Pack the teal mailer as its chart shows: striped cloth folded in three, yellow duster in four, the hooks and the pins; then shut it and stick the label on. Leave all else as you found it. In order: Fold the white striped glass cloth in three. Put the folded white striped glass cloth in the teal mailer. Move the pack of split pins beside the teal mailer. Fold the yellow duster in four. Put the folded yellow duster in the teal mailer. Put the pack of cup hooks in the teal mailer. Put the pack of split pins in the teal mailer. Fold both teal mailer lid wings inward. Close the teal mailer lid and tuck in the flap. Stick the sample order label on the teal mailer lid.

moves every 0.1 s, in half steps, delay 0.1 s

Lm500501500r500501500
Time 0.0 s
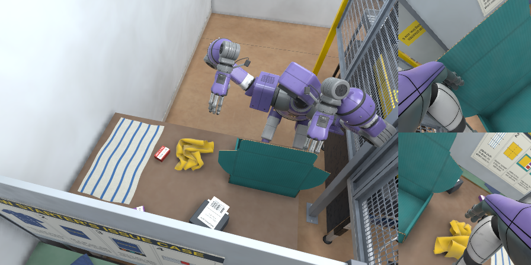C552 R520711452500600500463500407096t515488623i521606624m504606625r487607622e515711530 L597704392500600500537500593096t515512623i521394624m504394625r487393622e665701404

L499500510t500494501i500506501m500506500r500506500
L497502520t500489501i500511501m500512500r500512500
L497502518t500488501i500512501m500512500r500512500
Lt500487500i500512500m500512500r500512500
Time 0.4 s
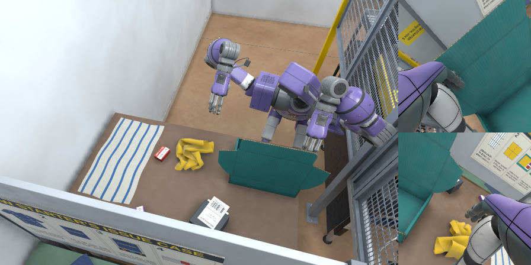C552 R520711452500600500463500407096t515488623i521606624m504606625r487607622e515711530 L596704395500600500537500593086t515504624i521403626m504402625r488402622e665700405

L500500500t500488500i500511500m500512500r500512500
Lt500488500i500511500m500512500r500512500
Lt500487500i500511500m500512500r500512500
Lt500489500i500511500m500511500r500511500
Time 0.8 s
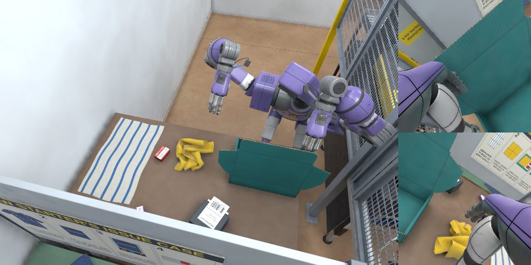C552 R520711452500600500463500407096t515488623i521606624m504606625r487607622e515711530 L596704395500600500537500593053t515487624i521419626m504419625r488419622e665700405

Lt500495500i500503500m500501500r500505500
Lt500502500i500501500m500501500r500501500
Lt500498500i500502500m500503500r500502500
Lt500491498i500507499m500505499r500502500
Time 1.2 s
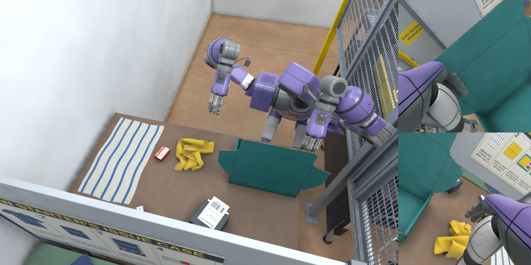C552 R520711452500600500463500407096t515488623i521606624m504606625r487607622e515711530 L596704395500600500537500593045t515483624i521424626m504424625r488424622e664700405

Lt501476495i500514497m500507498
Lt500499500i500502500m500501500
R500498500 L499498502t500507502i500496501m500499501
R499490502e503488505 L501490502e505488504
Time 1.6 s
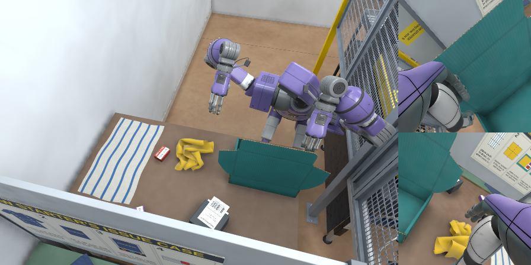C552 R520711452500600500463500407096t515488623i521606624m504606625r487607622e515711530 L596704395500600500537500593031t515475624i521430625m504428625r488426622e664700405

R501480502e506476508 L501478502e507478506
R503468503e507462512 L501468502499500502500e504470507
R501462502e507454512 L499462502e500466506
R499454502e509446513 L499454502e500458508
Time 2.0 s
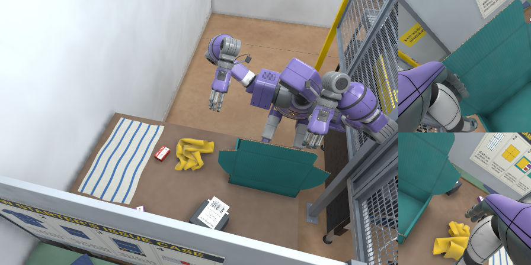C552 R520706452500600500462500407096t515488623i521606624m504606625r487607622e516706531 L597699396499600500537500593038t515480625i521427625m504427625r488426622e665696406

R500446500e511440511 L499446502e497454512
R502446501498500501500e512440510 L502446501e495454511
R500454500e507448510 L502452501498500499500e498460508
R498458499e506450508 L500460500e500462506
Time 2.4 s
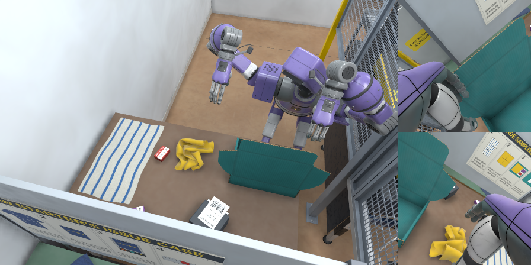C552 R520695453499600499463499407096t515488623i521606624m504606625r487607622e519694533 L597687396499600500537500593038t515480625i521427625m504427625r488426622e664687408

R500458500e507450506 L498458499e500460506
R500458500e507450506 L501458498e498460506
R500456500e507448506 L500456500e498460508
R500458500e507450506 L500458500e500460506
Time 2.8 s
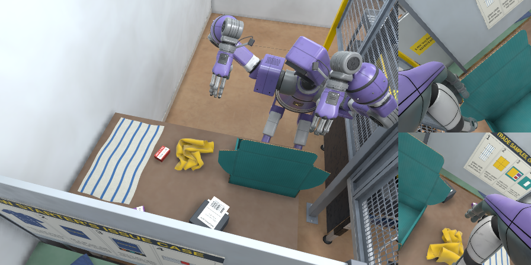C552 R520686452499600499463499407096t515488623i521606624m504606625r487607622e520683535 L597678396500600499537501593038t515480625i521427625m504427625r488426622e664678410

R500458500e507450504 L500456500e498460506
R500460500e505452504 L500458500e498462506
R500456500500500500500e507450504 L498458499e498460506
R500456500e508450502 L498456499e500460508
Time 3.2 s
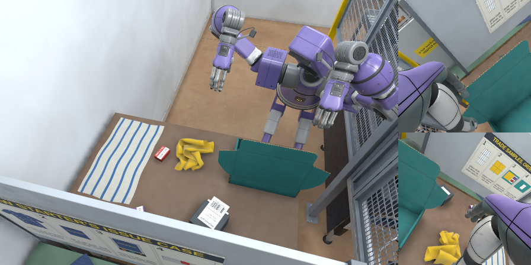C552 R520677452499600499463499407096t515488623i521606624m504606625r487607622e521673536 L597669396500600499537501593038t515480625i521427625m504427625r488426622e664670411

R498456499e506452502 L501458498e498462506
R498458499e506454502 L501458498e498462506
R501458498e506454502 L500458500e498460506
R501458498e506454502 L500458500e498462506
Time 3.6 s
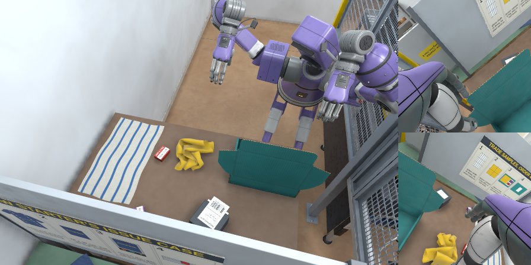C552 R520668452500600499463499407096t515488623i521606624m504606625r487607622e523663537 L597660396500600499537501593038t515480625i521427625m504427625r488426622e663662412

R500458500e505454504 L500458500e498462506
R500458500e505454504 L500458500e498460506
R500458500e505454504 L498458499e498460506
R500458500e506454502 L498458499e498460506
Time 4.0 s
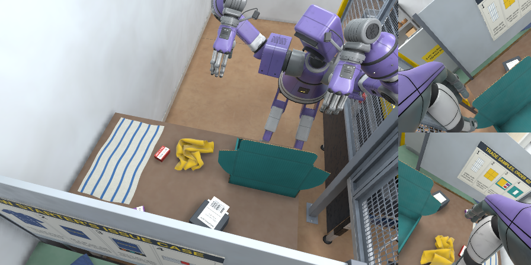C552 R520658452500600499463499407096t515488623i521606624m504606625r487607622e524651538 L597650396500600499537501593038t515480625i521427625m504427625r488426622e663651414

R500458500e504454501 L501458498e498462506
R500458500e504454501 L501458498e499462504
R501464498500500500500e503456503 L501466498e501464502
R499474498e501462504 L498476499502500501500e504472499
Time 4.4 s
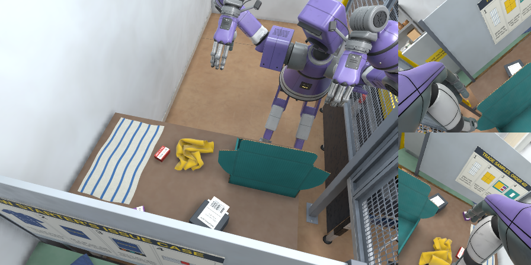C552 R520650452500600499463499407096t515488623i521606624m504606625r487607622e525643538 L597643396500600499537501593038t515480625i521427625m504427625r488426622e662645415

R499486498e499476502 L499486498e502482499
Le502494499
hold
R500498500500500500500
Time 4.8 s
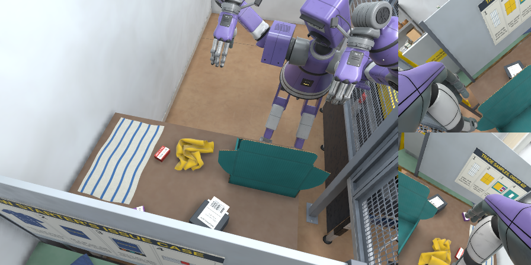C552 R520648452500600500463500407096t515488623i521606624m504606625r487607622e525638539 L596641395499600500538500593038t515480625i521427625m504427625r488426622e663641415

hold
hold
L498500470498506501500e510496501
L495500436495514503500e513500497
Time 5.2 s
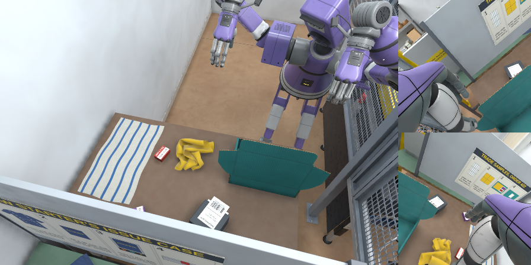C552 R520648452500600500463500407096t515488623i521606624m504606625r487607622e525638538 L596640395499600500538500593038t515480625i521427625m504427625r488426622e663641415

L495500407493518502500e508510494
L493500398491522504500e496514491
L491500404491520504500e491510495
L492500423493516504500
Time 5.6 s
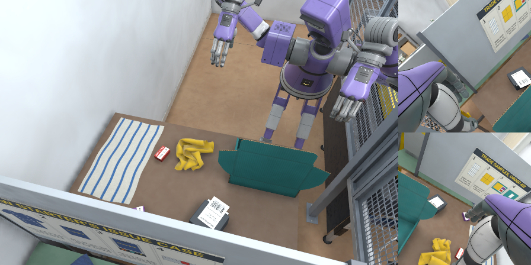C552 R520648452500600500463500407096t515488623i521606624m504606625r487607622e525638538 L595641375497600495550505586038t515480625i521427625m504427625r488426622e664642414

L495498457
L500498485
L501498498498500501500
hold
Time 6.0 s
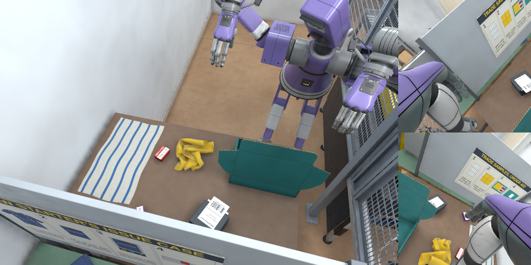C552 R520648452500600500463500407096t515488623i521606624m504606625r487607622e525638538 L594640368495600493555508583038t515480625i521427625m504427625r488426622e662643414

hold
B501498499
B503495498
B505491496
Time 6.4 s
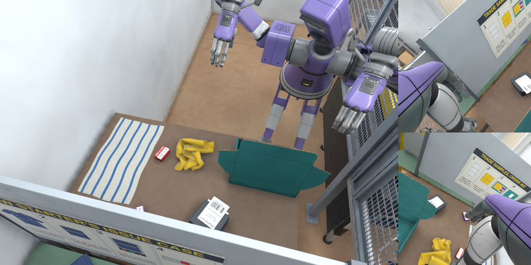C552 R519647452499600500462500407096t515488623i521606624m504606625r487607622e525638538 L594640368495600493555509583038t515480625i521427625m504427625r488426622e662643414

B507488494
B509484493
B511480491
B513477490
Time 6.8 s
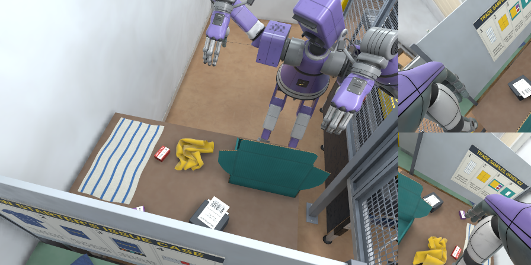C552 R512648453499600500461500408096t515488623i521606624m504606625r487607622e520638539 L585640367495600493556509582038t515480625i521427625m504427625r488426622e655643412

B515474488
B516471487
B517469486
B518467485
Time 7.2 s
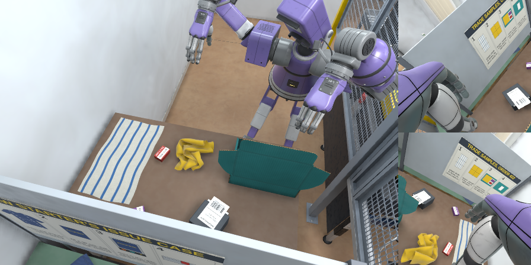C552 R494648456500600500457500410096t515488623i521606624m504606625r487607622e505638543 L564640368495600493559509580038t515480625i521427625m504427625r488426622e634643410

B520465484
B521462483
B522461483
B522461483
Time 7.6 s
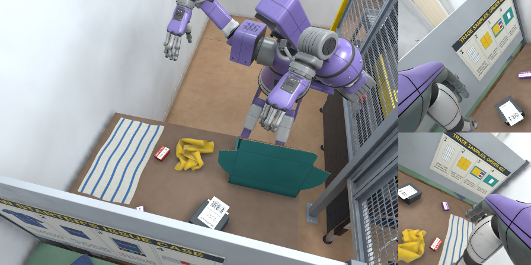C552 R474648461500600500453500412096t515488623i521606624m504606625r487607622e489638547 L539640369494600493563509577038t515480625i521427625m504427625r488426622e611643408

B522460482
B522460482
B522460482
B522460482
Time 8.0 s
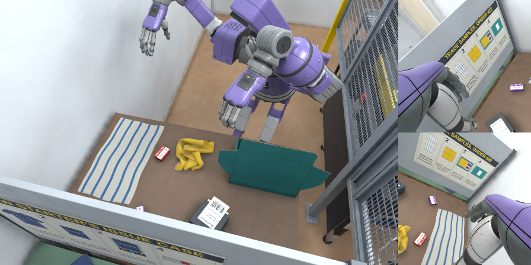C552 R455648467500600500449500414096t515488623i521606624m504606625r487607622e476638551 L516640372494600494567509574038t515480625i521427625m504427625r488426622e593643407

B522460482
B522461482
B520464483
B520464484
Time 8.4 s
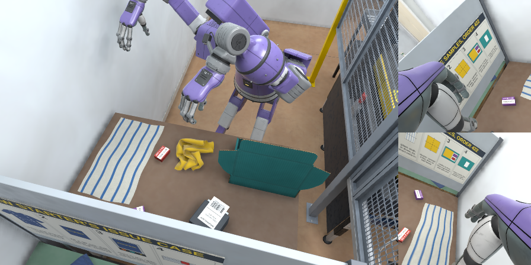C552 R434648474500600500444500417096t515488623i521606624m504606625r487607622e459638557 L489640376494600494571509570038t515480625i521427625m504427625r488426622e569643407

B519466485
B517469487
B515472487
B514475489
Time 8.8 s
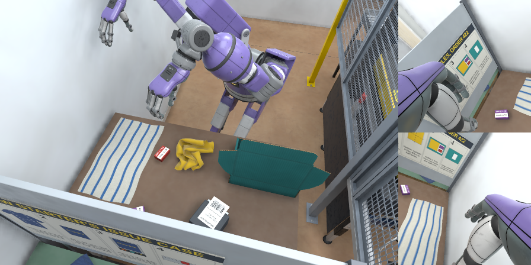C552 R415648482500600500440500420096t515488623i521606624m504606625r487607622e442638564 L466641382494600494574509567038t515480625i521427625m504427625r488426622e543643409

B513478490
B511481491
B509484492
B507488494
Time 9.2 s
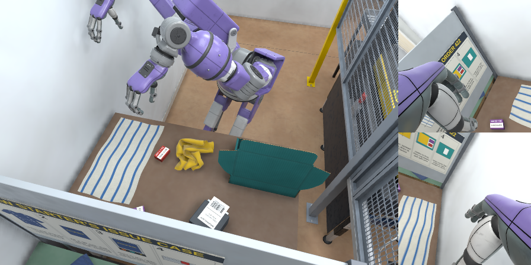C552 R405648486500600500438500421096t515488623i521606624m504606625r487607622e436638567 L454641384493600494575509565038t515480625i521427625m504427625r488426622e534643410

B505491497
B503495498
hold
hold
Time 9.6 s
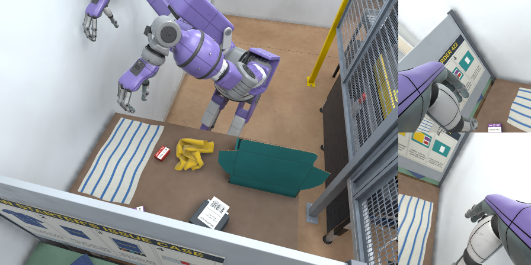C552 R402648488500600500438500422096t515488623i521606624m504606625r487607622e432638569 L449640386493600494576509564038t515480625i521427625m504427625r488426622e528643411

hold
hold
hold
R498522499t500502501i500498501m500498500r500498500 L503518519
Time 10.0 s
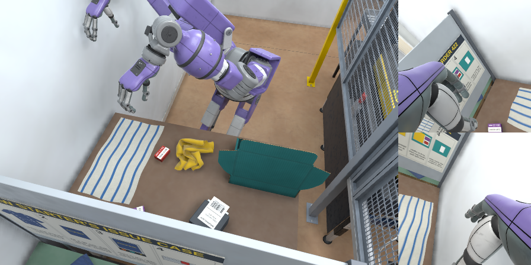C552 R402648488500600500438500422096t515488623i521606624m504606625r487607622e432638569 L450640386493600494576509564038t515480625i521427625m504427625r488426622e528643411

R501544498500498500500t500507501i500493501m500492500r500492500 L509538542500498500500
R501564496500496500500t500511501i500489501m500488500r500488500 L513556560501498498500
R499578498500496500500t500513500i500487500m500488500r500488500 L513568572502498499500
R497584497t500512500i500489500m500488500r500488500 L514572577502496499500
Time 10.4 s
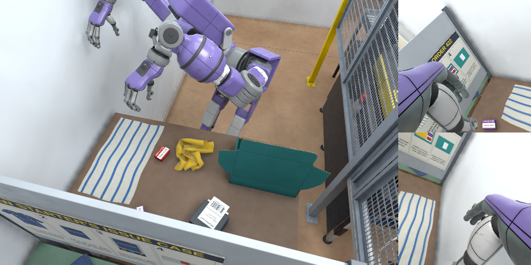C552 R402660487499600500439499421080t515499624i521594626m504595625r488595622e428646573 L452651397494600494575509565038t515480625i521427625m504427625r488426622e533650405

R499586496500496500500t500512500i500489500m500488500r500488500 L515574579
R499584496t500514500i500488500m500488500r500488500 L517574580503498497500e508524486
R499586496500496500500t500513500i500488500m500488500r500488500 L515576579503498497500e510510493
R497584497500496500500t500501500i500500499m500499500r500495500 L512576576503496497500e507500498
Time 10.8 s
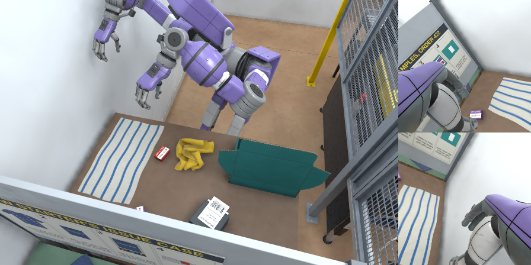C552 R402675486499600500441499419054t515513624i521581625m504582625r488582622e424655575 L455664412494600495574508567038t515480625i521427625m504427625r488426622e535655402

R497586497500496500500t500508499i500496499m500497499r500495500 L509578573e494508498
R495584495t500499500i500497500m500497500r500498500 L505580570502498499500e482518499
R495588495500498500500t500503500r500496500 L502588569503498497500e473522501
R495586495500498500500t500502500i500497500m500496500 L498588566503498497500e465522505
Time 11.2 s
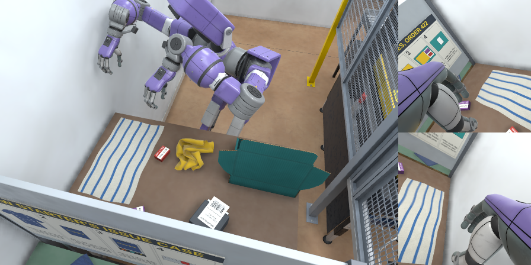C552 R401696485499600499443499418043t515517624i521575625m504576625r488575622e417678575 L456684428496600496572506569038t515480625i521427625m504427625r488426622e533658401

R493584494500496500500t501512498i500495499 L495588563502498499500e466508511
R493584494t500501500i500498500m500498500 L492592558502498499500e466508511
R493584494t500506500i500496500m500497500 L489590553502496499500
R491584493t499496501i500501501m500499500 L486594552
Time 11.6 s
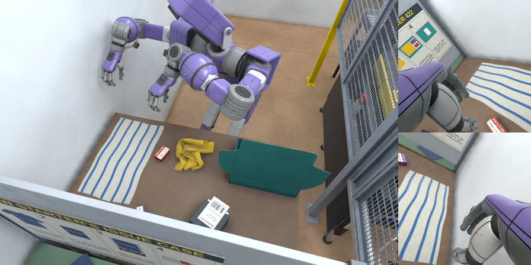C552 R400711484499600499444499417034t515523624i521572625m504574625r488574622e416696571 L455700439497600497571504570038t515480625i521427625m504427625r488426622e527659403

R490582493500498500500 L482596551501498498500
R490580493 L481596547501498498500
R490578493i500501500e516530502 L479596544e447546525
R490580493t500499500e524544504 L478598544502498501500e449548527
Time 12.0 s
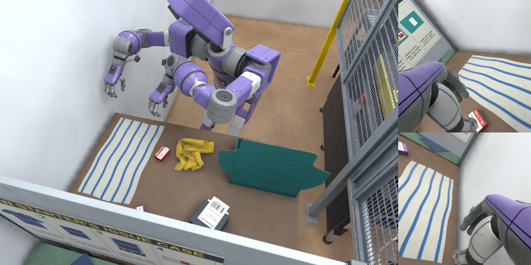C552 R397730482500600499445499417037t515521624i521573626m504573625r488574622e420712571 L451723451498600498570503572038t515480625i521427625m504427625r488426622e512671408

R490578493 L476596541502498501500e453552528
R490580493 L476598541502498499500e454558533
R490580493500498500500 L478598542e457576536
R490578493 L478596542500498500500e468606535
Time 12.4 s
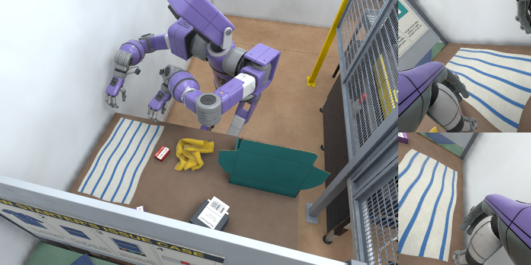C552 R395747481500600499445500416037t515520624i521573625m504573625r488574622e425720571 L446743459499600499569501573038t515480625i521427625m504427625r488426622e502683415

R490574493 L479592540500496500500e479622538
R493564494 L480580534e492612535
R495548496 L486562527e500590531
R497528497 L494536515e503554518
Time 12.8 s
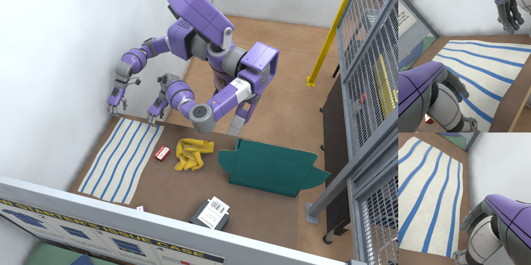C552 R393760480500600499446500416037t515520624i521573625m504573625r488574622e429726571 L442760467500600499567501574038t515480625i521427625m504427625r488426622e499706422

L496512505
hold
R500500500 L500500500502500501500
hold
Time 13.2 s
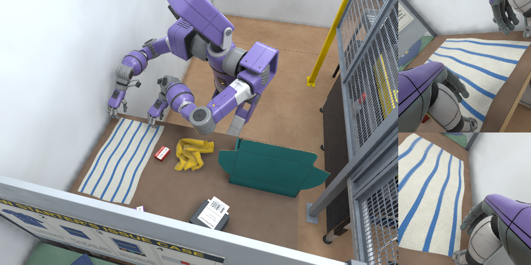C552 R393762479500600499446499416037t515520624i521573625m504573625r488574622e429727570 L441762467499600499567501574038t515480625i521427625m504427625r488426622e499708423

R500502500 L501502498
R500518500 L501518498e507522504
R500534500 L500536500e511542511
R500542500 L500542500e517552513
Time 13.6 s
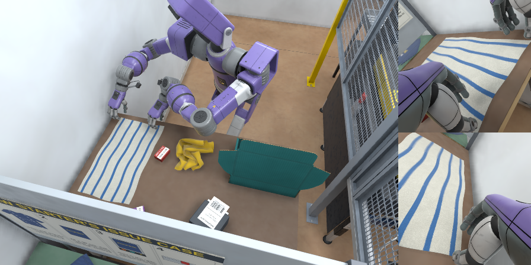C552 R393765479500600499446499416037t515520624i521573625m504573625r488574622e430728570 L441765467499600499567501574038t515480625i521427625m504427625r488426622e501713424

R499540502 L500538500e518548511
R500530500 L500530500e516540511
R500522500 L502522501e512530510
R500516500 L502516501e510524507
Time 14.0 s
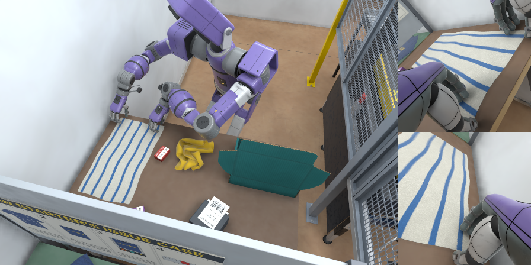C552 R393771480500600499446499416037t515520624i521573625m504573625r488574622e432730570 L441771467499600500567501574038t515480625i521427625m504427625r488426622e504720425

R502514501 L500516500e509520507
R502512501 Le505514505
hold
Rm500501501
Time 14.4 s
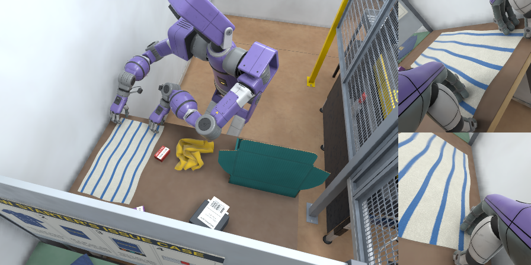C552 R393772479499600499446499416037t514521624i521573625m504573625r488574622e432731570 L441772467499600500567501574038t515480625i521427625m504427625r488426622e505723426

Rt501500501
R499512502t501502500i500498500m500498500r500497500 Lt501496500i500503500m500503500r500503500
Rt501504500i500495500m500496500r500495500 Lt500494500i500505500m500505500r500505500
Rt501505500m500495500r500495500 Li500505500r500505500
Ri500495500m500496500r500495500 Lt501494500i500505500m500505500r500505500
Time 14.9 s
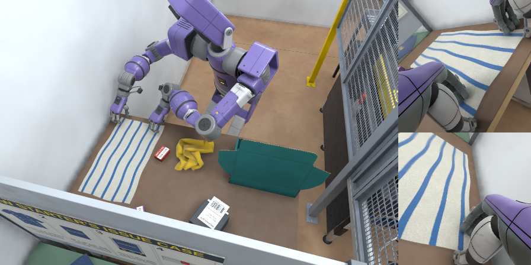C552 R393772479499600499446499416034t514521624i521570625m504570625r488570622e432731570 L441772468499600500567501574034t514479625i521430625m504430625r488430622e505724426

Ri500495500m500496500r500495500 Lt501493500i500505500m500505500r500505500
Rt500505500i500495500m500496500r500495500 Li500505500m500505500r500505500
Rt500506500i500495500m500496500r500495500 Lt501492499i500505500m500505500r500505500
Ri500495500m500496500r500495500 Lt501491499i500506500m500505500r500505500
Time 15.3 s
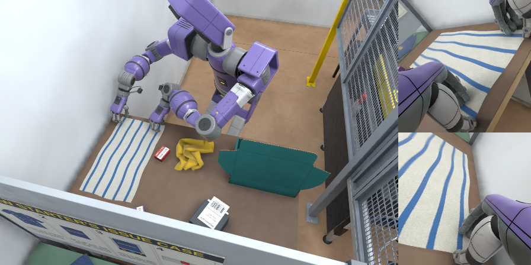C552 R393772480500600499446499416028t514522625i521564625m504565625r488564622e432731570 L441772468499600500568500574027t514478625i521436626m504436625r488436622e505724426

Rt501507499i500495500m500496500r500495500 Lt501491499i500506500m500505500r500505500
Rt501508499i500495500m500496500r500495500 Lt501492500i500506500m500505500r500505500
Ri500495500m500496500r500494500 Lt500494500i500506500m500505500r500505500
Rt500506500i500495500m500496501r500494500 Lt500494500i500506500m500505500r500505500
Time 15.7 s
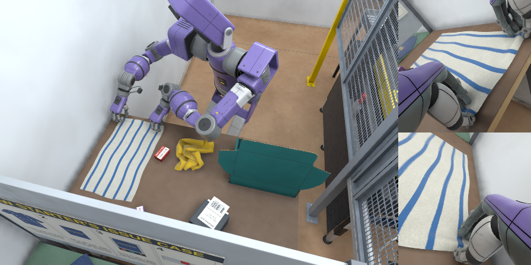C552 R393772479500600499446499416018t515526624i521559625m504560625r488558622e432731570 L441772467498600500567501574014t515471625i521442626m504442625r488442622e505724426

Rt500505500i500495500m500496500r500494500 Lt500492499i500507499m500505500r500505500
Rt500505500i500495500m500496500r500494500 Lt500491499i500507499m500505500r500505500
Rt500506500i500495500m500495500r500494500 Lt500491499i500507499m500505500r500506500
Rt500507500i500495500 Lt500491499i500506499m500505500r500506500
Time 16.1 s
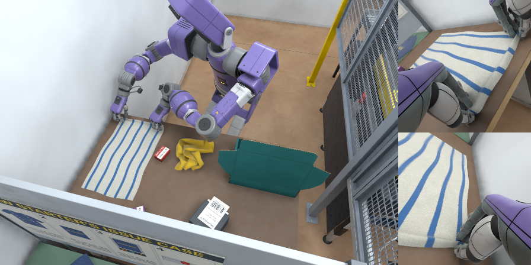C552 R393772480500600499446499416008t515530625i521552626m504554625r487549622e432731570 L441772468499600500568501574004t515468625i521449626m504448626r488449622e505724426

Rt500508500i500495499m500496501 Lt500490499m500505500
Rt500509499m500495500 Lt500489499
Rt500511499m500495500 Lt500489498
Rt500512499 Lt500488498
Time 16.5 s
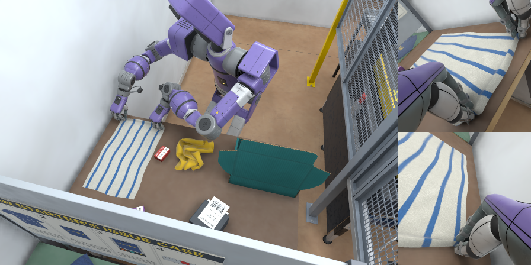C552 R393772480500600499446499416001t515532626i521547625m504549626r488547622e432731570 L441772468499600500568501574000t514465626i522451625m504452626r488453622e505724427

Rt500512499 Lt501486496i499505498m500503498
Rt500514498 Lt502480493i499508497m500505497
Rt500513496i500497499m500498499 Lt503475490i498512495m501507496
Rt501520494i499493498m500496498
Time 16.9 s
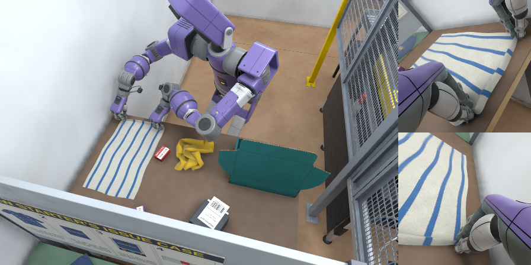C552 R393772480500600499446499416000t515534627i521549625m504548626r488547622e432731570 L441772468499600500568501574000t514464626i522450625m503452626r488453622e505724427

Rt502526491i499489496m500494497 Lm501506497
Rt502527490i499489495
hold
hold
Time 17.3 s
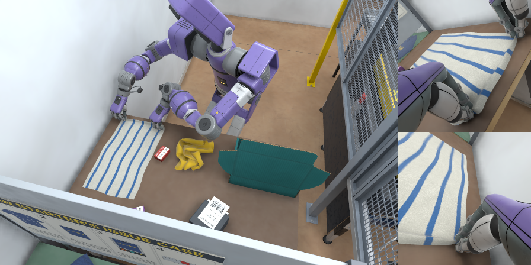C552 R393772480500600499446499416000t514536626i523548625m503547626r488547622e432731570 L441772468499600500568501574000t514464626i520450625m504453625r488453622e505724427

hold
R499490504i496491496 L502488501e500506506
R501462513 L504462509
R505434533506500500500i497490496 L508434531507500498500
R514422554513500497500 L515422552514500496500e474480518
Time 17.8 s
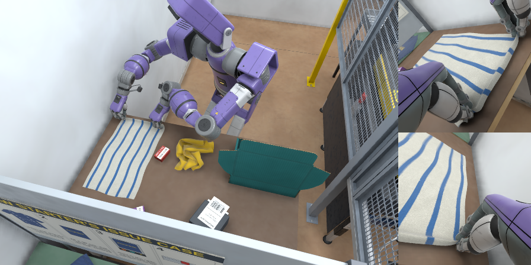C552 R393767481500600500446500416000t513537626i520549625m503547626r488547622e431726573 L441767469499600500567500574000t514462625i520450626m504452626r488453622e504723428

R516418561520500495500m502494497 L516420561518500495500e465460513
R513424549521500493500 L513426549518500495500t502477492e463436500
R498434499511500497500 L500436500509500496500e475414470
R484450444500500500500 L486450444498500499500e497400445
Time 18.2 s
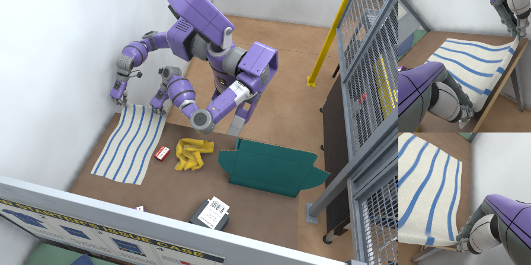C552 R396751492503599512446511417000t513537626i521548625m504547626r488547622e426715576 L444751480502599513567489573000t515462625i520449626m504452626r488453622e498711427

R475470412491500502500e442476438 L476472406491500502500e517412438
R472492407489500503500e466526426 L473494401489500503500e529448448
R475514404487500503500 L475516404487500503500
R476532406486500504500 L478534409489500503500
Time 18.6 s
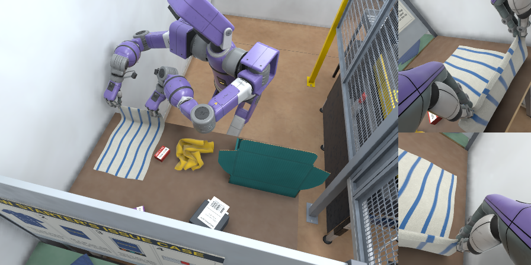C552 R392746477502600507446507416000t514537626i521548625m504547626r488547622e418714566 L440746464501600507567494574000t515461625i520449626m504452626r488453622e501700418

R479544417489500503500 L479546417491500502500
R482548431493500502500 L482550429493500502500
R485550442495500503500 L486552440
R487550451 L487552451498500501500
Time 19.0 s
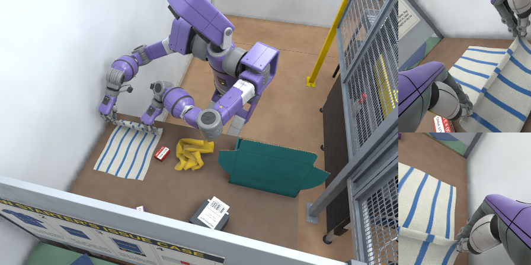C552 R387755458501600500446501416000t514537626i521548625m504547626r488547622e418727548 L436755446500600500567500574000t515458625i520451625m504452626r488453622e508702412

R489546458 L489548458
R491542464m500494497 L491542464t502482493
R496524478t503516494i500496498m500500498r499505500 L495524480t501490495i500505498m501500498r499495500
Rt502501498i500509501m500512501r500510500 Lt500505499i501492501m500489499r500490500
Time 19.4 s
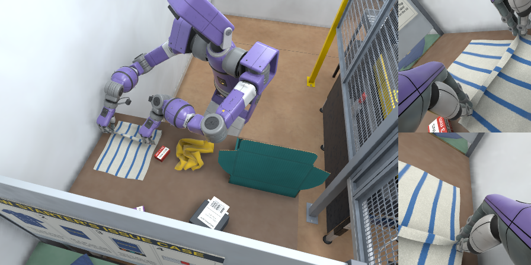C552 R385765450500600500446500416000t513537626i521549625m503547626r488547622e420731540 L434764437500600500567501574000t515458625i520450626m504452626r488453622e511706411

Rt502491498i500515500m501515500r499521502 Lt500515500i501485500m500483500r499482500
Rt502489499i500519501m500519501r500516501 L500500500t499517500i500486500m500484500r500487500
Rt501488500i500516499m500511499r500510499 Li500489499m500490500r501491499
Rt500495500i500508499r501503498 Lt500505500r501494500
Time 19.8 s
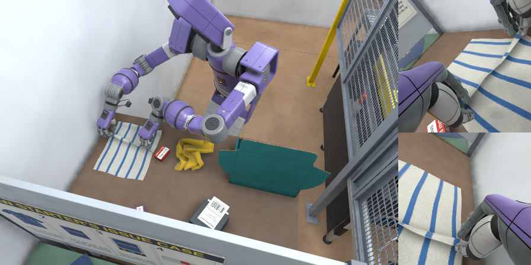C552 R385765449499600499446499416015t515531624i521560626m504562626r487565623e420731540 L434765437499600499567501574017t515469624i521438626m504437625r487438622e511706411

hold
Ri500499500
hold
hold
R496486484500498500500t500494500i500506500m500506500r500506500 L496486484500498500500t500506500i500494500m500494500r500494500
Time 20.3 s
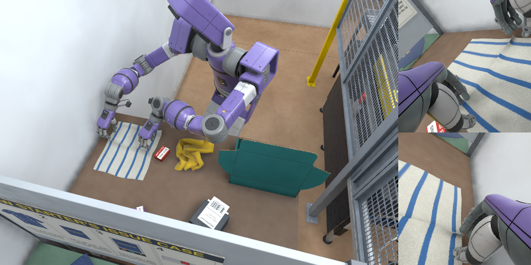C552 R385765449499600499446499416026t515526624i521567625m504568625r488568621e420731540 L434765437499600499567501574026t515474624i521433625m504433625r488432622e511706411

R493474465 L493474465500492500500
R487480434500494500500 L487480434500486500500
R481496410501492498500 L481494412501480498500
R477502394501492498500 L477502396502478499500e506492493
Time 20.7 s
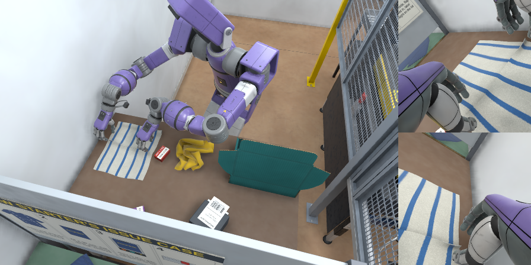C552 R384761442500600499447499415037t515521624i521573625m504573625r488573621e418731533 L432761430499600499563501578037t515479624i521427625m504427625r488426622e512704409

R477504396502492501500 L478504399502478501500e501490496
R479502397501492502500 L479502397500478500500e496492501
R478502399499492502500 L480504401500478500500e490496506
R481502412499492502500 L482504414500480500500
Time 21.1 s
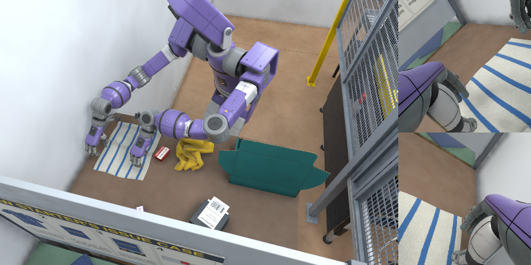C552 R379762418501600501453501412038t515520624i521573625m504574625r488574621e420724503 L427762406501600501548499588038t515480624i521427625m504427625r488426622e512703409

R484504429499494502500 L485502434499484502500
R490502460 L491500464
L497500487
hold
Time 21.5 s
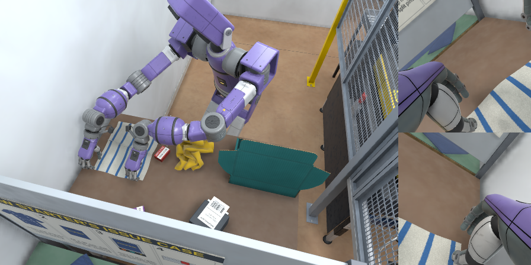C552 R377762406501600501457501410038t515520624i521574625m504574625r488574621e422718492 L425762394500600501540499592038t515480624i521427625m504427625r488426622e510703410

hold
R500524500 L500524500
R500546500 L500546500
R500550500 L499550502
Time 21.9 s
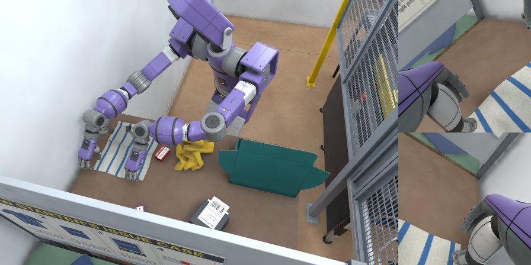C552 R376764406500600501456501410038t515520624i521574625m504574625r488574621e423718492 L425764394500600501540499592038t515480624i521427625m504427625r488426622e510703411

R500536500 L500536500
R500526500 L500526500
R500520500 L500520500
R500512500 L500514500
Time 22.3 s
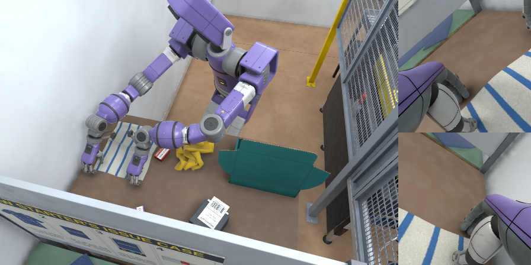C552 R376772406500600501456501410038t515520624i521574625m504574625r488574621e425720490 L425772394500600501540499592038t515480624i521427625m504427625r488426622e509708413

hold
hold
Rt500504500i500495500m500495500r500495500 Lt500495500i500504500m500504500r500505500
hold
Rm500495500r500495500 Lm500504500r500505500
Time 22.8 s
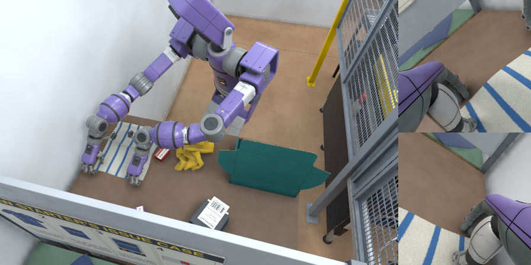C552 R376772405500600500456500410036t515521624i521572625m504571625r488571621e425720490 L425772394500600501540499592036t514479624i521428625m504429625r488428622e509708413

R499512502t500504500i500495500m500495500r500495500 Lt501496500i500504500m500504500r500505500
Ri500495500m500495500r500495500 Lt501496500i500504500m500504500r500505500
Rt500504500i500495500m500495500r500495500 Li500504500m500504500r500505500
Rt500504500i500494500m500495500r500495500 Lt501496500i500504500m500504500r500505500
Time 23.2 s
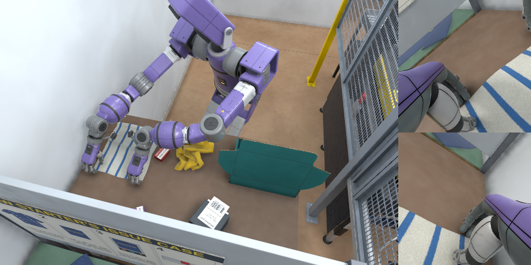C552 R377772405500600500457500410029t515523624i521568626m504566625r488566621e425720490 L425772394500600501540499592030t514477624i521432625m504433625r488434622e509708413

Rt500504500i500494500m500495500r500495500 Lt501495500i500504500m500504500r500505500
Rt500505500i500494500m500495500r500495500 Li500504500m500504500r500505500
Rt500505500i500493499m500495500r500495500 Lt501495500i500504500m500505500r500505500
Rt500505500i500492499m500495500r500495500 Lt500494500i500504500m500505500r500505500
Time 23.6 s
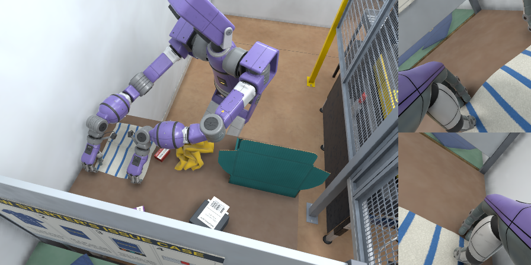C552 R376772405500600500457500410020t515526624i521564626m504560625r488560621e425720490 L425772394500600501540499592023t515475624i521437625m504438625r488440622e509708413

Rt500505500i500493499m500495500r500495500 Li500504500m500505500r500506500
Rt500505500i500495500m500495500r500495500 Lt500494500i500505500m500505500r500506500
Rt500505500i500495500m500495500r500495500 Lt500498500i500505500m500505500r500506500
Rt500506500i500495500m500494500r500495500 Li500505500m500505500r500506500
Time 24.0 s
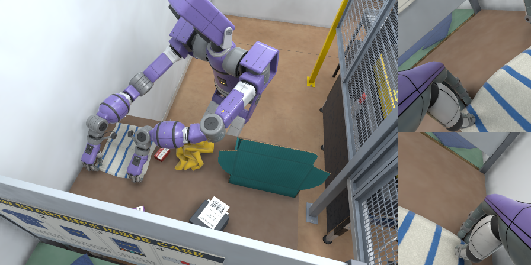C552 R377772406500600500456500410009t515531625i521555625m504554626r488554622e425720490 L425772394500600501540499592015t514472625i521441625m504444625r488447622e509708413

Rt500507500i500495500m500494500r500495500 Li500505500m500506500
Rt500502500i500495499 Li500505500m500506500
Rt500505499i500498499m500498499 Li500505500m500506500
Rt501513496i500494498m501496498 Li500506499
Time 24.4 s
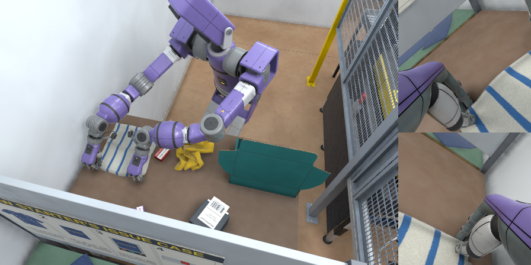C552 R377772405500600500457500410000t515533625i521550625m504548626r488548622e425720490 L425772394500600501540499592009t515473625i521448626m504450626r488453622e509708413

Rt502520494i499491497m501494497 Lt501492499i500503499m500502499
Rt502521493i499490496 Lt501485497i499506498m501502498
Lt502479494i499508496m501504497
Lt502479494i499508497m501505498
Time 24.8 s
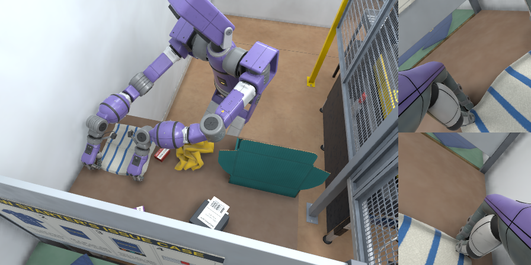C552 R377772405500600500457500410000t515536625i521549625m504548626r488547622e425720490 L425772394500600501540499592000t515469624i521453624m504453625r488453622e509708413

hold
Ri499490496
hold
hold
Lt502481494
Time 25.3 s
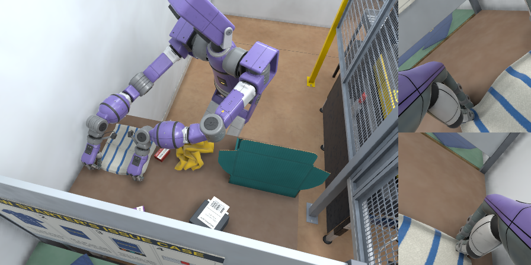C552 R377772405500600500457500410000t515536625i521549625m504548626r488547622e425720490 L425772394500600501540499592000t515467625i521452625m505453626r488453622e509708413

R501500504 L501498502
R501476511 L504474509e501482490
R503446526t501520493 L506444524i499510496e507466483
R511424549 L512424545
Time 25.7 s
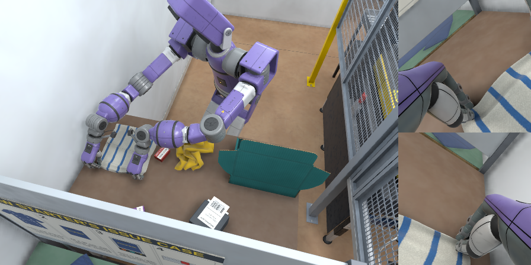C552 R377769407500600501456501410000t516536625i521549625m504548626r488547622e424721492 L425769395500600501540499592000t515466625i521452625m505453626r488453622e510707412

R518424569 L517424567t501480494
R520434578 L520432578501500498500
R520444586 L522444587t501480493
R522460593 L522458591e486482504
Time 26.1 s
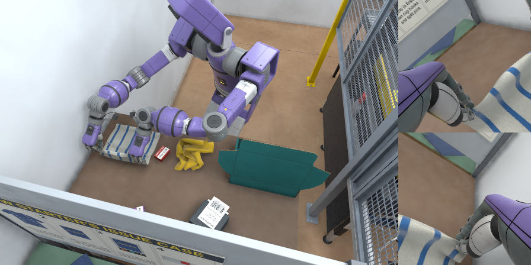C552 R380754421499600500456500410000t516536625i521549625m504548626r488547622e418724507 L429754409500600500540500592000t515465625i522453625m505454625r488453622e511701409

R524480600e484508601 L525480598i497510495e480492511
R526504601 L524502600e478508521
R523522596 L523524596e476522527
R522534585 L520534584i499512495e477528529
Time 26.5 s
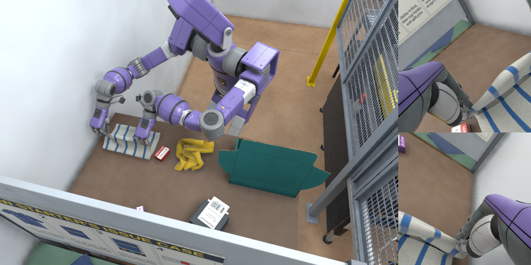C552 R385751441499600500456500410000t516536625i521549625m504548626r488547622e415726528 L433751430500600501540500592000t513463624i520451625m505457624r488453622e508699411

R519542574 L519542574e480530528
R516542563 L516542563
R513544551 L513542551
R511540544 L511540544
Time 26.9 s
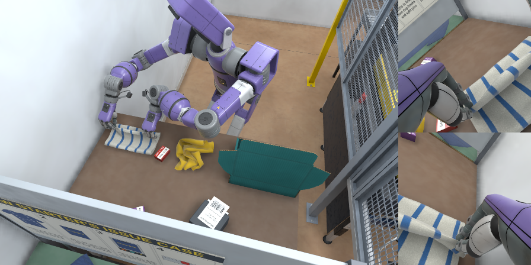C552 R389760457500600500456500410000t516536625i521549625m504548626r488547622e419727549 L437760445500600501540499592000t514463624i521451625m505457624r488453622e503707418

R508530531t501517494i499493497m500497497r500502500 L508530531t503486495i499509496m500499499r499498500
R504514516t500503498i500509502m499510500r500508500 L504516516t502499499i500495501m499489502r499489501
Rt499487500i500519502m500522500r499527502 L501504502t501514500i500481501m499474502r499478502
Rt499480500i499522500m500525501r499527500 Lt501520500i500475500m499468503r499471501
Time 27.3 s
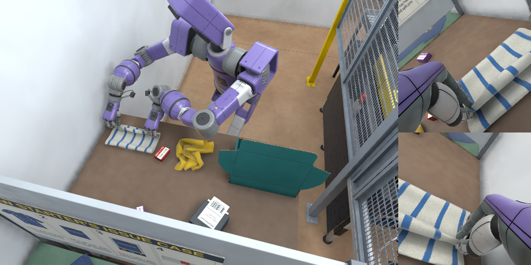C552 R390764461500600500456500410000t516538624i522553626m503553626r488552622e420727554 L438764450500600501540499592000t514462624i521448626m505451624r487447623e503710420

Rt500480500i499518499m501515499r500520499 Lt500520501i500478499m500479500r501481499
Rt500489500i500511498m500510499 Lt500510500m500490499r501491498
Rt500496500
hold
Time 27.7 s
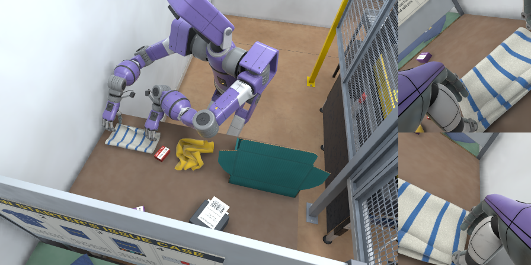C552 R390764461500600501456501410042t515518624i521575625m504574625r487577621e420727554 L438764450500600501540499592043t515483624i521424625m504425625r487424622e503710420

Ri500501500m500501500
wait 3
R501506513498496501500 L498506508498506501500
R499514525496492501500 L496512515495514503500e500514508
R498524529495492503500 L495522519495516503500e503528513
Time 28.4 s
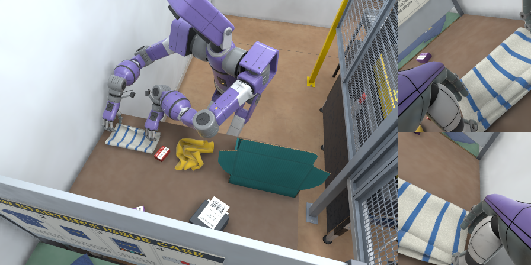C552 R390764462500600500457500410044t515517624i521576625m504577625r487577621e420727555 L438765450500600500541500591044t515483624i521424625m504424625r487423622e503710420

R499530525495494503500 L495530517495512503500e506538514
R501528513 L497530510498506501500e509536513
R499522504 L499524504e510528509
R500520500 L500520500e510524507
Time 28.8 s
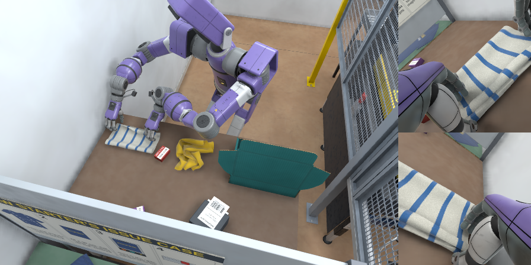C552 R390770467498600497461497408044t515517624i521576625m504577625r487577621e422726561 L437770453499600497549503587044t515483624i521424625m504424625r487423622e504717423

R502520501 L500518500e509522507
R500514500 L500512500e505514504
hold
R499512502501500498500
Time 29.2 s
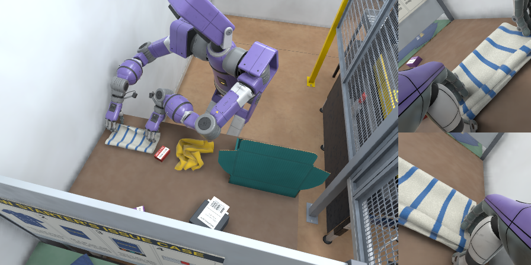C552 R390772467498600497461496408044t515517624i521576625m504576625r487577621e423727561 L437772453498600497549503587044t515483624i521424625m504424625r487423622e505720424

Rt500501500 Lt501500501i500500501
hold
Rt500503500i500498500m500498500r500497500 Lt501497501i500502501m500502501r500503500
Rt500505500i500496500m500496500r500495500 Lt501495500i500506500m500504500r500505500
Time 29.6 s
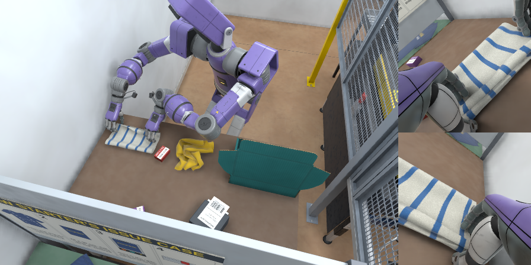C552 R390772467498600496461496408044t515517624i521576625m504577625r487577621e423726561 L437772453498600497549503587044t514482624i521424626m504424625r487423622e505720424

Li500506500m500505500r500505500
Ri500496500m500496500r500495500 Lt501494500i500507500m500505500r500506500
R500512500t500505500i500496500m500496500r500495500 Li500507499m500505500r500506500
Rt500505500i500496500m500496500r500495500 Li500507499m500505500r500506500
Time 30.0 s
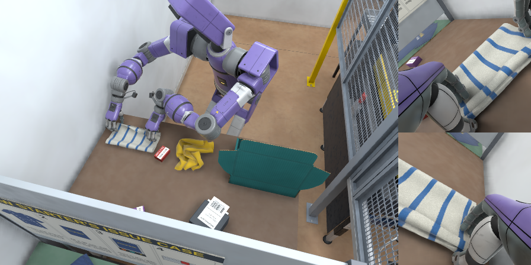C552 R390772467498600497461496408038t515518624i521571625m504572625r487570621e423726561 L437772453498600497549503587036t514481625i521430626m504430625r487431622e505720424

Rt500506500i500496501m500496501r500495500 L501512498t500494499i500507499m500505500r500506500
Rt500506500i500496501m500496501r500495500 Lt501493499m500504500r500506500
Rt500506500i500495500m500496500r500495500 L501512496498500499500i500504500m500504500r500506500
Rt500506500i500493500m500495500r500495500 Li500504500m500504500r500506500
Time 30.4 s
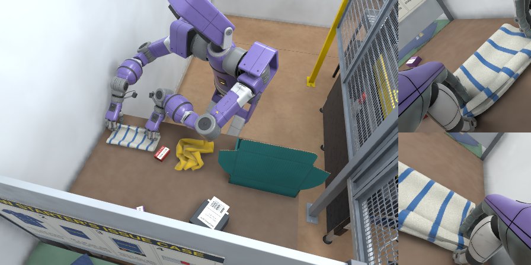C552 R389772466498600496461495408029t515523625i521567626m504567625r487564621e423727561 L437772453498600497549503587026t515477624i521436625m504435625r487439622e505720424

Rt500506500i500493500m500495500r500495500 Lt500495500i500504500m500504500r500506500
Rt500507499i500494499m500495500r500495500 Lt500495500i500505500m500504500r500506500
Rt500507499i500492499m500495500r500495500 Lt500495500i500505500m500504500r500506500
Rt500506499i500498499m500495500r500495500 Lt500494500i500505500m500504501r500506500
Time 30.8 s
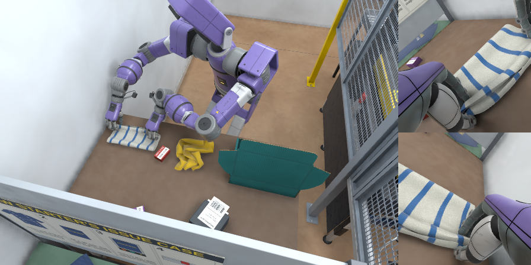C552 R390772466498600495461495408017t515529624i521561626m504561625r487557621e423727561 L437772453497600497549504587020t515475625i521440626m504440625r487446622e505720424

Rt500505500m500496500r500495500 Lt500493500i500506500m500504501r500506500
Rt500505500m500495500r500495500 Lt500493500i500506500m500505500r500505499
Rt500505500r500495500 Lt500493500i500506500m500505500
Rt500507499i500501500m500495500r500495500 Lt500493499i500502499m500505500
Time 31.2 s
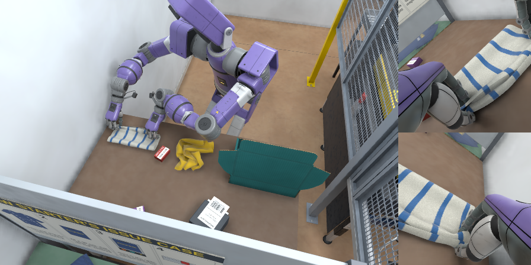C552 R390772466498600496461495408013t515531625i521561625m504558625r487552622e423727561 L437772453497600496549505587011t515470625i521444626m504444625r487452622e505720424

Rt500508499m500501500r500496500 Lt500491499m500506500
Rt501506499i500498500m500499500r500504500 Lt500492498i500506498m500502499
Rt501512497i500494499m500497499 Lt501486496i500510498m500503498
Rt502518494i499490497m500494498 Lt501479493i499514496m500505497
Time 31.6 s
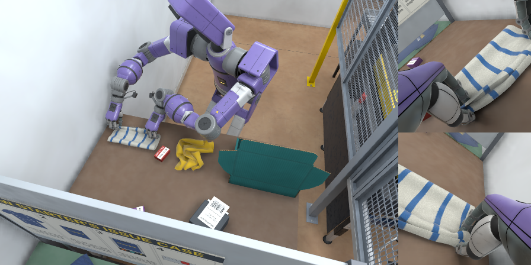C552 R390772467498600496461495408011t515533625i521562625m504557625r487550622e423727561 L437772453497600496549504587008t516468625i521445626m504445626r487453621e505720424

Rt502520493i499490497r500501500 L502512501t501478492i499513495
Rm501495498 Li499512495
Lt500481493
hold
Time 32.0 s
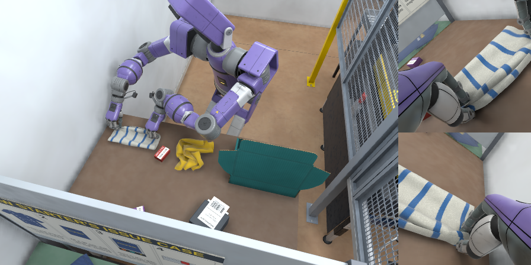C552 R390772467498600496461496408002t516538624i520557624m504555624r487553622e423727561 L437772453497600496549504587002t517465625i522448626m504447624r487452621e505720424

Rm500496499
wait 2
Rr500499500
R498508499 L501508498
R497486495 L500486494
R495458488i500495498 L497458489m501504499
R491424479498500501500m500495498 L493424479498500499500
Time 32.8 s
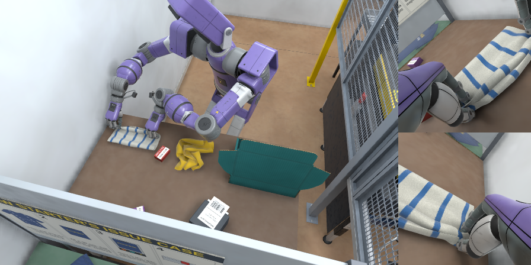C552 R389770466499600497461496408001t516540623i520556624m504555625r487552622e423726561 L437770452498600497549504587002t517465625i522448626m504448624r487452621e505720424

R492404475493500502500i500494498 L492404475494500500500e489448478
R491398473489500503500 L492400471489500503500e486428477
R490400468487500503500 L490400468486500504500e484412477
R489404464484500504500 L489402464484500504500e488400476
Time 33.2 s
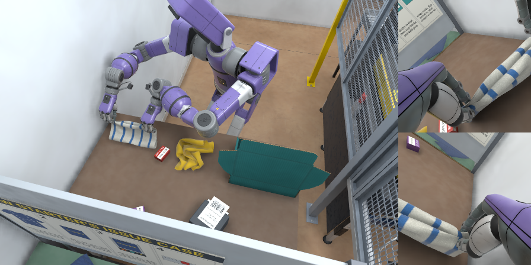C552 R388750460497600491462490408000t516540623i521557624m504554625r487552622e419722558 L435750447496600491549510587002t517465625i522448626m504448625r487452621e503710420

R490408460484500504500 L490408460485500502500e493398479
R488414459486500504500 L488414459487500503500e500398484
R490430462491500504500 L490430462491500502500e505410489
R490436462491500504500 L490436460491502502500e511426489
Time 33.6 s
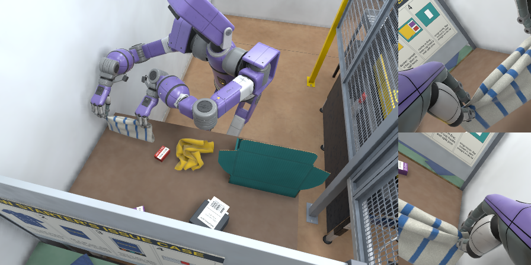C552 R385731452494598481462480410000t516540623i521557624m504554625r487552622e415720550 L433731438494598481549519585002t517465625i522448626m504448625r487452621e501689416

R494446461493500502500 L492446454491506502500
R504452455495502505500 L497452437493516502500
R517466453496504505500 L505464422494526500500
R524480459498504506500 L509478422496528501500
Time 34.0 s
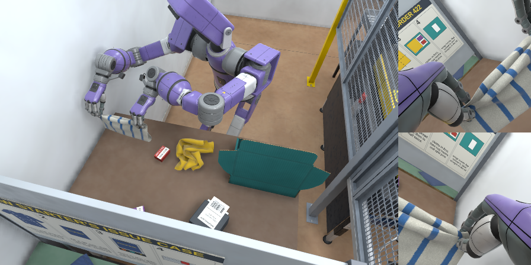C552 R386720442491597477461475411000t516540623i521557624m504554625r487552622e411718537 L432720425491597476557525578002t517465625i522448626m504448625r487452621e510676408

R523492469500504506500 L511492437498526499500
R514500485 L508502465498518499500
L501502488
hold
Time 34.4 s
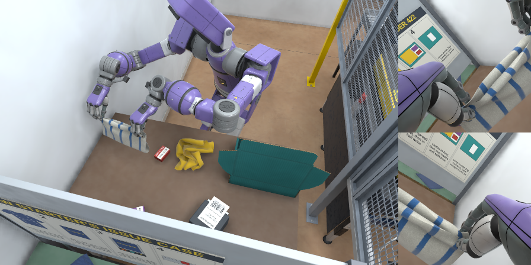C552 R389719438488597477461474412000t516540623i521557624m504554625r487552622e411719533 L433719416488596476567526570002t518465625i522448626m504448625r487452621e519676403

hold
hold
hold
hold
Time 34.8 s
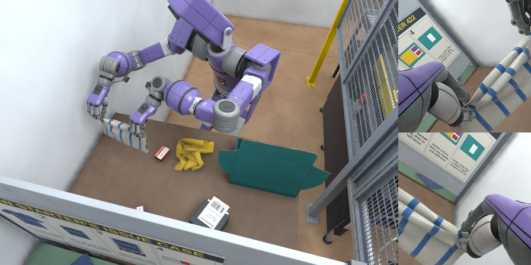C552 R389719438488597477461474412000t516540623i521557624m504554625r487552622e411719533 L433719416488596476567526570002t518465625i522448626m504448625r487452621e519676402

hold
hold
B499501501
B495503507
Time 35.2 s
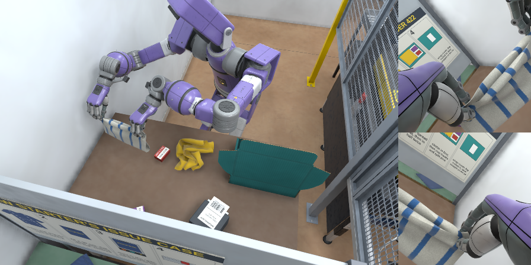C552 R389719438488597477461474412000t516540623i521557624m504554625r487552622e411719533 L433719416488596476567526570002t518465625i522448626m504448625r487452621e519676402

B487508519
B478514533
R506496500 B468520547
B460525557
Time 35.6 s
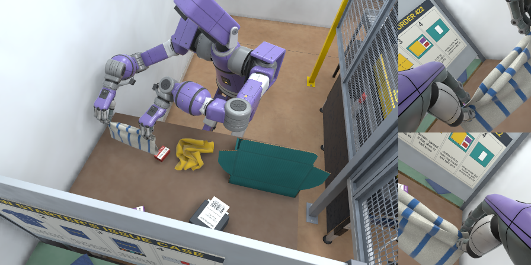C552 R401719431490597476467474409000t516540623i521557624m504554625r487552622e416719529 L447719412490596475562526574002t518465625i522448626m504448625r487452621e530677404

B454528565
B450530572
B447531576
R499500502 B446531577
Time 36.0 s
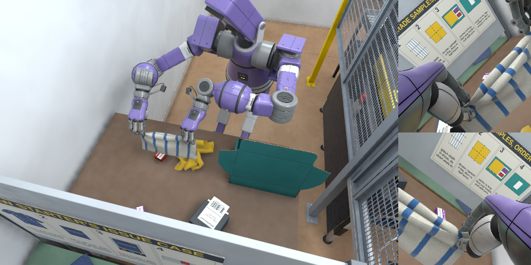C552 R442719416495597475485474405000t516540623i521557624m504554625r487552622e435719516 L490719406495596474546526585002t518465625i522448626m504448625r487452621e571677414

B447530576
B450529573
B454527566
B461524556
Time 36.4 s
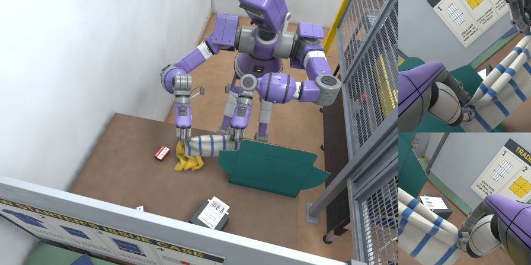C552 R493719409501597474508474404000t516540623i521557624m504554625r487552622e466719503 L543719412501596473525526593002t517465625i522448626m504448625r487452621e624677441

B470519544
B479514532
L497502497 B488507518
hold
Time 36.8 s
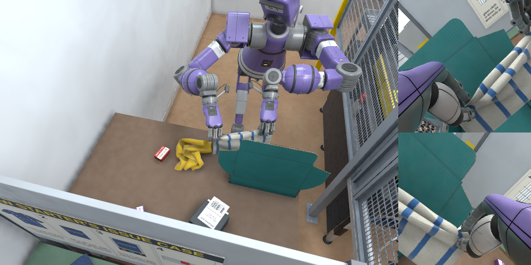C552 R514718410503597474517474405000t516540623i521557624m504554625r487552622e478719501 L563718417503596473515526595002t517465625i522448626m504448625r487452621e640677454

hold
hold
hold
hold
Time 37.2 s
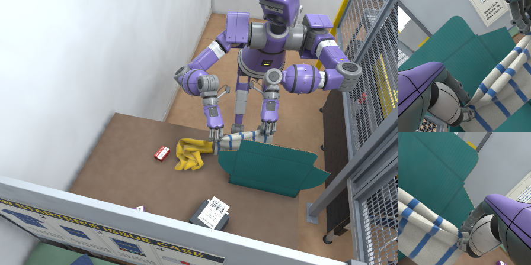C552 R514719410503597474518474405000t516540623i521557624m504554625r487552622e479719501 L563719417504596473515526595002t517465625i522448626m504448625r487452621e642677455

hold
hold
hold
hold
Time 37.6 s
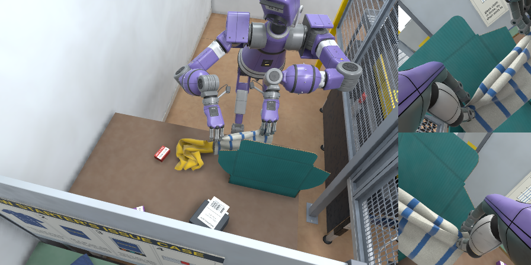C552 R515719410503597474518474405000t516540623i521557624m504554625r487552622e479719501 L563719417504596473515526595002t517465625i522448626m504448625r487452621e642676455

hold
hold
hold
R523500492499502502500 L520500479498510499500
R546500484499502504500 L546500455499522498500
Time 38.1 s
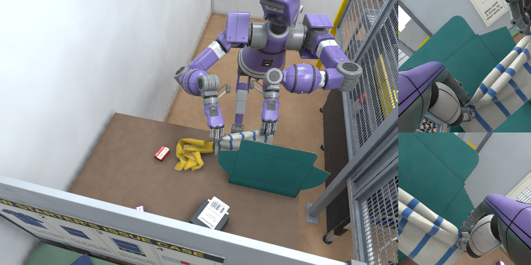C552 R515719410503597474518474405000t516540623i521557624m504554625r487552622e479719501 L564719417504596473515526595002t517465625i522448626m504448625r487452621e642676455

R569500478498504508500 L568500434499532498500
R580498474496506507500 L577500424498536499500e601504526
R585498472496506507500 L581500419496540499500
R583502471496504507500 L581502417496540499500
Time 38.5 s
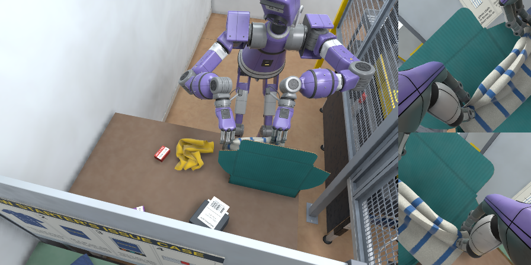C552 R529719405498596472516473405000t516541623i521557624m504554625r487552622e489720490 L577719403499596472538526589002t517465625i522448626m504448625r487452621e663678460

R574518473498504508500 L573516425496536499500
R563536476498504506500 L562534432496530499500
R540560482 L541558451498520499500
R516578486 L520576472498510499500
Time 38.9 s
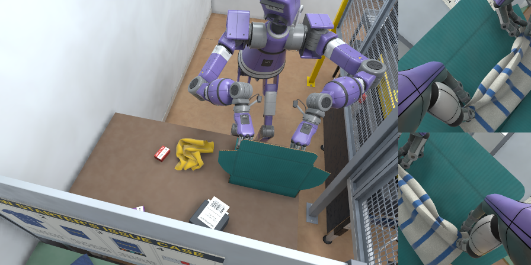C552 R542722400493596471514472405000t516541623i521557624m504554625r487552622e498722484 L590722390494595471557527578002t518465625i522448626m504448625r487452621e670681463

R500584492 L504584487e493538496
R497584495 L500584494500500500500
R500582508 L502582507
R504576522502500501500 L507576521502500501500
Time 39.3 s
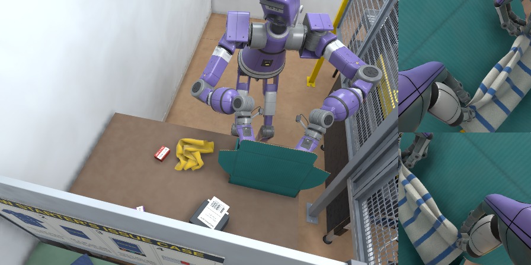C552 R545739398493595471514472405000t516541623i521557625m504554625r487552622e500730488 L592739386493595471560527575001t518465625i522448626m504448625r487452621e670689463

R509570536e490528537 L511568536504500499500
R511562544502500499500 L512560545
R512554547504500499500 L514554547502500499500
R512548547504500499500 L512550545502500499500
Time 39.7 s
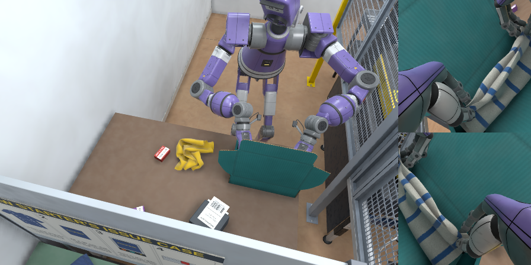C552 R546754405493596472514473405000t517541623i521557625m504554625r487552622e498736496 L594753393493596473560526576001t518465625i522448626m504448625r487452621e673697466

R511546542 L513546541504500499500
R508540538502500499500 L511540536e517516515
R506526524t500505498i500498499m500502500r500505501 L508524525t499489496i498504498m500497499r500494501
Rt499491501i500508501m500512501r500515501 L502508509t498504499i499489500m499487500r499486501
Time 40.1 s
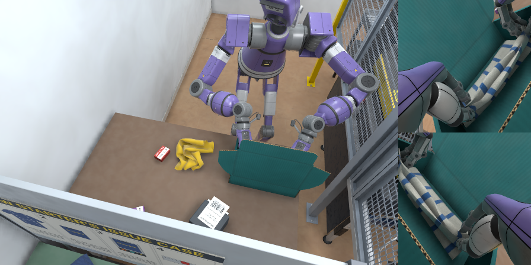C552 R548763414494596474514475404000t517541623i521557625m504554625r487552622e497741503 L597763402494597475560524576001t518465625i522448626m504448625r487452621e677703470

Rt498481501i500515501m500513500r500519500 Lt497514500i499481500m500486500r499478500
Rt498479501i500515500m500516500r501513499 Lt498517501i499483500m500483501r500484500
Rt499486501i500509500r500509499 Li500486500r502491499
Rt500495500 Lt500505500i500494500r501494500
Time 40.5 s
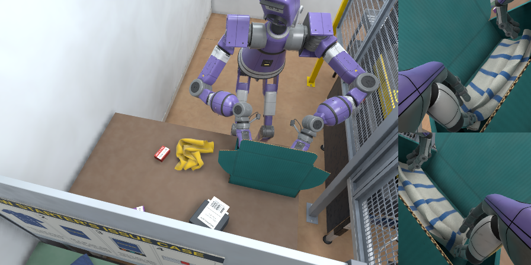C552 R549764415494597475514476404033t515523624i521572625m504570625r488570622e497741504 L597764403494597475560524576032t515477625i521430626m504431625r486431622e677703470

Rr500503500
hold
hold
hold
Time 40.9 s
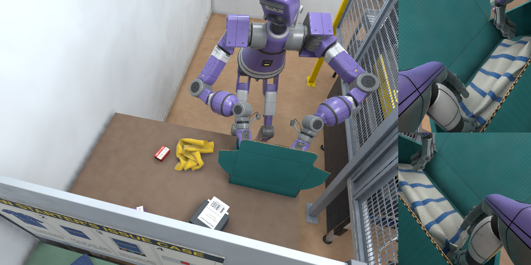C552 R549764415494597475514476404038t515520624i521574625m504573625r488574621e497741504 L597764403494597475560524576038t515480624i521426626m504427625r487427622e677703470

hold
R500476500 L500476500
R500450500 L500450500
R500430500 L500428500
R500420500 L500422500
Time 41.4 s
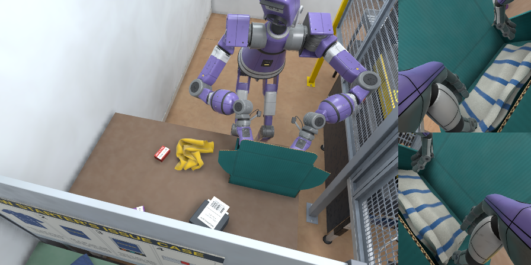C552 R549756415494597475514476404038t515520624i521573625m504573625r488574621e497739501 L597756403494597475560524576038t515480624i521426626m504427625r487427622e679699470

R497414503e493466467 L499414502e509450498
R491420510502496501500t500497500i500503500m500503500r500503500 L502420509502496501500e510452501
R472432527504486499500t500491500i500509500m500509500r500509500 L504430522506486502500e510460503
R452450547507476496500t500486500i500514500m500514500r500514500 L507446535510478501500
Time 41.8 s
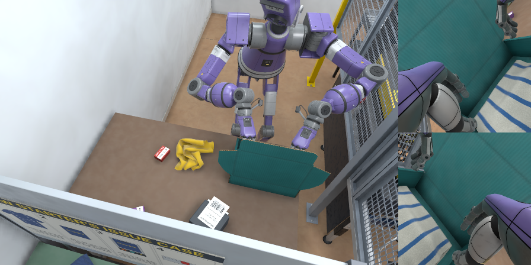C552 R546739418495597476518477404044t515517624i521577625m504577625r488577621e492732497 L597739405494597476557523579038t515480624i521426626m504427625r487427622e681690470

R437464561509470496500t500487500i500512500m500512500r500512500 L510456546512472501500
R431474568510468494500 L511466551514470502500
R431478570510466494500 L512470553514468502500
R433480569510468494500 L511472551514470502500
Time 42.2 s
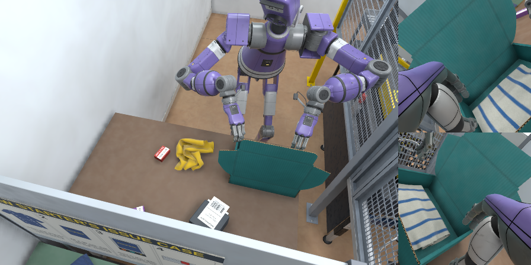C552 R534733429502598480536481409068t515505624i521588625m504588625r488589621e480725507 L599732414497599483541517590038t515480624i521426626m504427625r487427622e682687471

R442482559507472496500 L509476542512474501500
R454484545507478496500 L507482533510480501500
R475492524505486497500 L505490518506488500500
L500498506
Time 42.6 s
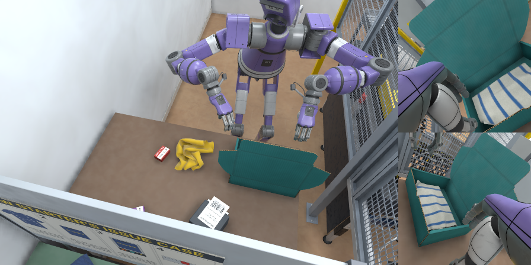C552 R524729441508599486552484416069t515505624i521589625m504589625r488589621e466712524 L601727423498599490524510596038t515480624i521426626m504427625r487427622e682684471

hold
hold
hold
hold
B501498499
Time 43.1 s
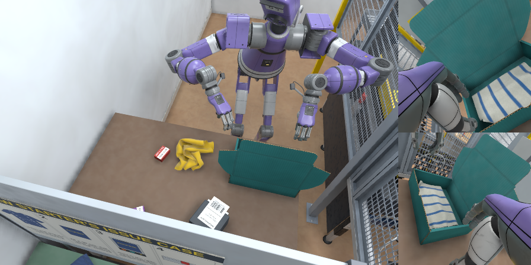C552 R524730441508599487552485416069t515505624i521589625m504589625r488589621e466712524 L601727423498600491524510597038t515480624i521426626m504427625r487427622e682684471

B502494497
R498500499 B503487494
B504480491
B505474488
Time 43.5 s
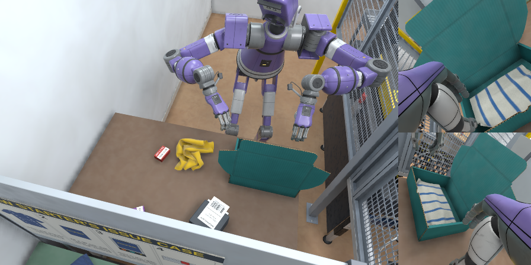C552 R519730441508599487551485416069t515505624i521589625m504589625r488589621e464712524 L596727422498600491525510596038t515480624i521426626m504427625r487427622e679684469

B506470486
L500500500 B506466484
B506465483
B507465483
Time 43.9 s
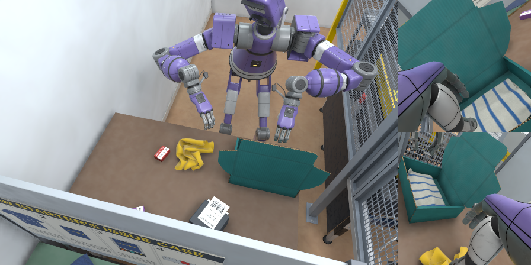C552 R501730442507599486548485414069t515505624i521589625m504589625r488589621e450712528 L577727420497600491529510595038t515480624i521426626m504427625r487427622e663684464

B507466484
B506469486
B505473487
B504478489
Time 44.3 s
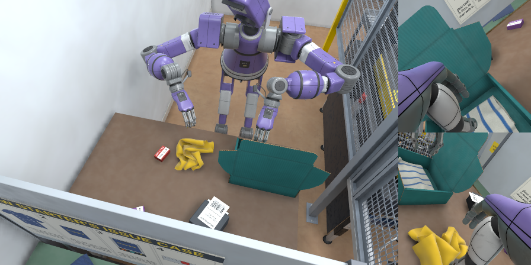C552 R480730445507599486543484411069t515505624i521589625m504589625r488589621e432712534 L555727419497600491534510594038t515480624i521426626m504427625r487427622e641684458

B503484492
B502491496
hold
hold
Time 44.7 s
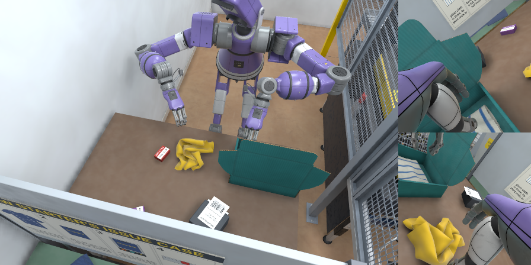C552 R473730446507599486542484411069t515505624i521589625m504589625r488589621e427712536 L548727419497600491535510593038t515480624i521426626m504427625r487427622e635684457

hold
hold
hold
R480510488502490501500
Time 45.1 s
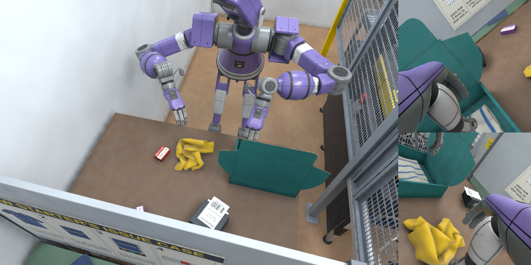C552 R474730446506599486542485411069t515505624i521589625m504589625r488589621e427712536 L549727419497600491535510593038t515480624i521426626m504427625r487427622e635684457

R461522477503478503500
R445532466503470505500
R438538460505466505500
R441546457505464505500
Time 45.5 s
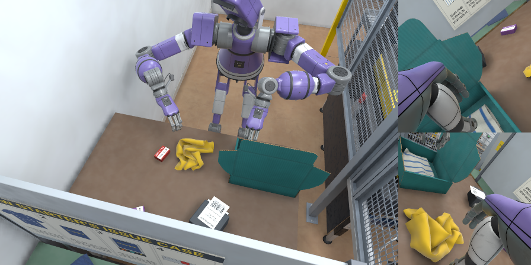C552 R465735441506599489556487418069t515505624i521589625m504589625r488589621e428713533 L549727419497600491535510593038t515480624i521426626m504427625r487427622e635684457

R449554453505462505500
R454564450505464505500
R458570449503466505500
R467566455503470505500
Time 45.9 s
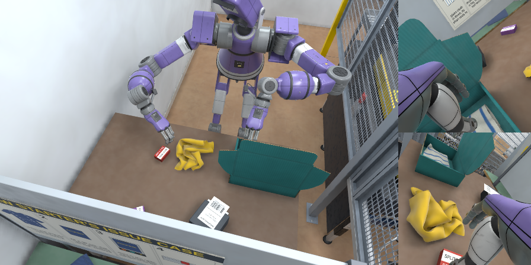C552 R455747431506600495576492436069t515505624i521589625m504589625r488589621e433718520 L549727419497600491535510593038t515480624i521426626m504427625r487427622e635684457

R479550465503478505500
R489528480501488504500
hold
hold
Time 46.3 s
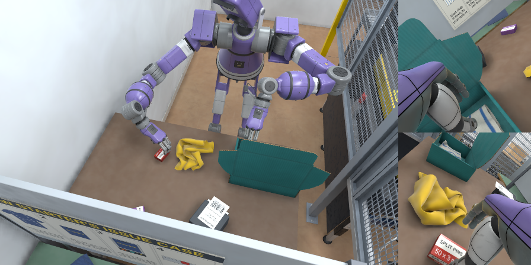C552 R451756425505600497585494447069t515505624i521589625m504589625r488589621e439719508 L549727419497600491535510593038t515480624i521426626m504427625r487427622e635684457

R498500501
R498504499
R500520500
R502536501
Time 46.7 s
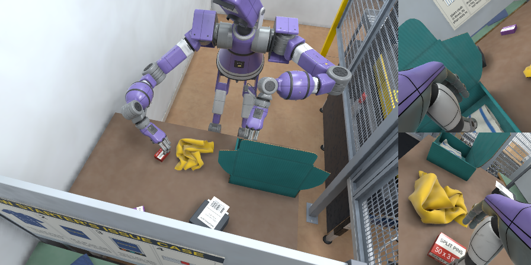C552 R451756425504600496585495447069t515505624i521589625m504589625r488589621e439719508 L549727419497600491535510593038t515480624i521426626m504427625r487427622e635684457

R504548501
R504552499
R504554499500502500500
R502544501
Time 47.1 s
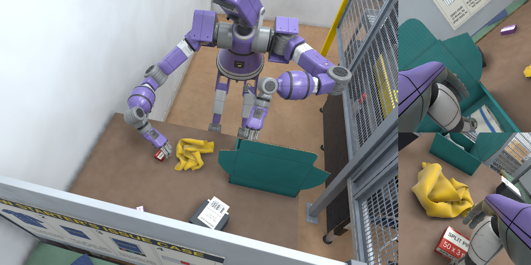C552 R451766425504600496584495447069t515505624i521589625m504589625r488589621e441723508 L549727419497600491535510593038t515480624i521426626m504427625r487427622e635684457

R502526501
R500510500
R500502500
Rt500505500i500497500m500497500r500497500
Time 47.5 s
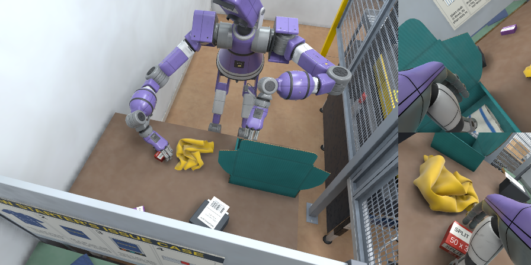C552 R452771425504600496584495446069t515505624i521589625m504589625r488589621e442725508 L549727419497600491535510593038t515480624i521426626m504427625r487427622e635684457

Rt500507500i500495500m500495500r500495500
Ri500495500r500495500
Rt500505500i500495500m500495500r500495500
Rt500504500i500495500m500495500r500495500
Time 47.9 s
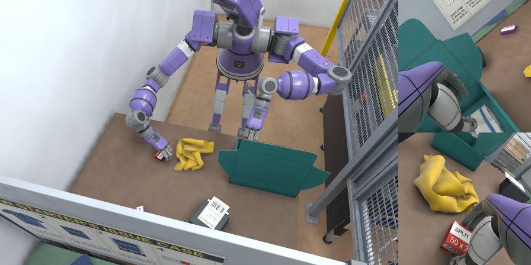C552 R452771425504600496584495446058t515511624i521584625m504584625r488584621e442725509 L549727419497600491535510593038t515480624i521426626m504427625r487427622e635684457

Rt500504500i500495500m500495500r500495500
Rt500504500i500495500m500495500r500495500
Rt500504500i500495500m500495500r500495500
Rt500504500i500495500m500495500r500495500
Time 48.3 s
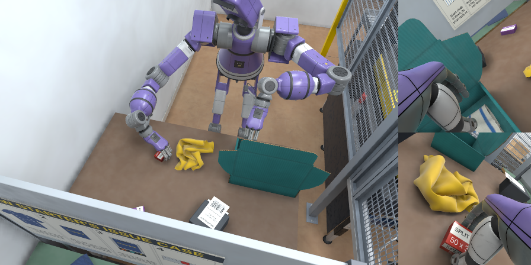C552 R452771425504600496584495446047t515515624i521578625m504578625r488578621e442725509 L549727419497600491535510593038t515480624i521426626m504427625r487427622e635684457

Rt500504500i500495500m500495500r500495500
Rt500499500i500495500m500495500r500495500
Rt500504500i500499500m501500500r500498500
Rt501511498i500496499m500499499
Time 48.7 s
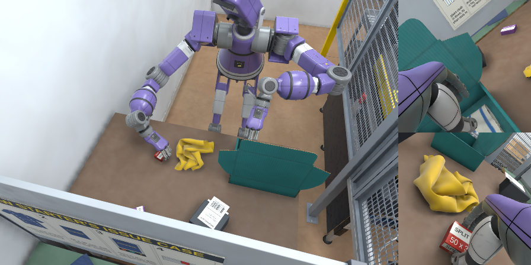C552 R452771425504600496584495446043t515515624i521573626m504573625r488573622e442725509 L549727419497600491535510593038t515480624i521426626m504427625r487427622e635684457

Rt501519497i500494499m500498499r500499500
Rt501518497i500492499m500496499
Rt500518497i500490498m500494499r500497499
Ri500489498
hold
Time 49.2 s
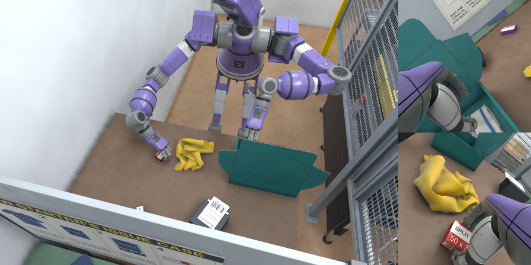C552 R452771425504600496584495446040t516519624i521574625m504574625r487574622e442725509 L549727419497600491535510593038t515480624i521426626m504427625r487427622e635684457

hold
R500470500
R502440499
R513412497500506500500
R528412495500512500500
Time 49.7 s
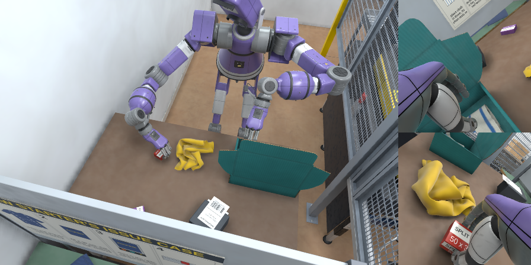C552 R452763425504600496584495446040t516518624i521573625m504573625r487573621e440722509 L549727419497600491535510593038t515480624i521426626m504427625r487427622e635684457

R558428487500524500500
R580462483500534500500
R595484481500538500500
R595494479501540498500
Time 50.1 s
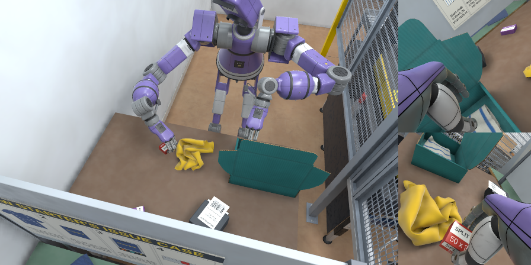C552 R465751423502600496572495431040t516518624i521573625m504573625r487573621e440723510 L549727419497600491535510593038t515480624i521426626m504427625r487427622e635684457

R595498479501540498500
R595500479499540498500
R595500479498540499500
R593504478500540500500t499518497
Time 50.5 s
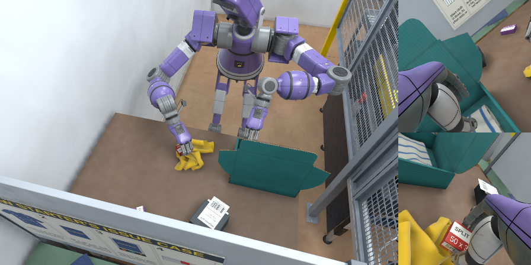C552 R482750419502600495552495415040t516518624i521573625m504573625r487573621e444726507 L549727419497600491535510593038t515480624i521426626m504427625r487427622e635684457

R595506479500540500500
R593508478500538500500
R593510478498538499500
R591514480498538499500
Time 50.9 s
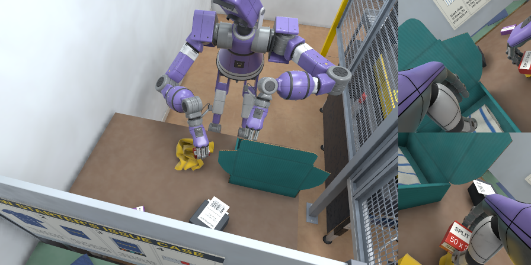C552 R502752414500600495526495404040t515518625i521573625m504573625r487573621e456732498 L549727419497600491535510593038t515480624i521426626m504427625r487427622e635684457

R580530483500534500500e572518466
R568550486500528500500
R538562492500518500500
R515566498
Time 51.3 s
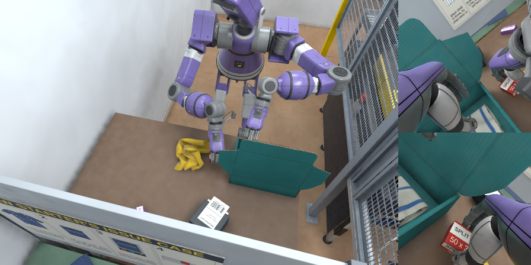C552 R520760411499600495500495400040t515518625i521573625m504573625r487573621e474738491 L549727419497600491535510593038t515480624i521426626m504427625r487427622e635684457

R500558500
R500544500t499514497i500493498m500496499r500499500
R500526500t500505500i500498500m500499500
Rt500499500i500501500m500501500r500501500
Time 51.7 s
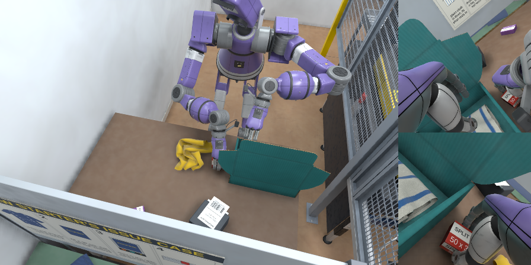C552 R520770410499600495499495400040t515518625i521573625m504573625r487573621e475741494 L549727419497600491535510593038t515480624i521426626m504427625r487427622e635684457

Rt500499500i500501500m500501500r500501500
Rt500499500i500502500m500502500r500502500
Rt500498500i500502500m500503500r500503500
Rt500495500i500506500m500506500r500506500
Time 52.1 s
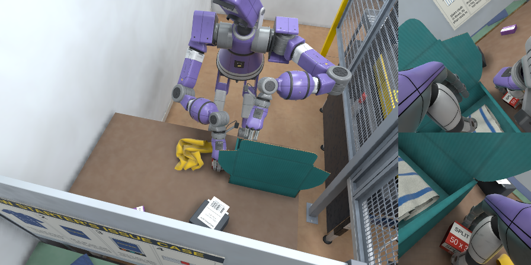C552 R521771410499600495499495400044t515516625i521575625m504575625r487575622e475741494 L549727419497600491535510593038t515480624i521426626m504427625r487427622e635684457

Ri500506500r500506500
Rt500497500
Rt500500499
Rt500501500
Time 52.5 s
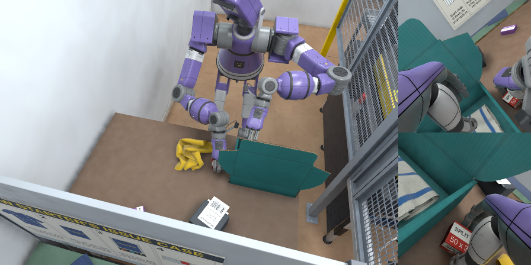C552 R521771410499600495499495400054t515512624i521581625m504581626r487582622e475741494 L549727419497600491535510593038t515480624i521426626m504427625r487427622e635684457

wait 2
R500474500
R498444501
R495420503498498501500 L504500501500502500500
R483416508494496500500t500502500i500497500m500497500r500497500e475474487 L510500503500504500500t500501500m500499500r500498500
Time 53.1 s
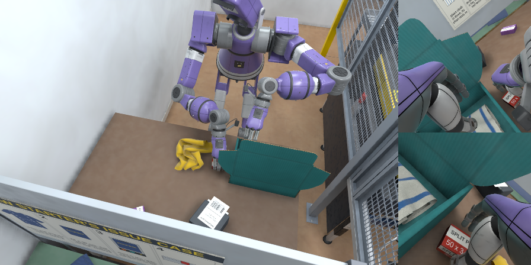C552 R520766410499600495499495400054t515512625i521581625m504581626r487582622e474740493 L549727419497600491535510593038t515480624i521426626m504427625r487427622e635684457

R459424520486492498500t500505500i500495500m500495500r500495500e446482514 L526502505500512500500
R435436532478490498500i500495500m500495500r500495500e423492547 L541504509498520501500
R418448540472486496500t500505500i500495500m500496500r500496500 L551506512498526501500
R413452544468484495500i500498500m500499500 L554506513499528502500
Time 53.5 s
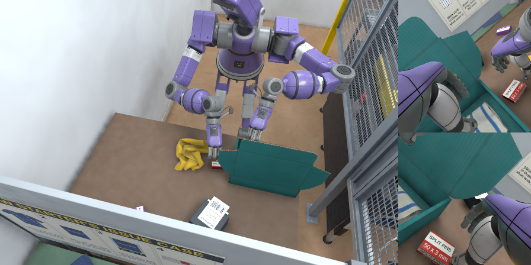C552 R511748415501598482505482402045t515517625i521577625m504576625r487577622e459736500 L555728421495599490545511589039t515480624i521426626m504426625r487425622e645684464

R407456545468482495500t501508498i500495499m500497499 L553506513499528502500
R409460543471480498500t500502500i500499500m500499500 L542508514500526500500
R421474530481474501500t500499500 L503512518500518500500
R436492513493468504500 L463516521502508499500
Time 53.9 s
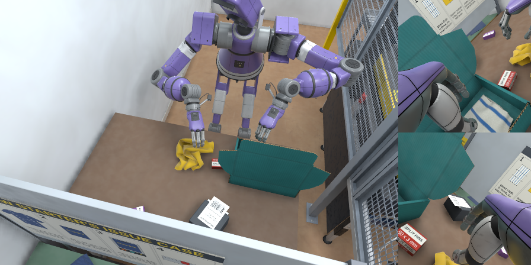C552 R494740422506593464516463408036t515522624i521573625m504574625r487575622e444733517 L564729423493599491560512579039t515481624i521426626m504426625r487425622e653685472

R451506499505466505500 L430518522502500499500
R459514491512466508500 L414518520502494499500e428506437
R466518488514466510500 L407520522502490499500e413506432
R468518487514466510500 L404520523502490499500e404510436
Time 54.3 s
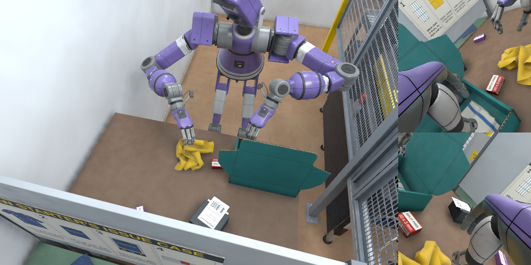C552 R483740423511594467541466415040t515519624i521574625m504574625r487575622e433720522 L550733428494600492561510579039t515481624i521426626m504426625r487425622e640687461

R469520485514466510500 L406524526502490499500e400516443
R469522483514466510500t500499500i500501500m500501500r500501500 L408526526502490499500e395520452
R470524481514466510500 L413532528503490497500e399522461
R467524476512466510500 L413536530502490499500e396524471
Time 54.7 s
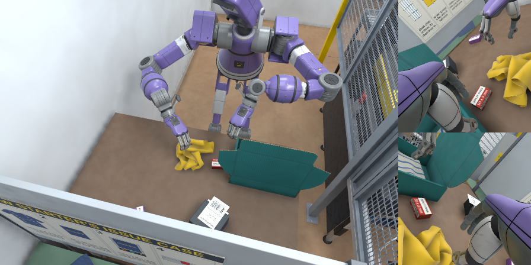C552 R476745420510597479563478426040t515519624i521574625m504575625r487576622e434717514 L530738433496600494555507583039t515481624i521426626m504426625r487425622e619691450

R466528472512466510500 L414542532502490499500e396528479
R465528469514466510500 L418544535502490499500e397530488
R465530468513466512500 L419550538502488499500e397534496
R463528467511466511500 L421550538502488499500
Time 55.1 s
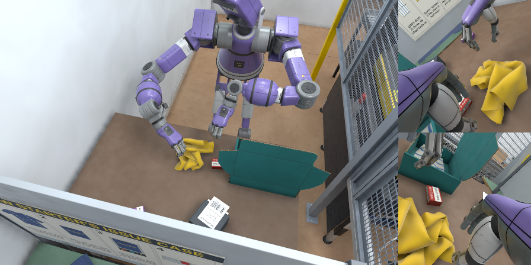C552 R469751415508599491581489442041t515518624i521575625m504575625r487576622e441715500 L512747440498600496548504587039t515481624i521426626m504426625r487425622e597697447

R468526472510472509500 L433544533502490499500
R477520479508480508500 L449534525502494499500
R487510488505488505500 L472518513
L490506506
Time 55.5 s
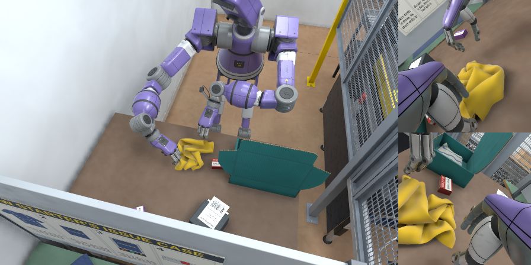C552 R463755410503600498590496457041t515518624i521575625m504575625r487576622e448711490 L500755446499600498543502590039t515481624i521426626m504426625r487425622e585702449

hold
hold
hold
hold
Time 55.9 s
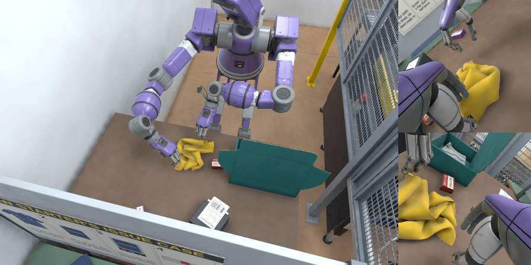C552 R463756409502600499591497459041t515518624i521575625m504575625r487576622e449710488 L499756447499600498543502590039t515481624i521426626m504426625r487425622e583703449

R504520501504500507500 L500508500
R509540505506500514500 L500516500
R512554508508500517500 L500522500500498500500
R510554507506500516500 L500522500
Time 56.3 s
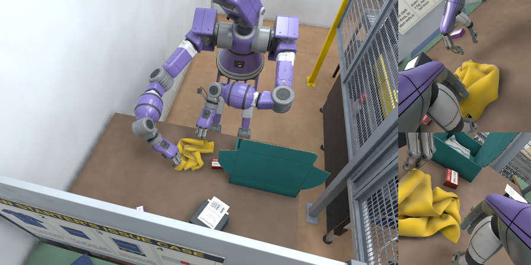C552 R464761410496600502591505459041t515518624i521575625m504575625r487576622e450711488 L499758446499600498543502590039t515481624i521426626m504426625r487425622e583704449

R507544504505500512500 L500516500e500502500
R503532503 L500508500
R501524502
R502520501
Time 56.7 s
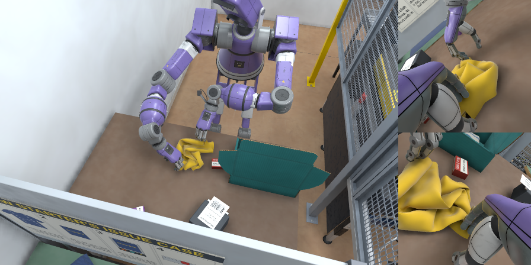C552 R464770411489599505590512459041t515518624i521575625m504575625r487576622e452715488 L499761446499600498542502591039t515481624i521426626m504426625r487425622e583705450

R500512500 L500500500
R496504499
R481502503i500501500
R465502507
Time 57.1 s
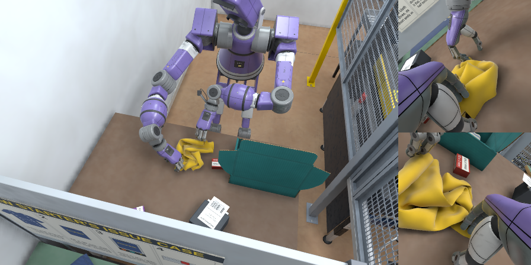C552 R464771411490599505591511459041t515518624i521575625m504575625r487576622e453715488 L499761447499600498542502591039t515481624i521426626m504426625r487425622e583705450

R454502510i500501500m501501500
R456498509
R477480502499500498500
R502464494496500493500
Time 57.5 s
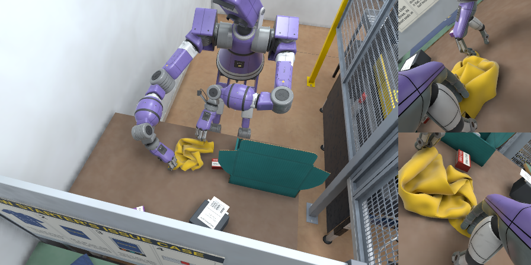C552 R456771413490599505591511459042t515518624i521576625m504576625r487576622e452714488 L499761446499600498542502591039t515481624i521426626m504426625r487425622e583705450

R527468485494500486500
R540488482491500481500m499500500
R531500486494500486500
R512502495498500493500
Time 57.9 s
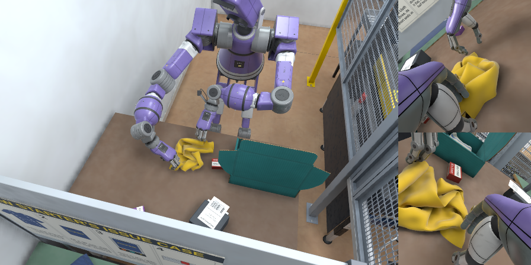C552 R462766409501600500591499459042t515518624i521576625m504576625r487576622e452714487 L499761446499600498542502591039t515481624i521426626m504426625r487425622e583705450

hold
hold
R500508500 L500520500
R502516501 L500538500
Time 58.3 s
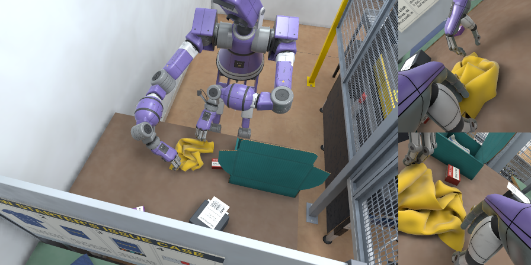C552 R463767409502600499591498459042t515518624i521576625m504576625r487576622e453714487 L499762446499600498542502591039t515481624i521426626m504426625r487425622e583705450

R502520501 L500548500
R502518501 L500540500
R502516501 L500532500
R500516500 L500522500
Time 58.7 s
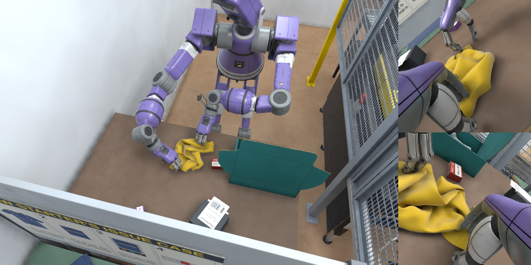C552 R463770409502600500591498459042t515518624i521576625m504576625r487576622e454715487 L499770446499600498542502591039t515481624i521426626m504426625r487425622e583710451

R500516500 L500518500
R500516500 L500516500e500502500
R500512500i500499500 L502514501
Li500499500m500498501
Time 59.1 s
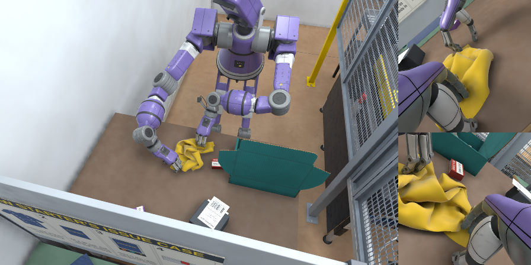C552 R463772409502600499591498459043t515518624i521576625m504576625r487576622e455716487 L499772446499600497542503591039t515481624i521427626m504427624r487425622e583711452

Rm501500500
Li500498499
Rt500501500
Lm500498502
hold
Ri499501500 Lt500501500i500499501
Rt500502500
Lm500497502
Rm500499500
hold
Rt500503500i500498500m500497500r500497500 Lt500498500i500502500m500501501r500504500
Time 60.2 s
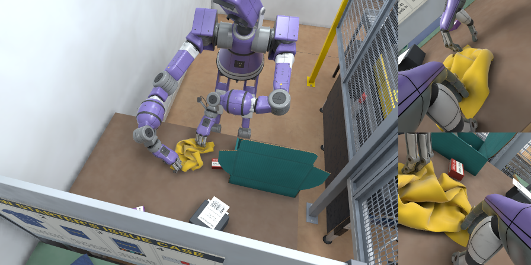C552 R463772409502600499591498459043t515518624i521575625m504576625r487576622e455716486 L499772446499600497542504591040t515481624i521426625m504426625r487425622e583711452

Rt500505500i500496500m500495500r500495500 Lt500496500i500505500m500504501r500506500
Ri500496500r500495500
Ri500496500m500495500r500495500 L502512501t500496500i500505500m500504501r500506500
R500510500500500500500t500505500i500496500m500495500r500495500 Lt500496500i500505500m500504501r500506500
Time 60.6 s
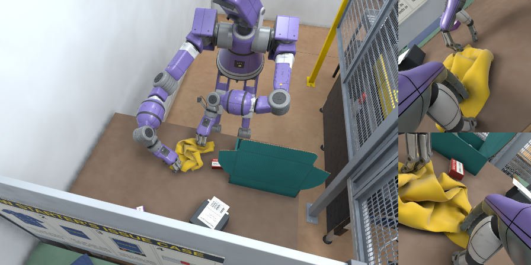C552 R463772409501600499591498459037t515519624i521571625m504571625r487571622e455716486 L499772446499600497542504591032t515477624i521430625m504430625r487431622e583711452

Ri500496500m500495500r500495500 Lt500496500i500505500m500504501r500506500
Rt500506500i500496500m500495500r500495500 Lt500496500i500505500m500504501r500506499
Rt500506500i500496500m500495500r500495500 Lt500496500i500505500m500503501r500506499
Rt500507500i500496500m500495500r500495500 Lt500496500i500505500m500503501r500506500
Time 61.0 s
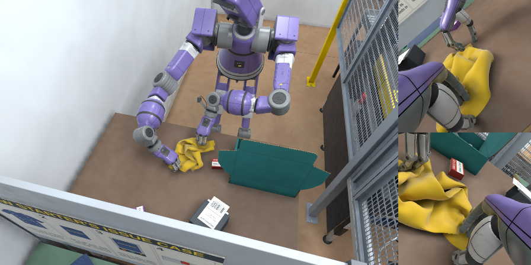C552 R463772409501600499591499459031t515520625i521566625m504565625r487564622e455716487 L499772446499600497542504591022t515473624i521435625m504436624r487438621e583711452

Rt500508499i500496500m500495500r500495500 Lt500496500i500505500m500503501r500505500
R500512500t499509499i500496500m500495500r500495500 Lt500496500i500505500m500503501r500505500
Ri500496500m500495500r500495500 Lt500496500i500506500m500503501r500506500
Rt499507500i500496500m500495500r500495500 Lt500495500i500506500m500503501r500505500
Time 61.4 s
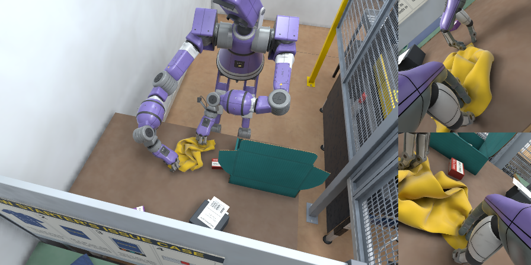C552 R463772409501600499591499459021t515524625i521561625m504559625r487558622e455716486 L499772446498600497542504591013t515468624i521440626m504441624r487445622e583711452

Rt500507500i500496500m500495500r500495500 Lt500495500i500506500m500503501r500506500
Rt500507500i500496500m500495500r500495500 Lt500495500i500506500m500503501r500506500
Rt500509499i500496500m500495500r500494500 Lt500495500i500506500m500503501r500505500
Rt500510499i500496500m500495500r500494500 Lt500494500i500501499m500503501
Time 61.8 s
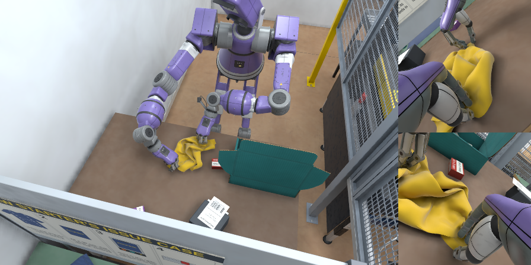C552 R463772409501600499591499459013t515526625i521556625m504553625r487552622e455716486 L499772446498600497542504591004t515465625i521446626m504445625r487452622e583711452

Rt500511499i500496500m500494500r500495500 Lt500492499m500504501
Rt500509499i500495500 Lt500491499m500504500
Rt500508500i500495500 Lt500491499m500499500
Rt500508499i500495499 Lt499493499
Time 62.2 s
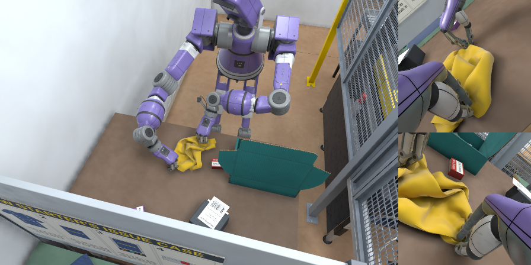C552 R463772409501600499591499459001t515533625i521551626m504548626r487547622e455716486 L499772446499600497542503591000t516460625i521445625m504449625r487453622e583711452

Rt500509499i500496499 Lt500494497i500503499m500501500
Rt500510499 Lt500488495i500507498m500504500
Rt500507498i500499499m501498499 Lt501482492i499511496m500506498
Rt501513496i499494498m501496498 Lt501481492
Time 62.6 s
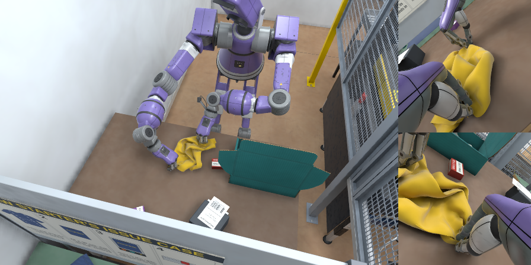C552 R463772409501600499591499459000t515536626i521550626m504548626r487547622e455716486 L499772446499600497542503591000t516459625i521446625m504449624r487453622e583711452

Rt501520493i499490496m501494497
Rt502524492i499489496m500494497
hold
Rt502523492
hold
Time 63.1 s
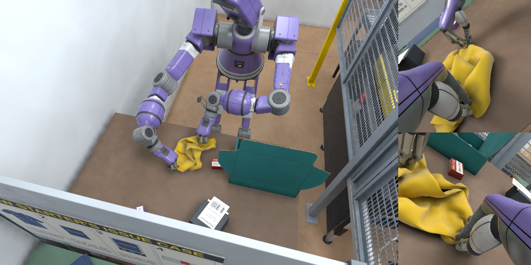C552 R463772409501600499591498459000t515537626i523548625m503547625r487547622e455716486 L499772446499600497542503591000t515459625i521446625m504450624r487453622e583711452

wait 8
R501484502e486490506 L504484501
R501454504 L504454501
R496420513502508501500 L501420502502502501500
R493406531504516501500 L504406509504504499500e504450485
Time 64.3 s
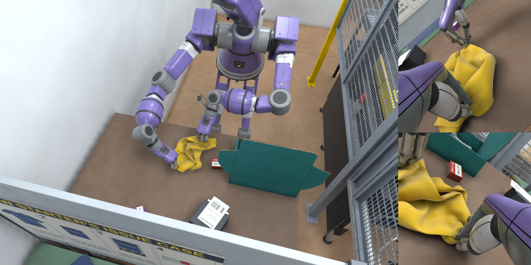C552 R463766409501600499591499458000t514538625i523548625m503547625r487547622e450713490 L499766446499600498542502591000t515459625i521446625m504450624r487453622e584707450

R488406551506524502500 L505406518505506497500e506446485
R485418569508532500500 L508418523507506498500e505454489
R483424576508536500500 L510424525509506498500e507460491
R482430580510538503500 L510428525509508498500e506462493
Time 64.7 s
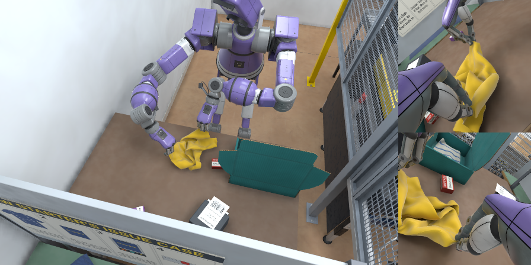C552 R461749419500600503583502444000t514538625i523548625m503547625r487547622e439711501 L500749450500600501545499589000t515459625i521446625m504450624r487453622e584699448

R482430578510538503500 L508430525509508498500e504462495
R482432578510538501500 L510432525509508498500
R482430580510538501500 L509430527511508497500
R481432582510538503500 L509432527509508496500
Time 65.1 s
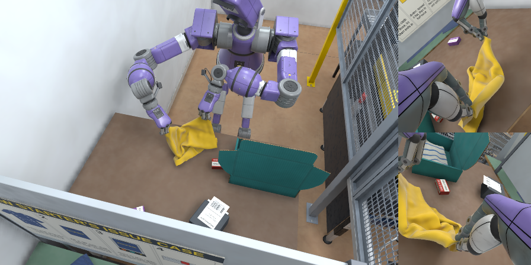C552 R456732438499600510562508422000t514538625i523548625m503547625r487547622e426702522 L503732456501600508551493586000t515459625i521446625m504450624r487453622e586689447

R481434584510538503500 L509434527509508498500
R480436586510538501500 L510436530509508498500
R478438585510538501500 L510438530509506498500e504456499
R477438589510538503500 L510438530509508498500e508436502
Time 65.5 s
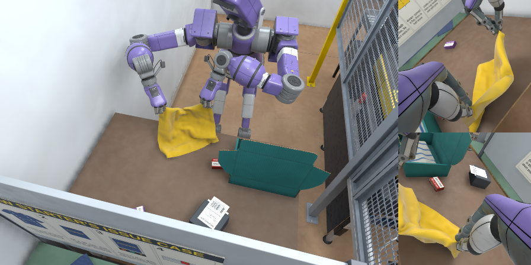C552 R452718456501599516538514409000t514538625i523548625m503547625r487547622e422690539 L505718462503599515555486582000t515459625i521446625m504450624r487453622e586682447

R479442590510536503500 L510442530509508498500e507440504
R479444592510536503500 L510444530509508498500e507444506
R479442592510536503500 L510444530509506498500e507446506
R479444590508534502500e526446586 L510444530509506498500e506454510
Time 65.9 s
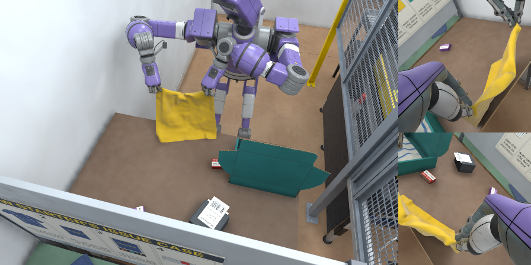C552 R448708472503598521515520403000t514538625i523548625m503547625r487547622e423679553 L507708468504598519559482579000t515459625i521446625m504450624r487453622e587672447

R481452576508530502500 L510452525509506498500
R486466558508524502500 L507468519507506498500
R491480533 L504478509
R497494512
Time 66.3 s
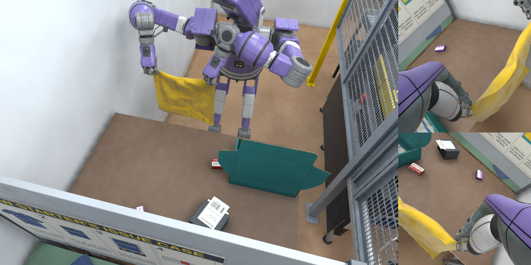C552 R445698489506597524493525403000t514538625i523548625m503547625r487547622e428670569 L509698474506597525562477575000t515459625i521446625m504450624r487453622e587665449

R498500499501500498500
hold
hold
hold
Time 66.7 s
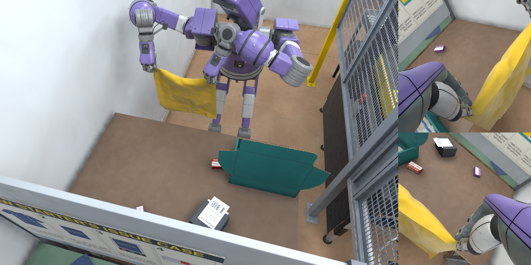C552 R444697490507597525492525404000t514538625i523548625m503547625r487547622e428669570 L509697474506597525563477574000t515459625i521446625m504451624r487453622e587665449

hold
hold
hold
hold
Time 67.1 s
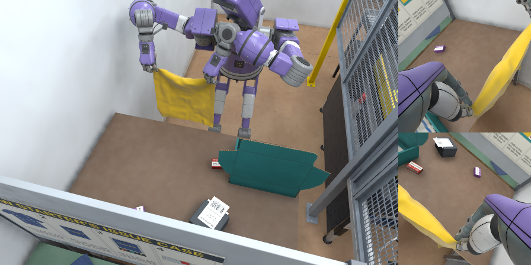C552 R444697490507597525492526404000t514538625i523548625m503547625r487547622e428669570 L509697474506597525563477574000t515459625i521446625m504451624r487453622e587665449

hold
hold
hold
hold
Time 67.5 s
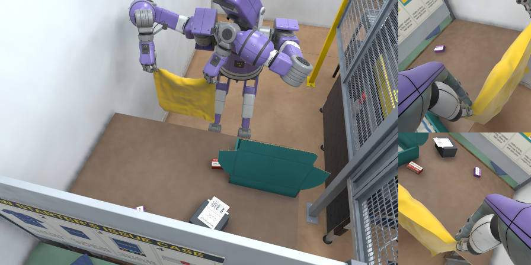C552 R444697490507597525492526404000t514538625i523548625m503547625r487547622e428669570 L509697474506597525563477574000t515459625i521446625m504451624r487453622e587665449

hold
hold
hold
hold
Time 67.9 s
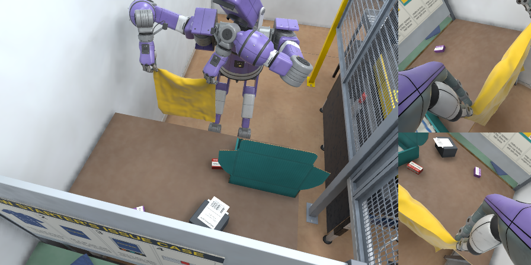C552 R444697490507597525492526404000t514538625i523548625m503547625r487547622e428669570 L509697474506597525563477574000t515459625i521446625m504451624r487453622e587665449

hold
hold
hold
hold
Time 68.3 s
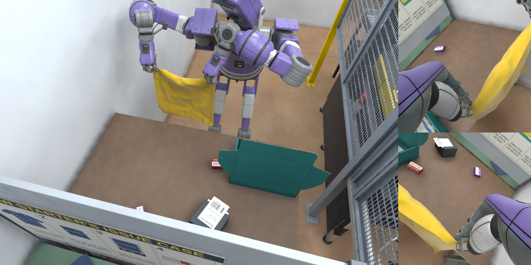C552 R444697490507597525492526404000t514538625i523548625m503547625r487547622e428669570 L509697474506597525563477574000t515459625i521446625m504451624r487453622e587665449

hold
hold
hold
hold
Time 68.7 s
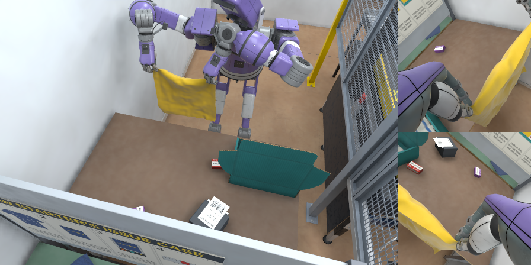C552 R444697490507597525492526404000t514538625i523548625m503547625r487547622e428669570 L509697474506597525563477574000t515459625i521446625m504451624r487453622e587665449

hold
hold
hold
hold
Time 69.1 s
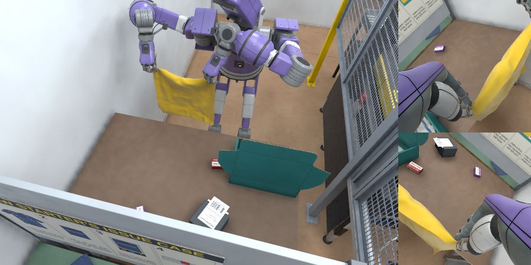C552 R444697490507597525492526404000t514538625i523548625m503547625r487547622e428669570 L509697474506597525563477574000t515459625i521446625m504451624r487453622e587665449

hold
hold
hold
hold
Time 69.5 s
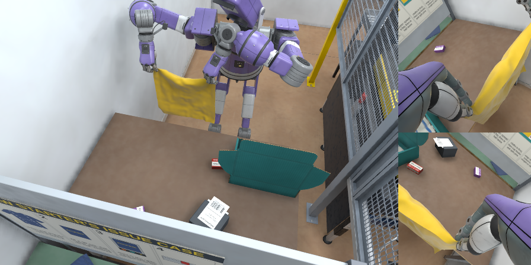C552 R444697490507597525492526404000t514538625i523548625m503547625r487547622e428669570 L509697474506597525563477574000t515459625i521446625m504451624r487453622e587665449

hold
hold
hold
hold
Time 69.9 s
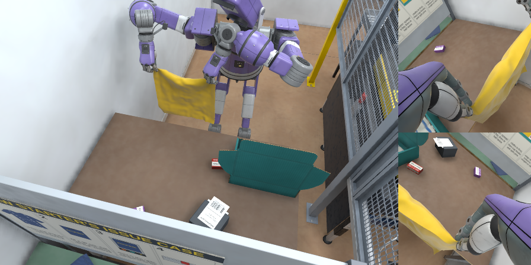C552 R444697490507597525492526404000t514538625i523548625m503547625r487547622e428669570 L509697474506597525563477574000t515459625i521446625m504451624r487453622e587665449

hold
hold
hold
hold
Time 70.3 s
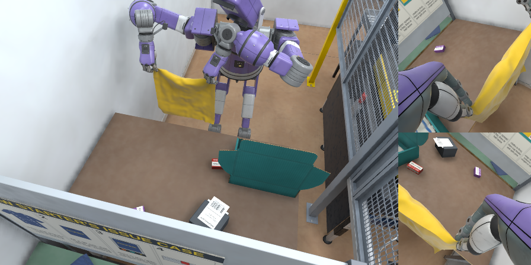C552 R444697490507597525492526404000t514538625i523548625m503547625r487547622e428669570 L509697474506597525563477574000t515459625i521446625m504451624r487453622e587665449

hold
hold
R500526500 L500528500
R499554496 L497554495
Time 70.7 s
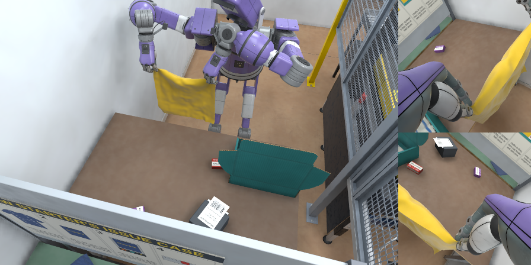C552 R444697490507597525492525404000t514538625i523548625m503547625r487547622e428669570 L509697474506597525563477574000t515459625i521446625m504451624r487453622e587665449

R494566476 L492566475
R487558449 L487558449
R478538421 L481540420
R475520404 L475520404
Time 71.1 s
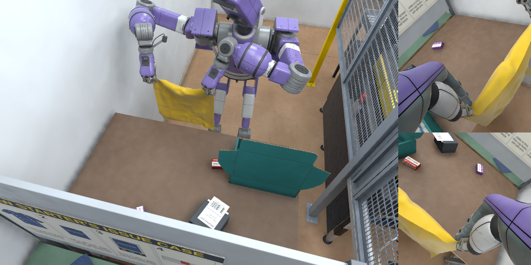C552 R443709483507596525492526404000t514538625i523548625m503547625r487547622e427670568 L507709467507597525563476574000t515459625i521446625m504451624r487453622e588673447

R475514397498500501500 L474514399498500501500
R475522402493500504500 L475520402493500502500e496512499
R477536411486500506500 L478536409486500504500e496512499
R477550417479502507500 L478550415479500507500
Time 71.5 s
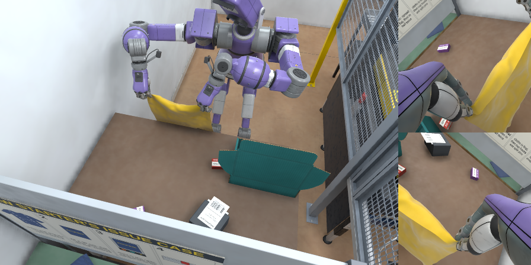C552 R437715460505598521492522403000t514538625i523548625m503547625r487547622e422687543 L501715444506598521563480575000t515459625i521446625m504451624r487453622e588677447

R479562419475500508500 L480564422475500508500
R480570424473500507500 L479570426473500507500
R482572424471500507500 L479572426471500508500
R479572426471500508500 L479572426471500508500
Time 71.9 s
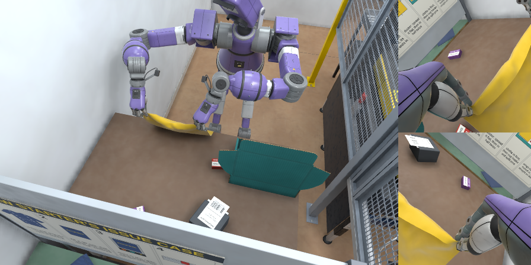C552 R433727445502600506491507401000t514538625i523548625m503547625r487547622e422692539 L498727429502600506563494577000t515459625i521446625m504451624r487453622e588683446

R481572426473500509500e506532479 L481572428473500509500
R479572426473500507500 L481572428473500507500
R479572426473500507500 L481574426475500508500e484540506
R481574426473502507500 L479574426475500508500
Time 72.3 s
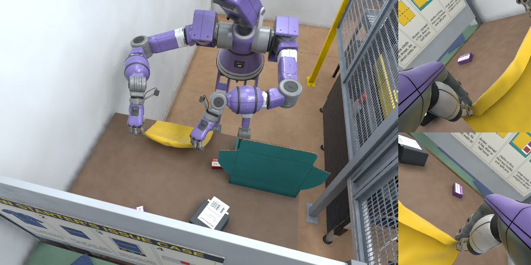C552 R429742429497599488491488401000t514538625i523548625m503547625r487547622e423699534 L494742413498599487563511577000t515459625i521446625m504451624r487453622e586692447

R481574426475502508500 L479574428475500508500
R481572428476500506500 L480572430477500508500
R479572428475500508500 L480572430477500508500
R480570430477500508500 L480570430477500508500
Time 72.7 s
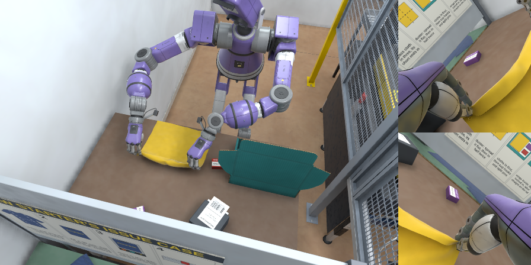C552 R425757413494596471492471405000t514538625i523548625m503547625r487547622e428711526 L490757397493596471562526574000t515459625i521446625m504451624r487453622e581702449

R484562439479500507500 L482562439479500507500
R486546453482502505500 L486546453484500506500
R491526473 L490526475489500503500
R494506490 L496508493
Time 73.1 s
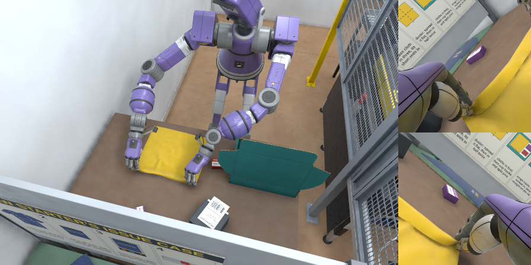C552 R422769401490591459493458409000t514538625i523548625m503547625r487547622e436721515 L487769384490591459562538569000t515459625i521446625m504450624r487453622e570713456

hold
hold
hold
hold
R508484523 L505484520
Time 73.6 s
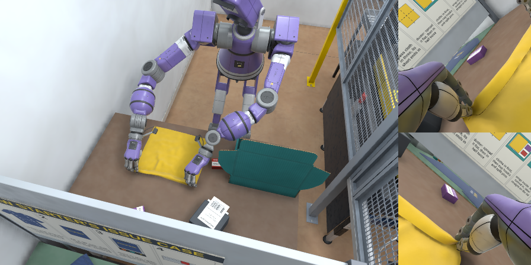C552 R422769401489591459493458410000t514538625i523548625m503547625r487547622e437721515 L486769384490590458561539569000t515459625i521446625m504450624r487453622e570713456

R515466550500502500500 L513464541500502500500
R521450574500506500500 L521448558500506500500
R528442587500506500500 L524442571500506500500
R530446593502506499500 L526446580502506499500
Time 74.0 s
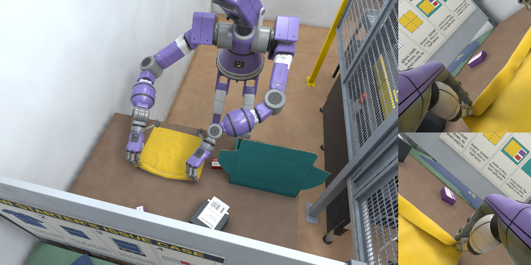C552 R425762412488590459490458410000t514538625i523548625m503547625r487547622e431720530 L489762394489590458563539567000t515459625i521446625m504450624r487453622e583711452

R530456600505504497500 L528454587507506498500
R534474603509502496500 L532474594511504497500
R535490605514500496500e470398571 L532490600514500496500e538498498
R532506600516500494500e472378548 L530506600516500494500e527502499
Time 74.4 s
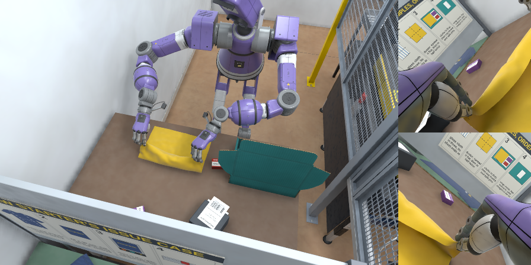C552 R431754430488592462488460409000t514538625i523548625m503547625r487547622e426711544 L494754410488592462565536567000t515459625i521446625m504450624r487453622e592710450

R530516593519500493500e478352519 L530516595519500493500e520508501
R529530581519500493500e488366492 L527532582519500493500e515516506
R522536570516500494500 L522538569516500494500e510520509
R520546562516500494500 L519548559514500496500e507526510
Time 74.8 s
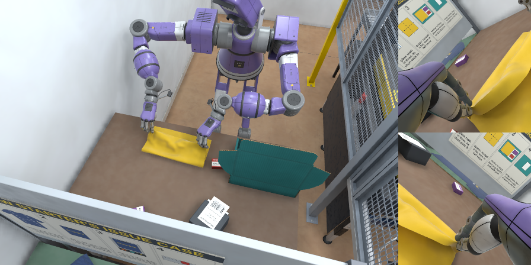C552 R438758451491596473486472405000t514538625i523548625m503547625r487547622e422681549 L501758431492596474566525571000t515458624i521446625m504450624r487453622e597713451

R514544554514500496500 L517546552512500495500e506526510
R513544549511500497500 L516544548512500495500e504524509
R513538541509500496500 L513538541509500496500t502482493m501503499r500499500e504520509
R507524527507500498500t502512495i498498499m501502499r500506501 L508524525507500498500t501491496i500503498m500497500r500494501
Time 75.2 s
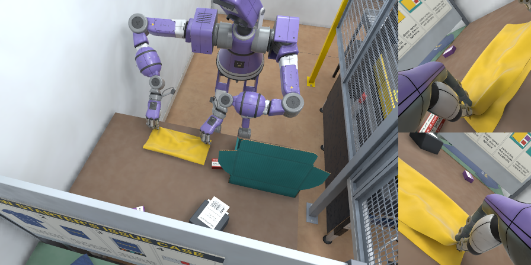C552 R441767462494598482486481403000t514538625i523548625m503547625r487547622e422679549 L504767442494598482567517572000t515458624i521446625m504450624r487453622e598718454

Rt501496498i499511501m501512500r499516501 Lt500507499i500491500m500487501r499483502
Rt501485499i500520501m500522500r499523500 Lt500518500i500484501m500485501r500476501
Rt501483500i499521500m501519501r500517499 Lt500521501i500483501m500482501r500483499
Ri499516499m500514500r501510499 L500500500t500515501i500490501r501490498
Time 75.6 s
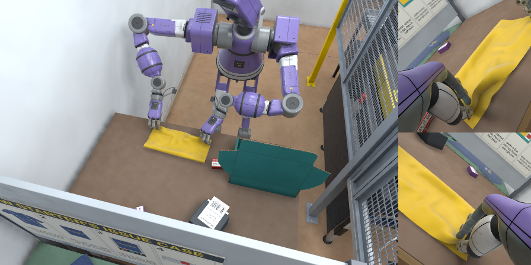C552 R442769465495599484486483402007t515535624i522557626m504558625r486561623e422679549 L505769444495599484567515573009t515464624i521439625m504440625r486438623e598718454

Rt500495500i499506499r501504499 Lt500506500i500496500m500494500r501497499
Lt500501500
Rr500501500
hold
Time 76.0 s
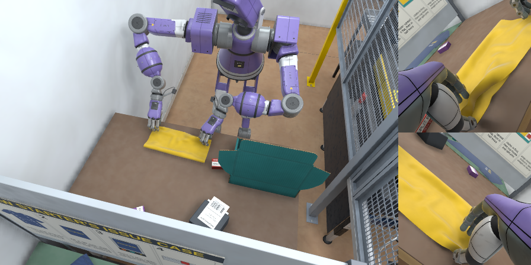C552 R442769465495599484486483402034t515522624i521571625m504572625r487572621e422679549 L505769444495599484567515573034t515478625i521428626m504429625r488428622e598718454

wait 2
R500484500 L500484500
R500466500 L500466500
R500450500 L500450500
R500446500 L500446500
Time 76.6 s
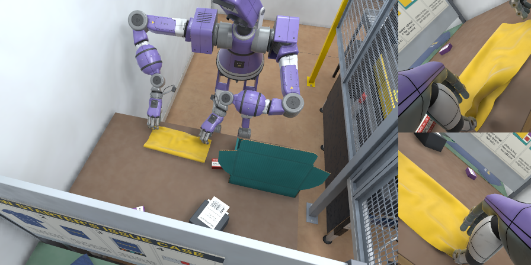C552 R442763465495599484486483402034t515522624i521571625m504572625r487572622e423671548 L505763444495599484567515573034t515478625i521428626m504429625r488428622e598716453

R500454500 L500452500
R500466500 L500466500e498476491
R502482501 L500482500
R500494500
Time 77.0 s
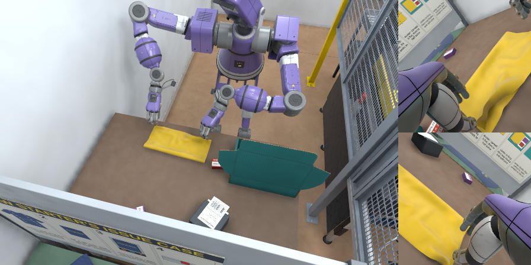C552 R442755465495599484486483402034t515522624i521571625m504572625r487572622e425663548 L505755444495599484567515573034t515478625i521428626m504429625r488428622e598711451

L500500500
hold
B500500499
B501501492
B504502480
L500500500 B507502464
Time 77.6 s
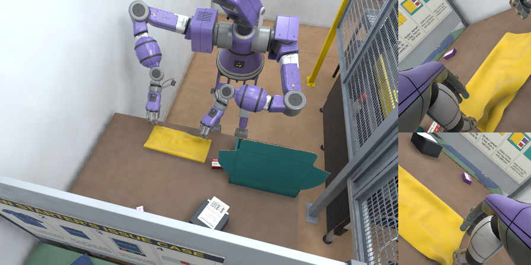C552 R441755466495599484484483403034t515522624i521571625m504572625r487572622e425663551 L504755445495599484568515572034t515478625i521428626m504429625r488428622e596711449

B510502450
B512503438
B513504431
B514504427
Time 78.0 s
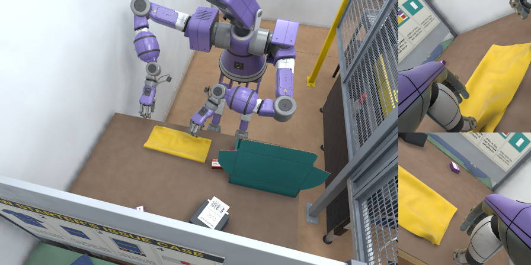C552 R429756479492599485470483406034t515522624i521571625m504572625r487572622e427663567 L488755449493599485578515561034t515478625i521428626m504429625r488428622e578711438

B515503424
B514503427
B513503431
B511503439
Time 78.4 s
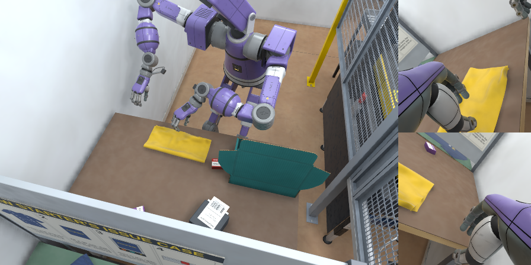C552 R418756498490599487452483414034t515522624i521571625m504572625r487572622e431663582 L470756457490599487588515545034t515478625i521428626m504429625r488428622e559711431

B509503452
B507502464
B504501480
hold
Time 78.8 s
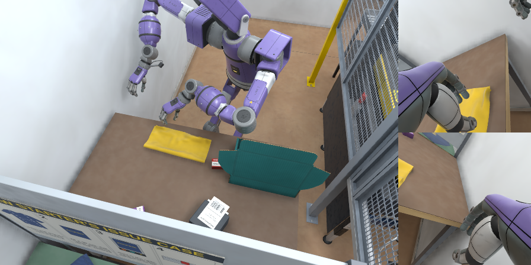C552 R412755514488599488440483422034t515522624i521571625m504572625r487572622e438663596 L457755466488599488594515531034t515478625i521428626m504429625r488428622e542711427

hold
hold
hold
hold
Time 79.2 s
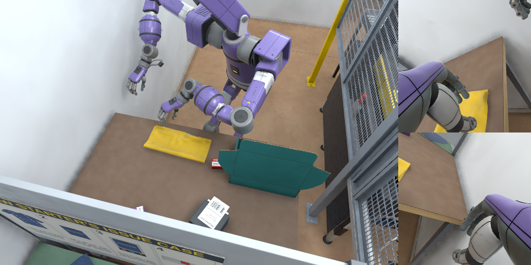C552 R412755516488599488439483422034t515522624i521571625m504572625r487572622e438663597 L457755467488599489594515530034t515478625i521428626m504429625r488428622e540711426

R519518491500492500500t500495500i500505500m500505500r500505500 L486496484501506498500t500504500i500496500m500495501r500496500
R541538480502484501500 L470492467502512494500t500505500r500495500
R559554469502474499500 L455490454504518493500m500496500
R565558460504468499500 L452490449504522493500
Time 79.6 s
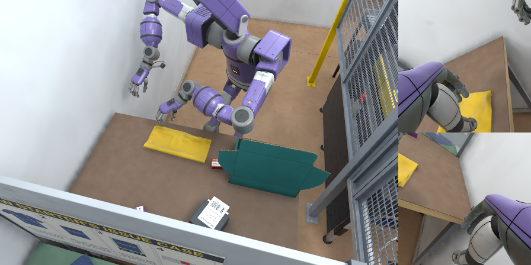C552 R417761513488599489445484418042t515518624i521576625m504576625r487576622e436672597 L453755462490599490596512525042t515481625i521425626m504425626r488424622e540708425

R553544459504468499500 L460492458505518495500e496470493
R535524464504472501500e518608526 L471496469503514497500
R522512465502470501500t500497500i500503500m500503500r500503500 L478500475503512497500t500503500i500497500m500497500r500497500
R522506456502464499500 L479502478503510497500i500496500
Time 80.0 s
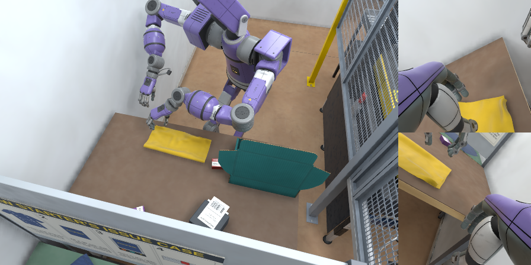C552 R427769505491599489464487408044t515517624i521576625m504577625r487577622e439694601 L445754454493600494599508512044t515483625i521424626m504424625r488423622e539703424

R522502450504460499500 L479502478503510497500m500497500
R521496448504460501500 L481506478501510496500
R518494449504458499500 L483508479501508496500
R516492450504460499500 L486508484502508499500
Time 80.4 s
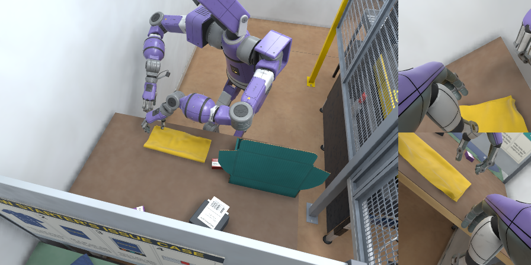C552 R431769496494599490487490401049t515515624i521579625m504579625r487579622e439706598 L441754450496600496600505506050t515485625i521421626m504421625r488420622e537702425

R514490450504460499500 L485508486502508499500
R511488451502460499500 L487508486501508498500
R510486451502460499500 L487508486501508498500
R510486451504460501500 L488510484501508498500
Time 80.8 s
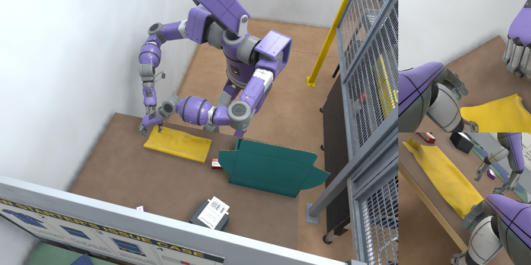C552 R435767486498600492516493402049t515515624i521579625m504579625r487579622e437715587 L438756447497600497600503500050t515485625i521421626m504420625r488420622e536702426

R510486451504460501500 L489510487502506499500
R510484449504460499500 L489510487502506499500
R510484449504462499500 L489510487501508496500
R510486449504460499500 L487508486501508496500
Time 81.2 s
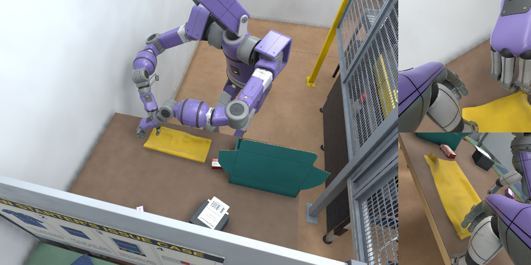C552 R437764476500600495544495410049t515515624i521579625m504579625r487579622e434722571 L436758444498600499600502495050t515485625i521421626m504420625r488420622e534703427

R510486451504462501500 L487508486501508498500
R509488453504464501500 L489508487501506498500
R508488463504470499500 L492506492501506498500
R504494478 L495504496
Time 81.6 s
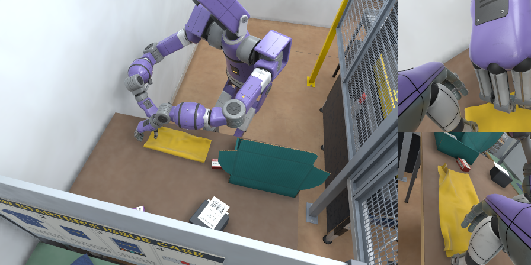C552 R439761464501600498570498428049t515515624i521579625m504579625r487579622e433723550 L434760441501600500599499489050t515485625i521420626m504420625r488420622e530704430

R502498494500496500500
hold
hold
R499520498500502500500 L499520498e497502503
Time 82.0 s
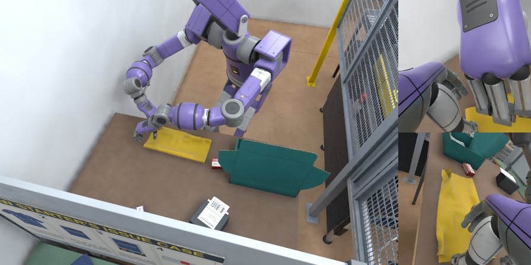C552 R440760463501600499573498431049t515515624i521579625m504579625r487579622e433723549 L433760441501600500599499488050t515485625i521420626m504420625r488420622e530704430

R497540495500504500500 L497538497500502500500
R499548498500504500500 L494546498500504500500
R499542498500504500500 L496544499500504500500
R499534498 L498534499
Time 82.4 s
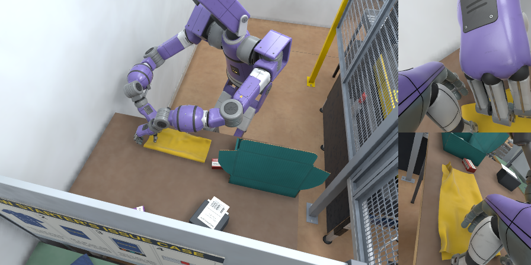C552 R440767462502600499571498430049t515515624i521579625m504579625r487579622e434726549 L432766440501600500599499486050t515485625i521420626m504420625r488420622e529706432

R499522498 L498524499
R500518500 L498518499
R500516500 L500516500
R500512500
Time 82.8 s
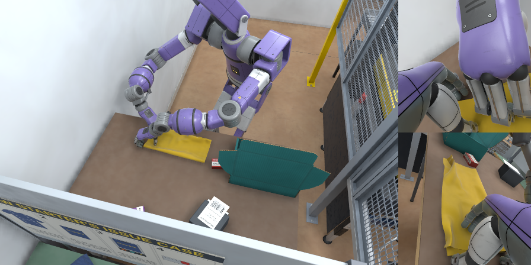C552 R439772462502600499571498429049t515515624i521579625m504579625r487579622e436728548 L432772440501600500599499485050t515486625i521421626m504420625r488420622e528709434

hold
Lt501500500
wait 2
Rt500500501i500501501
R499512502502500501500 Li501500500
hold
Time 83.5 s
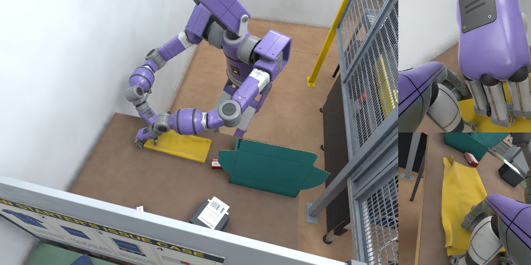C552 R439772462501600499571498429050t515514624i521579626m504579625r487579622e436728548 L432772440501600500599499485050t514486624i521421626m504420625r488420622e528710434

R499512502 Li501500499
Ri500501500m501501501 Lt501500500
L502510501
Li499500500
Rt500499500m500501501 L502512501i499500501
L501512498501500498500
hold
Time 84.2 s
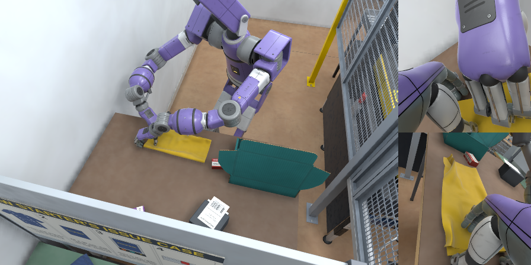C552 R439772462501600499570499429049t515514625i521579626m504579625r487579622e436728548 L432772440501600499599499485050t515486624i521421625m504421625r488420622e527709434

L502514499t502499500
Rt500499499 L502514499501500498500i500499500
hold
Ri500501499
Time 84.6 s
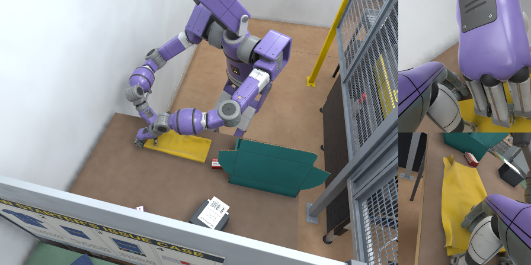C552 R439772462501600499570499429050t515514625i521579626m504579625r487579622e436728548 L432772440501600500599499485050t515486624i521422625m504421625r488420622e527710434

Li500498500
R499512502502500501500t500500501i500502500m500502501
Rt500501501
Ri500500501 Lt502498500i500498501m501500501
Ri500499500
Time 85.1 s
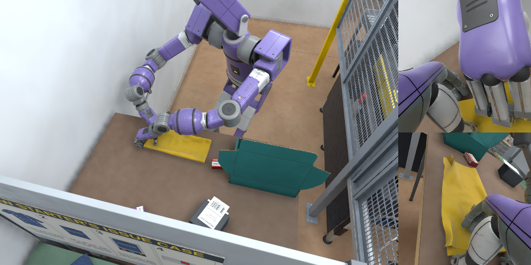C552 R439772462501600498570498429051t515514624i521580625m504579625r487579622e436728548 L432772440501600500599499485050t515486624i521421625m504421625r488420622e527710434

R499512502501500498500
Ri500499500
Rm500502500
Rt500503500i500497500m500498500r500497500 Lt500496500i500502500m500503500r500503500
Rt500505500i500495500m500495500r500495500 Lt499495500i500505500m499505500r500505500
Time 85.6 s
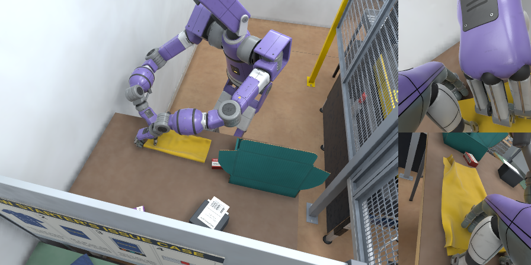C552 R439772462501600498570498429050t515515625i521579625m504579625r487579622e436728549 L432772440501600500599499485049t516486624i521422626m505421625r488420622e527710434

Ri500495500r500495500 Li500506500r500505500
Ri500495500m500495500r500495500 Lt500495500m500505500r500505500
Rt500505500i500495500m500495500r500495500 L504514499t500496500i500506500m500505500r500505500
Ri500495500m500495500r500495500 Lt500496500i500506500m500505500r500506500
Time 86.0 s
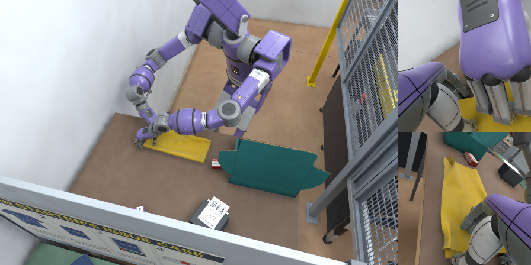C552 R439772462501600498570498429043t515515625i521574626m504574625r487572622e436728549 L431772440501600500599499485041t515482624i521424626m504428625r488427622e527710434

Rt500506500i500494500m500495500r500495500 Lt500496500i500506500m500505500r500506500
Ri500494500m500495500r500495500 Lt499496500i500507499m500505500r500506500
Rt500507500i500494500m500495500r500495500 Lt499496500i500508499m500505500r500506500
Rt500508500i500493500m500495500r500495500 Lt499496500m500505500r500506500
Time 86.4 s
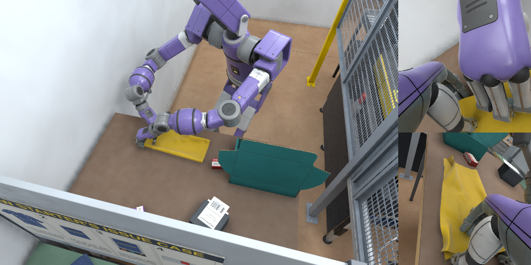C552 R439772462501600498570498429038t515516625i521570626m504569625r487567622e436728549 L432772441501600500599499485034t516479624i521427626m504433626r488434622e527710434

Rt500508500i500493500m500495500r500495500 Lt499496500i500505500m500505500r500506500
Rt500509499i500492499m500494500r500495500 Lt499496500i500504500m500505500r500506500
Rt500509499i501496499m500494500r500495500 Lt499495500i500504500m500505500r500506500
Rt500509499m500494500r500495500 Lt499494500i500505500m500505500r500506500
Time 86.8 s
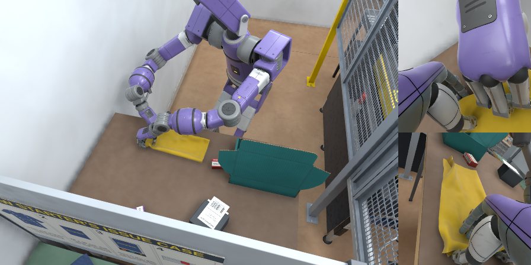C552 R439772462501600498570498429025t515523625i520565626m504562626r487560622e436728548 L432772441502600500599498485024t517476625i521434625m504440626r488442622e527709434

Rm500494499r500495500 Li500505500m500505500r500506500
Rt500506500m500494500r500495500 Lt498499500i500505500m500506500r500506500
Rt500506500m500494500r500495500 Li500505500m500506500r500506499
Rt501506500m500494500r500494500 Li500505500m500506500r500505499
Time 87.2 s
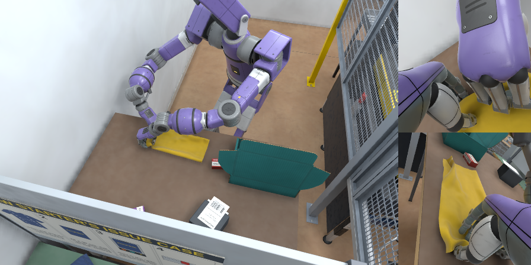C552 R439772462501600498570498429018t514528625i521564626m504557626r487554622e436728549 L432772441502600500599498485017t517475625i521439626m504446626r488449622e527709434

Rt501507500m500499500r500494500 Li500506500m500506500
Rt501507500r500495500 Li500506500m500505500
Rt500506500 Li500506500
Rt500507499 Li500507499
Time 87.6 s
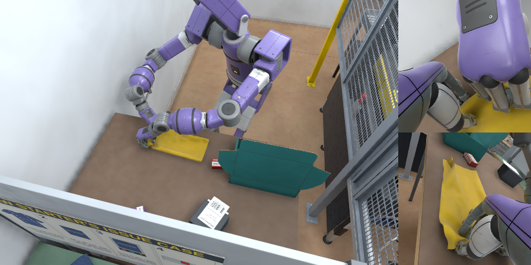C552 R439772462501600498570498429011t515534625i521563625m504556626r487548622e436728549 L432772441501600500599499485012t517475625i521445626m504452626r488453621e527709434

Rt500508499m500500499 Li500507498
Rt500508499 Lt499492499i500504499m500502499
Rt500506500 Lt499486497i500505498m500503498
Rt501507499 Lt500480495i499507497m501504497
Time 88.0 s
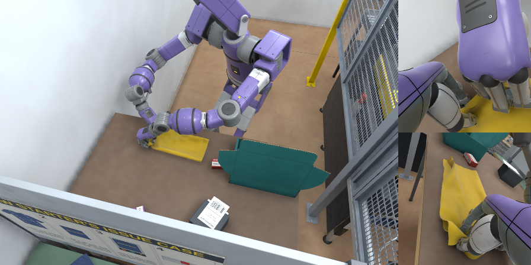C552 R439772462501600498570498429006t514539625i521563625m504557625r487548622e436728549 L432772441502600500599498485006t517474625i521451625m504454625r488453621e527709434

Rt501507499 Lt500481494i499508496m501504497
Rt501506498i500497500r501506499 Lm501504498
Rt502512496i499494499m501497499
Rt502518493i499490497m501495498
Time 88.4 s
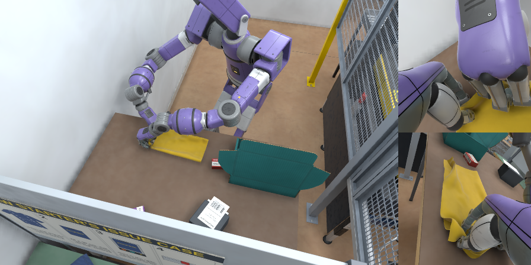C552 R439772462501600498570498429001t515544624i521562626m504557625r488552621e436728549 L432772441502600500599498485000t517467623i521452624m505454625r488453621e527710434

Rt502517493i499491497m501494498 Lt500485496
Li499508497
hold
Lt500484495i499509497
hold
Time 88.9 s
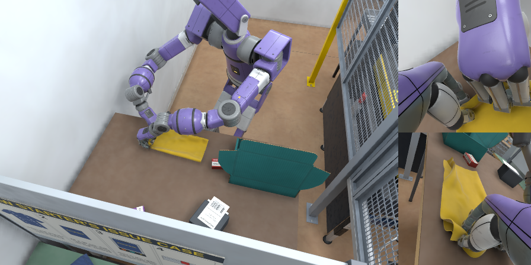C552 R439772462501600498570497429000t515544624i521561625m504557625r488554621e436728549 L432772441502600500599498485000t517467624i521452625m505454625r488453621e527710434

hold
Li499509496
R500508500 L503508497t500483495
R506490500 L507490496
R511470499 L512468493
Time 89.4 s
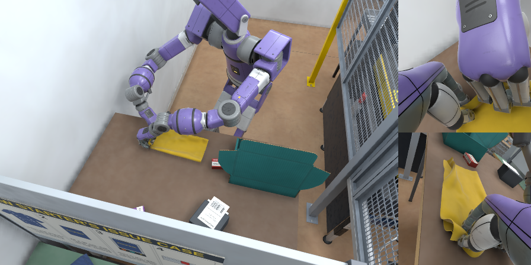C552 R439772462501600498570497429000t515545624i521561625m504557625r488554621e436728549 L432772441502600500599498485000t517467624i520452625m505454625r488453621e527709434

R514452496 L512450493
R514450496 L514448496e517470478
R509468498 L509468498e510478486
L503490497
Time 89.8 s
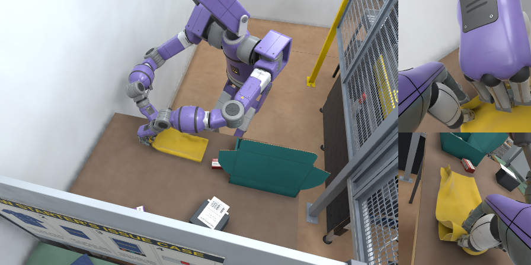C552 R442764461501600498570498429000t515545624i520561625m504557626r488554621e434726548 L435764440502600500599498485000t517466624i520451625m505454625r488453621e531705430

hold
hold
hold
R523482492 L522484494
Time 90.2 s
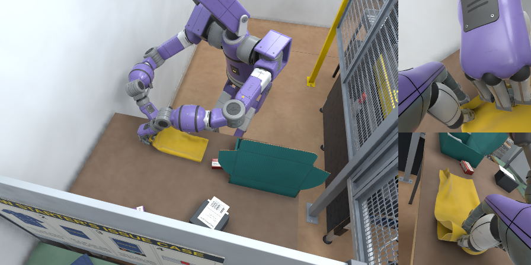C552 R442763461501600498570498429000t515545624i520561625m504557626r488554621e434725548 L435763439502600500599498485000t517466624i520451625m505454625r488453621e531704429

R546464484 L546464484
R569448476 L570446474
R580444472 L581442471
R592454469 L592452467e589474456
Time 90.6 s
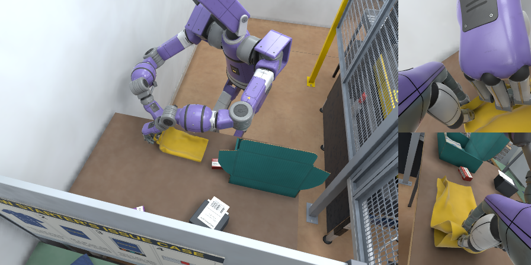C552 R453755458501600498570498429000t515545624i520561625m504557626r488554621e434724543 L445755436502600499599498485000t517466624i520451625m505454625r488453621e544700421

R592472469501500498500e508502455 L594472468e591478463
R580494472e513506462 L582494473
R566510479 L569510478
R564526480 L564526478
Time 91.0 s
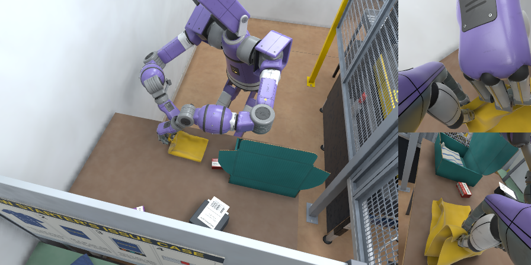C552 R470750452502600499570498429000t515545624i520561625m504557626r488554621e437726535 L463750430501600499599499485000t517466624i520451625m505454625r488453621e561697416

R569536478 L569538478
R567542477 L567542477
R557544481 L558544479
R548544484 L548544482
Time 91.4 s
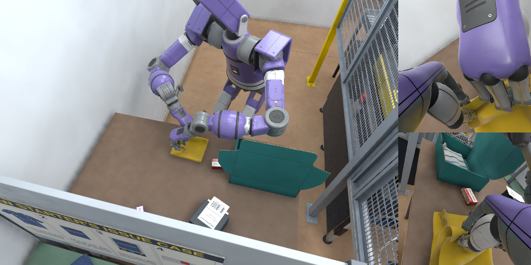C552 R482757448502600499570498429000t515545624i520561625m504557626r488554621e441730531 L475757426502600500599498485000t517466624i520451625m505454625r488453621e571700415

R541540487m500494497 L541540487m500504498
R525524492t501507496i500496498m500499498r499504501 L525524492t500490497i500502499m499497499r499494501
R509508498t501490500i500504500m500508500r499512501 Lt499502499i501488501m499488500r499483502
Rt500479500i500510500m500513500r500517500 Lt498511500i501481501m499480500r499479502
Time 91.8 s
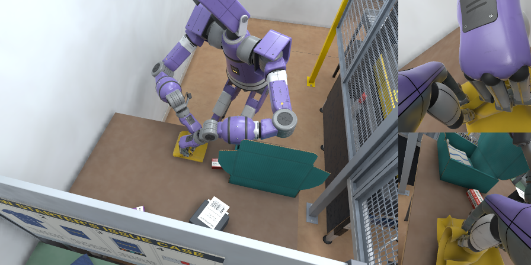C552 R491764445502600499570498429000t515544624i521560624m504558625r487556622e446734528 L484764423502600500599498485000t517466624i520450625m504451625r487450622e579703416

Rt500477501i501511501m500513501r500513499 Lt498514501i501481500m500483500r501486500
Rt500485501 Lt499510501i500486499m500486500r501492498
Rt500494500m500503500 Lr501495499
Rr500501500 Li500498500
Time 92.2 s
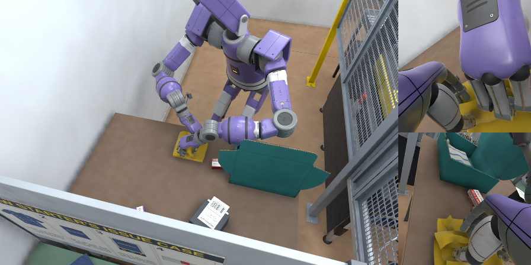C552 R491764445502600499570498429032t515523624i521571625m504571626r487571621e446734528 L483764423502600500599498485030t515477624i521431625m504433625r487432622e579703416

hold
Lr500499500
hold
hold
R498516499 L500516500
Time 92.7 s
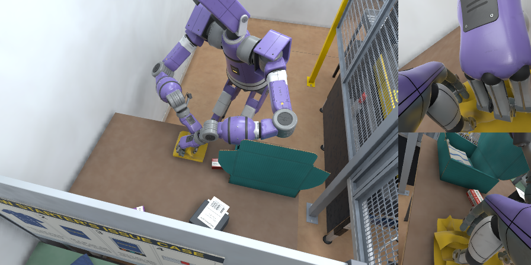C552 R491764445502600499570498429034t515522624i521571625m504572625r487572621e446734528 L483764423502600500599498485034t515478624i521429625m504429625r488428622e579703416

R502530499499500502500 L502530499
R522524494 L523526492
R544508485 L544508485
R558492479 L560492479e558480501
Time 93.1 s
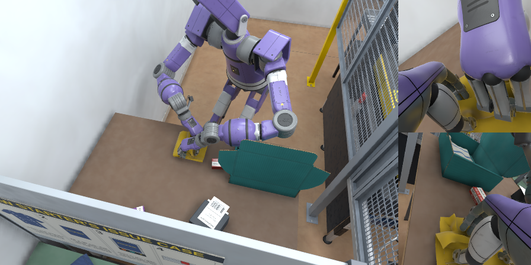C552 R493768444501600498570498429034t515522624i521571625m504572625r487572621e448736528 L486768422502600500599498485034t515478624i521429625m504429625r488428622e580704416

R560482479 L557482481
R546466484 L544468483
R532458490 L532458490
R516468496 L516468496
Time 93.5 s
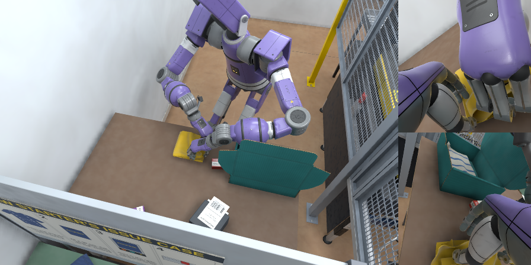C552 R505762440501600498570498429034t515522624i521572625m504572625r487572621e453735519 L498762419502600500599498485034t515478624i521429625m504429625r488428622e593699417

hold
L500500500
hold
hold
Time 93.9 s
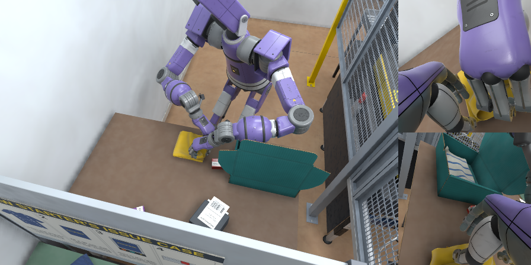C552 R505761440501600498570498429034t515522624i521572625m504572625r487572621e453735518 L498761418502600500599498485034t515478624i521429625m504429625r488428622e594699417

hold
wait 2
R479502507500494500500t500497500i500503500m500503500r500503500 L479502507500496500500t500503500i500497500m500497500r500497500
R456506517500490500500t500495500i500505500m500505500r500505500 L457506513500490500500t500505500i500495500m500495500r500495500
R428506526501486498500 L434506521500486500500i500495500
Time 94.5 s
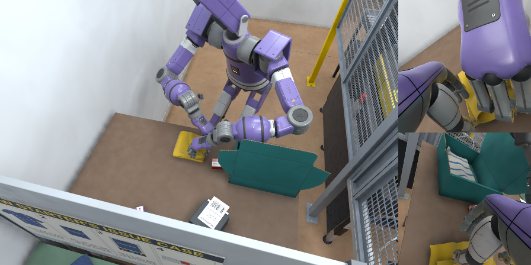C552 R503761441501600498572498431037t515521624i522573625m504573625r487573621e452735519 L496761419502600500599498487037t515479624i521428625m504427625r488427622e592699417

R416506533501482498500 L422506528501482498500
R407504534499480498500 L413504530501480498500e414512495
R409506535499482498500 L415506528498480499500e413512501
R417514531500484500500 L424512527498480499500e419516507
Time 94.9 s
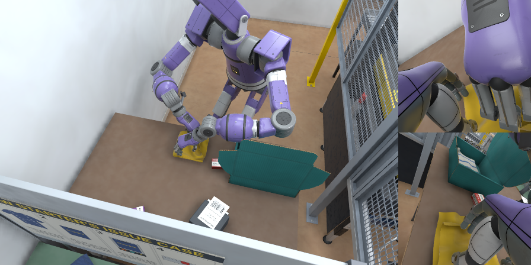C552 R485762448503600498580496440044t515517624i522576625m504577625r487577621e444732528 L479762425503600501600497500044t515483624i521424625m504424625r488423622e578702415

R430522526500486500500 L435522524500484500500
R460532516500490500500 L463532513500492500500
R486536506 L486536504
R499534502 L500534500
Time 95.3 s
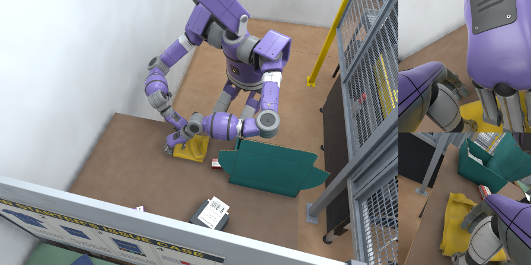C552 R473768452503600498585496448044t515517624i522576625m504577625r487577621e441731535 L468769428504600501599496509044t515483624i521424625m504424625r488423622e563707417

R502524499 L500524500
R500520500 L500520500
R500516500 L500516500
R500512500i499500500 L502510499
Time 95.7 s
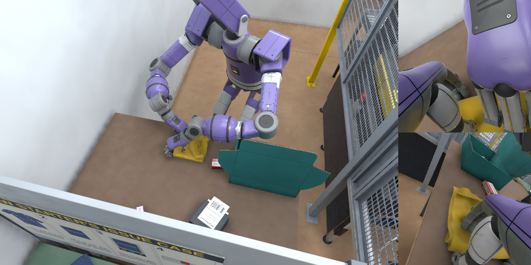C552 R473772452503600497585496448044t515517624i522576625m504577625r487577621e442732535 L468772428503600501600497509044t515483624i521424625m504424625r488423622e563709418

L502510499
L502510499501498498500t501499500
Rm499500500
hold
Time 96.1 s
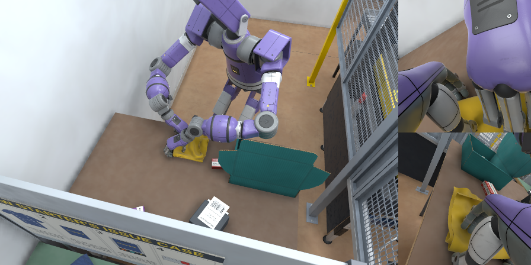C552 R474772452503600497585496448044t515517624i521576625m504577625r487577621e442733535 L468772428503600501599497510044t514483624i521424625m504424625r488423622e563709418

hold
Rt500503500i500498500m500498500r500498500 Lt501497500i500502500m500502500r500503500
Rt500505500i500496500m500496500r500495500 Lt501495500i500504500m500505500r500505500
Ri500496500m500496500 Lr500505500
Ri500496500m500496500r500496500 Li500504500m500504500r500506500
Ri500496500m500496500r500496500 Lt500496500i500505500m500504500r500506500
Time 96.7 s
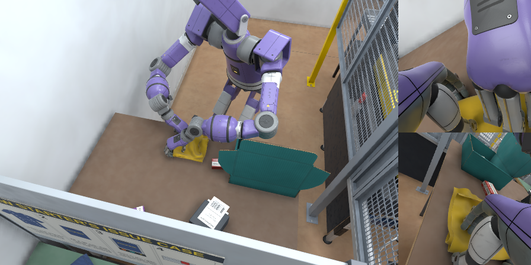C552 R473772452503600497585496448040t515518624i521574625m504574625r487572621e442733535 L468772428503600501599497510039t515481624i521426625m504428625r488428622e563709418

Rt500505500i500496500m500496500r500496500 Lt500496500m500504500r500506500
Ri500496500m500496500r500496500 Lt500495500i500505500m500504500r500506500
Rt500505500i500496500m500496500r500496500 Li500505500m500504500r500506500
Rt500505500i500496500m500495500r500496500 Lt500495500i500505500m500504500r500506500
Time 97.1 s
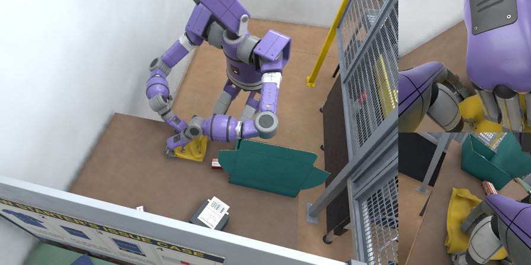C552 R473772452503600497585496448036t515519624i521571625m504571625r487568621e442733535 L468772428503600501599497510034t515480624i521429625m504432625r488435622e563709418

Rt500506500i500496500r500496500 Lt500494500i500505500m500504500r500506500
Rt500506500i500496500m501495500r500496500 Lt500494500i500505500m500505500r500506500
Rt500506500i501495500m501495500r500496500 Lt500496500i500505500m500505500r500506500
Rt500507500m500495500r500496500 Lt500498499i500505500m500505500r500506499
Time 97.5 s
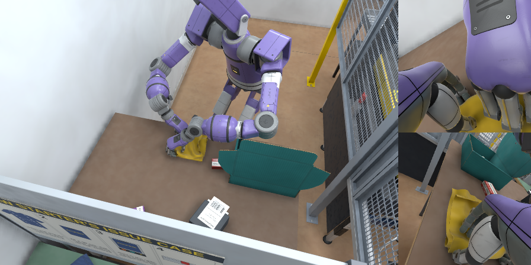C552 R474772452503600497585496448030t515522625i520567625m504567625r487563621e442733535 L468772428504600501599496510027t515478625i521435625m504437625r488442622e563709418

Rt500507500i500495500m500495500r500496500 Li500505500m500505500r500506499
Rt500508500i500494500m500494500r500496500 Li500506500m500505500r500506500
Rt500509499i500494500m500494500r500496500 Li500506500m500505500r500505500
Rt500510499i500493499m500494499r500496500 Li500506500m500505500r500504500
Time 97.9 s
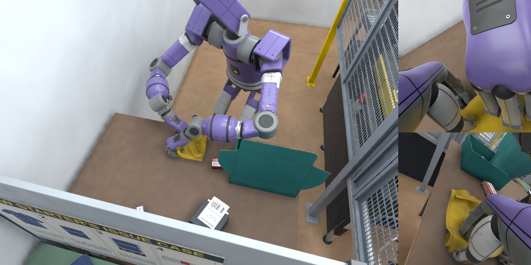C552 R473772452503600497585496448022t515526625i521563626m504562626r487557621e442733535 L468772429503600501599496510020t516478624i521441626m504444625r488450622e563709418

Rt501509499i500492499m500493499r500495500 Li500507500m500505500
Ri500498499m500494499r500495500 Li500507499m500506499
Rt501507499m500494499r500495500 Lt499499500i500508498m500506499
Rt501507499m500494499r500495500 Lt499493499i499505498m500501499
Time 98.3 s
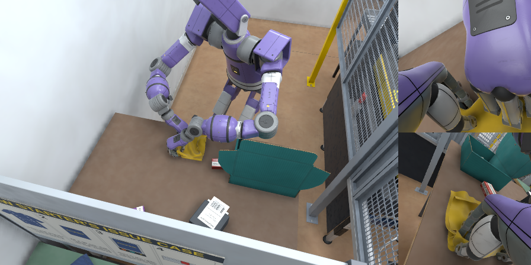C552 R474772452504600496585495448011t514533625i521560626m504558626r487553622e442733535 L468772429503600501599497510014t516478624i521447626m504449626r488453622e563709418

Rt501503499m500499500r500499500 Lt500486498i499507498m500501499
Rt501510497i500495499m501497499r501501499 Lt500480496i499509496m500503498
Rt502516495i500491498m501496498r501501499 Lt500480495i499510496m501504498
Rt503520493i500489496m501494497 Lt499482495i499510496m501505498
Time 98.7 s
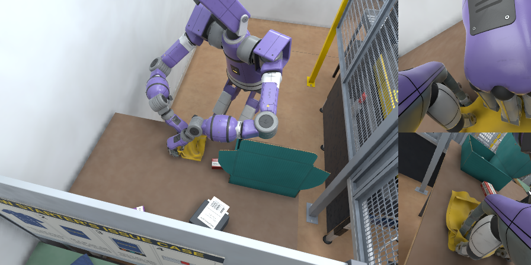C552 R474772452503600496585495448009t514534625i521560625m504556626r487551622e442733535 L468772429504600501599496510005t517472624i521452625m504451624r488453622e563709418

hold
Ri499491497m500495498 L501510496i498509496m500504499
Lt499482495i497509496m500505499
hold
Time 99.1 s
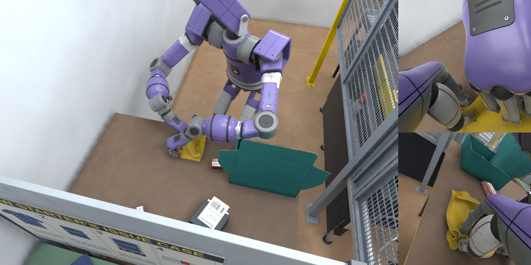C552 R473772452503600497585495448001t514540623i521558625m504555625r488552622e442733535 L468772429504600501599496510002t518470624i522454624m505453624r488453622e563709418

hold
hold
Lt499482495
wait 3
R506486502 L508486494
R512458501 L515456492
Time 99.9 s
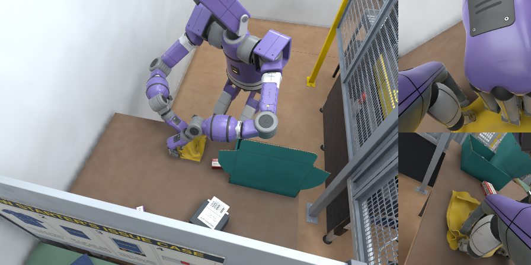C552 R474772452503600497585495448001t513540623i520558625m504555625r488552622e442733535 L468772429504600501599496510001t518470624i518454624m504455625r488453622e563709418

R520426495 L519424491t499482495e525456484
R526406495r500499500 L527406493e530446483
R533398495 L531396492
R535400493 L536398491
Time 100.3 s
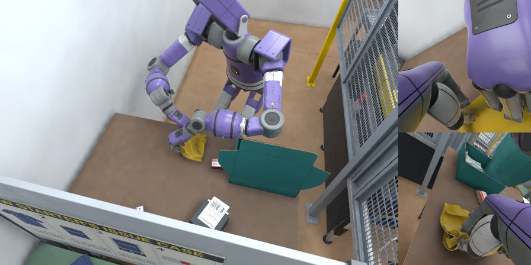C552 R478756451503600497585496448000t514541623i520556625m504555625r488552622e439727530 L473756427503600501599497510000t517469624i518453624m504454625r488453622e570699415

R536400491 L538398490t500482494
R538402492 L538400490
R535412493 L536408491
R533420493e497458458 L534416491e530456498
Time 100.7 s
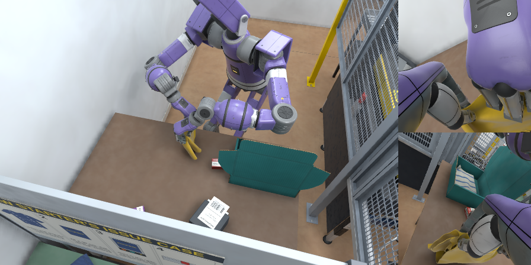C552 R486735450503600498585496448000t514541623i520556625m504555625r488552622e439719521 L480735426503600501599497510000t517469624i518453624m504454625r488453622e577690414

R532430490501502498500e501460461 L534428491499502498500e529460500
R537438487501504498500 L537436487498504499500
R556446476497510497500 L550444478496510499500
R576456465494518498500 L565454468495516496500
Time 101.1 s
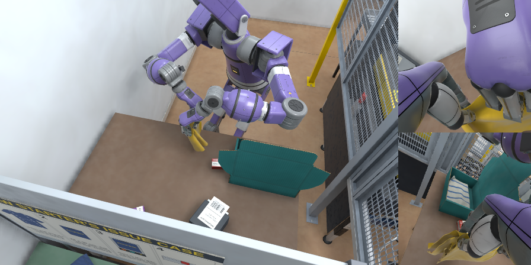C552 R492722448503600498584496447000t514541623i520556625m504555625r488552622e439713515 L486722424503600500600497509000t517469624i518453624m504454625r488453622e582685414

R588474458493524496500 L573470460493522496500
R589488454493526496500 L574486458490526497500
R578498459493524496500 L564498464492524498500
R559500469492518498500 L550500470495518496500
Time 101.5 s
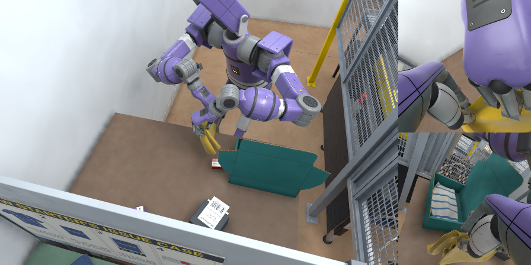C552 R509716439505600493575492434000t514541623i520556625m504555625r488552622e447710503 L501716417505600494600495495000t517469624i518453624m504454625r488453622e594683416

R534500482494510498500 L528500483497510497500
L508500494
hold
R498502499
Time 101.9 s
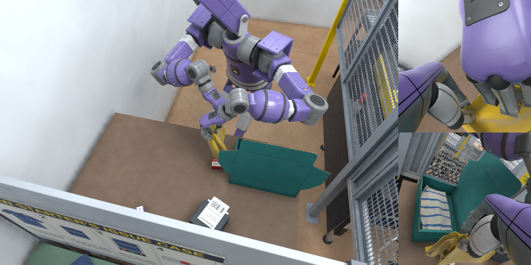C552 R517715435505599490569489429000t514541623i520556625m504555625r488553622e451710499 L507716413505599491599494487000t518469624i518453624m504454625r488453622e600684418

hold
hold
hold
hold
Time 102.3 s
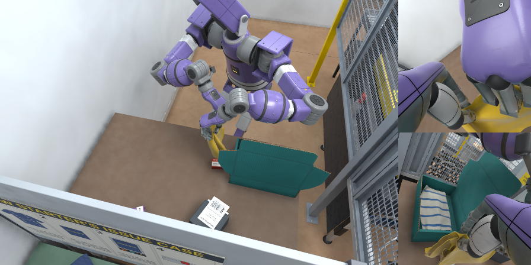C552 R517716435505599489569489429000t514541623i520556625m504555625r488553622e451710499 L507716413505599491599493487000t518469624i518453624m504454625r488453622e600684418

hold
B500500501
B498504507
B495511517
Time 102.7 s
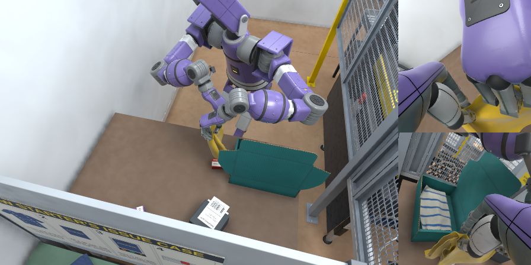C552 R517716435505599489569489429000t514541623i520556625m504555625r488553622e451710499 L507716413505599491599493487000t518469624i518453624m504454625r488453622e600684418

B491518529
B488525539
R504500501500502500500 B486530548
B484533552
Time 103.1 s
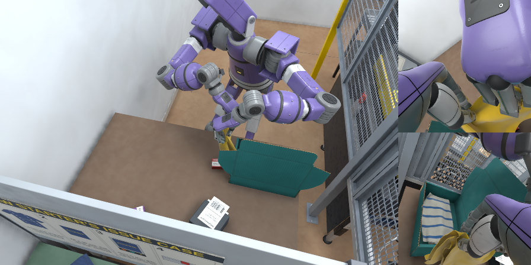C552 R532716431506599490575489434000t514541623i520556625m504555625r488553622e461710490 L524716408506599491600493494000t518469624i518453624m504454625r488453622e616684420

L502500499 B484533553
B484532551
B486528547
B489523538
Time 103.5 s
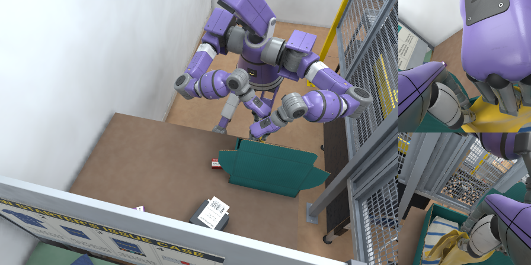C552 R563716426507599491583489446000t514541623i520556625m504555625r487553622e484710474 L559716402507599492599494510000t517469624i518453624m504454625r488453622e647684428

B492517528
B496509515
hold
hold
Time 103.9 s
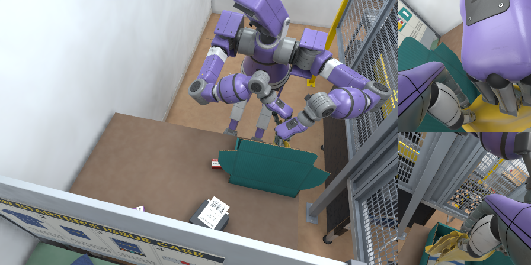C552 R581716426508599491588489453000t514541623i520556625m504555625r487553622e498710466 L579716402508599493598494518000t517469624i518453624m504454625r488453622e665684435

hold
hold
hold
hold
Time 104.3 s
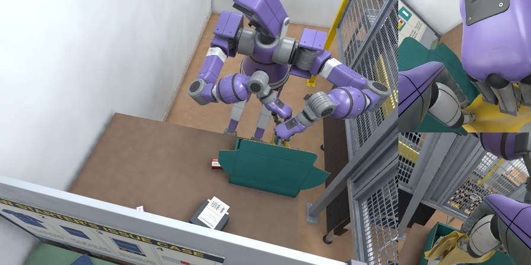C552 R580716426508599491588489453000t514541623i520556625m504555625r487553622e497710467 L578716402508599493598493518000t517469624i518453624m504454625r488453622e664684435

hold
hold
hold
hold
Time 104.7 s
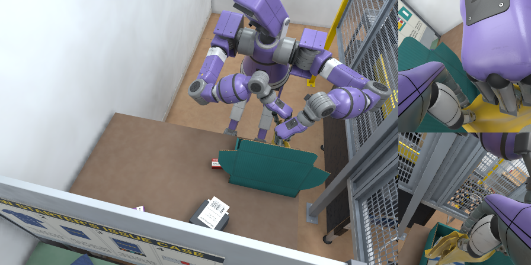C552 R580716426508599491588488453000t514541623i520556625m504555625r487553622e498710467 L578716402508599493598493518000t517469624i518453624m504454625r488453622e664684435

R500500500 L500500500
hold
hold
hold
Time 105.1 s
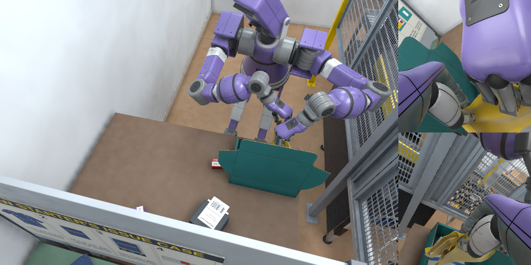C552 R580716426508599491588489453000t514541623i520556625m504555625r487553622e498710467 L578716402508599493598493518000t517469624i518453624m504454625r488453622e664684435

hold
hold
hold
hold
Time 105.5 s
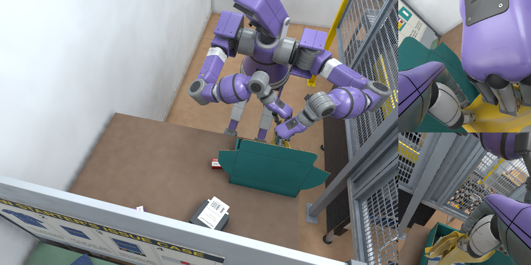C552 R580716426508599491588489453000t514541623i520556625m504555625r487553622e498710467 L578716402508599493598493518000t517469624i518453624m504454625r488453622e664684435

hold
hold
hold
hold
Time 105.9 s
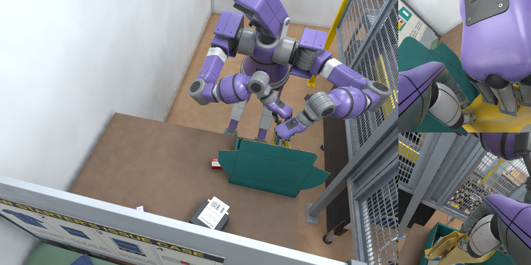C552 R580716426508599491588489453000t514541623i520556625m504555625r487553622e498710467 L578716402508599493598493518000t517469624i518453624m504454625r488453622e664684435

hold
hold
hold
hold
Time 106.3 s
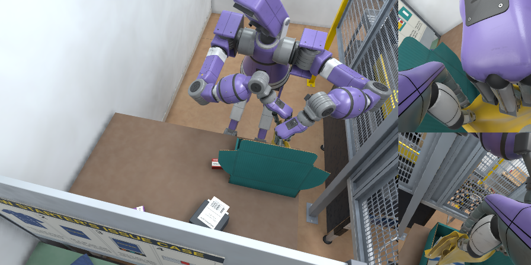C552 R580716426508599491588489453000t514541623i520556625m504555625r487553622e498710467 L578716402508599493598493518000t517469624i518453624m504454625r488453622e664684435

hold
hold
R523500486498504499500 L519500484498504499500
R550500470497510497500 L542500470495510496500
R575500454495514495500 L562502455493514494500
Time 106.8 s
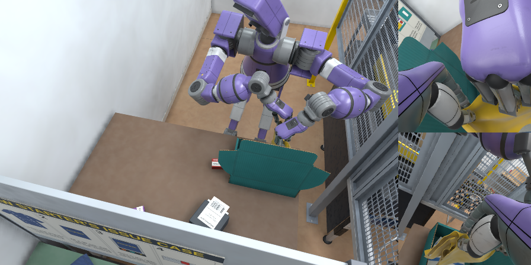C552 R582716425508599491587488452000t514541623i520556625m504555625r488553622e499710466 L579716401508599492598493517000t517469624i518453624m504454625r488453622e665684435

R585506449493516494500e556470472 L570506451493516494500
R577526453493516496500e537462477 L561526453493514496500
R558550462495512496500e521470485 L548550461495510496500
R534570476497508497500e504488495 L527570476497506497500
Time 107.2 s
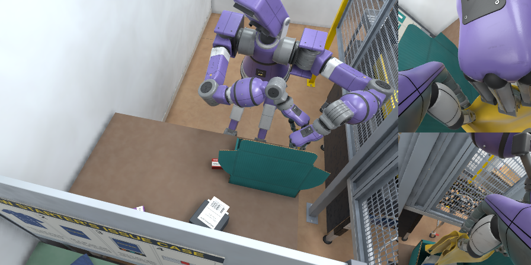C552 R599719414510599486581484443000t514541623i520556625m504555625r487553622e510703460 L593719390510599486599490506000t517469624i518453624m504454625r488453622e670686439

R514580485e489494501 L512580487
R502582494e482494503 L500582494
R492582498501500502500e484504506 L491580495499500504500
R474572503502502507500e481512509 L475570501502502509500
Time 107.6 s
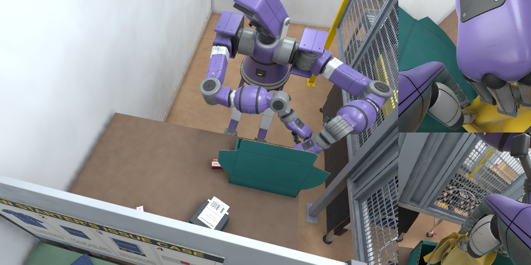C552 R602733412511598485579482441000t514541623i520556625m504555625r487553622e509702460 L596734388511598485599489505000t517469624i518453624m504454625r488453622e670689440

R458562509503502511500 L459560507503502513500
R447554512504502514500 L447552510504502514500
R445552512504502514500e470522517 L445550512503502513500
R449546511503502511500e470526519 L447546510501500511500
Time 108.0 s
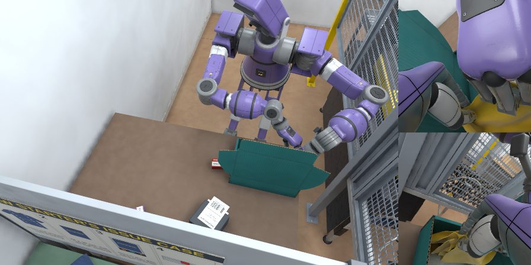C552 R594747413503599487580489440000t514541623i520556625m504555625r487553622e504705462 L588747389503599487600497503000t517469624i518453624m504454625r488453622e668694439

R451546511502500507500 L452546509500500508500
R453546512 L454546510501500504500
R456546511 L454544508e471516484
R458544509 L456544509
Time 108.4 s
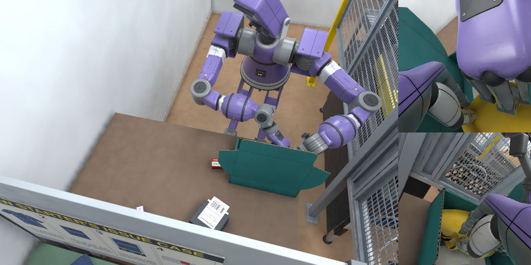C552 R582758415498599488580494440000t514541623i520556625m504555625r487553622e495711468 L576758391498599489600503503000t517469624i518453624m504454625r488453622e661700435

R463536506 L463536506t499482494
R476524506t502505498i500499499m500501499r500504500 L478524504t499489496i502503498m500496499r499493501
Rt501490501i501509500m500511500r500511500 Lt498501499i503487502m500486501r499484501
Rt501480502i501516501m500516500r500515500 L500500500t498510500i502476502m500476501r499477500
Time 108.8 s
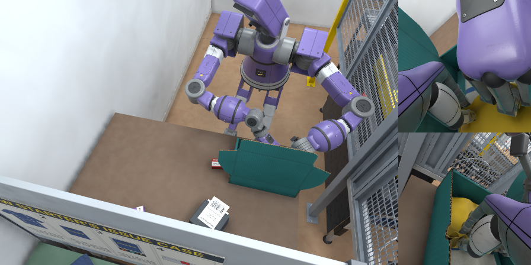C552 R576764416498599488580494440000t514541623i521557625m504557625r487555622e491714471 L570764392498599488600503503001t517469624i519453624m504452625r487450622e657702433

Rt500478502i500516501m500515500r500517499 Lt498513501i501476501m500480501r500483500
Rt500486501i500509501 Lt499511501m500487500r501491499
R500500500t500495500i500503500 Lt499504500i500493499m500493499r501494499
Li500498499
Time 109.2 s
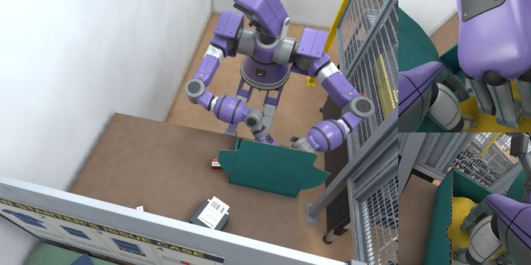C552 R576764416498599488580495440037t515521625i521573626m504573625r487573621e492714471 L570764392498599488600503503036t515480625i521428626m504429626r487430622e657702433

Lm500498500r500497500
hold
hold
hold
R500472500 L500474500
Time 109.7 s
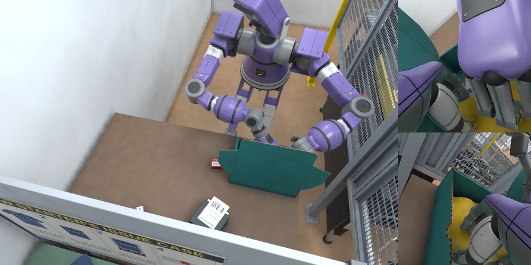C552 R576764416498599488580495440038t515520624i521573625m504573625r487574621e492714471 L570764392498599488600503503038t515480624i521427625m504426625r487426621e657702433

R500444500 L500444500
R500422500 L500420500
R498414499e492448485 L500414500
R487410503499504502500 L502410501
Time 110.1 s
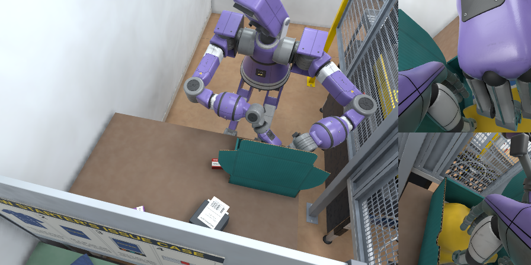C552 R576755416498599488580494440038t515520624i521573625m504573625r487574621e491709470 L570755392498599488600503503038t515480624i521427625m504426625r487426621e659699433

R471416507500508500500t500498500i500502500m500502500r500502500 L505414504502502501500
R441444517502518499500t500492500i500508500m500508500r500507500 L510436509e510472503
R413470523502526499500t500487500i500513500m500513500r500513500 L513460514502502499500
R397488527502530499500t500484500i500515500m500516500r500515500 L516478517502502499500
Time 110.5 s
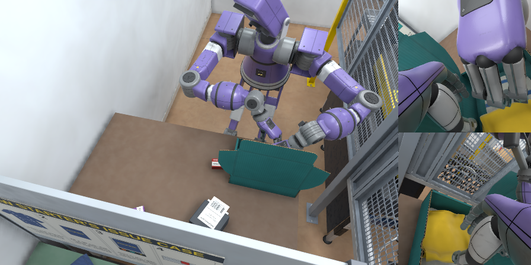C552 R570738418497599489576494435043t515518624i521576625m504576625r487577621e485700471 L571738393497599489600503502038t515480624i521427625m504426625r487426621e661693433

R394494529502532499500 L516482517502504499500
R397494527502532499500e433494569 L519484516504504499500
R395494527503530497500e436490574 L517484515
R395494527503530497500e441490579 L517484515502502499500
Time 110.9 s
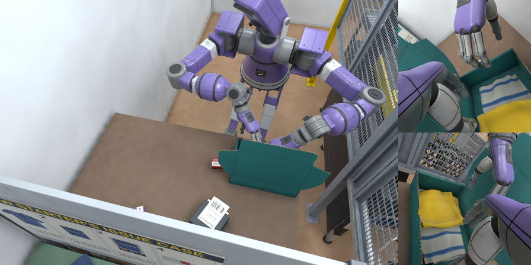C552 R548736424497599490559494419073t515503624i521590626m504591625r487591621e470699484 L574733397498600491600502500038t515480624i521427625m504426625r487426621e664691435

R396494529502532499500e449492579 L517482515502502499500
R397494527502532499500e455488581 L517482515502504499500
R394496529502532499500e458486586 L520484516504504499500
R395494527502530499500e463484587 L518484517504502499500
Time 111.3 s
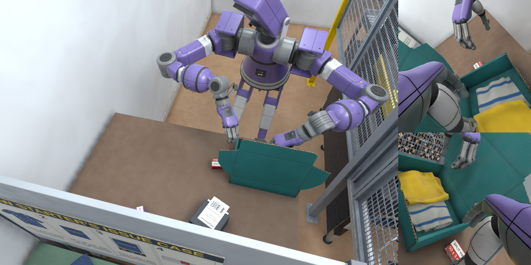C552 R526735429497600492539494408074t515502624i521591625m504592625r487592621e458697501 L578730400498600492600502498038t515480624i521427625m504426625r487426621e667690437

R394494529502530499500e472484586 L516484517504502499500
R394494529502532499500e476480585 L517484515502502499500
R394496529502532499500 L517482515502502499500
R397494527502530499500 L519482516502502499500
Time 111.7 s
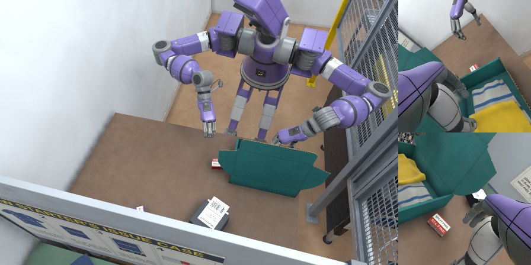C552 R501734436497600494515495401074t515502624i521591625m504592625r487592621e451693523 L582726404499600495600501496038t515480624i521427625m504426625r487426621e670688440

R393494528502532499500 L519482516502504499500
R395494527502532499500 L516484517504504499500
R397494527501530498500 L517484515
R397494527501530498500 L517484515502502499500
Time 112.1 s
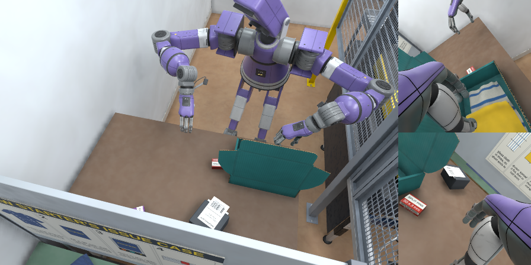C552 R482732441498600496494496400074t515502624i521591625m504592625r487592621e450691534 L585723407499600496600501494038t515480624i521427625m504426625r487426621e672687442

R394494529502532499500 L519484516502504499500
R394494529502532499500 L518484517504504499500
R395494527502530499500 L517484515
R411496523501526498500 L513486512502502499500
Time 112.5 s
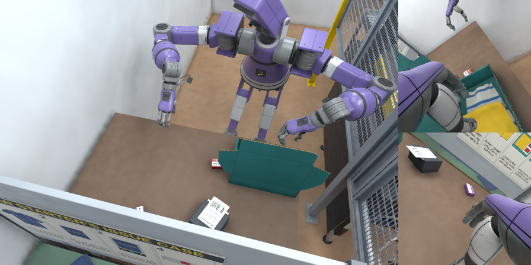C552 R460731447499600498472497404074t515502624i521591625m504592625r487592621e450688545 L589719411500600498600500492038t515480624i521427625m504426625r487426621e674686444

R430496520501522498500 L512488510
R459496512
R487498503
L500500500
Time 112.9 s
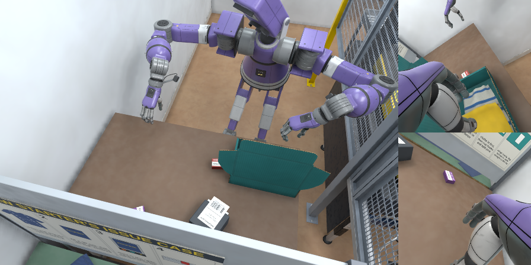C552 R445730451500600498458499409074t515502624i521591625m504592625r487592621e451687549 L591717413500600499600500491038t515480624i521427625m504426625r487426621e676685446

hold
hold
B503496506
B507490515
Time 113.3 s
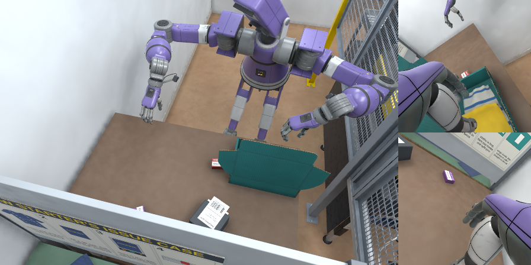C552 R445730451500600498458499409074t515502624i521591625m504592625r487592621e451687549 L591717413500600500600500491038t515480624i521427625m504426625r487426621e676685446

R498502499 B513483527
B518477537
B522472546
B525469551
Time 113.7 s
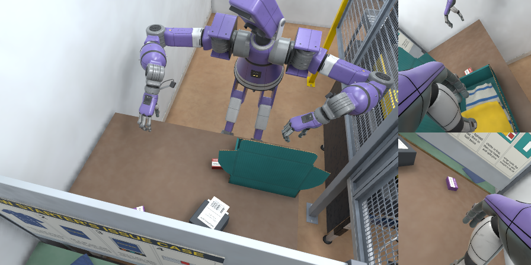C552 R443730437500600498466498406074t515502624i521591625m504592625r487592621e443687538 L593717412500600499600500500038t515480624i521427625m504426625r487426621e674685451

B526467554
B527466556
B527467555
B524470549
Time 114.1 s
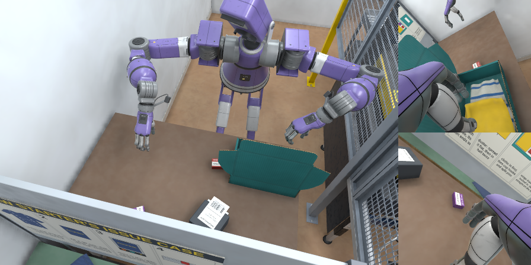C552 R443730408500600498484499401074t515502624i521591625m504592625r487592621e423687504 L594717410500600499598500518038t515480624i521427625m504426625r487426621e668685464

B521474543
B517479536
B512485525
B506492513
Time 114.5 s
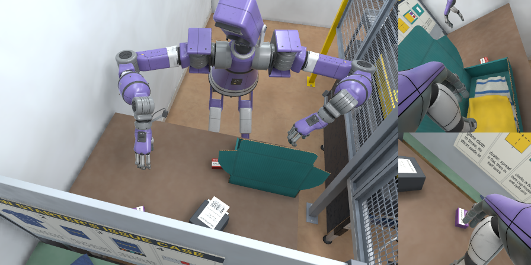C552 R445731391501600499493499400074t515502624i521591625m504592625r487592621e417687487 L596717408500600500596500527038t515480624i521427625m504426625r487426621e664685469

hold
hold
hold
hold
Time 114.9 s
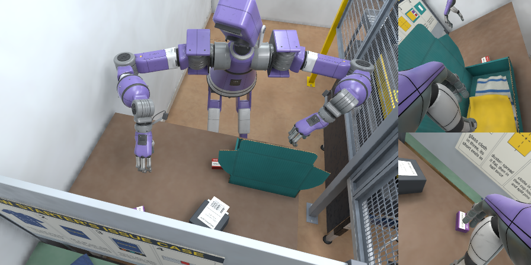C552 R446730390500600498495498400074t515502624i521591625m504592625r487592621e416687483 L597717409500600500596500529038t515480624i521427625m504426625r487426621e663685470

hold
R496504476498514501500
R493506450496528501500
R491508435493534502500
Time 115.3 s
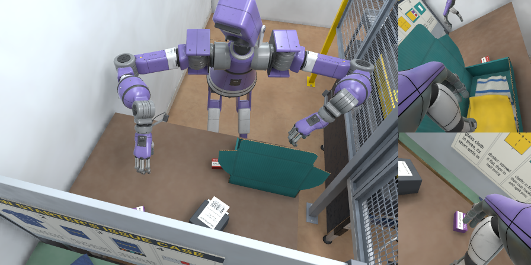C552 R446731386500600497488497401074t515502624i521591625m504592625r487592621e416687482 L596717409500600500596500529038t515480624i521427625m504426625r487426621e663685470

R490508431491538502500
R491508429491540502500
R491508429491540504500
R490510431491540504500
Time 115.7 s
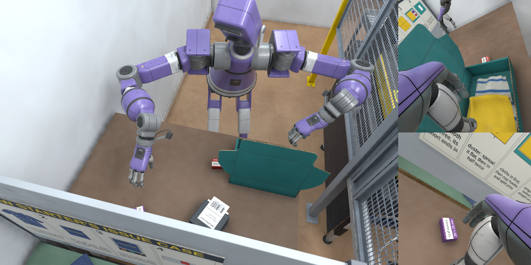C552 R443733370497600492459491409074t515502624i521591625m504592625r487592621e422693464 L596717409500600500596500529038t515480624i521427625m504426625r487426621e663685470

R491514435493540504500
R489518441493538504500e540512437
R489522443491540504500
R487524451491540504500
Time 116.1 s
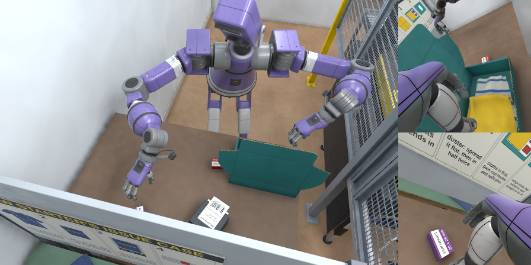C552 R441735358493599489438487423074t515502624i521591625m504592625r487592621e428696454 L596717408500600500596500529038t515480624i521427625m504426625r487426621e663685470

R488532455491540502500
R485536463491538502500
R485544471491538504500
R486550477493540504500
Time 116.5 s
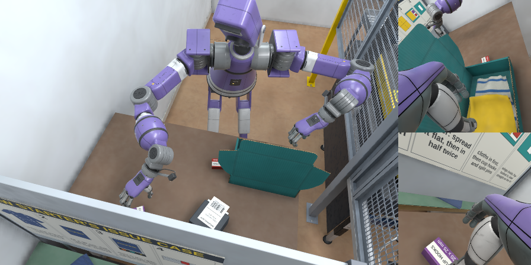C552 R438743348488598485417482447074t515502624i521591625m504592625r487592621e441701441 L596717409500600500596500529038t515480624i521427625m504426625r487426621e663685470

R484552483493540504500
R483552485493538502500
R487546488493532502500
R491530493495520503500
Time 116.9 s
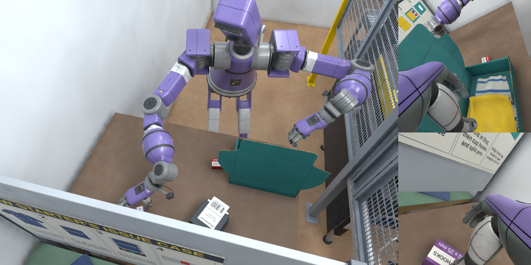C552 R434754345483597484406479472074t515502624i521591625m504592625r487592621e452706434 L596717408500600500596500529038t515480624i521427625m504426625r487426621e663685470

hold
hold
hold
R501520498
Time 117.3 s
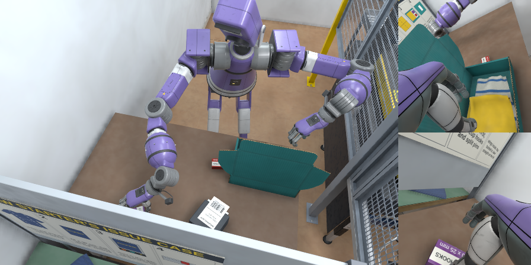C552 R434755345481597484406477476074t515502624i521591625m504592625r487592621e454706433 L596717409500600500596500529038t515480624i521427625m504426625r487426621e663685470

R501540498500502500500
R501550498
R500552500
R500552500
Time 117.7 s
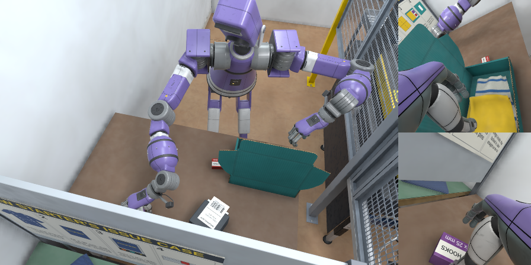C552 R434765345481597484405478477074t515502624i521591625m504592625r487592621e458710432 L596717408500600500596500529038t515480624i521427625m504426625r487426621e663685470

R500546500
R501526498
hold
Rt501505500i500495500m500495500r500494500
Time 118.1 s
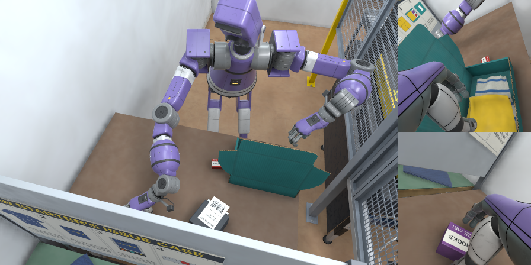C552 R434770344481597484405478477074t514502624i521591625m504592625r487592621e460712432 L596717409500600500596500529038t515480624i521427625m504426625r487426621e663685470

Rt501505500
Rt501505500m500495500
Rt501506500i500495500m500495500r500495500
R498506501t501506500i500495500m500495500r500495500
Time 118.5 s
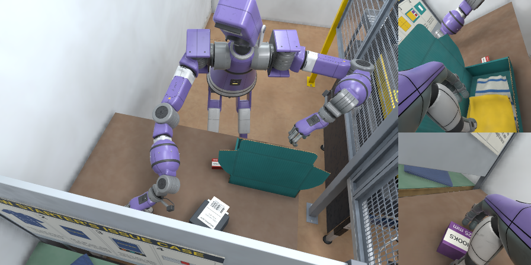C552 R434770344482597484405478476067t514505624i521586625m504587625r487586621e461712432 L596717409500600500596500529038t515480624i521427625m504426625r487426621e663685470

Rt501506500i500495500m500495500r500495500
Rt501506500i500495500m500495500r500495500
Rt500506500i500495500m500495500r500495500
Rt500506500i500495500m500495500r500495500
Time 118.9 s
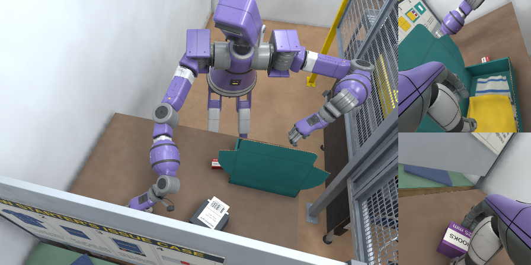C552 R434770344482597484405478477053t515510624i521578625m504579625r487578621e461712432 L596717409500600500596500529038t515480624i521427625m504426625r487426621e663685470

Rt500506500i500495500m500495500r500495500
Rt500500501i500495500m500495500r500500501
Ri500499500m500495500r500501500
Rt500505500i500498500m501500500r500499500
Rt501512499i500495499m500499499
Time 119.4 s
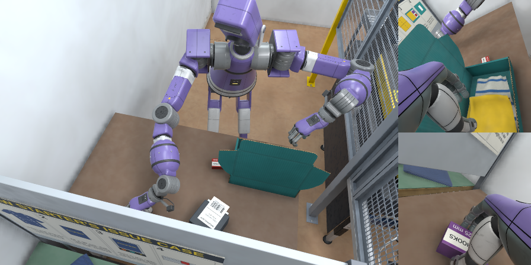C552 R434770344481597484405478477048t515511625i521575626m504575625r487577622e461712432 L596717409500600500596500529038t515480624i521427625m504426625r487426621e663685470

Rt501519498i500491498m500497499r500498500
Rt501519498i499490498m500495499r500497499
Rt501519497i499489498m500494499
hold
hold
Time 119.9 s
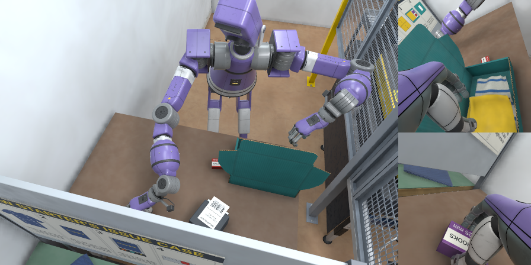C552 R434770344481597484405478477046t515513624i521574625m504575625r487576621e461712432 L596717409500600500596500529038t515480624i521427625m504426625r487426621e663685470

R498478499e485484500
R500450500
R503422503500498500500
R513408512500494500500
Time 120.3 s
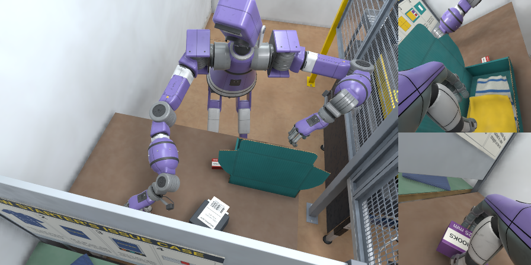C552 R434764344481597484405477476046t515513624i521574625m504575625r487576621e458710432 L596717408500600500596500529038t515480624i521427625m504426625r487426621e663685470

R527416530500486500500
R544426550500478500500
R557446566502472501500e429482555
R561458571502468499500e437482553
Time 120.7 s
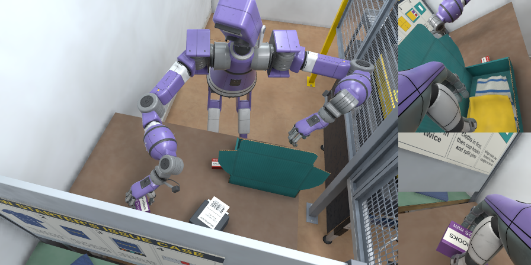C552 R441747352483597481409477466046t515513624i521574625m504575625r487575621e445705439 L596717408500600500596500529038t515480624i521427625m504426625r487426621e663685470

R565464572502468499500e447486550
R566464574501468498500t499519497i500489498e454488547
R567464573501466498500e461486543
R565464572502466499500e466484540
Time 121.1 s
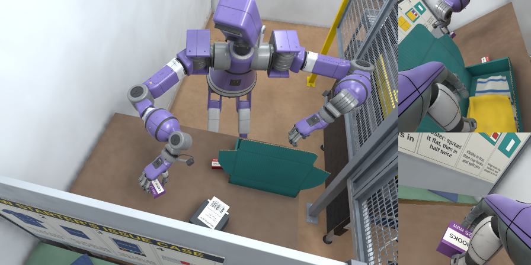C552 R456739368488597477421477443046t515513624i521574625m504575625r487576621e432701451 L596717408500600500596500529038t515480624i521427625m504426625r487426621e663685470

R566466574502466499500e471484536
R564466570502468501500e477484529
R556470561502472501500
R543476547502478499500
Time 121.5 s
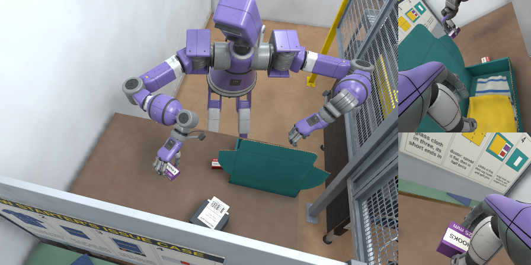C552 R469732383493597475436477427046t515513624i521574625m504575625r487576621e427698457 L596717409500600500596500529038t515480624i521427625m504426625r487426621e663685470

R525488528502488499500
hold
hold
hold
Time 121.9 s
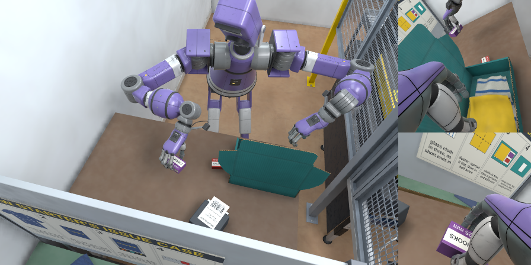C552 R472730386495597476440477423046t515513624i521574625m504575625r487576621e426697458 L596717408500600500596500529038t515480624i521427625m504426625r487426621e663685470

B497502502
B489508509
B477516518
B466523526
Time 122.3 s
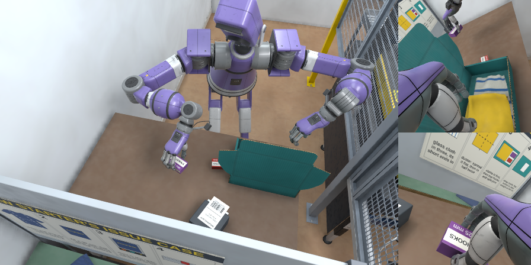C552 R475731387496597476441478422046t515513624i521574625m504575625r487576621e428697459 L599717411501600500595499530038t515480624i521427625m504426625r487426621e664685473

B458528532
B454530535
B455530536
B459527533
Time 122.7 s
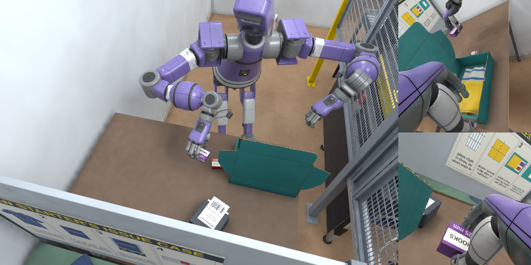C552 R500730400497597476449478417046t515513624i521574625m504575625r487576621e444697465 L621717436500600500592500539038t515480624i521427625m504426625r487426621e678685500

B467522526
B477515518
B488507509
hold
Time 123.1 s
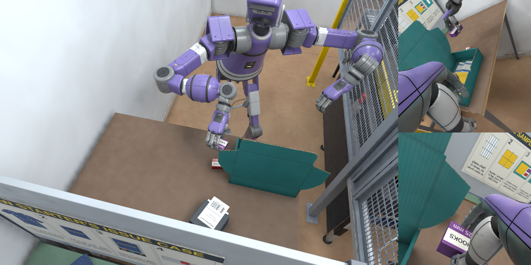C552 R517730411499597475454477414046t515513624i521574625m504575625r487576621e458697472 L635717455500600499589500546038t515480624i521427625m504426625r487426621e689685526

hold
hold
hold
hold
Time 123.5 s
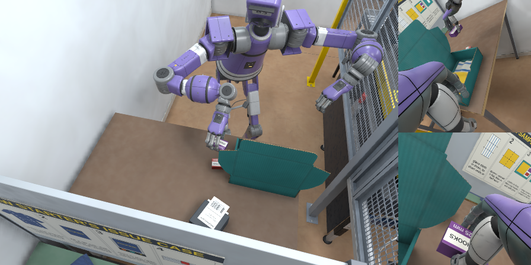C552 R516730410499597475454478414046t515513624i521574625m504575625r487576621e458697473 L635717454500600500589500546038t515480624i521427625m504426625r487426621e689685527

hold
hold
R525508490500496500500
R555516480500490500500
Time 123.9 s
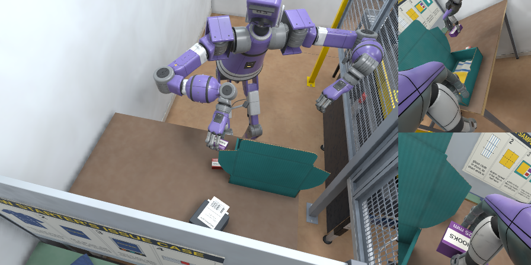C552 R518731410500597475455478413046t515513624i521574625m504575625r487576621e460698472 L635717455500600500589500546038t515480624i521427625m504426625r487426621e689685527

R579524470500486500500
R591528465500482500500
R597532465500482500500e567522452
R595538466498482499500i500490498r501499500e568522459
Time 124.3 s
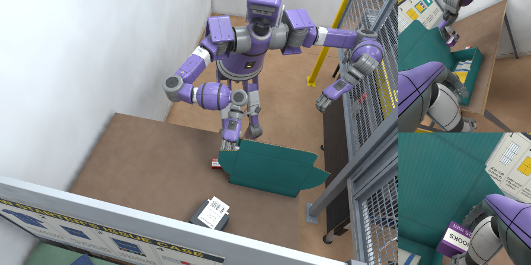C552 R536737403502597476466478409046t515513624i521574625m504575625r487576621e472703462 L635717455500600500589500546038t515480624i521427625m504426625r487426621e689685527

R581552471498486499500e556528472
R558570479499490498500e541534487
R532584488499494498500e525538501
R514590496e512538510
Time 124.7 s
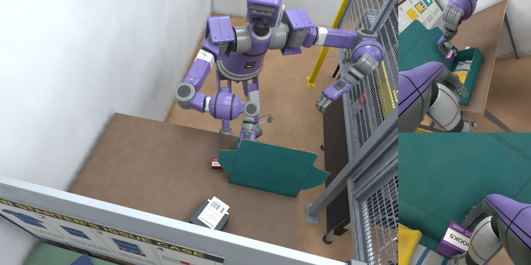C552 R550750398505597476473478406046t514513624i521574625m504575625r488576621e482710458 L635717455500600500589500546038t515480624i521427625m504426625r487426621e689685527

R502580499500498500500
R500570500
R499556502
R499544502t501514498i500492499m500496499r500499500
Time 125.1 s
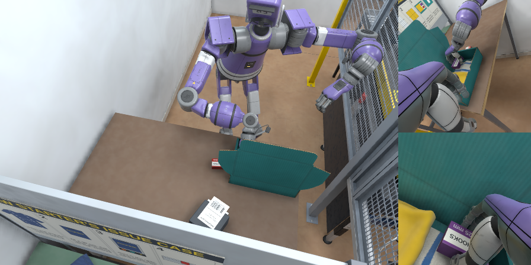C552 R550764398505597476474478406046t514513624i521574625m504575625r488576621e483715460 L635717455500600500589500546038t515480624i521427625m504426625r487426621e689685527

R498524499t500505500i500497500m500499500
Rt500499500i500501500m500501500r500501500
Rt500499500i500501500m500501500r500502500
R500500500t500498500i500502500m500502500r500503500
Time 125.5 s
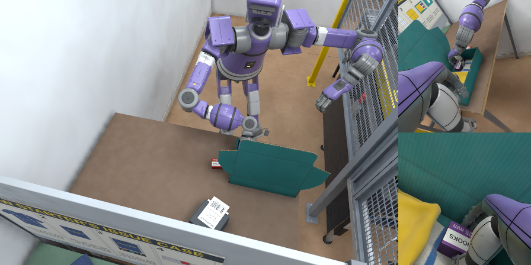C552 R550769398505597476474478406048t514512624i521575626m504576625r488577621e484718461 L635717455500600500589500546038t515480624i521427625m504426625r487426621e689685527

Rt500498500i500502500m500503500r500503500
Rt500495500i500507500m500507500r500506500
Rt501495500i500507500
Rt501497500
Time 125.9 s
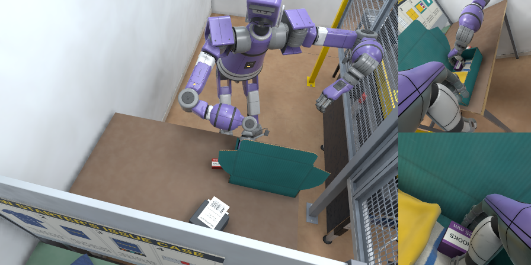C552 R550769398505597476474478406056t514509624i521580626m504581625r488582622e484718461 L635717455500600500589500546038t515480624i521427625m504426625r487426621e689685527

Rt501499500
Rt500501500
hold
Rt500501500
Rt500501500
hold
R500496500
R501474504
R502448507e492476492
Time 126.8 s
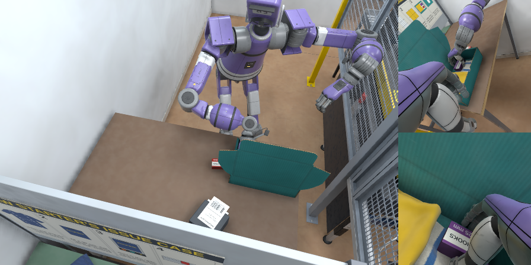C552 R550768398505597476474478406059t515509624i521584626m504583625r488584621e484718461 L635717455500600500589500546038t515480624i521427625m504426625r487426621e689685527

R502428509e491466487
R503418511e493466488
R503412513e495466488
R503418513e497468489
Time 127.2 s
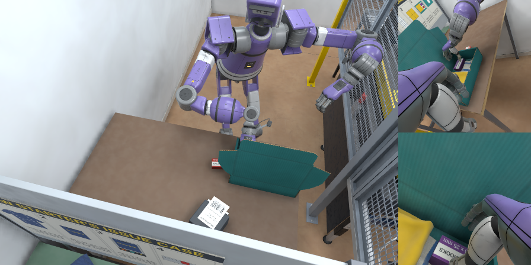C552 R550752401505597476474478406059t515509624i521584626m504583625r488584621e482712459 L635717455500600500589500546038t515480624i521427625m504426625r487426621e689685527

R502438509e498474491
R495462509500498500500t500498500i500503500m500503500r500503500
R472486517501496498500t500496500i500505500m500505500r500506500
R449502527499492496500t500496500
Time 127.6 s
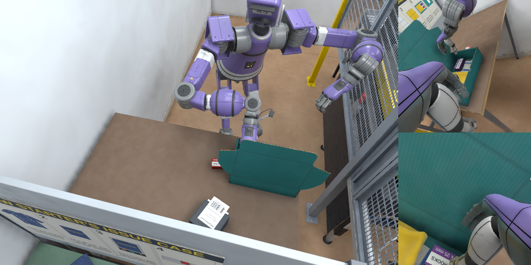C552 R548741404506597476475478406063t515508624i521586626m504586625r488587622e479707459 L635717455500600500589500546038t515480624i521427625m504426625r487426621e689685527

R424516533499486496500
R411526536500482494500
R410542527500482494500e403476589
R415554516500482494500e420472586
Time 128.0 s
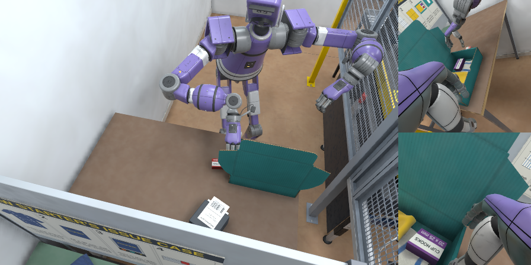C552 R532746410512596476485478404068t515505624i521588626m504588625r488590621e459704474 L635717455500600500589500546038t515480624i521427625m504426625r487426621e689685527

R428554505500484494500
R446542502499488496500
R471524500
hold
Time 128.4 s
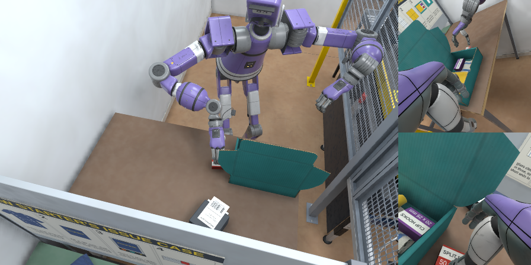C552 R521755411517596477493478403068t515505624i521588626m504588625r488590621e451701484 L635717455500600500589500546038t515480624i521427625m504426625r487426621e689685527

R500502500501500498500
hold
R500500500
hold
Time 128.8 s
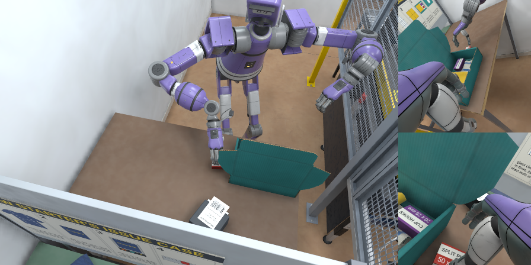C552 R520755411518596477492478403068t515505624i521588626m504588625r488590621e450700485 L635717455500600500589500546038t515480624i521427625m504426625r487426621e689685527

hold
R501500498
hold
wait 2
R501518498
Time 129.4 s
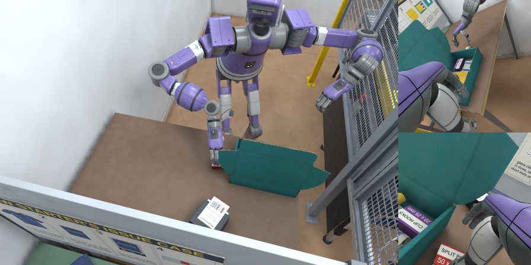C552 R520755410518596477492478403068t515505624i521588626m504588625r488590621e450700485 L635717455500600500589500546038t515480624i521427625m504426625r487426621e689685527

R502538499
R502550499
R501552496
R501552496
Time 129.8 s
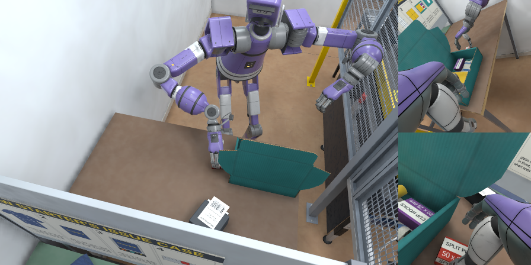C552 R521764410518596477492478403068t515505624i521588626m504588625r488590621e452704484 L635717455500600500589500546038t515480624i521427625m504426625r487426621e689685527

R501546498
R502526501
R500510500
hold
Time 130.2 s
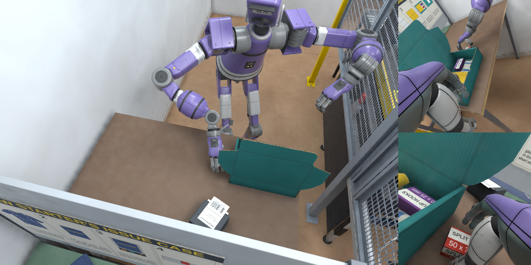C552 R521770410518596477492478403068t515506624i521588626m504588625r488590621e453707484 L635717455500600500589500546038t515480624i521427625m504426625r487426621e689685527

Rt500506500i500496500m500495500r500495500
hold
Rt500506500i500496500m500495500r500495500
Rt500505500i500495500m500495500r500495500
Rt500505500m500495500r500495500
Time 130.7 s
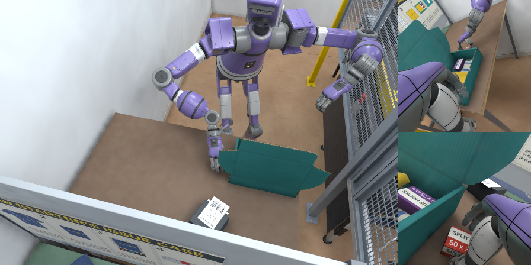C552 R521770410518596478492479403060t515509624i521585626m504583625r488585621e453707484 L635717455500600500589500546038t515480624i521427625m504426625r487426621e689685527

Ri500495500m500495500r500495500
Rt499505500i500495500m500495500r500495500
Ri500495500m500495500r500495500
Rt499504500i500495500m500495500r500495500
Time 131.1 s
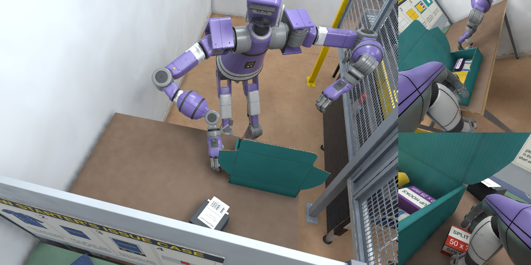C552 R521770410518596477492478403050t516513624i521579626m504577625r488579621e453707484 L635717455500600500589500546038t515480624i521427625m504426625r487426621e689685527

Rt500504500i500495500m500495500r500495500
Rt500499500i500494500m500499500r500495500
Ri500497500r499500500
Rt500507499i500497499m501498499r500499500
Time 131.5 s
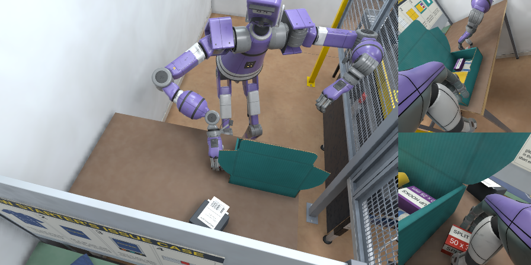C552 R521770410518596477492478403043t515515624i521573626m504573626r488574622e453707484 L635717455500600500589500546038t515480624i521427625m504426625r487426621e689685527

Rt500515498i499494498m501496498r500499500
Rt501520497i499491498m500494498r500497499
Rm500495499
Rm500494499
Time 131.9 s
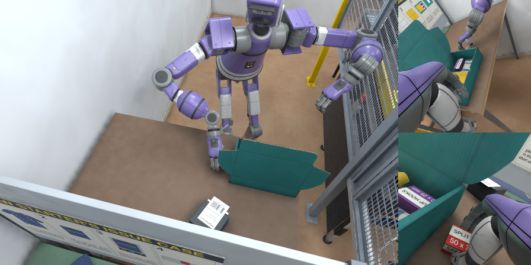C552 R521770410518596477492478403041t515516624i521573625m504573625r488573622e453707484 L635717455500600500589500546038t515480624i521427625m504426625r487426621e689685527

Ri500490498
hold
Rt500518497
hold
R501486498
R501462498
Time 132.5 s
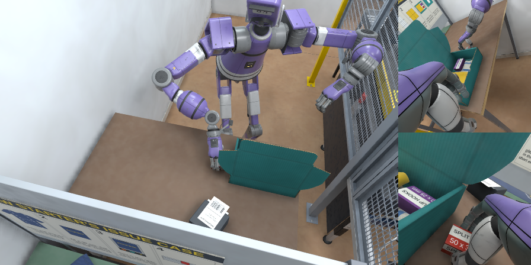C552 R521770410518596477492478403041t516516624i521572625m504572625r487573621e453707484 L635717455500600500589500546038t515480624i521427625m504426625r487426621e689685527

R504434499e490470497
R510412503500502500500e491464495
R528408506500504500500e502474484
R551416510500508500500
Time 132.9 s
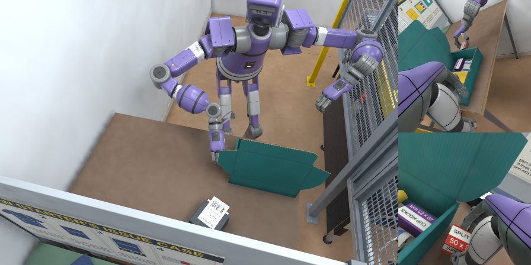C552 R522756410518596477491478403041t516516624i521572625m504572625r487573621e452702484 L635717455500600500589500546038t515480624i521427625m504426625r487426621e689685527

R575432515500510500500
R589444514500512500500
R593458516500514500500e578522422
R591468517499514502500e588520423
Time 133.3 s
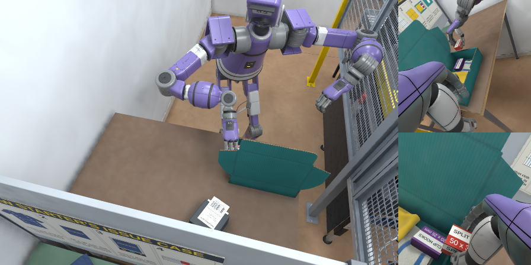C552 R538742413516596475484478404041t516516624i521572625m504572625r487573621e459704474 L635717455500600500589500546038t515480624i521427625m504426625r487426621e689685527

R575482515499514502500e582520438
R557500512502514501500e568522457
R536528506500510500500e548526478
R526558505500508500500e533534493
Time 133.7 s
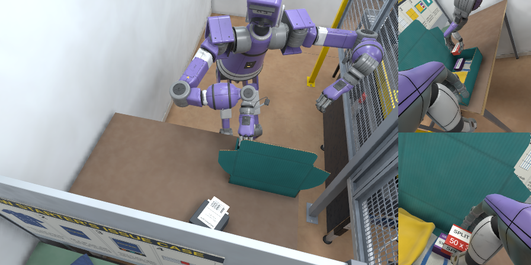C552 R552741415513596474474478406041t516516624i521572625m504572625r487573621e478709460 L635717455500600500589500546038t515480624i521427625m504426625r487426621e689685527

R515580504e519540505
R508582502500502500500e509536513
R502580501e502532515
R500568500e503526513
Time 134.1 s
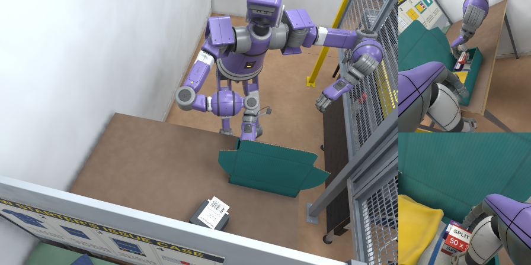C552 R554756416512596474472478407041t516516624i521572625m504572625r487573621e480715462 L635717455500600500589500546038t515480624i521427625m504426625r487426621e689685527

R500558500
R500546500t499518497m500495499
R500532500t499509499i500495500m500497500r500499500
Rt501500500i500500501m500499500r500499500
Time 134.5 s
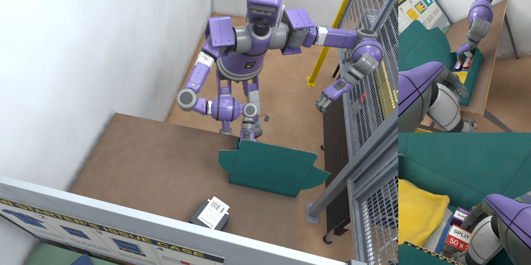C552 R555768416512596474472478407041t515516624i521572625m504572625r487573621e481721464 L635717455500600500589500546038t515480624i521427625m504426625r487426621e689685527

Rt501499500i500501500m500501500r500501500
Rt500499500i500502500m500502500r500502500
Rt500499500i500502499m500503500r500503500
Rt500498500i500503500m500503500r500504500
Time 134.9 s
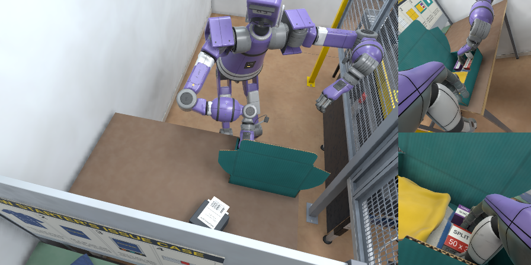C552 R555768416512596474472478407045t516514624i521574626m504574625r487574621e481721464 L635717455500600500589500546038t515480624i521427625m504426625r487426621e689685527

Rt500496500i500506500m500507500r500507500
Rt499498500i500506500
hold
hold
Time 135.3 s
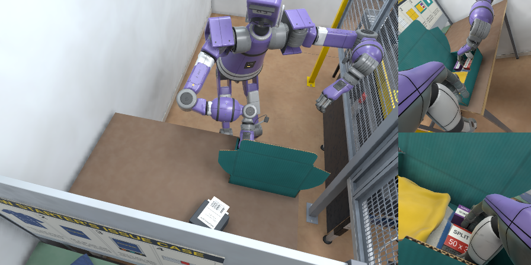C552 R555768416512596474472478407054t515511624i521580625m504581626r487581621e481721464 L635717455500600500589500546038t515480624i521427625m504426625r487426621e689685527

Rt500501500
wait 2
R500476500
R500448500
R500424500e494468484
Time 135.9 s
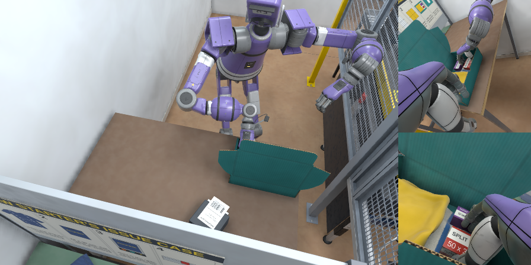C552 R555765416512596474472478407054t515512624i521581625m504581626r487582621e481721464 L635717455500600500589500546038t515480624i521427625m504426625r487426621e689685527

R500420500e497462481
R500412500e499460481 L501502498500498500500
R499414498501498502500t500503500i500497500m500497500r500497500e498462483 L504506493499496502500t500497500i500502500m500503500r500503500
R495414488500492506500t500509500i500492500m500491500r500492500e497456482 L512520480497486503500t500495500i500505500m500505500r500505500
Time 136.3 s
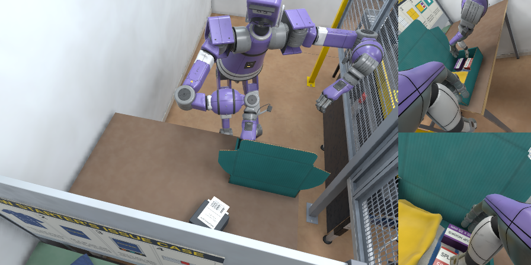C552 R554745416512596474472478407053t515513624i521581625m504581626r487581621e480711460 L635717454500600500588500547037t515479624i521427625m504427626r487427621e689685527

R491416479502488509500t500512500i500488500m500488500r500488500e494452484 L520534466496476505500t500495500m500505500r500505500
R491426473503484511500t500508500i500492500m500492500r500492500e491454489 L525542455495470505500t500499500i500501500m500501500
R490434470503482513500t500504499i500497499m500499499r500494500e492454492 L527546449494466507500t501494499i500502499m500502499
R490438470502482515500t500500499i500498500m500498500r500499500 L527548447494464507500t500499500i500502500m500501500
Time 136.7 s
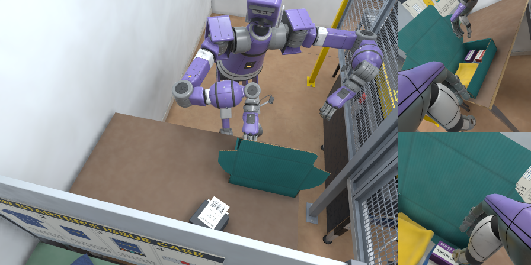C552 R553731412508597476483478404032t515523625i521570625m504570626r487571621e479704458 L639724447497600497579504561030t515475624i521431625m504431625r487432621e689686528

R487440472503482513500t500499500i500500501m500499500r500498500 L527548449492466506500t501496500m500502500
R489444472503482513500t500506500i500497500m500497500 L525546453492468506500t501492498i500505499m500503499
R490454476501486511500t500500501i500498500m500498500 L521538460494472507500t500501500i500500501m500501500
R496472486t500501500i500497500m500499500 L511522476497484503500i500499500
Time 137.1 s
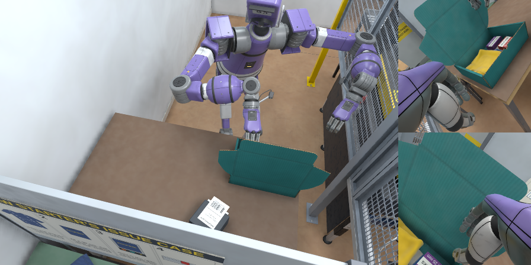C552 R550719406501598478497478402028t515525624i521569625m504569625r487568621e478696456 L644734436493599492562511578019t516469623i521435625m504434625r487432621e689689528

R497490495499498502500t500506498i500495499m500497499 Lm500499501
Rt500501500i500499500m500499500 L500500500i500499500
Ri500501500 L499500502498500499500
L500500500
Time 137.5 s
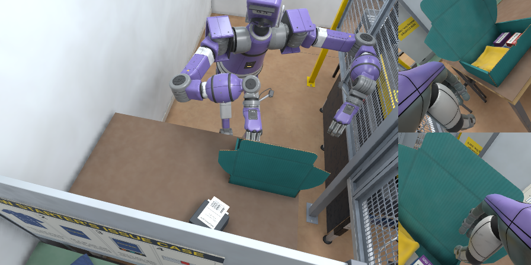C552 R550717405500598478499478402024t515527624i521566625m504567625r487568621e478694456 L645736434493599490558512580026t515474624i521433625m504433626r487432621e689690527

hold
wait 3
R500502500 L501498498
hold
hold
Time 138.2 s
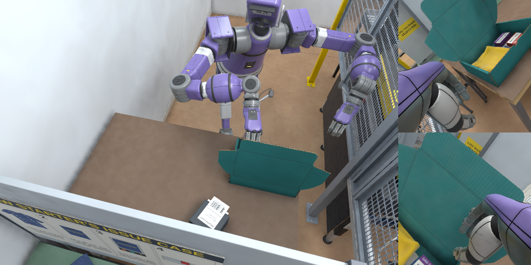C552 R550717405500598478499478402026t515526624i521567625m504567625r487568621e478694456 L645736434493599490558512580026t515474624i521432625m504433626r487432621e689690527

hold
R500494500 L498496499
R500480500e508510502 L498482499e498496501
R500462500498500499500e515512506 L500464500498500499500e495488503
R500448500e518502509 L502448501e495480505
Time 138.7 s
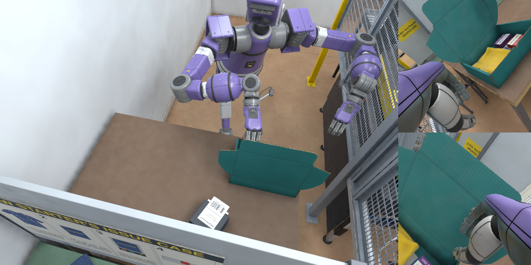C552 R549714405500597478499478403026t515526624i521567625m504567625r487568621e478695456 L645733434493599489558513580026t515474624i521432625m504433626r487432621e688690527

R501440502498500499500e523492508 L500440500e493476502
R499442502e520484510 L500442500e492472500
R500450500e515478513 L500452500498500499500e493470502
R500456500e513474514 L500458500e491470502
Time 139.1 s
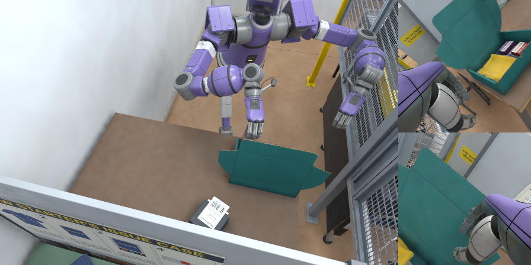C552 R549702405501597477499477403026t515526624i521567625m504567625r487568621e483693458 L645721434493599489558513580026t515474624i521432625m504433626r487432621e687685527

R500458500e514474516 L500458500e489472501
R500458500e516476519 L500456500e487474501
R500462500e517478521 L500460500e485476500
R502472501e520484526 L500470500502500501500e484480500
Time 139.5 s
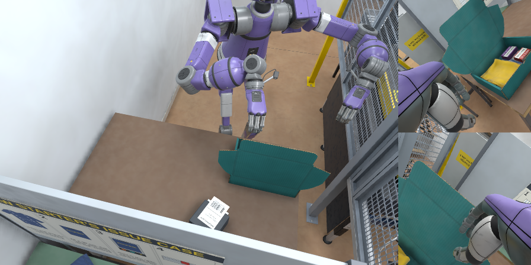C552 R549691405501597477499477403026t515526624i521567625m504567625r487568621e487687463 L645710434493599488558514580026t515474624i521432625m504433626r487432621e684678528

R501488498502500501500e520492533 L500488500504500501500e479488500
R501506498e518508524 L500504500e484504500
R501512498502500501500e512514510
L499508502
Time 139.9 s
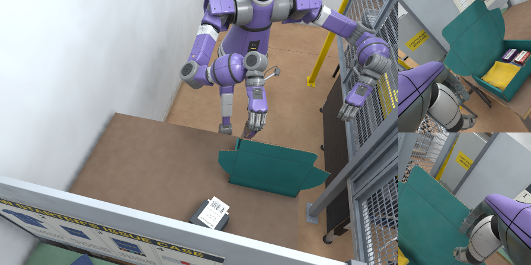C552 R550691405500598478500478402026t515526624i521567625m504567625r487568621e490686467 L645710434492599490558513580026t515474624i521432625m504433626r487432621e681676528

hold
hold
B500500498
B500500490
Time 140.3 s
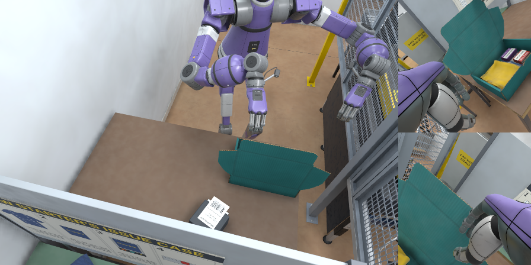C552 R549691405500598478499478402026t515526624i521567625m504567625r487568621e490687467 L645710434493599490558513580026t515474624i521432625m504433626r487432621e681677528

B501500475
B501500458
B500500444
B500500434
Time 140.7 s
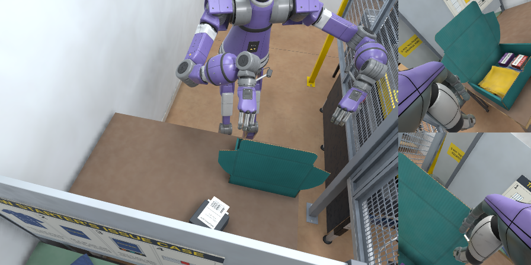C552 R537691406498598478491478403026t515526624i521567625m504567625r487568621e485687472 L635710427492599490565513575026t515474624i521432625m504433626r487432621e680677520

R499498502 B501500430
B501500430
B500500437
B500500446
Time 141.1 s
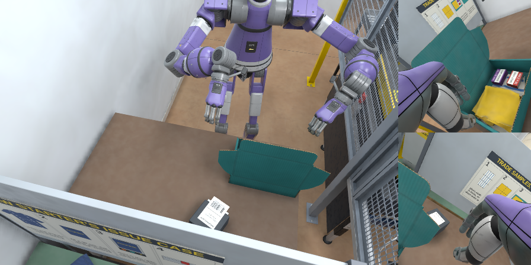C552 R506691414494598479470478407026t515526624i521567625m504567625r487568621e469687492 L606710413490599492580513559026t515474624i521432625m504433626r487432621e669677492

B500500458
B500500475
hold
hold
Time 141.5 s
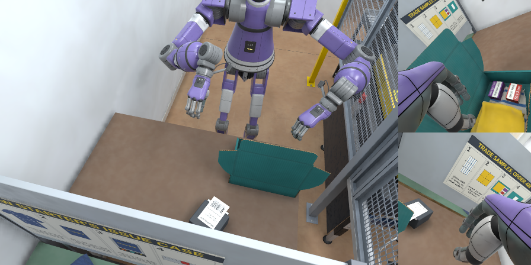C552 R495691420492598480462478410026t515526624i521567625m504567625r487568621e464687500 L595709410489599493585513552026t515474624i521432625m504433626r487432621e664677483

hold
hold
hold
R510504486502498499500 L507486519502488499500
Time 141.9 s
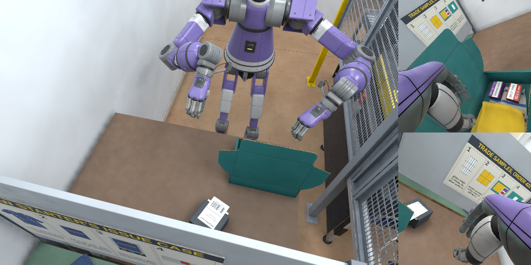C552 R496691420492598480462478410026t515526624i521567625m504567625r487568621e464687500 L595709410489599493584513552026t515474624i521432625m504433626r487432621e664677483

R523510471505496497500 L514470539503476497500
R532512461507496498500 L519460551503468497500
R535512458509494498500 L520458547505464497500
R536512454507494498500 L521464520507462498500
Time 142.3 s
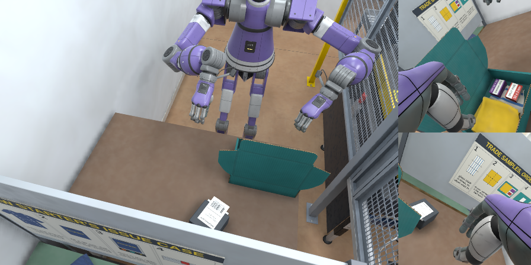C552 R500693414494598484464482408026t515526624i521567625m504567625r487568621e469687496 L598703418492599493574510566026t515474624i521432625m504433626r487432621e670672488

R538516452509494498500 L522470489507462498500
R538514452509494498500 L519482447505466497500
R538512452507492496500 L520490414505468495500
R535512456507494496500 L516498397505472495500
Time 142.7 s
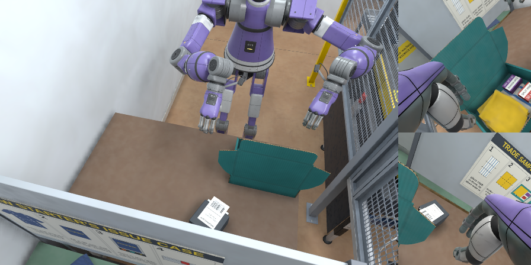C552 R510696403497600491469490405026t515526624i521567625m504567625r487568621e480683487 L603698411496600497552505585026t515474624i521432625m504433626r487432621e668671485

R529510462507494498500 L513502392503474497500
R528508466505494497500 L513504392501478496500
R525506470505496497500 L513506394501480496500
R527506470505496497500 L512506389501480498500
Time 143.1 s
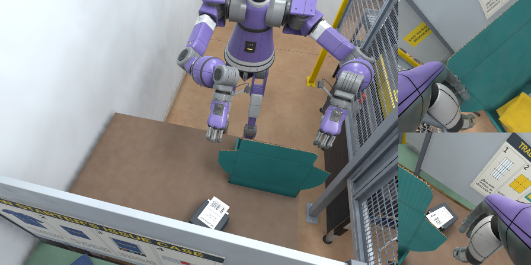C552 R515698397499600495472495404026t515526624i521567625m504567625r487568621e486680483 L606698391498600499538502592026t515474624i521432625m504433626r487432621e658674475

R525508470504496499500 L512508391501482498500
R520508472504496499500 L511506408501484496500
R516504480504496499500 L507504429499488496500
R509500490 L504502462
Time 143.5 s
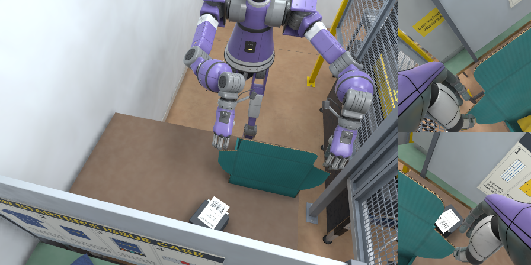C552 R520700390500600500475500403026t515526624i521567625m504567625r487568621e495675479 L609700370500600501526499597026t515474624i521432625m504433626r487432621e638669461

L502502486498498499500
hold
hold
hold
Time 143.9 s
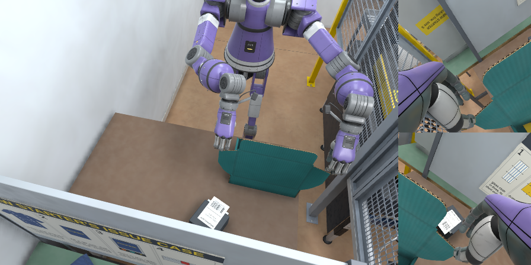C552 R521700390500600500476500403026t515526624i521567625m504567625r487568621e496675479 L609700368500600501525500597026t515474624i521432625m504433626r487432621e636669460

hold
hold
L502502501
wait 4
Le494508500
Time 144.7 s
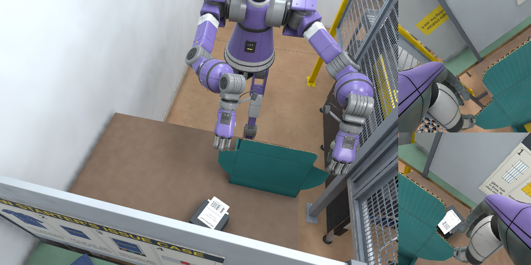C552 R521700390500600500476500403026t515526624i521567625m504567625r487568621e495675479 L610700368500600500525500597026t515474624i521432625m504433626r487432621e637669460

Le486518498
Le482524497
Le480524499
Le480518499
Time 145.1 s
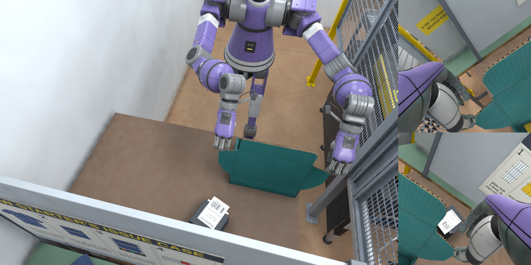C552 R521700390500600500476500403026t515526624i521567625m504567625r487568621e495675479 L610700368500600500525500597026t515474624i521432625m504433626r487432621e634672460

hold
hold
hold
hold
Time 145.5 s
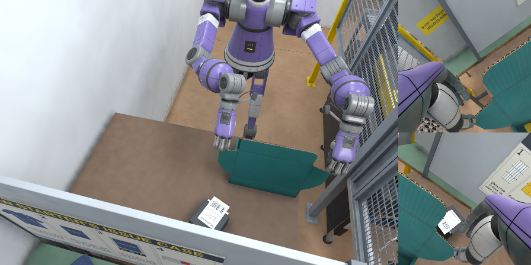C552 R521700390500600500476500403026t515526624i521567625m504567625r487568621e495675479 L610700368500600500525500597026t515474624i521432625m504433626r487432621e632674460

R500504500 L500502500
R500520500 L500520500
R500540500 L500540500
R500552500 L500552500
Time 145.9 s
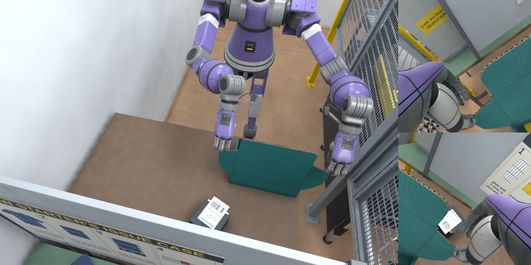C552 R521703390500600500476500403026t515526624i521567625m504567625r487568621e495676479 L610703368500600500525500597026t515474624i521432625m504433626r487432621e632675460

R499552498 L501550498
R498552499 L500550500
R500546500 L500546500
R500530500 L500530500
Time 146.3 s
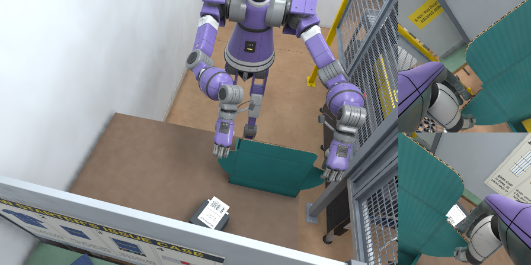C552 R521715390500600500476500403026t515526624i521567625m504567625r487568621e496682481 L610714368500600500525500597026t515474624i521432625m504433626r487432621e632681462

hold
hold
Rt500503500i500497500m500497500r500498500 Lt500498500i500503500m500503500r500503500
Rt500505500i500495500m500495500r500496500 Lt500496500i500505500m500506500r500505500
Rt500505500i500495500m500495500r500496500 Li500505500
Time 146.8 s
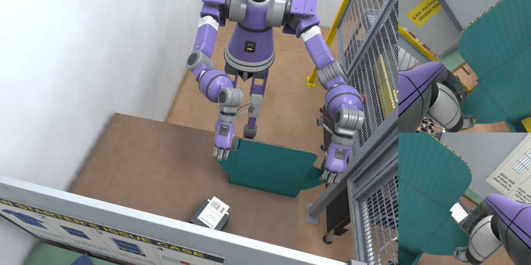C552 R521716390500600500476500403023t515527624i521566625m504566625r487567621e496683481 L610716368500600500525500597024t515473624i521434626m504434626r487433621e632681462

Rt500505500i500495500m500495500r500496500 Lt500496501i500506500m500506500r500505500
Rt500504500i500495500m500495500r500496500 Li500506500m500506500r500505500
Rt500504500i500495500m500495500r500496500 Lt500496500i500506500m500506500r500505500
Rt500504500i500495500m500495500r500496500 Lt500494500i500506500m500506500r500505500
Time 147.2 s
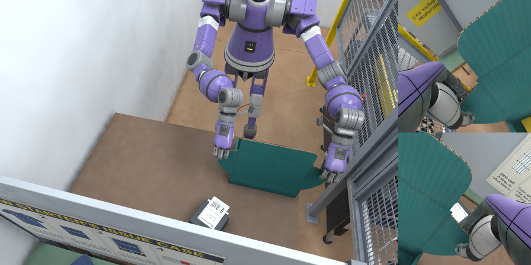C552 R521716390500600500476500403012t515532624i521560625m504560625r487563621e496683481 L610716368500600500525500597013t515469625i521440626m504441626r487439622e632681462

Rt500504500i500495500m500495500r500496500 Lt500494500i500506500m500506500r500505500
Rt500505500i500494500m500495500r500496500 Lt500494500i500506500r500505500
Rt500505500i500495500m500495500r500495500 Lt500494499m500503499r500505500
Rt500505500m500499500r500495500 Lt500494498i500504498m500503498r500507500
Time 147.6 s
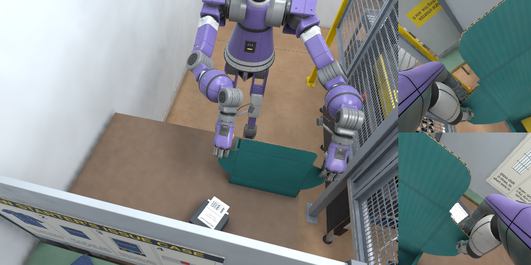C552 R521716390500600500476500403002t515537625i521554626m504554626r487558621e496683481 L610716368500600500525500597001t515463625i521447626m504447626r487445622e632681462

Rt501510496i499494497m501497498r500492500 Lt501483494i499509496m500506497r500507500
Rt502520491i499488494m501494496r500493500 Lt503474488i498514493m501508495
Rt503528486i499484492m501491495 Lt503471486i498516492m501509495r501505498
Rt503526487 Lt503472487i499516493r501505497
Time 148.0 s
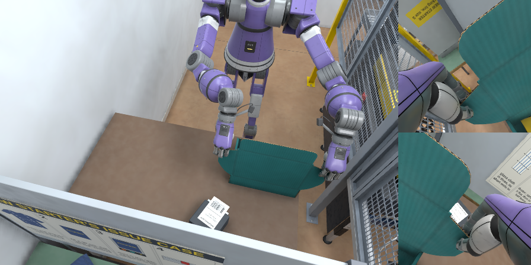C552 R521716390500600500476500403000t515539624i521552625m504553625r487550622e496683481 L610716368500600500525500597000t515461624i520448625m504448625r487451622e632682462

Ri497484493 Lm500510495
Rr500499500 Lr501502499
Rt503527487 Lr500500501
hold
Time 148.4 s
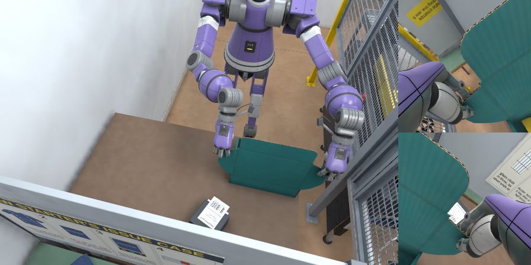C552 R520716390499600500475500403000t516539624i528550625m505553625r487547621e496683481 L610716368500600500525500597000t516462624i527450625m504448625r488455620e632681462

R504500501500502500500i492485493 L499500502500496500500i492515492r500501500
R505498505500514500500e501496498 L500500506500484500500
R507498512501528498500 L501498513500472500500
R508498515501536498500t506526488 L502500517500466500500t504472487
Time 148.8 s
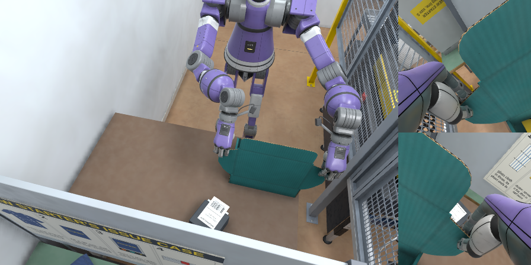C552 R521716391500600500466500406000t514540624i520551625m505553625r487547622e496683481 L610716369500600500514500599000t515461624i523449625m504448626r487454622e633683463

R510500515500538500500 L499500518500462500500
R512500516501538498500 L497500520501460502500
R513500514499538496500i500485493r501498499 L495500519503462505500t505472487r501503498
R517500515500538494500 L493500519504462507500
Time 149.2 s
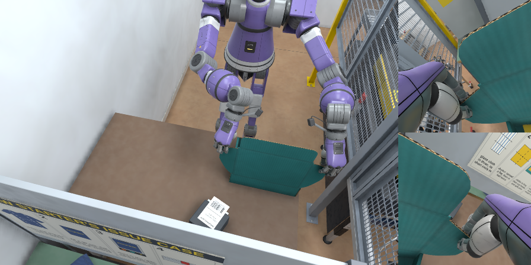C552 R522716394501600500444500417000t514540624i519551625m505553625r487548622e500683480 L610716372499600500490500599000t514461624i522450625m503447626r487453622e634686465

R519500514500536492500e522490494 L489500518504464507500
R522498512499534487500e515484492 L484500519506466510500
R522498510498534485500e512482493 L482500520506468514500
R522500510499530481500e508486494 L482500520508470517500
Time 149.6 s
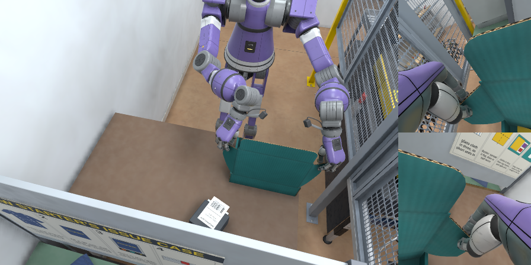C552 R525716397508600498423505436000t515541623i518553626m505553625r488546621e504681479 L609716376492600502462495592000t515460624i523447626m503448625r488455620e632688465

R525500509500528479500t506524489i501481492m500490496r500501501e508486494 L480500519510472517500i497520490m501511494
R529502508500528477500e505488495 L476502520511474522500i497521490m501510495r500498501
R538502506496526476500t503519492i500485493m500494497e505492495 L469504521510474524500t503480492i498517493m501507497
R550506506490524475500t499507498i497494498m500500499r500499499e502500499 L459508528505476526500t501493498i500507498m501502500r499498501
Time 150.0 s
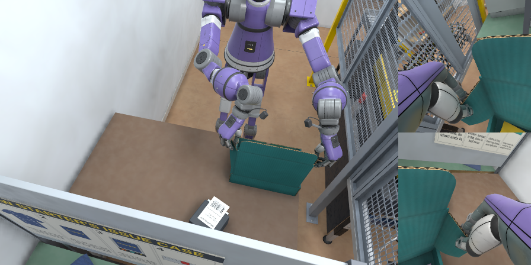C552 R530716398520598494414515451000t519540624i522555627m504549624r488546622e504679478 L606716380479598504447485583000t517459624i520445626m503450624r489459618e630689465

R559510510486520477500t497500500i498499500m500504501e495508503 L452512537497480526500t499501500i501501499m500497501
R551520527477512487500t496499500i500499500m500506502r500499499e472528513 L466520547485488523500i499501499m500495501r500500499
R534530543467504499500t494499499i500497498m500505501r500502499e453552526 L487530553472498517500t496501500i501502499m500495501r500498500
R525536551463498506500t494499499i500499499m501504500r500503500e451562536 L502536554465502513500t495500499i501502499m500496500r500497500
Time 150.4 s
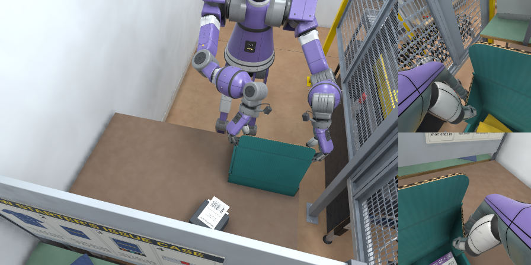C552 R539717402528593477410518460004t522538624i517562628m504553625r488545620e502681479 L600717387465593493439482577005t521464625i522440627m503449625r488456619e631697470

R522538550463496506500t493496499i501503499m500506500r500507500 L505538551465504513500t494503499i501499498m500492500r500492501
R517538544465496507500t492495500i503500498r500508500 L504538545468504512500t493504499i500500498r500490501
R514540539467498507500t492495500i504497497r500508500 L505540543468504510500t493504499i499502498r500491501
R514542539467498507500t494496500i503494497m500501500r500509501 L505542541466504509500t494503499i498504498r500491501
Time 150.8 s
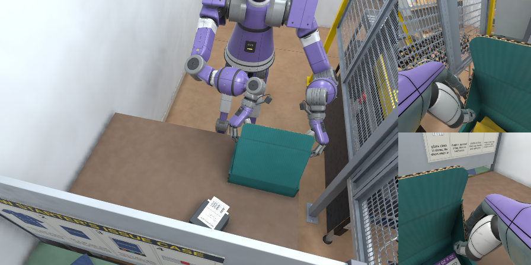C552 R541724412523584451409500458016t516532624i519566626m504559625r488554620e492695488 L601725397457585468440500580015t515468624i522435626m503440625r488445620e645712493

R513546541464498509500t495498500i503492497 L509546542464502511500i499506498
R508544538464498509500t501505499i501497499r500504501 L513544537464500511500t501499500i499504499r500496501
R507544535466500509500t504514497i500497499m500497499 L511544534466500509500t503497501i500501501
R504546532466500509500t503502501i500504502m500501501 L512548530466500509500i500499501
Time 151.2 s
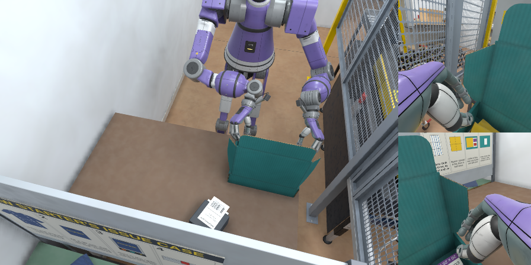C552 R544732418519573434410486458011t513533624i521560624m504560625r488560621e491702494 L603732404452573451440514579014t513469624i521441624m503440625r488440621e648718509

R502552532464500509500t502500500i500503501m500500501 L515552529464500509500
R498554531462500508500t501506498i500498499m500498499e510550546 L518556526462500508500
R497552526464500509500t500497501i500498501m500501500e518554555 L516554523462500508500
R494544521471500508500i500499501e518546548 L514548518471500508500
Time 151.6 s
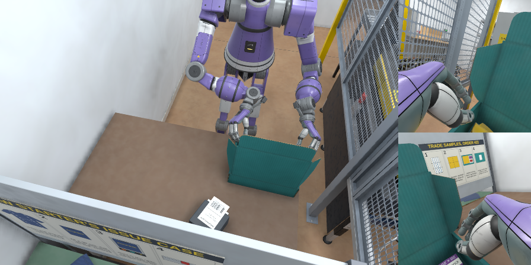C552 R543742424515554417412470464004t516540622i521560624m504558625r488560621e492710501 L606741408448555434439530573012t515467625i521440625m503440625r488439622e641725527

R494526513482500505500e510526532 L510530509482500505500
R491500502502500499500e495512517 L507502496502500501500
R491472489518500495500t500499500 L504472487518500495500
R492460485527500493500 L500458484527500493500e592458447
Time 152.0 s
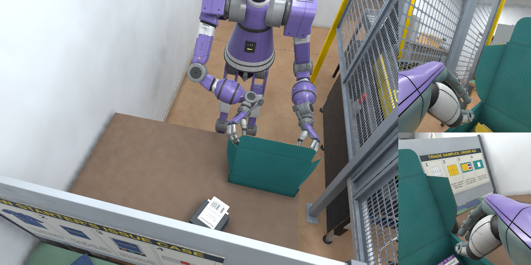C552 R542744426514549414412466466011t515534625i521560625m504560625r488560621e493717509 L608744409447548431439534571012t515467625i521440625m503440625r488439622e633729534

R494460486527500493500t500497500i500502500m500502500r500503500 L500462485529500492500t500503500i500497500m501497501r500497500e583454442
R494476492518500495500t500492500i500508500m500508500r500508500 L500478492518500495500t500508500i500492500m501492501r500492500e549468460
Rt500489500i500511500m500511500r500510500 L499492498507500498500t500511500i500490500m500489500r500490500
Rr500508500 Li500492500r500492500
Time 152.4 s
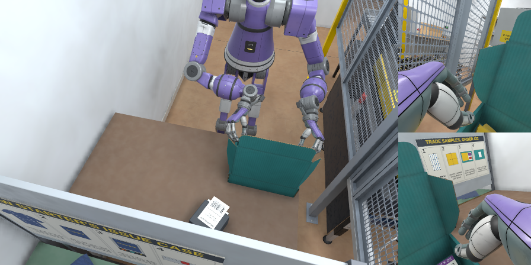C552 R541739424516561422411475462025t515527625i521567625m504567625r488567621e490714506 L608739407449561439440525576025t515473625i521433625m504433626r488432622e648721524

Rm500504500
hold
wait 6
R502498501
hold
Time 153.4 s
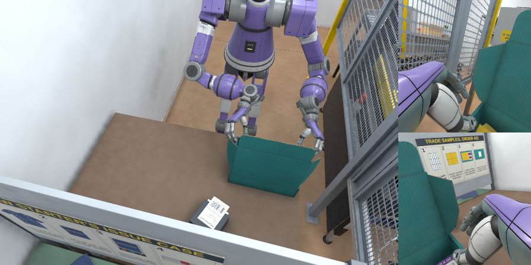C552 R541739424516561422411475462034t515522624i521571625m504571625r488571621e490714506 L608738407449561439440525576034t515478625i521429625m504429625r488428622e648721524

hold
hold
R488478499504500501500t500501500i500499500m500499500r500496500 L499474496506500493500t500496500i500504500m500504500r500504500
R473452499508500502500t501508498i500496499m500498499 L496444493514502487500t501491499m500501500
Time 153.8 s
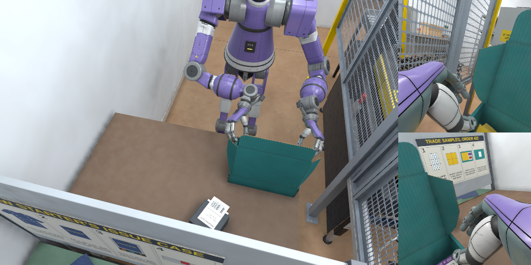C552 R541738424516561423411475462034t515522624i521571625m504571625r488571621e490714506 L608738407450562440440525576034t515478625i521429625m504429625r488428622e648721524

R461426499512500503500t500503500i500498500m500498500r500499500 L493416488520504481500t500497500i500501500m500501500r500502500
R454416500515498504500t500505500i500498500m500499500r500499500e457462482 L491406487523504477500t500495499i500502500m500501500r500501500
R455412490519498505500t501512497i500494499m500496499e463454469 L493402481524504473500t500502500i500501500m500502500
R464422482525498507500t500501500i500499500m500499500e479452463 L495416474526504472500i500501500
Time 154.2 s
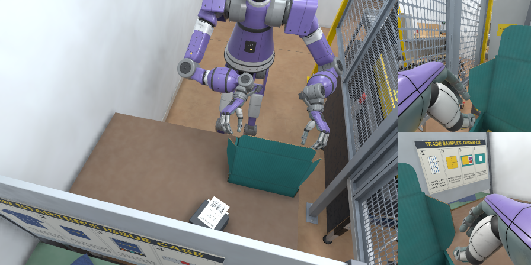C552 R532722424515568428412476459026t515527624i521569625m504569625r488568621e483709504 L607721405458576450445522580025t515471624i521432625m504431625r488432622e656712511

R475434472530498510500t501508498i500495499m500496499e500452456 L495432465526504474500
R483440464534498512500t499493502i500502501m500500501e512446449 L497442460525504476500
R490456460537498510500 L497460458525504476500
R497464460537498510500 L498468456523502477500
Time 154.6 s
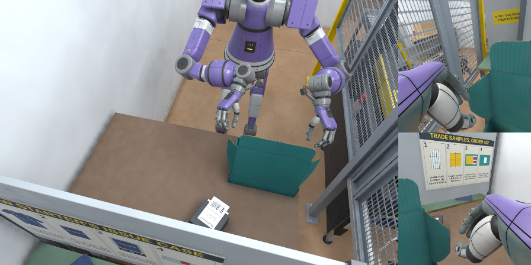C552 R527710418511583446414480453019t515531623i521565625m504567625r488568621e482699495 L607708398472590466450517585026t515474624i521433625m504432625r488432622e654702490

R501472459537498510500 L498476456520502481500
R502474457537498510500 L496480455517504482500
R502476455535498510500 L498482456518504480500
R504478457535498510500 L498484456518502480500
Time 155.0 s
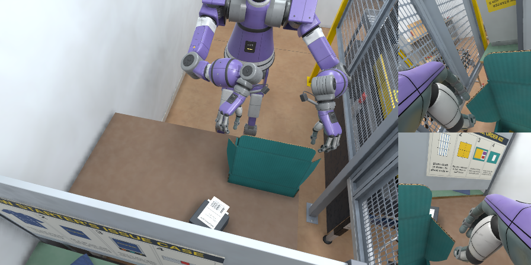C552 R527705410505595470416487447025t515527624i521567625m504567625r488568621e490688485 L607704390485597481454510588026t515474624i521433625m504432625r488432622e646694476

R503480459533498509500 L497484458516502481500
R502480461529498508500 L498486462515502483500
R503488476517498505500 L498492477
R502496492506500502500 L500496492503500497500
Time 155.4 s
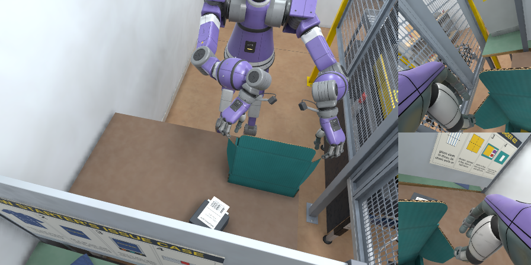C552 R528701403499600492417495444025t515527624i521567625m504567625r488568621e501675478 L607701382498600493457505590026t515474624i521433625m504432625r488432622e636686466

L500500500
R498498501
hold
hold
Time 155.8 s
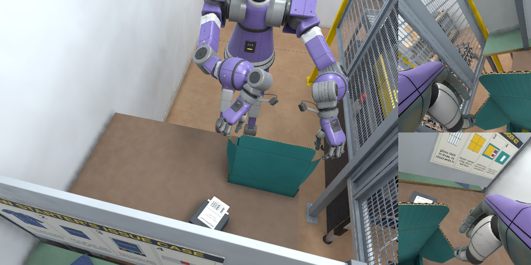C552 R528700403498600493417495444025t515527624i521567625m504567625r488568621e503674477 L607701382498600494457505590026t515474624i521433625m504432625r488432622e635685465

hold
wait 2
R499520498 L500520500
R499542496 L501542498
R499554496500498500500e496520505 L501554498
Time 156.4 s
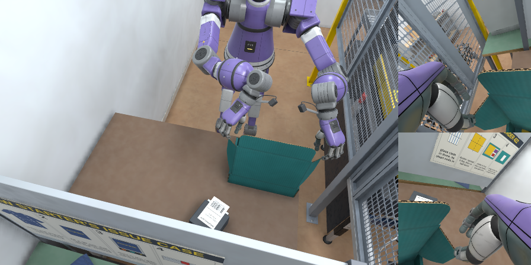C552 R527705402498600493417495444025t515527624i521567625m504567625r488568621e503676477 L607705381498600494457505590026t515474624i521433625m504432625r488432622e635687466

R499552496 L501552498
R499552498 L500552500500498500500
R501548498 L500548500
R501528498 L501530498
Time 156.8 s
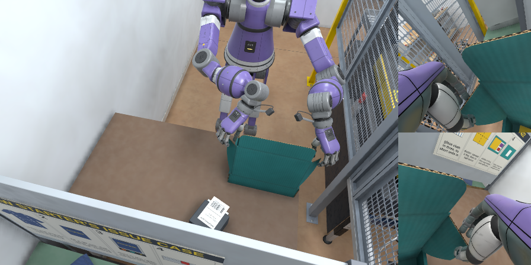C552 R527714402498600493418495443025t515527624i521567625m504567625r488568621e503679479 L607714381498600494456505590026t515474624i521433625m504432625r488432622e635690467

R501510498
hold
Rt500503500i500497500m500497500r500498500 Lt500498500i500503500m500502500r500503500
Rt500506500i500495500m500495500r500496500 Lt500496500i500505500m500504500r500505500
Ri500495500m500495500r500496500 Lm500504500r500505500
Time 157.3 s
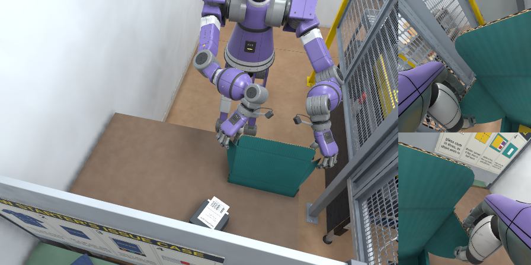C552 R527717401498600493418495443022t515528624i521566625m504566625r488567621e503681479 L607717381498600494456505590024t515473624i521434625m504433625r488434622e635692468

Rt500505500i500495500m500495500r500496500 Lt500496500i500505500m500504500r500505500
Rt500504500i500495500m500495500r500496500 Lt500497500i500505500m500504500r500505500
Rt500504500i500495500m500495500r500496500 Lt500497500i500505500m500504500r500505500
Rt500505500i500494500m500495500r500496500 Lt500496500i500505500m500505500r500505500
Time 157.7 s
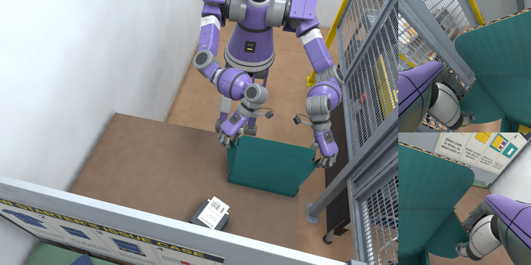C552 R527717401498600493418495443011t515534624i521560626m504560626r488562621e503681479 L607717381498600494456505590015t515469624i521440625m504438625r488439622e635692468

Rt500505500i500494500m500495500r500496500 Li500506500m500505500r500505500
Rt500505500i500494500m500494500r500496500 Lt499496500i500501500m500505500r500505500
Rt500502499i500498499m500499499r500494500 Lt499496500m500505500r500505500
Rt501512495i499493496m500498498r500492500 Lt500496500m500505500
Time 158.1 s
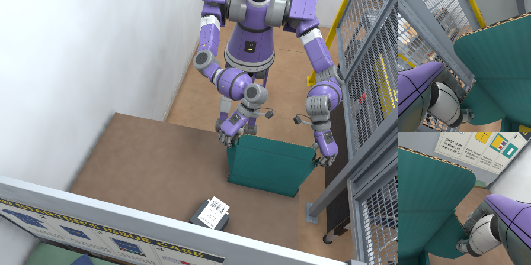C552 R527716401498600493418495443001t515538625i521555627m504553626r488556621e503681479 L607717381498600494456505590005t515464624i521444626m504444625r488446622e635692468

Rt503522491i499487494m500497497 Lt500496500i500499500m500505500
R500500500t504527487i499483492m500494497 Lt500496500
Rt503525488 Lt501495499i500504499m501502499r500503500
Rt503524489i498481492m501493497 Lt502485494i499510496m501504497
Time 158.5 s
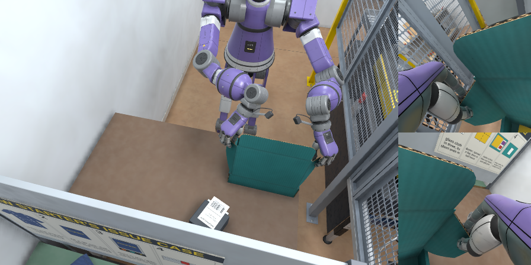C552 R527717401498600493418495443000t515541624i521555626m504553624r488550622e503681479 L607717381498600494456505590001t515461625i521443626m503448626r488449622e635692468

Lt503476489i499515494m501507496
Lt503474487i499516493m500509495
Rt501524489m500494497
Lm501510495r501505498
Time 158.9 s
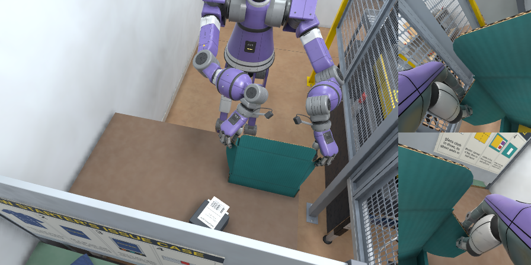C552 R527717401498600493418495444000t517541624i525555626m505552624r488549621e503681479 L607717381498600494456505590000t516458624i521445625m503448625r488451622e635692468

Li499516493
R502500501501500498500t500523489i495483492 L498500501499500502500t502477490i499515494m502509496
R506500502497504487500t500520491i495484493m500495497 L497500503503496513500t501479491i498514495m501507497r500502499
R510500503494508476500t499518492i495485493 L494500507508490525500t500481492i498513495r500500499
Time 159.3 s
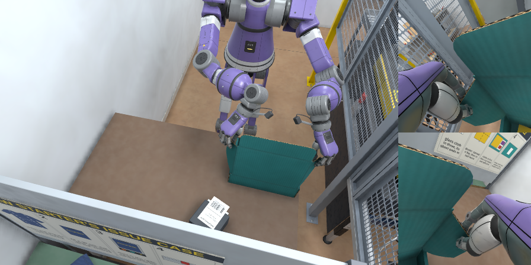C552 R527717401499600493417496444000t517541624i525555626m504552624r488549621e503681479 L607717381497600494455505589000t516459624i522445625m505449625r488454621e635692469

R515502504495512467500t499517493i495486494m500496498 L489502509512486530500t500482492i499512495r500499500e501498498
R520502501495514465500t500513495i498489496m501498499 L483502510512486530500t500486495i500509497m500504498
R530502496495518465500t500504499i500496499m500499500 L472502511514482531500t500495499i499504499m500501500r500500501
R539504494494518469500t501500500i503499500m500501501r500501500 L460504516510482530500t499500500i499501500m500499501
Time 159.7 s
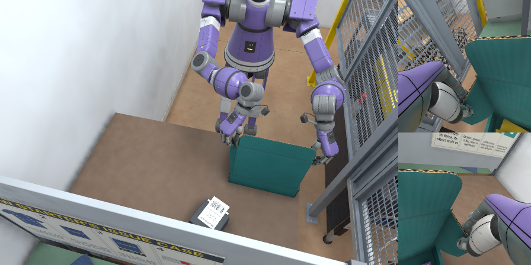C552 R530717402518598489413510451000t516541624i520556626m504551623r488549621e501684480 L605717383479598499448490585000t517459624i521443626m505450625r488453621e635692468

R541512509484512481500t499500499i501499499m500503500r500502500 L467514528497486524500t498501499i500501499m500497500r500499500
R536520529475506493500t497500499i501499499m500504500r500503500 L484524543482494520500t497501499i501502499m500496500r500498499
R531528544466502501500t495500499i501498499m500504500r500503500e468562539 L498532553471498515500t496501499i501502499m500496500r500497500
R526534547463498506500t495498499i501499498m500505501r500506500 L502536552465502513500t495503499i501500498m500493500r500493500
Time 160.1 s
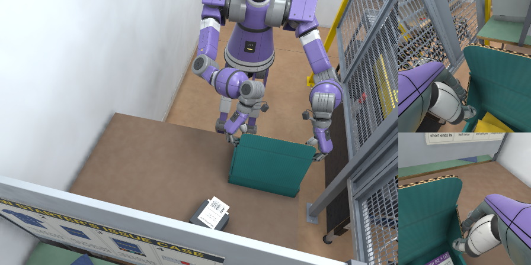C552 R537718404529593476411518459006t521536625i522562627m504553623r488551621e502690483 L599718388463593493442483579005t521463625i520438627m505448625r488453621e636698473

R521536545462496508500t493498499m500505501r500509500 L503538549466504511500t493504499i501502498m500494500r500489500
R518540540467496507500t492497499i500496497m500504501 L504540545468504512500t492504500m499495500r500490500
R516542538467498507500t492498500i499494498 L505542541468502510500i501505498
R517544536467498507500t495500500i499495499r500499500 L504544538466502509500t496500500i502503499m499500500r500498501
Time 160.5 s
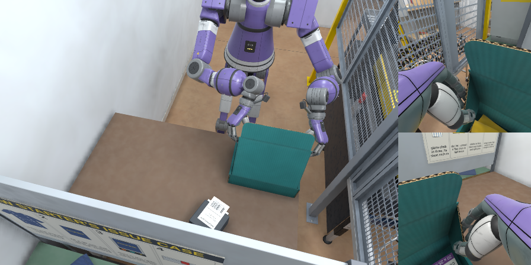C552 R540724413524584451410500457015t517532624i522565626m504559625r488560621e494704494 L601724398455584468442500582016t516468624i520435626m505440625r488441621e649710496

R515546537466496509500t498507499i499493499m500499500r500496500 L504548537466504509500t500491498i501505499m500502500r500503501
R511548534466496509500t501514496i499490497m500497499e485532537 L505548535466504511500t502484496i500509498m500504499
R510548532466498509500t502518494i499486496m500496498r500497500e490528535 L505548533466502511500t502482494i500513497m500504498
R508550529466498509500t501512496i500487496m500497499e497528534 L507548529466502509500t501487495i500514496
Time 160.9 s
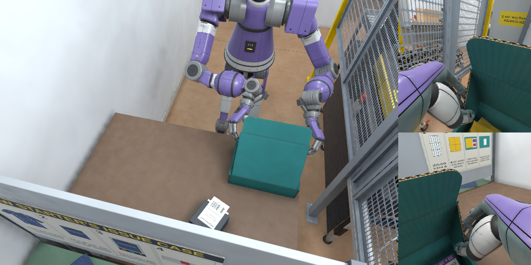C552 R542732419519572434410485458012t516535624i521566626m504558625r488557621e492710501 L603732404451572452442515580012t516464624i521433626m504442625r488442622e651716510

R505552528466498509500t500506498i500488497m500499500e501528535 L508550525466502509500t500495498i500512497
R502554530466498509500i500485495e503528534 L511554526464502509500t499499499
R497548526469496508500t498506498e502522530 L515550521469502508500t499499500m500499501
R492540523473496507500t498507498i500486496m500499500 L518542517476502506500i500512497m500500501
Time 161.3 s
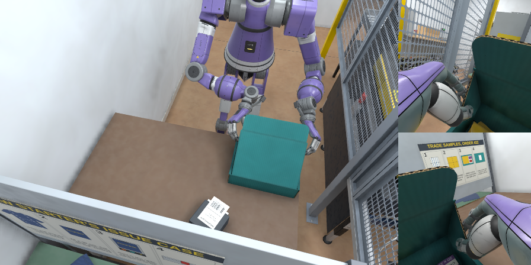C552 R542741425515555418412470464005t518540622i520564626m504556624r488556621e492716508 L605740408446555436441530575005t518459622i520434626m504445623r488444622e642724528

R492524514t499508497 L512526510485502502500t500497499i500510497
R498512506495498503500t499508497i500489497r500499500 L503514505494500500500i500507498r500501500
Rt499509497m500499500 Lt499498500i500504499
Lt499501500i500503499m500499500
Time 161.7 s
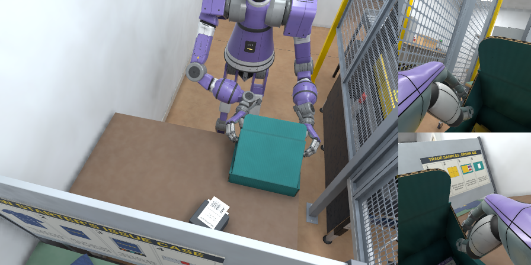C552 R541746427515545412413463467002t517540622i520561625m504555624r488555621e492718511 L608746410445545430440537571004t518460622i521439625m504444624r488444622e633728534

R500502500r500499500 Lt499501501i500502500
R498502501t499509497i500488497m500499500 L500504500t500500499i500501500
R495502503 L502502499i500500499r500499500
Lt500500499i500499499m500499500r500498500
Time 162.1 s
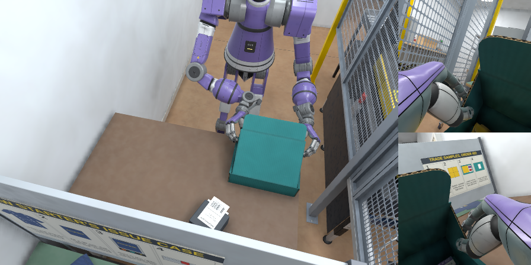C552 R540746428515545412413463466002t517540623i521560626m504554624r488554621e491718511 L608746410445545430440537571006t518461622i521438625m504443624r488444622e633728534

Rt498511496i500488496m500498499r500498500 Lt500502500i500498500m500498500r500497500
Lt500502500i500497500m500497500r500496500
R498500499 Lt499507501i500494501m500492501r500492500
R498500499 L500500500t498512502i500493501m500489501r500488500
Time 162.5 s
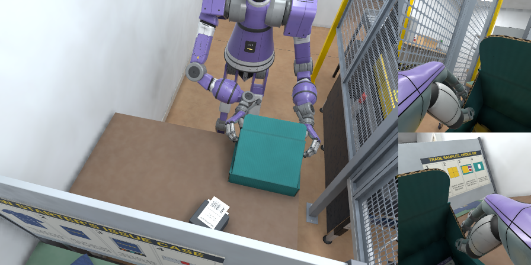C552 R540746428515545412413463467001t518540623i521560626m504552623r488553621e491718512 L608746410445545430440537571013t518465623i521434625m504440624r488439622e633728534

hold
Lt498507501i500498500m500494500
Lt499504500
L501498504t499502500m500499500
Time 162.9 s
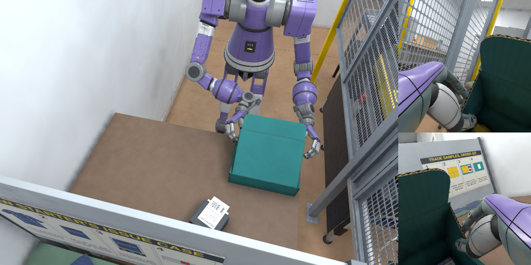C552 R540746428514545412413463467001t518539623i521560626m504552623r488552621e491718512 L608746410445545430440537571030t516475624i521430625m504430625r488430622e633728534

L505488520
Rt496512496 L513474537502500499500
L521468545501500496500
L528468541496504491500
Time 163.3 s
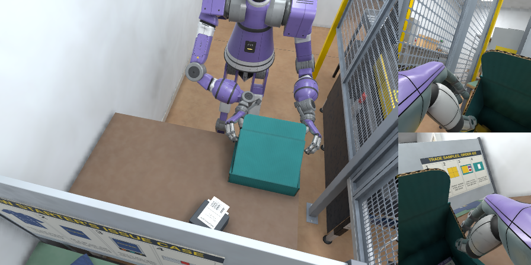C552 R540746428515545412413463467001t518540623i521560626m504552623r488552621e491718512 L610742416445546430441537571032t515477624i521430625m504430625r488430622e636727538

L537478523490510485500
L545484502484516477500
L544486489485520473500
L538482484487524472500t500497500i500503500m500502500r500504500
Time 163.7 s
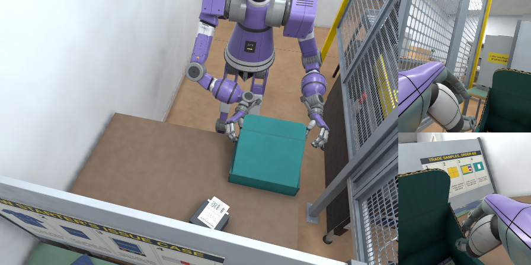C552 R540746428514545412413463467001t517540623i521560626m504552623r488552621e491718512 L618738419446548431452550572032t515477624i521430625m504430625r488430622e644722543

L525476478493526473500t500495500i500508500m500508500r500506500
L515470475497526474500t500495500i500505500m500509500
L506464471499526473500t500496500i500505500m500505500r500506500
L498462468501526473500t500496500i500504500m500503500
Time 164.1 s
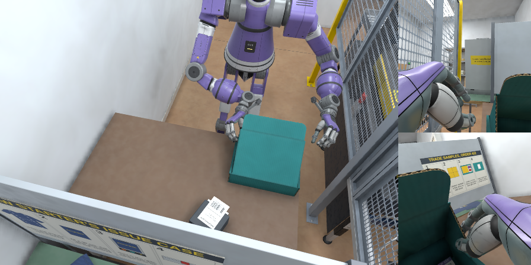C552 R540746428514545412413463467001t517540623i521560626m504552623r488552621e491718512 L623732414444557440481561577020t515471624i521436625m504438625r488436622e663709532

L492460469503528474500t500496500
L490462470503528474500t500498500i500501500m500499500
L485464471503528474500t500496499i500503499m500502500
L480470474505526474500t500498500i500501500m500501500
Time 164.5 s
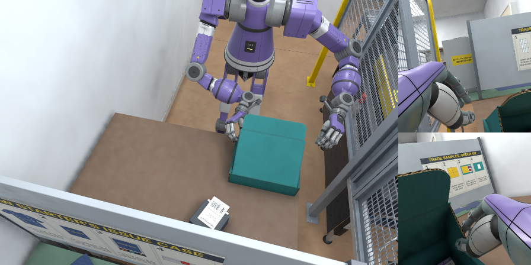C552 R540746428514545412413463467001t517540623i521560626m504552623r488552621e491718512 L621725409445568451505561579015t515468624i521439625m504438625r488439622e673695521

L477476477505526474500t500495499i500503499
L475480478505526474500t500490497i500506498m500502499e506430435
L474486482504524476500t499501500i500499500m500500501
L471490484504522476500m500499500
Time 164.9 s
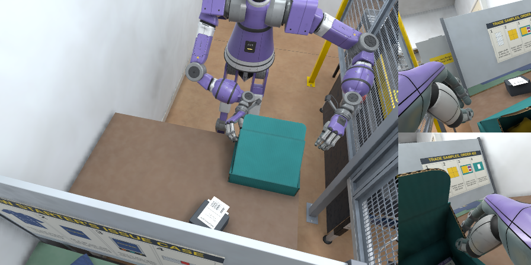C552 R540746428514545412413463467001t517540623i521560626m504552623r488552621e491718512 L616721405450579463530555578004t516461622i521444624m504440625r488439622e677678506

L467490485503524476500m500499500
L460494487503526476500
L452498487503528474500
Rt495511496 L448502486506526472500
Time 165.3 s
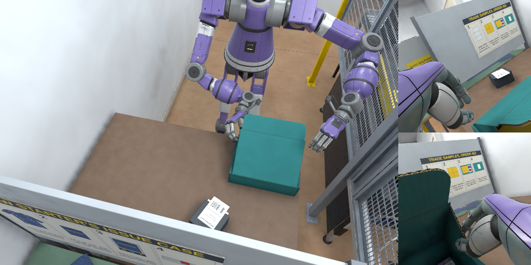C552 R540746428514545412413463467001t517540623i521560626m504552623r488552621e491718511 L609720402459587474553546571012t515466624i521440625m504440625r488439622e675671496

L448502486506526472500
L447504487504528472500
L452512495503526476500
L461526506501522480500
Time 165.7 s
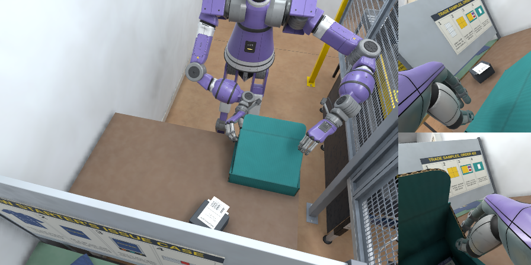C552 R540746428514545412413463467001t517540624i521560626m504552623r488552621e491718511 L598722400474595484575530559012t515467624i521440625m504440625r488439622e666672483

L477536516502514484500
L492540523
L502534521501502498500
hold
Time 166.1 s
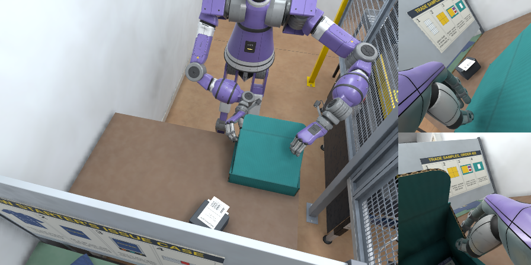C552 R540746428514545412413463467001t517540624i521560626m504552623r488552621e491718511 L595729403480597487581523554012t515467624i521440625m504440625r488439622e664673481

L501504502
Lt501501501
hold
Rt497506498i500493498 Lt501502501
Rt500501500i500499500
Rt500499500i500501500m500501500r500501500 Lt501503501
Rt500499500i500502500m500502500r500502500
Rt499498499m500503500r500503500
Rt499497500i500503500m500504501r500504500 Lt502503500
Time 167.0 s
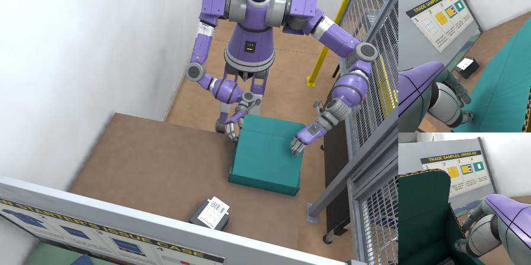C552 R540746428515545412413463466005t518538624i521562626m504553623r488554621e491718512 L596730404480597487581524554011t514466624i521440625m504440625r488439622e665674482

Rt498490500i500508499m500510501r500508500
Rt498487501i500511499m500514502r500512500 Lt502504500
Ri500507500m500512502 Lt502504501
Ri500502500m500507501r500509500
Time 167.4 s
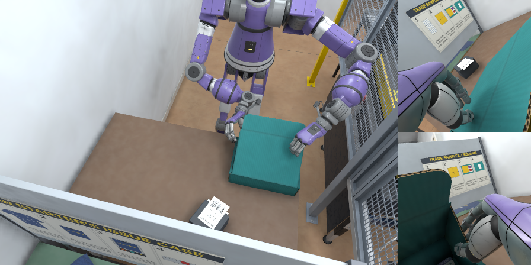C552 R540746428515545412414463466021t516529624i521569625m504563624r488562621e491718511 L596730404480597487581524554012t515466624i521440625m504440625r488439622e665674482

Ri500498500m500503500
hold
Rm500501500 Lt501503501
hold
hold
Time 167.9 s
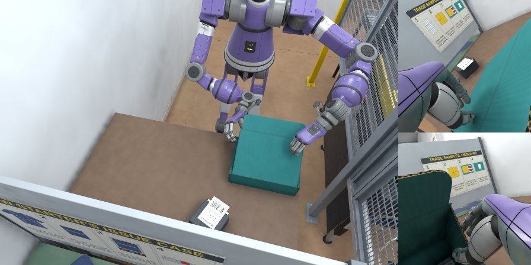C552 R540746428515545412414463466032t515523625i521570625m504570625r488571621e491718511 L596730404480597487581524554012t515467624i521440625m504440625r488439622e665674482

hold
Lt500502501
hold
R502500501
hold
Lt500503501
hold
R499498502
R503488518
R507476535502498501500
R502468546503496503500e472496511 Lt500503500
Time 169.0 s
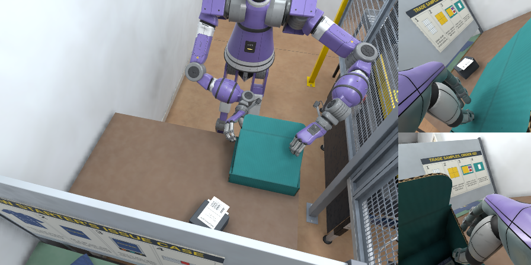C552 R540745429515545412414463466032t515523625i521570625m504570625r488571621e490718512 L596730404480597487581524554012t515467625i521440625m504440625r488439622e665674482

R493468548502492509500
R477476537499488518500
R462486525496484528500
R456488517497484532500 L501504502
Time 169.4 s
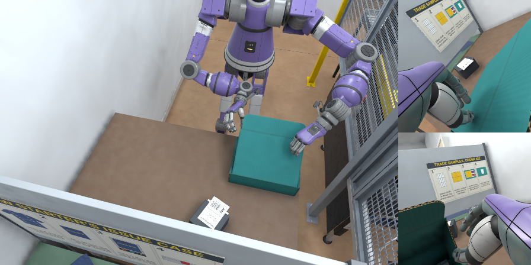C552 R539739438516548414418458461032t515523625i521570625m504570625r488571621e483717515 L596730404480597487581524554012t515467624i521440625m504440625r488439622e665674482

R457486513499486535500e445468505 L501508504
R464480509501490535500e455468498 L502514509
R471476507503496534500e466472497 L503518513
R478474504504500532500e477478494 L503524518
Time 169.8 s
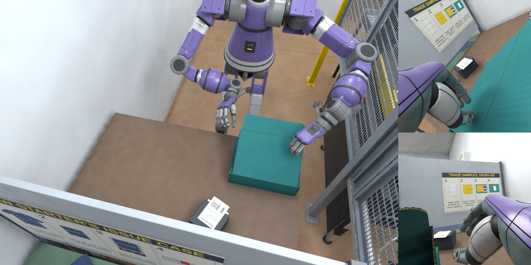C552 R530736441513550415436439454031t515523625i521570625m504570625r488571621e471710516 L596731405480597487581524554012t515467624i521440625m504440625r488439622e665674483

R483472502504502532500 L505530520
R487478501505502526500 L504540522500498500500
R492482500505502520500 L506548522
R496490501 L506550522
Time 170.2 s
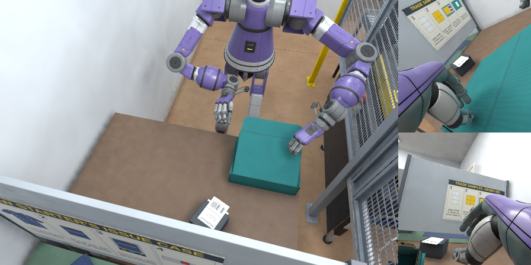C552 R525730442500555416452427452031t515523625i521570625m504570625r488571621e467706515 L597738409480597487580524555012t514467624i521440625m504440625r488439622e667676485

R498496499501500504500 L505546518
L501528511
hold
L498484493
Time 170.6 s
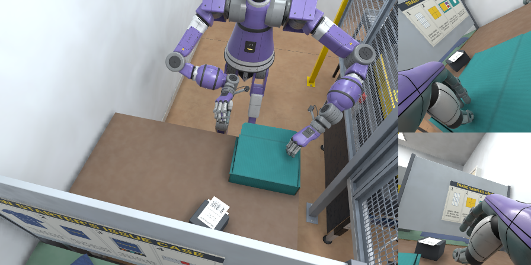C552 R525729442498555417454425452031t515523625i521570625m504570625r488571621e467706514 L597746412480597487580524555012t514467624i521440625m504440625r488439622e667678487

L498464485
L496450478t501500500
L494448478t500499500
L492450475
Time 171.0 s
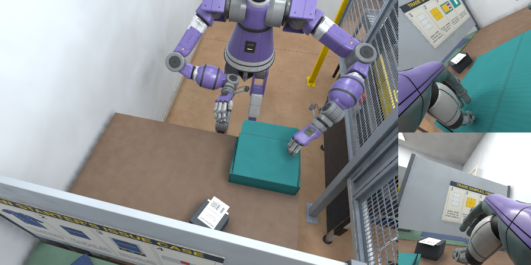C552 R525729442498555417454425452031t515523625i521570625m504570625r488571621e467706514 L597740410480597487580524555014t515469625i521440625m504440625r488439622e667676486

L493450473t500498499
L493452471
L493458473
L495472482t499500500
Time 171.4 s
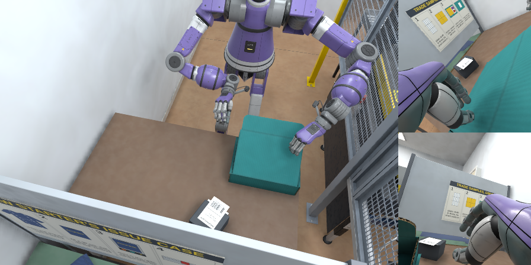C552 R525729442498555417454425452031t515523625i521570625m504570625r488571621e467706514 L596730405480597487580524555012t516467624i521440625m504440625r488439622e665674483

hold
hold
hold
B500501498
B499505492
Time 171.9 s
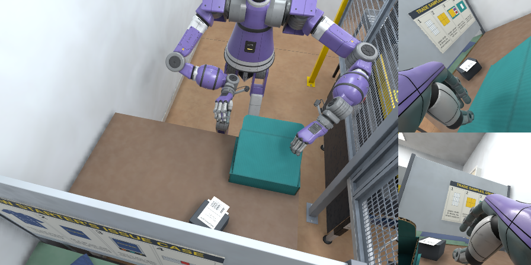C552 R525729442498555417454426452031t515523625i521570625m504570625r488571621e467706514 L595726402480597487580524555012t515467624i521440625m504440625r488439622e664673481

B499512483
B498519473
B497525464
B497530457
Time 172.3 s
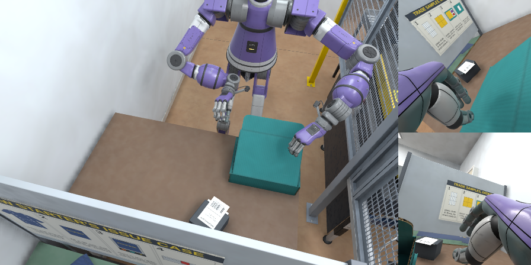C552 R524729444493555417451426454031t515523625i521570625m504570625r488571621e472706521 L592726400480597488583524550012t515467624i521440625m504440625r488439622e666673473

B497533452
B497535448
B497536447
B497535449
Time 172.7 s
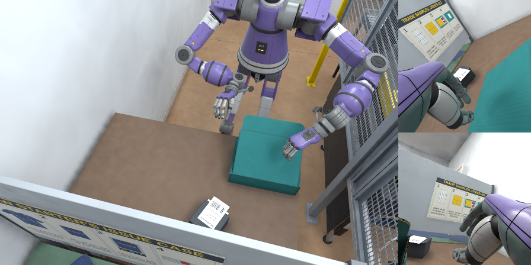C552 R524729447483555418446426461031t515523625i521570625m504570625r488571621e480706529 L585726396478597490589524539012t515467624i521440625m504440625r488439622e668673461

B497534451
B498530456
B498525463
B498519471
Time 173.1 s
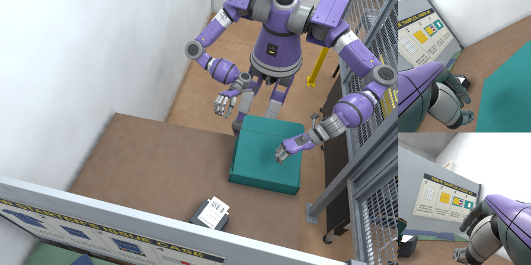C552 R524729452471555422441425470031t515523625i521570625m504570625r488571621e494706540 L577726391477597494594524525012t515467624i521440625m504440625r488439622e668673441

B498513481
B499506491
hold
hold
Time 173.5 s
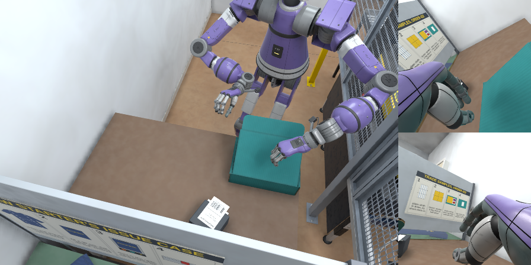C552 R524729453467555424439425472031t515523625i521570625m504570625r488571621e497706542 L574726390477597495595524520012t515467624i521440625m504440625r488439622e668673437

hold
hold
hold
R527492499498494508500t500498500i500502500m500502500r500502500 L495504496
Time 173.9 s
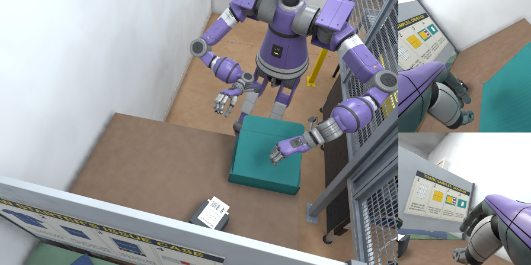C552 R524729453467555424439426472031t515523625i521570625m504570625r488571621e497706542 L574726390477597495595524521012t515467624i521440625m504440625r488439622e667673437

R556484499498488516500 L490510493
R585476499497482524500e524512467 L484516489501498498500
R601472497496478528500e526510459 L483520487
R605476494494476529500e533512455 L480522482501498498500
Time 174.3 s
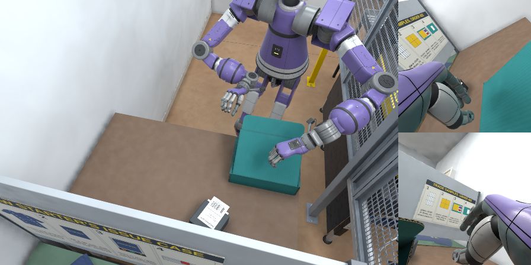C552 R534726453467551420449419469035t515522624i521572625m504572625r488572621e500708538 L572728389477597495595523521012t515467624i521440625m504440625r488439622e665674436

R606480492494476529500e538514454 L479528478501498498500
R610486487496476530500e543512450 L476532468501498498500
R611492483496478530500e549510449 L475536464501496498500
R607498480494478528500 L472540457499496498500
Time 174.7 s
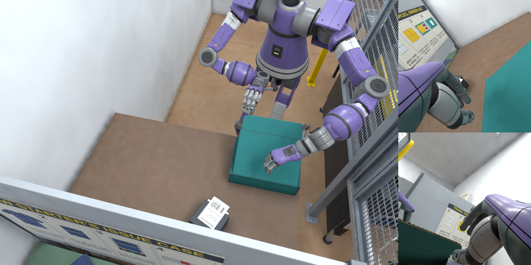C552 R557721451471541413474410466035t515522624i521572625m504572625r488572621e508710528 L568734384479598496595522522012t515467624i521440625m504440625r488439622e658678434

R605502479496478524500e556522472 L471542455499498498500
R590504481499482520500e549522480 L476538460499498498500
R569502484498486516500 L481528470499498498500
R540500490497492510500 L488514482
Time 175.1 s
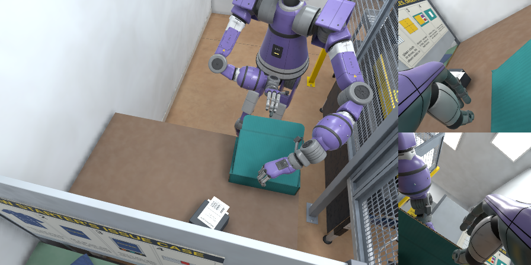C552 R579721447477533409495406467035t515522624i521572625m504572625r488572621e520714521 L562742375480598496595520524012t515467624i521440625m504440625r488439622e644683433

hold
R500500500502498501500
hold
hold
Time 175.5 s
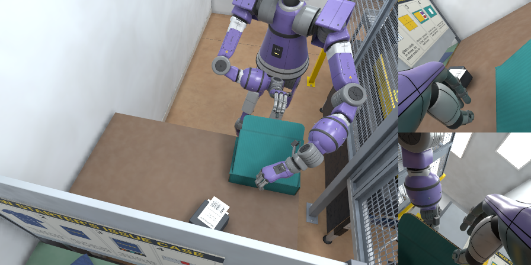C552 R584721446479532407501405468035t515522624i521572625m504572625r488572621e522715520 L561744373481598495595520525012t515467624i521440625m504440625r488439622e640684433

hold
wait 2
R498500501
hold
hold
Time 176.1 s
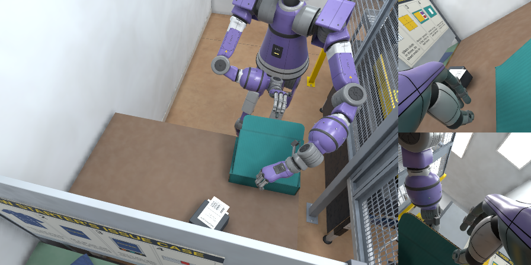C552 R584721446479532408501406467035t515522624i521572625m504572625r488572621e522714520 L561744373481598495595520525012t515467624i521440625m504440625r488439622e640684433

hold
R497506487 L502520507
R494510476 L505540512
R492512469 L504554516
R492512469 L502552515
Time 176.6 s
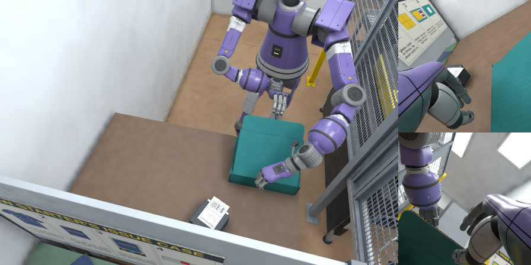C552 R583722444479532408501406467035t515522624i521572625m504572625r488572621e522714519 L561748374481598495595520524012t515467624i521440625m504440625r488439622e640686433

R492512469 L503554518
R493510471 L504548514
R497508482 L504530509
Re502496492 L501514504
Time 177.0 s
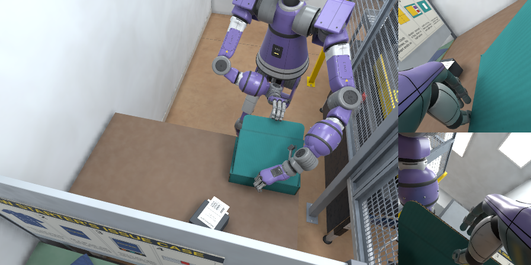C552 R582724437479532407501405467035t515522624i521572625m504572625r488572621e523714518 L562758377481598495595520525011t514466624i521440625m504440625r488439622e639691436

hold
Rt500504500i500498500m500498500r500498500 Lt501501501
Rt500506500i500496500m500496500r500495500 Lt502501501
Ri500496500m500496500
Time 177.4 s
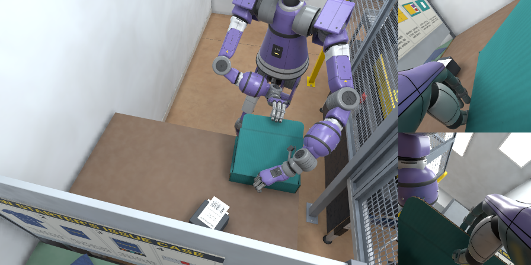C552 R581725436479532408501406467034t515522625i521572625m504572625r488572621e523713517 L562760378481598495595520525012t514467624i521440625m504440625r488439622e639692436

Rt500505500i500496500m500496500r500495500
Rt500504500i500496500m500496500r500495500
Rt500504500i500496500m500496500 L499500502
Rt500504500i500496500m500496500r500495500
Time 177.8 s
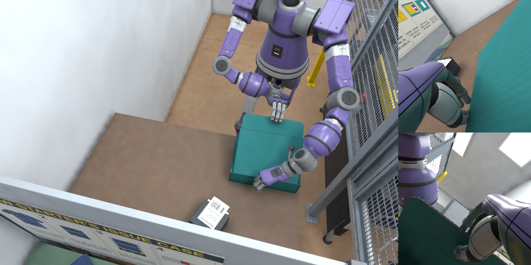C552 R581725436479532408501406467022t515529625i521567625m504567625r488566621e523713517 L562760378481598495595520524012t515467625i521440625m504440625r488439622e639692436

Rt500504500i500496500m500496500r500496500
Rt500504500i500496500m500496500r500495500
Rt500505500i500495500m500495500r500495500
Rt500505500i500495500m500495500r500495500
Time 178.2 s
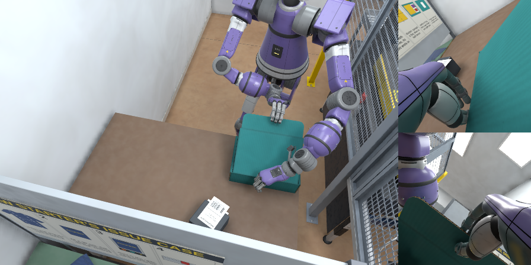C552 R581725436479532408501406467013t515534625i521562625m504562625r488560621e523713517 L562760378481598495595520524012t515467625i521440625m504440625r488439622e639692436

Rt500505500i500495500m500495500r500495500 Lt502499499
Rt500505500i500495500m500495500r500495500
Rt500505500i500495500m500495500r500495500
Rt500501500m500495500
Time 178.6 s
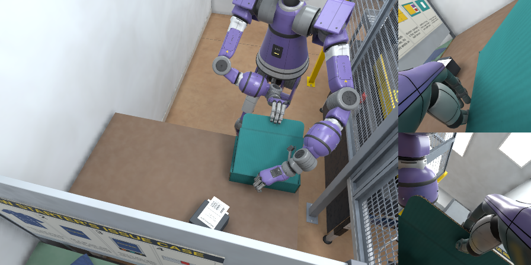C552 R581725436479532408501406467001t515539625i521556626m504555625r488554622e523713517 L562760378481598495595520524011t515466624i521440625m504440625r488439622e639692436

Rt500508497i499496498m500499499r500499499
Rt502519492i499492496m500497498r500497499 Lt501501500
Rt503529486i499487493m501495496r501496498 Lt501502501
Rt503529486i499485493m501493496
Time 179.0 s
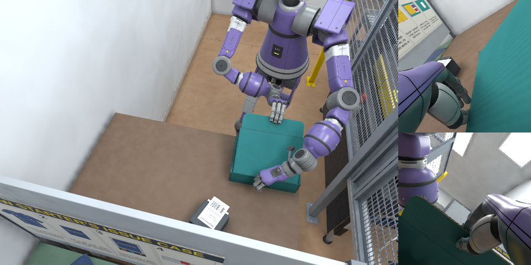C552 R581725436479532408501406467000t516542624i522554625m504554625r487553622e523713517 L562760378481598495595520524012t516467624i521440625m504440625r488439622e639692436

Rr501495498
Rt503527487
R502498501
Lt500500501
R502498501
Lt500499500
hold
Lt499499499
R500488494502500499500
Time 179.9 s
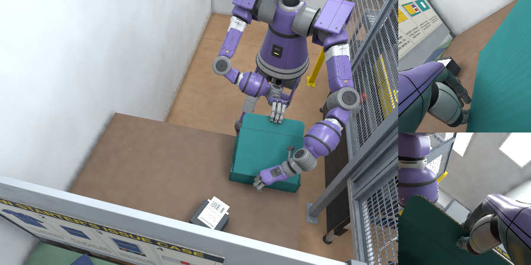C552 R582725436479532408501406467000t516542624i522554625m505554625r487553622e523713517 L562760378481598495595520525012t516467625i521440625m504440625r488439622e639692436

R497468481507500498500
R492452469511500497500
R490446462511500497500e486470477
R491450464507500498500r501494497e490472476
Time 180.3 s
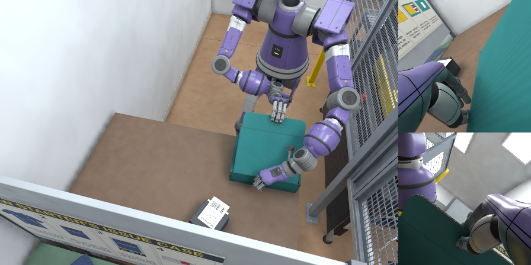C552 R581719433480537409500407462000t516542624i522554625m505554625r487553622e522711515 L562760378481598495595520525012t515466624i521440625m504440625r488439622e639692436

R493458467498500499500e495478480
R496476478487500503500e503492488
R498496493472500505500e511504497
R500512506465500507500
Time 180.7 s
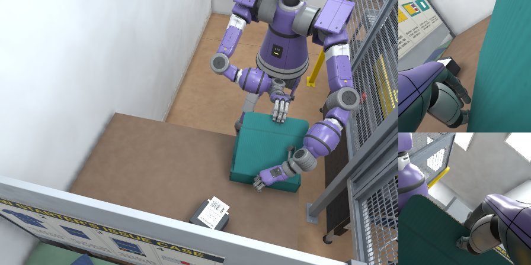C552 R579711426480536409500407463000t516541624i522554625m505554625r487554622e521706511 L562760378481598495595520525012t515466624i521440625m504440625r488439622e639692436

R502516509464500509500
R502520509467500507500
R501526511469500506500
R502530509478500504500
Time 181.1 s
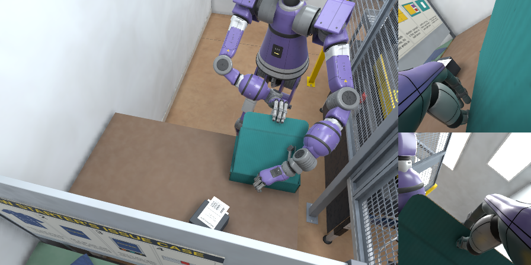C552 R580713427479513403506401486000t516541624i522555625m505554625r487554622e525709511 L562760378481598495595520525012t515466624i521440625m504440625r488439622e639692436

R501534502
R497540495496502501500t502526488i498483493r501492496 Lt501501500
R495548488 Lt503502500
R493550481 Lt506504501
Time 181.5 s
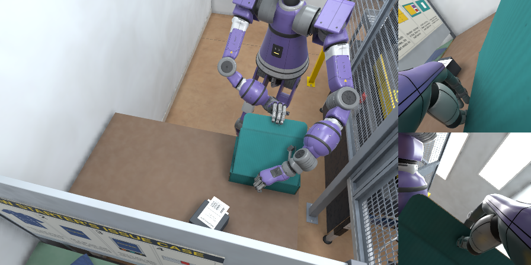C552 R581719429479502402507400496000t516543624i522556625m505555625r487555622e530712512 L562760377481598494595520524009t510464623i521440625m504440625r488439622e638692436

R489552480504500499500t503524488r501494497e527522514 Lt508505502
R488546482507502498500t501511495i498490496m500494497r501496499e519524520 Lt509507503
R488542484511502497500t500497501i500498499m500498499r500498500e513520520 Lt511508503
R488534484513502497500t500496501i500498499m500498499r500499500e506514514 Lt515509503
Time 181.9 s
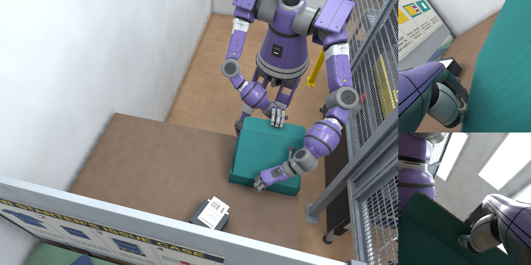C552 R581728429479502402507400496000t516546622i523560627m505559626r487557623e535717516 L562759377481598494595520524007t506462622i521440625m504440625r488439622e638692436

R488528490513502497500t500498500i500499499m500499499r500501499e502510515 Lt514510503
R494526498513500497500t500498500i500501500m500501500r500502499e500510515 Lt514508501
R499526502514500496500t500498500i500502500m500502500r500503500 Lt507504500
R498532499518500497500t500489501i499507500m500508500r500509500
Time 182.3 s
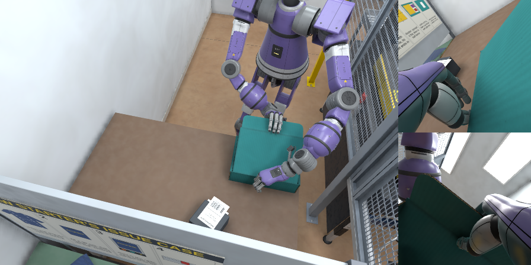C552 R579733428478510403506401489002t516543623i523560626m505559626r487558622e535719519 L562760378481598495595520524015t519470625i521440625m504440625r488439622e639692436

R497536495520500495500t499487501i499509499m500510499r500510500
R498530493518500495500t499489501i499508498m500510499r501508499 Lt501499500
R499516496t500494500i498504498m499506499r501502499 Lt500499500
R499494502506500500500t500495500i498503498m499505499r501501499 Lt499498500
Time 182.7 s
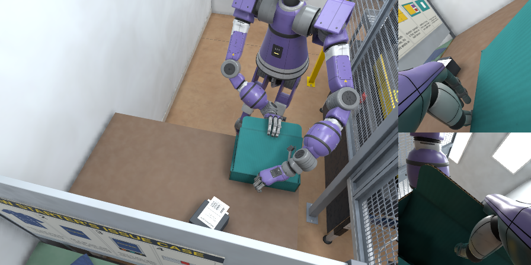C552 R579740427479523405503403476024t515531624i522570625m505569625r487568622e535720521 L562760378481598495595520524016t523471625i521440625m504440625r488439622e639692436

R502468509509500498500i498501499m499500500 Lt498498500
R503446518511500497500i500499501m500497501 Lt497497500
R505436526513500497500i501497502 Lt494497500
R510434538516500496500t500493500i501502501m500503500r500506500e464494517
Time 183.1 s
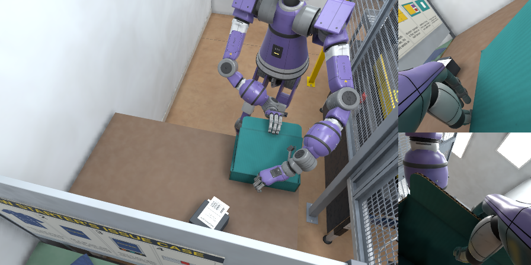C552 R580735429479529407501405470031t515526624i520572624m504572625r488569621e531720522 L562760378481598495595520524014t521469625i521440625m504440625r488439622e639692436

R515436552518500497500e470498519
R512442547522502496500m500504500e481500516
R508450525527502491500
R503456503532502488500
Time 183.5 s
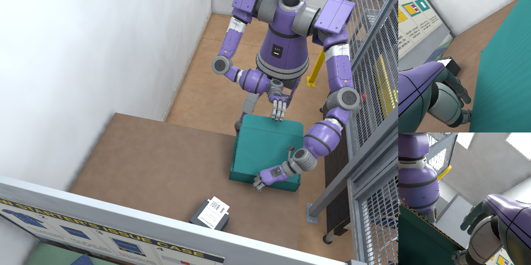C552 R582722438480542412499410457039t515519624i521574625m504574625r488575621e524719526 L562760378481598495595520525012t516467625i521440625m504440625r488439622e639692436

R499464489534502489500
R497468482534502491500
R496468478536502491500e513484462
R496470478536502489500e516480457
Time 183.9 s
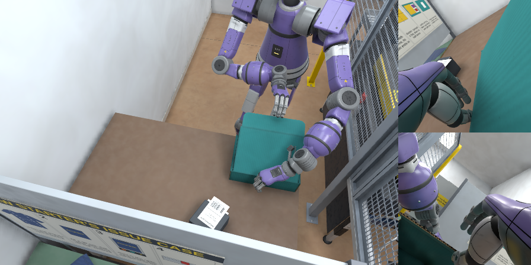C552 R582715438483564425491423437040t515519624i521574625m504574625r488575621e526718523 L562760378481598495595520525012t516467625i521440625m504440625r488439622e639692436

R496470476534504489500e519478453
R496472476534504489500
R496474478534502489500e518470451
R496478484527500493500e507470460
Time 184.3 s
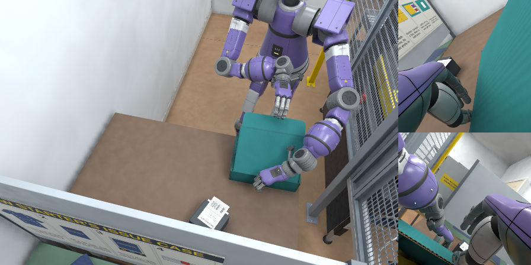C552 R581709433488584447484445418040t515519624i521574625m504574625r488575621e530712512 L562760378481598495595520525012t516467625i521440625m504440625r488439622e639692436

Re502480478
hold
hold
hold
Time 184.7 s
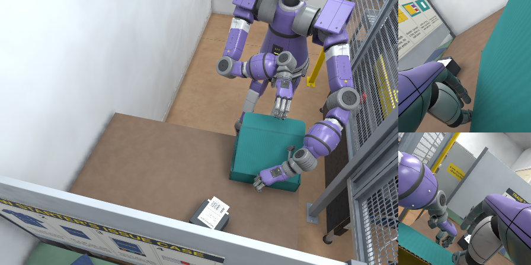C552 R581707432489588454483453413040t515519624i521574625m504574625r488575621e531710509 L562760378481598495595520525012t516467625i521440625m504440625r488439622e639692436

hold
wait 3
R502506515487500503500t500502500m500499500r500498500
R504512530473500507500t501510499i500495500m500497500
R505514541466498509500t500503500i500499500m500499500
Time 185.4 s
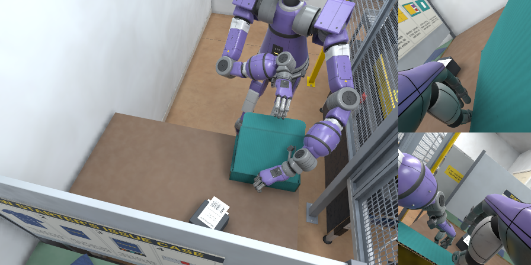C552 R581708435487583446484445418037t515521624i521573625m504573625r488574621e529712512 L562760378481598495595520525012t516467625i521440625m504440625r488439622e639692436

R507514541464498511500t501510498i500495499m500497499
R508514540462498510500t500496501i500501500m501500500e478518542
R507516535464498511500
R506518531464496511500t499494501m500501500
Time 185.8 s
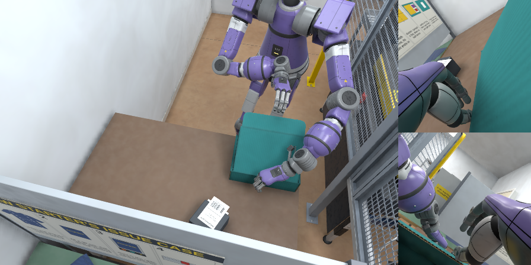C552 R582710442483565426490424435033t515523624i521571625m504572625r488573621e524716521 L562760378481598495595520525012t516467625i521440625m504440625r488439622e639692436

R503522526464498509500
R503524518464498511500
R503526511464498511500e494506515
R500528506464498511500e496502507
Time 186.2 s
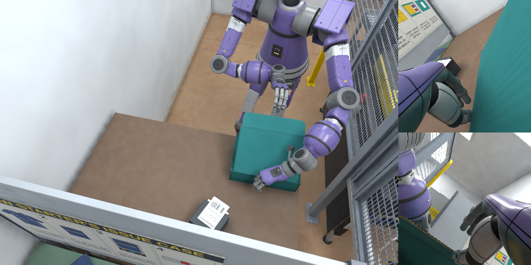C552 R583713446480545413497411455036t515521624i521572625m504572625r488573621e523718526 L562760378481598495595520525012t516467625i521440625m504440625r488439622e639692436

R499528498464498509500
R497528481471496508500
R493524465478498506500
R489516456489500503500
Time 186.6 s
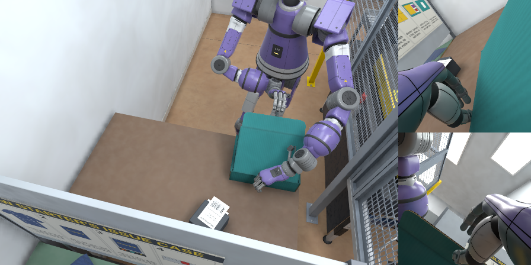C552 R583718443480522405503403477036t515521624i521572625m504572625r488573621e523719527 L562760378481598495595520525012t516467625i521440625m504440625r488439622e639692436

R489512456
R493506471
R497502489
hold
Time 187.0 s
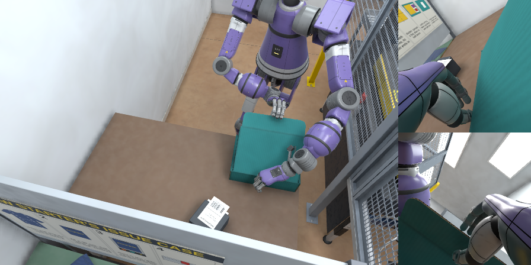C552 R581720436480519404504402480036t515521624i521572625m504572625r488573621e525718523 L562760378481598495595520525012t516467625i521440625m504440625r488439622e639692436

Rt500503500i500498500m500498500r500498500
Rt500505500i500496500m500496500r500495500
Rt500505500
Rt500505500i500496500m500496500r500496500
Rt500504500i500496500m500496500r500496500
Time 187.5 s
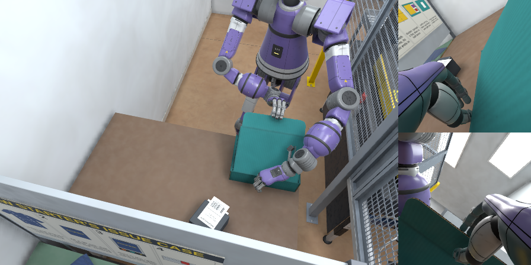C552 R581720436480519404504402480028t515526624i521569625m504569625r488569621e525718523 L562760378481598495595520525012t516467625i521440625m504440625r488439622e639692436

Rt500504500i500496500m500496500r500496500
Rt500504500i500496500m500496500r500496500
Rt500504500i500496500m500496500r500496500
Rt500504500i500496500m500496500r500496500
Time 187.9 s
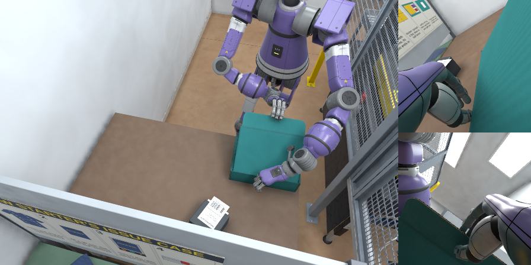C552 R581720436480519404504402480018t515531624i521564625m504564625r488564621e525718523 L562760378481598495595520525012t516467625i521440625m504440625r488439622e639692436

Rt500504500i500496500m500496500r500496500
Rt500504500i500496500m500496500r500496500
Rt500504500i500496500m500496500r500496500
Rt500504500i500496500m500496500r500495500
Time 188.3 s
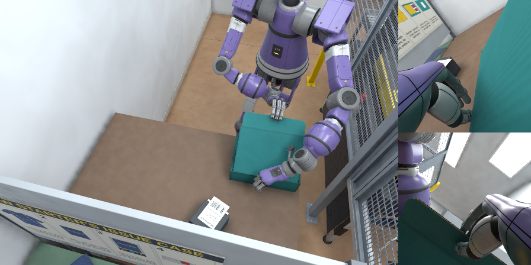C552 R581720436480519404504402480010t515535624i521559625m504560625r488559621e525718523 L562760378481598495595520525012t516467625i521440625m504440625r488439622e639692436

Rt500504500i500495500m500496500r500495500
Rt500504500i500495500m500496500r500495500
Rt500499500i500495500m500495500r500496500
Rt500502499i500499499m500501500r500496500
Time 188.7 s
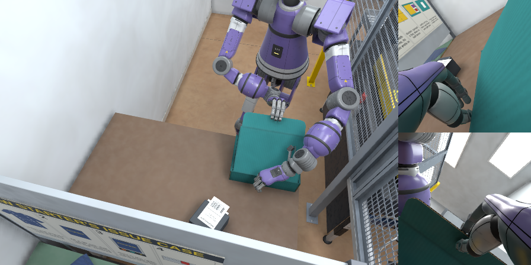C552 R581720436480519404504402480001t515538625i521555626m504555625r488554622e525718523 L562760378481598495595520525012t516467625i521440625m504440625r488439622e639692436

Rt501512496i499494497m500499499
Rt502523491i499490495m500496497
Rt503529487i499485494m501493497r501495498
Rt503527487i499485493r501494497
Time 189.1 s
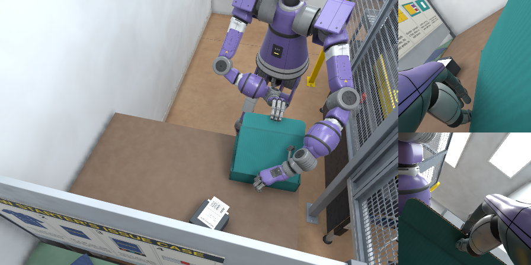C552 R581720436480519404504402479000t515540624i521553625m504553624r487552622e525718523 L562760378481598495595520525012t516467625i521440625m504440625r488439622e639692436

Ri499484493
Rm500494497
hold
Ri498485493
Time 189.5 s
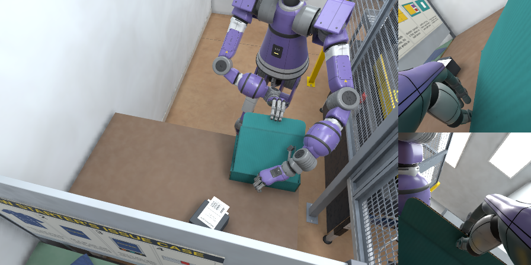C552 R581720436480519404504402479000t516541624i523553625m504553625r487551622e525718523 L562760378481598495595520525012t516467625i521440625m504440625r488439622e639692436

R501498498498500499500
R497486487491500502500
R496476476484500504500
R496484478480500505500
R497504489478500504500
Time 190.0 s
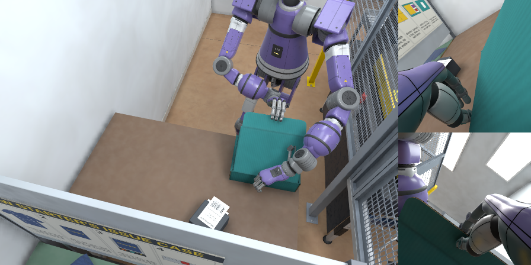C552 R580717433480512403506401487000t516540624i524553625m504552624r487551622e526717520 L562760378481598495595520525012t516467625i521440625m504440625r488439622e639692436

R499520496485500502500
R499532498491500502500e517502492
R499538496
R496540491
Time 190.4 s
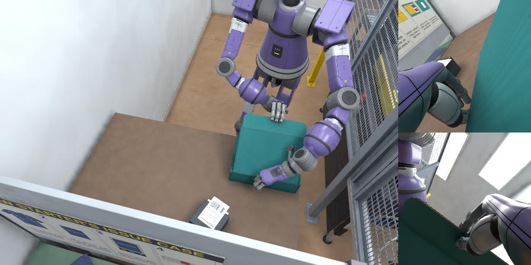C552 R580720432480502402508400497000t517541624i524553625m504553625r487551622e529717519 L562760378481598495595520525011t515466625i521440625m504440625r488439622e639692436

R495540488504500499500t501525488i496483492
R495540488t501519492i496487494m500495498r501496498 Lt502502500
R494532490507500498500t500507498i499496499m500499500r500499500 Lt504503500
R494524492509500498500t501500500i502501500m500501500r500501500 Lt504504500
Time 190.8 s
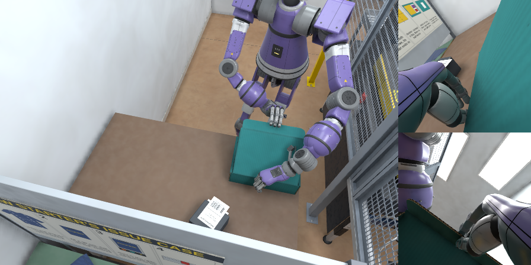C552 R580727432480502402508400497000t516540624i522553625m504553624r488550621e533718519 L562760377481598494595520524010t512464624i521440625m504440625r488439622e639692436

R493520494511500499500t501500499i503502500m500501500r500502501 Lt505505500
R495520496511502499500t500500499i501502500m500501500r500503500 Lt505505501
R495518496509502498500t499500499i501501500m500501500r500503500 Lt506505501
R495518495509500498500t499497500i500505500m500504500r500504499 Lt506506502
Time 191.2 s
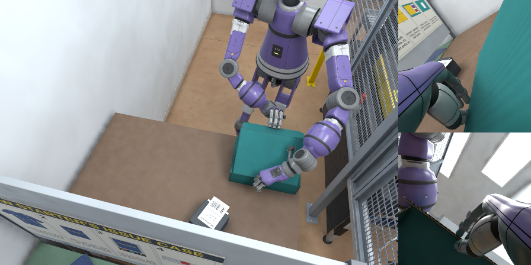C552 R580731432480506402507401492005t517536625i524557626m504556625r488552622e533719520 L562760377481598495595520524010t513465623i521440625m504440625r488439622e638692436

R494518492509500498500t498490499i500511499m500510499r499518501 Lt507506502
R494518492509500498500t498488499i498513499m500512499r500513500
R496520493509502498500t499492500i498512499m500511500r500510500 Lt507505502
R496522491511502497500i497507499m500507500
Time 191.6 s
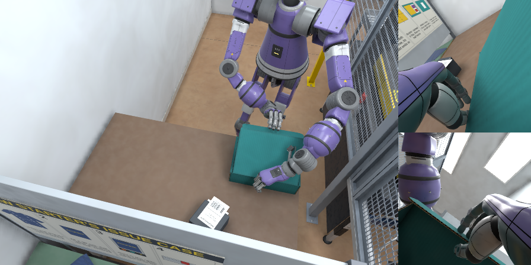C552 R580734431480511403506401488024t516528624i524567625m504567624r487566622e533720521 L562760377481598495595520524012t514467624i521440625m504440625r488439622e638692436

R494526484516500496500t500500501i496503500m501502501
R493526481518500497500t500501500i496499500
R495518488513500497500i498497501m500497501
R501504498i501495501m499495500 Lt503501500
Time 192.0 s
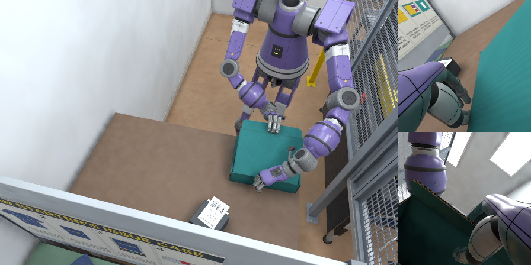C552 R579739429480520404504402479034t515525625i519574625m505574625r487570622e534720521 L562760377481598495595520524014t517469625i521440625m504440625r488439622e639692436

R503482511509500498500i502495501 Lt501500500
R504462522513500497500m500497500e464494511
R505450528515500498500i501497500 Lt499499499
R508446531515500498500t500496500i501503500m500503500r500504500 Lt498498499
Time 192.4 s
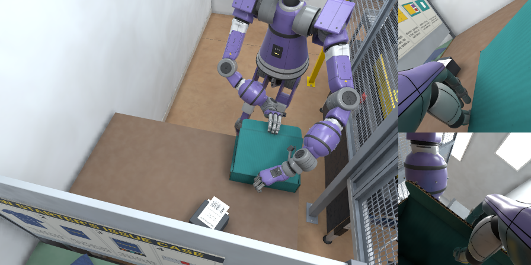C552 R579736431480527406502404472028t515525624i520569626m504569625r487569622e530720522 L562760378481598495595520524015t519469625i521440625m504440625r488439622e639692436

R511440542516500496500t500494500i500506500m500506500r500506500
R515438552518500495500 Lt498499500
R510442540525502492500e482496512 Lt498499500
R504450516531502492500
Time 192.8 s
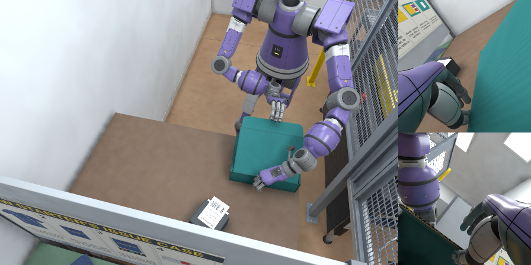C552 R581724439481539410500408460038t515520624i521573626m504574625r487574622e523719527 L562760378481598495595520525013t517468624i521440625m504440625r488439622e639692436

R500458494534502491500
R498464485534502489500
R497468481534502489500
R496470478536502489500
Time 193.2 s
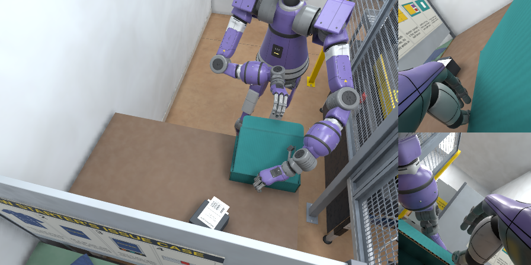C552 R582716440483561422493421440040t515520624i521574626m504575625r487575622e523718525 L562760378481598495595520525012t515467624i521440625m504440625r488439622e639692436

R496470478536502491500e517480455
R496470478536502491500e518474449
R496472478534502491500
R497474481532502490500
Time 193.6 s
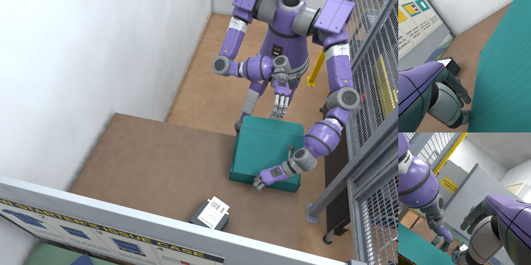C552 R581710437487580441487440421040t515520624i521574626m504575625r487575622e526714516 L562760378481598495595520525012t515467624i521440625m504440625r488439622e639692436

R497484487521502493500
R499494496
hold
hold
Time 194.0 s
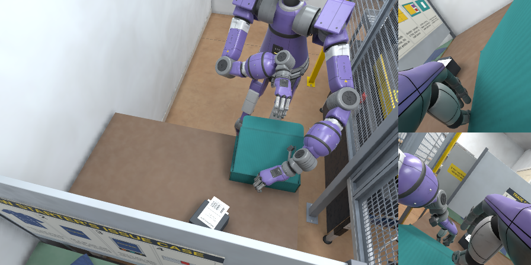C552 R581707434491588454484453413040t515520624i521574626m504575625r487575622e530711510 L562760378481598495595520525012t515467624i521440625m504440625r488439622e639692436

R500528494493500502500
R497556487484500504500
R496570486482500503500e483524539
R497568489482498503500e487518534
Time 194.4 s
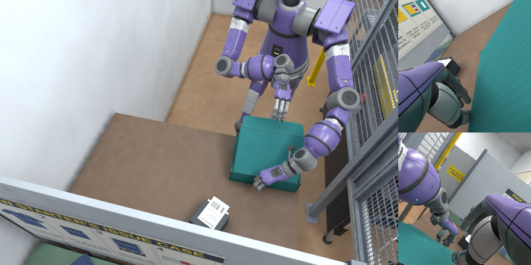C552 R581713433489586450485448416040t515520624i521574626m504575625r487575622e529713514 L562760378481598495595520525012t515467624i521440625m504440625r488439622e639692436

R499566489487498503500e492516529
R498558491491500502500
R497546489
R496540484500500500500
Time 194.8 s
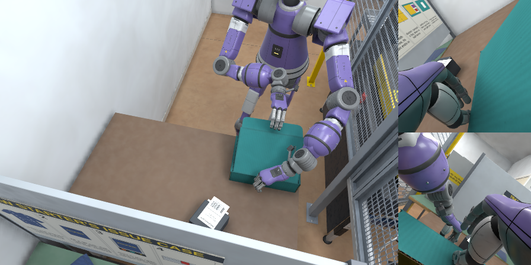C552 R580725430488580442486440421040t515520624i521574626m504575625r487575622e527716519 L562760378481598495595520525012t515467624i521440625m504440625r488439622e639692436

R496534478502500499500
R494534476
R493530473502500499500
R493526473t500499501
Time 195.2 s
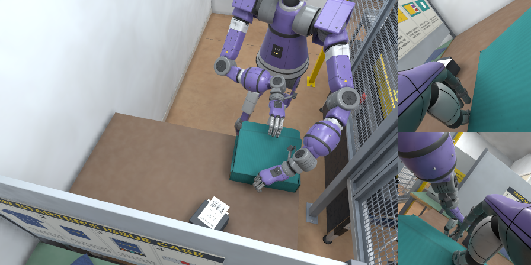C552 R579733426488581442486441420040t515520624i521574626m504575625r487575622e528717520 L562760378481598495595520525012t515467624i521440625m504440625r488439622e639692436

R495516480502500501500
Rt500503500
Rt500507500
Rt500509499 Lt504502500
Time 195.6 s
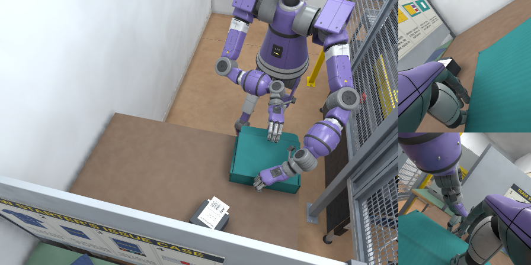C552 R579736423488582444486443419047t515512625i521574626m504575625r487575622e529717519 L562760377481598495595520524011t513465624i521440625m504440625r488439622e639692436

R498498499t500511499e495496496
R499492510t501512499 Lt505503501
R500480523t501513499
R505462535495498503500t500510499
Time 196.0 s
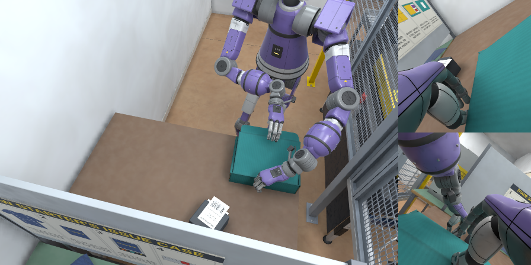C552 R579735425488582444486443419038t515522624i521574626m504575625r487575622e528717519 L562760377481598495595520524012t515467624i521440625m504440625r488439622e639692436

R509444544490494507500t500502500i500498500m500498500r500498500
R511444551481492509500t500498500e476500518
R512452555473494509500t500496500e478506527
R510474555468498510500e486514536
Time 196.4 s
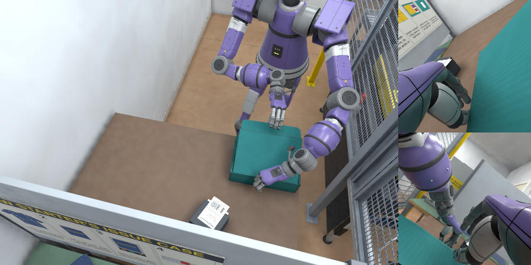C552 R580723435487573433492432427034t515523624i521572626m504573625r487573622e524718524 L562760378481598495595520524013t516468625i521440625m504440625r488439622e639692436

R512490555466500509500e493518542
R511500551469500508500 Lt501500500
R511502544471500507500
R507502527482500503500 Lt500499500
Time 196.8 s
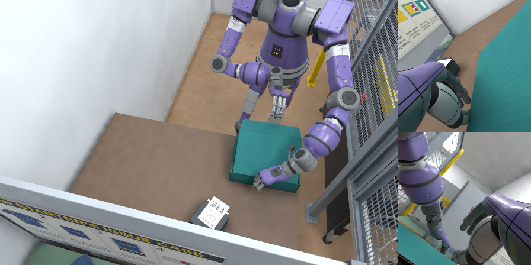C552 R582721444483558420496419442036t515521624i521572626m504573625r487573622e523720530 L562760378481598495595520524013t516468625i521440625m504440625r488439622e639692436

hold
Lt499499500
hold
R500504500498500501500
R501518504487500503500
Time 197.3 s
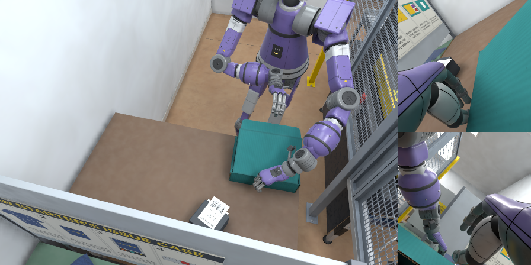C552 R583721446483553417497415447036t515521624i521572626m504573625r487573622e523722533 L562760378481598495595520524012t515466625i521440625m504440625r488439622e639692436

R502536509474500505500
R501546513467500507500
R503548513464500509500
R503548513464500509500
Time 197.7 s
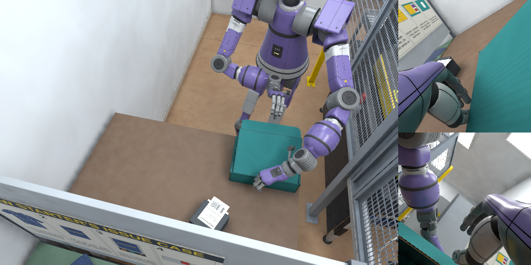C552 R583727448481539410500408461036t515521624i521572626m504573625r487573622e524723535 L562760378481598495595520525012t515466624i521440625m504440625r488439622e639692436

R502546509465498507500
R498540493472498505500
R497528474481500503500
R494516463
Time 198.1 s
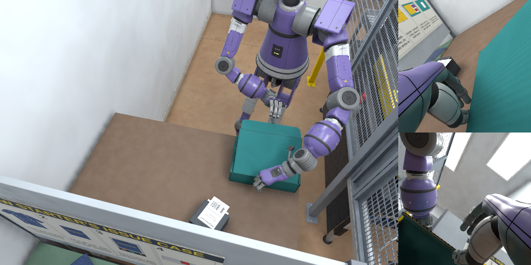C552 R583736448481513403505401486036t515521624i521572626m504573625r487573622e532725533 L562760378481598495595520525012t515466625i521440625m504440625r488439622e639692436

R492508460e510492472
R493504473
hold
hold
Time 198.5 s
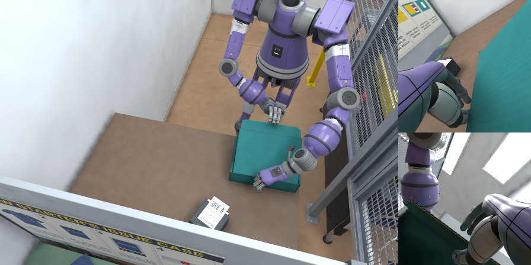C552 R582738441480510402506401489036t515521624i521572626m504573625r487573622e534724529 L562760378481598495595520525012t515466625i521440625m504440625r488439622e639692436

Rt500502500i500496500m500497500r500497500
Rt500504500i500494500m500495500r500495500
Ri500494500m500495500r500495500
Rt500504500i500494500m500495500r500495500
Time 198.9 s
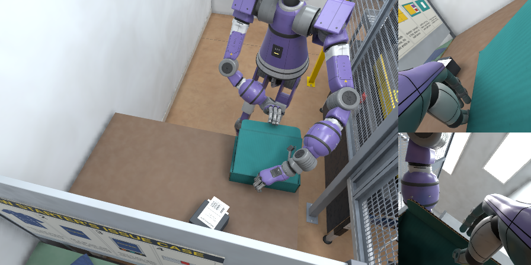C552 R582738441480511403506401488028t515524624i521567626m504568625r487569622e533724529 L562760378481598495595520525012t515466625i521440625m504440625r488439622e639692436

Rt500503500i500494500m500495500r500495500
Rt500503500i500494500m500495500r500495500
Rt500503500i500494500m500495500r500495500
Rt500504500i500494500m500495500r500495500
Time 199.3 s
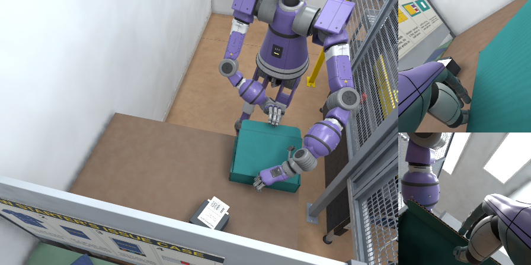C552 R582738441480511403505401488019t515527624i521561626m504563625r487563622e533724529 L562760378481598495595520525012t515466625i521440625m504440625r488439622e639692436

Rt500504500i500494500m500495500r500495500
Rt500504500i500493499m500495500r500495500
Rt500504500i500494499m500495500r500495500
Rt500504500i500498499m500495500r500495500
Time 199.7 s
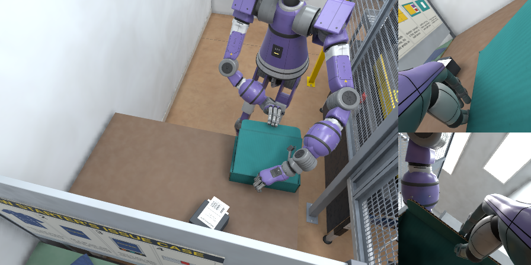C552 R582738441480511403505401488009t516532624i521554626m504557625r487557622e533724529 L562760378481598495595520525012t515466625i521440625m504440625r488439622e639692436

Rt499504500m500495500r500495500
Rt499504500m500496500r500496500
Rt500504500
Rt500501500r500498500
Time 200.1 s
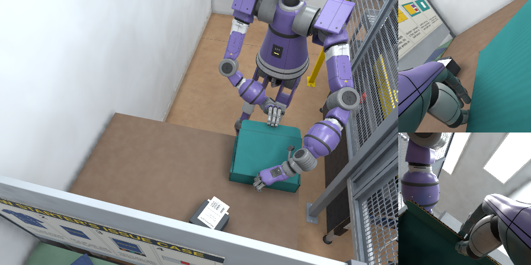C552 R582738441480511403506401488002t515536625i521554625m504552626r487551622e533724529 L562760378481598495595520525012t515466625i521440625m504440625r488439622e639692436

Rt501510497i500494498m500496498r500496500
Rt502520492i499488495m501493496
Rt503527487i499485493m501491494
Rt503526488m501491495r501495497
Rt503526488i499485493r502494497
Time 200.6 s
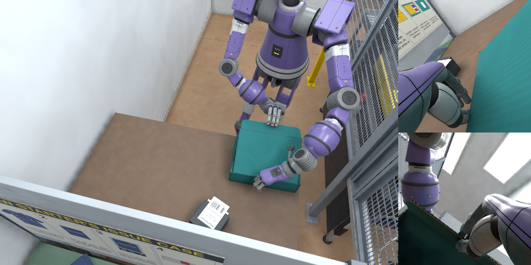C552 R582738441480511403506401488000t515538624i521552625m505551625r487549622e533724529 L562760378481598495595520525012t515466625i521440625m504440625r488439622e639692436

Ri499486494m500491496
Rr501495498
R500496500500500500500r501496498
R498478491
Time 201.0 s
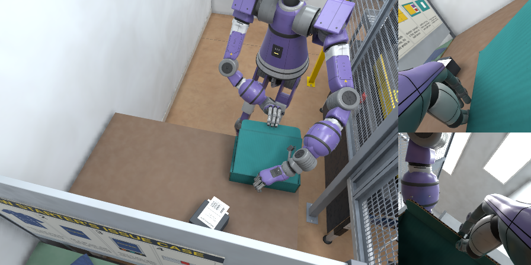C552 R582738441480510403506401488000t516538624i523551625m504551625r488548622e533724529 L562760378481598495595520525012t515466625i521440625m504440625r488439622e639692436

R497458482
R495446474498500499500
R494444469496500501500 Lt500501500
R492448469493500502500
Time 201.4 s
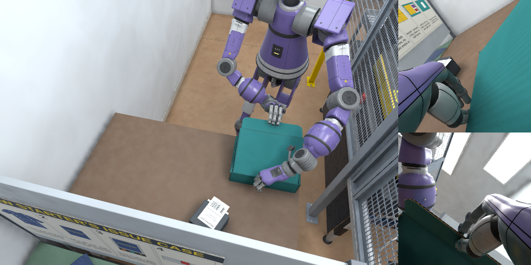C552 R581730439480510402506401489000t517538624i524551625m504550625r488548622e531722527 L562760378481598495595520525011t515466624i521440625m504440625r488439622e639692436

R492454469491500502500
R493478471491500502500t501526488i495486493
R496502476491500502500
R497522482
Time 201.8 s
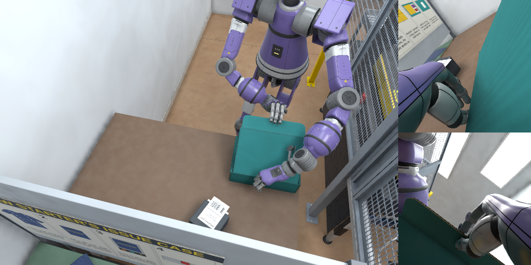C552 R580721433480504402507400494000t516539624i523552625m504550625r488549622e530720523 L562760378481598495595520525012t515466624i521440625m504440625r488439622e639692436

R496532484
R494538486 Lt502502500
R494542486502500499500t502519492i503489495m501493496r500496498
R495536488507500498500t500507498i501496499m500497499r500499499 Lt504503500
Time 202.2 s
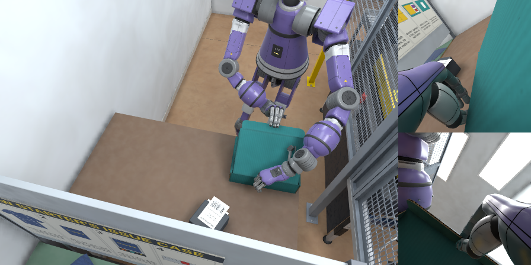C552 R580726430480501402508400497000t515538624i517551624m504552625r488549622e534720521 L562760378481598495595520524011t513465624i521440625m504440625r488439622e639692436

R494530490509500498500t500501500i499500500m500499500r500501500 Lt506504501
R494526490511500497500t499501500i499501500m500499500r500502500
R494524492511500497500t500502498i499501499m500499499r500502500 Lt508505502
R494520492511500497500t500502498i499501499m500499499r500502500 Lt509506502
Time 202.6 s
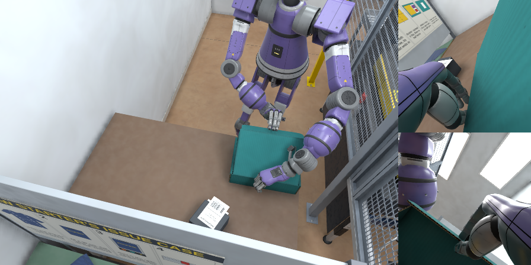C552 R579731429480504402507400494009t515532625i517555625m503557627r488551622e536721522 L562760377481598495595520524010t511464623i521440625m504440625r488439622e638692436

R494520492509500498500t500500498i499504499m501502498r501507500 Lt510506502
R494520492509500498500t500494499i500511500m501509498r500517501
R494520490509500498500t500492499i503514500m501511498r500514500 Lt509505501
R496518491509500498500t499491500i506513500m501510499r500510499 Lt509504501
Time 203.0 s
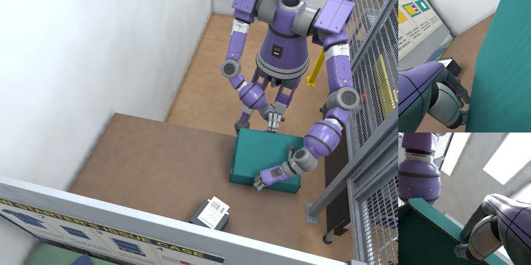C552 R579734429480508402506401490017t515530624i516560624m504563625r488559622e536721522 L562760377481598495595520524012t514467624i521440625m504440625r488439622e638692436

R499516489509500498500t500498501i506509500
R497518487509500498500t500502501i505504500r500502500
R495522482511500497500i503500500 Lt506502501
R496524478516500496500i502497500m500497501
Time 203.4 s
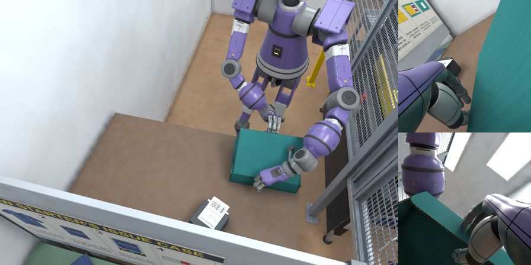C552 R578738427480514403505401485036t515524625i523575625m504575624r488569622e537721522 L562760377481598495595520524014t517468625i521440625m504440625r488439622e638692436

R496524478516500496500i500495501m500495501e501494490
R496516484511500499500i500493501m500496501 Lt505501500
Ri499493500m500497500 Lt504500500
R497504497i499494500
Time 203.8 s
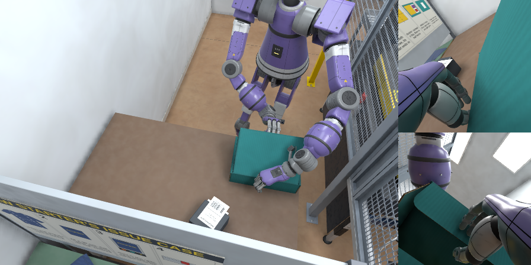C552 R578741423481522404503403477030t515525625i524571626m504570625r488569622e537720520 L562760377481598495595520524013t517468625i521440625m504440625r488439622e639692436

hold
Ri499498500 Lt503500500
hold
R498502501i499499500 Lt502500500
R502496517504500499500i499500500
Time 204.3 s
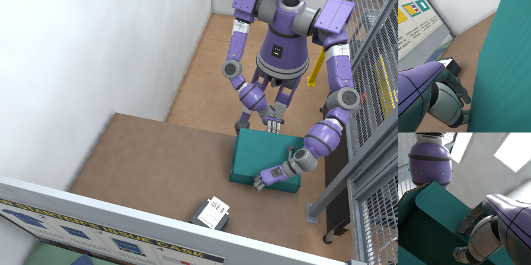C552 R578741423481522404503403477027t515525625i522567625m504569625r488569622e537720520 L562760377481598495595520524013t517467625i521440625m504440625r488439622e639692436

R505488535507500498500i498500500
R507480543509500498500i498501500 Lt501500500
R509476544511500499500i499502500
R509476542511500499500
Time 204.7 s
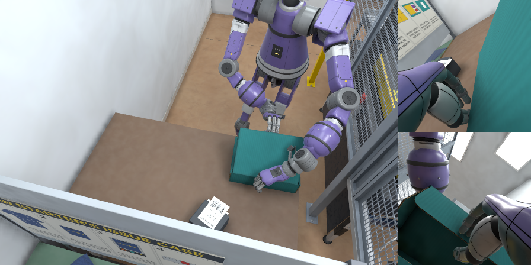C552 R579739429481526405503404473027t515525625i521566625m504569625r488569622e532722525 L562760377481598495595520524012t517467625i521440625m504440625r488439622e639692436

R508478540511500497500t500497499i500504500m500502500r500502500 Lt501500500
R509480544511500497500t500494500i500507500m500506500r500506500
R510480546516500496500 Lt500501500
R510478540522502496500i501504500e485502525
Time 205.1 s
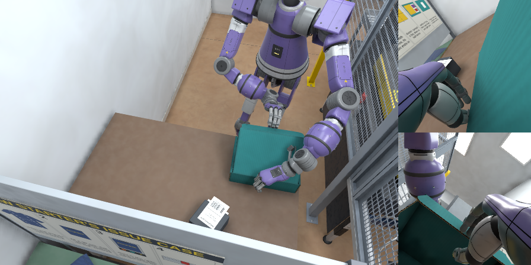C552 R581734439482536408501407463035t515522624i520572625m504572625r488573622e526723533 L562760378481598495595520524012t516467625i521440625m504440625r488439622e639692436

R507472529529502493500e487500515
R502466507534502491500e493498502 Lt500501500
R499464487534502489500e501496488
R497460474534502489500e506490471
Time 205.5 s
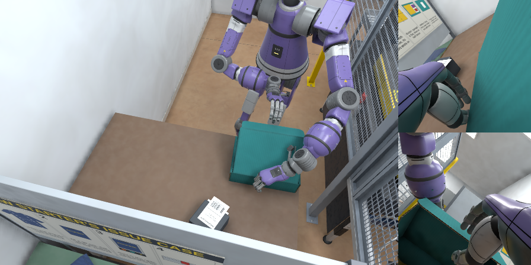C552 R582729444483556419495417444040t515520625i521575625m504575625r488575622e525723534 L562760378481598495595520524012t516467624i521440625m504440625r488439622e639692436

R495460472536502491500
R494460469536502491500 Lt500501500
R496462470536504489500
R495464472534504489500
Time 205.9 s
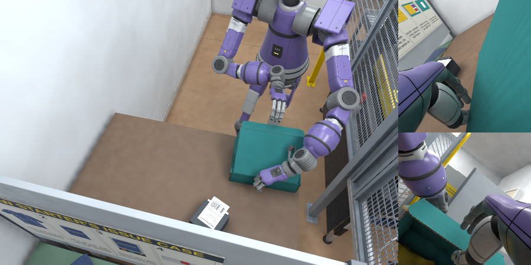C552 R581721438487575436489434425040t515520625i521575625m504575625r488575622e528720525 L562760378481598495595520525012t515467624i521440625m504440625r488439622e639692436

R496466476532502490500
R498478485520500495500
Lt499500500
hold
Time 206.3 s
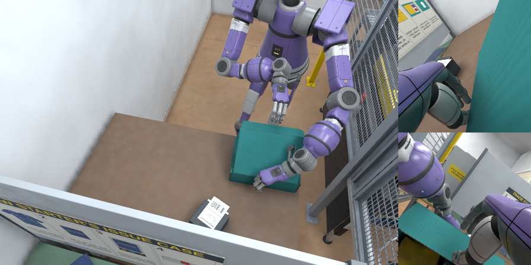C552 R580716435490586451485450415040t515520625i521575625m504575625r488575622e530717518 L562760378481598495595520525012t515467624i521440625m504440625r488439622e639692436

hold
R496506478498500499500e494492492
R491514458e493488488
R490522454496498501500
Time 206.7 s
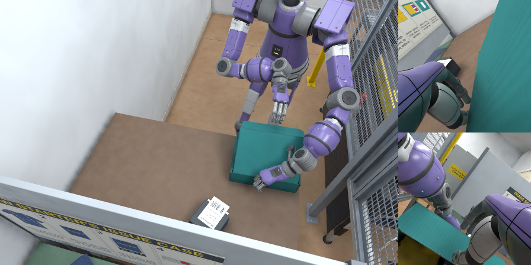C552 R580717433490586451485450415040t515520625i521575625m504575625r488575622e530716517 L562760378481598495595520525012t514467624i521440625m504440625r488439622e639692436

R492528460493498502500 Lt501500500
R495534474491500502500
R496538484494500500500
R497538489496500501500
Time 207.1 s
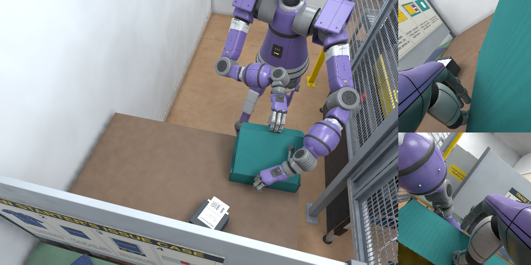C552 R579722425489584447486446417040t515519625i521575625m504575625r488575622e530716517 L562760378481598495595520525012t515467624i521440625m504440625r488439622e639692436

R497540489496500501500i500499500
R497540487e500504506
R496538486e499502502
R497536487498500501500t500502499e503504505
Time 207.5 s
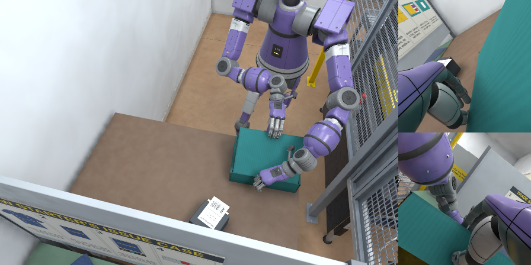C552 R578731422489583445487444418042t515518625i521575625m504575625r488575622e530717519 L562760378481598495595520525012t515467624i521440625m504440625r488439622e639692436

R498538491496500501500e506508510
R499538498494500500500t500503499e504510514
R499536504t500504500i500499500r500495500 Lt501500501
R499524504496500501500t500508500i500496500m500498500
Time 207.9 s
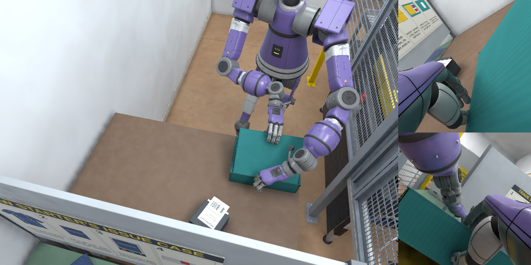C552 R578737421489582443487442420042t515518624i521574625m504575625r488575622e531719521 L562760378481598495595520524012t514466624i521440625m504440625r488439622e639692436

Rr500495500 Lt502500501
hold
hold
hold
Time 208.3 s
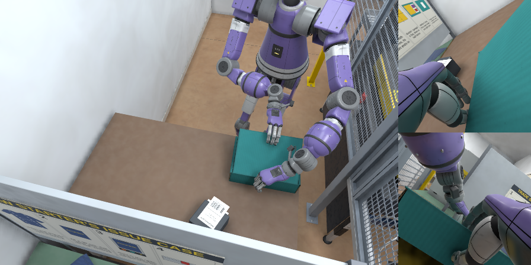C552 R578740422489580442487441421039t515519625i521573625m504573625r488571622e532720522 L562760378481598495595520524012t514466625i521440625m504440625r488439622e639692436

R500516506496500501500t500505499i500499500m499500500
R501530513t500504499m500501500 Lt503500499
R502534517502500499500t500503500i499500500
R501528519513502497500t500503500 Lt503501499
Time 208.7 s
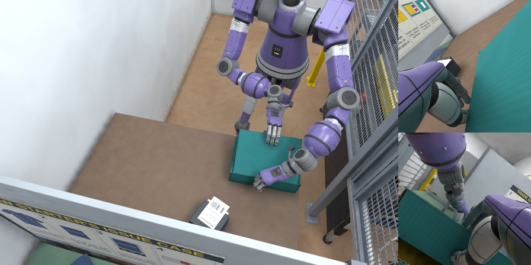C552 R578743423489579440487439422042t515517624i521574626m504574625r488571622e532721525 L562760378481598495595520524011t515465624i521440625m504440625r488439622e639692436

R502520517526502495500t500503500i500499500r500499499 Lt502502500
R502512515533500493500t500505499e495490482
R503512513535500493500t500507499i500497499 Lt501502501
R502518515535500493500t500507499i500496499m500497499
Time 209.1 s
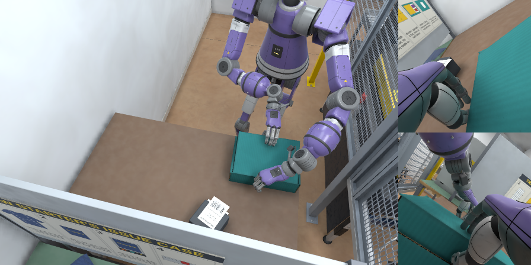C552 R579747427491588453485452413043t515517625i521575626m504576625r488571622e532721524 L562760378481598495595520524011t516466624i521440625m504440625r488439622e639692436

R504524516531500494500t500499500i500499500m500498500r500504500
R503530513526500495500i500501500
R502526509 Lt500501500
R501512502506500500500m499498500
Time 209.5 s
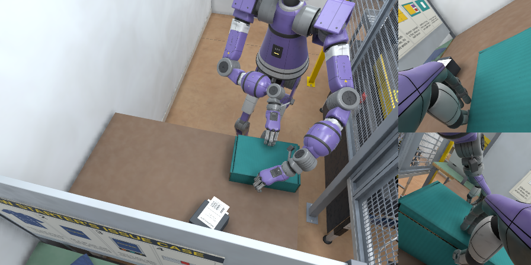C552 R579752431495596473484473405039t515521624i521574625m504576625r488573621e533720521 L562760378481598495595520525013t516467624i521440625m504440625r488439622e639692436

Lt499500500
R500502500
Rm500497499
R500500500
R500504500 Lt500499500
R499512502
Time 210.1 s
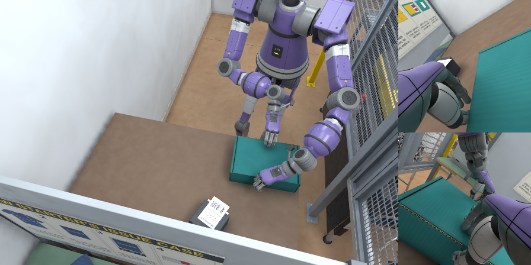C552 R579754431495597476484475404040t515520624i521574625m504574625r488574621e533720521 L562760378481598495595520525013t515467624i521440625m504440625r488439622e639692436

R499514502501500498500
Rm501498500
Rm501499501
hold
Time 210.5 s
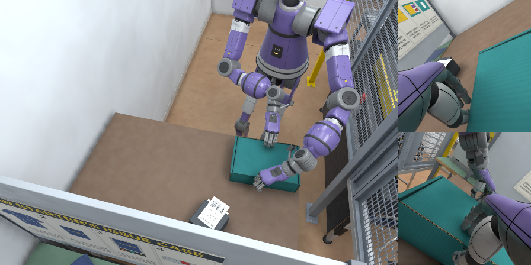C552 R579755431495597476483475405039t515519624i521574625m504574625r488574621e533720522 L562760378481598495595520525012t515466624i521440625m504440625r488439622e639692436

R500504500
R500490500m500499501 L499484498
R500468500 L499462496
R501444498m500500501 L498438491
R502432499m500501500 L498428491
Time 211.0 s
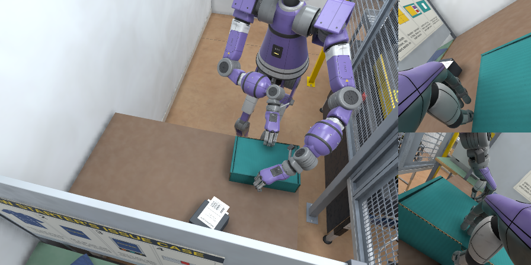C552 R579752431495597476483476404039t515519624i521575625m504573626r488574621e533720521 L562757377481598495595520524012t515466624i521440625m504440625r488439622e641690435

R500436500e491482479 L498432491
R498450499m500501499 L500448494
R500472500 L499468496
R500488500
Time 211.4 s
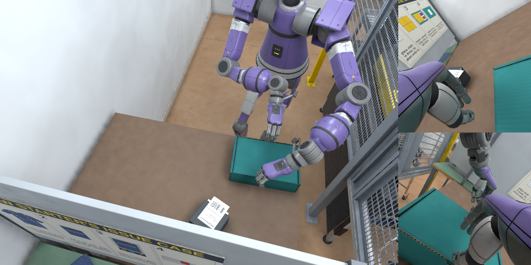C552 R579739431496597476483476404040t515519624i521575625m504574625r488574621e532717517 L562743376481598494595520525012t515466624i521440625m504440625r488439622e644683433

hold
R500500500
hold
B506500507
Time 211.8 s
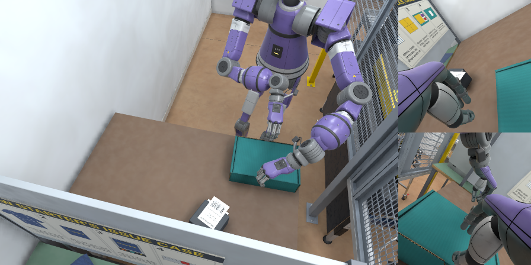C552 R579738431495597476483476404040t515519624i521575625m504574625r488574621e532716517 L561741375481598495595520525012t515466624i521440625m504440625r488439622e644682433

B519501522
B534502540
B547504555
B554504563
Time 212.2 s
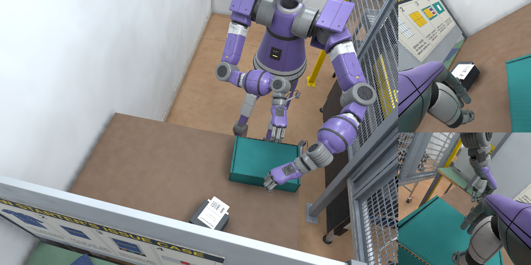C552 R584738420498597475493475403040t515519624i521575625m504574625r488574621e528716500 L572741362482598492592520534012t515466624i521440625m504440625r488439622e649682427

B552504561
B544503551
B532502537
B515501518
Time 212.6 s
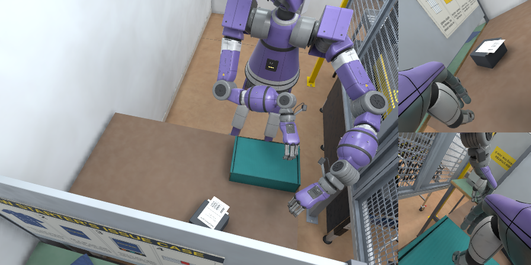C552 R592738403501597476507476403040t515519624i521575625m504574625r488574621e526716477 L588742344483598490586520547012t515466624i521440625m504440625r488439622e654682421

hold
hold
hold
hold
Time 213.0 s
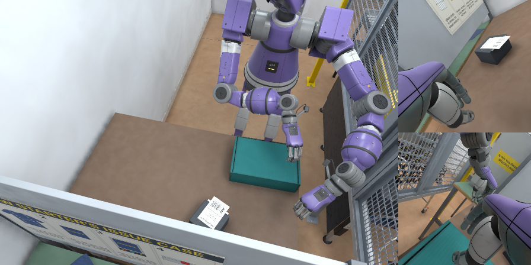C552 R594738402502597476509475403040t515519624i521575625m504574625r488574621e526716472 L591741344483598490585520548012t515466624i521440625m504440625r488439622e656682420

hold
hold
hold
hold
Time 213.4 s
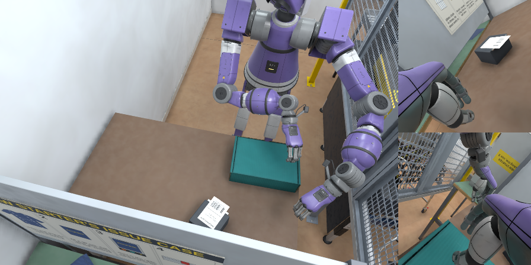C552 R594738402502597476509476403040t515519624i521575625m504574625r488574621e526716472 L591741343483598490585520548012t515466624i521440625m504440625r488439622e656682420

hold
R479500486496506501500t500502500i500499500m500498500r500498500
R456500473491514504500t500504500i500496500m500495500r500495500
R433502458486522504500t500504500
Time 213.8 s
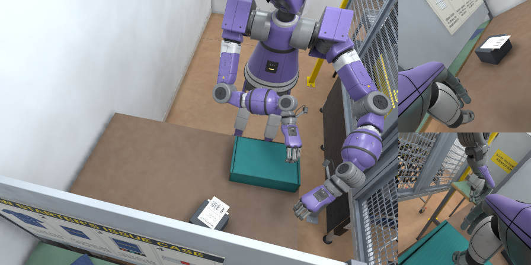C552 R591738400500596474506474404038t515520624i521574625m504573625r488573621e525716472 L591741343483598490585520548012t515466624i521440625m504440625r488439622e656682420

R424502452484524504500t500504500i500496500m500495500r500495500
R416506450482528505500t500503500i500496500m500496500e474498505
R412508451479528507500t500503500i500496500e474496503
R413512453480528505500i500499500m500499500r500499500
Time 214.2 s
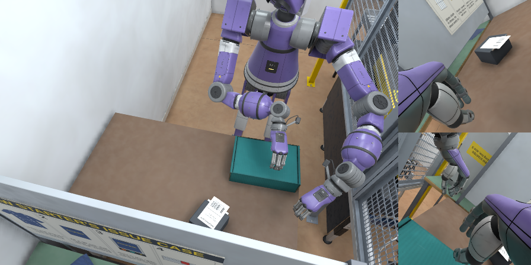C552 R572739388490592462487461409027t515525624i521568625m504567625r488568621e519716473 L591742343483598490585520548012t515466624i521440625m504440625r488439622e656682420

R413518455482528505500t501511498i500495499m500497499
R412524459482528505500t500501500i500499500m499500500
R413526461482526505500t501508498i500495499m500497499
R413530463482526505500t499496501i500501501m500501501e494498500
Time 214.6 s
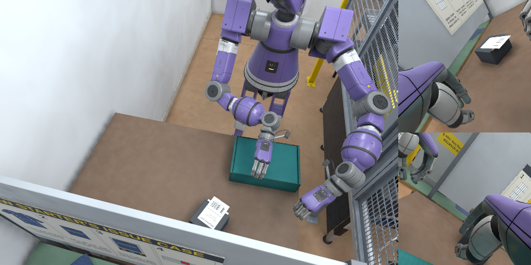C552 R553743379479586453472449419019t515531623i521565625m504565625r488567621e517717475 L591741343483598490585520548012t515466624i521440625m504440625r488439622e656682420

R413532463481528507500e499496496
R412532465481528507500e507496491
R418534467482526505500e511496489
R431528472484522504500
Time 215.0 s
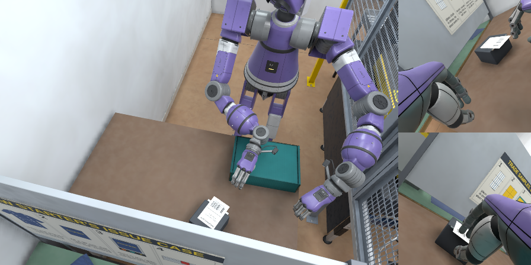C552 R534750371465578448459438433023t515528624i521566626m504566625r488567621e517716474 L591741343483598490585520548012t515466624i521440625m504440625r488439622e656682420

R446522479489516503500
R470510488493508502500
hold
hold
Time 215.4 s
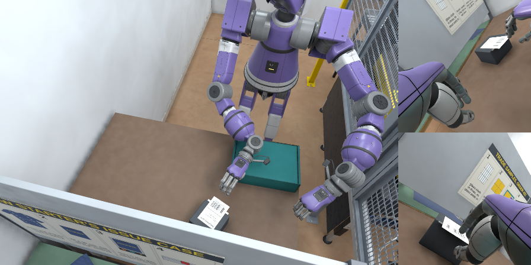C552 R527752368460575447456433440023t515528624i521566626m504566625r488567621e519715472 L591741343483598490585520548012t515466624i521440625m504440625r488439622e656682420

hold
hold
R491506487500502500500
R480512474
R476512468
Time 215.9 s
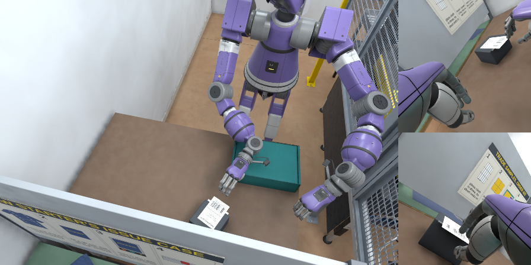C552 R525753366460574447455433441023t515528624i521566626m504566625r488567621e520715471 L591741343483598490585520548012t515466624i521440625m504440625r488439622e656682420

R477512471
R477508471
R482506474
R484502477
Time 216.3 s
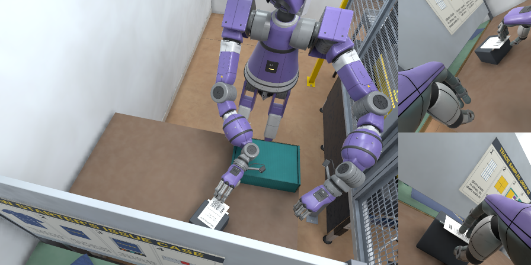C552 R520756359460574447455433441023t515528624i521566626m504566625r488567621e524710465 L591741343483598490585520548012t515466624i521440625m504440625r488439622e656682420

R485502479e508480479
R489500487e502484486
Re500492494
hold
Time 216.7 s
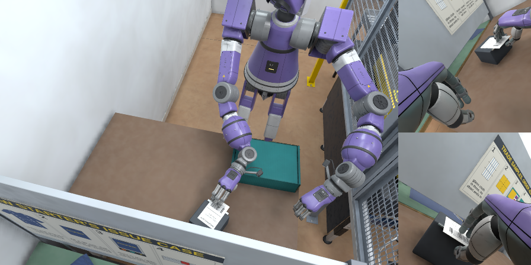C552 R518756356460575447455433440023t515528624i521566626m504566625r488567621e525707462 L591741343483598490585520548012t515466624i521440625m504440625r488439622e656682420

Rt500503500i500497500m500497500r500498500
Rt500505500i500494500m500495500r500496500
Rm500494500r500496500
Rt500504500i500494500m500494500r500496500
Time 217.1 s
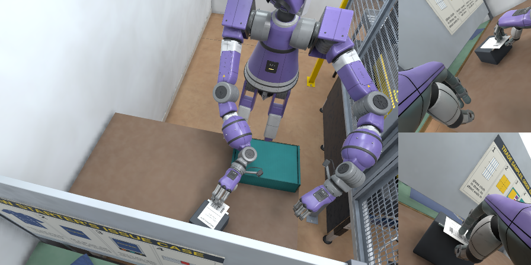C552 R518756356460575447455433440016t515531624i521562626m504563626r488565621e525707462 L591741343483598490585520548012t515466624i521440625m504440625r488439622e656682420

Rt500504500i500494500m500494500r500496500
Rt500504500i500494500m500494500r500496500
Rt500504500i500493499m500499499r500496500
Rt500502500i500498500m500497499r500495500
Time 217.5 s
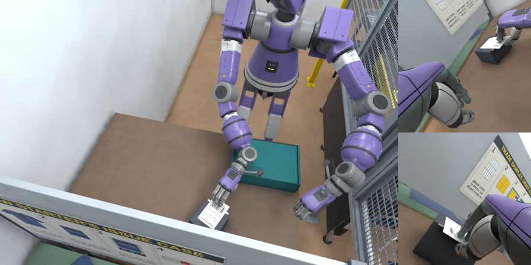C552 R518756356460574447455433441009t515533625i521556626m504558627r488560621e525707462 L591741343483598490585520548012t515466624i521440625m504440625r488439622e656682420

Rt501507498i500496498m500496498r500491500
R498502499t501508498i499495498
Rt501508497
Rr500499499
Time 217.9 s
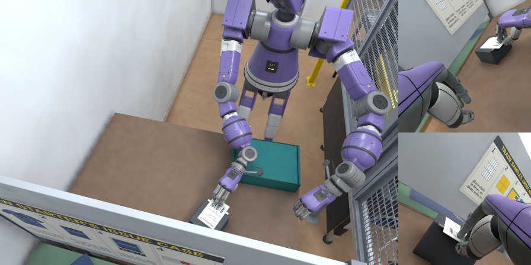C552 R518756356460574447455433441007t515534625i521554625m504557626r488552622e525707462 L591741343483598490585520548012t515466624i521440625m504440625r488439622e656682420

R498504499m500496499r500498499
Rr500499499
hold
R498504499
R497500497
R495496495
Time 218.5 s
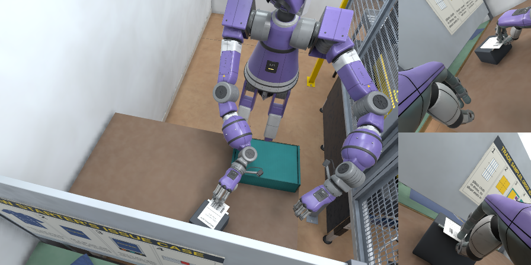C552 R518755356459574447456433441006t515534624i520554625m503557626r488551621e525707462 L591742343483598490585520548012t515466624i521440625m504440625r488439622e656682420

R494490492
R493486494t501510497i500496498
R493488494t502510497i500496498
Rt502509498i500495498m501498499
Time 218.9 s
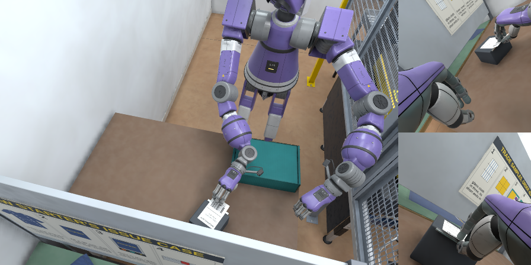C552 R518753355460575447455433440000t514538623i520552624m504554625r488551621e524707462 L591741343483598490585520548012t515466624i521440625m504440625r488439622e656682420

Ri500494498
Rt502508498i500493498r500499500
R498500499t502509497m500498499
R499484502t501510497
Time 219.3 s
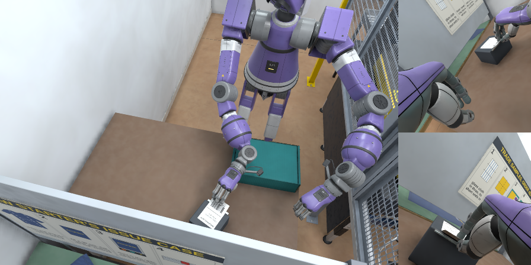C552 R518753355460574447455433441000t515539623i521551625m505553624r487551621e523707462 L591741343483598490585520548012t515466624i521440625m504440625r488439622e656682420

R504466507t501510497i499493497m500498499r501498499
R507448510498500501500r500499500
R509440513495500503500i499493497m500497499
R507432510492500506500
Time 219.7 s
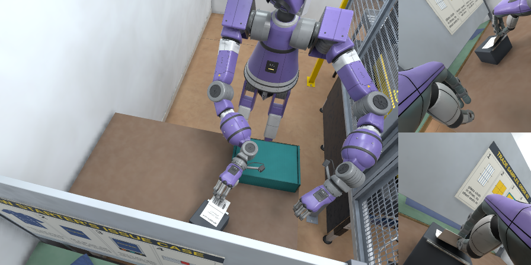C552 R519743357459573446456432442000t515540623i521551625m504553624r488550621e518708465 L591741343483598490585520548012t515466624i521440625m504440625r488439622e656682420

R508430508490498507500r500499500
R519430516487496511500i500492497
R534434526485494510500e478502513
R556456538487488509500e483510518
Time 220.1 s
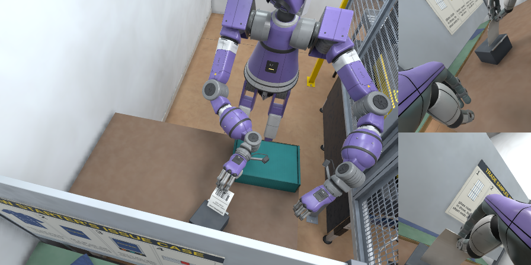C552 R523728360456565438462424447000t515540623i521550625m504553625r488549621e512708467 L591741343483598490585520548012t515466624i521440625m504440625r488439622e656682420

R571476545490484507500e489516524
R579490551490482506500e497522526
R581490552491480504500e499520525
R567496543493484502500e501516519
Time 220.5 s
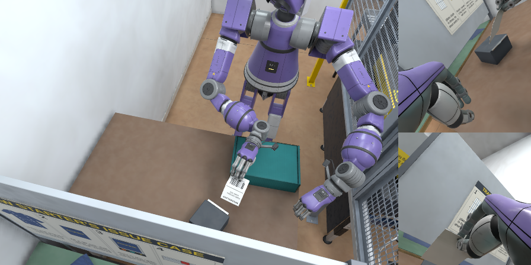C552 R539724370462559429472419448000t515540623i522550625m504553625r488549621e511712472 L591741343483598490585520548012t515466624i521440625m504440625r488439622e656682420

R552496531495488503500
R529498516m500496498r500499500
R511500505
hold
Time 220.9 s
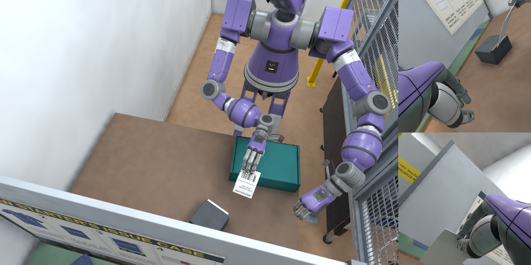C552 R546723375465557425475418449000t515540623i522550625m504552625r488548621e511714474 L591741343483598490585520548012t515466624i521440625m504440625r488439622e656682420

hold
B499500500
B491497503
B477492508
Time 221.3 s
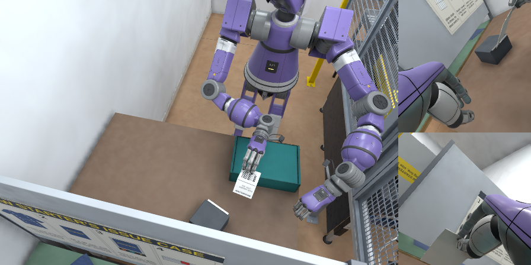C552 R546724375465557425475418449000t515540623i522550625m504552624r488548621e512714474 L591742343483598490585520548012t515466624i521440625m504440625r488439622e656682420

R500496506 B463486513
R501492513498498499500 B453483516
B450481517
B455484515
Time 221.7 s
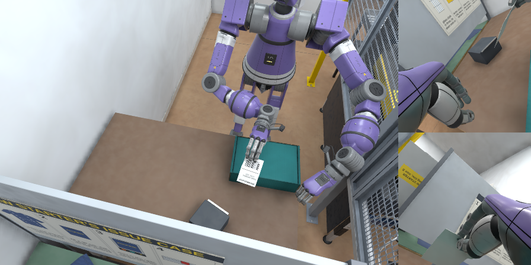C552 R551723391469557424478418448000t515540623i522550625m504552624r488548621e512714486 L597741361483598489583520551012t515466624i521440625m504440625r488439622e659682436

B467488512
B483494506
hold
hold
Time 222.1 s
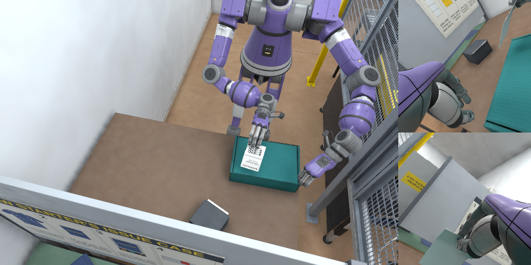C552 R554723403471557423479418447000t515540623i522550625m504552624r488548621e513714499 L601741375484598488582520554012t515466624i521440625m504440625r488439622e661682455

hold
hold
hold
Rt502508498m500496498r500499500
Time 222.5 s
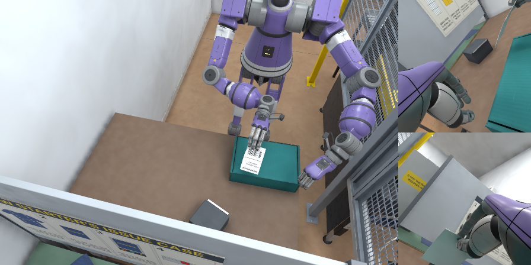C552 R554723402471557423479418447000t515540623i522550625m504552624r488548621e513714499 L601741373484598489582520554012t515466624i521440625m504440625r488439622e661682454

hold
hold
hold
R520512512498494501500 L477494514499506502500
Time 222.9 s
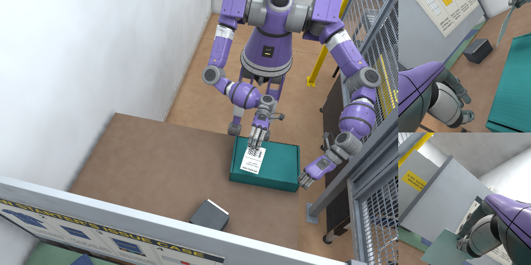C552 R554723402471557423479418447000t515540624i522550625m504552624r488547621e513714499 L601741373484598489582520554012t515466624i521440625m504440625r488439622e661682454

R543528524495488503500t501509497i498491497m501495498r500499500 L452488530499512502500
R563542536493482502500 L429482545499518504500
R570546538491480504500 L422478549498522506500
R561542536491482504500 L422480549498522506500
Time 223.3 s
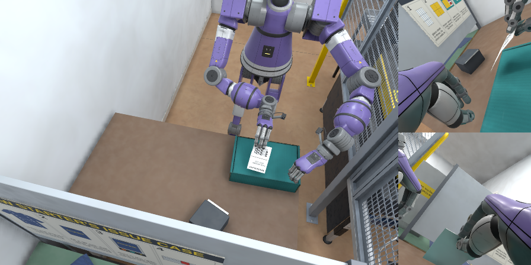C552 R564729407478553418485415449000t515539624i520550625m504551624r488546621e515716501 L590739380481598490586522546012t515466624i521440625m504440625r488439622e661682454

R544536529495486503500 L428484544499522504500
R524526517e507504504 L439490533499520504500
R510520509 L447494527499518504500
R502516507 L452498524499516504500
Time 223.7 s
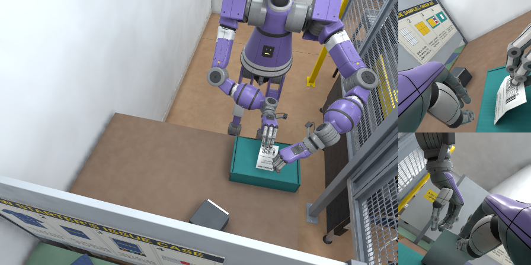C552 R572736412483550415491413451000t515539624i520550625m504551624r488546621e518719504 L574736389476597492592525530012t515466624i521440625m504440625r488439622e657683452

R502518509 L456496523499516504500
R503524513 L461498520499514504500
R502530515 L472498513499510502500
R503534518 L485504510
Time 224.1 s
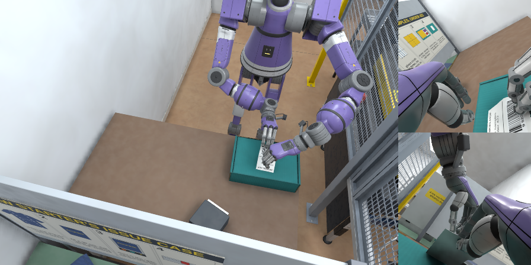C552 R572741415483550415491414451000t515539624i520550625m504551624r488546621e519721506 L566735393473596494594527521012t515466624i521440625m504440625r488439622e652685451

R503530518 L496510507
R503528518 L502522509
R502526515 L503528511
R503520511 L503530511
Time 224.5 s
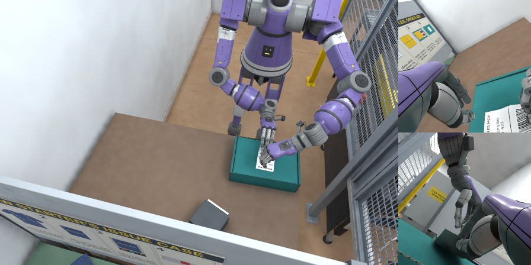C552 R573747418483550415491414451000t515539624i520550625m504551624r488546621e521722508 L566738395473596494594527521012t515466624i521440625m504440625r488439622e652685452

R502514507 L502528509
R503510505 L502528507
R501508502 L500528506
L501532504
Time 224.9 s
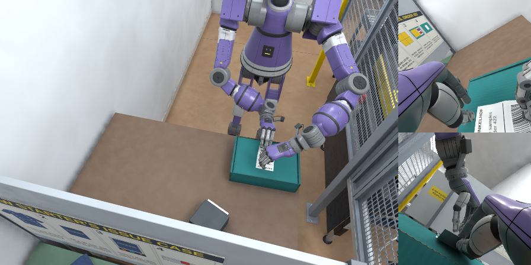C552 R573749419483550415491414451000t515539624i520550625m504551624r488546621e522723509 L566744396473596494594527520012t515466624i521440625m504440625r488439622e652688453

R500500500 L501538504
R500496500 L502534501
R500492500t501508498i500493497m500498499r500499500 L500526500
R500494500498500499500t500503499i500498499m500499499 L500512500
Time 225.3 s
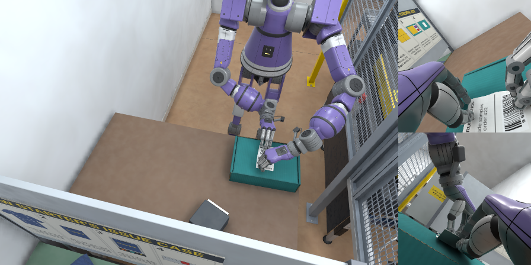C552 R573749419483550415491414451000t515539624i520550625m504551624r488546621e522723509 L566751397473596494594527521011t516466624i521440625m504440625r488439622e651692454

Rt500499500i500501500m500501500r500501500
Ri500501500m500502500r500502500 Lt499502500
R500500500t500498500i500502500m500502500r500503500
Rt500497500i500503500m500503500r500504500 Lt499503501
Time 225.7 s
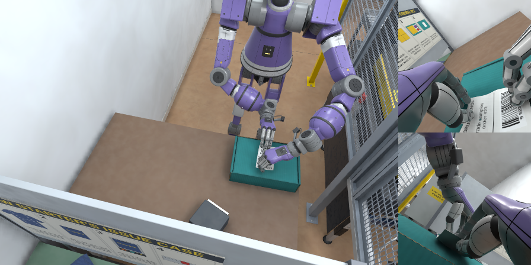C552 R573749420484550415490413451000t515538624i520551625m504552624r488547621e522723509 L566751397473596494594527520010t515465624i521440625m504440625r488439622e650692454

Rt500493500i500507500m500507500r500508500 Lt499504501
Rt500490500i500511500m500510501r500515501
Rt500490500i501509500r500512500 L500506500t499504501
Rt500492500i501506500m500505501r500509500 Lt499505501
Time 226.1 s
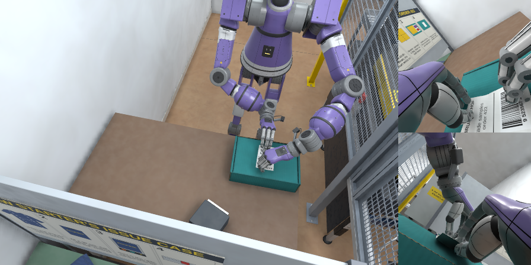C552 R573749419483550415490413451018t515528624i520561625m504562625r487561622e522723509 L566751397473596494594527520010t515465624i521440625m504440625r488439622e650692454

hold
hold
hold
Lt498506502
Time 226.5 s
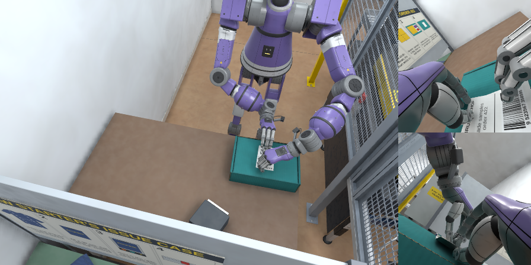C552 R573749419483550415490413451024t515524624i521564625m504563625r487564621e522723509 L566751397473596494594527520011t515465624i521440625m504440625r488439622e650692454

Rt500501500
R501500504t500499500i500503500m500503500r500502500
R503498518t500501500e491500502
R506496531t500502500
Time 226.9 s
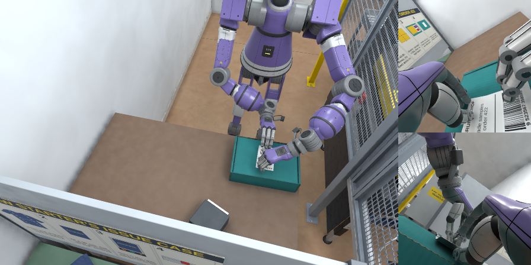C552 R573749420484550415490413451026t515524624i521565625m504565625r487565621e522723509 L566751397473596494594528520011t515466624i521440625m504440625r488439622e650692454

R506494537t500503500 Lt498507501
R507496535
R504498522
R502500507
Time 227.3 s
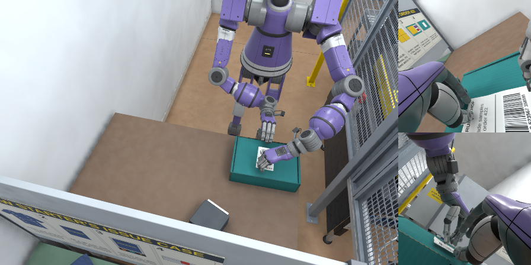C552 R575748428484550415490413451025t515527624i521567625m504566625r487566621e520724513 L566751397473596494594528520011t515466624i521440625m504440625r488439622e650693454

hold
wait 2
Lt498507501
R501500496
Lt498508502
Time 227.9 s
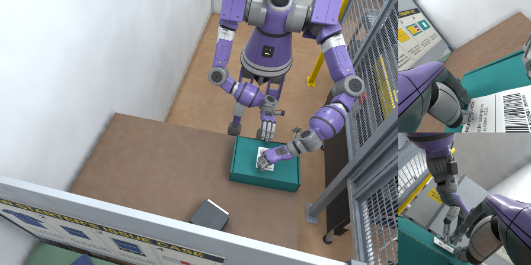C552 R575748428484550415490413451025t515527624i521567625m504566625r487566621e520724513 L566751397473596494594528520011t515466624i521440625m504440625r488439622e650693454

hold
hold
R505500526t500505500i500496500m500496500r500497500 L503508503
R512502555502498501500
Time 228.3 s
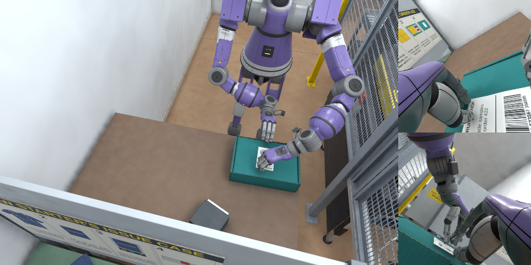C552 R575748428484550415490413451025t515527624i521567625m504566625r487566621e520724512 L566751397473596494594528520012t515466625i521440625m504440625r488439622e650693454

R515514573506498500500t500501500i501500500m499500500r500497500 L505508505
R514526570511496499500t500505499i500498500m500499500e490510535 L504508507t499508501
R506542539516494496500t500501500i500499500 L504508509
R499554504519492497500t500504499i500497499 L505508512t501509501
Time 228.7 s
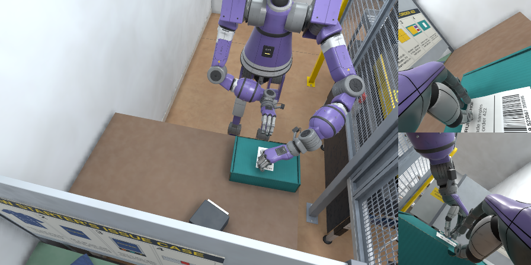C552 R578750441485553417491415447018t515531624i521564625m504564625r487563621e518727520 L566751398473596494594528521011t513466624i521440625m504440625r488439622e651692455

R496544484515494498500t500508498i500495499m500497499 L507508521
R497526482t500499500i500500501m499500500 L508508529t503508502
R499510487i500501501 L508508538t503507502
R498506491m500501501 L509508542t504506502
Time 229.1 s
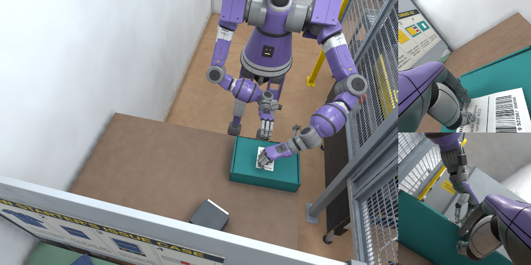C552 R577759440489561422492421439009t515537623i521560625m504561625r487563621e517727520 L567751401473596493594528520014t512468624i521440625m504440625r488439622e654692456

Ri500501500 L509510544
L511510544t505505501
L511510544
L509508544t505505501
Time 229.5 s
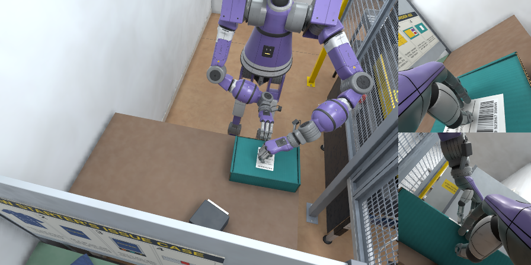C552 R577760439490561422492421439015t515532624i521562626m504562626r487563621e518727519 L569751409473596493594528521013t513468625i521440625m504440625r488439622e660691458

L509508542
L508508540
L507508529
Lt502504501
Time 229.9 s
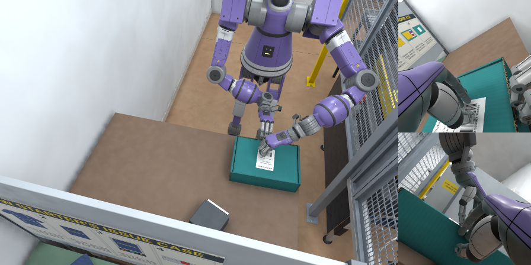C552 R577760439489561422492421439015t515532624i521562626m504562626r487563621e517727519 L570752418473596493594528520013t516468624i521440625m504440625r488439622e666689460

Lt501504501
hold
R500498500t500496501i500503500m500503500r500503500 L501502504t501508501i500496500m500496500r500497500
R498488506t500491501i500509500m500509500r500509500 L501484504t501515501i500491500m500491500r500491500
R494474513t500488501i500511500m500511500r500511500 L503460503t501522500i500487500m500487500r500491500
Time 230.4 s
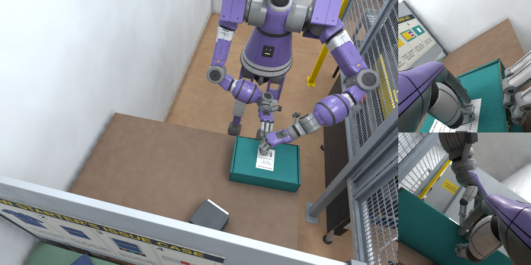C552 R577760439489561422492421439017t515531624i521563626m504563626r487563621e517727519 L570752418473596494594528520014t516468624i521439625m504439625r488438622e666689461

R484456520t500491500 L508432502t499512499r500490500
R472444525e454490510 L517416505t498502499
R458436526e441482511 L533420507t498495499
R446434524r500501500e434478515 L547434509
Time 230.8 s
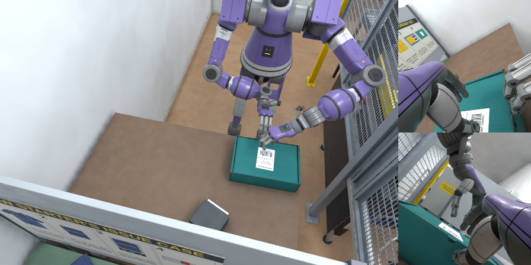C552 R573750444490562422492421439039t515520625i521574626m504574626r487574621e508725522 L573737419473596494594528520043t516484624i521426625m504426625r488426622e673681461

R438432522e431474518 L556440509
R438436522e433472519 L556446509t500499500
R446444516 L548454507
R459458512 L536468506
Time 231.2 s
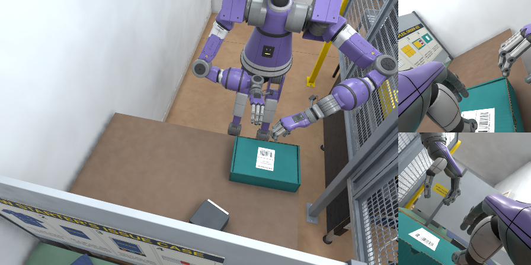C552 R562737448490562422492421439039t515519625i521574626m504574626r487575621e497720525 L583726421473596494594528521040t515481624i521426625m504426625r488426622e681675466

R478478506 L520484503
hold
hold
hold
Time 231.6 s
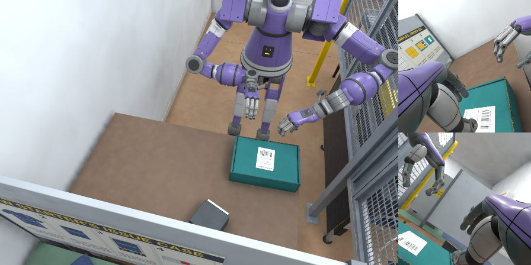C552 R556731450490561422492421439039t515519625i521574626m504574626r487575621e491717527 L588722422473596494594527521040t515481624i521426625m504426625r488426622e684672469

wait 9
R499500502
hold
hold
hold
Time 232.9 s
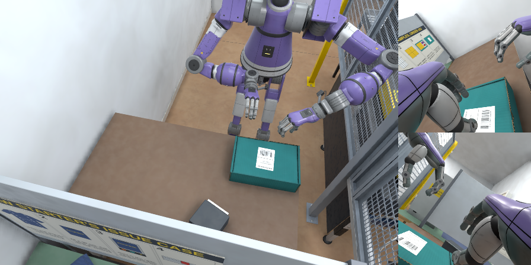C552 R556732450489561422492421439039t515519625i521574626m504574626r487575621e491717527 L588722422473596494594527520040t515481624i521426625m504426625r488426622e684672468

hold
hold
hold
hold
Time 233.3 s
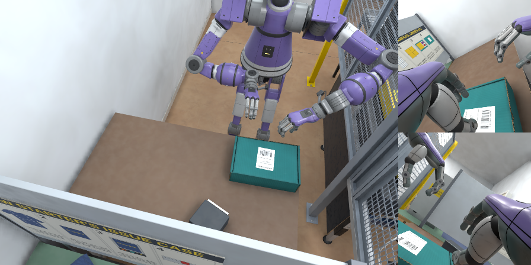C552 R556732450489561422492421439039t515519625i521574626m504574626r487575621e491717527 L588722422473596494594527520040t515481624i521426625m504426625r488426622e684672468

done
